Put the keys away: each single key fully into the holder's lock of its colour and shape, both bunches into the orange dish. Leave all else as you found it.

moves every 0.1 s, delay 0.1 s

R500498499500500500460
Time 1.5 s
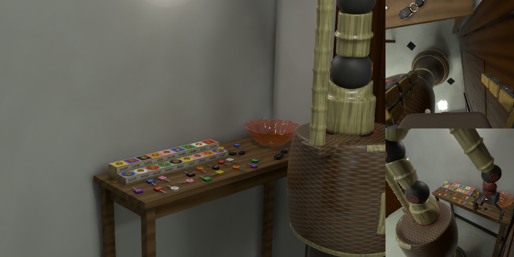C516 R647635778500600500584500554132e630483716

R498497498500500500460
R494496497500500500460
R481490494
R466483490500499500460
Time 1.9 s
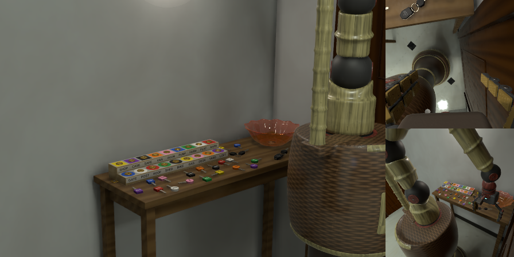C516 R644633777500600500584500554124e628482714

R449475486500499500460
R436470483500499500460
R429469481500499501460
R427473480500498501460
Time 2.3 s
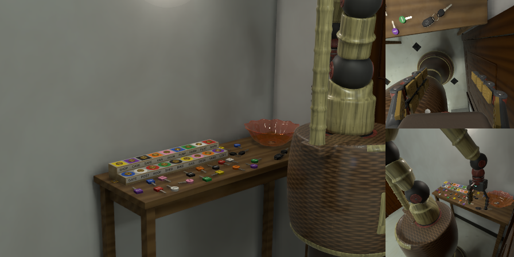C516 R619622771501600501583498555089e621478699

R427480480500498502460
R426488481499499502460
R426494481499499502468
R426497482
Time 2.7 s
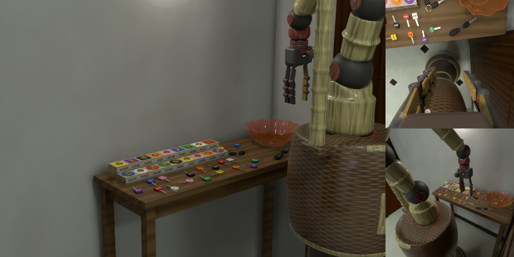C516 R588617764502600501582498557052e618477694

R427499481499499502500
R427499480499499502500
R427500480499498503500
R426500481
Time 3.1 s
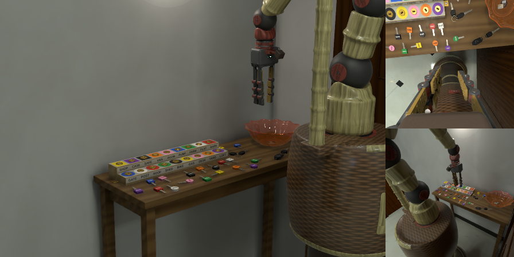C516 R561617758502600501582497558038e612477698

R427499481499499502500
R427499481499499502500
R427499481499499502500
R427499481499499502500
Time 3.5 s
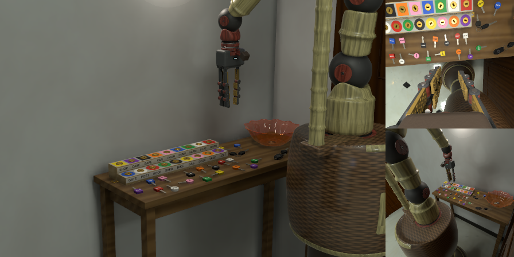C516 R530617751502600501581498559038e598480704

R434499483499499502500
R444500486
R462499490500499502500
R479498494
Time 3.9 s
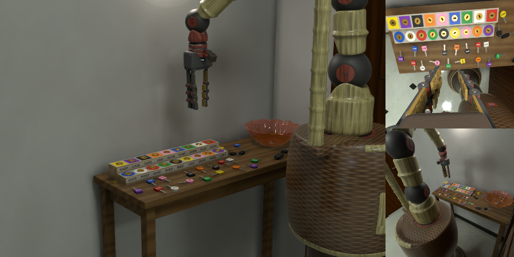C516 R502617744501600500580499560038e579486707

R493498497
hold
hold
hold
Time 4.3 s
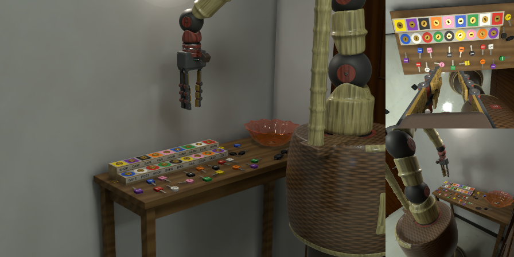C516 R500617744500600500580500561038e578486707

R500499500
hold
hold
R503497500
hold
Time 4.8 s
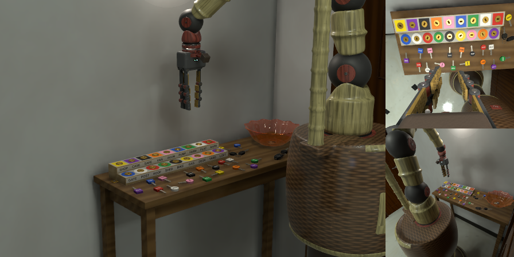C516 R500617744500600500580500561038e578487707

hold
hold
hold
R501502499e496507502
R501509499e496514502
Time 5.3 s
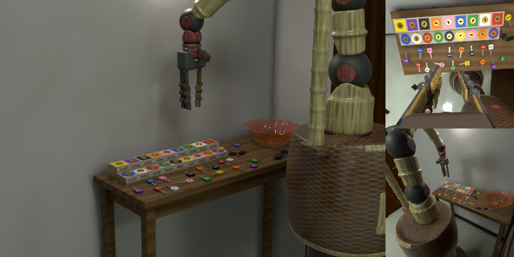C516 R500617744500600500580500561038e578487707

R502517499e496521502
R502522500e495525502
R502527500e494527503
R502525500e494526503
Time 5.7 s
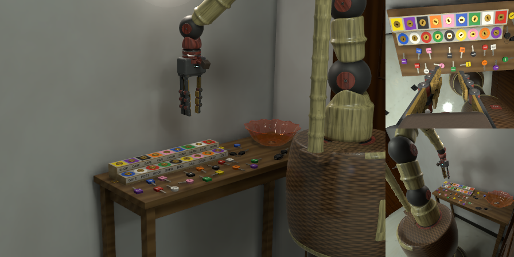C516 R500624744500600500580500561038e578493707

R502521500e496524502
R501519500e496524502
R502520499e496524502
R501519499e496524502
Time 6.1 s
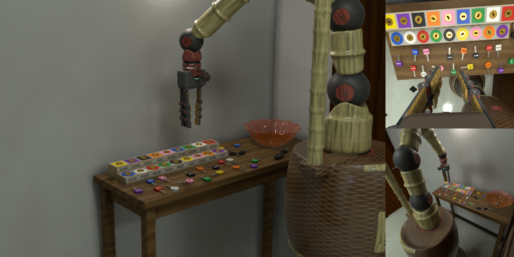C516 R500635744500600500580500561038e577505708

R501518500e497524502
R501519500e496524502
R502520500e496524502
R502518500e497523501
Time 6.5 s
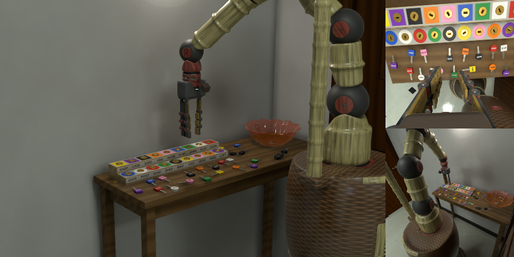C516 R500644744500600500580500561038e577514708

R502513500e499521500
Re499513501
R501499499
hold
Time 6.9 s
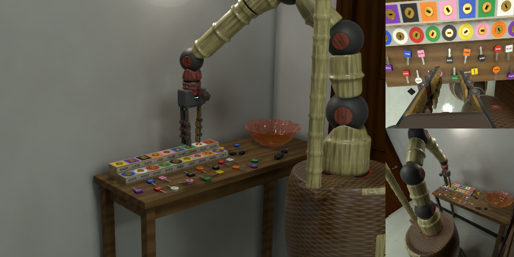C516 R500649744500600500580500561038e578519707

hold
hold
hold
R502501500
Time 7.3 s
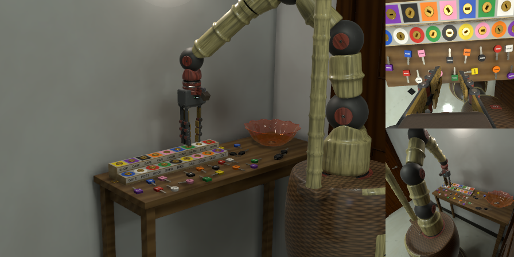C516 R500649744500600500580500561038e578519707

R502508500
R502517500
R502529501
R502538501
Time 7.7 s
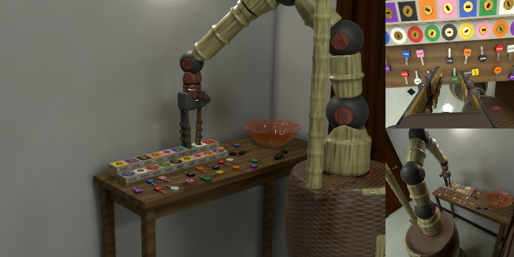C516 R500653744500600500580500561038e576520708

R503539500499500500500
R503533500
R502521500
R502511499
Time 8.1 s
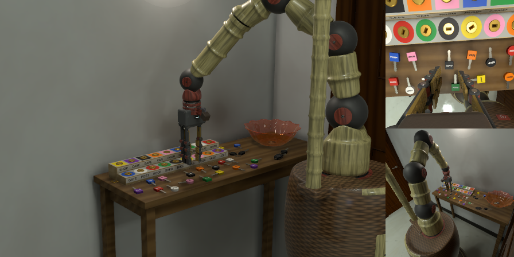C516 R501670744501600499580500561038e568528713

R502502499
hold
hold
hold
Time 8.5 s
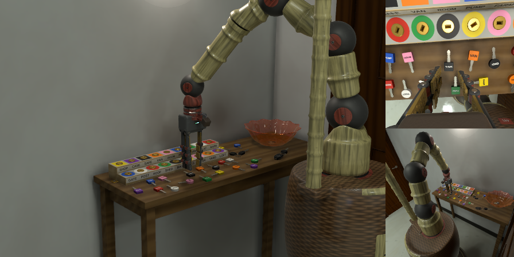C516 R501672744500600499580500561038e568528713

R500502500500501500500
R501506499500502500500
R501513498501503500500
R501518498501503500491
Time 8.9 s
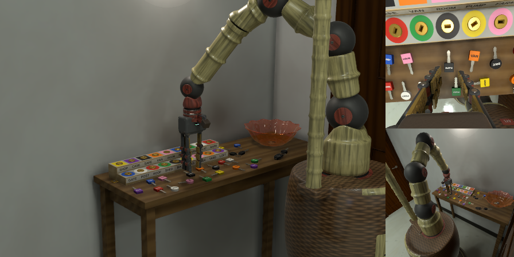C516 R501675744500600500581500558038e566530713

R501515498500502500500
R501508499500501501484
R501502500
R502500500
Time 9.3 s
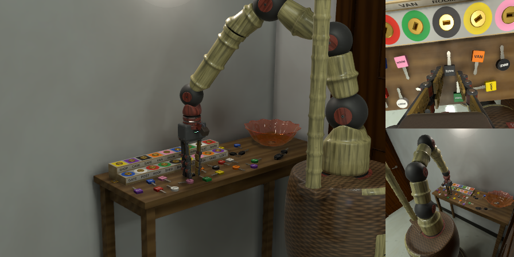C516 R501680744500600500582500557025e563532714

hold
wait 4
R501498499
R499494499499500500500
R495488497498499499500
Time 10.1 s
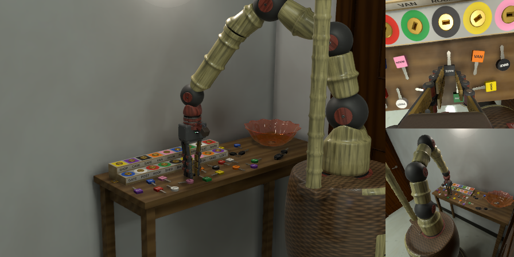C516 R501680744500600500582500557024e563532714

R486478494495499496500
R476473489492498493500
R466479485488497491500
R461490483486497490500
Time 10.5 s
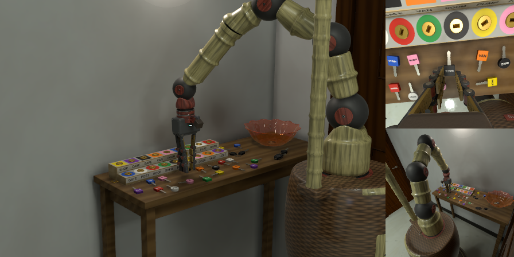C516 R493671741507599492581499559024e558534715

R463499484487497490500
R470502486489497492500
R482504490493498495500
R492505494496500498500
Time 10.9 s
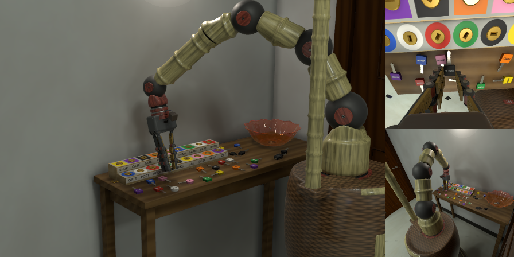C516 R479671735519595477578499562024e546544718

R499503497
R501501500499500500500
hold
R501499500
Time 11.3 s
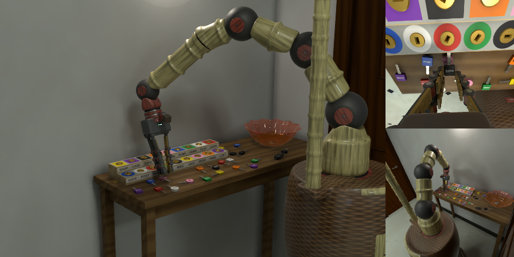C516 R477673734522594473578500563024e542548719

hold
R501498500501500501500
R499496502502500502500
R498491503504500503500
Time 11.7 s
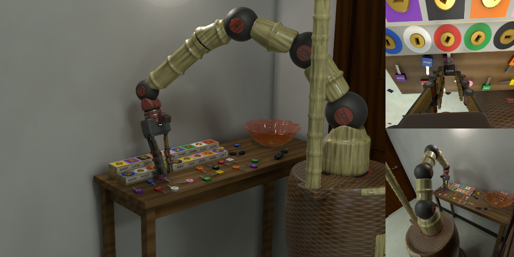C516 R476673734521594474578500563024e543548719

R497485505507500506500
R494481507509500508500
R494480508510500509500
R492483509511500509500
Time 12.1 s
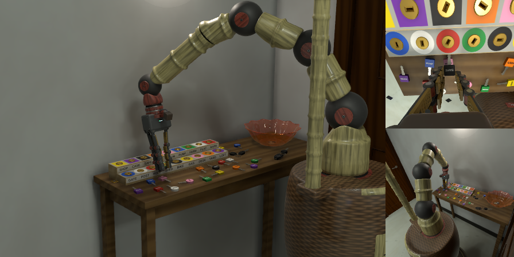C516 R475668736513598483578500562025e548540715

R492487510511500509500
R493491510509500507500
R495494508506500505500
R496496506504500504500
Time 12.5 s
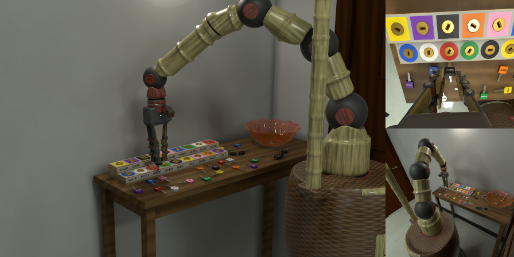C516 R472664740504600496578500562025e552536713

R498497503503500503492
R500494501502499501500
R501488500501498500500
R498478504500493500500
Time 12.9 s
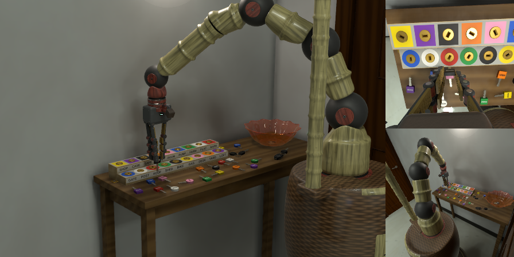C516 R470662742500600500578500563024e553535711

R495470508500485500504
R490472516500473500500
R486480521500463500500
R483490526500457500500
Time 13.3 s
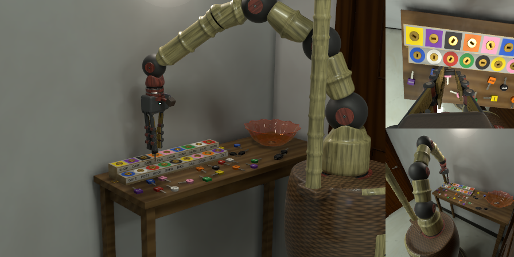C516 R467652747500600501557500582024e553534713

R482496526500455501500
R484500523500459501500
R488500519500467501500
R493503512500478501500
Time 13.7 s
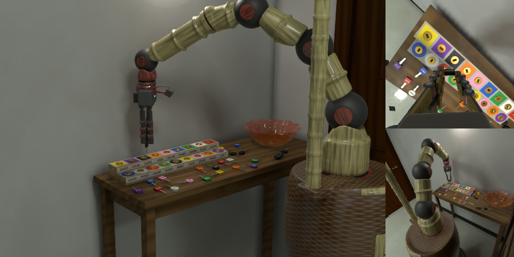C516 R460651756499600500506500600024e549538718

R498505506500488501500
hold
R501499500
hold
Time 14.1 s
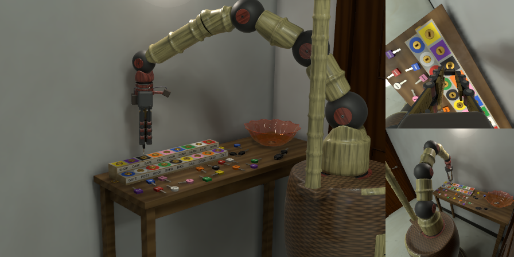C516 R458653760499600499485501599024e547541720

hold
R501499500501500499500
R500500500501500498500
R500500499501500497500
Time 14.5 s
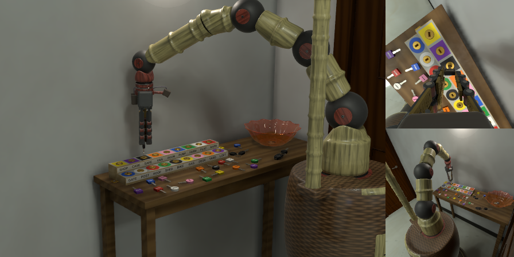C516 R458653760500600500485500599024e546542720

R500501500
R501502500501500499500
R501503500
R503505499500500500500
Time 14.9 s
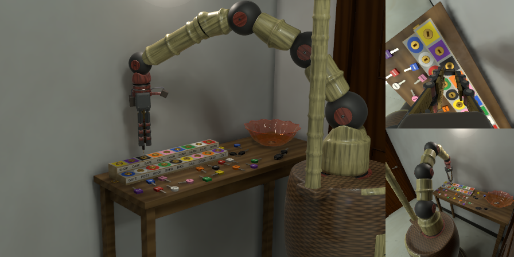C516 R457655760502600501485500599024e545543720

R504509498
R504513498
R503515499
R503512499
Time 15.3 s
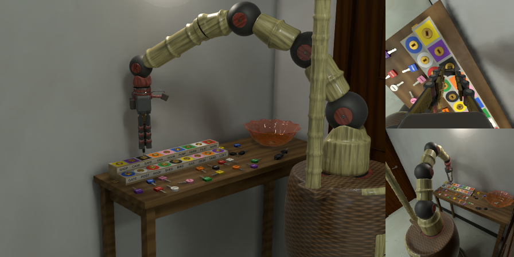C516 R458658760502600501485499599024e544545721

hold
hold
hold
R503503498
R504505498
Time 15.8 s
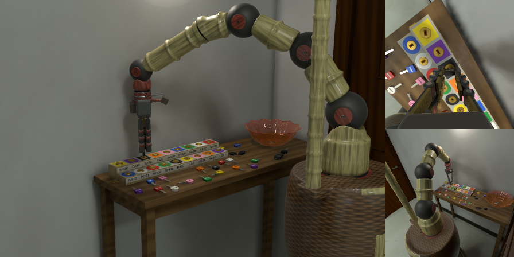C516 R458660760502600501485499599024e544545721

R504507498
R504506498
hold
R503507498
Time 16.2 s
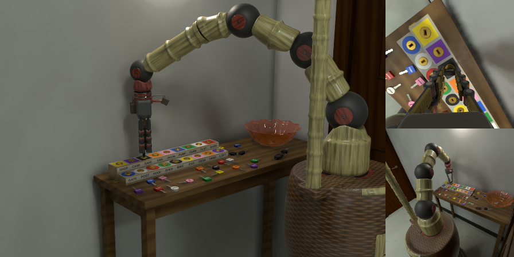C516 R458661760501600501485499599024e544545721

hold
hold
R503503499
R502501499500500500510
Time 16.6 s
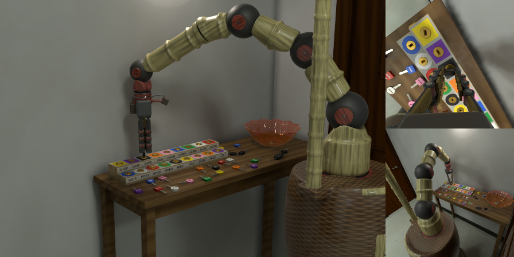C516 R458661760502600501485499599024e543546721

R502500499500500500506
hold
hold
hold
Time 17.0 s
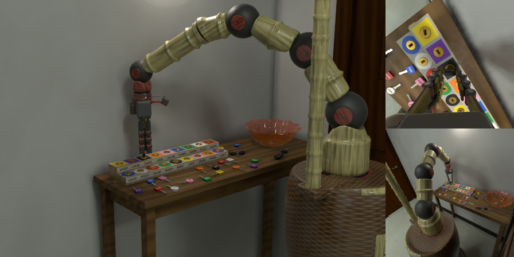C516 R458662759502600501485499599031e543546721

hold
R501496500
R501493499
R502489498500498500500
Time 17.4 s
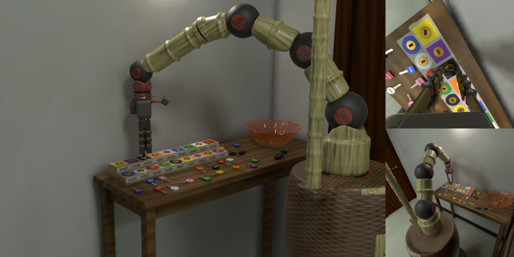C516 R458661759502600501485499599030e544545720

R504486493500491500500
R506486486500482500500
R509490474500468501500
R511495465499456501500
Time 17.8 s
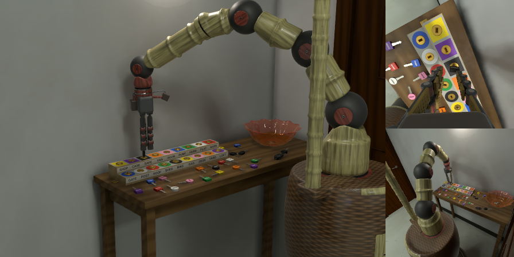C516 R459657755502600502467499595030e546542718

R514498459499448500500
R514500457499445499500
R514504456499443499500
R515509456499443500500
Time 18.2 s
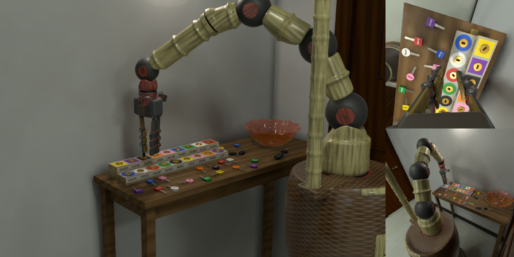C516 R464657736500600502407500538030e551535708

R515519456499443500500
R514527458499444499508
R512531463499451499500
R510528470499460499500
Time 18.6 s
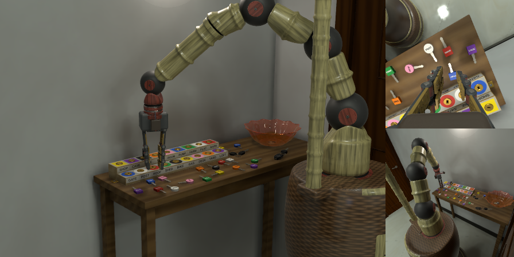C516 R468666720500600501405500469030e552534702

R508518481499474500500
R505508490499487500500
R502501497499496501500
hold
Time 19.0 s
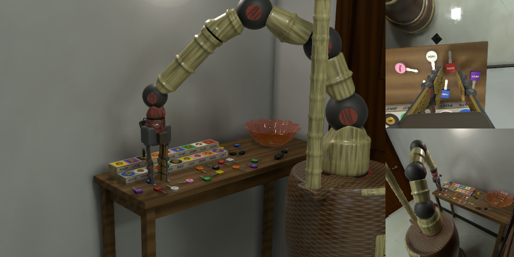C516 R470674713500600500420500440031e550537699

R502498500500500500500
hold
R501498500
hold
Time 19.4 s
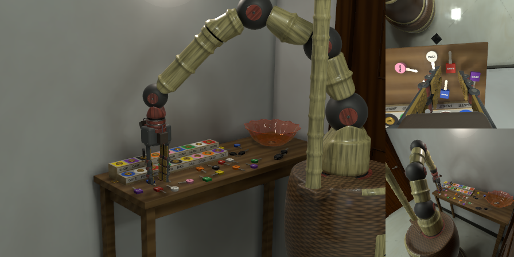C516 R470674713500600500420500440038e550537699

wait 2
R501500499
R500504499
R500510499
R500514500500500500491
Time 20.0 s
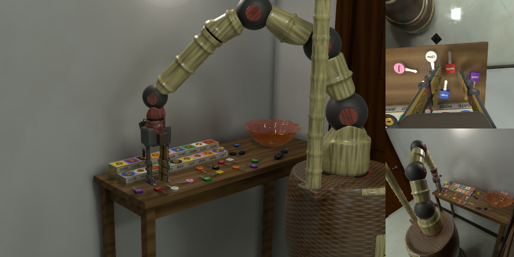C516 R470675713500600500420500440038e549537699

R501511500
R501505500500500501484
R502501499
R503500499
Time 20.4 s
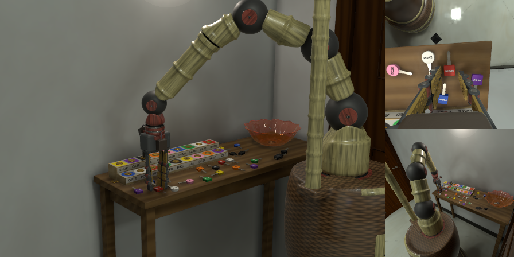C516 R469680713500600500420500440035e547540700

hold
R501499500
hold
hold
hold
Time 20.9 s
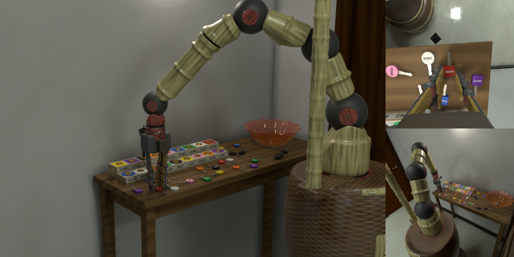C516 R470680713500600500420500440024e547540700

hold
R502497500
R503494501500502500500
R508487506500508500500
R514481513501517501500
R524481523503530502500
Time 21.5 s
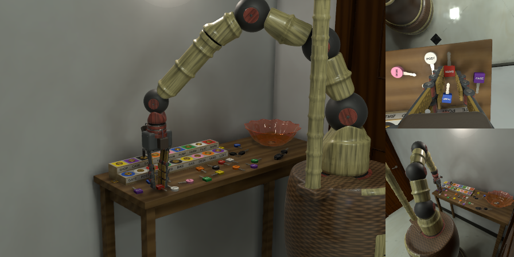C516 R471677715500600500416500446024e548539700

R534486530505541502500
R539492536506549501500
R539496539506552500500
R540499541506554498500
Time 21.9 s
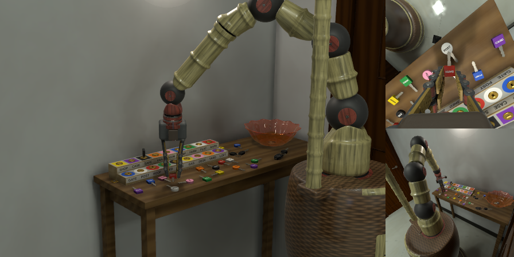C516 R485673727500600507400499504024e558531703

R540499541506554497500
R539498542506554496500
R540499542506554495500
R540499543504555494500
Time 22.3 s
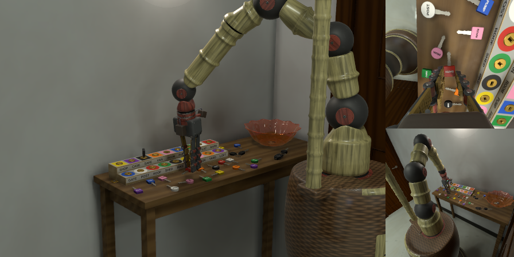C516 R502673744511599510431500572024e563530709

R540499544503555493500
R540499545502554493500
R541500545501554493500
R542499545500553493500
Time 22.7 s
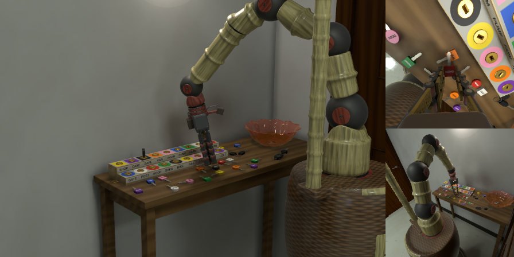C516 R521673765525597496512501599024e566533725

R541499544499552493500
R536499538499546495500
R530499531498537496500
R520498519499523497500
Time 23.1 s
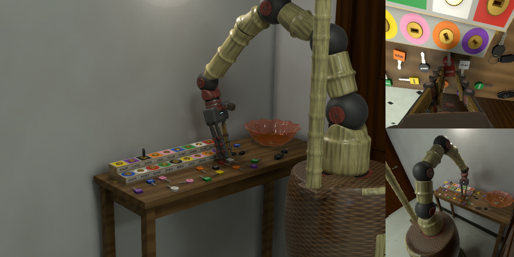C516 R534674779523595478567501574024e571536737

R511498510500512498500
hold
hold
hold
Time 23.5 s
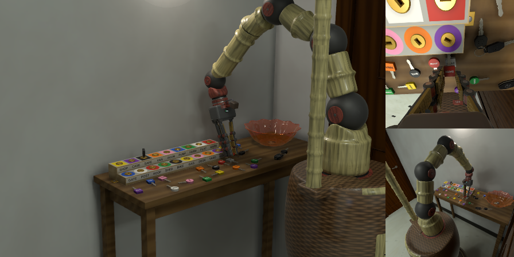C516 R538673783521594473578500562024e574538742

hold
R501498501501500501500
R499497502
R498491503504500504500
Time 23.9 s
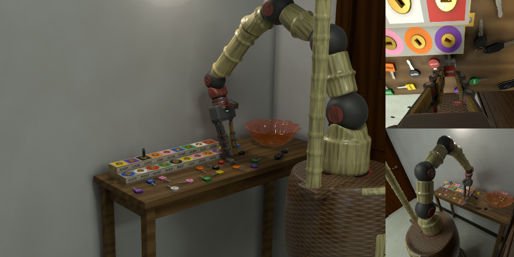C516 R538673784521594474578500562024e574538742

R497485505507500506500
R495480508510500508500
R494482509510500509500
R492484510510500509500
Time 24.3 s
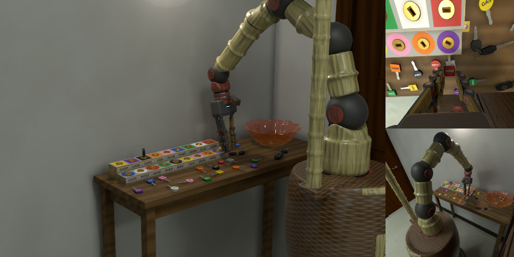C516 R536668786513598484578500562025e578532738

R492488510510500509500
R493491509509500507500
R495494508507500506500
R496496506504500504500
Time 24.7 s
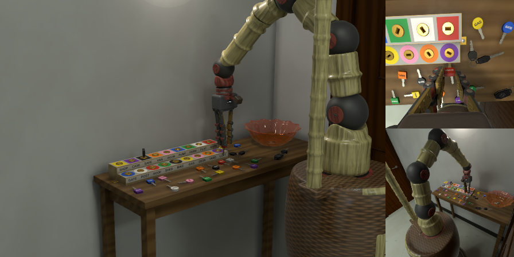C516 R533664790502600498578500562025e583527731

R499497503502500503500
R500494501
R500487502
R494476508501500500500
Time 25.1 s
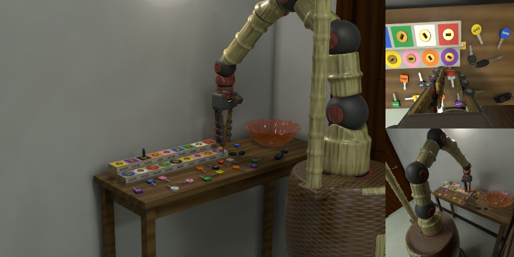C516 R532663791499600499578501562024e584526730

R487469517
R479473526500500501500
R475483532
R477493530500500501500
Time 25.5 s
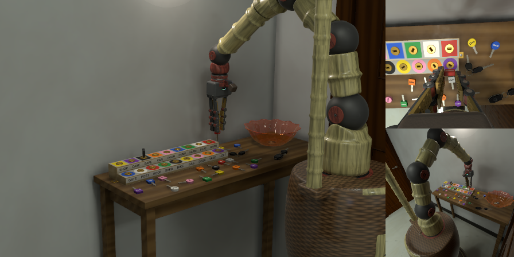C516 R524652801499600500578501562024e582527733

R483499523
R492504511
R498505504
R501503500
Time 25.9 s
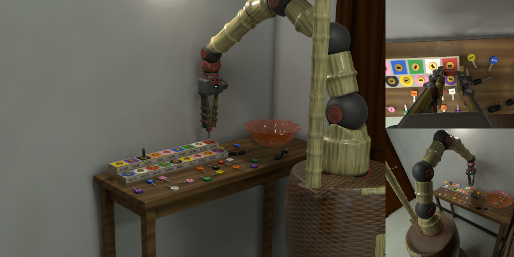C516 R519653808499600500578501562024e578530738

hold
hold
R502501499
R502503499
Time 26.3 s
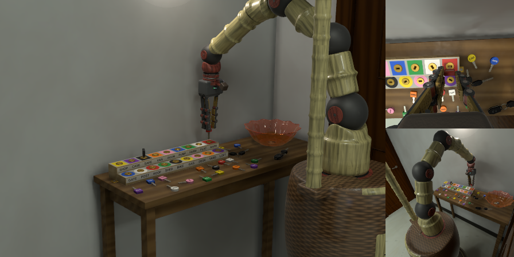C516 R519654808498600500578501562024e578531738

R502504499
R502504499
R502506499
R502509499
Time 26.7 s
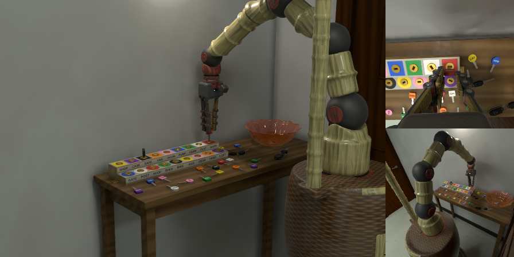C516 R519656808498600500578501562024e578531739

R502512499
R502516498
R503517498500500499500
R503516497
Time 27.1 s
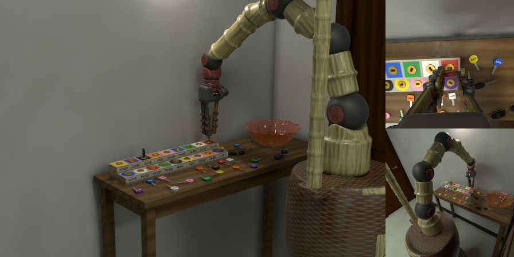C516 R519660808498600501578501562025e577533740

hold
R503506498
hold
hold
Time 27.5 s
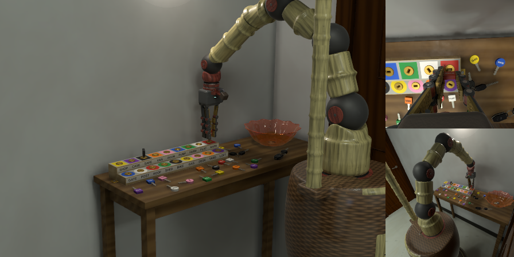C516 R519663807499600501578500562024e576534740

R503504498
R503505497
R504506497
R503505498
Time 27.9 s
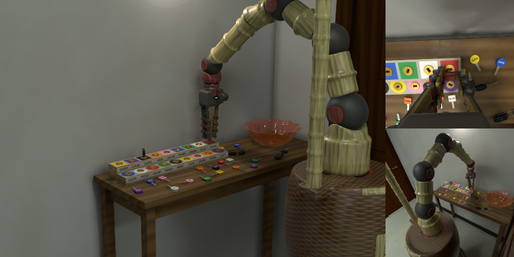C516 R520664807499600501578500562024e576534740

hold
hold
hold
R502504499
R502505499
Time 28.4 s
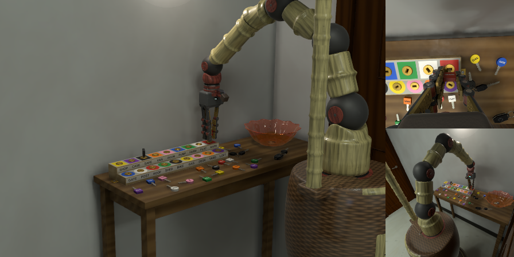C516 R520664807499600501578500562024e576534740

R502506499
hold
R502504499
hold
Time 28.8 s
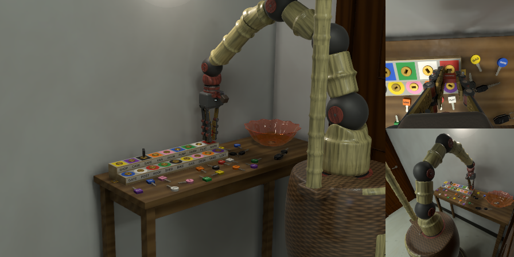C516 R520665807499600501578500562024e576535741

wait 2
R503503498
R503505498
R503506499
hold
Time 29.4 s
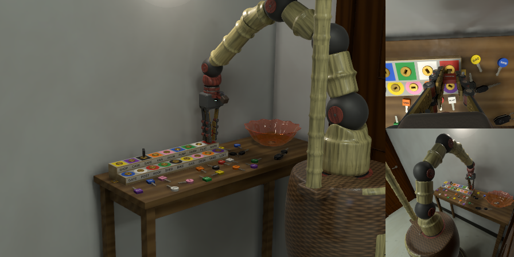C516 R520666807498600501578500562024e576535741

R502504499
hold
hold
hold
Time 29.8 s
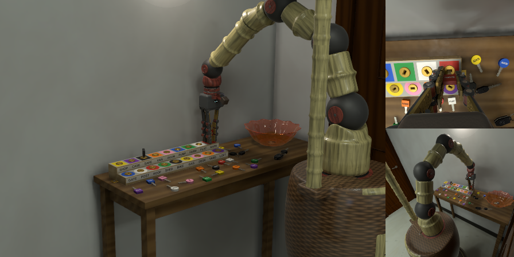C516 R520667807499600501578500562024e575536741

R502503498
R502505498
R502506498
R502507498
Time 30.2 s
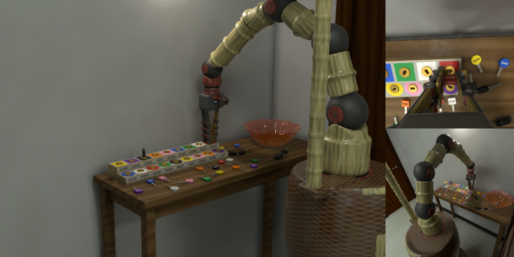C516 R520667807498600501578500562024e575536741

hold
hold
R502504499500500500500
R501501500500500500506
R501500500
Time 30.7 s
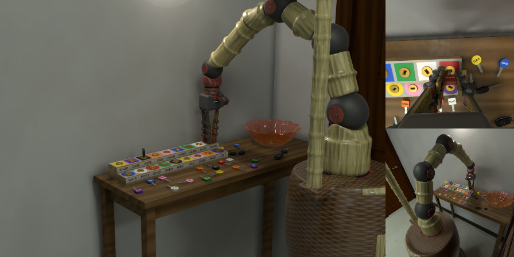C516 R520667807498600502578501562024e575536741

hold
hold
hold
hold
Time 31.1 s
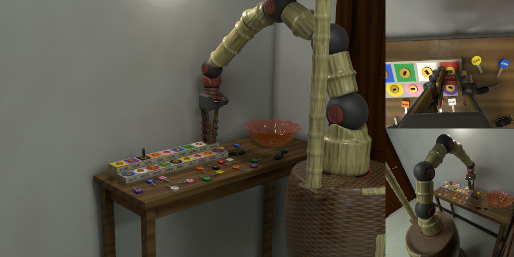C516 R520667807498600501578501562025e575536741

R502498499
R502494499
R502488499500500501506
R501476500
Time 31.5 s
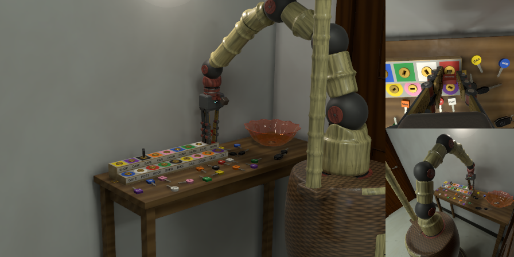C516 R520666807498600501578501562031e576535741

R502469501500499500500
R506471508500494499500
R513483515499487499500
R522496527499478499500
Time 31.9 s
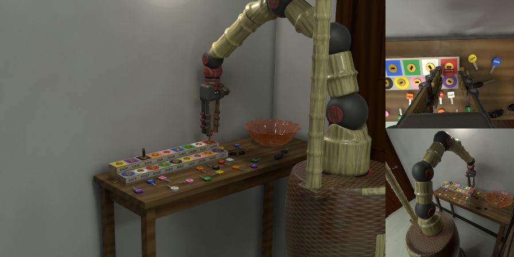C516 R521656809498600501574500567036e579531739

R528507536499472499500
R526521532500474499500
R518531522500481499500
R509536509501490499500
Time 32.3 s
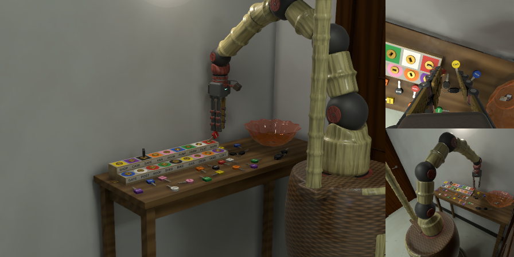C516 R530659821499600499550501587036e581535746

R504535502
R501522499501500500500
R501510498
R501503499
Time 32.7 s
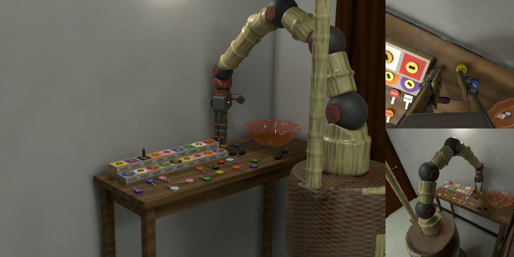C516 R532673823500600499542501591036e579541752

hold
hold
hold
R504500507500504500503
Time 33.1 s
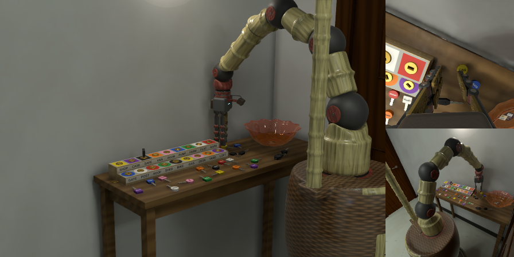C516 R532674823500600500542500591036e579542752

R507500514500507500500
R509500518501509500500
R509499516501509500500
R507498509
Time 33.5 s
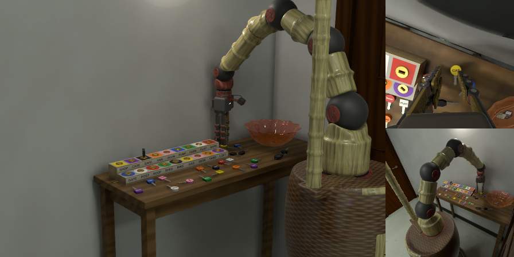C516 R535674829500600500550500586039e580544756

R504498503500502500500
hold
hold
hold
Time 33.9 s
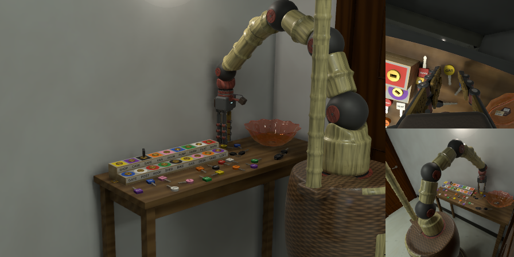C516 R536674830500600500553500585039e580544756

hold
R501500499
R501504499
R501510499
R500514499500500500493
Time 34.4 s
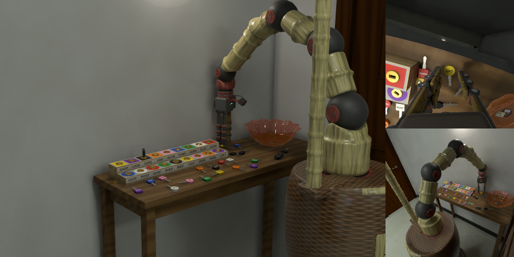C516 R536676830500600500553500585039e580545756

R500512499
R501506499501500501486
R501501500
R502501499500500500500
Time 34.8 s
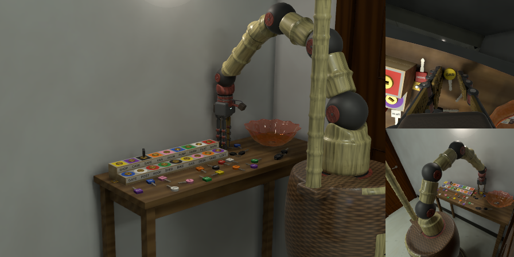C516 R536680830499600500553500585028e579547758

hold
hold
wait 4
R502497498500503500500
R502492496501508501500
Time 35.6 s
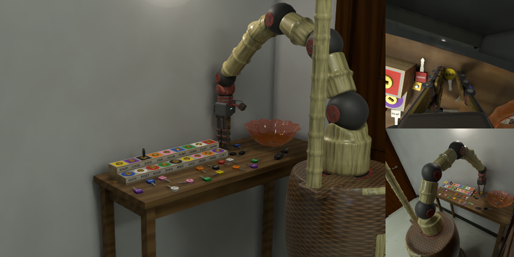C516 R536680830500600500553500585027e579547758

R504481491503519503500
R505473486504531505500
R506474482506541505500
R507482479507546504500
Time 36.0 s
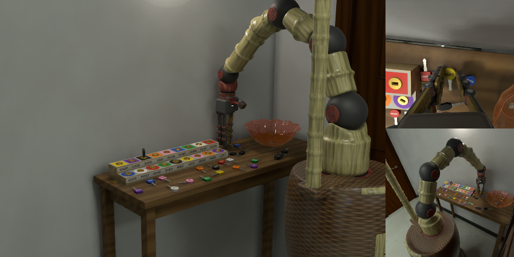C516 R537673826496600505578500562027e583538749

R506490479507546503500
R505495482507543502500
R504499483507541501500
R504499483507541500500
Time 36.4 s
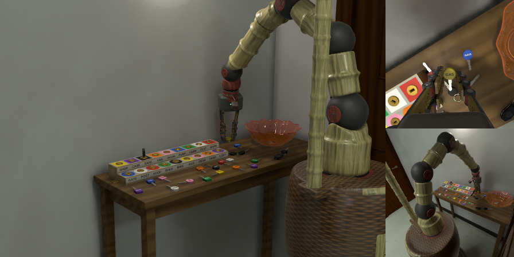C516 R539670819499599517599500511027e584533741

R504499483507541499500
R504499483507540498500
R503504484506539497500
R503509485506538496500
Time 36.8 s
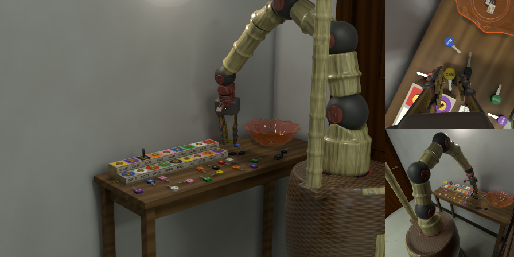C516 R540670811514596524586500448027e579534735

R503512489504529496500
R502509494502516498500
R502504497501507500500
hold
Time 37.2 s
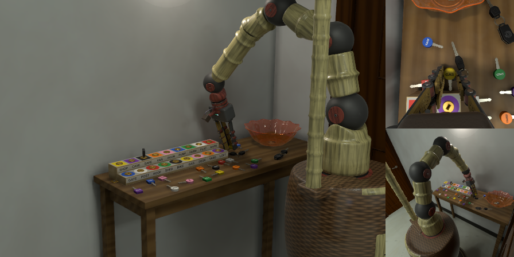C516 R540675808527594522564500423027e575538736

R502498499
R501498500
hold
R500498499
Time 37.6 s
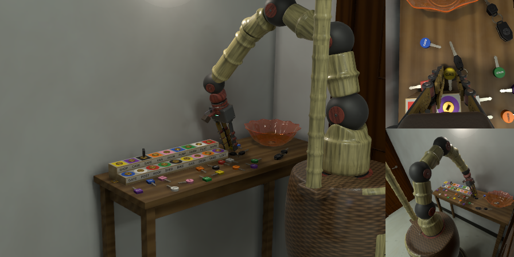C516 R540675807527594521562500422027e575538736

R499496497499500501500
R498491496497500503500
R498486496495500506500
R496483495493500509500
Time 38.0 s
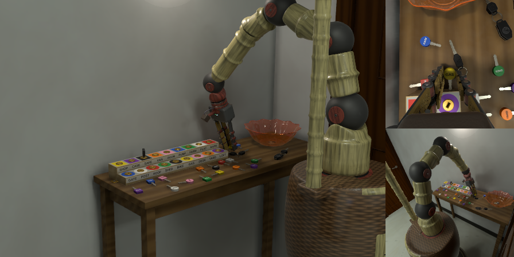C516 R539673806524595519562500422027e577536735

R495482494491500510500
R493484493491500511500
R492487493491500510500
R493491493492501509500
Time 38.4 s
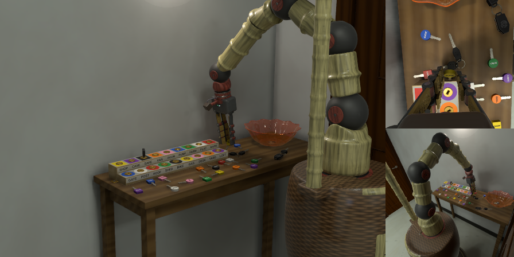C516 R536667804510599508562500422027e582532735

R493494494494501507500
R496496496496500505500
R498497497497500503500
R500496498499500502500
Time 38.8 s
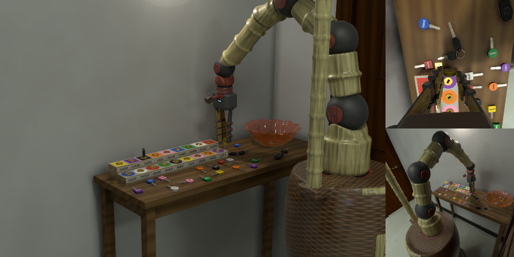C516 R534665802502600501562500422027e583531736

R501494499
R500488498500498501500
R498483497499495500500
R492483493500485500500
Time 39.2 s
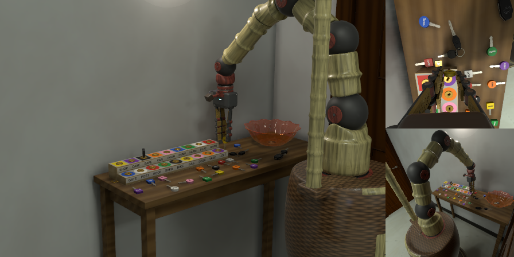C516 R533662801500600500564500423027e584529734

R485488488500474500500
R478493481500462500500
R473497478499453500500
R471499475499449500500
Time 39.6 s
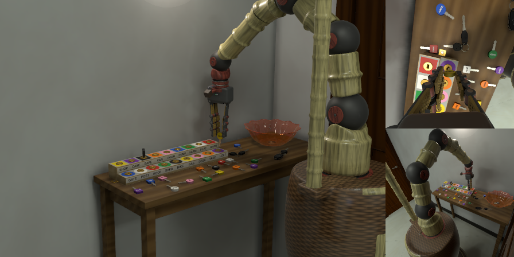C516 R525658795500600500590500456027e581528731

R470499475499448501500
R470498474499447501500
R471498474499447501500
R471498475499447500500
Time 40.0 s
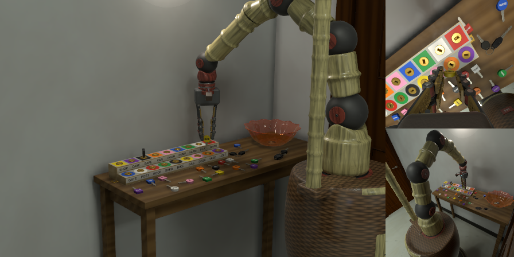C516 R512658785500600499595500530027e575529727

R471498475499448500500
R474500478499454501500
R479503481499462501500
R487504488500474501500
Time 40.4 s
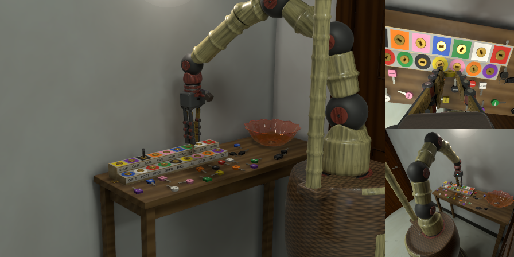C516 R501659776501600499559500580027e570531725

R494504493500486500500
R499502497500494500500
R501500499
R502498500500500501500
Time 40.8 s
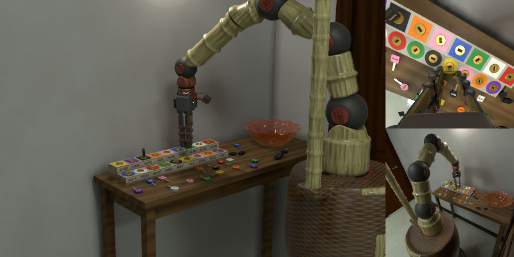C516 R497661773502600499536500593027e567532724

R502498500
hold
R501500500500500501500
R501501500501500502500
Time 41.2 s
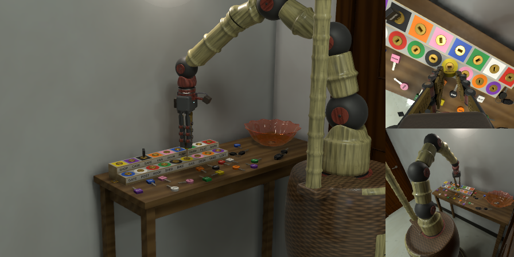C516 R497661773501600499537500593027e568532724

R502503500
R502503499
R502506499
R502509499
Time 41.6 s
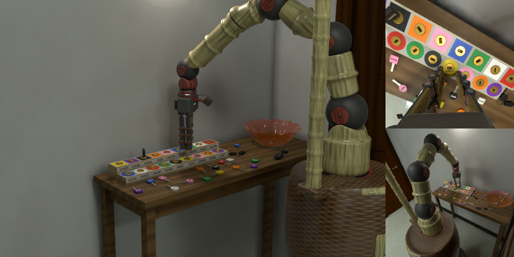C516 R497662773499600500537500593027e568532724

R502513499
R503516499
R503516499
R504515498
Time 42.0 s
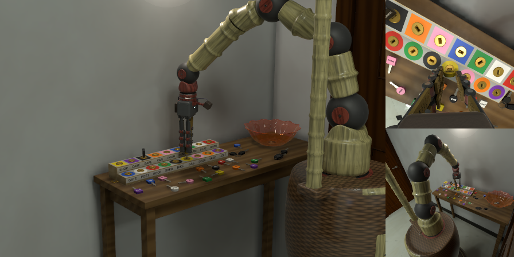C516 R497667773499600501537500593027e566535725

R504510498
hold
hold
hold
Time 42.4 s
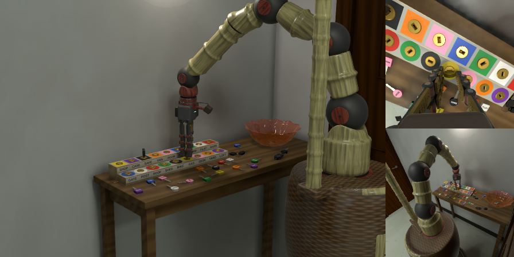C516 R497669773499600501537500593027e566535725

R502503499500501500493
hold
R502502499500500499493
hold
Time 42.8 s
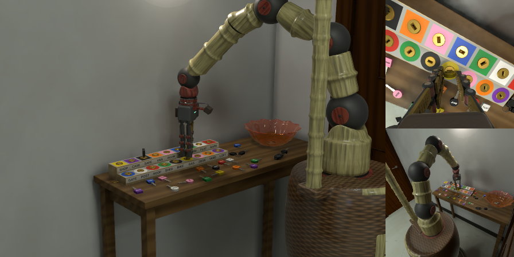C516 R497670773499600501537500593027e565535725

hold
R503502499
hold
R503503499
R503504498
hold
R504506498
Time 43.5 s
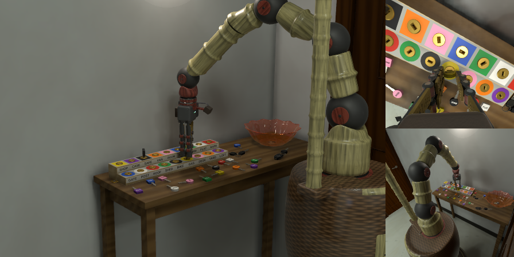C516 R497670773499600501537499593026e565535725

R504507498499500500500
hold
hold
R503506498
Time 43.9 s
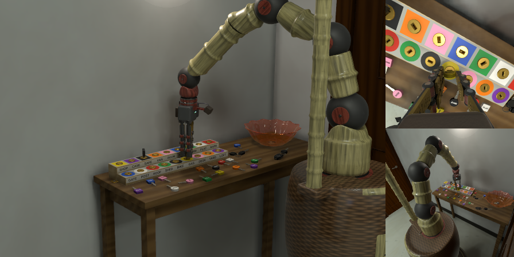C516 R497670773498600501537500593026e566535725

R502502499
R501499500499500499510
R501499500500500499506
hold
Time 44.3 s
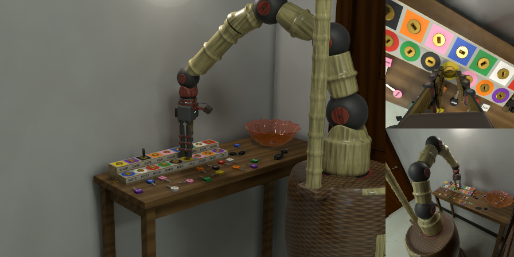C516 R497670773499600500537500593026e565535726

hold
hold
R501497500
R501496500
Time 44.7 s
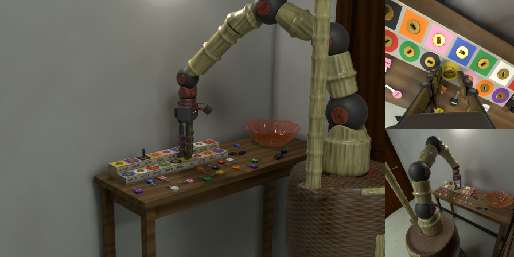C516 R497670773500600501537499593032e565535725

R501492500
R502485500500501500531
R503471503500504500500
R506462509500510500500
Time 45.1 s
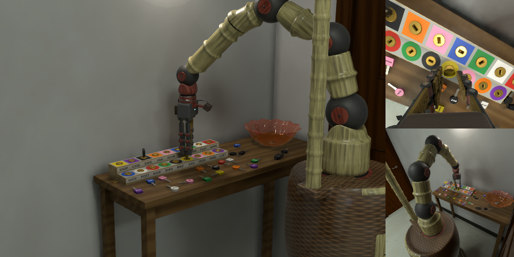C516 R497664774500600501539499592033e567533724

R512462520500523500500
R520472531500536500500
R525483542500547500500
R528494548500554499500
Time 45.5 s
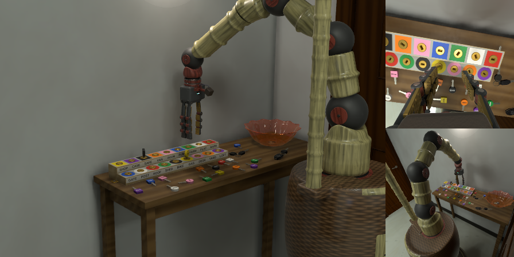C516 R504652785500600501577500564064e574529727

R530499550500558499500
R530499550501558499500
R531499549500558499500
R530501547500556499500
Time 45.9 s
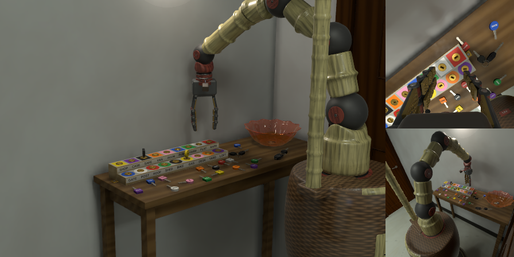C516 R515652804501600500600499497063e576531735

R528508543500551499500
R523519535501542499500
R515531523501529499500
R509538512501516500500
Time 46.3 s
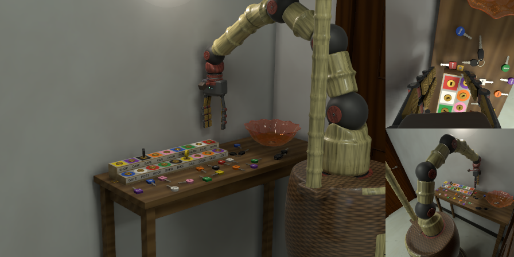C516 R526658820502600498576497435063e578536746

R504538503501506500500
R502531500
R500519498
R501509499
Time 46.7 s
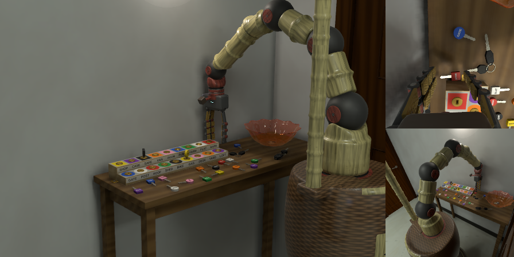C516 R527673822502600498569497428063e576544752

hold
hold
hold
R501500499
R501502499
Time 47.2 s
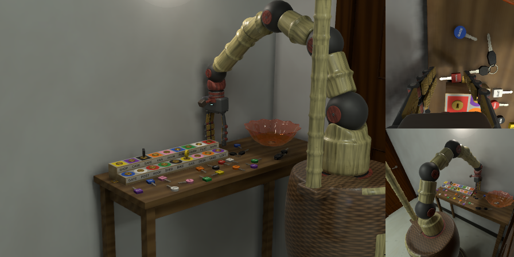C516 R527674822502600498569498428063e575545752

R501506499
R501509499
R501512499
R501512499
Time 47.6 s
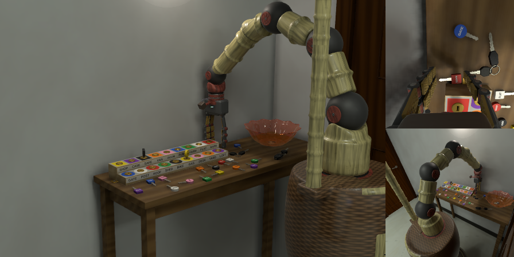C516 R527678822502600498569497428063e574547753

R501508500
R501503500
hold
Re500511500
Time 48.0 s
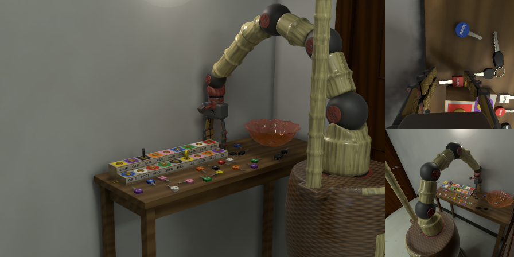C516 R527680822501600499569498428063e574548754

R502502499499499500491
hold
R502502498499500499500
hold
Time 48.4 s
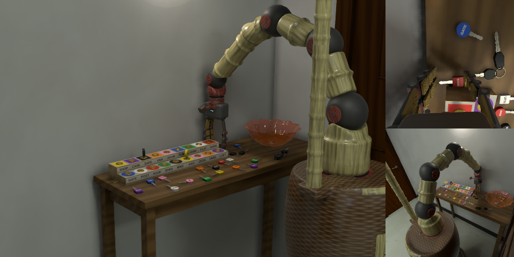C516 R526680822500600499570499429063e575549754

hold
hold
R503503497499500499497
hold
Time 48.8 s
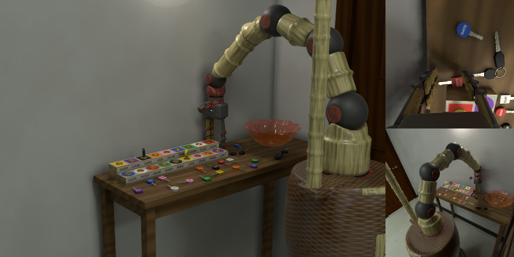C516 R526680823501600499570499428055e575549754

hold
R503503498499500499496
R503503498499500499509
hold
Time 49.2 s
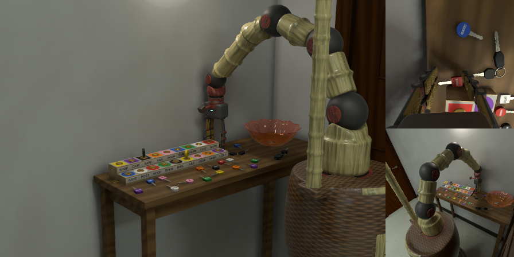C516 R526680823501600499570499428055e574549754

R503502498
R506499500
R510495503
R517493510
R523492516
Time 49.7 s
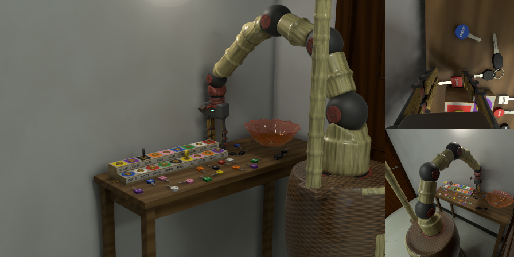C516 R529679824502600498570498428055e576548754

R524496517
R520499514
R512504508
R505505503
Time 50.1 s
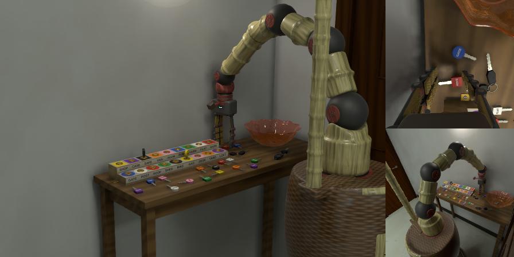C516 R537679830501600498570497428055e580549757

R502505500
hold
hold
hold
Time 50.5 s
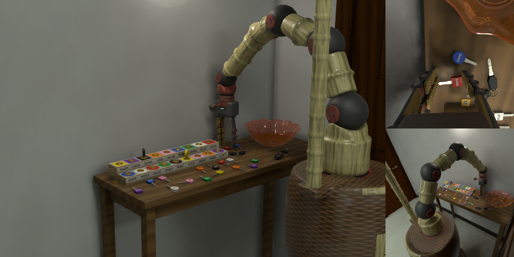C516 R538680830501600499570499428055e580549758

R501501498499500499510
R501500498499500499508
hold
hold
R502501499500500500500
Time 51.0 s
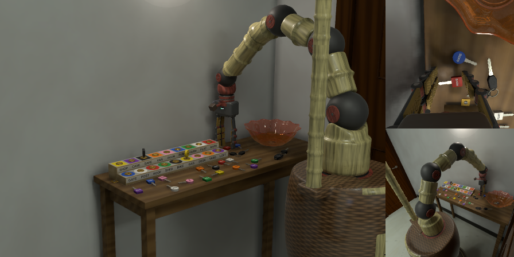C516 R538680830501600498570498428058e580549758

hold
R501499499
R501497499500498500500
R501494498500493500474
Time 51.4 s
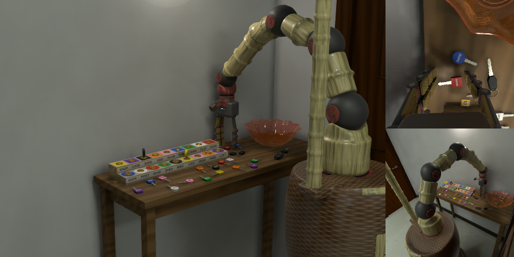C516 R538680830501600499570498429063e580549758

R502488496500483500500
R502483495500473500500
R502484493500462500500
R502490492500454501500
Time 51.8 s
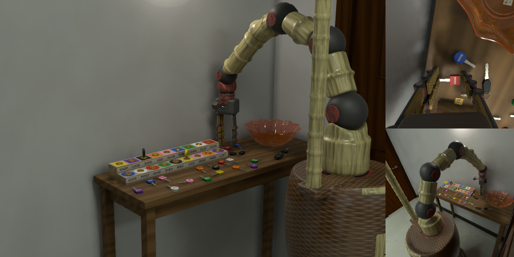C516 R538676829501600499588498452040e581545755

R503495492499450501500
R503498492499450500500
R503498492499450500500
R503499491500451501500
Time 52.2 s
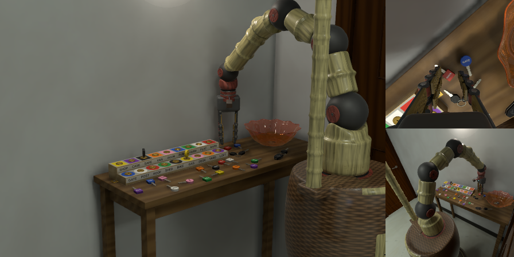C516 R539674826501600500598499520038e582543752

R503498492500457501500
R503498493499465501500
R502498497499477500500
R502499498500488500500
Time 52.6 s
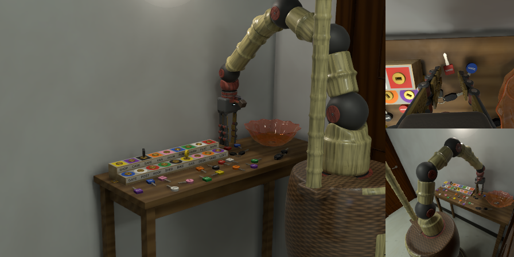C516 R539674823500600499571500570038e583542751

R501499499
R501498499500499500500
hold
hold
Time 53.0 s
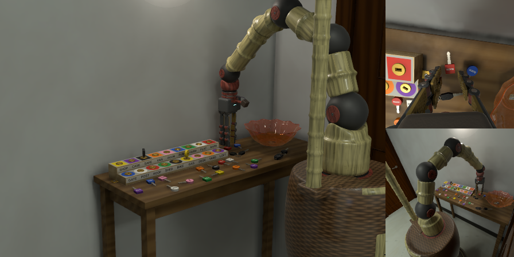C516 R539674823500600500566500575038e583541751

R502501499500499500500
R502504499500498500500
R503510499500498501500
R502514500500498501491
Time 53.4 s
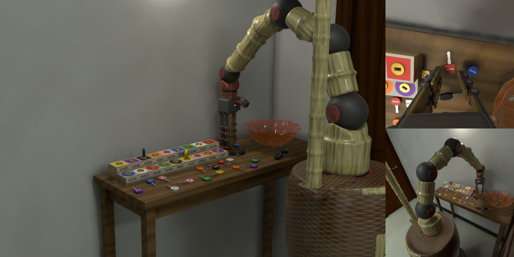C516 R540675823501600500565500576038e582542751

R502512500
R501506500500499500485
hold
R501501499
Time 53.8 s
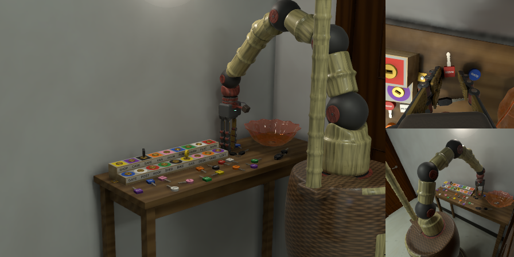C516 R540680823500600499564500577038e582544753

Re500508500
hold
hold
hold
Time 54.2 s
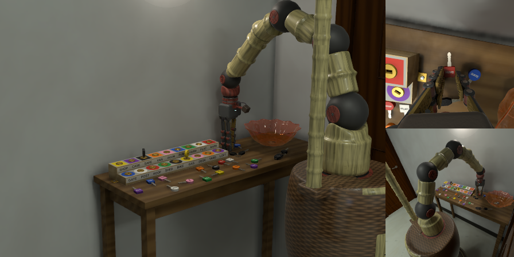C516 R540680823500600500563500577024e582545753

hold
R501500498
R501496495500501499500
R501490490499502498500
R501475476496503496500
R501464462494506493500
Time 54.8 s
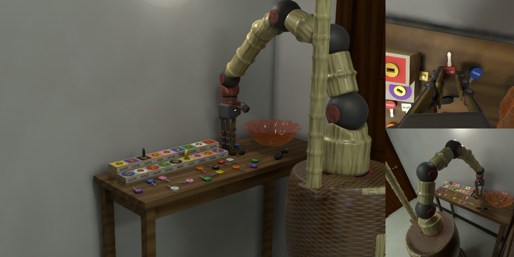C516 R540678820502600498565500576024e582542750

R500463447491508490500
R500471438489509488500
R500483438488510488500
R501493445489509490500
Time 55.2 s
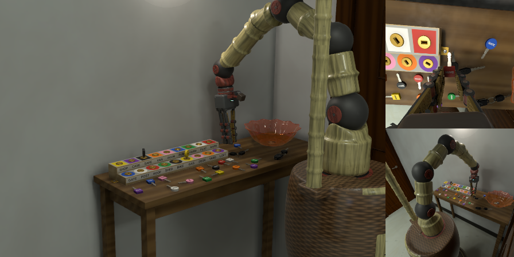C516 R539666801513598487572500570024e581536742

R501500461491506493500
R502504477494504496500
R501512489
R502520495
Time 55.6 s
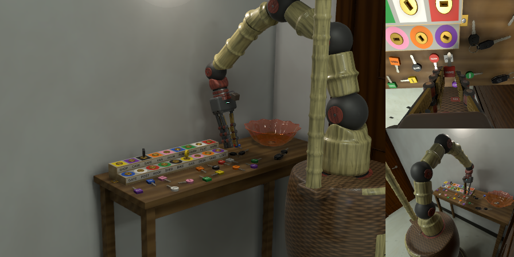C516 R539666784521594474578500562024e577536739

R502518499499500500500
R501511500
R501504500
hold
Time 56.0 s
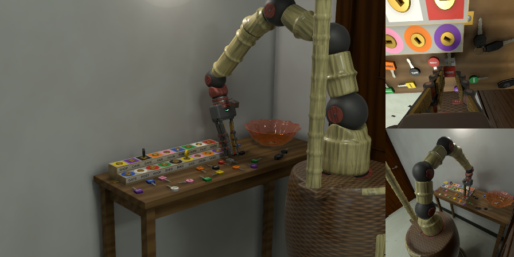C516 R539673783521594473578500562024e575539742

hold
hold
hold
R500498501
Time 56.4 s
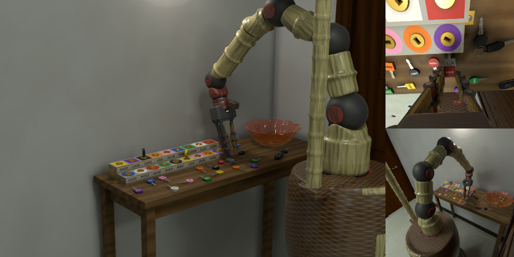C516 R539673783521594473578500562024e575539741

R498496502501500501500
R497491504504500503500
R496486504507500506500
R495482506510500508500
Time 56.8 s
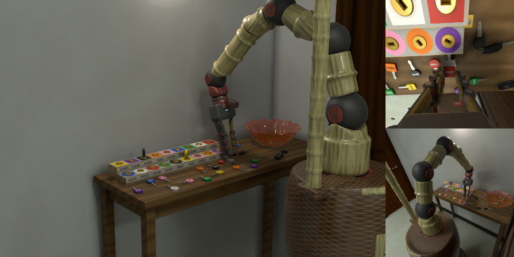C516 R537672784519595476578500562025e576538741

R494481508511500509500
R493484510510500509500
R492488511510500508500
R493492510509500507497
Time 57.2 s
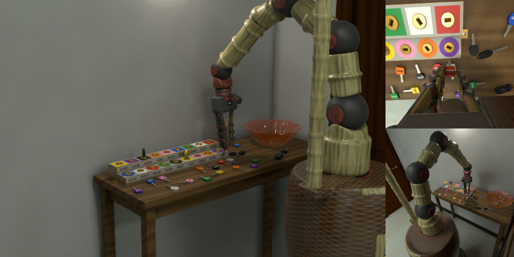C516 R535665788507599490578500562025e582531733

R495494507507500506500
R497496505504500504500
R499496503502500502492
R500493502501500501500
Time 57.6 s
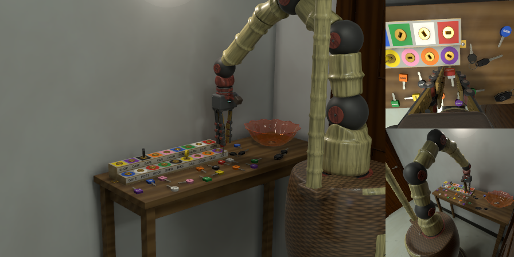C516 R532664791501600499578500562025e585528730

R499488502501500501500
R494477508501500501504
R488469516500500501500
R480472527
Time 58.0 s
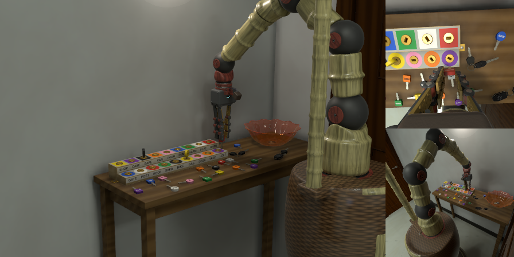C516 R529655794499600500578500562024e586526729

R475483533499500501500
R476494531
R483499523501500502500
R492503511
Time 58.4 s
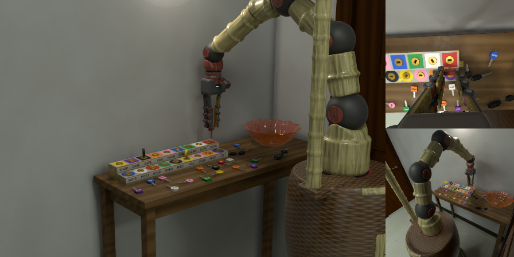C516 R521652806499600499578502562024e581530735

R499505503501500501500
hold
hold
hold
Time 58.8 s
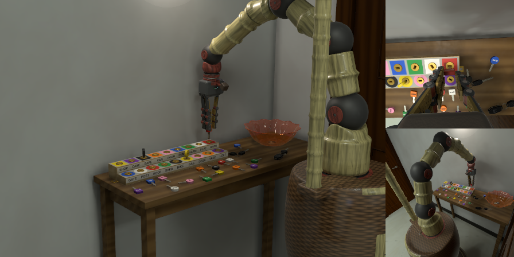C516 R519654808498600500578502562024e579532737

hold
R502501498501500500500
R502503497502500500500
R502504497
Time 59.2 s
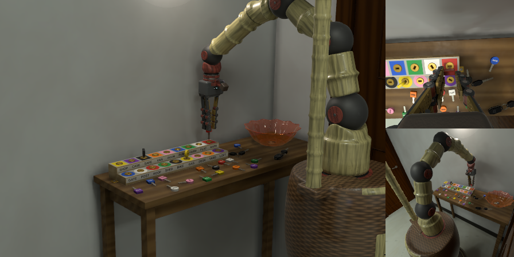C516 R519655807498600501578501562024e579532737

R502504499
R502507499
R502509500
R502512499
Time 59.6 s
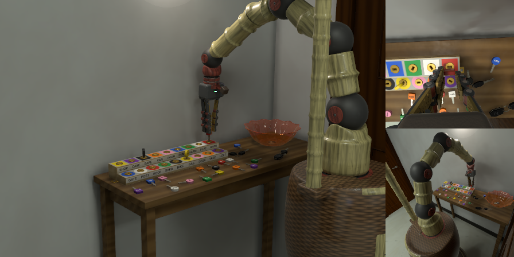C516 R519657807498600502578500562024e579533737

R503516498
R503517498
R503517497
R503514497499500500500
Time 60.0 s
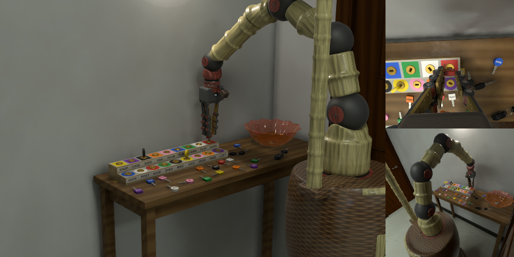C516 R519660807498600502578500562024e578534738

hold
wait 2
R502503498
R501501499500500500510
R501500499500500500506
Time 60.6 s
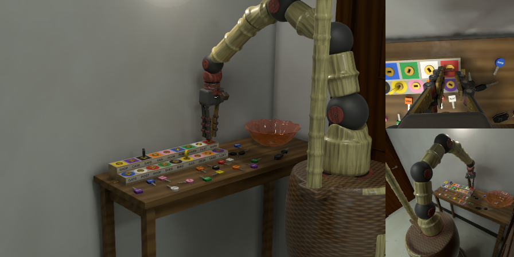C516 R519662807497600502578501562024e578535739

hold
hold
hold
hold
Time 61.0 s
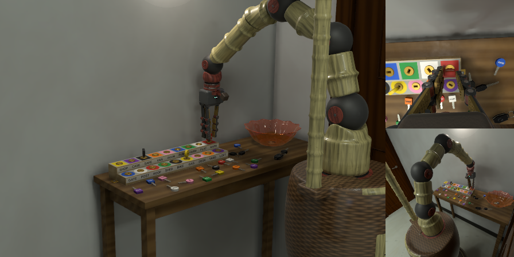C516 R519663807497600503578500562031e578535739

R502497500
R502493500
R502487500500500500505
R504479502
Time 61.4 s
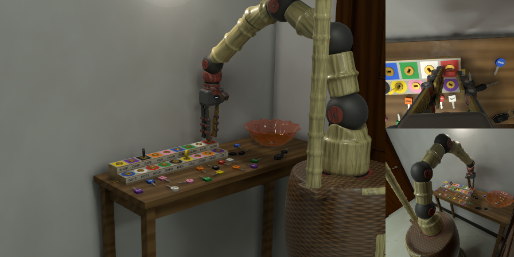C516 R519662807497600502578501562030e578534738

R508477507
R518487518499501500500
R530504530
R541522542499502499500
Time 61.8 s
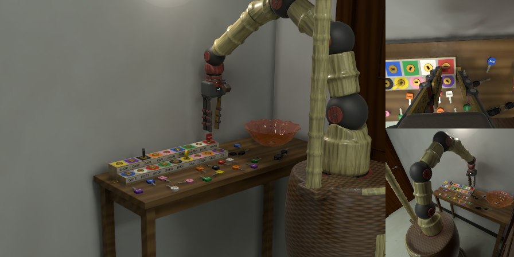C516 R523655810497600502579501562035e581532738

R547533548499502498500
R545537544
R537534536500501499500
R525522522500501499500
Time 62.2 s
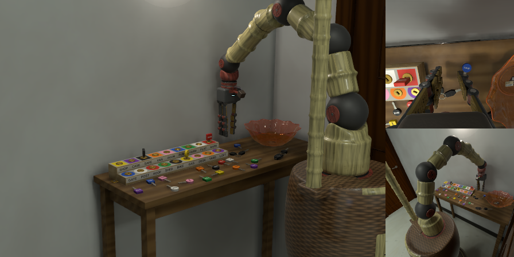C516 R542669830499600500580501560035e585543755

R513511511
R504502503
hold
hold
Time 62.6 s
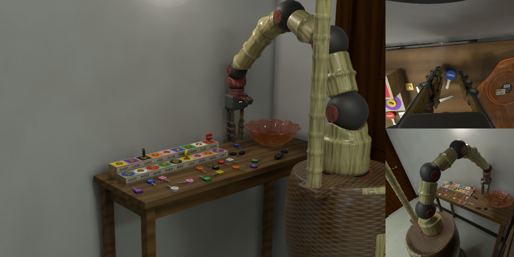C516 R547674835500600499581501559035e586545757

hold
R501501500
R501504500
R500510499501499500500
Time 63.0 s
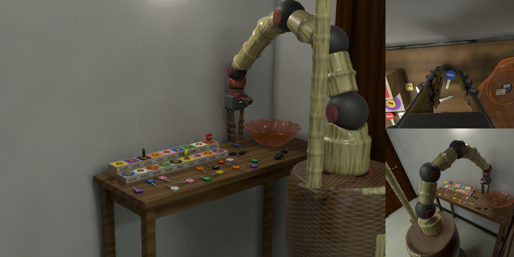C516 R547674835500600500581500559035e586545758

R500514499
R501511499
R501505500500500500490
R501501499
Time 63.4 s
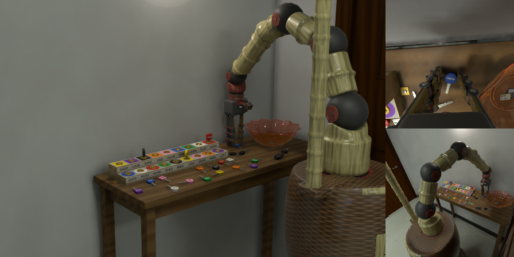C516 R547680835500600500580500560035e585548759

R501501499
hold
hold
hold
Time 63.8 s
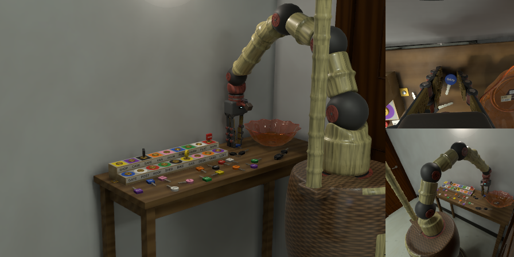C516 R547680835500600500580500560027e585548759

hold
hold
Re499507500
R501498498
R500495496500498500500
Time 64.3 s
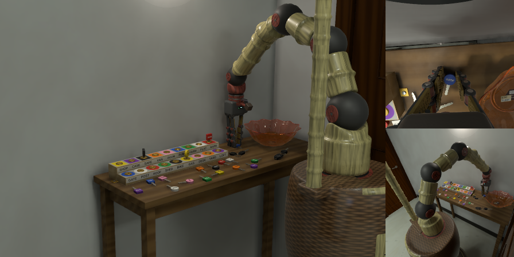C516 R547680835500600500580500560027e585549759

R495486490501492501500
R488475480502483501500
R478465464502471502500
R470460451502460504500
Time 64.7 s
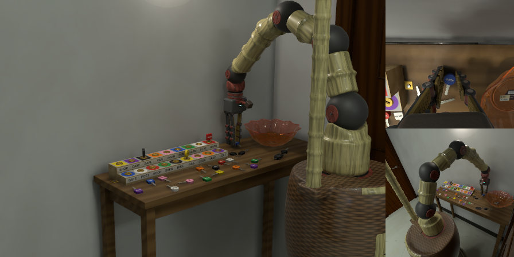C516 R544674830499600502569500573028e585541751

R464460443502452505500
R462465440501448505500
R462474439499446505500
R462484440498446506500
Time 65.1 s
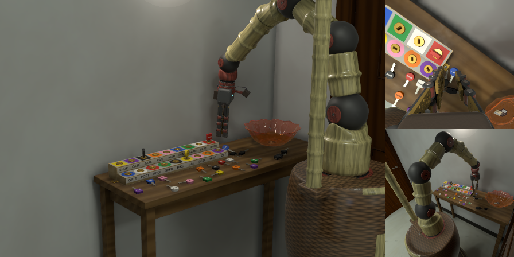C516 R530660809492600503516499599025e586531737

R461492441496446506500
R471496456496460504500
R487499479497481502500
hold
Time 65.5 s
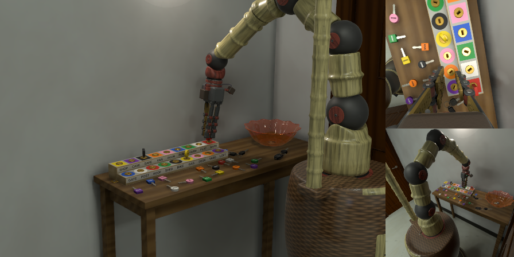C516 R514656787487599492448500586025e582528729

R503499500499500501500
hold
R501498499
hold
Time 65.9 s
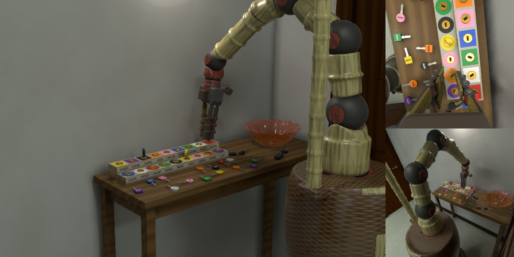C516 R514656786487599491445500584025e582528729

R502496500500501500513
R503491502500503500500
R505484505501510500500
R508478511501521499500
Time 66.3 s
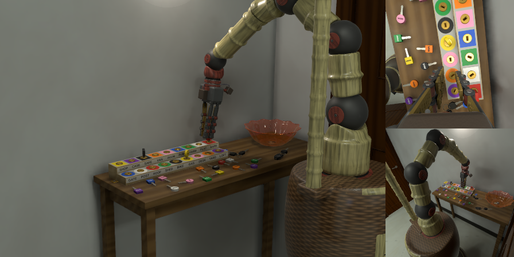C516 R514655786487599491447500585025e583528728

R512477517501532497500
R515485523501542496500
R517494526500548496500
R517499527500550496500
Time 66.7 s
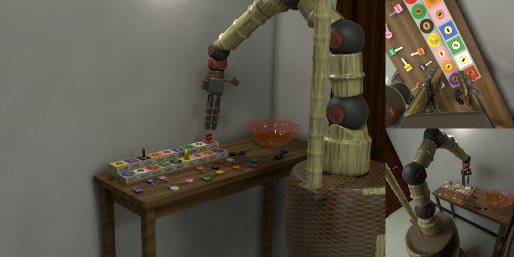C516 R518647793488599498486500599038e586524727

R518499528500550496500
R518500527499551496500
R518506527498551497500
R518517528498550497500
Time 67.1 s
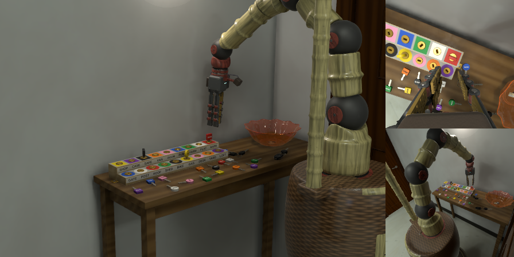C516 R525648804494600503555501583038e586526731

R517529526497547497500
R515539523497540498500
R511543516499530499500
R508539509500518500500
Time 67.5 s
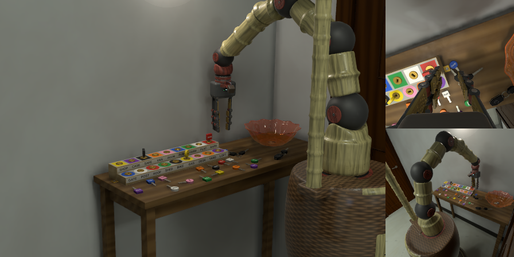C516 R532659815499600500595501532038e583533742

R504528502500508500500
R502516499
R501507499501501501500
hold
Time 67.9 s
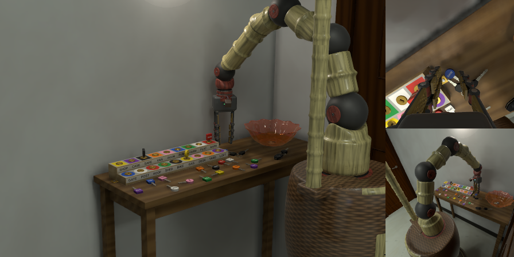C516 R534673818500600499599500515038e581540748

hold
hold
hold
R501500500499499501500
R502501501497498503500
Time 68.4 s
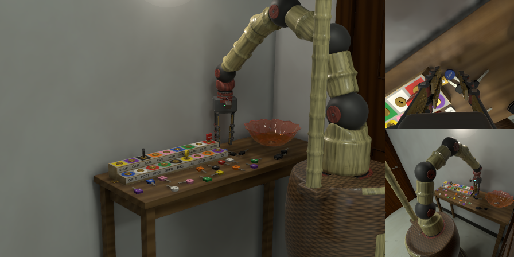C516 R534673818499600500599501514038e581540748

R504505501495497504500
R505509501495497504500
R503512500496498503500
R502511499
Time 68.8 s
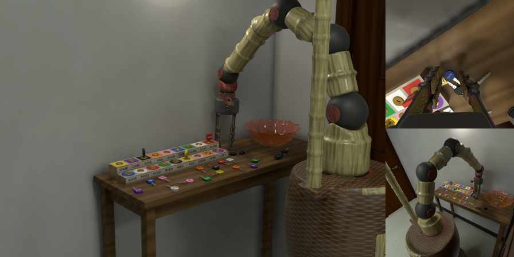C516 R535676818495600494598506518038e582542751

R501507499
R501502499
R501500499
hold
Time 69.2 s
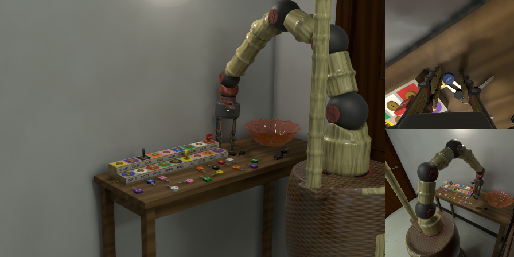C516 R535679818494600493598508518038e581544753

R501500499500500500487
hold
hold
hold
hold
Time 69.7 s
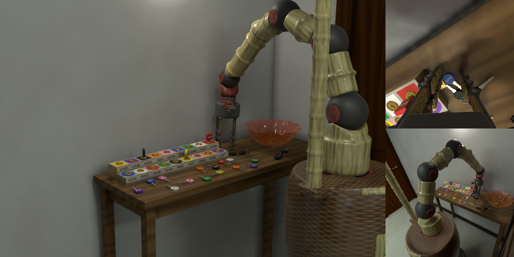C516 R535680818494600493598507518037e581544753

hold
hold
hold
hold
hold
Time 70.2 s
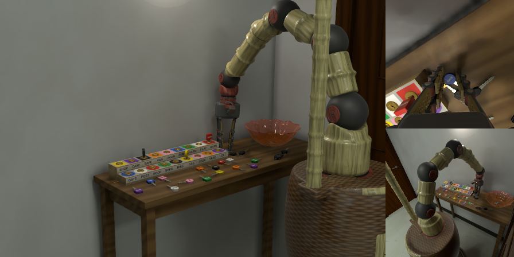C516 R535680818494600493598507518027e581544753

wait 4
R502499501
R503498504
R505498509
R506498514
R507498516
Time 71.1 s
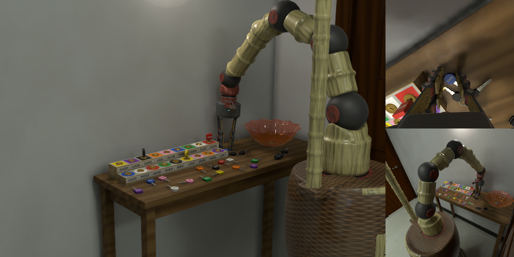C516 R536680821494600493598507518027e582546755

R506499513
R504499508
R502499502
hold
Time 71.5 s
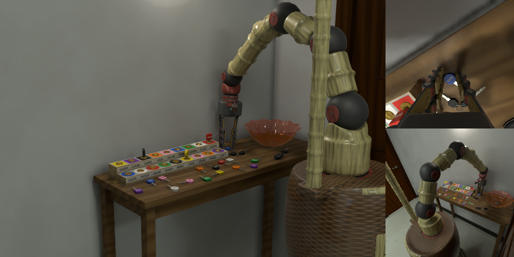C516 R538680826494600493598507518027e583547757

hold
hold
hold
R501499499500500500511
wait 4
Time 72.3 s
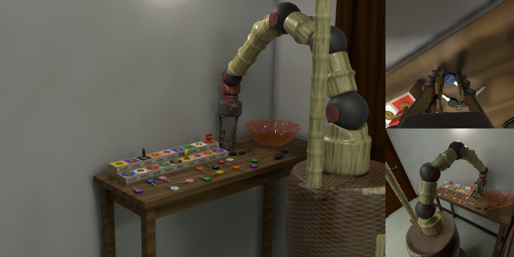C516 R538680825494600493598507518029e582547757

hold
hold
hold
R501498500
R501496500500497500500
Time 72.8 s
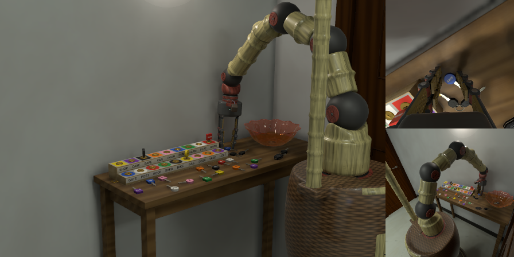C516 R538680825494600493598507518038e582547757

R500493499501492500500
R499487498502480500500
R498484498503466499500
R498486497503453499500
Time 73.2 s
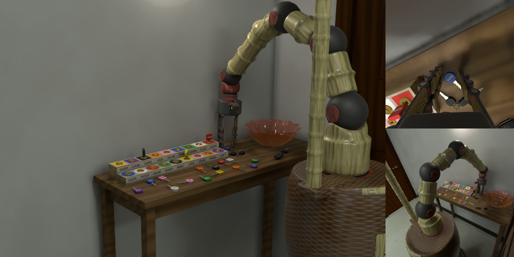C516 R537677825496600494592506538038e582545755

R497492496504446499500
R498495496504449500500
R499497497504457500500
R500498498503472501500
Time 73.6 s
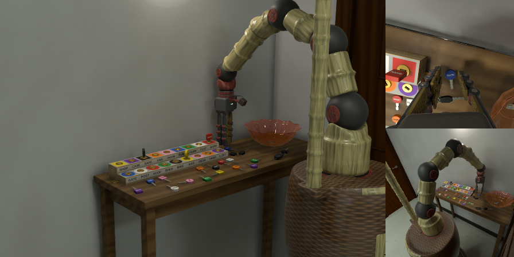C516 R536674824500600498545502589038e581543752

R501499498501485501500
hold
R501498500500499500500
hold
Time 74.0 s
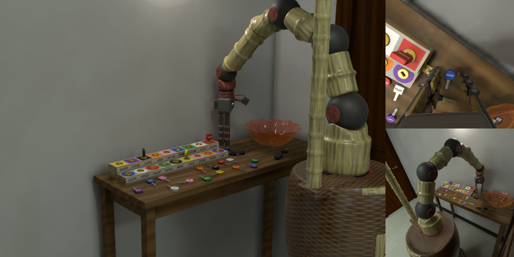C516 R536674823500600500526500597038e581542751

hold
R501501499
R501504499
R501511500
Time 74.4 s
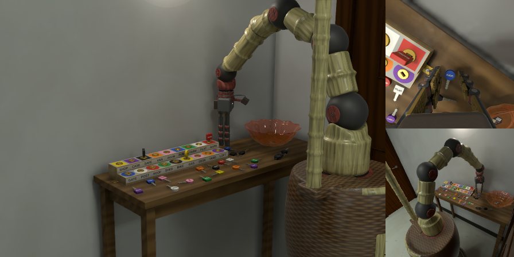C516 R536674823500600500526500597038e581542751

R501514500500500500493
R502512499
R501506499500500500487
R501501500
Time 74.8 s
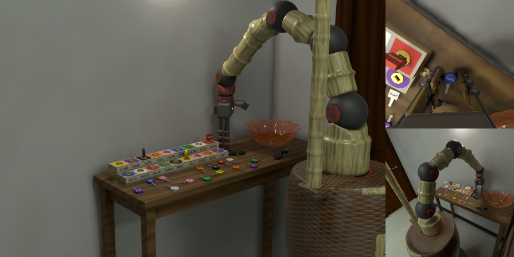C516 R536680823500600500526500597038e580545753

hold
R501500500
hold
hold
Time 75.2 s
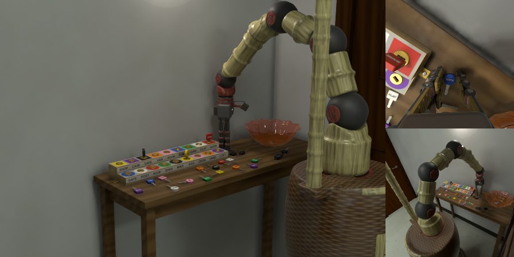C516 R536680823500600500526500597027e579546753

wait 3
R502497499500499500500
R502493496500498501500
R501482484501491502500
R501471467501482503500
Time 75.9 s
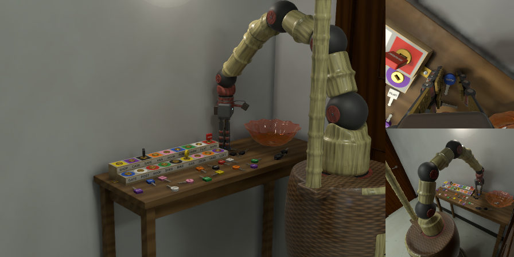C516 R536678821499600500521500598027e581543751

R500465444500468504500
R498468426499456506500
R493477418497447507500
R487488419495444507500
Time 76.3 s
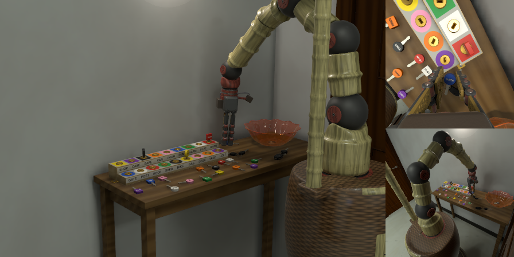C516 R534665793492600498464499593027e587528731

R479496427493442506500
R473499434492441505500
R466499442491441504500
R460500447491442502500
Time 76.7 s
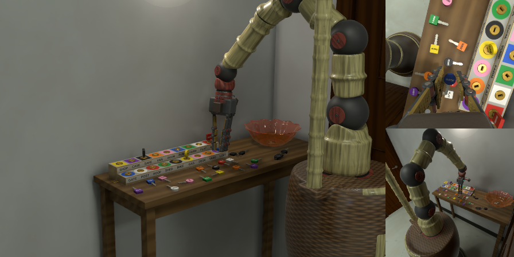C516 R522665766493598482407500536027e583527724

R452504455490442501500
R447509463490444500500
R450516473492451499500
R457519480494460498500
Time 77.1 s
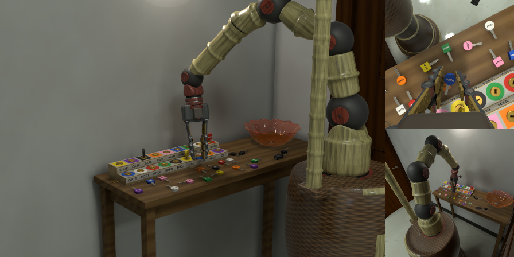C516 R501669751513595473408501460027e562538725

R473515488496474499500
R486509494498487500500
R497502499499495501500
hold
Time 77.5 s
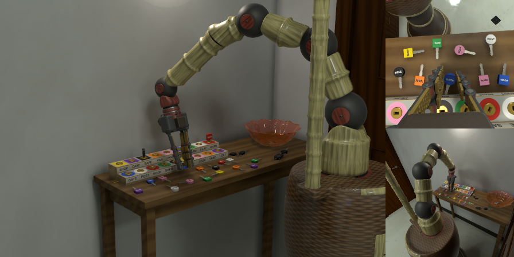C516 R493674747522594473422501438027e552546725

hold
R500499499500501501500
hold
hold
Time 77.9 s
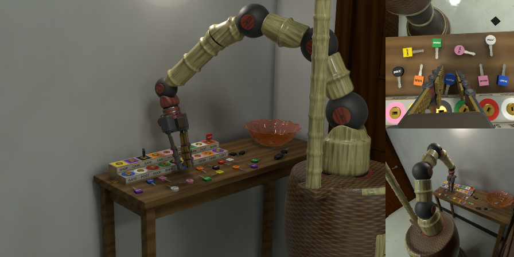C516 R492674747521594473422500438027e552546725

R500497501
R498496503501500501500
R497491503504500504500
R497487503507500506500
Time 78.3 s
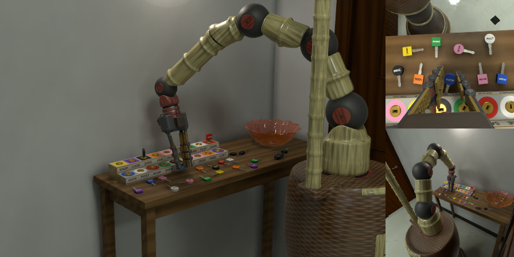C516 R491673748519595475422500438027e553545724

R496483505510500508500
R495484507510500508500
R494486508510500509497
R494489509510500508500
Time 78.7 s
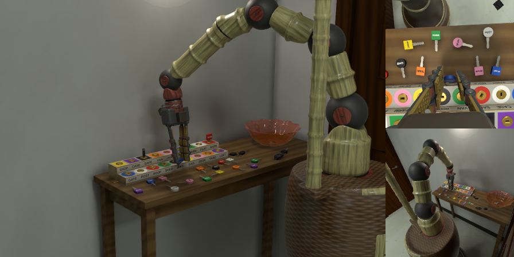C516 R489667750510599487422500438028e558539720

R494492508509500507500
R495494506507500506500
R497497504505500504500
R500497502503500502492
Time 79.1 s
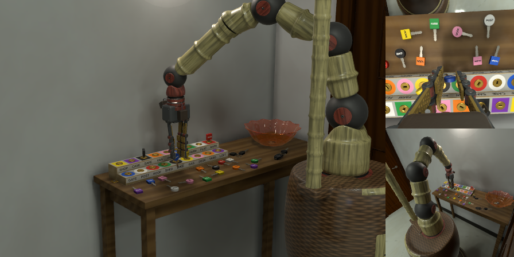C516 R487665754501600499422500438027e563535716

R501495501
R499490499500502501500
R493482496499508502504
R485476491499517503500
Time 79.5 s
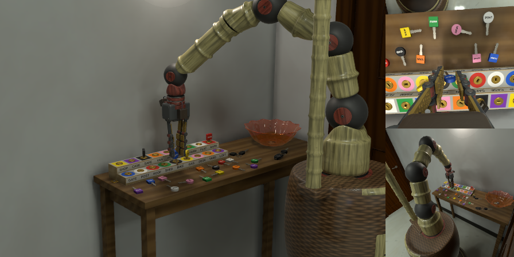C516 R486663754499600500420499440027e563534716

R473478483498530505500
R462485477498541507500
R456492474498547509500
R455497473499549509500
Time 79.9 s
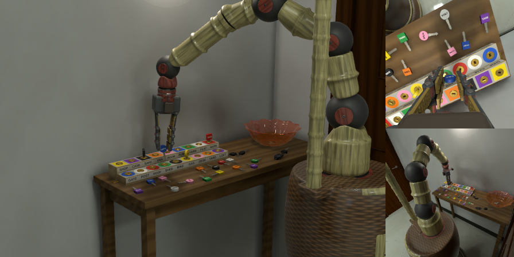C516 R470656745490600500401490491027e561533711

R457498473501547510500
R459499474503545509500
R461501475504542508500
R464507477504539507500
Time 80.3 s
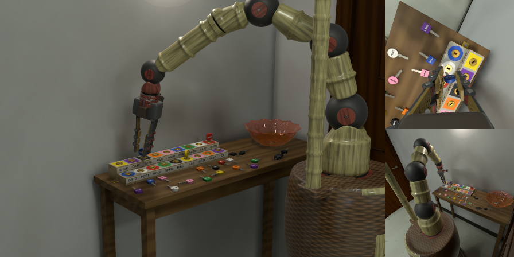C516 R454656736483598511414480546027e556535706

R470511481503532506500
R482510488502521504500
R493505495501510502500
R500501499501504501500
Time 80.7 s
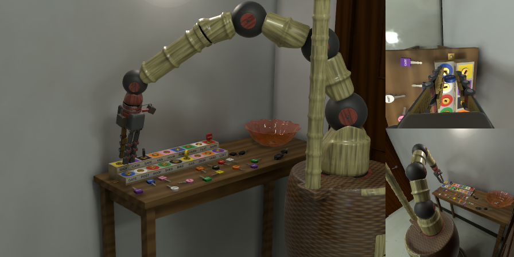C516 R443661730484596522440473575027e546543699

hold
hold
hold
R502499500
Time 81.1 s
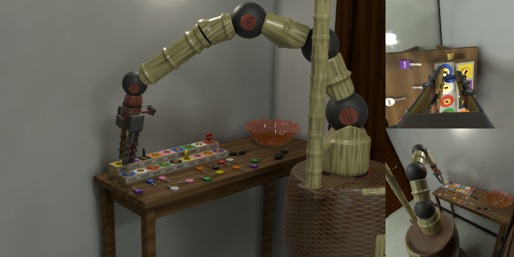C516 R443661730484596523441472575027e546543699

R502500500
R503500500500500499500
R503500500
R502501500
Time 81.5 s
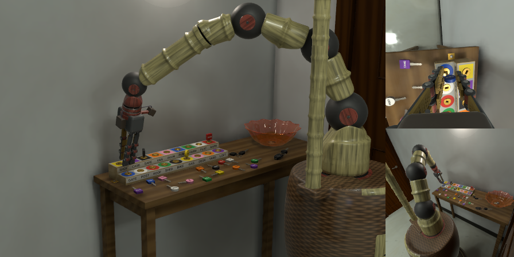C516 R443662730485596523440473575027e545544699

R502504500
R502506500
R502509500
R502513499
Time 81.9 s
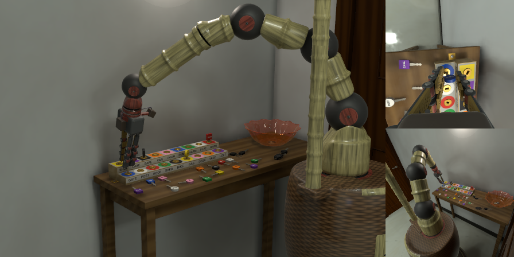C516 R443663730485596523440472575027e544545699

R503517499
R504519499
R504518499
R504513499
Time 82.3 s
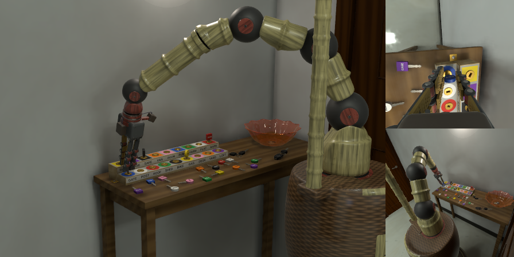C516 R443667730484596524440472575027e543546699

Re498510502
hold
hold
R503503499
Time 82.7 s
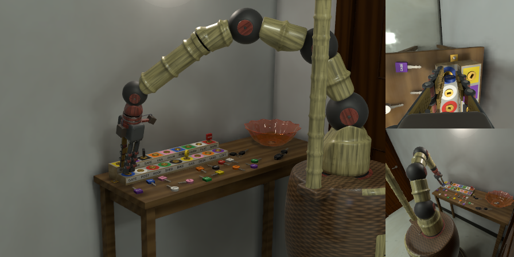C516 R443668730484596524440472575027e543548699

R502500499500500500510
R501500499500500500506
hold
hold
hold
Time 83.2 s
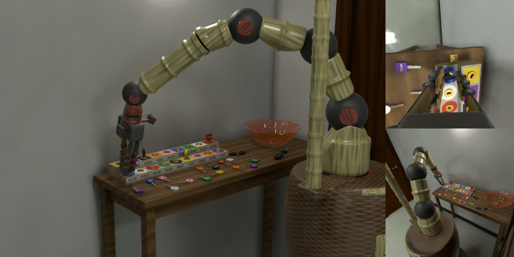C516 R443669730484596524440471575028e543548699

hold
R502495500
R503492500
R503487500499498500506
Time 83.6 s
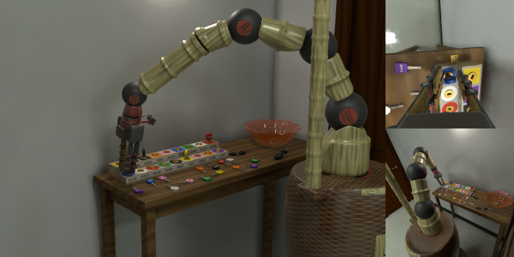C516 R443669729484596524440472575033e543548699

R505479500499493499500
R509475501498485498500
R516481502496474496500
R521490504495464494500
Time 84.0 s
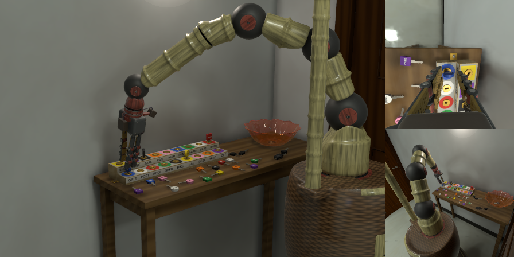C516 R445661730483597519429474566038e549541701

R523497504495457492500
R524500503496453491500
R525509502497452490500
R524517502499453490500
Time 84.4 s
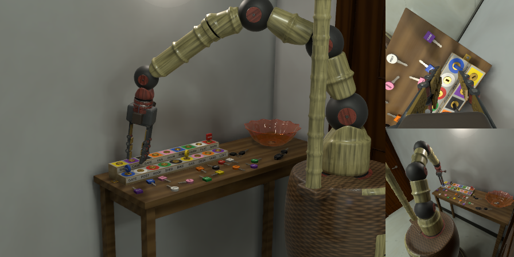C516 R455661731487599503402487513039e551539706

R521526501500459491500
R517528500501467493500
R512522500501478495500
R507511500501488498500
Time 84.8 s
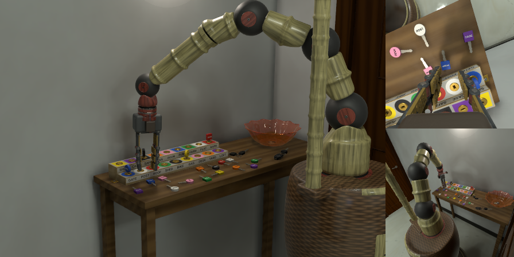C516 R462670731498600499407498464039e548543708

hold
hold
R501498500
hold
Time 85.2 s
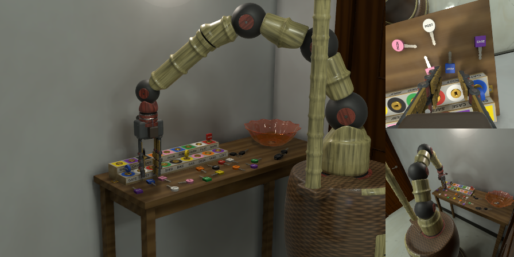C516 R463674731500600499411500454039e547544708

hold
R501500500
R501504499500501500500
R501510499
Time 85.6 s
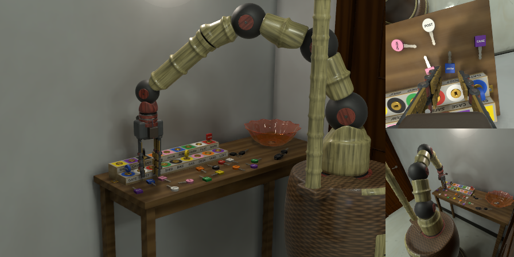C516 R463674731500600499411500454039e546545708

R500513499500502500490
R501511500
R501506500500500501484
R502501500
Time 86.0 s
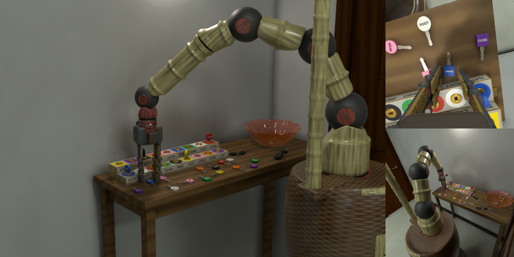C516 R463679731500600499410500456039e544548708

R502499500
hold
hold
hold
hold
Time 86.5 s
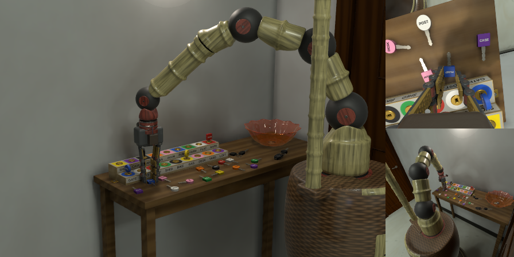C516 R463680731500600499410499455025e544548709

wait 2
R502497499501501500500
R503494500501502500500
R507487500501509500500
R514481501502518501500
R524481502504532501500
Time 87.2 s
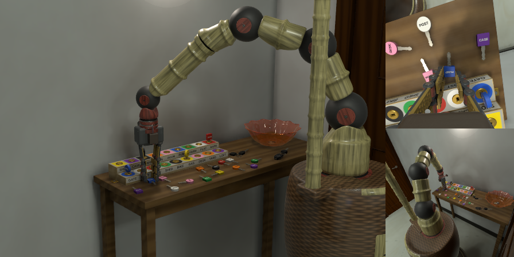C516 R464678731500600500408500460025e546546708

R533486503505544501500
R536492505506551500500
R536496507506554498500
R535499510506557496500
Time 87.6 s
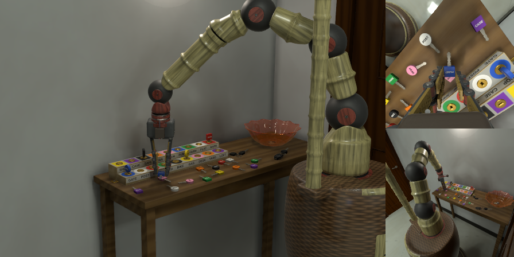C516 R475673732500600507401499516025e554538705

R533499514506558495500
R531498517506558494500
R530499519504558493500
R528499523503559493500
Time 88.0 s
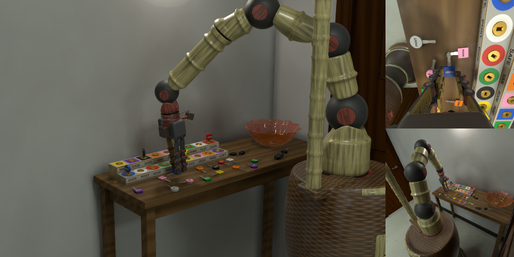C516 R491673738516598508454500589025e556538709

R526499526501559493500
R525499529500558493500
R524499531499556493500
R521499528498550494500
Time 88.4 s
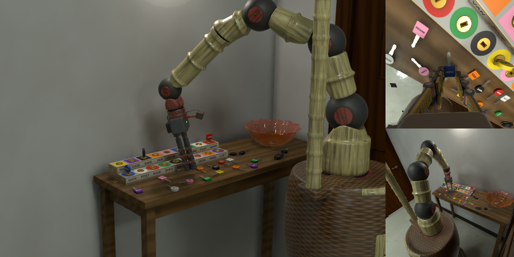C516 R500673748525596493525501597025e556540718

R517498524497541495500
R512498515498527497500
R506498508500514499500
hold
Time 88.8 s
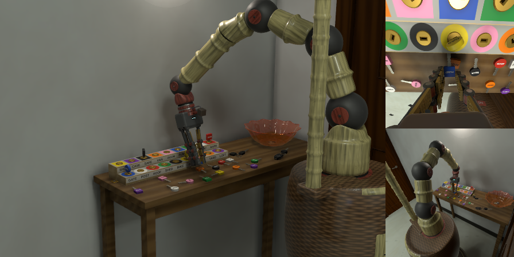C516 R507673758522594473577501564025e560542730

R502499500500501500500
hold
hold
R501498500
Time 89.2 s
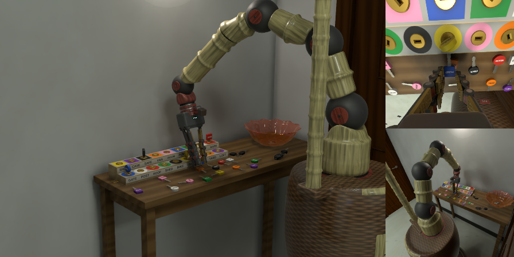C516 R507674759521594473578500562025e560543730

hold
hold
R502498499
hold
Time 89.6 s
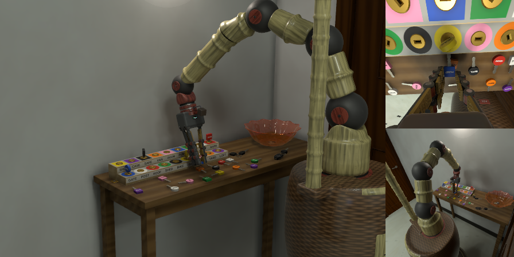C516 R507673759521594473578500562025e560542730

hold
hold
R500497501
R498496502502500501500
R497491504504500504500
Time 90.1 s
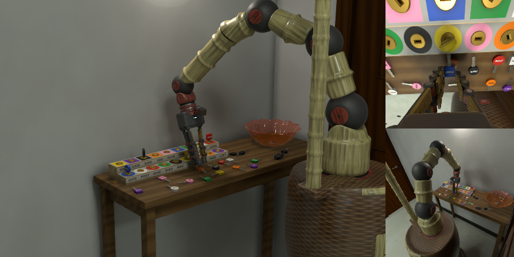C516 R507673759521594473578500562025e560542730

R497485504507500506500
R495480507509500508500
R495482508510500509500
R493484510511500509500
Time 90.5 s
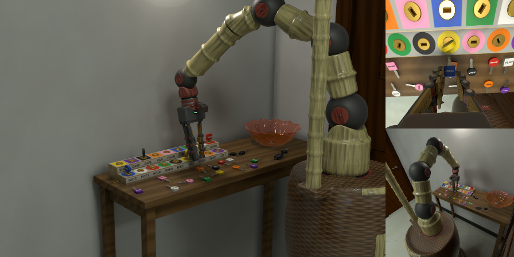C516 R505668761513598483578500562025e564537726

R492487510510500508500
R492491509509500507500
R494494508507500506500
R497496505504500504500
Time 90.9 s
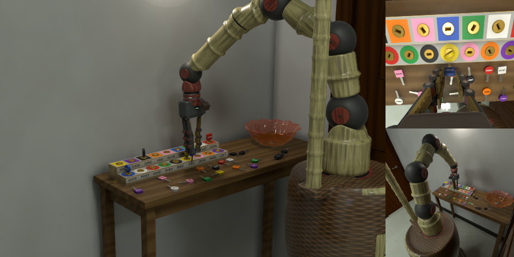C516 R502664765503600497578500562025e570532721

R499497503502500502492
R500494501
R501489500501500501500
R502478500
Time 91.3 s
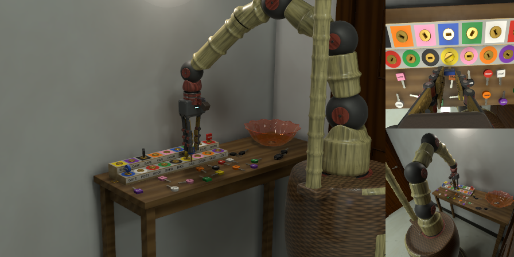C516 R501662766500600500578500562025e572530720

R501470500
R497471504
R493481509500500499504
R485490520
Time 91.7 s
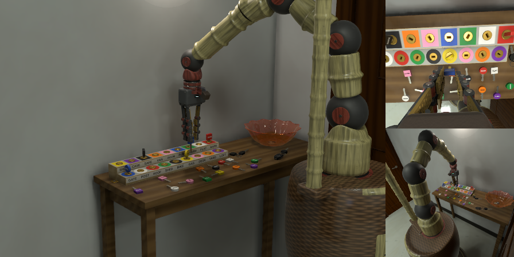C516 R500652767499600500578500562024e575527718

R478496528500500500500
R476500531
R479502528501500501500
R486503519
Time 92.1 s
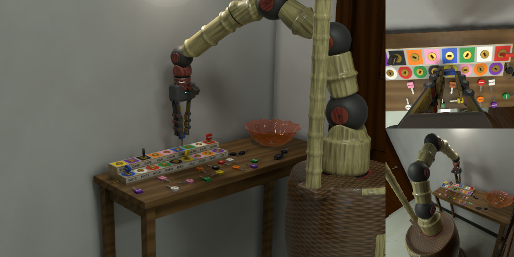C516 R490652780500600500578500562024e566533726

R493504509
R498502502
R501500500
R502498500500500501500
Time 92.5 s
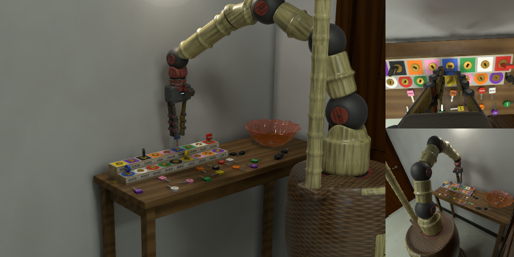C516 R488654783500600501578500562024e564535728

hold
hold
R502501499501500501500
R503502498
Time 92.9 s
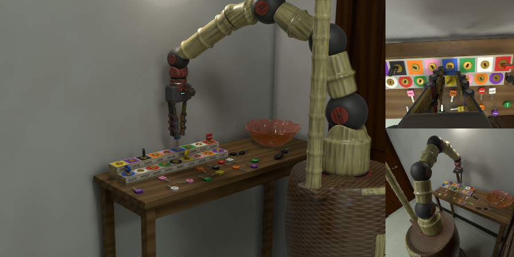C516 R488654783499600501578500562024e565535728

R503504498
R503504499500500501500
R502507499
R502509499
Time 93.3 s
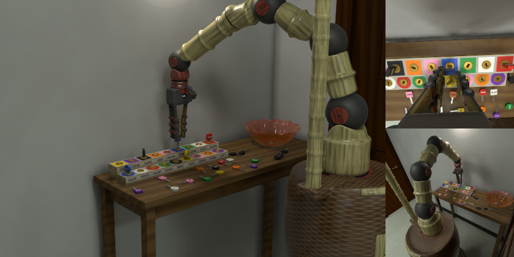C516 R489656783498600502578501562024e565535728

R502512499
R502516499
R503518499
R503519498
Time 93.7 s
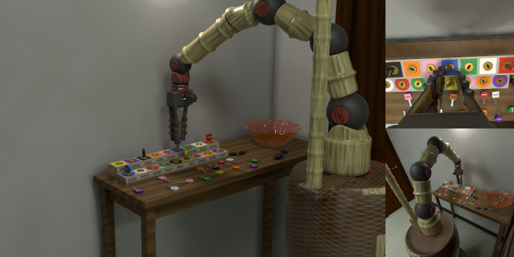C516 R488660783497600502578501562024e564537728

hold
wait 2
R502503498
R501500499500500500510
R501500499500500500506
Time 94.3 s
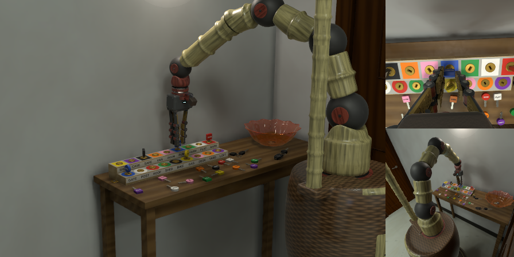C516 R488662783497600502578501562024e563538729

hold
hold
hold
R501498500
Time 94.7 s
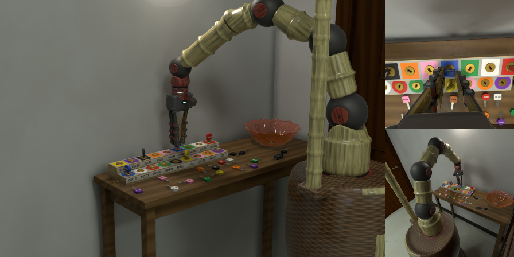C516 R488662783497600502578501562029e563538729

R502496500
R502491499
R504488498
R510486495500499500500
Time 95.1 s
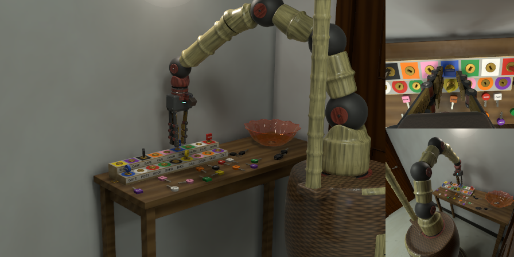C516 R488660783497600502578501562030e564536728

R520488491499498500500
R534493484499496499500
R546501478499495499500
R554514473499494498500
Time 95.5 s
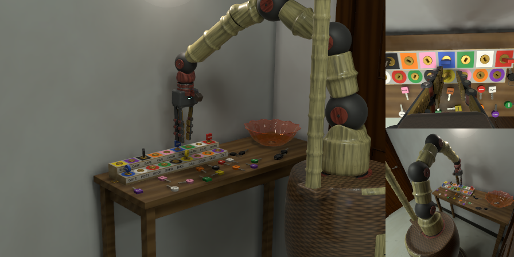C516 R496657779497600502576501565030e570532725

R556525472499494498508
R550532475499495498500
R541531480499496498500
R526523487
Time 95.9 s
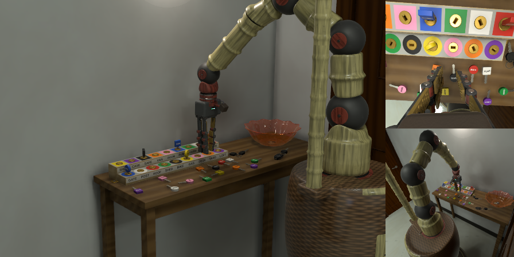C516 R519668767499600501570500571030e580528719

R514512493
R506503498500499500500
R503499499
hold
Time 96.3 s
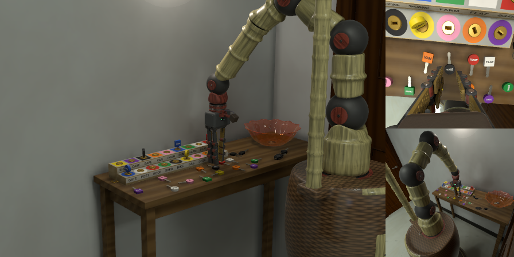C516 R524674764500600500569500572030e581528719

hold
Re502510499
hold
Re501508500
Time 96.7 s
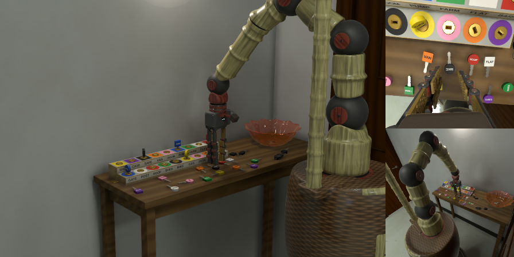C516 R524674764500600500569500572038e581529719

hold
hold
R501501500
R501504500
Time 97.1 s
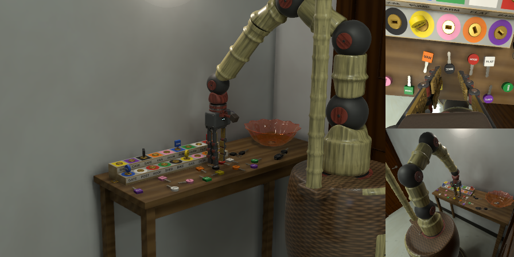C516 R524674764500600500569500572038e582530718

R501510500
R501514500500500500493
R502513500
R501507500500500500487
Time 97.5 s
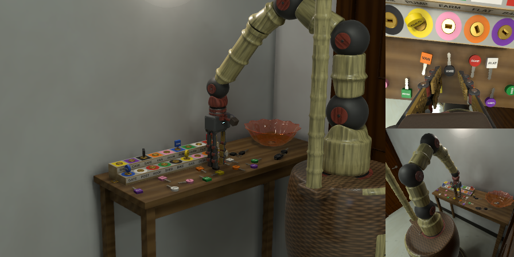C516 R524678764500600500569500572038e579532720

R502502499
hold
R502500500
hold
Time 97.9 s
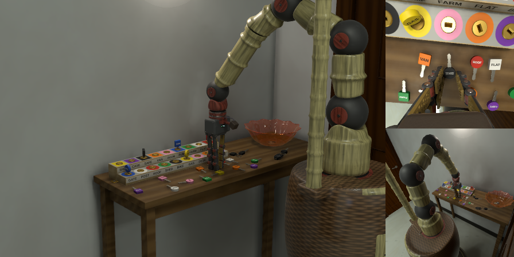C516 R524680764500600500569500572027e579533721

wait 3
R501499499
R499495498
R495489496498501498500
R484479491496502495500
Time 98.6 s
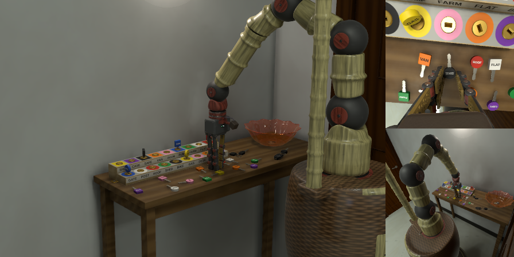C516 R523679764501600500569500572027e578532720

R472474486493504493500
R460479481490506490500
R454490477487507488500
R457498478488507489500
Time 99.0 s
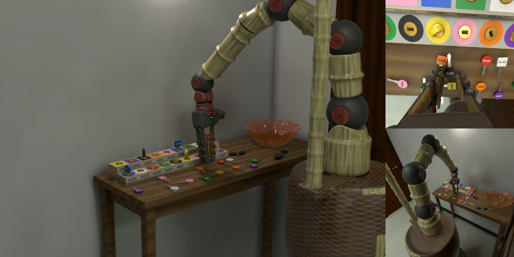C516 R513671759510599490573500569027e571534721

R465501482490506491500
R479503488493504495500
R491506493496502498500
R498504497498501500500
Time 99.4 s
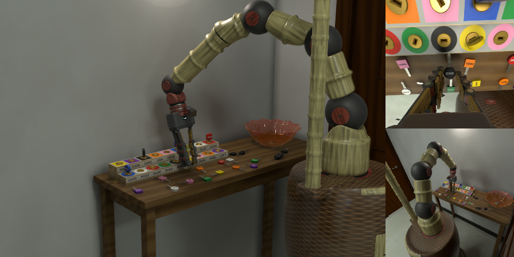C516 R497673751522594474578499563027e555545726

hold
hold
hold
hold
hold
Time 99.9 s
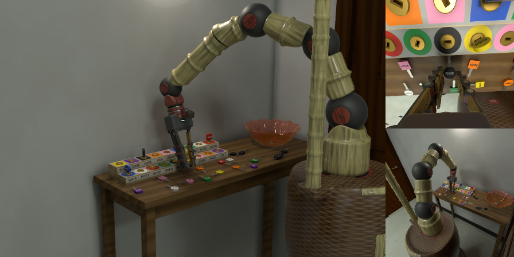C516 R497674751522594473578500562027e554546726

R500497501
R498496503501500501500
R497491504503500503500
R497486504506500506500
R496482505509500508500
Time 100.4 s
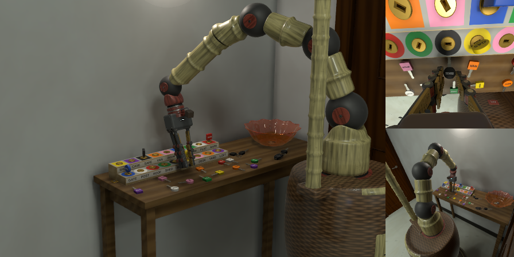C516 R496673752520595474578500562027e555545726

R495483506511500509500
R494485508511500509500
R493488510511500509500
R494492509509500508500
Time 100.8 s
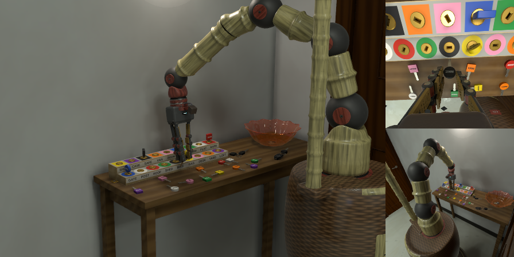C516 R493667755509599488578500562028e562537720

R495494507507500506500
R497497504505500504500
R499497503503499502492
R501493501
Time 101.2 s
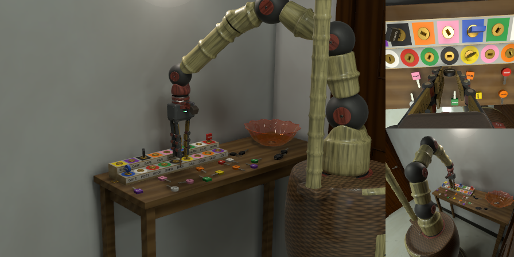C516 R491665758500600500578500562027e566534717

R500487501
R497483505500501501500
R494484510
R491493513500500501500
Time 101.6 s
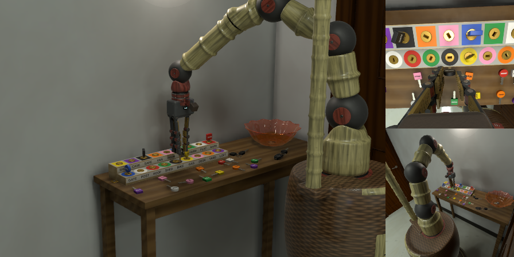C516 R490660760499600500579501562027e567533717

R490502513500500501504
R495505508
hold
hold
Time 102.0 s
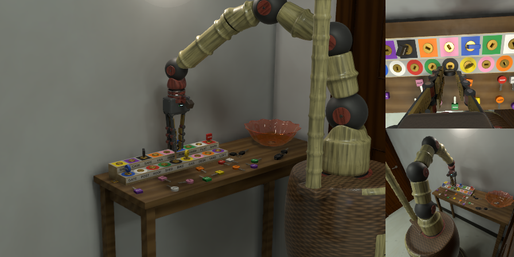C516 R486661764499600499579501562026e564535720

hold
hold
hold
hold
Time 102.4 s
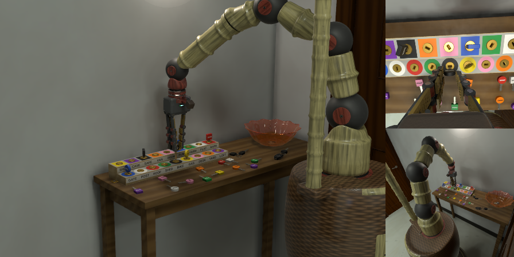C516 R487661764498600500579501562027e564535720

R501498500
R501498500501500501500
R502500499
R502502499501499501500
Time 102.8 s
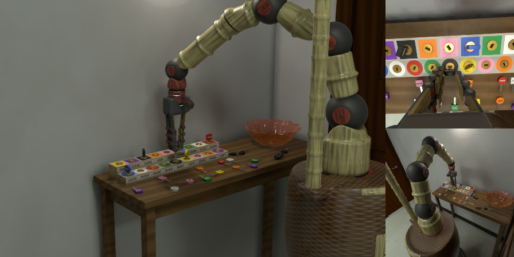C516 R486661764498600501579501562027e565535719

R502504499
R501505500
R502508499
R502510499
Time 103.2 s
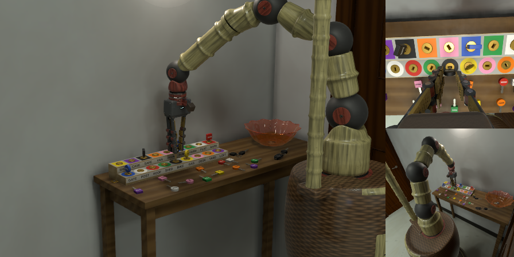C516 R486663764497600501578501563027e564535720

R502514499
R502517499
R503517499
R503514498
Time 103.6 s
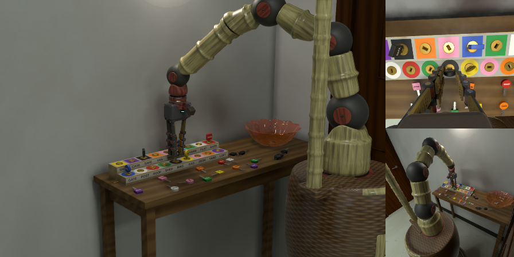C516 R487667764497600502578501563027e563537720

hold
hold
R502502499500500500500
R501500500500500500510
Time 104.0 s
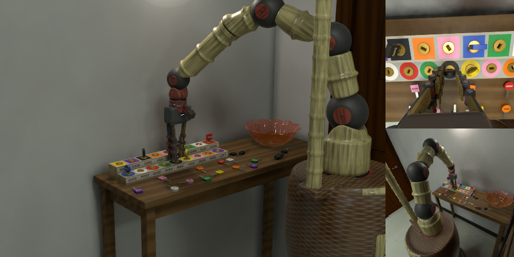C516 R487669764497600502578501563027e562538720

R501499500500500500506
hold
hold
hold
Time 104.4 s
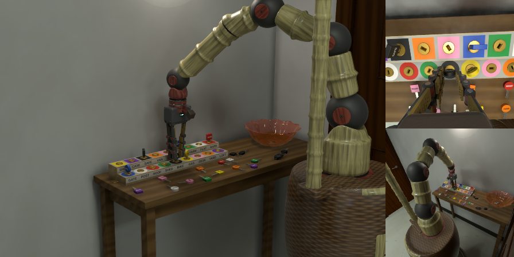C516 R487669764497600502578501563027e562538720

hold
hold
R501493500
R502487500
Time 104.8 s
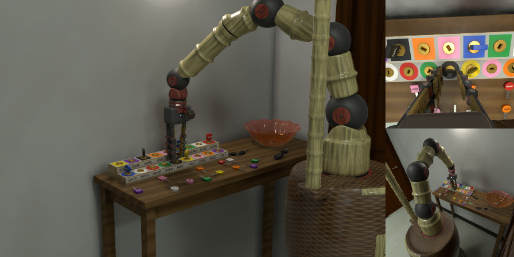C516 R486669764497600502578501563033e563537720

R505479500500501500500
R510476500500502500500
R522481500499505499500
R534493500499508499500
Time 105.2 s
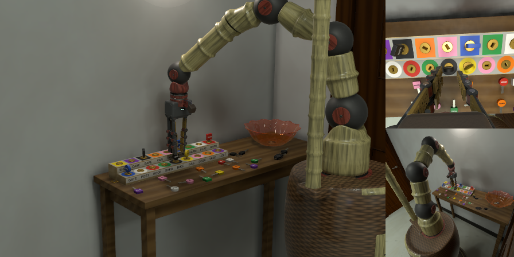C516 R488662764497600502579501562033e566534719

R539507501499509498500
R538516500499509498500
R527525500499507499500
R515528500499504499500
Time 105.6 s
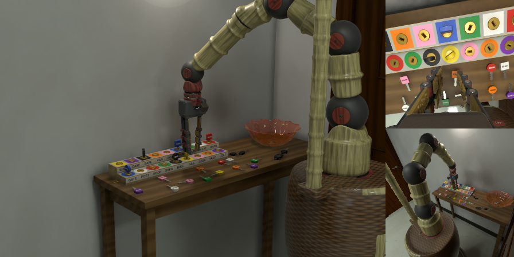C516 R504665764499600501586500550033e573531719

R507522500
R503512500
R502503499
R502499499
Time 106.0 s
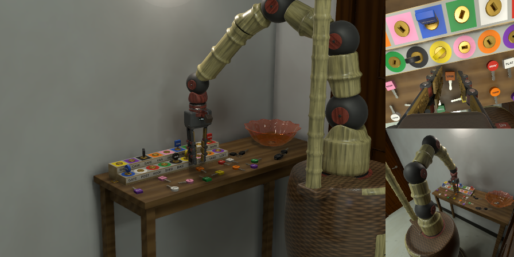C516 R506674764500600500587500549033e571534721

hold
hold
hold
Re501505499
hold
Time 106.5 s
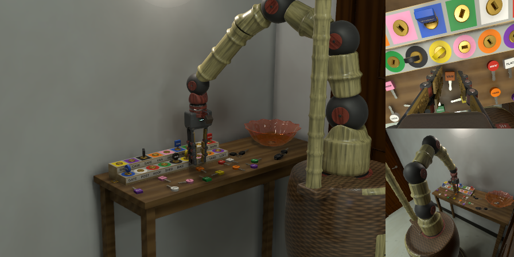C516 R506674764500600500587500549033e571534721

hold
R501501499
R501505500
R501510500
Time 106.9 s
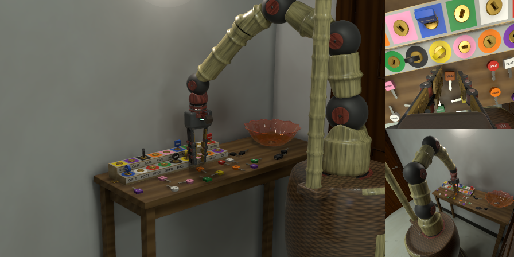C516 R506674764500600500587500549033e571535720

R502513500500500501496
R502511500
R501506500500501500490
R501501500
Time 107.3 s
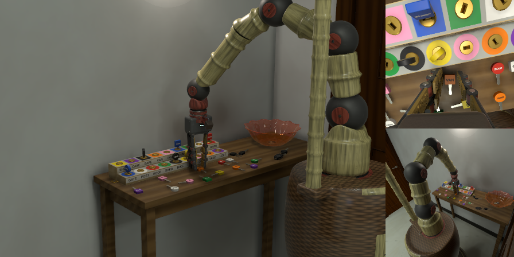C516 R506679764500600500587500549033e569537722

R501500499
hold
hold
hold
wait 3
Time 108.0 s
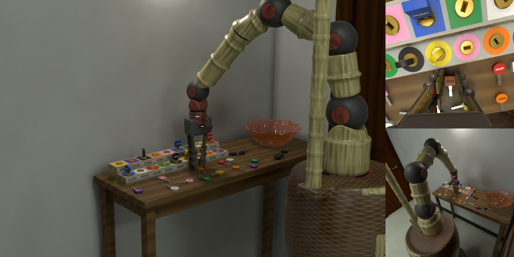C516 R506680764500600500588500548024e569538722

R501495500
R502489500
R503475503501502501500
R508463507502506501500
R517458519504517502500
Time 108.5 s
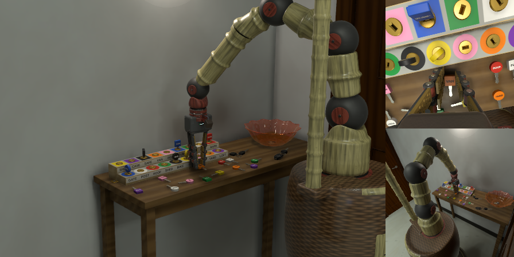C516 R507674765499600501589500546024e573533720

R528462532506528502500
R538474546510540502500
R544486554512547501500
R547495557513551498500
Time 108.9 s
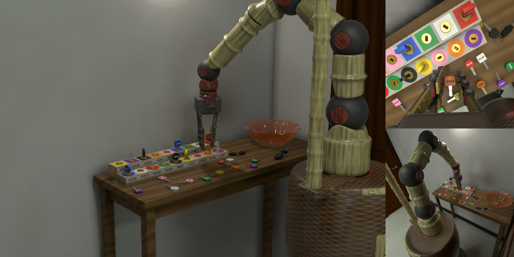C516 R517661776499600510599500512024e582527718

R545498558513551496500
R542500554511547494500
R537502548510541494500
R527507534507530495500
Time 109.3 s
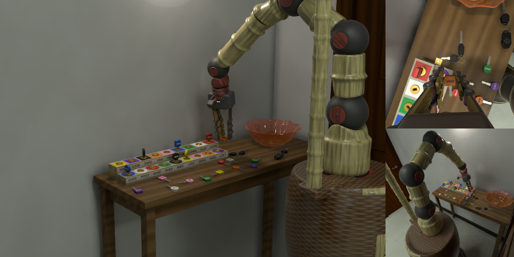C516 R536660799514597521583500444024e584530725

R517515520505518496500
R508523508503508498500
R503527501
R501522499
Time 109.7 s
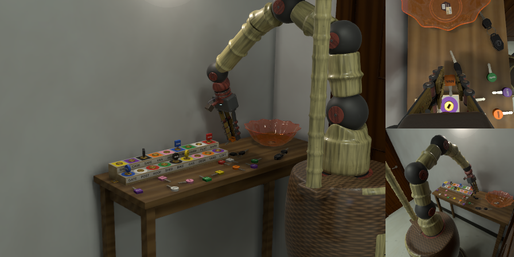C516 R543666809526594521562500422024e580536733

R501512500500500500500
R501504500
hold
hold
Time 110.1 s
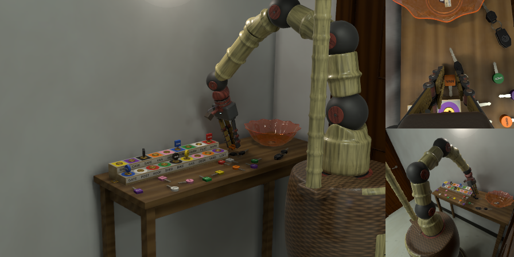C516 R543673810527594521562500421024e578539735

hold
R500498498
R498496497499500501500
R497491496497500503500
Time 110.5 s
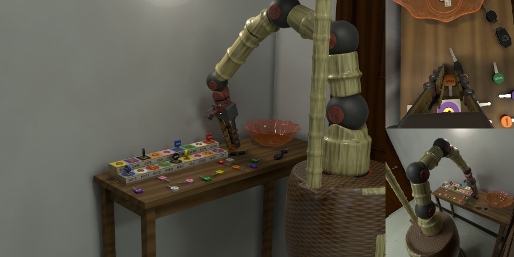C516 R543673809526594521562500422024e578539735

R496486496495500507500
R495483494493500509500e511493500
R493482493491500510500e512493502
R492485492490500511500e510495504
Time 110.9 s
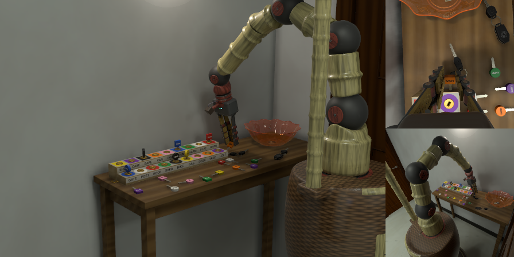C516 R541669808519597516562501422025e581536734

R490487492491500511500e508495504
R492493491493500509500e504499504
R493494493494500507500e502501504
R496496495
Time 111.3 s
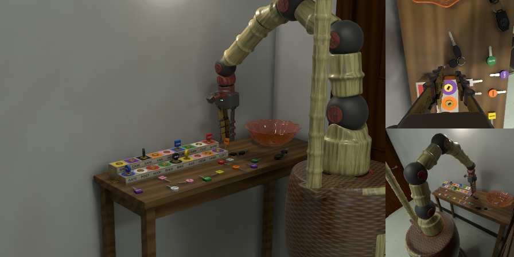C516 R536664804503600503563500422025e586533734

R499497498498500502492
R500496498
R501491499499500501500
R498481498499499501500
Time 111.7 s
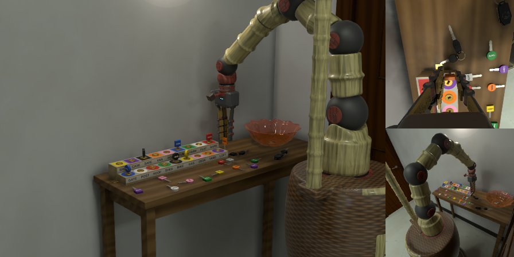C516 R535663803501600500562500422025e586533734

R492473495500496501500
R477469488500490500504
R461471479500483500500
R444479472500475500500
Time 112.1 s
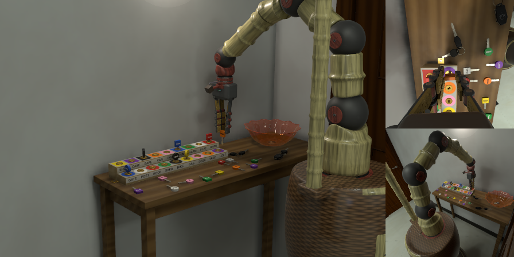C516 R529652800500600500570500429024e585529729

R434489467499470501500
R430497464499469501500
R429498463499468501500
R429499463499468502500
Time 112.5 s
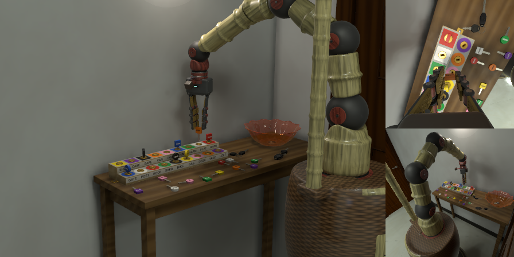C516 R504649788500600500591500458024e575532727

R431500464499469502500
R439506468499473502500
R451511474499478502500
R470511484499485501500
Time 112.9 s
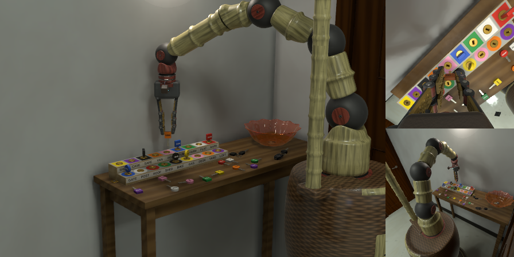C516 R475649774500600499600500500024e559539725

R485507492500492501500
hold
R501500499
R502499500500500501500
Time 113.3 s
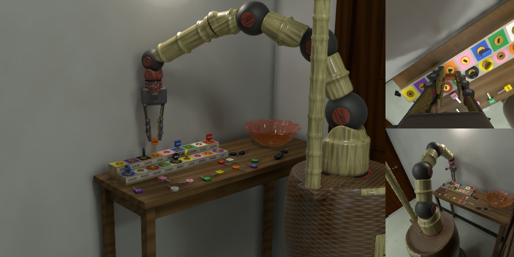C516 R466654770500600499599500515024e553544724

R501499500
hold
R501499500501500500500
R502500499503500500500
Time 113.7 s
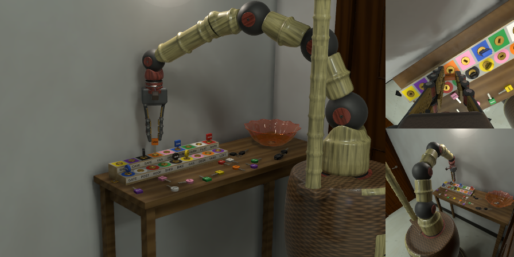C516 R466654770499600499599501515024e553544724

R503500498504500500500
R502499498
R502500499502500500500
R502504500
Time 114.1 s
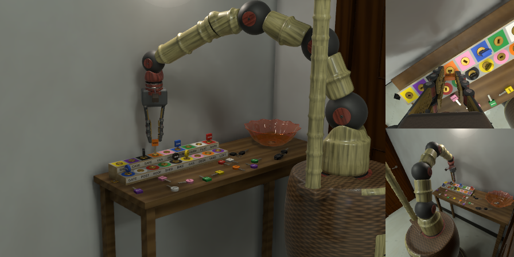C516 R466654769499600503599500515024e553543722

R502507499
R502509499
R503513499
R503516499
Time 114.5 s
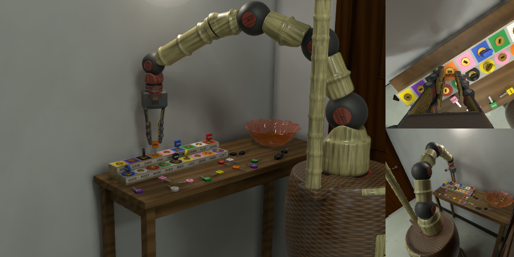C516 R466657769499600504599500515024e552544723

R503518499
R504516499
R504512499
hold
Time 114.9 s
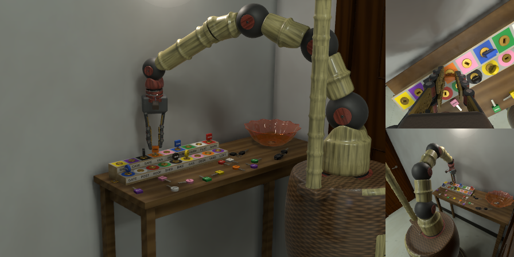C516 R466661769499600503599500515024e551546723

R504506498500500500500
hold
hold
R502503499
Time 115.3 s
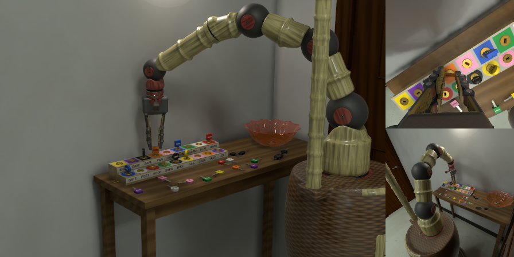C516 R467661769498600504599501515024e551546723

R501500500500500500510
R501500500500500500506
hold
hold
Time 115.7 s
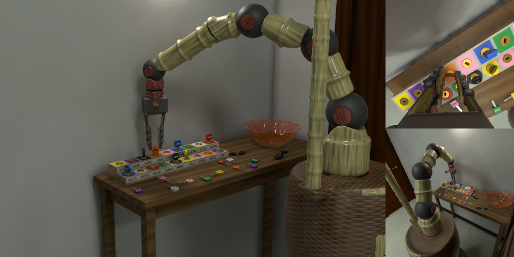C516 R466661769499600504599501515024e551546723

hold
hold
R502496499
R502491499
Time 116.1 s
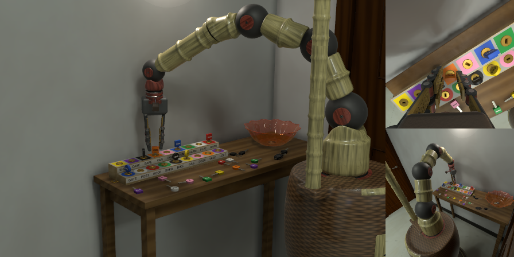C516 R466662769499600504599501515030e552546723

R502487497500499501500
R503486491500495500500
R506488481499489500500
R508494466499481499500
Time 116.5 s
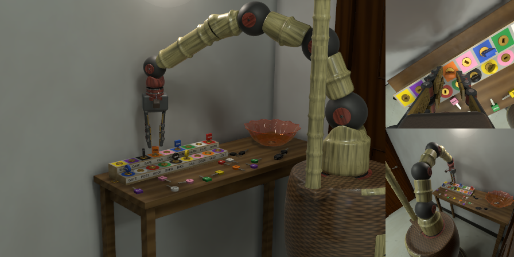C516 R467658767498600504598501519030e554543721

R510502455499475499500
R512515448498471498500
R512526450498472498508
R510532461498478499500
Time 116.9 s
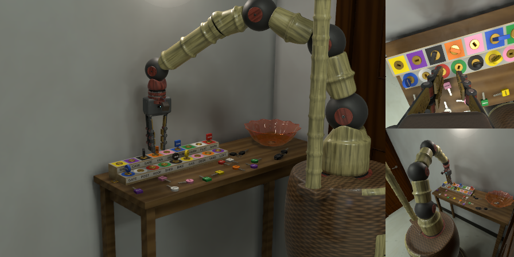C516 R470660751499600502587500548030e556539714

R507531474499485499500
R505522487499492500500
R502512495
hold
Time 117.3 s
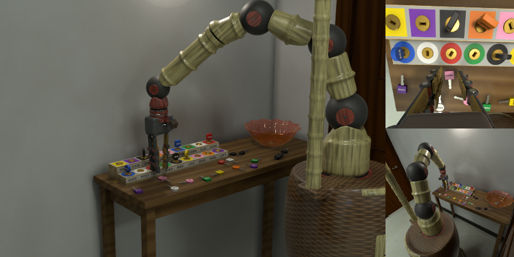C516 R472673739500600500573499568038e553542710

R502499500
hold
hold
R501501500
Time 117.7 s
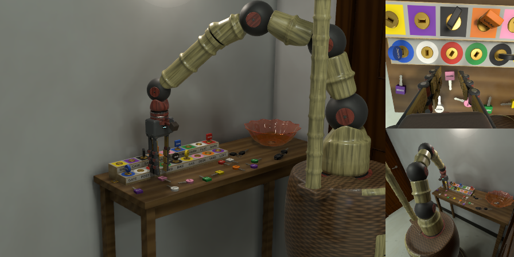C516 R472674738500600500573500568038e553543710

R501504500
R501510500
R501513500500500500491
R502511500
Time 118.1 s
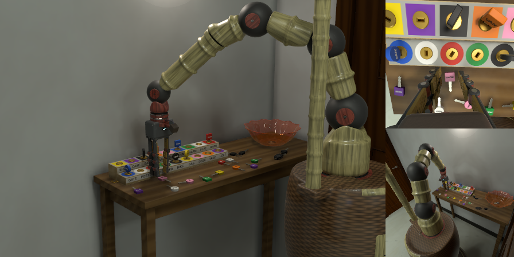C516 R472676739500600500573500568038e552544711

R502505500500500500485
R502501499
R501500499
R501500500
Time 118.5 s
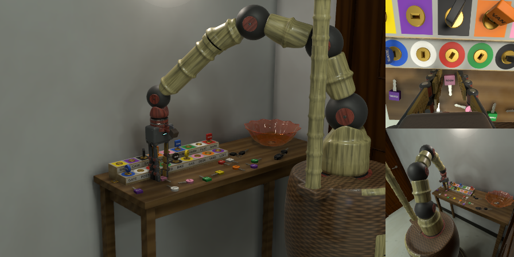C516 R472680738500600500573500568026e551546711

hold
hold
Re499506499
hold
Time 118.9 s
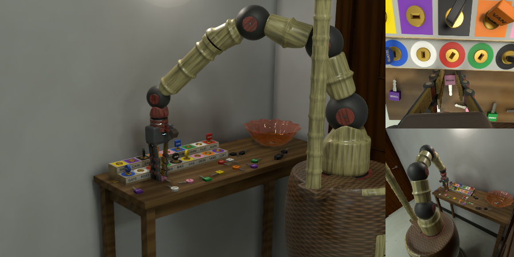C516 R472680739500600500573500568025e550546711

hold
R502497499501497501500
R503493499501493501500
R505484500501482502500
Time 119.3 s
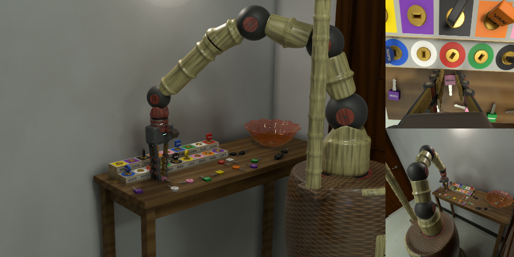C516 R472680738500600500571500570025e551546711

R507473501502471503500
R510465501502460504500
R512462500502452505500
R512467501501449505500
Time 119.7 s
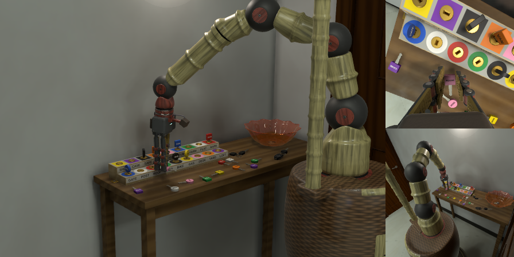C516 R476667739493600502524500597025e561537709

R511475501500449505500
R510486502498450505500
R510493502498451505500
R511498502497451504500
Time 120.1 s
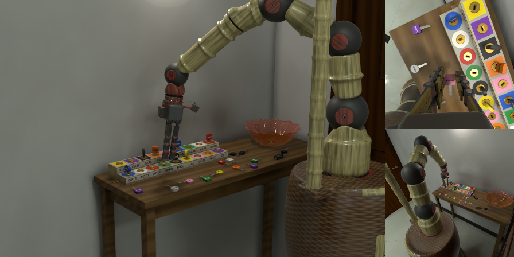C516 R479661739487599494462500593025e567532709

R510498502496450504500
R510498503495449503500
R510498503495447503500
R509500503494446502500
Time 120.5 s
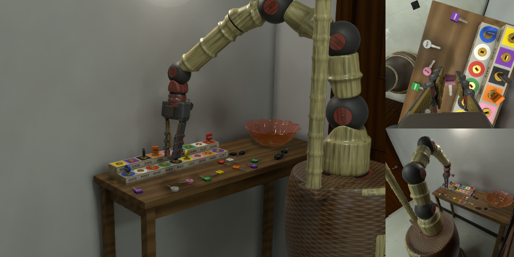C516 R483661740491598480410500545025e568534714

R509503502493447501500
R509510501494449499500
R508517501495451499500
R507522500496459498500
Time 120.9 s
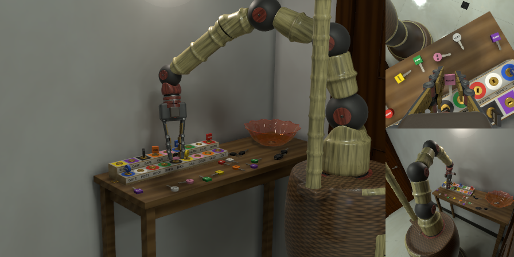C516 R486664741509595471404500471025e560540719

R505522500497471498500
R503516500498483499500
R503509500
R502503500500498501500
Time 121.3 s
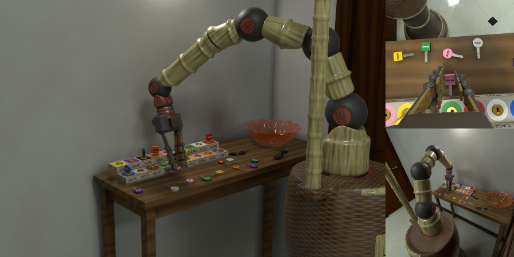C516 R487673741522594473422501438025e551549721

hold
hold
hold
R499498502501501501500
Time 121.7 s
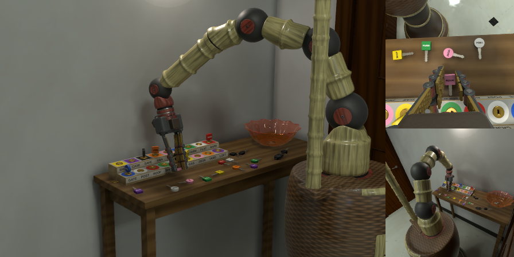C516 R487673741521594473422500438025e551549721

R497496504502501502500
R497491505504500504500
R497486505507500506500
R495482507509500508500
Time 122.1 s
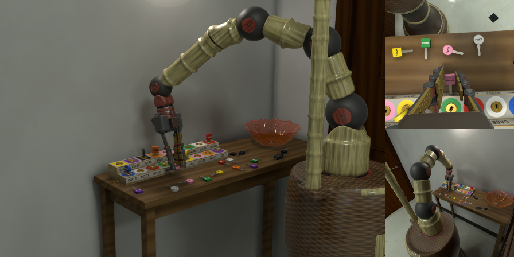C516 R486672743518596477422500438025e552548721

R494482508510500508500
R493485509510500508497
R493488509510500508500
R493492509509500507500
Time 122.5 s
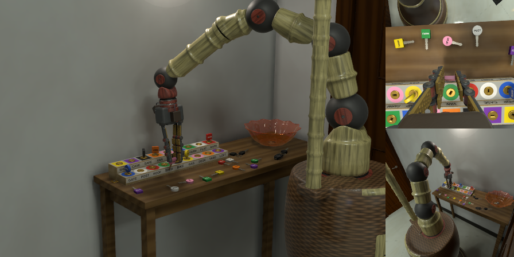C516 R483666747507599491421500438025e558541716

R495494507507500506500
R497497505504500504500
R499497503503500502492
R500494502
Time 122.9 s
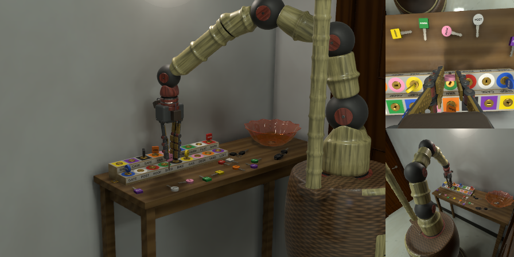C516 R481664749501600500421500438024e562538713

R501488502501501501500
R500478506500507501504
R499470512500515501500
R497472521500527500500
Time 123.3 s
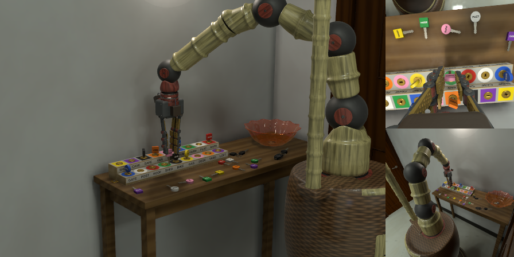C516 R480658751499600500417500444024e563536713

R495480530500537500500
R493490535500543500500
R493496537501545500500
R495499532501541500500
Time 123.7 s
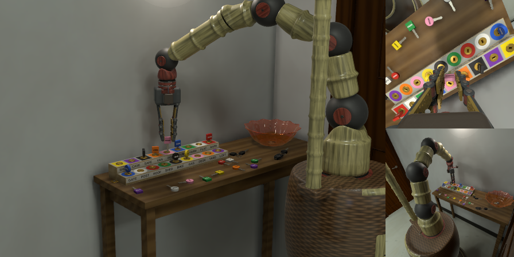C516 R478652764500600500400500494024e563536718

R497500526502534501500
R499503516501522501500
R500505508501511500500
R501504502
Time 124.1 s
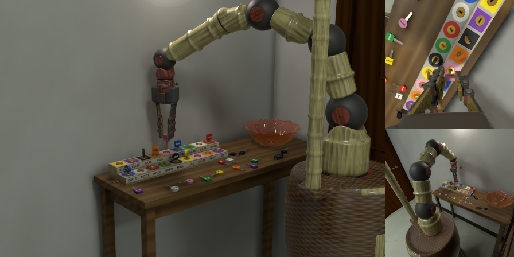C516 R476654774500600501407500536024e559541724

hold
R501498500500500501500
hold
R502498500
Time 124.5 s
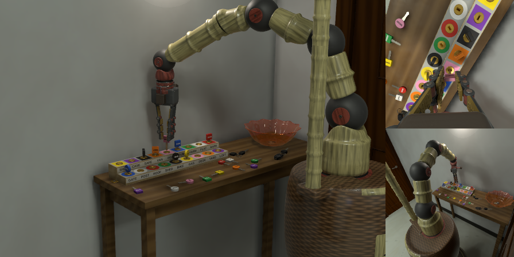C516 R476654774500600501407499537024e559541724

Re497511501
hold
hold
R502500500
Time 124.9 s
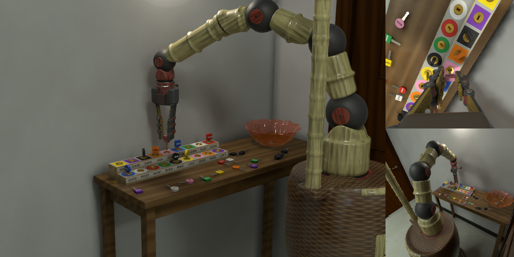C516 R476654774500600501407499537024e559542724

R502502500
R502504499
R502505499
R502508499
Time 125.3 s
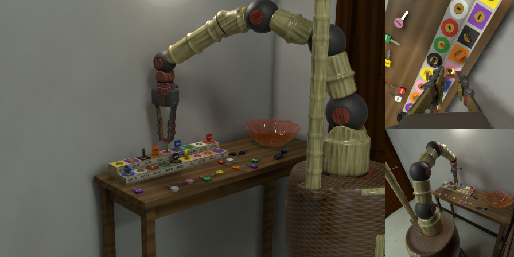C516 R477656774500600501407499537024e559542724

R502510499
R502515499
R503518499499500500500
R504518499
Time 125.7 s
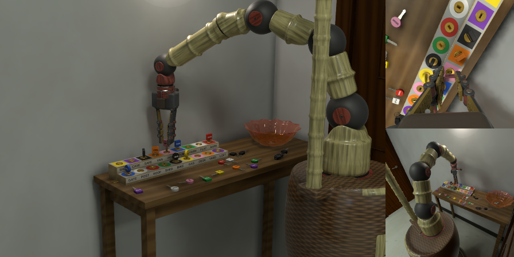C516 R476660774499600502407499537024e558544725

R504515499
R504510498
hold
hold
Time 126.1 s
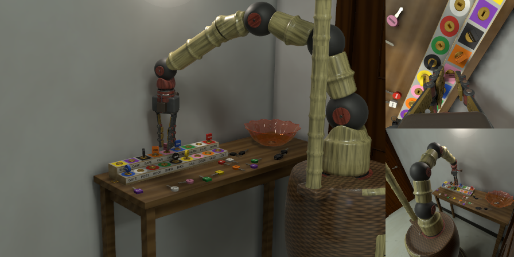C516 R476662774499600501407498537024e558545725

R504507498
R505508498
R505509498
hold
R503504499
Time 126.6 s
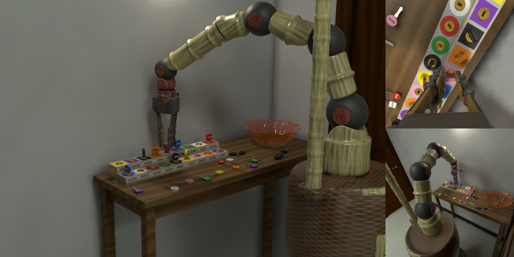C516 R477662774498600502407498537024e558545725

R502499499500500499510
R502498499500500500506
R502498499500500500500
hold
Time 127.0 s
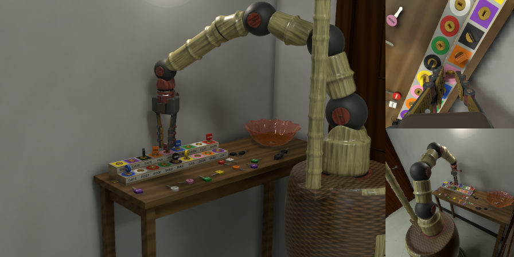C516 R477663774499600502407499537031e558545725

hold
R501495500
R501492500
R501486500500503500500
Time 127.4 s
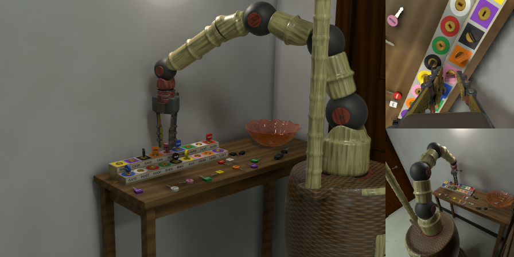C516 R476661774499600502407499537030e558544725

R503482501500507500500
R505482503500517500500
R507486504500529500503
R509493506499540500503
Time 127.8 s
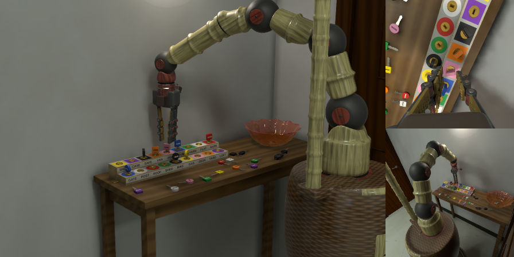C516 R478655775500600502418499558030e560541724

R510497507499548500503
R511499508500552500503
R511498508500553500500
R511498507500552500500
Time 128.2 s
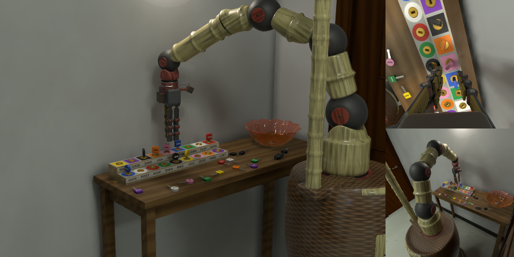C516 R482655778500600501477499597033e562541726

R511498508500552500500
R511498508500553500500
R511498508500551501500
R510498506500545501500
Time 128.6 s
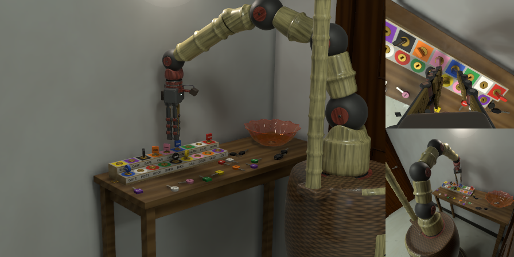C516 R485655781501600500541500591033e563540727

R509498505500537500500
R507498503500524500500
R504498501500512500500
R502498500500504500500
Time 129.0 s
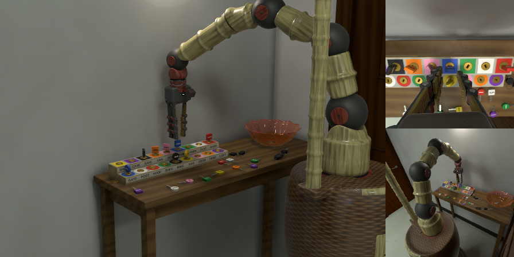C516 R488655783500600500577500564033e565539728

hold
hold
R501501499
R502504499
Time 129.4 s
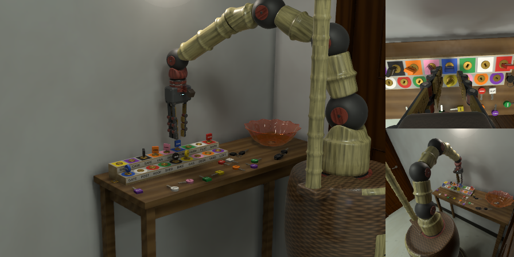C516 R488655783500600500578500562033e565539728

R502508499
R502510500
R501509500
R501507500
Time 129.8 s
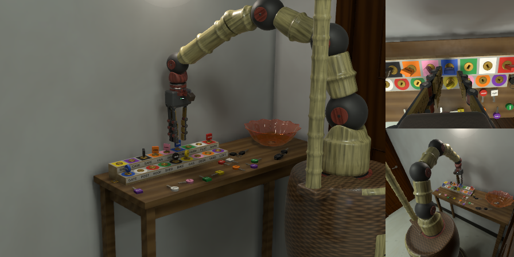C516 R488659783500600500578500562033e564540728

R501504499
R502502499
hold
R502499500500500500484
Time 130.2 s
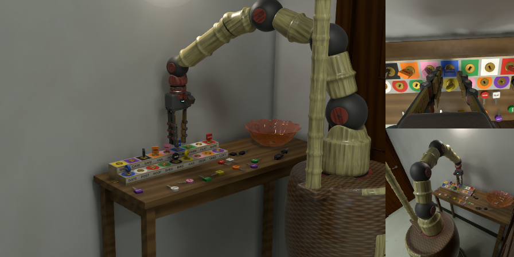C516 R488661783500600500578500562033e563542729

Re500510500
hold
hold
hold
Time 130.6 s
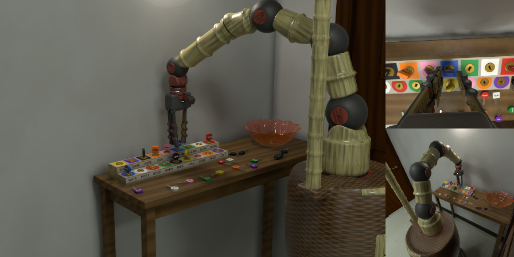C516 R488661783500600500578500562030e563543729

hold
hold
hold
R501498499500500500492
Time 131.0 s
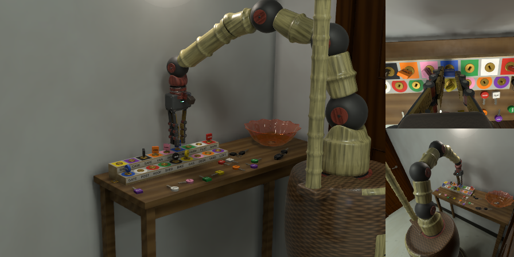C516 R488661783500600500578500562024e563542729

hold
hold
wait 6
R502500499
R503503499
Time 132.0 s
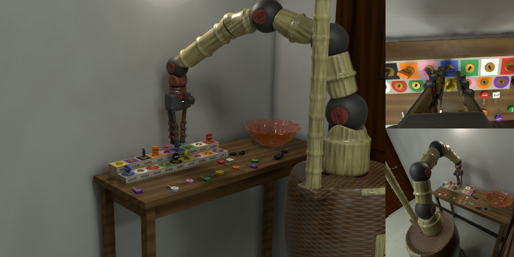C516 R488661783501600500578500562024e563543729

R503505498
R504508498
R504510498
R504511498
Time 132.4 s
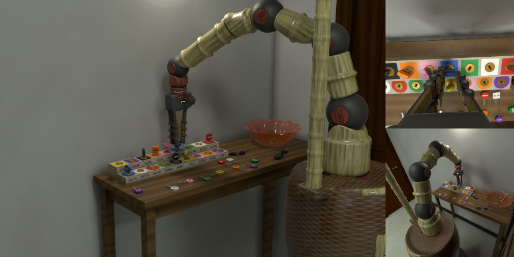C516 R488662783499600501578500562024e564542728

R504511498
Re498510502
hold
hold
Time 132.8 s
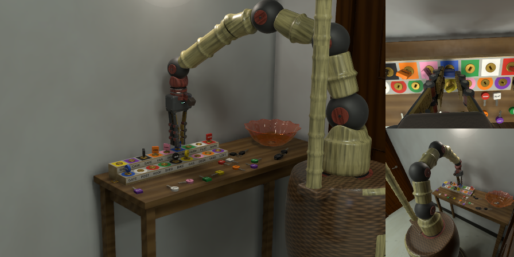C516 R488662783499600500578500562024e563543729

R503504499500500500500
R501500500500500500510
R501499500500500500506
hold
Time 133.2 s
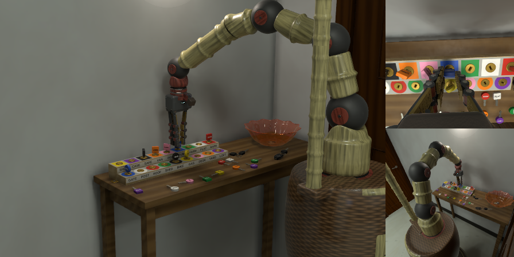C516 R488662783500600500578500562024e564543728

hold
hold
hold
R502497499
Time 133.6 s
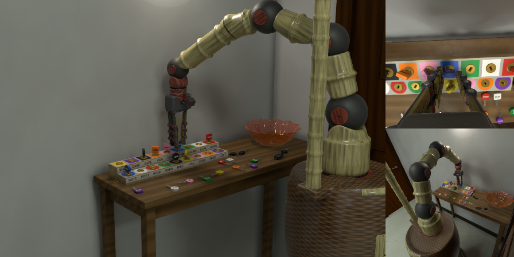C516 R488663783500600500578500562030e564543728

R502493499
R503487499500498500508
R508480495500491500500
R516476489500482500500
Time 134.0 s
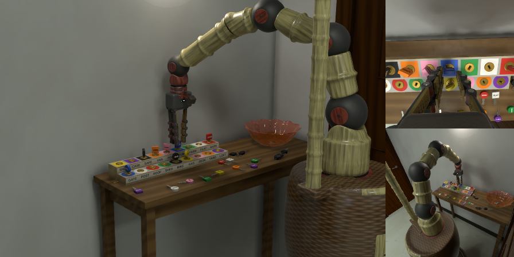C516 R489660783499600501577500564030e565542728

R529481479500468500500
R539490471499456500500
R545501466499448499500
R547509465500444499500
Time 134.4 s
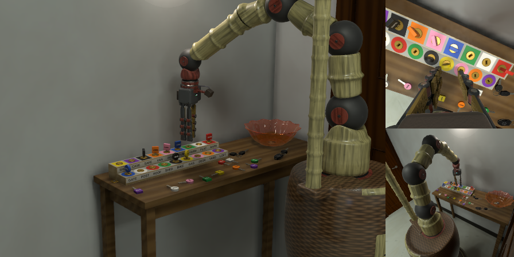C516 R503654771499600500527500596038e577531718

R549523465500443499500
R548532465499444499500
R543536469499451499500
R534533476500460499500
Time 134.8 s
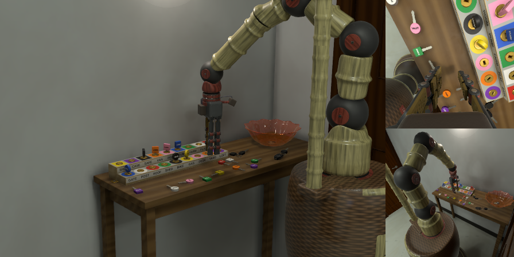C516 R522667757499600500451500587038e587529711

R522523484500474499500
R512511491500487500500
R505502497500495500500
hold
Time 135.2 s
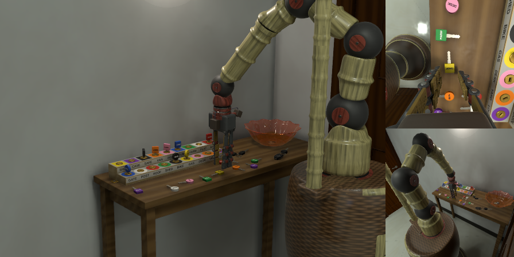C516 R527674752500600501431499573038e588530710

R501498500
hold
R501499500
R501501500
R501504501
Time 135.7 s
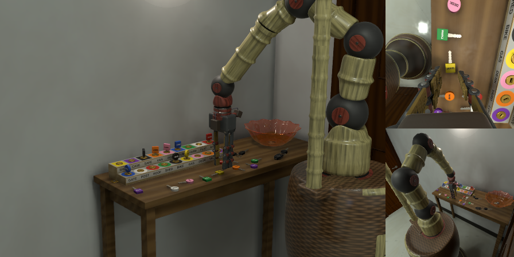C516 R527674752500600500431500572038e587530710

R500510501
R500514501499500500491
R501512500
R501505500500501501485
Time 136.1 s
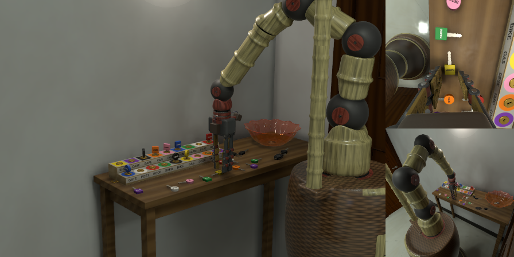C516 R527679753501600499431501572038e584532713

R501501499
R501500499
hold
hold
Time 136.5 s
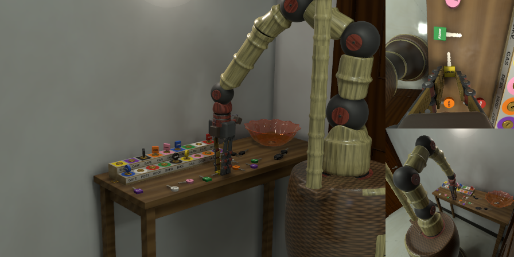C516 R527680753500600500431500573025e584533713

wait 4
R501497500
R499493499500502500500
R490486494501508499500
R479479488503517497500
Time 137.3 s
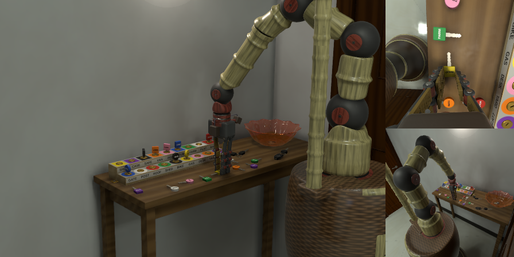C516 R527679753500600500432500573025e584532713

R464479482504528495500
R453482477504537493500
R444488474503544491500
R439493472501549490500
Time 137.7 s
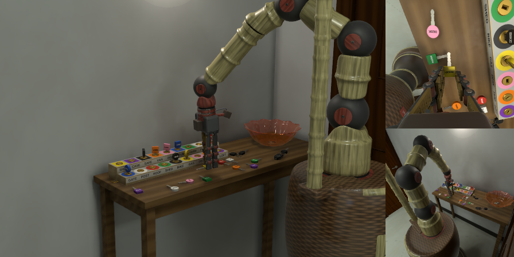C516 R513672746508600503463500593025e577532709

R436498471500552490500
R436499471498553490500
R440500472496551491500
R448502476495545493500
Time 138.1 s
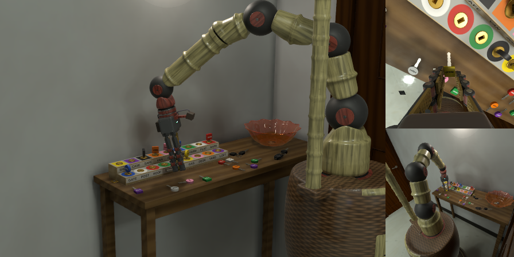C516 R482670733523597490542500591025e548548712

R459504481495537495500
R475504488496524498500
R488503494498512500500
R497501498499505501500
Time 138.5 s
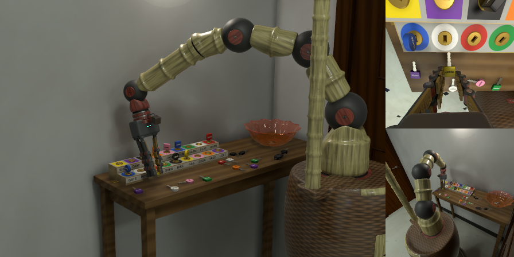C516 R467673726523594474577499564025e539557715

hold
hold
hold
hold
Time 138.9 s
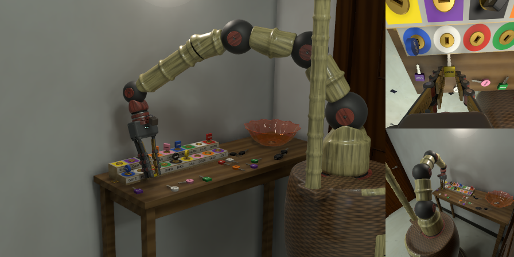C516 R466673726522594473578500562025e539557715

R502498501
hold
hold
hold
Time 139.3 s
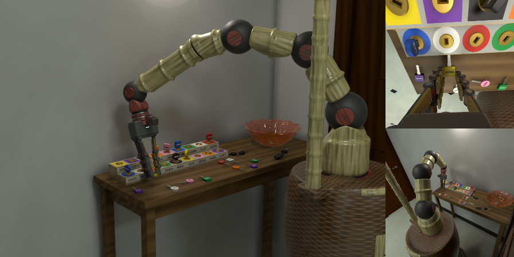C516 R466673727521594473578500562025e539557715

R500498501
R499497502501500501500
R498491503504500504500
R497485505507500506500
R496481507509500508500
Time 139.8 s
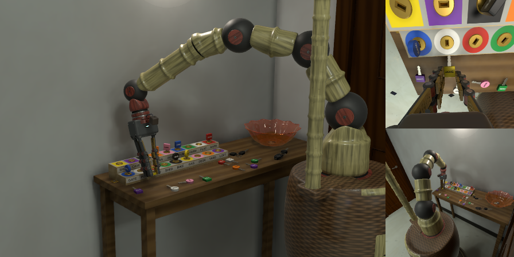C516 R465671727518595476578500562025e540556714

R495482508511500509500
R493484509511500509500
R492487509510499508500
R493491509509500507500
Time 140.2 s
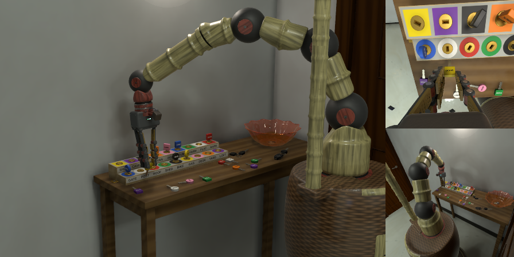C516 R463665731507599490579500562025e546548710

R494493508507500506500
R498496505505500504500
R499496503503500502490
R500493501501500501490
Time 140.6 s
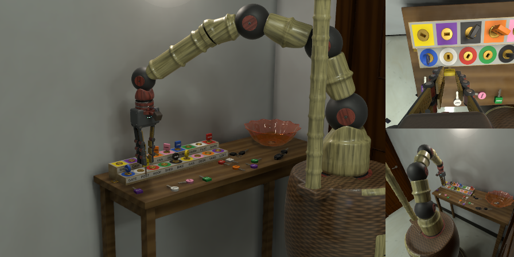C516 R460664734500600500579500562025e550545708

R498487501500501501500
R492477503500506501500
R483469505500512500500
R469472509501520500500
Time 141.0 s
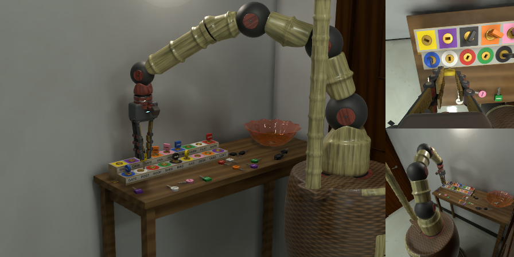C516 R456655736499600500583501555024e549544708

R458483512501525500500
R456494513501527500500
R462500512501524501500
R476503508501516502500
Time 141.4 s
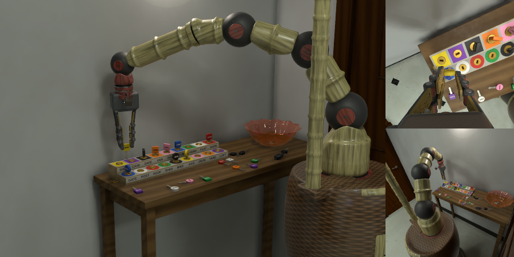C516 R441652740501600501597499526024e540551711

R489504504500509502500
R498502501
hold
hold
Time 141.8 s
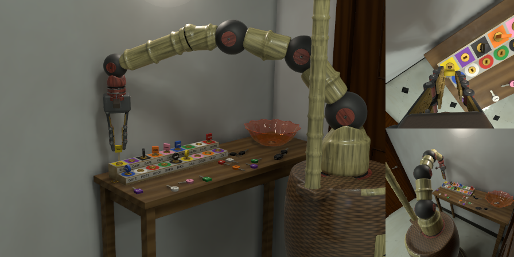C516 R436653742499600501599501514024e535557712

R501500499501500500500
R501501498502500500500
R502501497503500501500
R503500497503500501500
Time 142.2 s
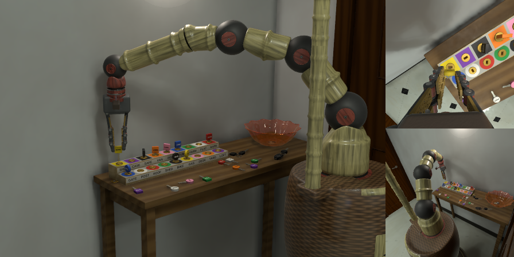C516 R435654742499600503599500514024e534558712

R503501498
R502503500
R502507501
R502509500
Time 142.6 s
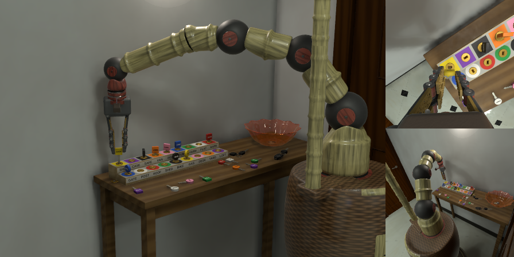C516 R436656741499600505599500514024e535557711

R503511499
R503515499
R503519500
R503521500
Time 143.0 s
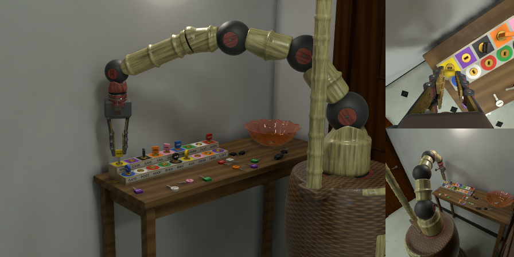C516 R436658741498600505599501514024e534558711

R504517499
R505514499
hold
R504508499
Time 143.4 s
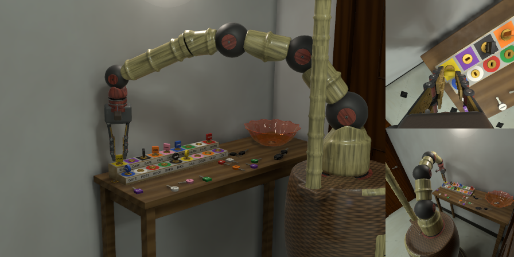C516 R436662741498600505599501514024e534560711

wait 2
R503504500
R501500501500500500510
R501499501500500500506
hold
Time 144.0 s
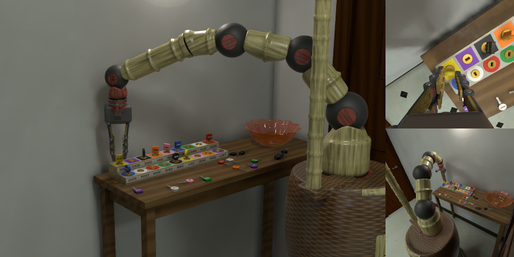C516 R436662741498600505599501514024e534560711

R501499500500500501500
hold
R502499500
R502496500
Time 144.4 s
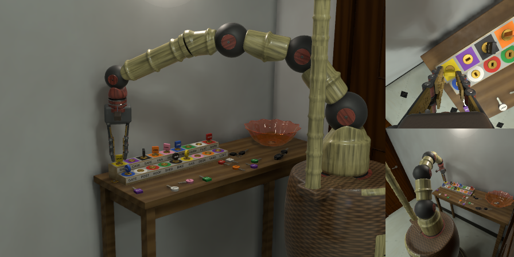C516 R436663742498600505599501514030e534560711

R502491500
R502487499
R504486496500499500500
R507488490500497500500
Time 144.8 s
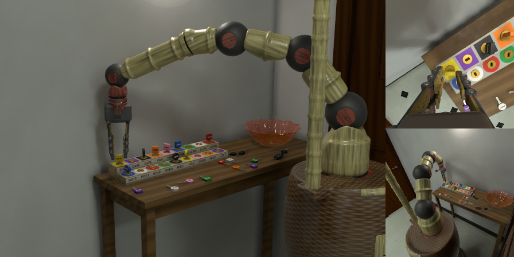C516 R436660741498600505599502515030e535557711

R515493476499493499500
R523500461498488499500
R533513445498483499500
R537523438498480499508
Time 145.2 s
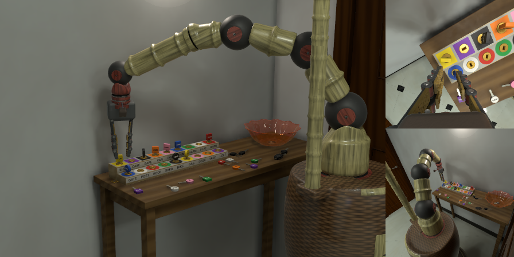C516 R442659730498600503596501527030e541550704

R536530441498481498500
R529530452498485498500
R519523470498490498500
R510512485498495499500
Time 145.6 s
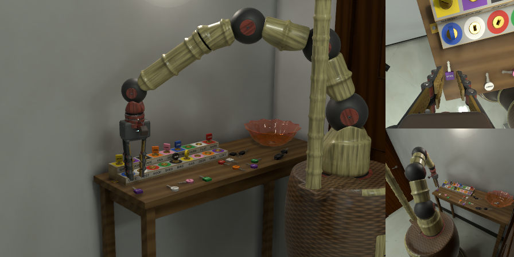C516 R454670709499600501588500548030e545547696

R504503495
hold
R501498499500500500500
hold
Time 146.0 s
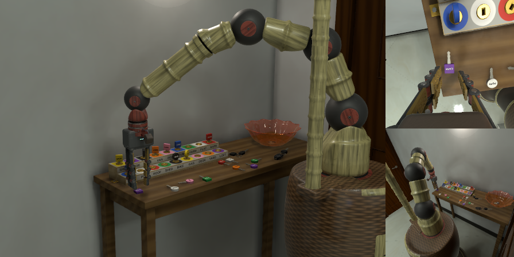C516 R456674705500600500585500552038e545548695

hold
hold
R502500500
R502504500
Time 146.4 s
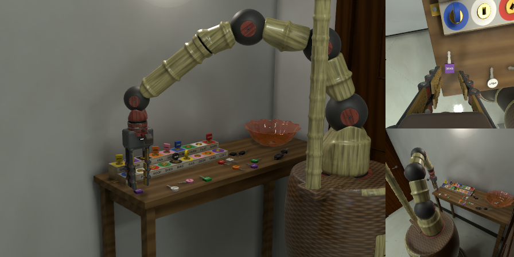C516 R456674704500600500585500552038e545548695

R501510500
R501514500500500500491
R501511500
R502506500500500500485
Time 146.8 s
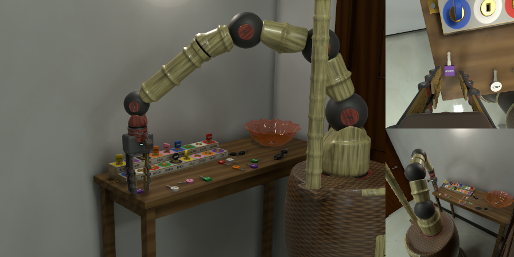C516 R456679704500600500585500552038e543550695

R502501499
R502500499
hold
hold
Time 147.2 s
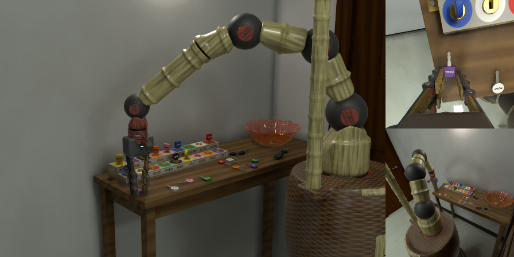C516 R456680704500600500585500552025e543551695

Re503513499
Re503513499
hold
R502499500
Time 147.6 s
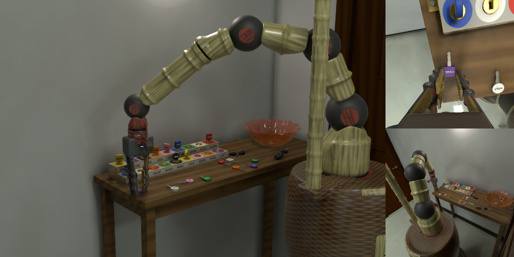C516 R456680704500600500585500552025e543553695

R502495502499500500500
R504488506498499499500
R507478514495498497500
R512472523491496494500
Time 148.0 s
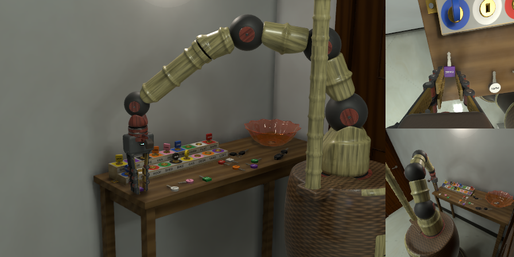C516 R457678706501600498585500553025e544552696

R516478532488495491500
R517488537486494490500
R517498534487495490500
R514501528489496491500
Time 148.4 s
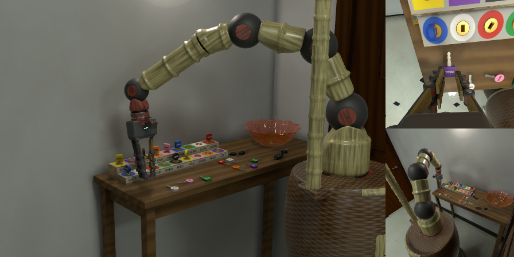C516 R463671719513597481581500559024e544552706

R510504517493497494500
R506506508497498497500
R504504502
hold
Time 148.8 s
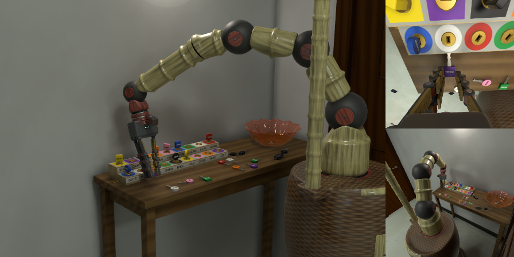C516 R466673726521594473578500562024e540558714

hold
hold
R500498501
R499496503501500501500
R498490504504500503500
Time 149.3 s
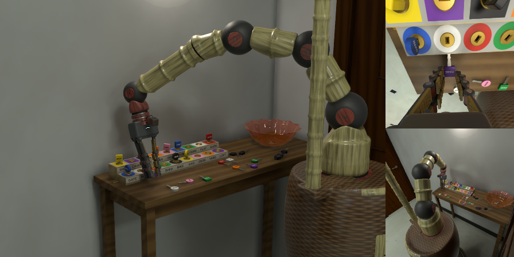C516 R466673726521594473578500562024e540558714

R497484505507500506500
R496481507509500508500
R495481508510500509500
R493484509511500509500
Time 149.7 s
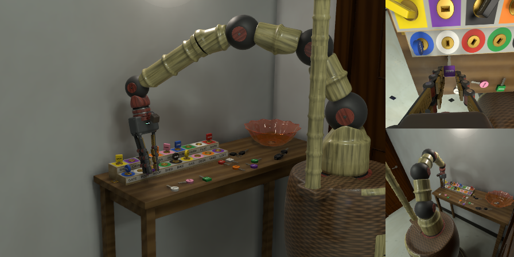C516 R465669728515597481578500562025e544553712

R492487510511499509500
R492491509509499507500
R494493508506500506500
R497496505504500504500
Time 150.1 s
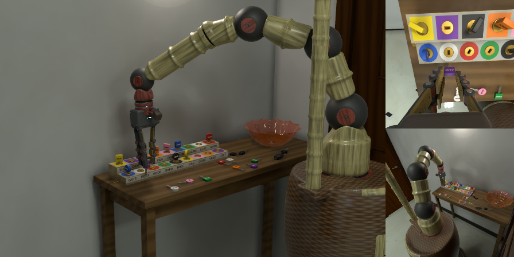C516 R461664732503600496578500562025e549547708

R499497503503500502490
R500493501502500501490
R499487502
R494476509
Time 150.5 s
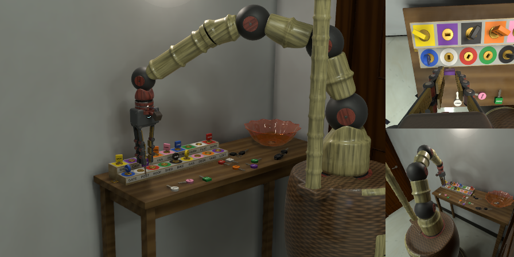C516 R460663734500600500578500562025e550546708

R488469517
R480472526
R475483532500500501500
R477494530
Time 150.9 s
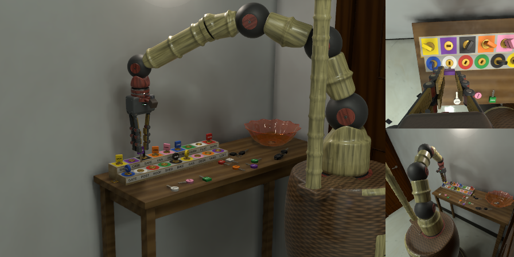C516 R455653740500600500578500562024e549545710

R483499523
R492503512
R498504503
R501503499
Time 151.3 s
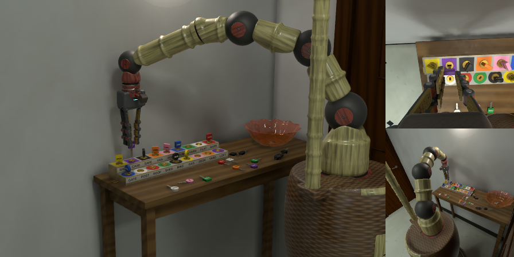C516 R447653751499600500578501562024e542551716

hold
hold
hold
R503500499501500501500
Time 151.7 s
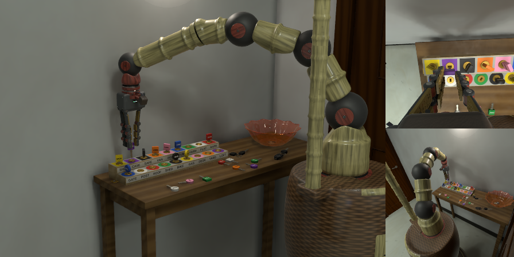C516 R447654750499600500578501562024e542552716

R504501497502500502500
R504503497
R502504498501500501500
R502507500
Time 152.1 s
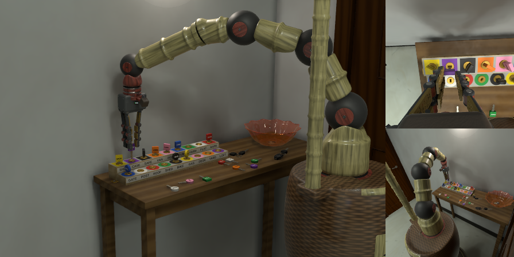C516 R447655750497600502578501562024e544550715

R502509500
R503511499
R503514499
R503517499
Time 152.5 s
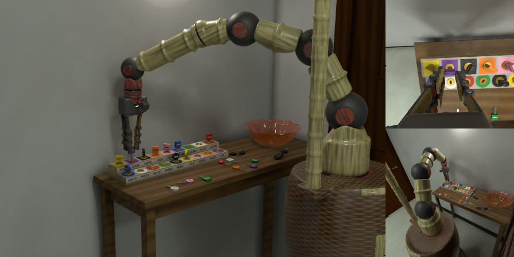C516 R447658750496600503578501562024e543552715

R503518499
R504517498
R505514498
hold
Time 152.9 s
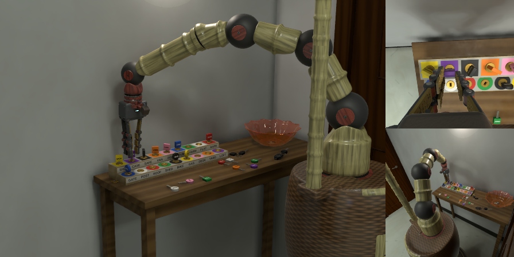C516 R447662750496600503578501562024e542553715

hold
R503504499
R502500500500500500510
R501500500500500500506
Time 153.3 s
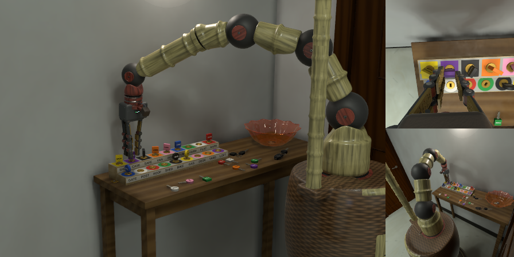C516 R447662750496600503578501562024e542553715

hold
hold
hold
R502499500
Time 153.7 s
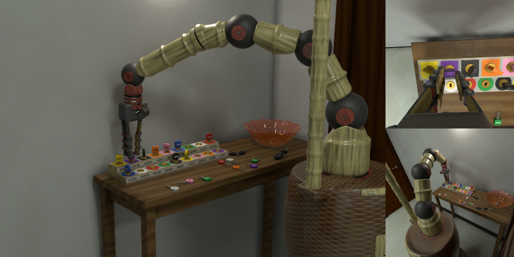C516 R447663750496600503578501562028e542553715

R503496500
R503491499
R503487498500500500509
R508480492500502500500
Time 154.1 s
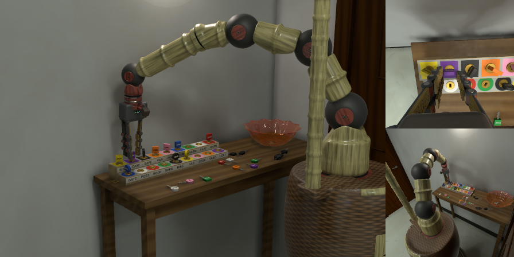C516 R447662750496600503578501562030e543553715

R516476485499503500500
R528479473499506499500
R539490464499508499500
R545502456499509498500
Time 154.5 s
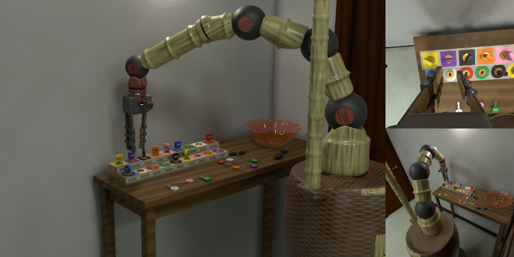C516 R455654742497600503582501557038e552542708

R548510454499509498500
R548522453498510498500
R547532455498510498500
R542536460498508498500
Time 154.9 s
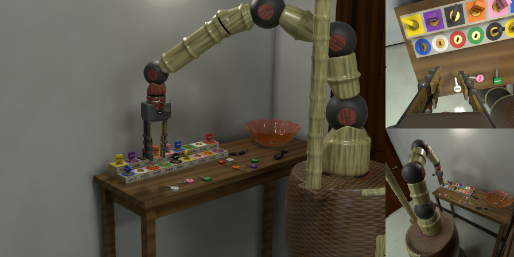C516 R474661722498600502589501545039e563535700

R534533468498506499500
R522522480499504499500
R512511489499503499500
R504503496499501500500
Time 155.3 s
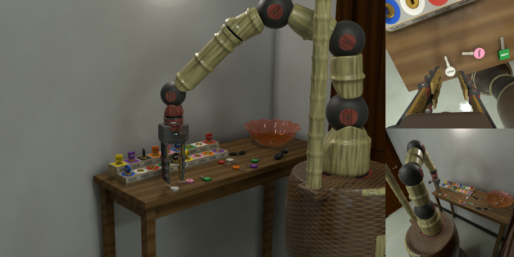C516 R485673710500600501592500538039e565536696

hold
hold
hold
hold
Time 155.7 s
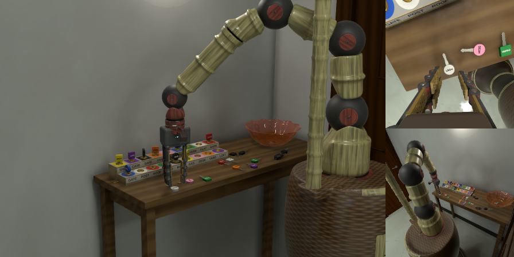C516 R486674710500600500593500538039e565536697

R501500500
R501504500500501500500
R501510500
R501514500500501500493
R501511500
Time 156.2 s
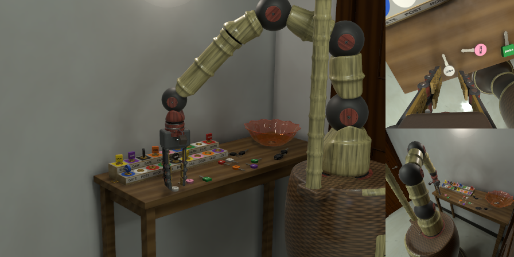C516 R486678710500600500593500536039e562538697

R501506499500500501486
R501502499
hold
Re502512500
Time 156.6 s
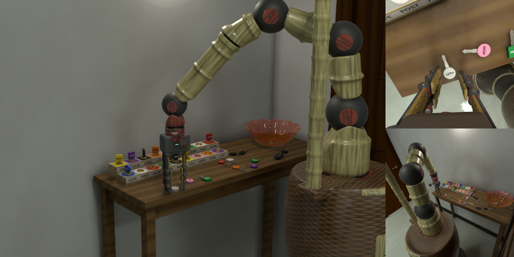C516 R486680710500600500593500536035e562539697

hold
hold
Re499508499
hold
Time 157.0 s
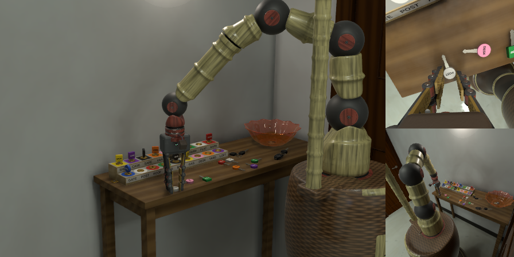C516 R486680710500600500593500536027e563540697

R501498500
R500494502499499499500
R497488505498498499500
R490479512495495498500
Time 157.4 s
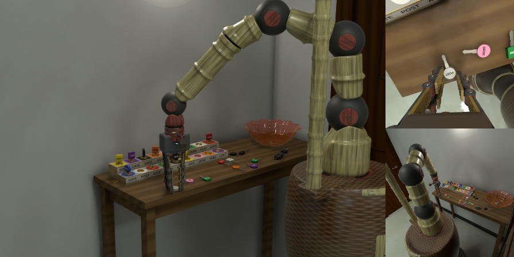C516 R485679710501600499593500537027e563541697

R483474520491491495500
R475480527487488493500
R470491531485486491500
R472499529486486491500
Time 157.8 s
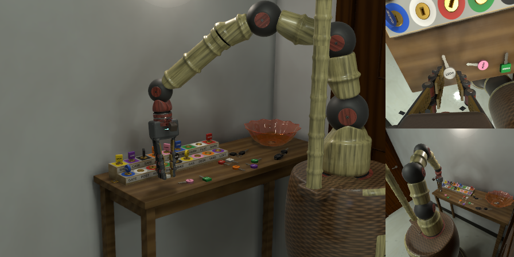C516 R475671721511598483586500552027e552546708

R477502524489488492500
R487504515493493495500
R495505507497496498500
R500503501
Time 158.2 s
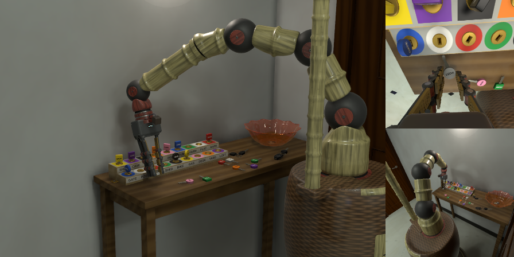C516 R468673729521594473579500561027e542556715

Re496515501
hold
hold
R499498502
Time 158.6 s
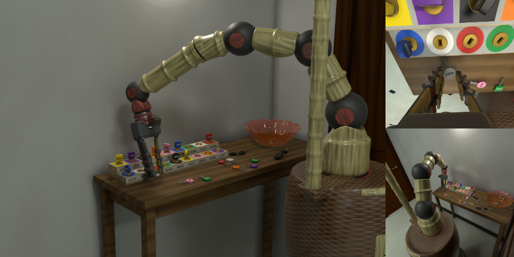C516 R468674729521594473578500562027e541559715

R498497503501500501500
R498492504504500504500
R497486504507500507500
R496482506509500508500
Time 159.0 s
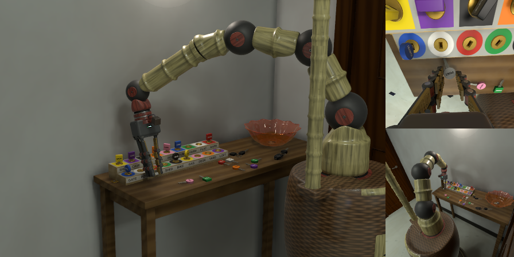C516 R467672730517596478578500562027e544556714

R495483507510500509500
R494486509511500509500
R494488509510500508500
R494491508509500507500
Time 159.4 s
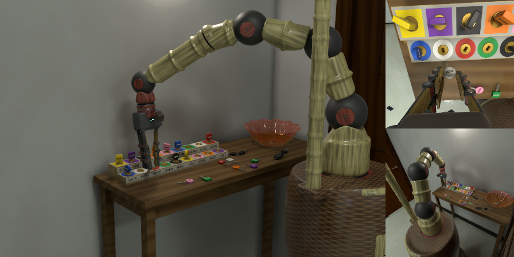C516 R465667733507599491578500562028e548550711

R495494506507500506500
R498497504505500504500
R499497503503500502490
R500495501501500501490
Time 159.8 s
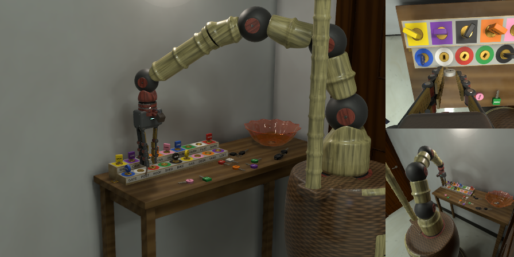C516 R463665736500600500578500562027e552547708

R501492500501498501490
R500488501501492500500
R499486501502483498500
R496490503504470496500
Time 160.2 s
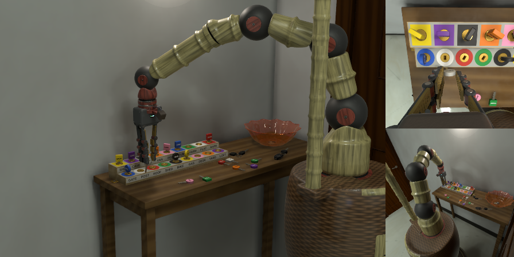C516 R462662736500600501573499568027e552546708

R494495504507458496500
R494498504509451497500
R495497504510447498500
R496497504510446500500
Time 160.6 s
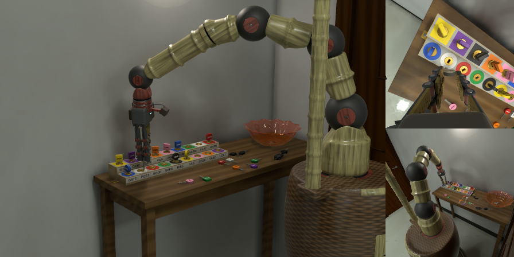C516 R459661738501599514511486598026e551546705

R496497505509447502500
R497498505507454503500
R498499505506463503500
R499499503504476502500
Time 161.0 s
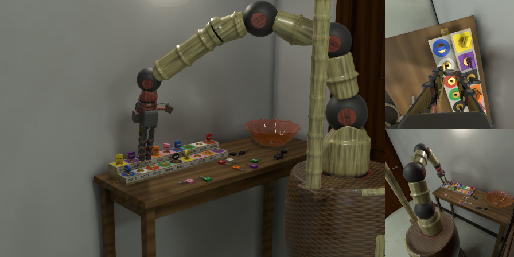C516 R457661740487597521454476585026e555543703

R500499501502487501500
Re503508500
R501497499500499501500
hold
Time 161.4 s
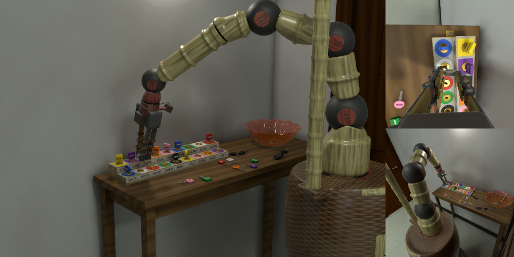C516 R457661741482596521440472575026e557542703

hold
hold
hold
R502500501499499501500
R503501502498499502500
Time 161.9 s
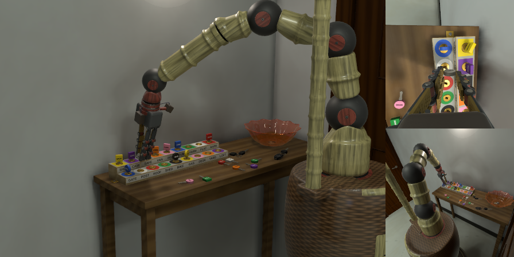C516 R457661741481596521440472575026e558542703

R503503501
R502504500499500501500
R502507499
R503509500
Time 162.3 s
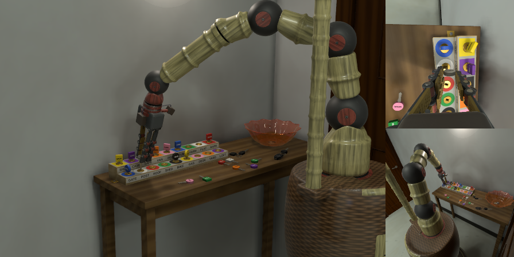C516 R457663741480596519440473575026e558542704

R504512500
R503516500
R503519500
R504521499
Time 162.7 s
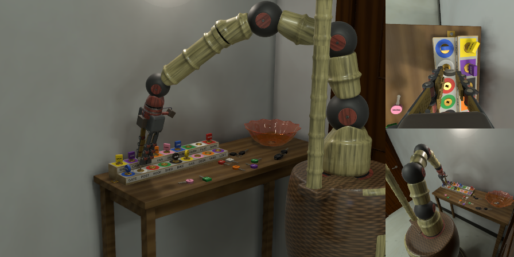C516 R457665741478596519441472575026e558543704

R505519499
R506516499
R506513499
hold
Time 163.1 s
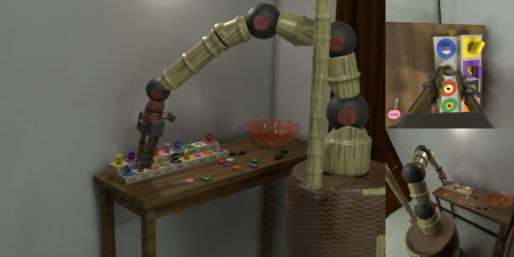C516 R457669741478596519441471575026e557545704

hold
R504505499500500499500
R502501499500500500510
R502500500500500500506
hold
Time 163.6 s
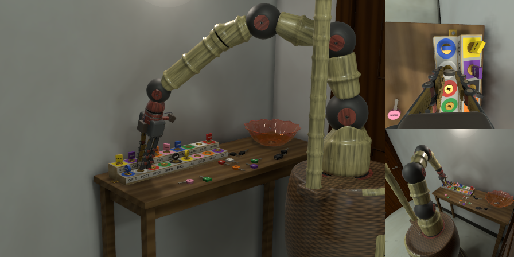C516 R457669741478596519441471575027e557545704

hold
R502496499
R502491499
R502487499
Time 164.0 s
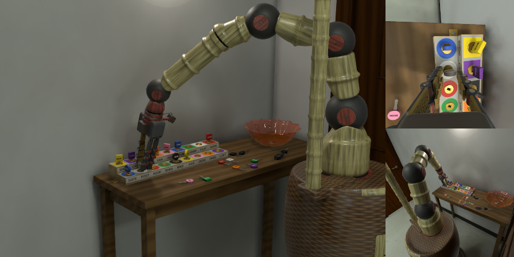C516 R457669741478596519441471575032e558544704

R505486499499501499500
R512487498498502498500
R528491494496505496500
R546496490494509494500
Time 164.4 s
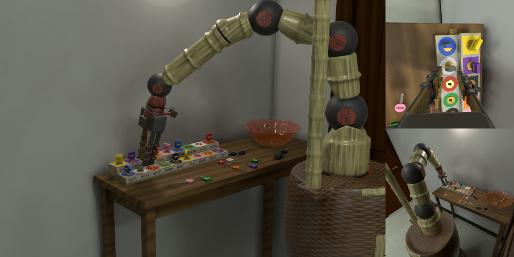C516 R460664740480596518442474577032e559542704

R564501485491512491500
R574505483490514490506
R571514484490513490500
R559522487491511492500
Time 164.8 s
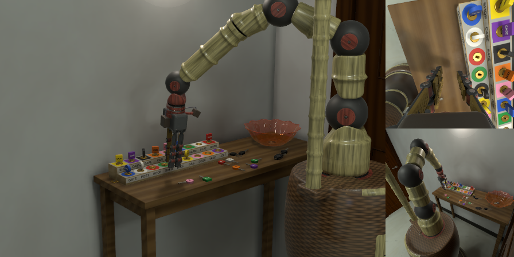C516 R489667733494600506456492589032e572534703

R538520491493507494500
R520513495496504497500
R507504498
hold
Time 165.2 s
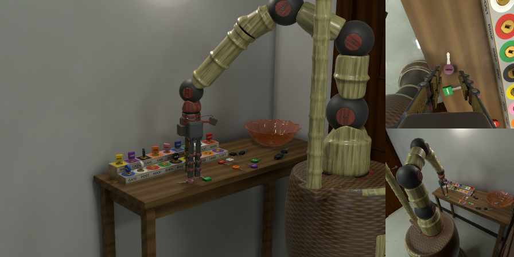C516 R499673730499600500462500593038e574534704

R502498499500500499500
hold
hold
R501501500
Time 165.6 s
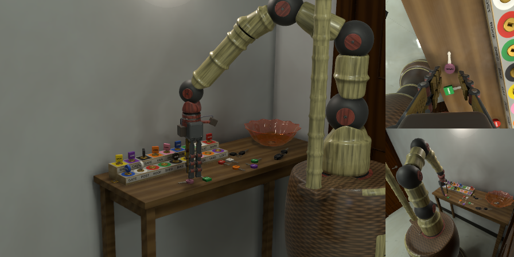C516 R500674730500600500462500593038e573534704

R501505500
R501511500500501501500
R501514499500501501493
R502512499
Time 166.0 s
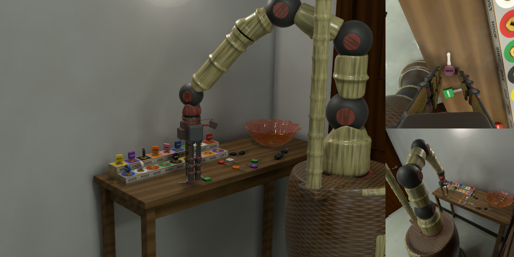C516 R499677730500600500463500593038e572536704

R501506499500500500487
R501501500
R501500500
hold
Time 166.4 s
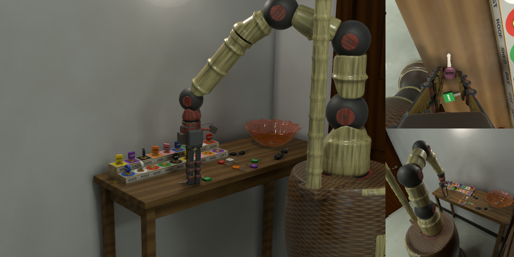C516 R499680730500600500463500593027e570538705

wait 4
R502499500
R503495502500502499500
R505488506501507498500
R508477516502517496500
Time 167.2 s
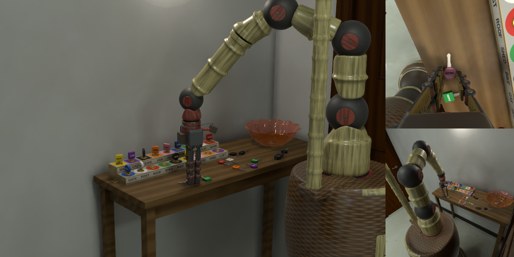C516 R500680730500600500464500593027e570538705

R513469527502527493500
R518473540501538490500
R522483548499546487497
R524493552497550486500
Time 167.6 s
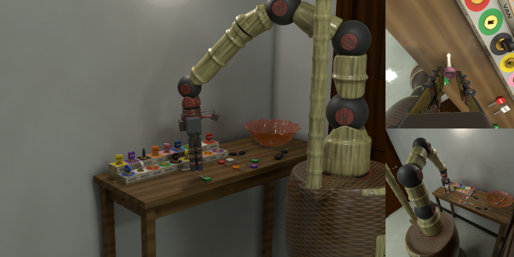C516 R506669743511599498508501600028e571535712

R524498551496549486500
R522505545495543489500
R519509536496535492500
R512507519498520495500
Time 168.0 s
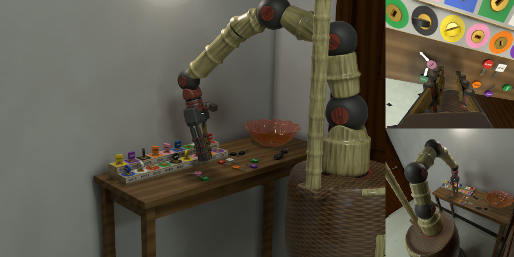C516 R515670763522595479567501574025e568542729

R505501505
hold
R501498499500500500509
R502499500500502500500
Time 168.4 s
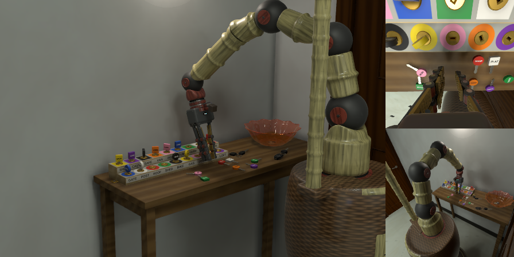C516 R517671766522594475575500566025e567543730

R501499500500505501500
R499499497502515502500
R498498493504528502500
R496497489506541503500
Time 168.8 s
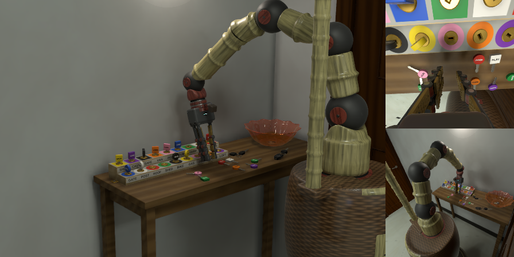C516 R516672766518595474582500558033e568542730

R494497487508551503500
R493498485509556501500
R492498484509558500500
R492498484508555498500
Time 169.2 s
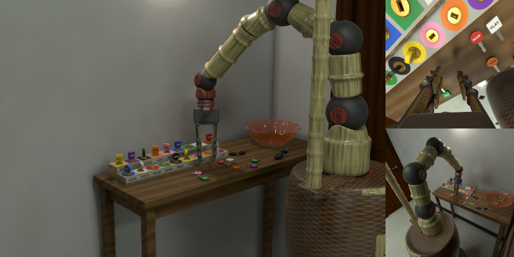C516 R514672761499598478600500493034e576536724

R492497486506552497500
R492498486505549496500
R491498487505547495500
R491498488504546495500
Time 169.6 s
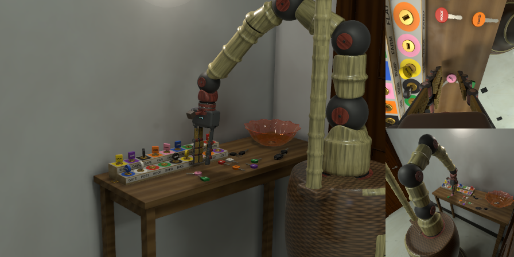C516 R510671754492599492568500426034e579532716

R492500488503544495500
R493503490502540495500
R495504493501529496500
R498504496500516498500
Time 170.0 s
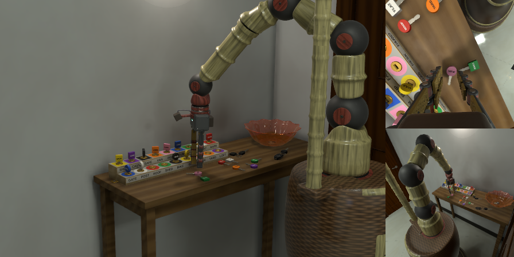C516 R505672749499600500507501400034e573532713

R501502498500506500500
R502499499500502500500
hold
hold
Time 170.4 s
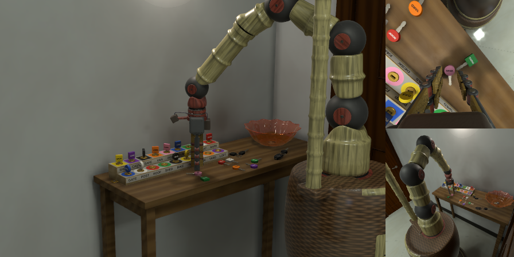C516 R505674749500600500497500400034e572533713

hold
hold
R501501500
R501504500
R500510500
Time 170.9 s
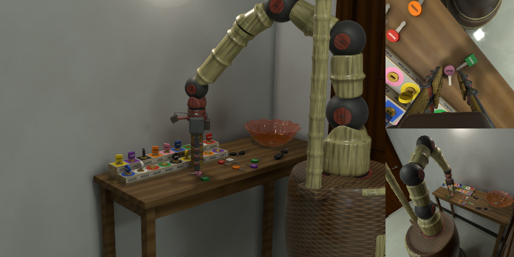C516 R505675749500600500497500400034e572533713

R500514500
R501512500
R502506500500500501491
R502501500
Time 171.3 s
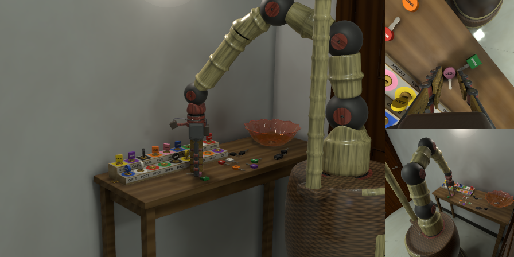C516 R504680749501600500497500400034e569536714

R502501500
hold
hold
R502501500500500500500
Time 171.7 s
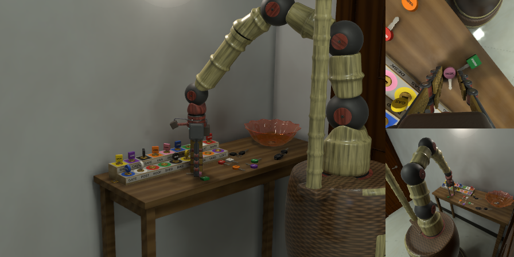C516 R504680749500600500497500400028e569536715

hold
hold
hold
R504498502500499499500
R507492507500497499500
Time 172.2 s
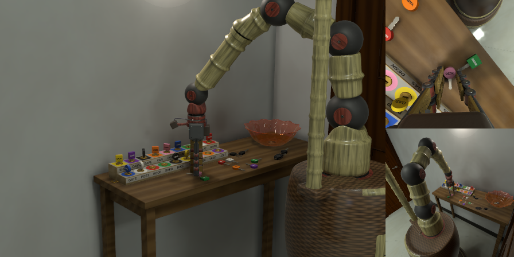C516 R504680749500600499497499400027e569536715

R513477520501493497500
R520464533501489495500
R527460546501485492500e512491511
R533464554501481491500e509496515
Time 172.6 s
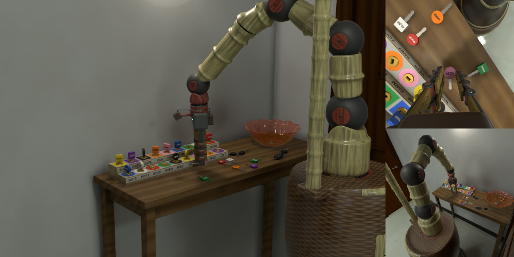C516 R512668762507600501512500401027e575532717

R535475559502480490500e504501518
R536487560504479490500e501505521
R536496559505479489500
R536498558505479490500
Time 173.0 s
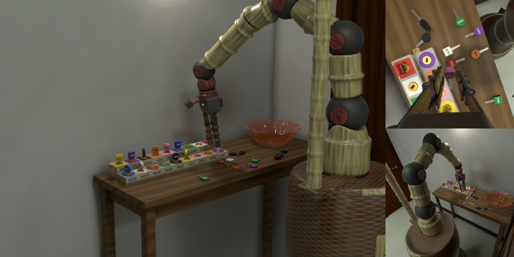C516 R525662783517598507537500407027e577531723

R533498554505481491500
R530500546506484493500
R521507532505488495500
R513514519503492497500
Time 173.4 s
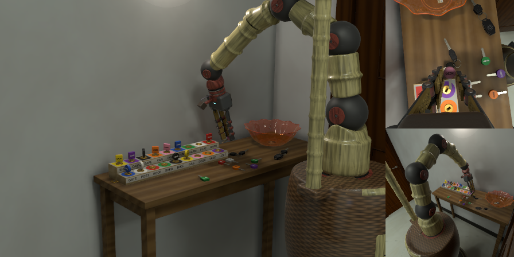C516 R538663803525595518558500419027e579534730

R506523508502496498500
R503526503
R501521500
R501511499
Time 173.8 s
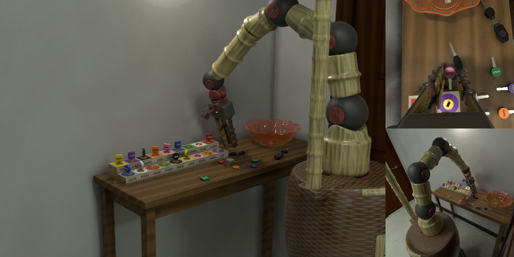C516 R540674807527594521562499422027e576539735

R502503499
hold
hold
hold
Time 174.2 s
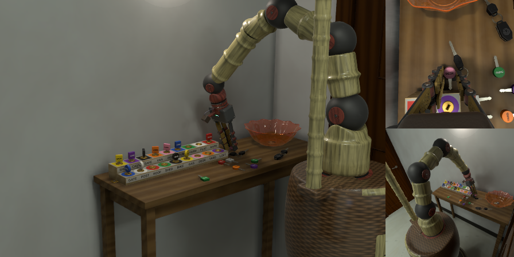C516 R540675807527594521562500422027e576540735

hold
hold
R501498499
hold
hold
R501499499
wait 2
R500497499
R498495497499500501500
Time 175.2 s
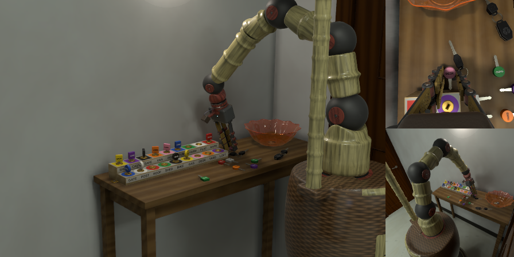C516 R540675806527594521562500422027e576540735

R497490497497500504500
R497486496495500507500
R496483495493500509500
R494483493491501510500
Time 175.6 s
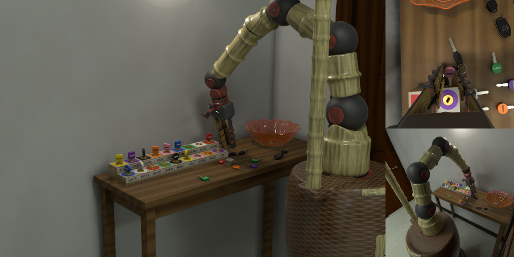C516 R538671805520596517563500422027e578538734

R493485493490501511500
R492487493491500510500
R493490493493500509500
R494494493494500507500
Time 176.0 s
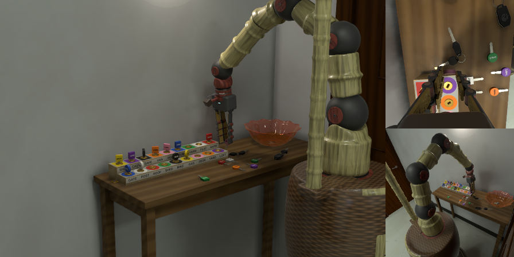C516 R534665802505600504562500422028e583533734

R497496496496500505500
R498497498498500503490
R499493499499500501490
R500488498499498500490
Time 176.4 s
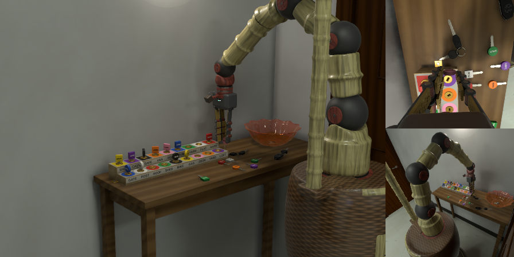C516 R533664801500600500562500422027e584532734

R497476496500492501500
R492468492500483501500
R484470486500470500500
R478481481499459500500
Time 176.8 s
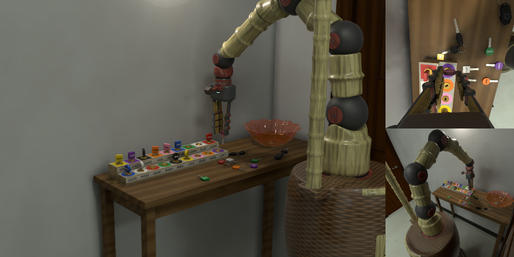C516 R529654798500600500579500439026e586528729

R472491478499451500500
R471496477499447500500
R471501475499446500500
R472504475499448501500
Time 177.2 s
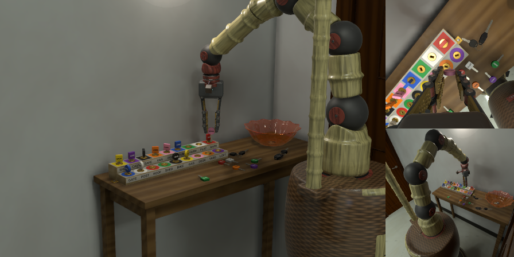C516 R518652790501600499600499499026e582528727

R476513478499454501500
R481519483499462501500
R489518489499476500500
R495511494500488500500
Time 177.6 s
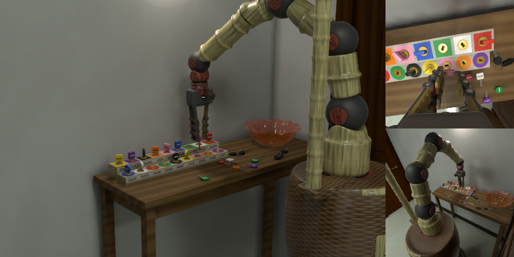C516 R507659781502600499581500559026e574532726

R499504498500495501500
hold
hold
hold
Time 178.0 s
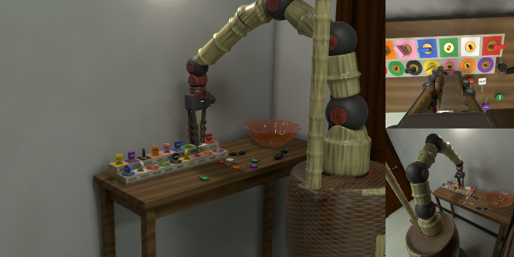C516 R507661781501600499578500562026e573532726

R502499499502500502500
R503500498504500503500
R503500497505500504500
R503500497504500504500
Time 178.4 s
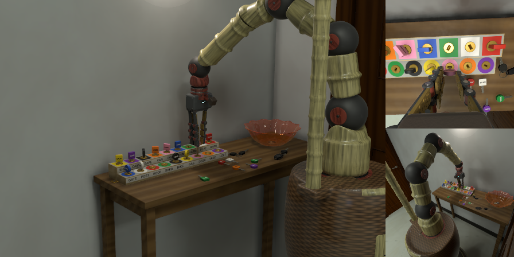C516 R507661780498600502578500562026e575532725

R502502498
R502504500
R502507500
R502509499
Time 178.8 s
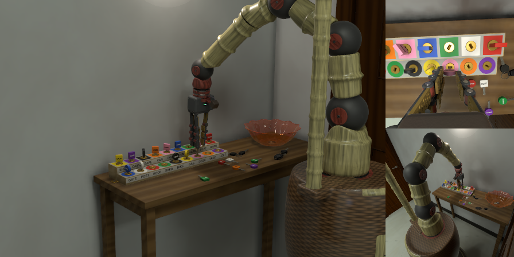C516 R507663780495600505578501562026e576531723

R503512498
R503516498500500500500
R502518498
R503516498
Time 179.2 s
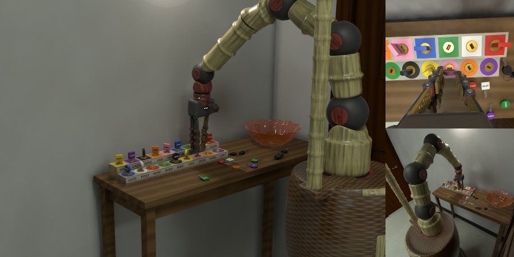C516 R507667780495600506578500562026e574533724

R503513497
R504510497
hold
R504510497
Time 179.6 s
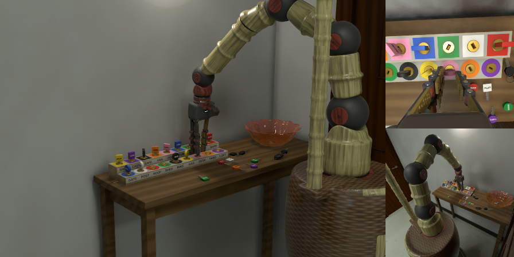C516 R508669780494600507578500562026e574533725

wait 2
R502505498499500499500
R501500498500500500510
R501499499500500500506
hold
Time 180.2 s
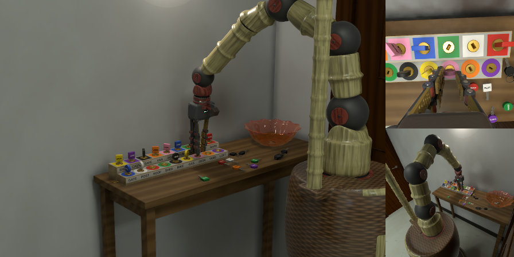C516 R507669780495600507578500562026e574533724

hold
hold
R502497499500500501500
R502497499
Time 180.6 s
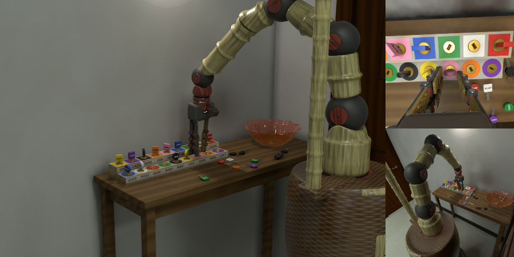C516 R507669780495600507578500562032e575533724

R502493500
R502488500
R506480500499498500503
R513478500499494499500
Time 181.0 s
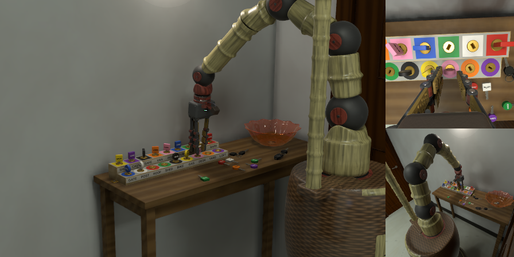C516 R508667780494600507578500562032e576532723

R528490502498488497500
R541509502496482496500
R543524502496481496500
R535528501497484496500
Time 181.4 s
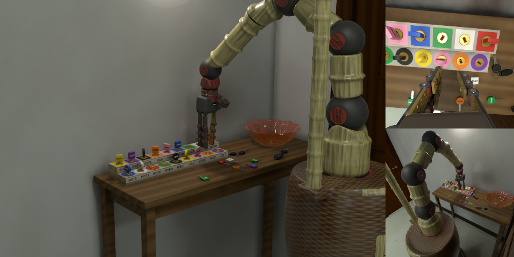C516 R518664780497600503567500574035e581529723

R521522500499490497500
R509512500
R502503499
hold
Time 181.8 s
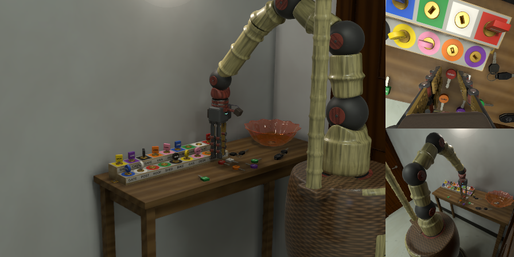C516 R527673781500600500555500584035e581532727

hold
hold
R501501501
R501504501
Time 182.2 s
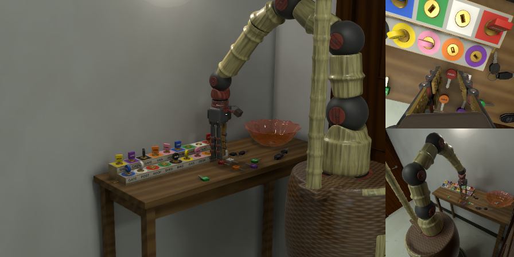C516 R527674780500600500555500584035e581532727

R502510500499501500500
R501514500
R501512500
R501506500501500500490
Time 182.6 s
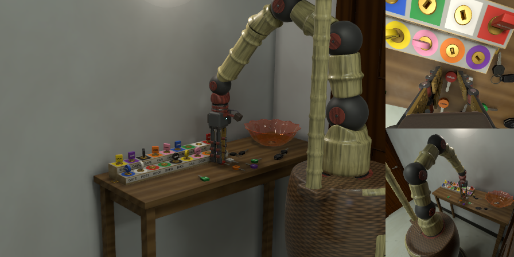C516 R527679781500600499556500583035e579534729

R502502499
hold
hold
R501499500
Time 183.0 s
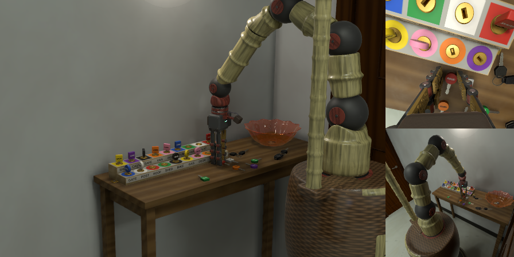C516 R527680780500600500556500583030e578535729

hold
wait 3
R501497499
R501494498500498501500
R498487493500492501500
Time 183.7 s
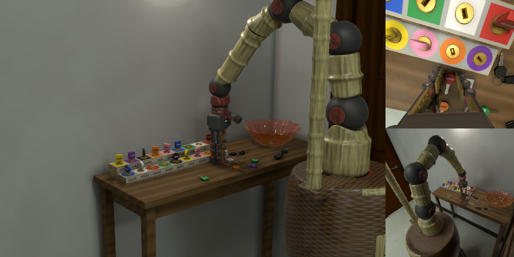C516 R527680780500600500556500583027e578535729

R494482485501483502500
R487483473501469504500
R483488463501457505500
R478493459500449506500
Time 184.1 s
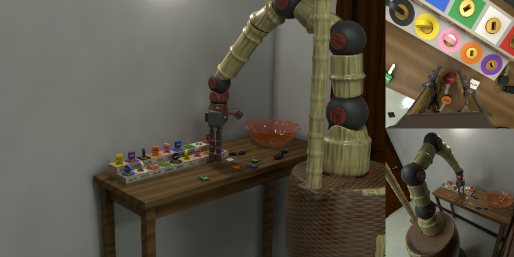C516 R522674770495600501517500599027e581530721

R476497458499445507500
R473499460497444507500
R470499463495444507500
R467498466494444506500
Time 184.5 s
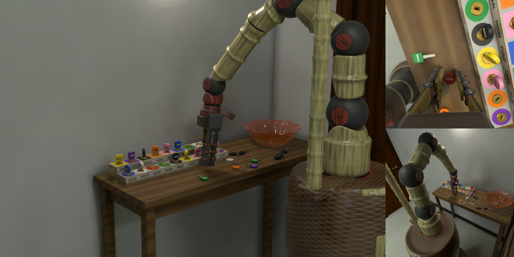C516 R512673756489599494450500587027e580530717

R465499468493444505500
R461499470493444504500
R459499473492444503500
R456498476492444501500
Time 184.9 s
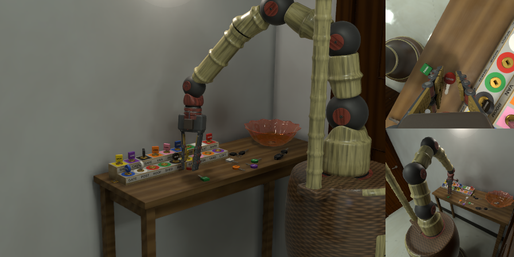C516 R493673742497597476401501514027e565538719

R456499478492446500500
R460499481493453499500
R469499484495462499500
R481498490497475500500
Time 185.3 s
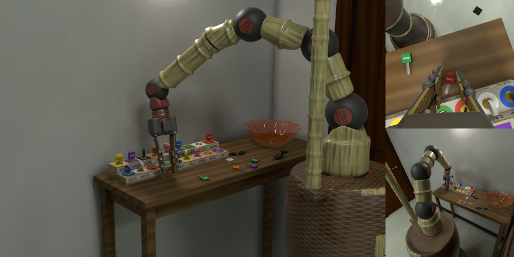C516 R478674735516595472412501453027e550548719

R491497495498487500500
R498497499499495501500
hold
hold
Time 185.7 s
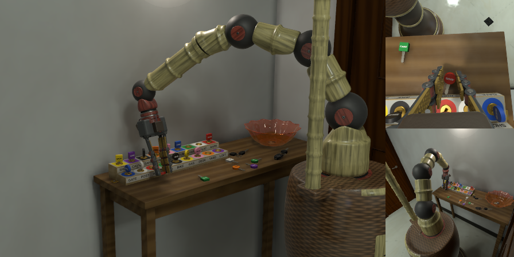C516 R474673733521594473422500437027e543554718

R500498501
R499497503501501501500
R498492505504501503500
R498487505507500506500
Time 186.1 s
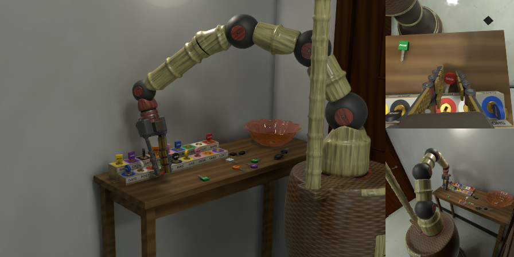C516 R473673733520594474421500438027e543554718

R496483506509500508500
R496483506510500509497
R494486508511500509500
R493489509510500508500
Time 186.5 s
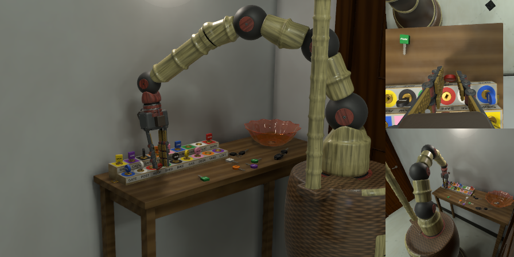C516 R471667737508599489421499438028e550545713

R494492508509500507500
R496495507507500506500
R498496504505500504500
R499496502503500502490
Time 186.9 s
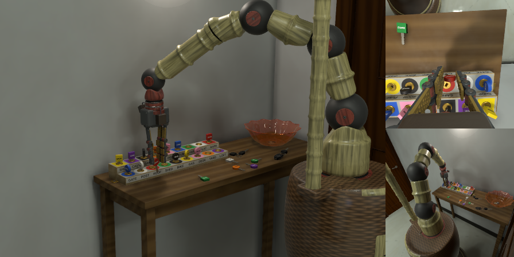C516 R469665739501600498421500438027e553542711

R500496501502500501490
R501493501500502501500
R501488501499509502500
R500486503499518503500
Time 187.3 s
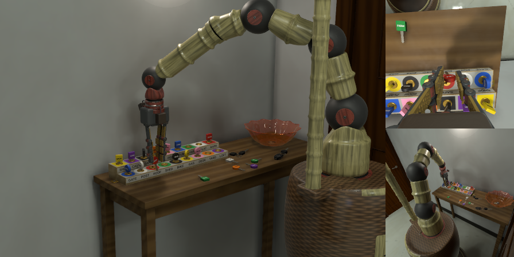C516 R468664740500600499420499440026e554541710

R499489504499532504500
R499494505498544505500
R498498506499552507500
R497498507500556508500
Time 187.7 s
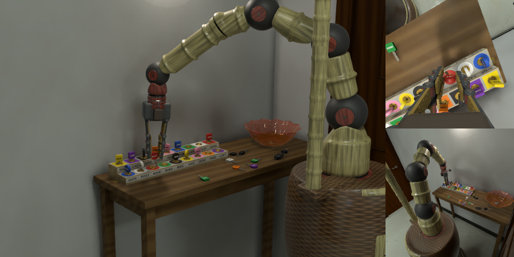C516 R467661742493600499401493486026e557539711

R498498506502555507500
R497497505503552507500
R497499504504550506500
R496499504505549505500
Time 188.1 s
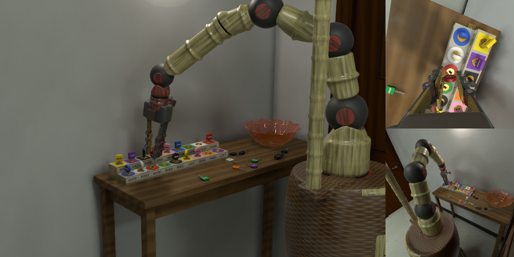C516 R465661745487598513426482565026e560537708

R496498505505547504500
R496498504505543503500
R498499504505535501500
R499498502503522501500
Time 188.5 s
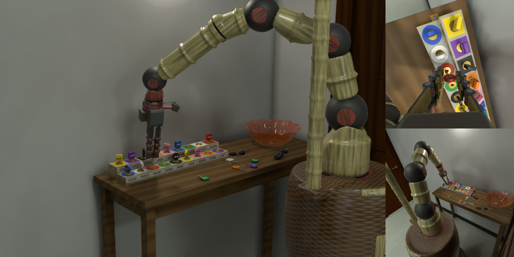C516 R464661747493597524472475593026e556539705

R500498501502511501500
hold
R502498500500501500500
hold
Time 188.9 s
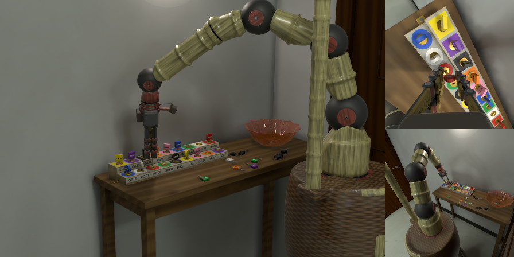C516 R463661747497596528486472595026e554541705

hold
R501500499500500499500
R502501499
R502503500
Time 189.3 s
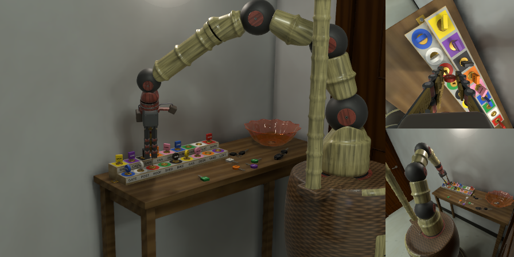C516 R463662747498596527486473595026e553542705

R502504500
R502506500
R503508499
R503512499
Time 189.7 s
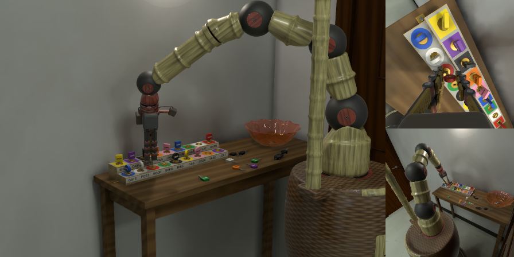C516 R463664747498596528486472595026e552543705

R503514499
R503515499
R504515499
R505513499
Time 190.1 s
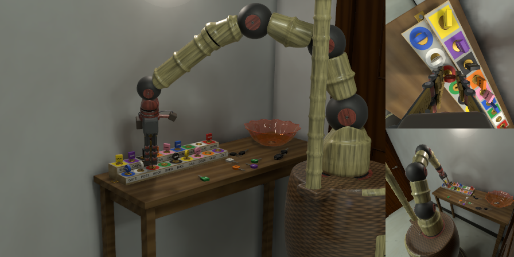C516 R463669747498596528486472595026e550545705

R505510498
R506510498
Re498516500
Re498515501
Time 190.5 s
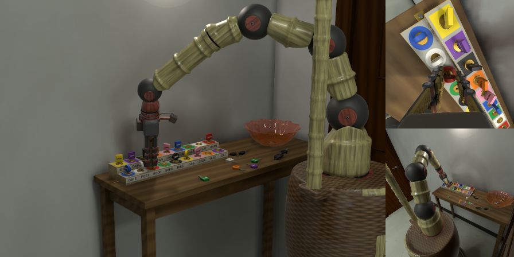C516 R463669747497596529486471595026e551546705

hold
hold
R503505499499500499500
R501501499500500500510
R501500499500500500506
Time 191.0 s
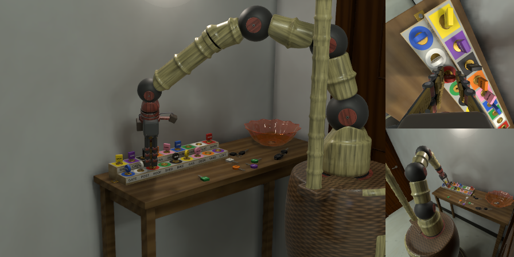C516 R463669747497596529486471595026e551547705

hold
hold
R502497500
R503492500
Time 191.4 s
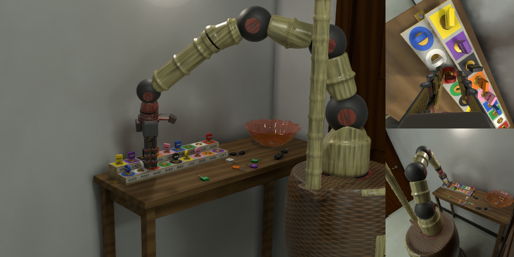C516 R463669747498596529486471595032e551546705

R504487499499502501506
R510479497498506500500
R521476494497512500500
R535480491495521500500
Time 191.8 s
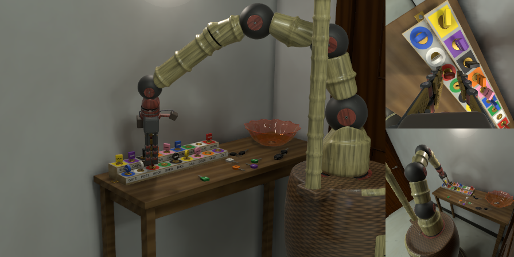C516 R465665746498596528490472596032e553544704

R549490487492529501500
R558496485490534502500
R563499484490537503500
R565508483491538503500
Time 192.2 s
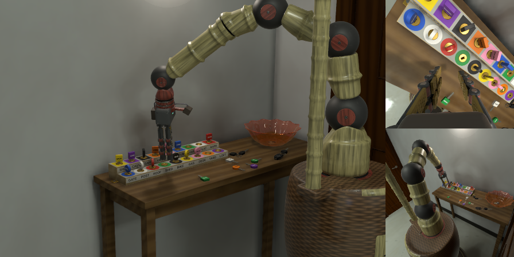C516 R482660741504598517526482595038e565536704

R563517484491537504500
R556526485492533505500
R545528488494527504500
R530522492497517502500
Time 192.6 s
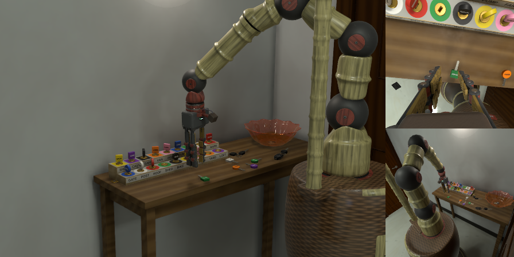C516 R507667734502600503570496571038e580530703

R515512496499509501500
R506504498
R503500499
hold
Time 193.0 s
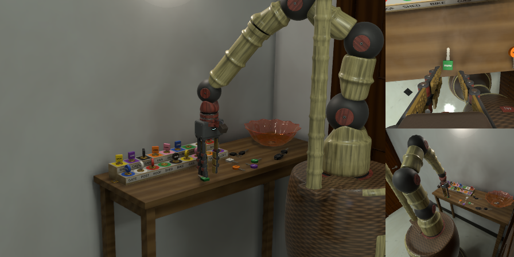C516 R515674732500600500581500558038e583530703

hold
R499501501500502500500
R497504502500504501500
R496510502500504500500
R496514502500504500491
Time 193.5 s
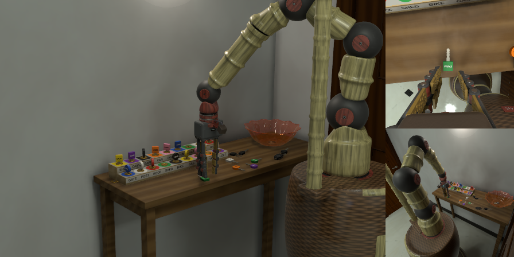C516 R514675732500600500583500556038e582531704

R498512501
R500506500500501501484
R502501499
R502500499
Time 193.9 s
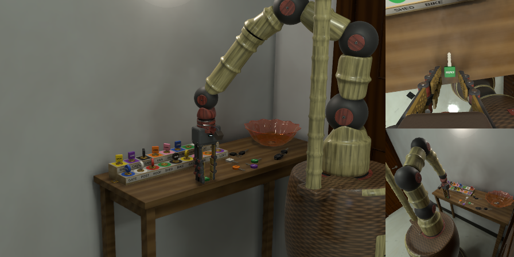C516 R512680733500600500585500553038e578534705

hold
hold
hold
hold
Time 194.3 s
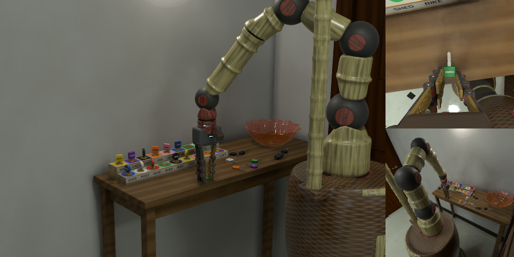C516 R512680733500600500585500553024e578534705

hold
R502498500
R502494503499500499500
R502488508498499498500
R503478522495498497500
R507474536491497494500
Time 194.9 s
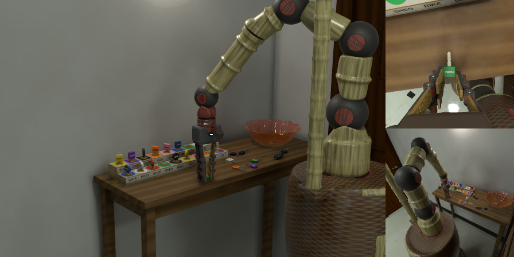C516 R513678734501600499585500553024e578533706

R508479551488495492500
R509490558486494490500
R508498555487495490500
R507501545490496491500
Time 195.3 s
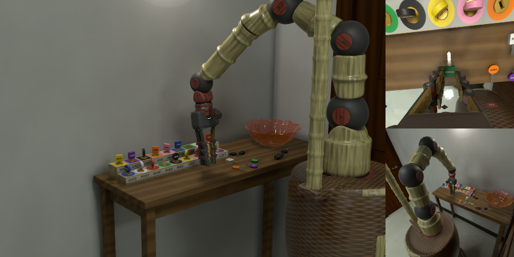C516 R516671753511598483581501559024e574536719

R506504528494497494500
R505506513497498497500
R503504504
hold
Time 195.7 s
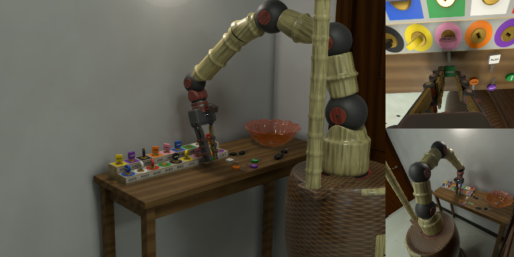C516 R518673766521594472579501562024e568544732

R501499500501500500500
R501499500
hold
R499497502
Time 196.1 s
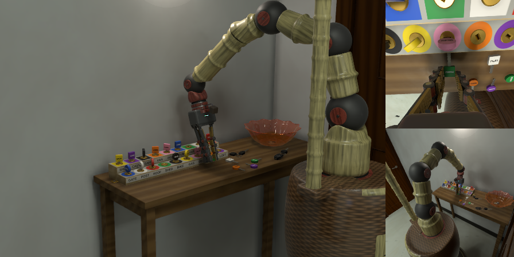C516 R518673767521594473578500562024e567544732

R498495503501500501500
R497490504504500503500
R497486504507500506500
R495481507510500508500
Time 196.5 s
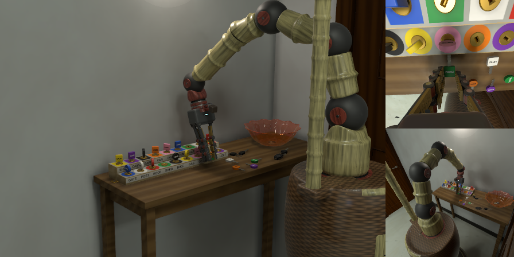C516 R517671768519595476578500562025e570541730

R494481508511500509500
R492484510511500509500
R492488510510500508500
R493492510508500507500
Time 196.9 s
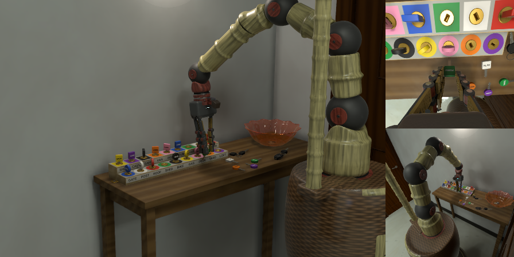C516 R514665771507599491578500562025e576535723

R494494508507500506500
R497496505505500504500
R499496503503499503490
R500494502
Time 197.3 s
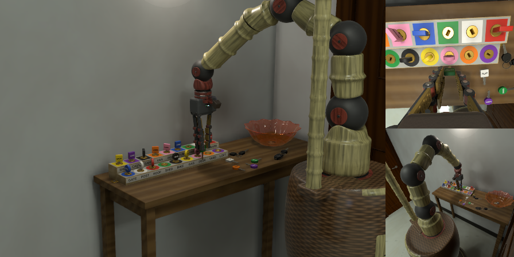C516 R511664774501600500578500562025e578533721

R500488501500498501500
R498476504500493500500
R495466508500485500500
R490466516500474500500
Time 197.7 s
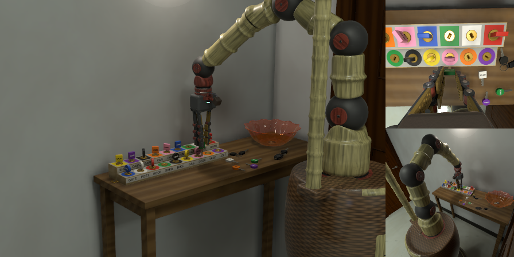C516 R511659775500600500575500566024e580532720

R486475522500464500500
R482487526500457500500
R481496527500454501500
R484504523500459501500
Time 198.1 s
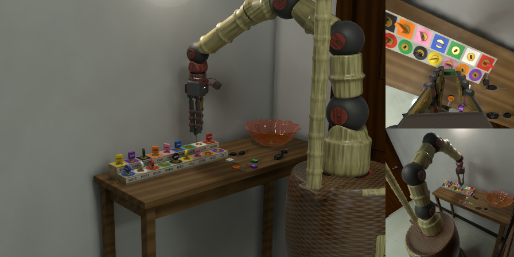C516 R505648784499600500537500593024e577532724

R488508519500467501500
R493510511500478501500
R497508506500488501500
R500504501
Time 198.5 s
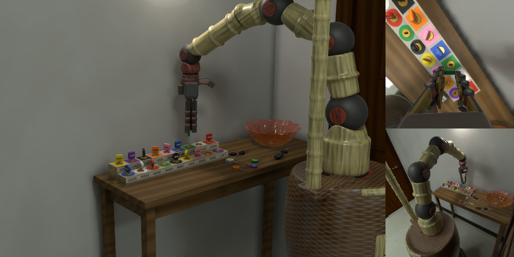C516 R499652792499600498489502599024e571537731

R501500500
hold
hold
R502499500500500501500
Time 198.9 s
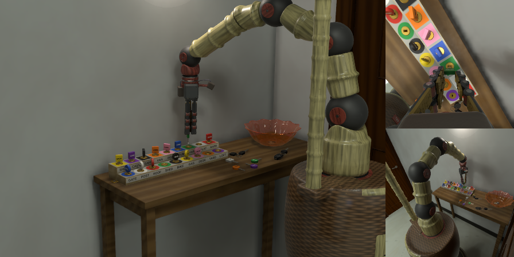C516 R499654793499600499486501599024e571538731

R503500500500500502500
R503501499500500503500
R503501499
R502502499500500502500
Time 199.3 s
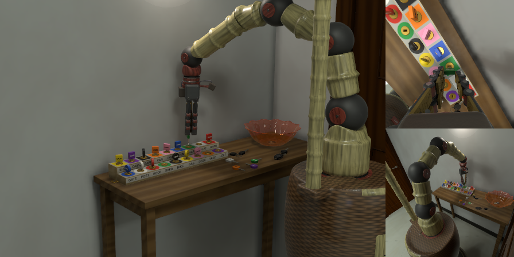C516 R499654793496600499485501599024e572537731

R502504499
R502507499
R503509499
R503514499
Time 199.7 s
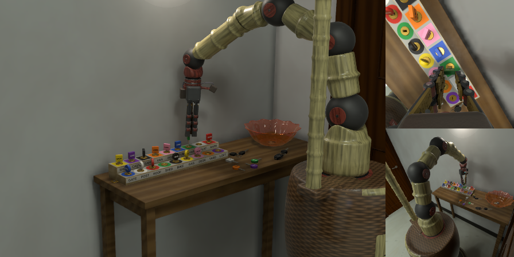C516 R499656793495600499485500599024e572538731

R502517499
R502519498
R503519498
R504517497
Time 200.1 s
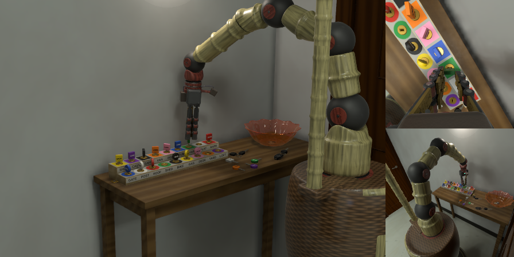C516 R500660793494600499485500599024e571540732

R504514497
hold
R504511496
Re498516501
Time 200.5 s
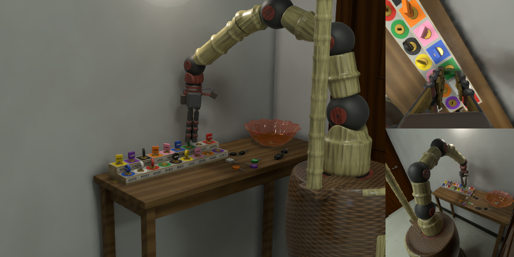C516 R500661793494600499485500599024e571540732

Re498516501
hold
R504510497
R503506498
R502501499500500500510
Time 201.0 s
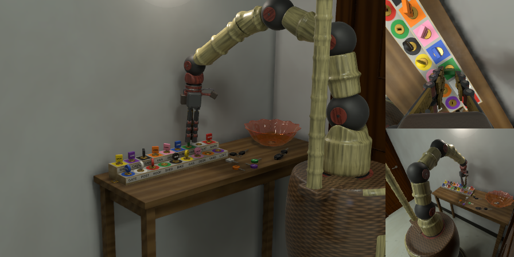C516 R500661793494600500485499599024e571541732

R502500499500500500506
hold
hold
hold
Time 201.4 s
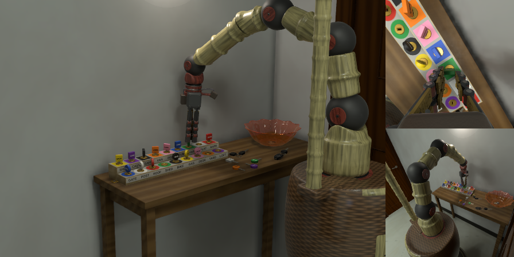C516 R500662793494600500485500599027e572541732

hold
R502496499
R502492499
R503488500500502500500
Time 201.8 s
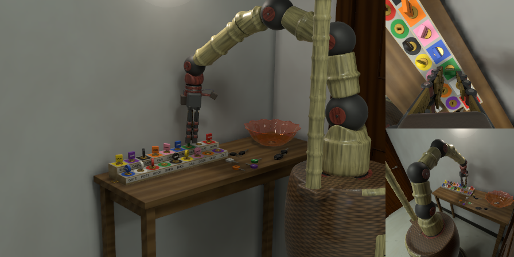C516 R500662793494600500485500599030e572541731

R511486499500508500500
R523488497500516499500
R541494495500529498500
R554501494500540497500
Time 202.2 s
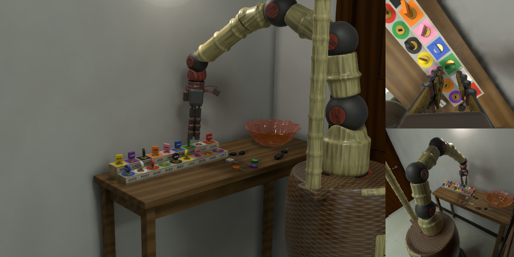C516 R506657792495600501502499600030e578535728

R561515493499545497500
R559526493498544497508
R547533495498535498500
R531532497499524498500
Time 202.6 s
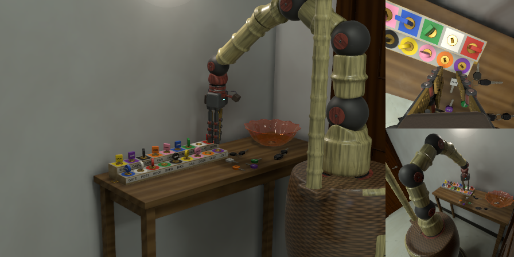C516 R529665789499600501560500580030e587533726

R517523498500513499500
R507512498
R502502499
Re499510500
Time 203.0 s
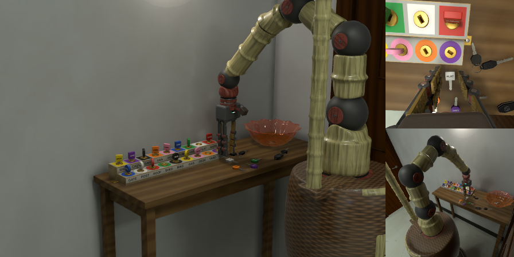C516 R535674788499600500572500569038e587535727

hold
hold
R501501500500500500500
R502505500
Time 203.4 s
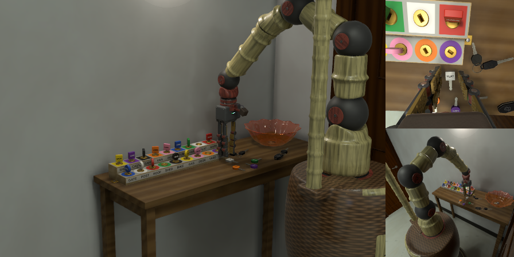C516 R535674788500600500572500570038e587536727

R502510501
R502513501500500500491
R502512500
R501507499500500500485
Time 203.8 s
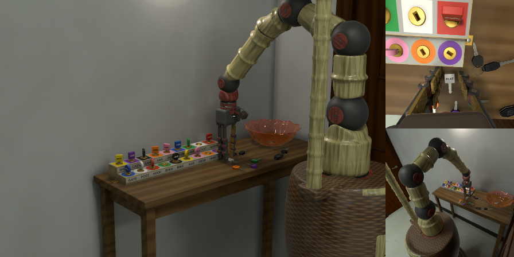C516 R535679788500600500572500570038e585539730

hold
R501500500
hold
hold
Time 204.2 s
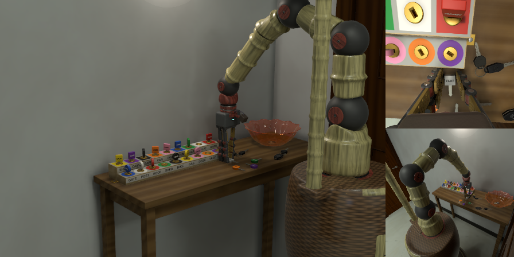C516 R535680788500600500572500570025e585539730

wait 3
R501499499
R501496499
R502490500500501500500
R502475501500503501500
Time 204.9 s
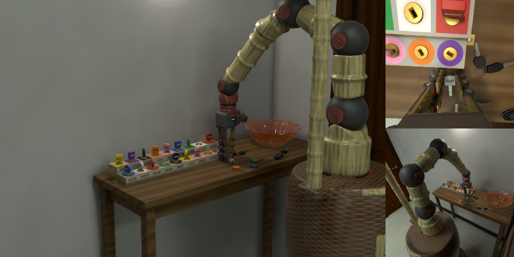C516 R535680788500600500572500569025e585539730

R503463503501507501500
R504457507503517502500
R506461512505528503500
R508474517507538504500
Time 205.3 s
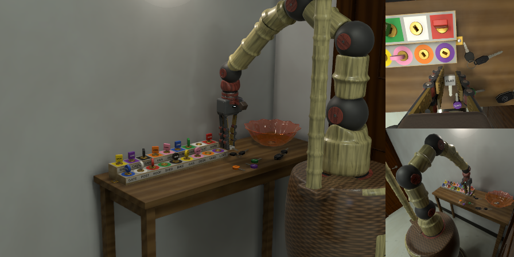C516 R536665790498600503583500556025e590533725

R510487520509545503500
R509495521510548502500
R508497521510548500500
R508499520510548498500
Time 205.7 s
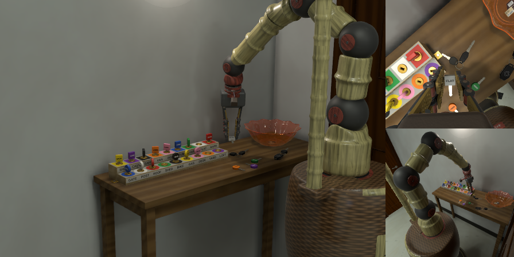C516 R540661799501599517600500495025e593530722

R508500521510547497500
R506505520509543496500
R506512518508538495500
R505521512505527496500
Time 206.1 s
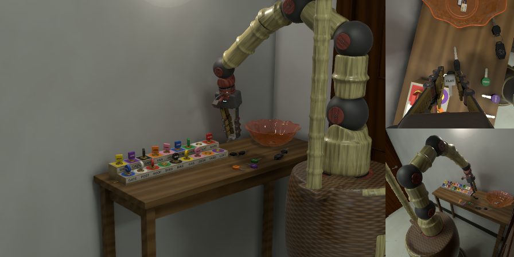C516 R543662807519596522577500436025e587535726

R503527506503515498500
R502523501502506499500
R502514499
R501505499
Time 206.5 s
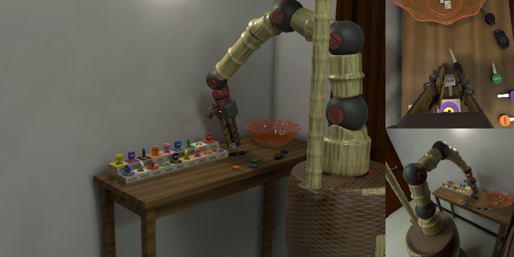C516 R543672810527594521562500422025e581543732

hold
hold
hold
R499498499499500501500
R497496497
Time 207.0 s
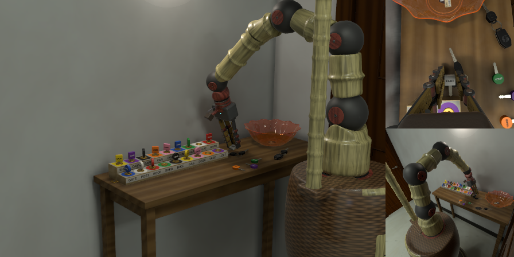C516 R543673809527594521562500422025e580544733

R496491496497500504500
R496486495494500507500
R495483494492500510500
R493482493491500510500
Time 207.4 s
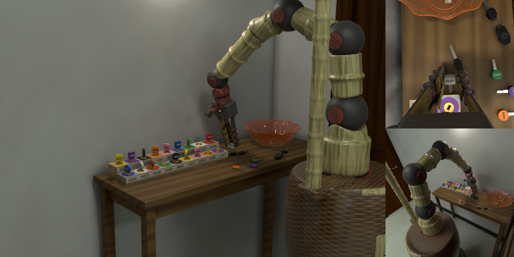C516 R541670808520597516562500422025e583540732

R492484492491500510500
R491488492492500510500
R492492492493501509500
R493495493494501507500
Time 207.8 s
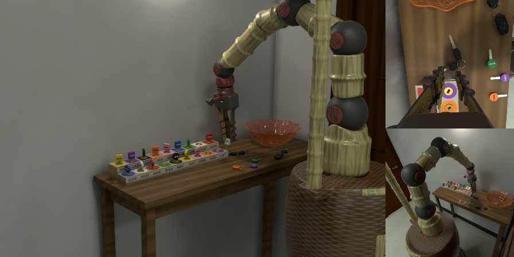C516 R537665805506600505563500422025e587537732

R496497495496500505500
R499497497498500503490
R500493499499500501490
R499487499499499501500
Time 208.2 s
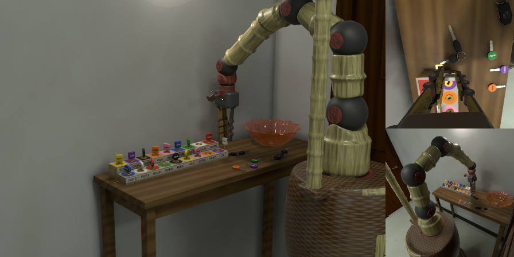C516 R535664803500600500562500422025e587537732

R491477500499494501500
R480469500500488500500
R465472499500480500500
R455483498499474500500
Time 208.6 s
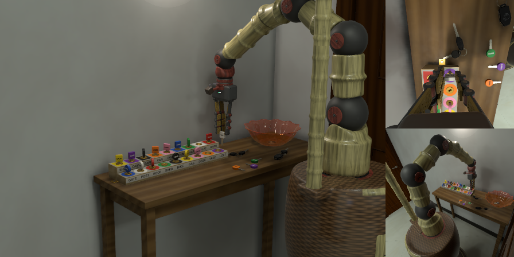C516 R529654803500600500571500430024e585534731

R453493498499473501500
R459499499499477501500
R474503499500484501500
R488506499500491501500
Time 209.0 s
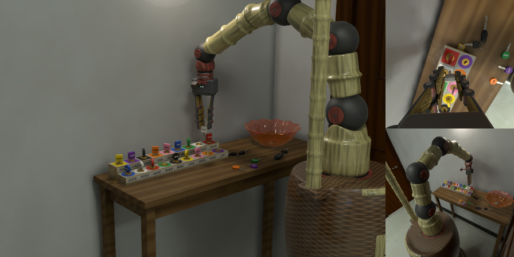C516 R511652803500600498591499459024e576539735

R497503499
R501500499
hold
hold
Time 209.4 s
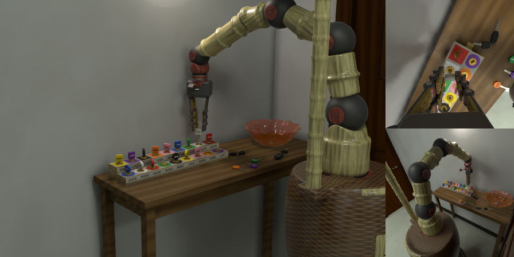C516 R509654803500600498593500463024e575540735

R501500500501500500500
R501500499502500499500
R502500498502500499500
R501500498502500499500
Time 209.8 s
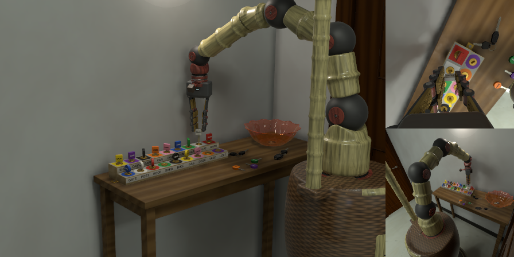C516 R508654803500600500593500463024e575540734

R502502499
R502503500
R502506499
R502509499
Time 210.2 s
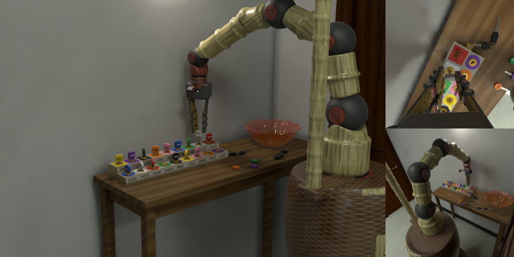C516 R509656802501600501593499463024e574540734

R502513499
R503515499
R503517499
R503516498
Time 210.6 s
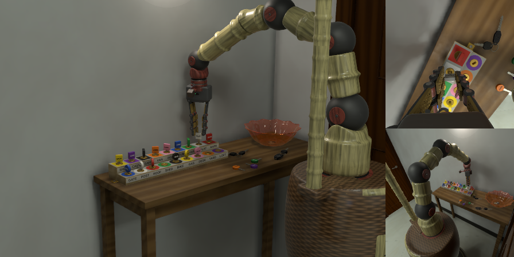C516 R508659802501600501593500463024e574541735

R504514498
R504511497
R504510497
R504510497500500499500
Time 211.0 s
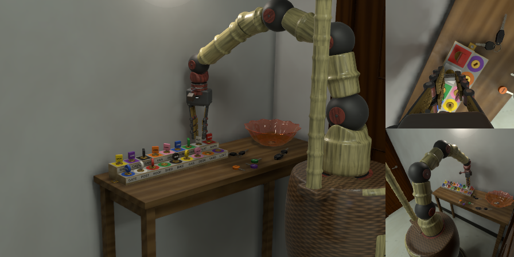C516 R508662802500600502593500463024e573542735

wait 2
R503505499500500500500
R501501500500500500510
R501500500500500500506
hold
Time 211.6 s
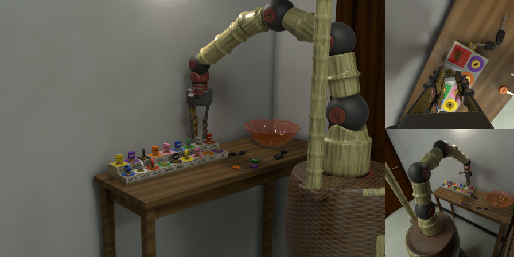C516 R508662802500600502593500463024e573542735

hold
R501498500
hold
R502496500
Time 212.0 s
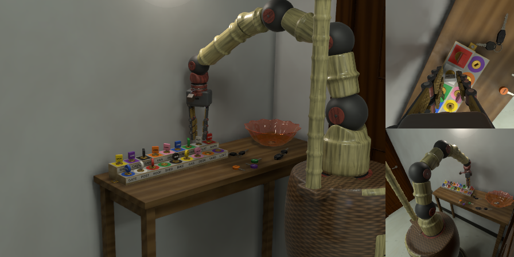C516 R508662802500600502593500463030e573542735

R503493500500497500500
R504487501500492500500
R508477504500481500503
R513471506499469500500
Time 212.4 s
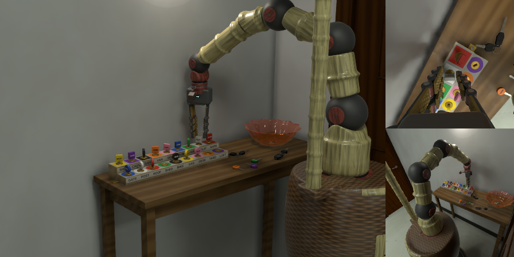C516 R509660803500600502595500468030e574541735

R518475508498457500500
R519486509498450500500
R518499508499452499500
R514507507500459499500
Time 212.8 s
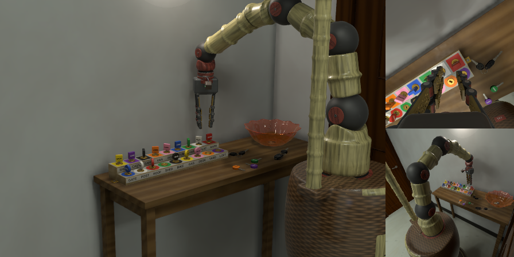C516 R515651806499600500597501524032e579537734

R510511504500473499500
R506509502500486500500
R504505500500495500500
hold
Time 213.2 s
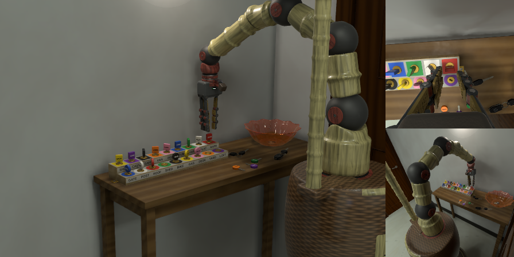C516 R519655808500600500579500561033e580538736

hold
hold
R501501500
R501505500
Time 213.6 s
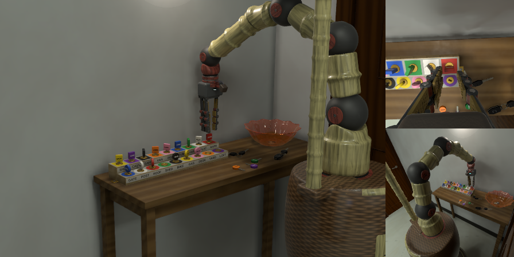C516 R519656808500600500578500562033e580538736

R501508500
R501509499
R502509499
R502508499
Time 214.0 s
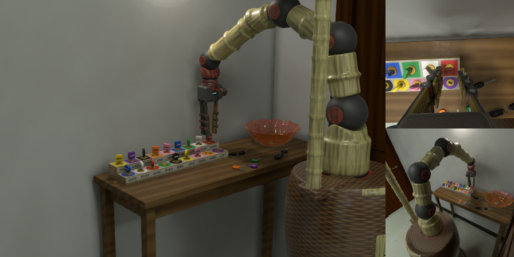C516 R519660808500600500578500562033e579539737

R502504500
R501501500
hold
R501499499500500500484
hold
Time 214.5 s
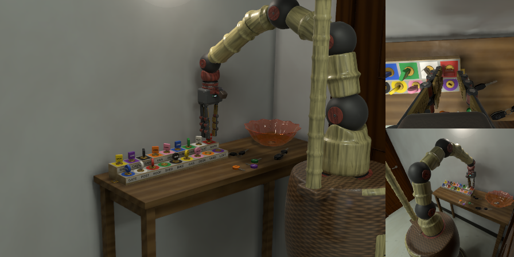C516 R519662808500600500578500562033e578541738

hold
hold
hold
hold
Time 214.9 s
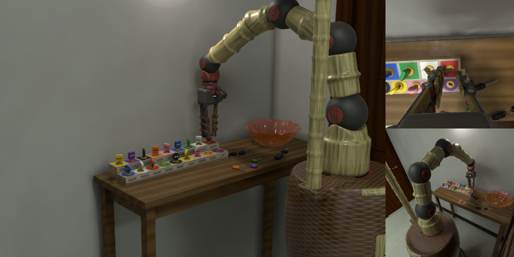C516 R519662808500600500578500562026e578541738

hold
R502499500500500500492
hold
Re502513498
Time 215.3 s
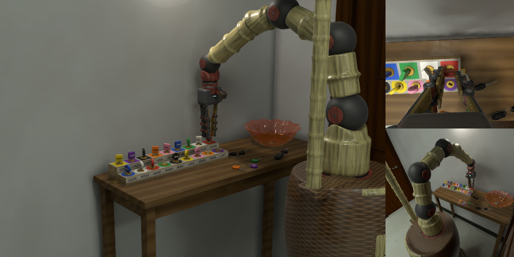C516 R519662808500600500578500562024e578541738

Re502513498
hold
hold
hold
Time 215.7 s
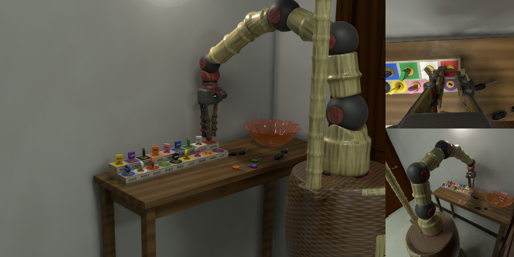C516 R519662808500600500578500562024e579543737

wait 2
R502500499
R503504498
R504507497
R504509497
R504510497
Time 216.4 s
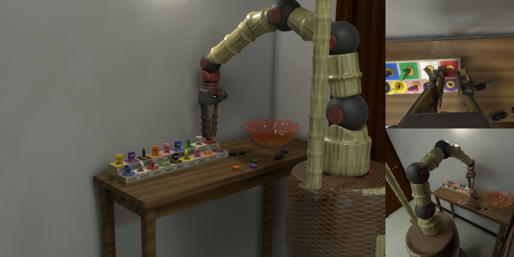C516 R519662808499600501578500562024e579542737

R504510497
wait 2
R502505498499500500500
R501500499500500500510
R501499500500500500506
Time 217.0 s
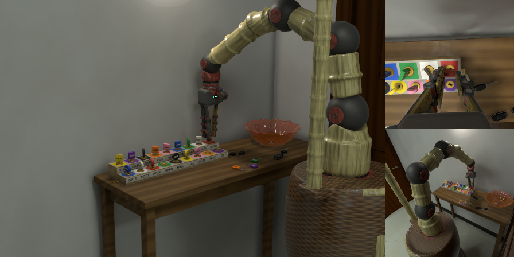C516 R519662808499600501578500562024e579543737

hold
hold
R501497499
R502492498
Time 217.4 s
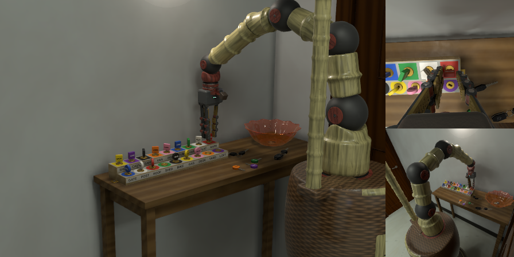C516 R519663808499600501578500562030e579542737

R503487497
R509485493500498500500
R517488485500497500500
R530492473500494500500
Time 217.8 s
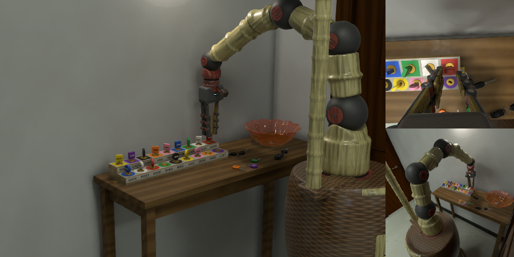C516 R520659806499600501578500563030e581540735

R540496463500492500500
R547499456499490500500
R550503453499490499500
R551514452499489499500
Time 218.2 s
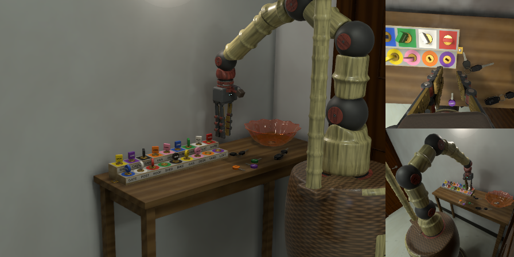C516 R535657792499600501571500571030e592532723

R550524453499490499508
R544531459499491499500
R535531467499493499500
R523523479499495499500
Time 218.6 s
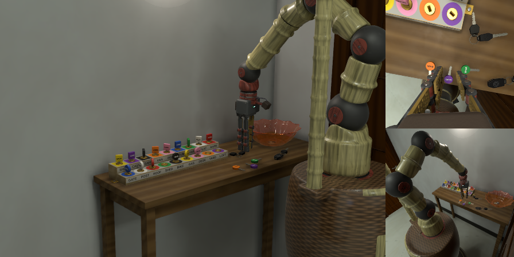C516 R556668771499600501559500581030e603528710

R513512489
R505503496
hold
Re501508498
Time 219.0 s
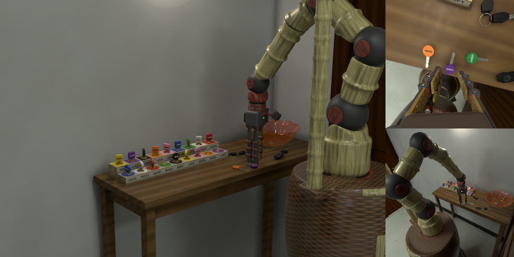C516 R560674767500600500556500583038e604529709

hold
hold
hold
hold
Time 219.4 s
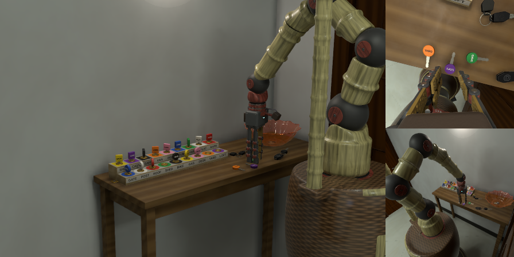C516 R560674767500600500556500583038e604530709

R501501500500499500500
R501505501
R501511501500499500500
R501514501500499500494
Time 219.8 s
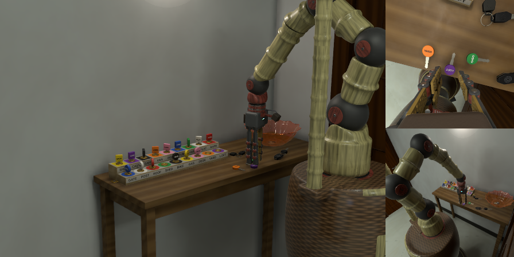C516 R560676767500600500555500583038e603531711

R501512500
R501506500500500500487
R501502499
R501500500
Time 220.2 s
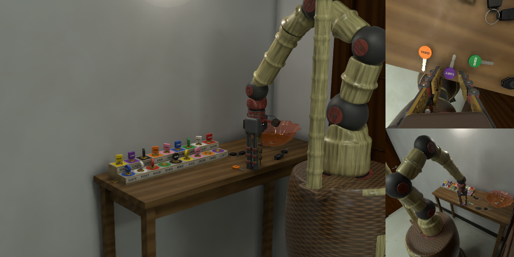C516 R560680767501600500555500584033e602532713

hold
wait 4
R501498500
R499494501
R495488503499502498500
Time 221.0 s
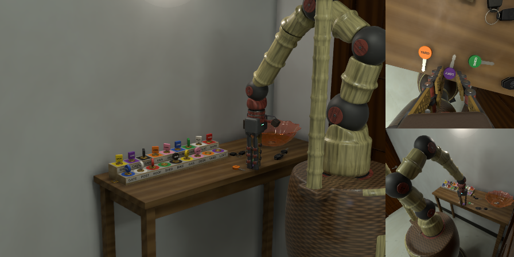C516 R560680768501600500555500584027e601532713

R486480509496506495500
R475475516494510492500
R465481523491513488500
R460491526489516487500
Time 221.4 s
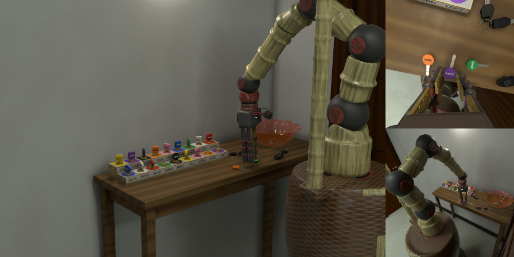C516 R554673771506600495561500579027e597532717

R462500524489515488500
R470502519491512491500
R483504511494508495500
R492506505497504498500
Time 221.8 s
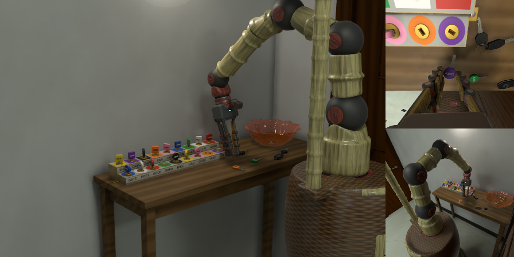C516 R538672781521595477576500565027e580542734

R499504501499502500500
Re502520498
hold
Re502516497
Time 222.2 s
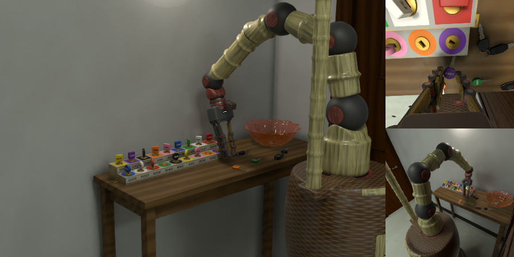C516 R536674783521594473578500562027e577547737

Re501514498
Re501514498
R501498500
R500497501
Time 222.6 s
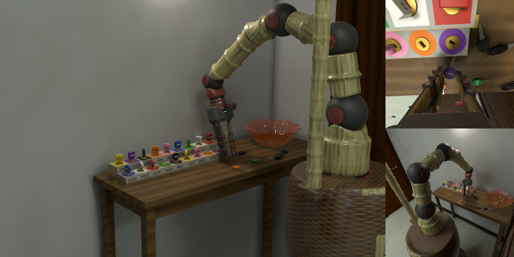C516 R536674783521594473578500562027e577547738

R498496503501500501500
R497492504504500503500
R497488504507500506500
R496483505510500508500
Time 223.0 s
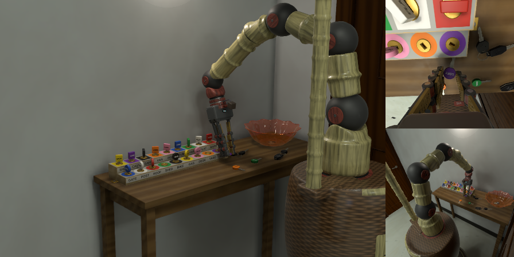C516 R535673784520595475578500562027e578546737

R495483506510500509500
R494486508510500509500
R493489509510500508500
R494492508509500507500
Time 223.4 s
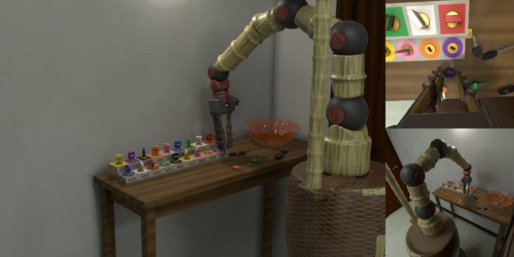C516 R533667787507599490578500562028e585538728

R495494506507500506500
R498496504505499504500
R499497502503500502490
R500494501501500501490
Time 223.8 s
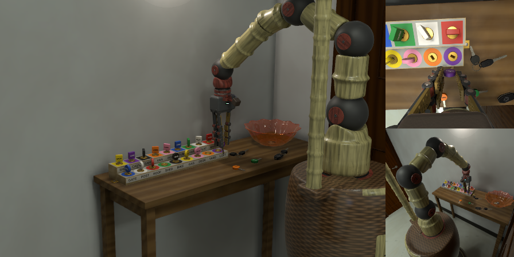C516 R531665790501600499578500562027e587537725

R500489501500501501490
R501483503498506503500
R500480505496512506500
R499485510495520510500
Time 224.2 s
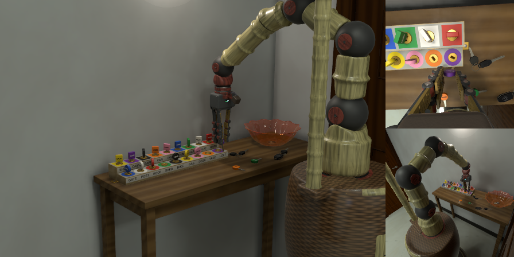C516 R530662790499600499580501560027e589535724

R498493513494526512500
R498500512495527513500
R497502510496524512500
R499504506498516509500
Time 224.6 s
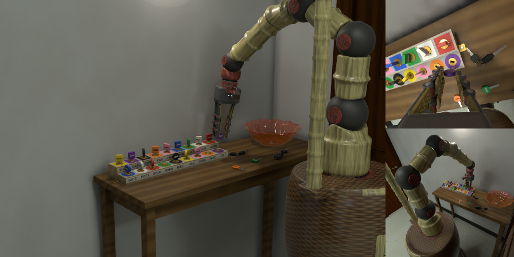C516 R529659796480598495594521526026e594534726

R500505503500509505500
R501504501
R501501500
hold
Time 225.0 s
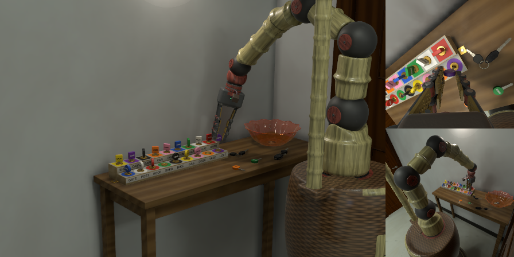C516 R528661797473596497595527514026e595535727

hold
R502499499
R502501498501500501500
R501503498
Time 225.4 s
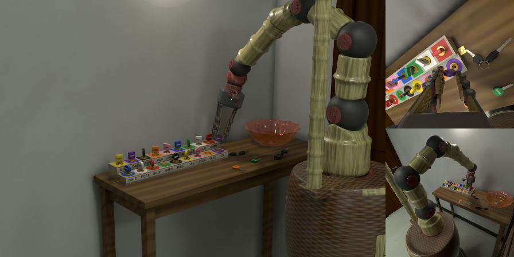C516 R528661797473596498595527514026e595535726

R501504499
R502507499
R503510499
R503512498
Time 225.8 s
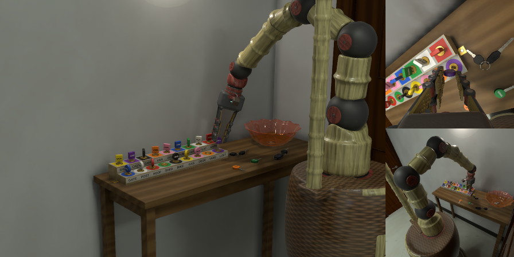C516 R528664797472596499595528515026e595536727

R503515498
R502517498
R502518498
R503516497
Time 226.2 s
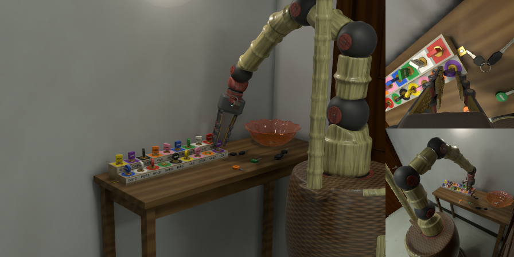C516 R528668797471596499595528515026e594538728

R504513496
R504510496
hold
hold
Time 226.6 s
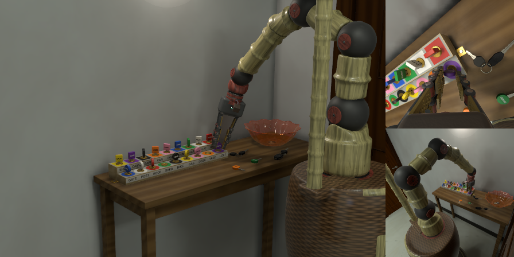C516 R528669797471596500595529515026e594538729

R502504498499500499500
R501500499500500500510
R501499499500500500506
hold
hold
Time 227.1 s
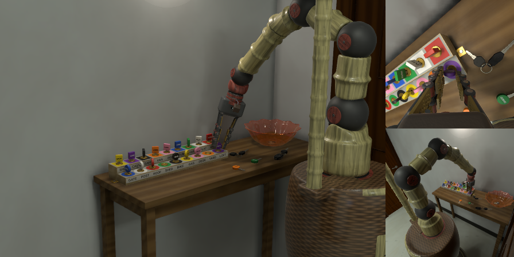C516 R528669797471596500595529515026e594538728

hold
hold
R502497500
R502493500
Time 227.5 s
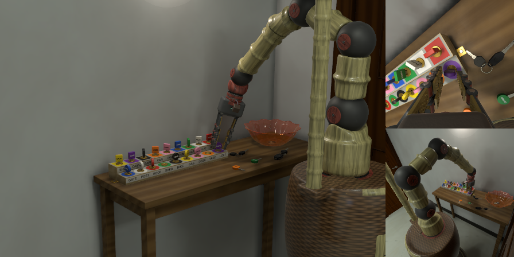C516 R528669796471596500595529515032e594538728

R502488500
R504486498500502500500
R509488496500506498500e505495493
R521492491499516495500e508492486
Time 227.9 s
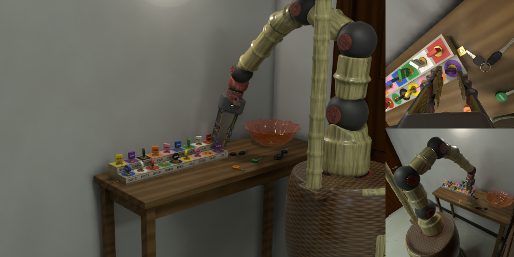C516 R529665796471596500595528513032e596535725

R534496485499527491500e510490481
R547500479497537488500
R554505476495542487506
R551514479493541488500
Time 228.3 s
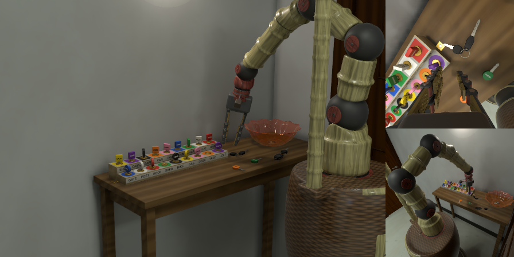C516 R541664790483598506596518479032e600532718

R544522483493535489500
R530521488494524493500
R517514493497513496500
R508506496499505498500
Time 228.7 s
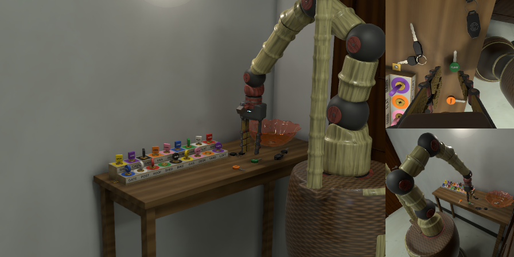C516 R558672783498600501576502435039e601531718

hold
hold
hold
R501501501
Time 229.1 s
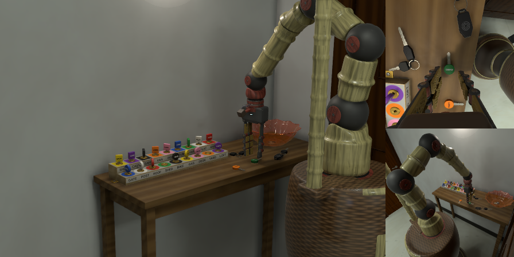C516 R560674782500600500573500432038e601532719

R501504501500501500500
R501510500
R501514500500501500493
R501512499
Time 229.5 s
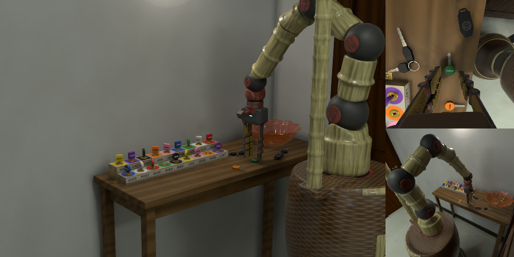C516 R560676783500600500572500431038e600533720

R501506500500500500487
R502502499
R502501499
hold
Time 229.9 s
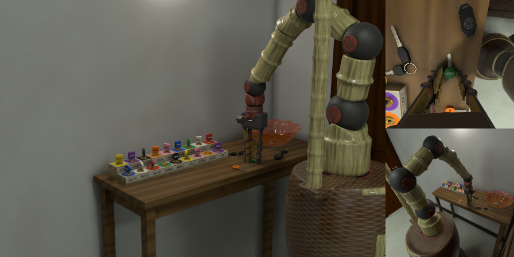C516 R560680783500600500572500431027e598534722

hold
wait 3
R501499499
R498495498499497501500
R492489496498493502500
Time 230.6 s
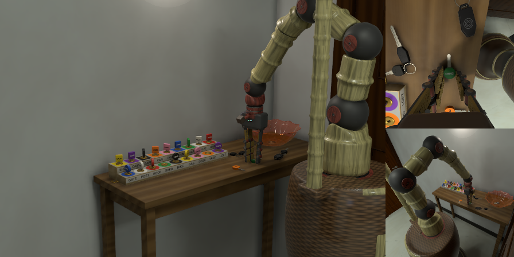C516 R560680782501600500573499431027e598534722

R478477490496482503500
R464470483494469504500
R448473476490457504500
R437483471487448503500
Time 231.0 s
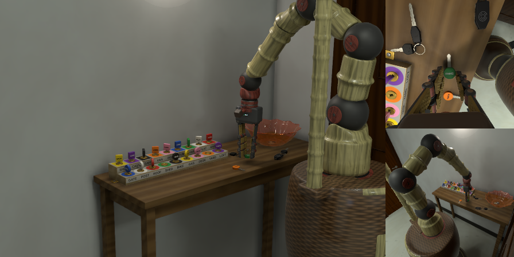C516 R549671777497600493591499458027e595532721

R430493469485444501500
R430499469485445500500
R439505471487452498500
R451509475490461498500
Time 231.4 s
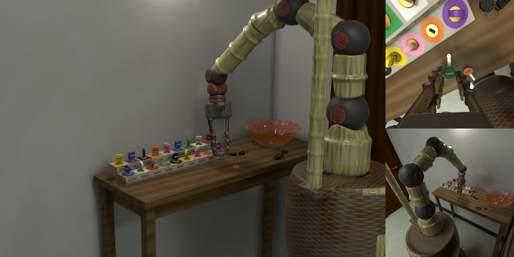C516 R520669766510596475594499533027e573541727

R470510483494474498500
R485509491497486500500
R496505497
R501501499499499501500
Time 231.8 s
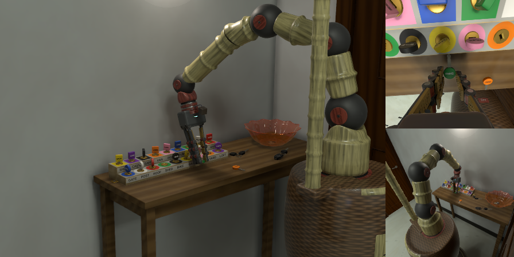C516 R508673760522594473579499562027e563547728

hold
hold
R498498501
R497496503501501501500
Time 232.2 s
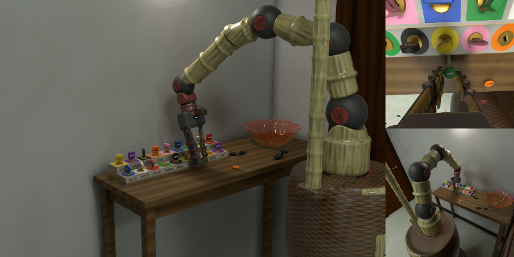C516 R508674760521594473578500562027e563548729

R497491504504500503500
R498486505507500506500
R496483506509500508500
R496483507510500509497
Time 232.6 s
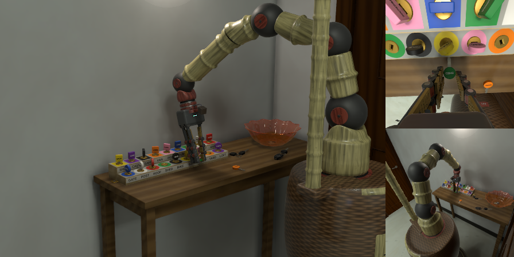C516 R506671762518596477578500562028e565545727

R494485509511500509500
R493488509511500508500
R494492508509500507500
R494494507507500506500
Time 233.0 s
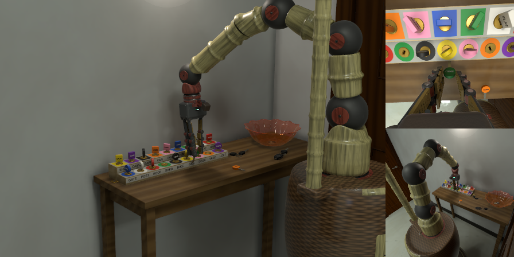C516 R504666765506600492578500562028e572538721

R497496505504500504500
R499497502503500502490
R500494501502500501490
R499487499501498501490
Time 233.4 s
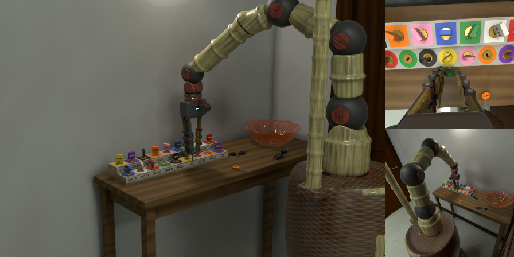C516 R502664767501600500578500562027e574537718

R495476498500492501500
R489468495500485500500
R479472490500474500500
R470481486500463500500
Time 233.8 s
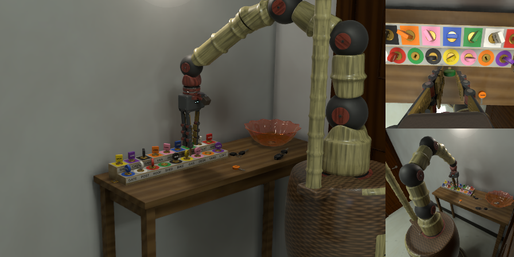C516 R499656766500600500571500570026e576534717

R464494484500456500500
R463501485500455501500
R468513486499460501500
R475519488499467501500
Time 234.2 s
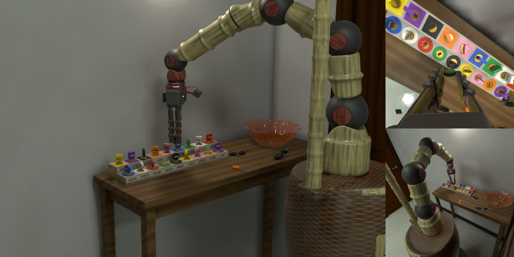C516 R485653761500600500521500598026e568536716

R485518492500478501500
R492511495500488502500
Re496513500
hold
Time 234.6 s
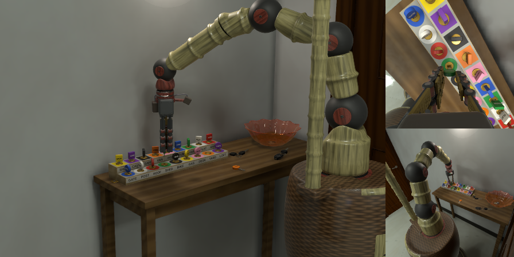C516 R476660757499600500486500599026e561541716

hold
hold
R502501500
R503502500
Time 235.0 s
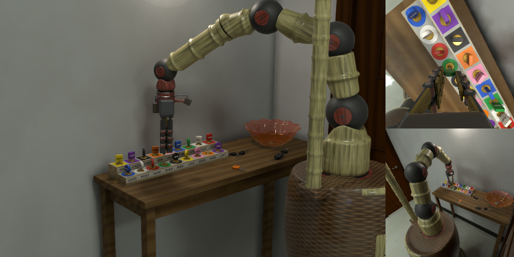C516 R476660757499600499485500599026e561542716

R503503500
R502504500500500500500
R503507500
R503509499
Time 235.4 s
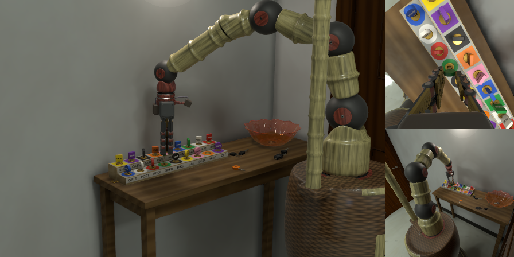C516 R477663757499600499485500599026e561543717

R503512499
R503516499
R503518499
R504519499
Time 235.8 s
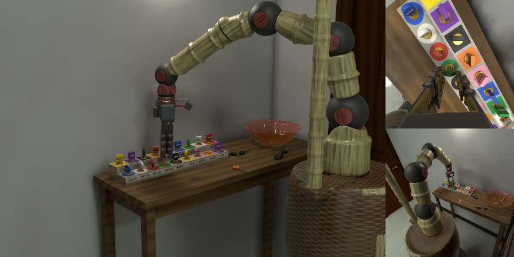C516 R477665757498600500485500599026e560545717

R505517498
R506514498
R506511498
hold
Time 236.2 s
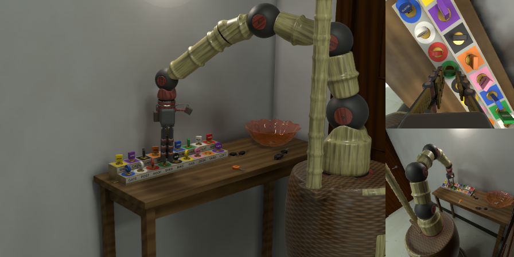C516 R477669757497600500486500599026e559545717

R505509498
hold
R505508498
R503504499500500499500
R501501499500500500510
R501500499500500500506
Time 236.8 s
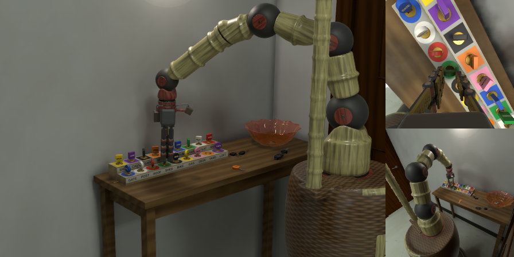C516 R477669757497600500486500599026e559545717

hold
hold
hold
hold
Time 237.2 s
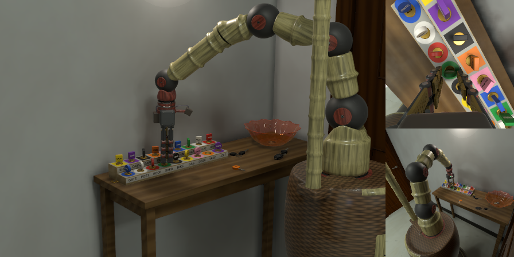C516 R477669757498600500486500599033e559546717

R502496500
R502493500
R504487501500501500506
R513480502500505500500e509493498
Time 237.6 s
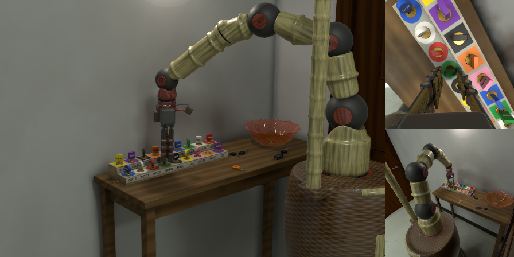C516 R477667757497600500486500599032e561544717

R525475503500511500500e518488497
R544480506500519499500e528483496
R560489509500526499500e534482496
R572498511500530499500e538483496
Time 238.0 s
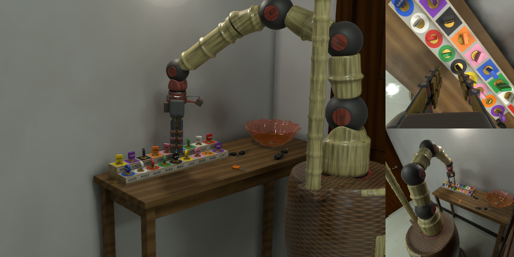C516 R493660759498600501511500599038e573536714

R576501511500533499500e540485496
R577508511499534498500e536489496
R575516511499533498500e530495499
R565525510499528498500e521501502
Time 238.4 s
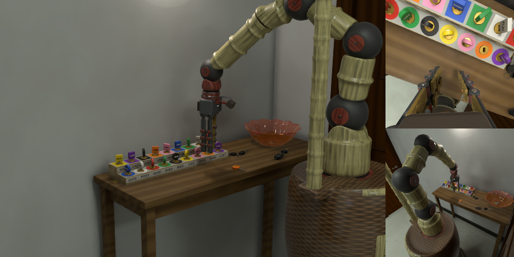C516 R524664764499600500555501584038e590531712

R553528508500523498500e512505505
R535523504500515498500
R519512502500508499500
R508504500
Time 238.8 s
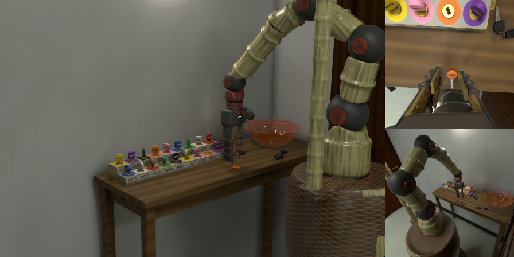C516 R539672766500600500573500569038e594532712

R503501500
hold
hold
R501501501
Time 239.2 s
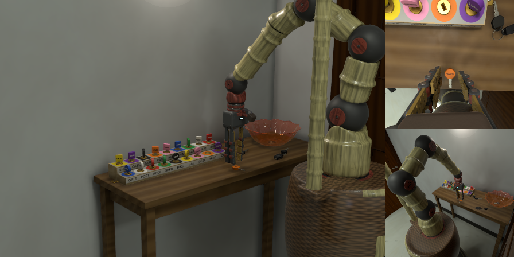C516 R540674766500600500573500568038e595532713

R501504501500501500500
R501510500
R501514500501500500493
R501512500
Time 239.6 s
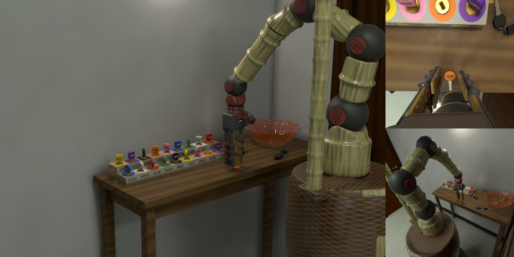C516 R540677766500600500574500567038e593533714

R501507500500500501487
hold
R502500499
hold
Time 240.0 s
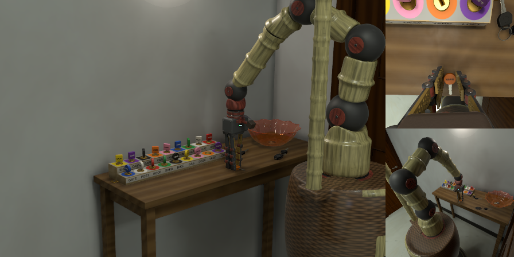C516 R540680766500600500574500567027e592535716

hold
R501499500
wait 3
R500497499501498500500
R499494499501493500500
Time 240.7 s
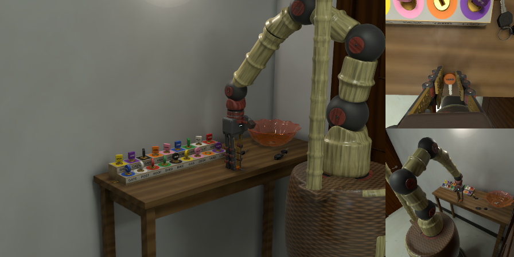C516 R540680766500600500574500567027e592535716

R494487497501482502500
R490482495502471503500
R485483494502459505500
R482488493502451506500
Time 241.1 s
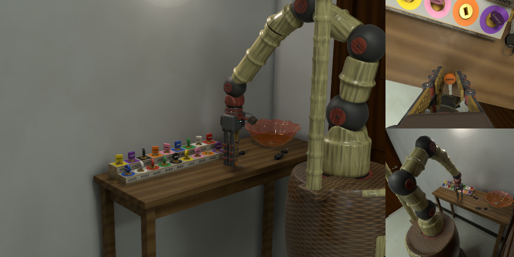C516 R536675764496600502542500591027e594532712

R480494494501448506500
R480497494500447506500
R481498495498447506500
R481498495497448506500
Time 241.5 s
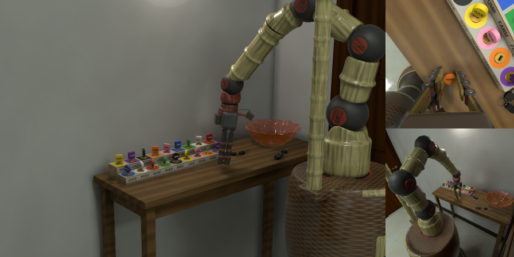C516 R527673762488599496469500595027e592533713

R481499495496448506500
R480499495495447505500
R479499495494446504500
R477499495493446503500
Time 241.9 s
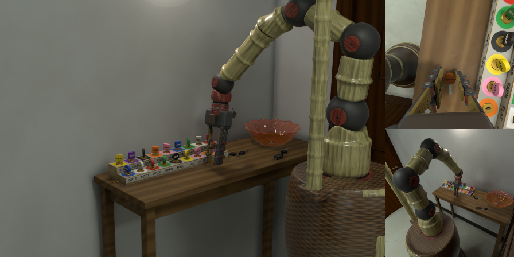C516 R518673760490598480412501547027e584539720

R477499494493447502500
R478498494493448502500
R481498494494454501500
R484499495495462500500
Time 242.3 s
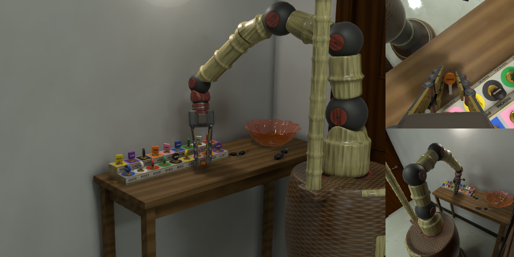C516 R508673758508595469403501476027e570546727

R490499497497475500500
R496498498499487500500
R500497499500495500500
hold
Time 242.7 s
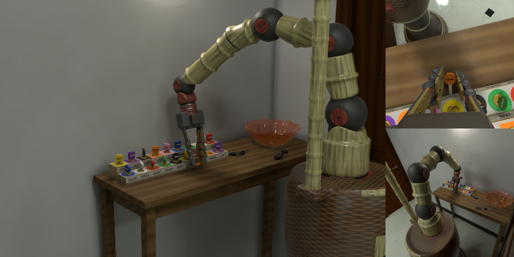C516 R505673757517594470412501453027e565549727

R501499500
hold
hold
hold
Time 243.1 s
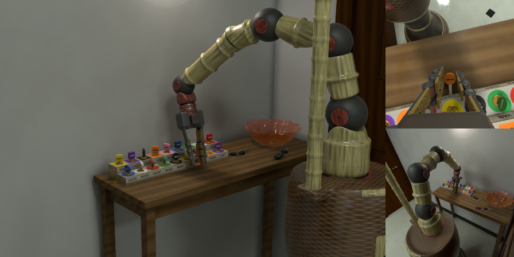C516 R505674758517594470412500453027e565550727

R500497501500500501500
R499496503501500502500
R498491504505500503500
R498487505508500505500
R497483506510500506497
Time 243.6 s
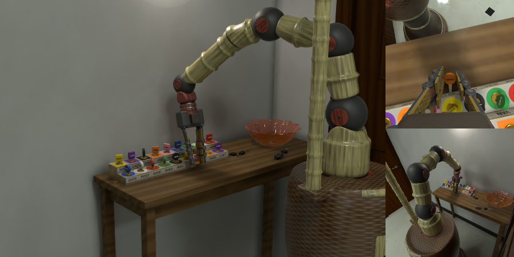C516 R504672759514596474412500453027e567547725

R497483508511500507500
R496486509512500507500
R495489510512500506500
R495492510510500505500
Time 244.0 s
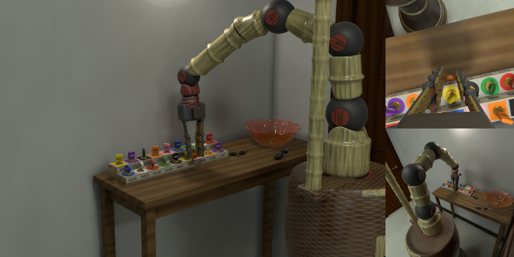C516 R502666762505599490412499453027e573541719

R496494508507500504500
R498497505505500503500
R499497503503500502490
R501493502502500501490
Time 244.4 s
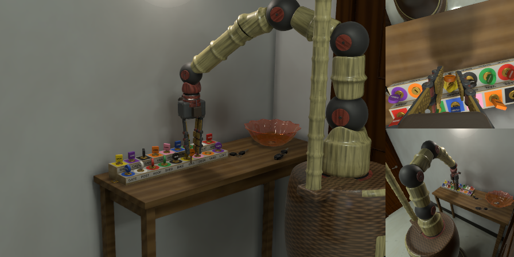C516 R501665765501600499412500453027e575540717

R502487502501502501490
R506476506500507501500
R511468513500515500500
R517471525500527500500
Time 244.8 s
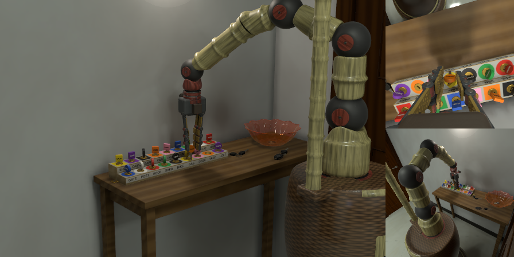C516 R501660766499600500410500456027e577537716

R523482533500536499500
R526493538500541499500
R525502537501541499500
R520513529501533499500
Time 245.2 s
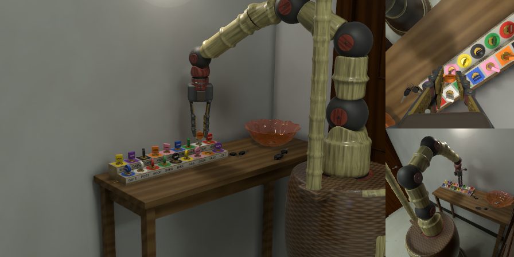C516 R511652781500600500400500510026e582535721

R514519519501522500500
R508518509501511500500
R503511502
R502504500
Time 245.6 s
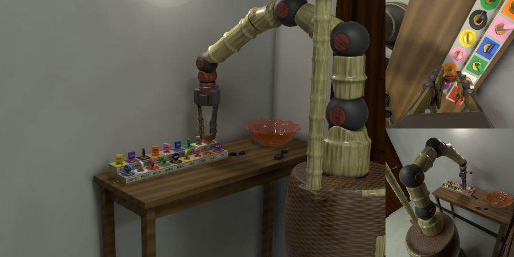C516 R516659788500600500407500536026e581538725

R502500499501500500500
Re500513498
R501498500
hold
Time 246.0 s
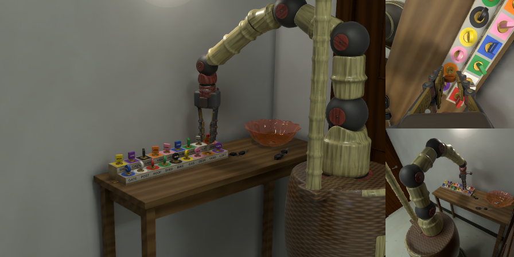C516 R516661788501600501407500537026e581539725

hold
R501500499501500499500
R501501498502500499500
R501502498502500499500
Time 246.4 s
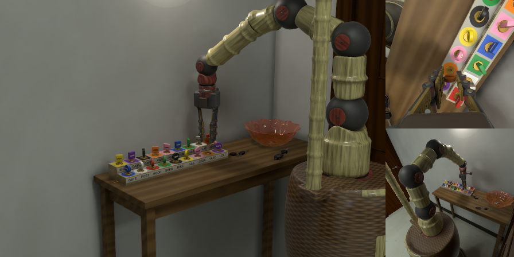C516 R516661788502600502407501537026e581539724

R501504499
R502507499
R503510499
R503511498
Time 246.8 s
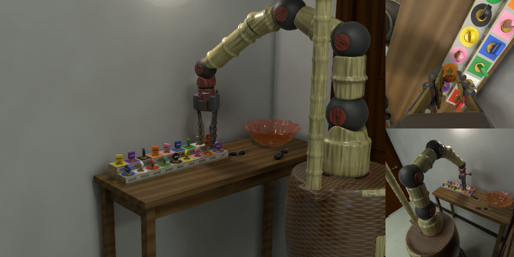C516 R516664788502600504407500537026e580540724

R503513498
R503514498
R503514498
R504511497
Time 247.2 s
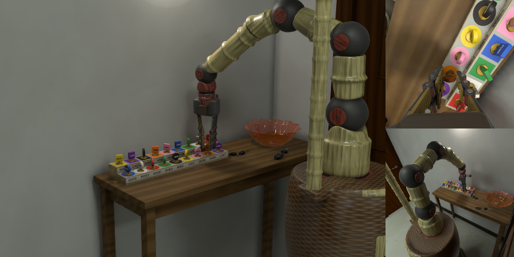C516 R516668788502600504407500537026e579542725

R504509497
R504510497
hold
hold
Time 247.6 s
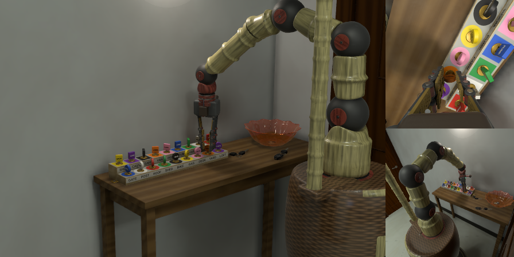C516 R516668788502600505407500537026e579542725

R503505498499500500500
R501501499500500500510
R501500499500500500506
hold
hold
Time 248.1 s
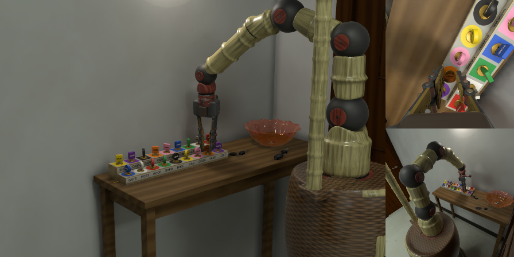C516 R515668788502600505407500537026e579542725

hold
R502498500
R502496500
R502492500
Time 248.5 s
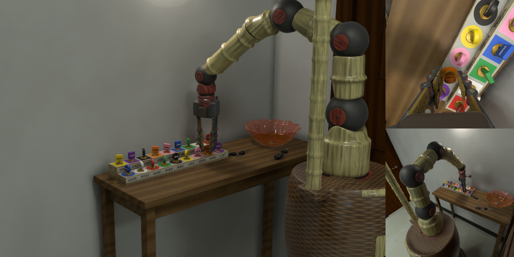C516 R515669788502600505407500537032e579542725

R502487500500500500507
R504477502500501500500
R510470505499502500500
R524473514499504501500
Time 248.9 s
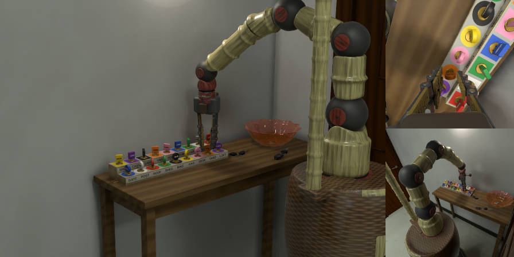C516 R516664788502600505407500537033e581540724

R539486523498506501500
R553504533498508501500
R561519538497510501500
R558529535498510500500
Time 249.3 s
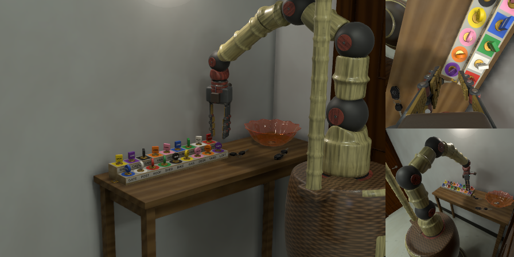C516 R530658797500600503410499545039e589536726

R548531528498508500500
R531524517499505500500
R516513508
R506504502
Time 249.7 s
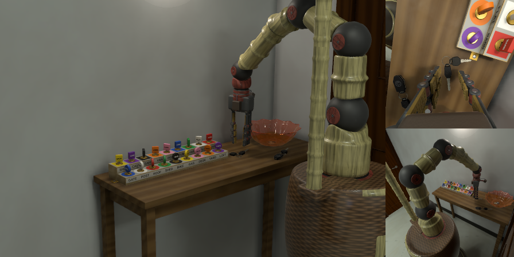C516 R550670808499600499416500555039e594541735

hold
hold
R500498500
hold
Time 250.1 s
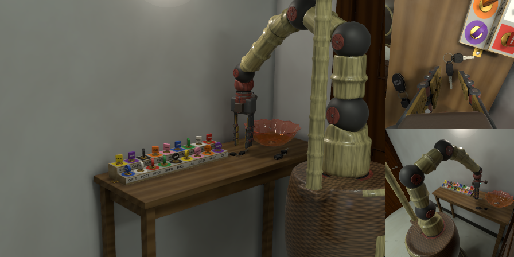C516 R552672809500600499416500555039e594541735

hold
R502502500500501500496
R502506501500502500500
R503514501
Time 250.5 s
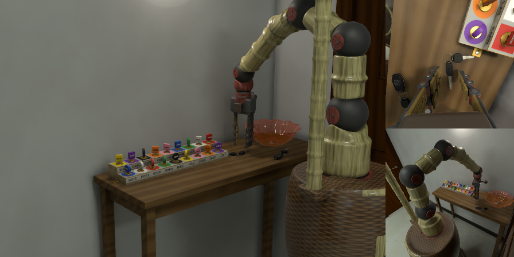C516 R552673809500600499417500556039e593542736

R502518502501501500500
R502516501
R501509500500501500479
R501503499
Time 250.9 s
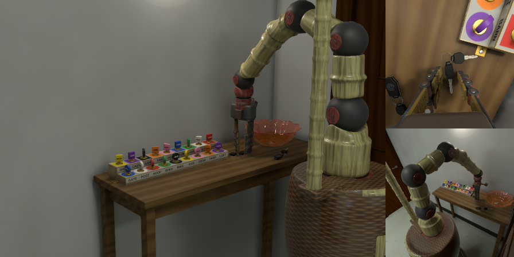C516 R552679810500600500418500557035e592545738

Re501511496
hold
R501499499
Re500506499
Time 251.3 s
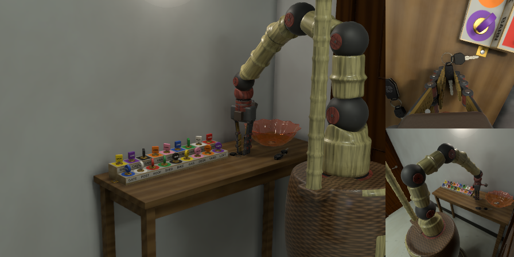C516 R552680810500600499418501557020e592546738

hold
hold
hold
R501496499
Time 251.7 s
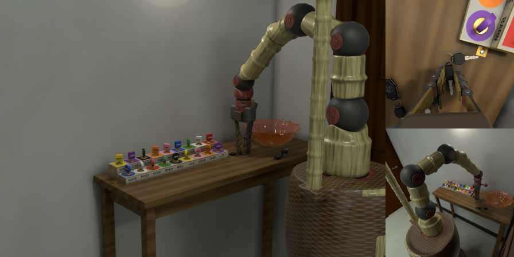C516 R552680810500600499418500557020e593547738

R501491499
R501479500
R502466500
R502452501
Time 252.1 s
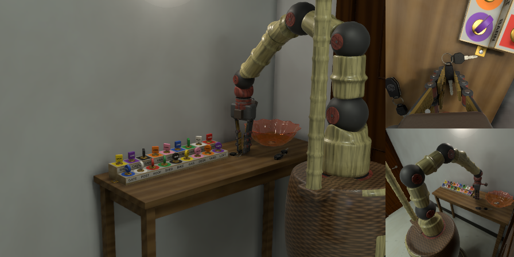C516 R552675810500600500418500557020e594543735

R503444502500500500500
R507440509
R514440518
R525441533499501500500
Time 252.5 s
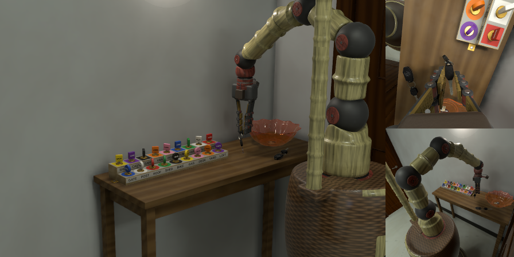C516 R554652812500600500418500557020e599534730

R534443545
R541451553500501500500
R543463554500502499500
R538482548
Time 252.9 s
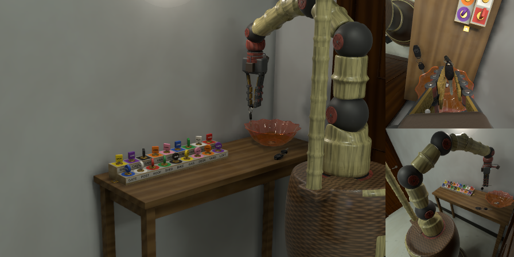C516 R566633828499600499419500558020e603532735

R531498538
R520508524
R511508512
R504505503
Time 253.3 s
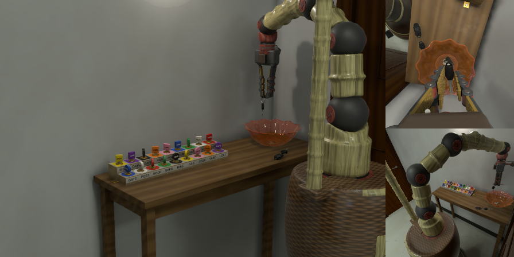C516 R580631845500600499419501559020e606536746

R501501499501501500500
hold
hold
hold
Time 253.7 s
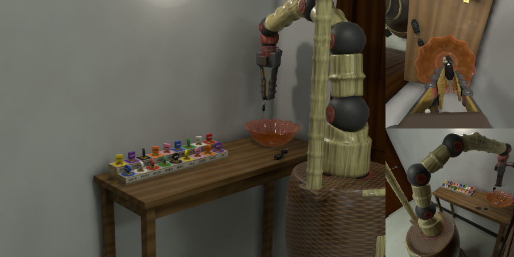C516 R581632845500600500420500560020e606536746

hold
R499498498
hold
R499498498
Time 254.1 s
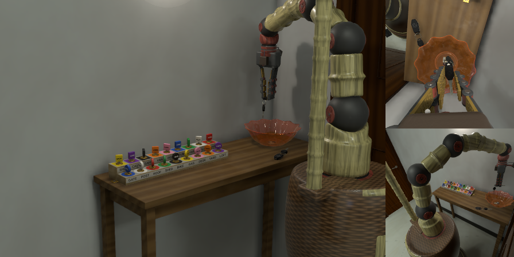C516 R580632845500600500420500560020e606536746

hold
hold
hold
R500500499
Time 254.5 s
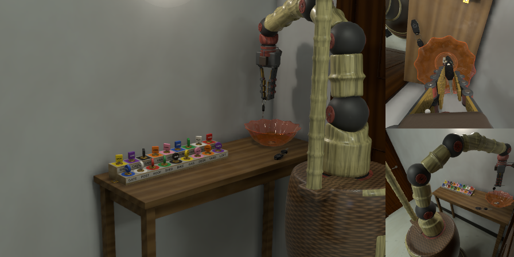C516 R580632845500600500420500560020e606536746

R500503498
R499510498
R498517498
R498525498500499500500
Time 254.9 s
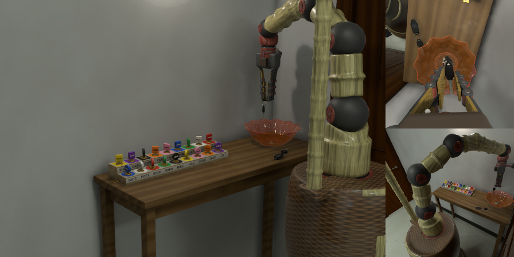C516 R580635845500600500420500560020e605537747

R498531498
R499533498
R499532498
R500532498
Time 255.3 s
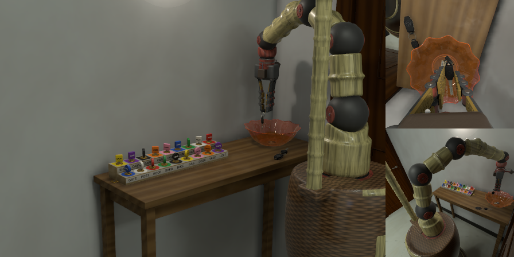C516 R579648845500600499420500559020e604542750

R500533498
R502532501
R504533504
R508533508
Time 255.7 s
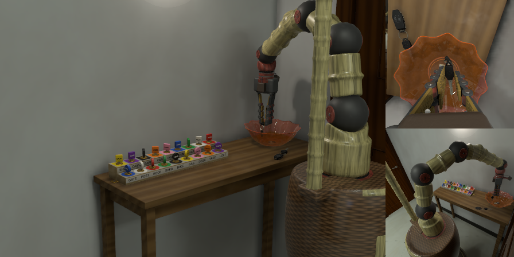C516 R579661845500600499420500559020e603546754

R510532511
R509527512
R507521509
R504513504
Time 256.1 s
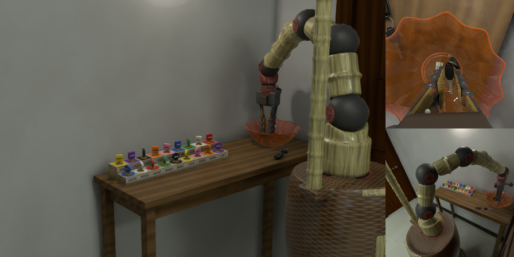C516 R583675850500600499420501559020e604554761

R501505500
R500500499
Re499512498
hold
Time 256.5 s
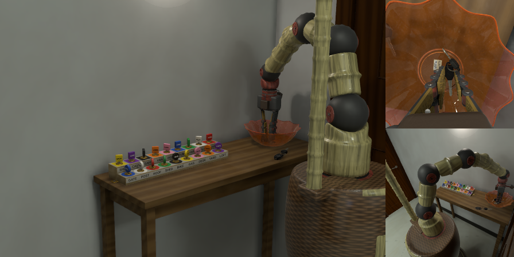C516 R584679851500600500420500559020e604556762

hold
Re500507500
hold
R500499498
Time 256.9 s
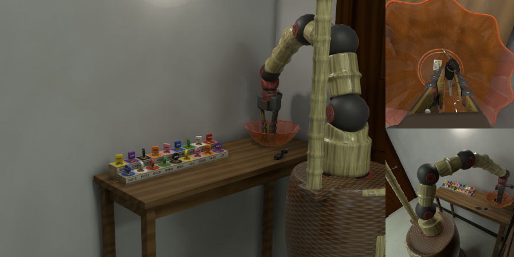C516 R584679851500600500420500559020e604558762

R500499498500500500510
R500499498500500500508
hold
R500499499
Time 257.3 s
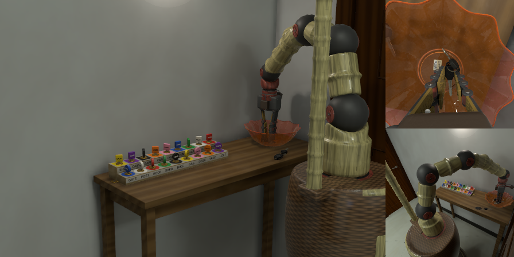C516 R584679851500600500420500559020e604558762

hold
hold
R500498498
R500495495
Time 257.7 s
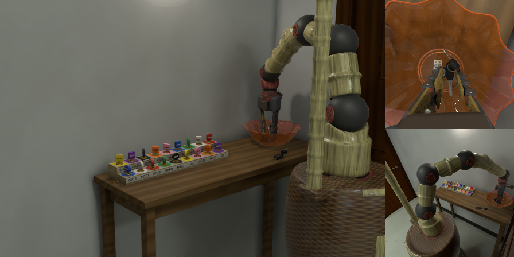C516 R584679851500600500420500559028e604558762

R501488489500500500519
R502473475500499500500
R502459461500497500500
R503452448500496500500
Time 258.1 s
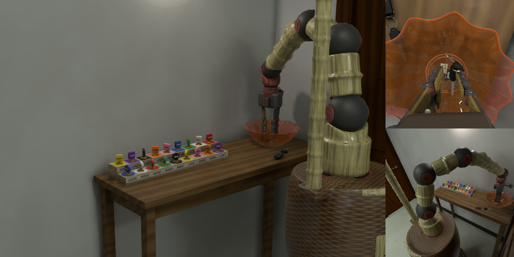C516 R584670842500600500419500558031e606549752

R504454441500496500500
R505466437499496500500
R504481435499496500500
R504504435498496500500
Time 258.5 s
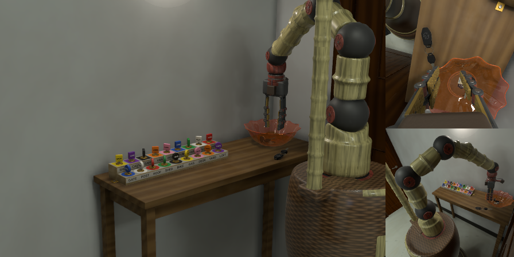C516 R585657820499600501416499554047e609536734

R504522439498497500500
R504533452498497500500
R503533467
R502524483499499500500
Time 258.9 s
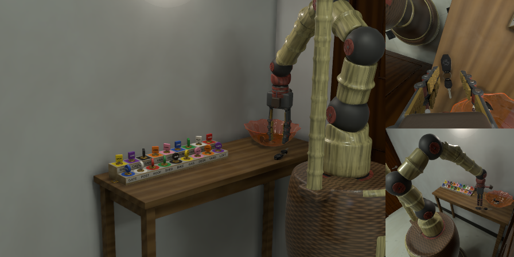C516 R586668797499600500413499550047e611533719

R501513493
R501503498
hold
R501498499
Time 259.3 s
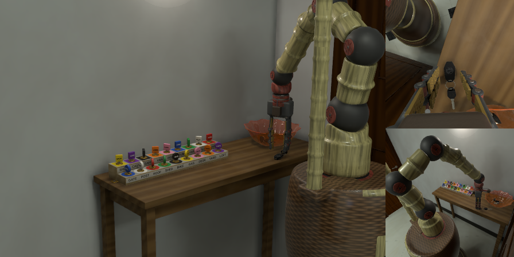C516 R586672795499600500413500550047e611534720

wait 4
R501498500
hold
hold
R501499499
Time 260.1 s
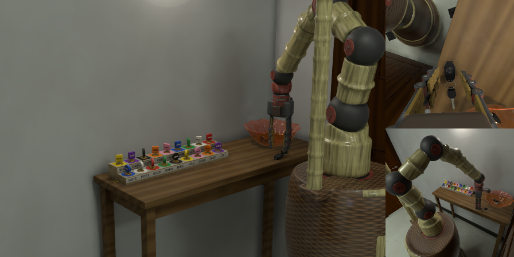C516 R586672795499600500413500550047e611534720

hold
R501500499500500500487
R501503500
R500509500
R500517499
R500519499
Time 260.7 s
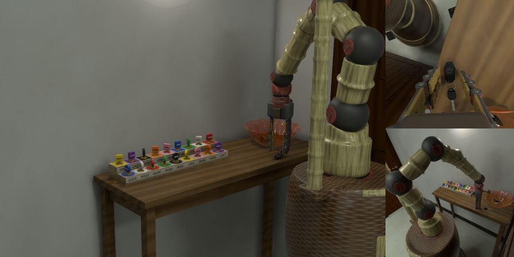C516 R586674795499600499413500550041e610535721

R501514499
R501506499501499500486
R501502499
hold
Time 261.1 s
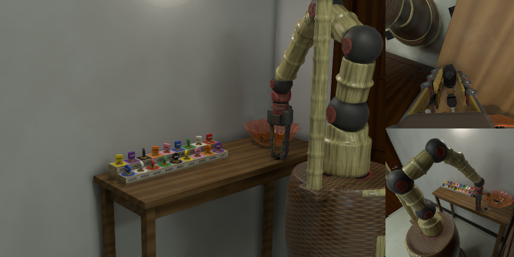C516 R586680795500600500413500549030e609537725

hold
hold
hold
hold
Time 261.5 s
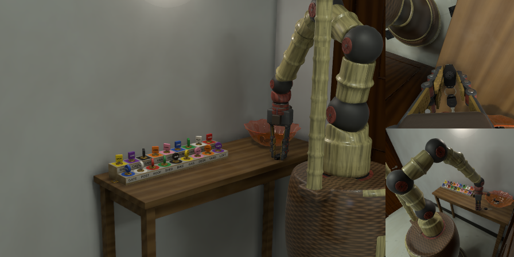C516 R586680795500600500413500549029e609538725

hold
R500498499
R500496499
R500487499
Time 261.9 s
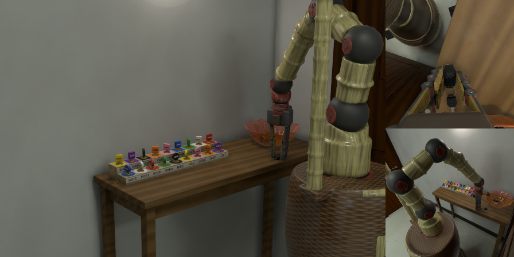C516 R586680795500600500413500549029e609537725

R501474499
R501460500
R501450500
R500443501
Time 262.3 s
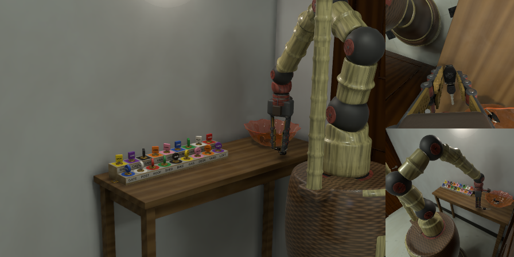C516 R586668795499600501413499549030e611533720

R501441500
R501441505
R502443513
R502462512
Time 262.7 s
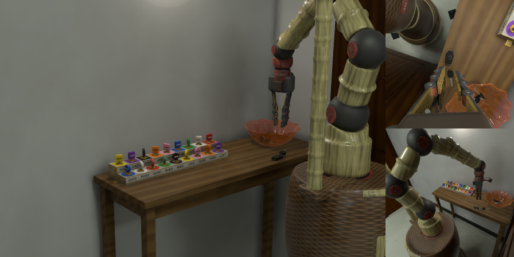C516 R586645796499600501413499549020e614525710

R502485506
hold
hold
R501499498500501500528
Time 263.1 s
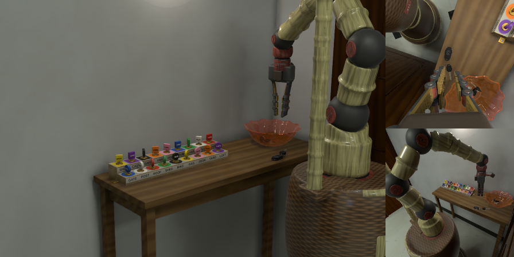C516 R587638799500600500413500549020e614523709

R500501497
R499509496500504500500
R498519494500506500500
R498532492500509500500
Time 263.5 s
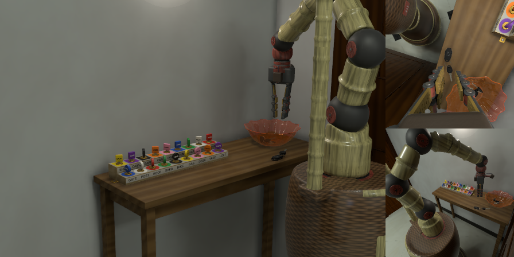C516 R586641798500600500415500552029e614523709

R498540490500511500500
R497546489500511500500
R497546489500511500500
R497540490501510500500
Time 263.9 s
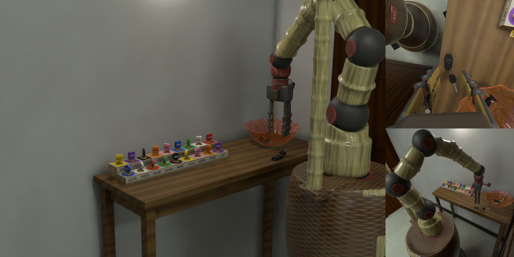C516 R585659795500600499423501564048e612527714

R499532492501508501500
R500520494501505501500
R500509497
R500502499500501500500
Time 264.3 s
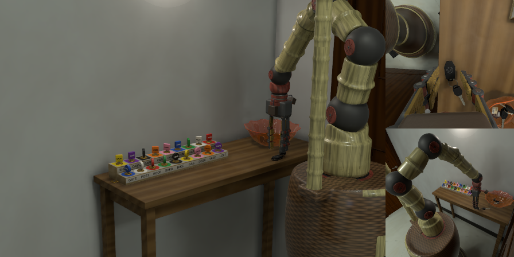C516 R584671792500600500430500572048e610532719

hold
hold
hold
R501500499
R501502499500499500500
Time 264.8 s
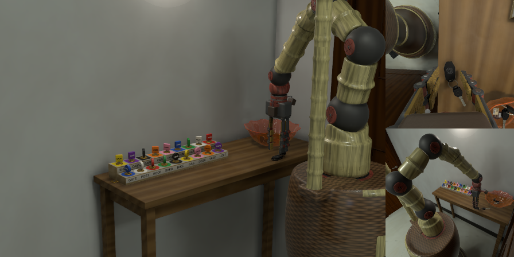C516 R584672792500600500431500572048e610532719

R502508500500497500500
R502513501500496500500
R502516501
R501515501501499500490
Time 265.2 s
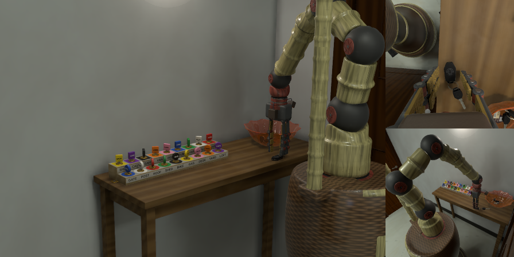C516 R584676792500600499428500569048e609534723

R501510500
R501504499500499501475
R500500499
R501500499500500500500
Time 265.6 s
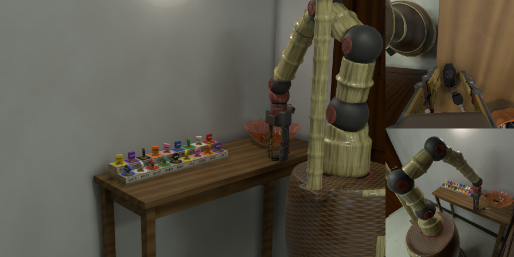C516 R584680793499600500427500569040e608536724

hold
hold
hold
R501500499500500500492
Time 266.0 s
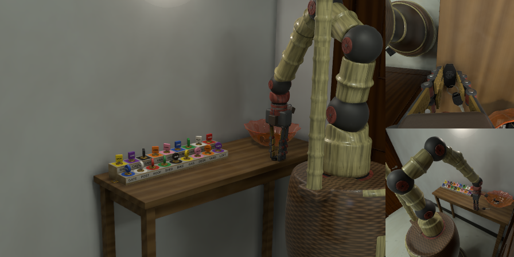C516 R584680793500600500427500569029e608536724

hold
R501500499500500500504
hold
hold
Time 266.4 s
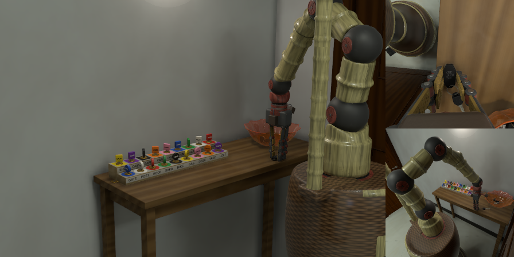C516 R584680793500600500427500569029e608536724

hold
hold
hold
hold
hold
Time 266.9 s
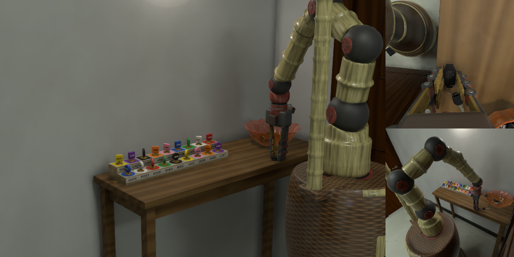C516 R584680793500600500427500569029e608536724

R501499499
R501497499
R500492499
R500479500
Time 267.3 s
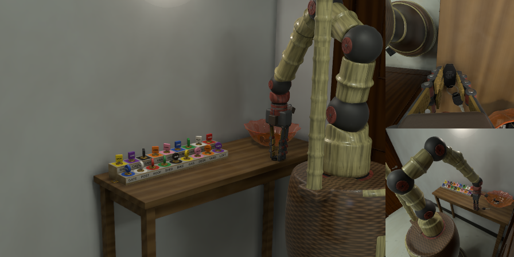C516 R584680793500600500427500569029e608536724

R501465500e506488484
R501452500e509485477
R501445500
R501441500
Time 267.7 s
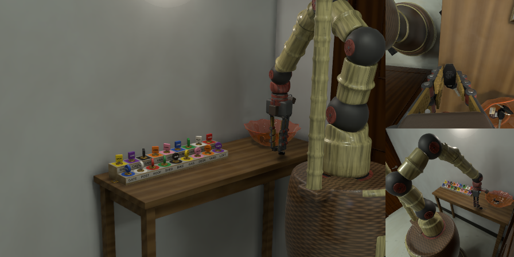C516 R584668793499600500427499569029e611531717

R501440503500501500500
R502440513500503500500
R505442526499506500500
R508450547499511500500
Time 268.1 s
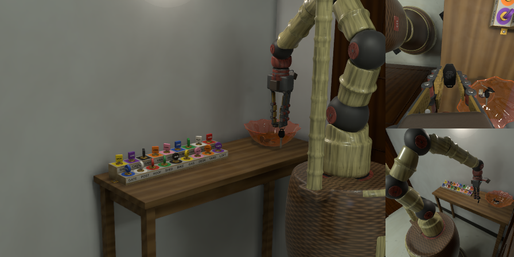C516 R585643794499600501428499570029e614523707

R511461565499514500500
R514477576500517499500
R515490578501518499500
R514501569501516500500
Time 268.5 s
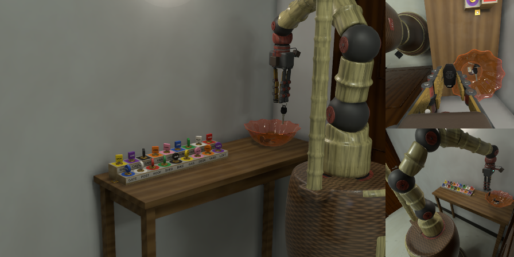C516 R589627818499600499442501582029e613524723

R511508556501513500500
R507511535502508500500
R503510518502504500500
R501504505502502500500
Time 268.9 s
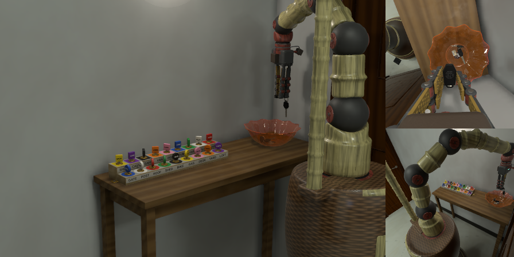C516 R594630842499600498458501591029e612531743

hold
R500499499
hold
hold
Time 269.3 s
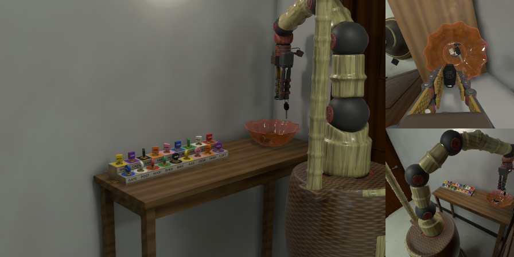C516 R594631843499600500460500592029e612532744

hold
hold
R499498498
hold
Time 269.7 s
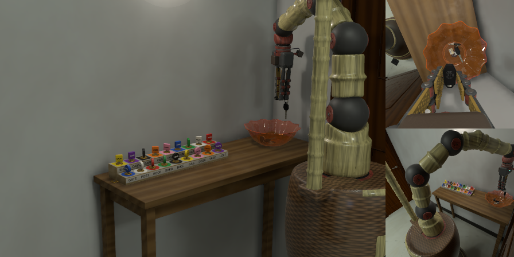C516 R594631843499600500460500592029e612532744

hold
hold
hold
hold
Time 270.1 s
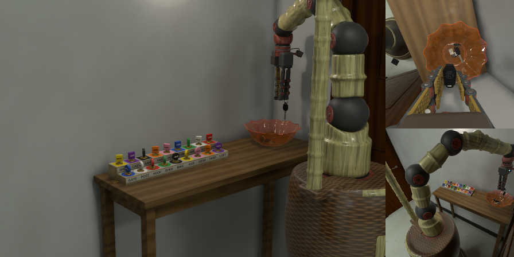C516 R594631843499600500460500592029e611532744

hold
hold
hold
hold
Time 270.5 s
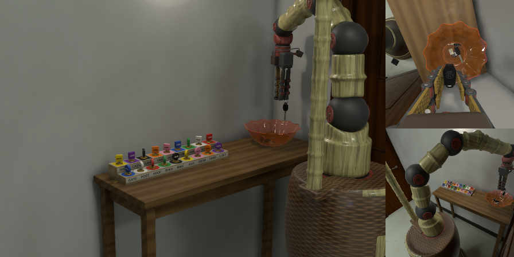C516 R594631843499600500460500592029e611532744

hold
hold
hold
hold
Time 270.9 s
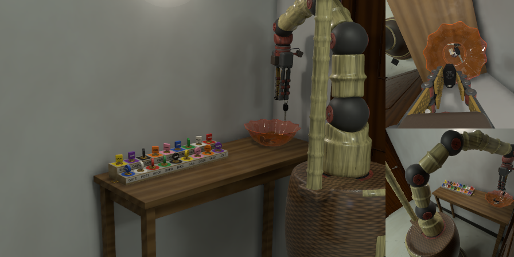C516 R594631843499600500460500592029e611532744

hold
hold
hold
hold
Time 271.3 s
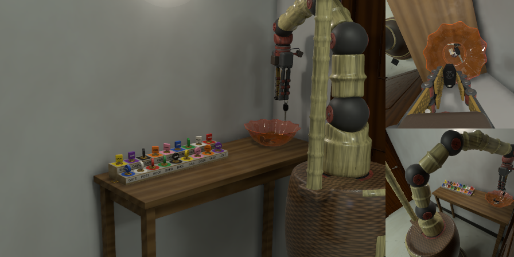C516 R594631843499600500460500592029e611532744

hold
hold
R500499498
R501502498
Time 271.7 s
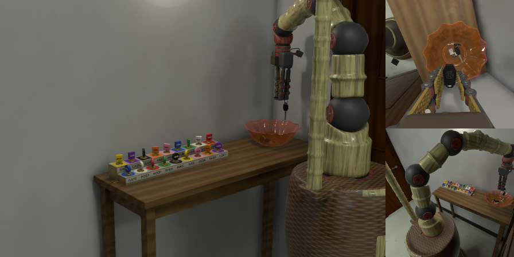C516 R594631843499600500460500592029e612532744

R502510497499500499500
R503518496
R502526495498500499500
R503530495497500499500
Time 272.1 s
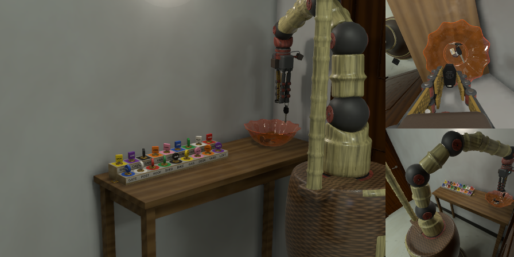C516 R595636843500600499460501592029e611534745

R502533496497500498500
R501533498498500498500
R500533498498500499500
R499532498498500499500
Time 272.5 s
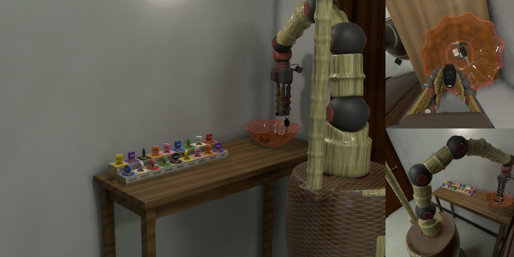C516 R596650842502600494460506591029e610539751

R497532497498500499500
R494533496498500499500
R490533494
R486531492
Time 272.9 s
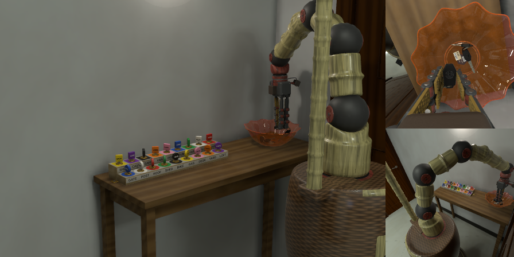C516 R594666841504599490460510591029e608547758

R486527492
R489521493
R495513495
R498506497500500500500
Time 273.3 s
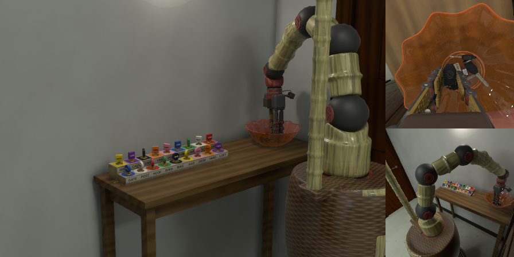C516 R589677839504599491460510591029e605551759

Re498511503
R500501499
hold
hold
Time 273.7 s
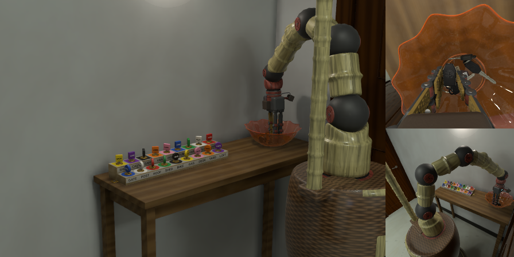C516 R589678839504599491460510591029e605552759

R500500499
R500498499500500500510
R500498499500500500508
hold
hold
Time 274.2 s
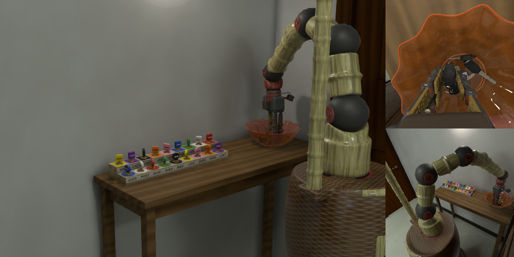C516 R589678839504599490460510591030e605552759

hold
hold
R500497499
R500495499
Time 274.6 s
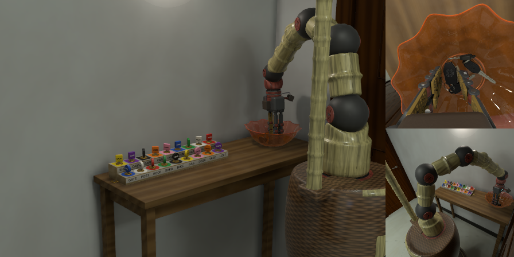C516 R589678839504599490460510591037e605552759

R500490498500500500523
R500478495
R502464490501500500500
R505450478502500501500
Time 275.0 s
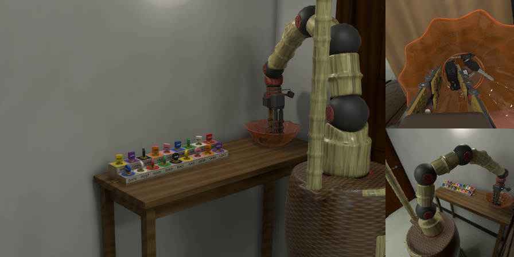C516 R589672838504599490460510591038e605550758

R509442464502500501500
R512441451502500501500
R514445443502500501500
R516456439502500501500
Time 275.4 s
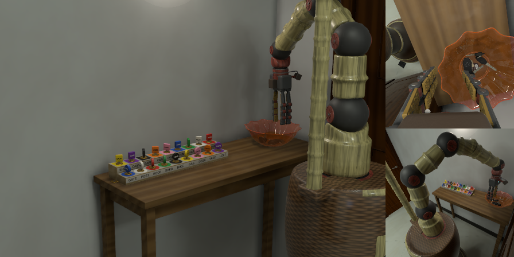C516 R592650822502600495460506592060e610533739

R516467437502500501500
R515481442502500501500
R512490452501500501500
R508497468500500501500
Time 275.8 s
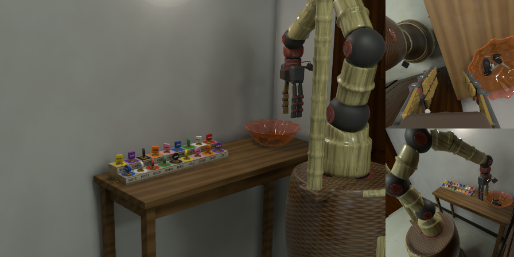C516 R598638796500600501460499592060e617521705

R505500483
R503500493
hold
hold
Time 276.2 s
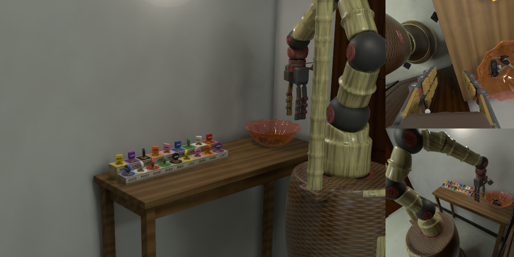C516 R599638792500600500460500592060e618520701

hold
hold
R501499498
hold
R501499499
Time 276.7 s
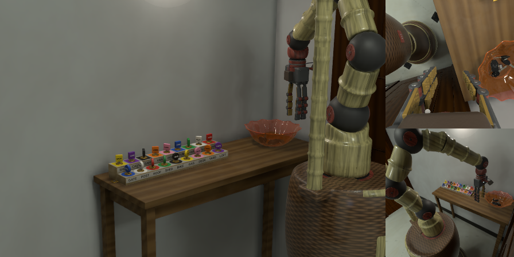C516 R600638791500600500460500592060e618520701

hold
hold
hold
hold
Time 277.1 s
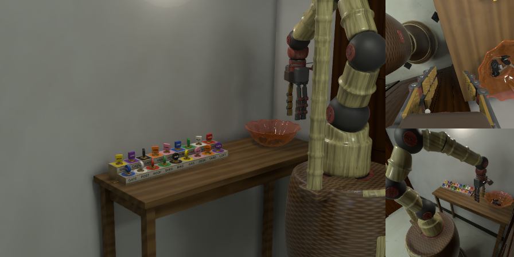C516 R600638791500600500460500592060e618520701

hold
hold
hold
hold
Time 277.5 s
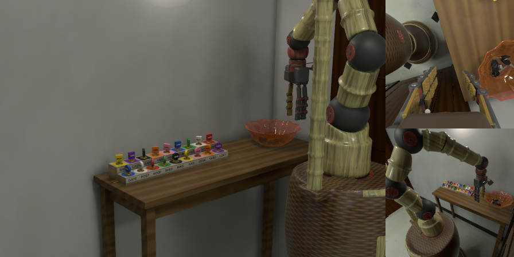C516 R600638791500600500460500592060e618520701

done
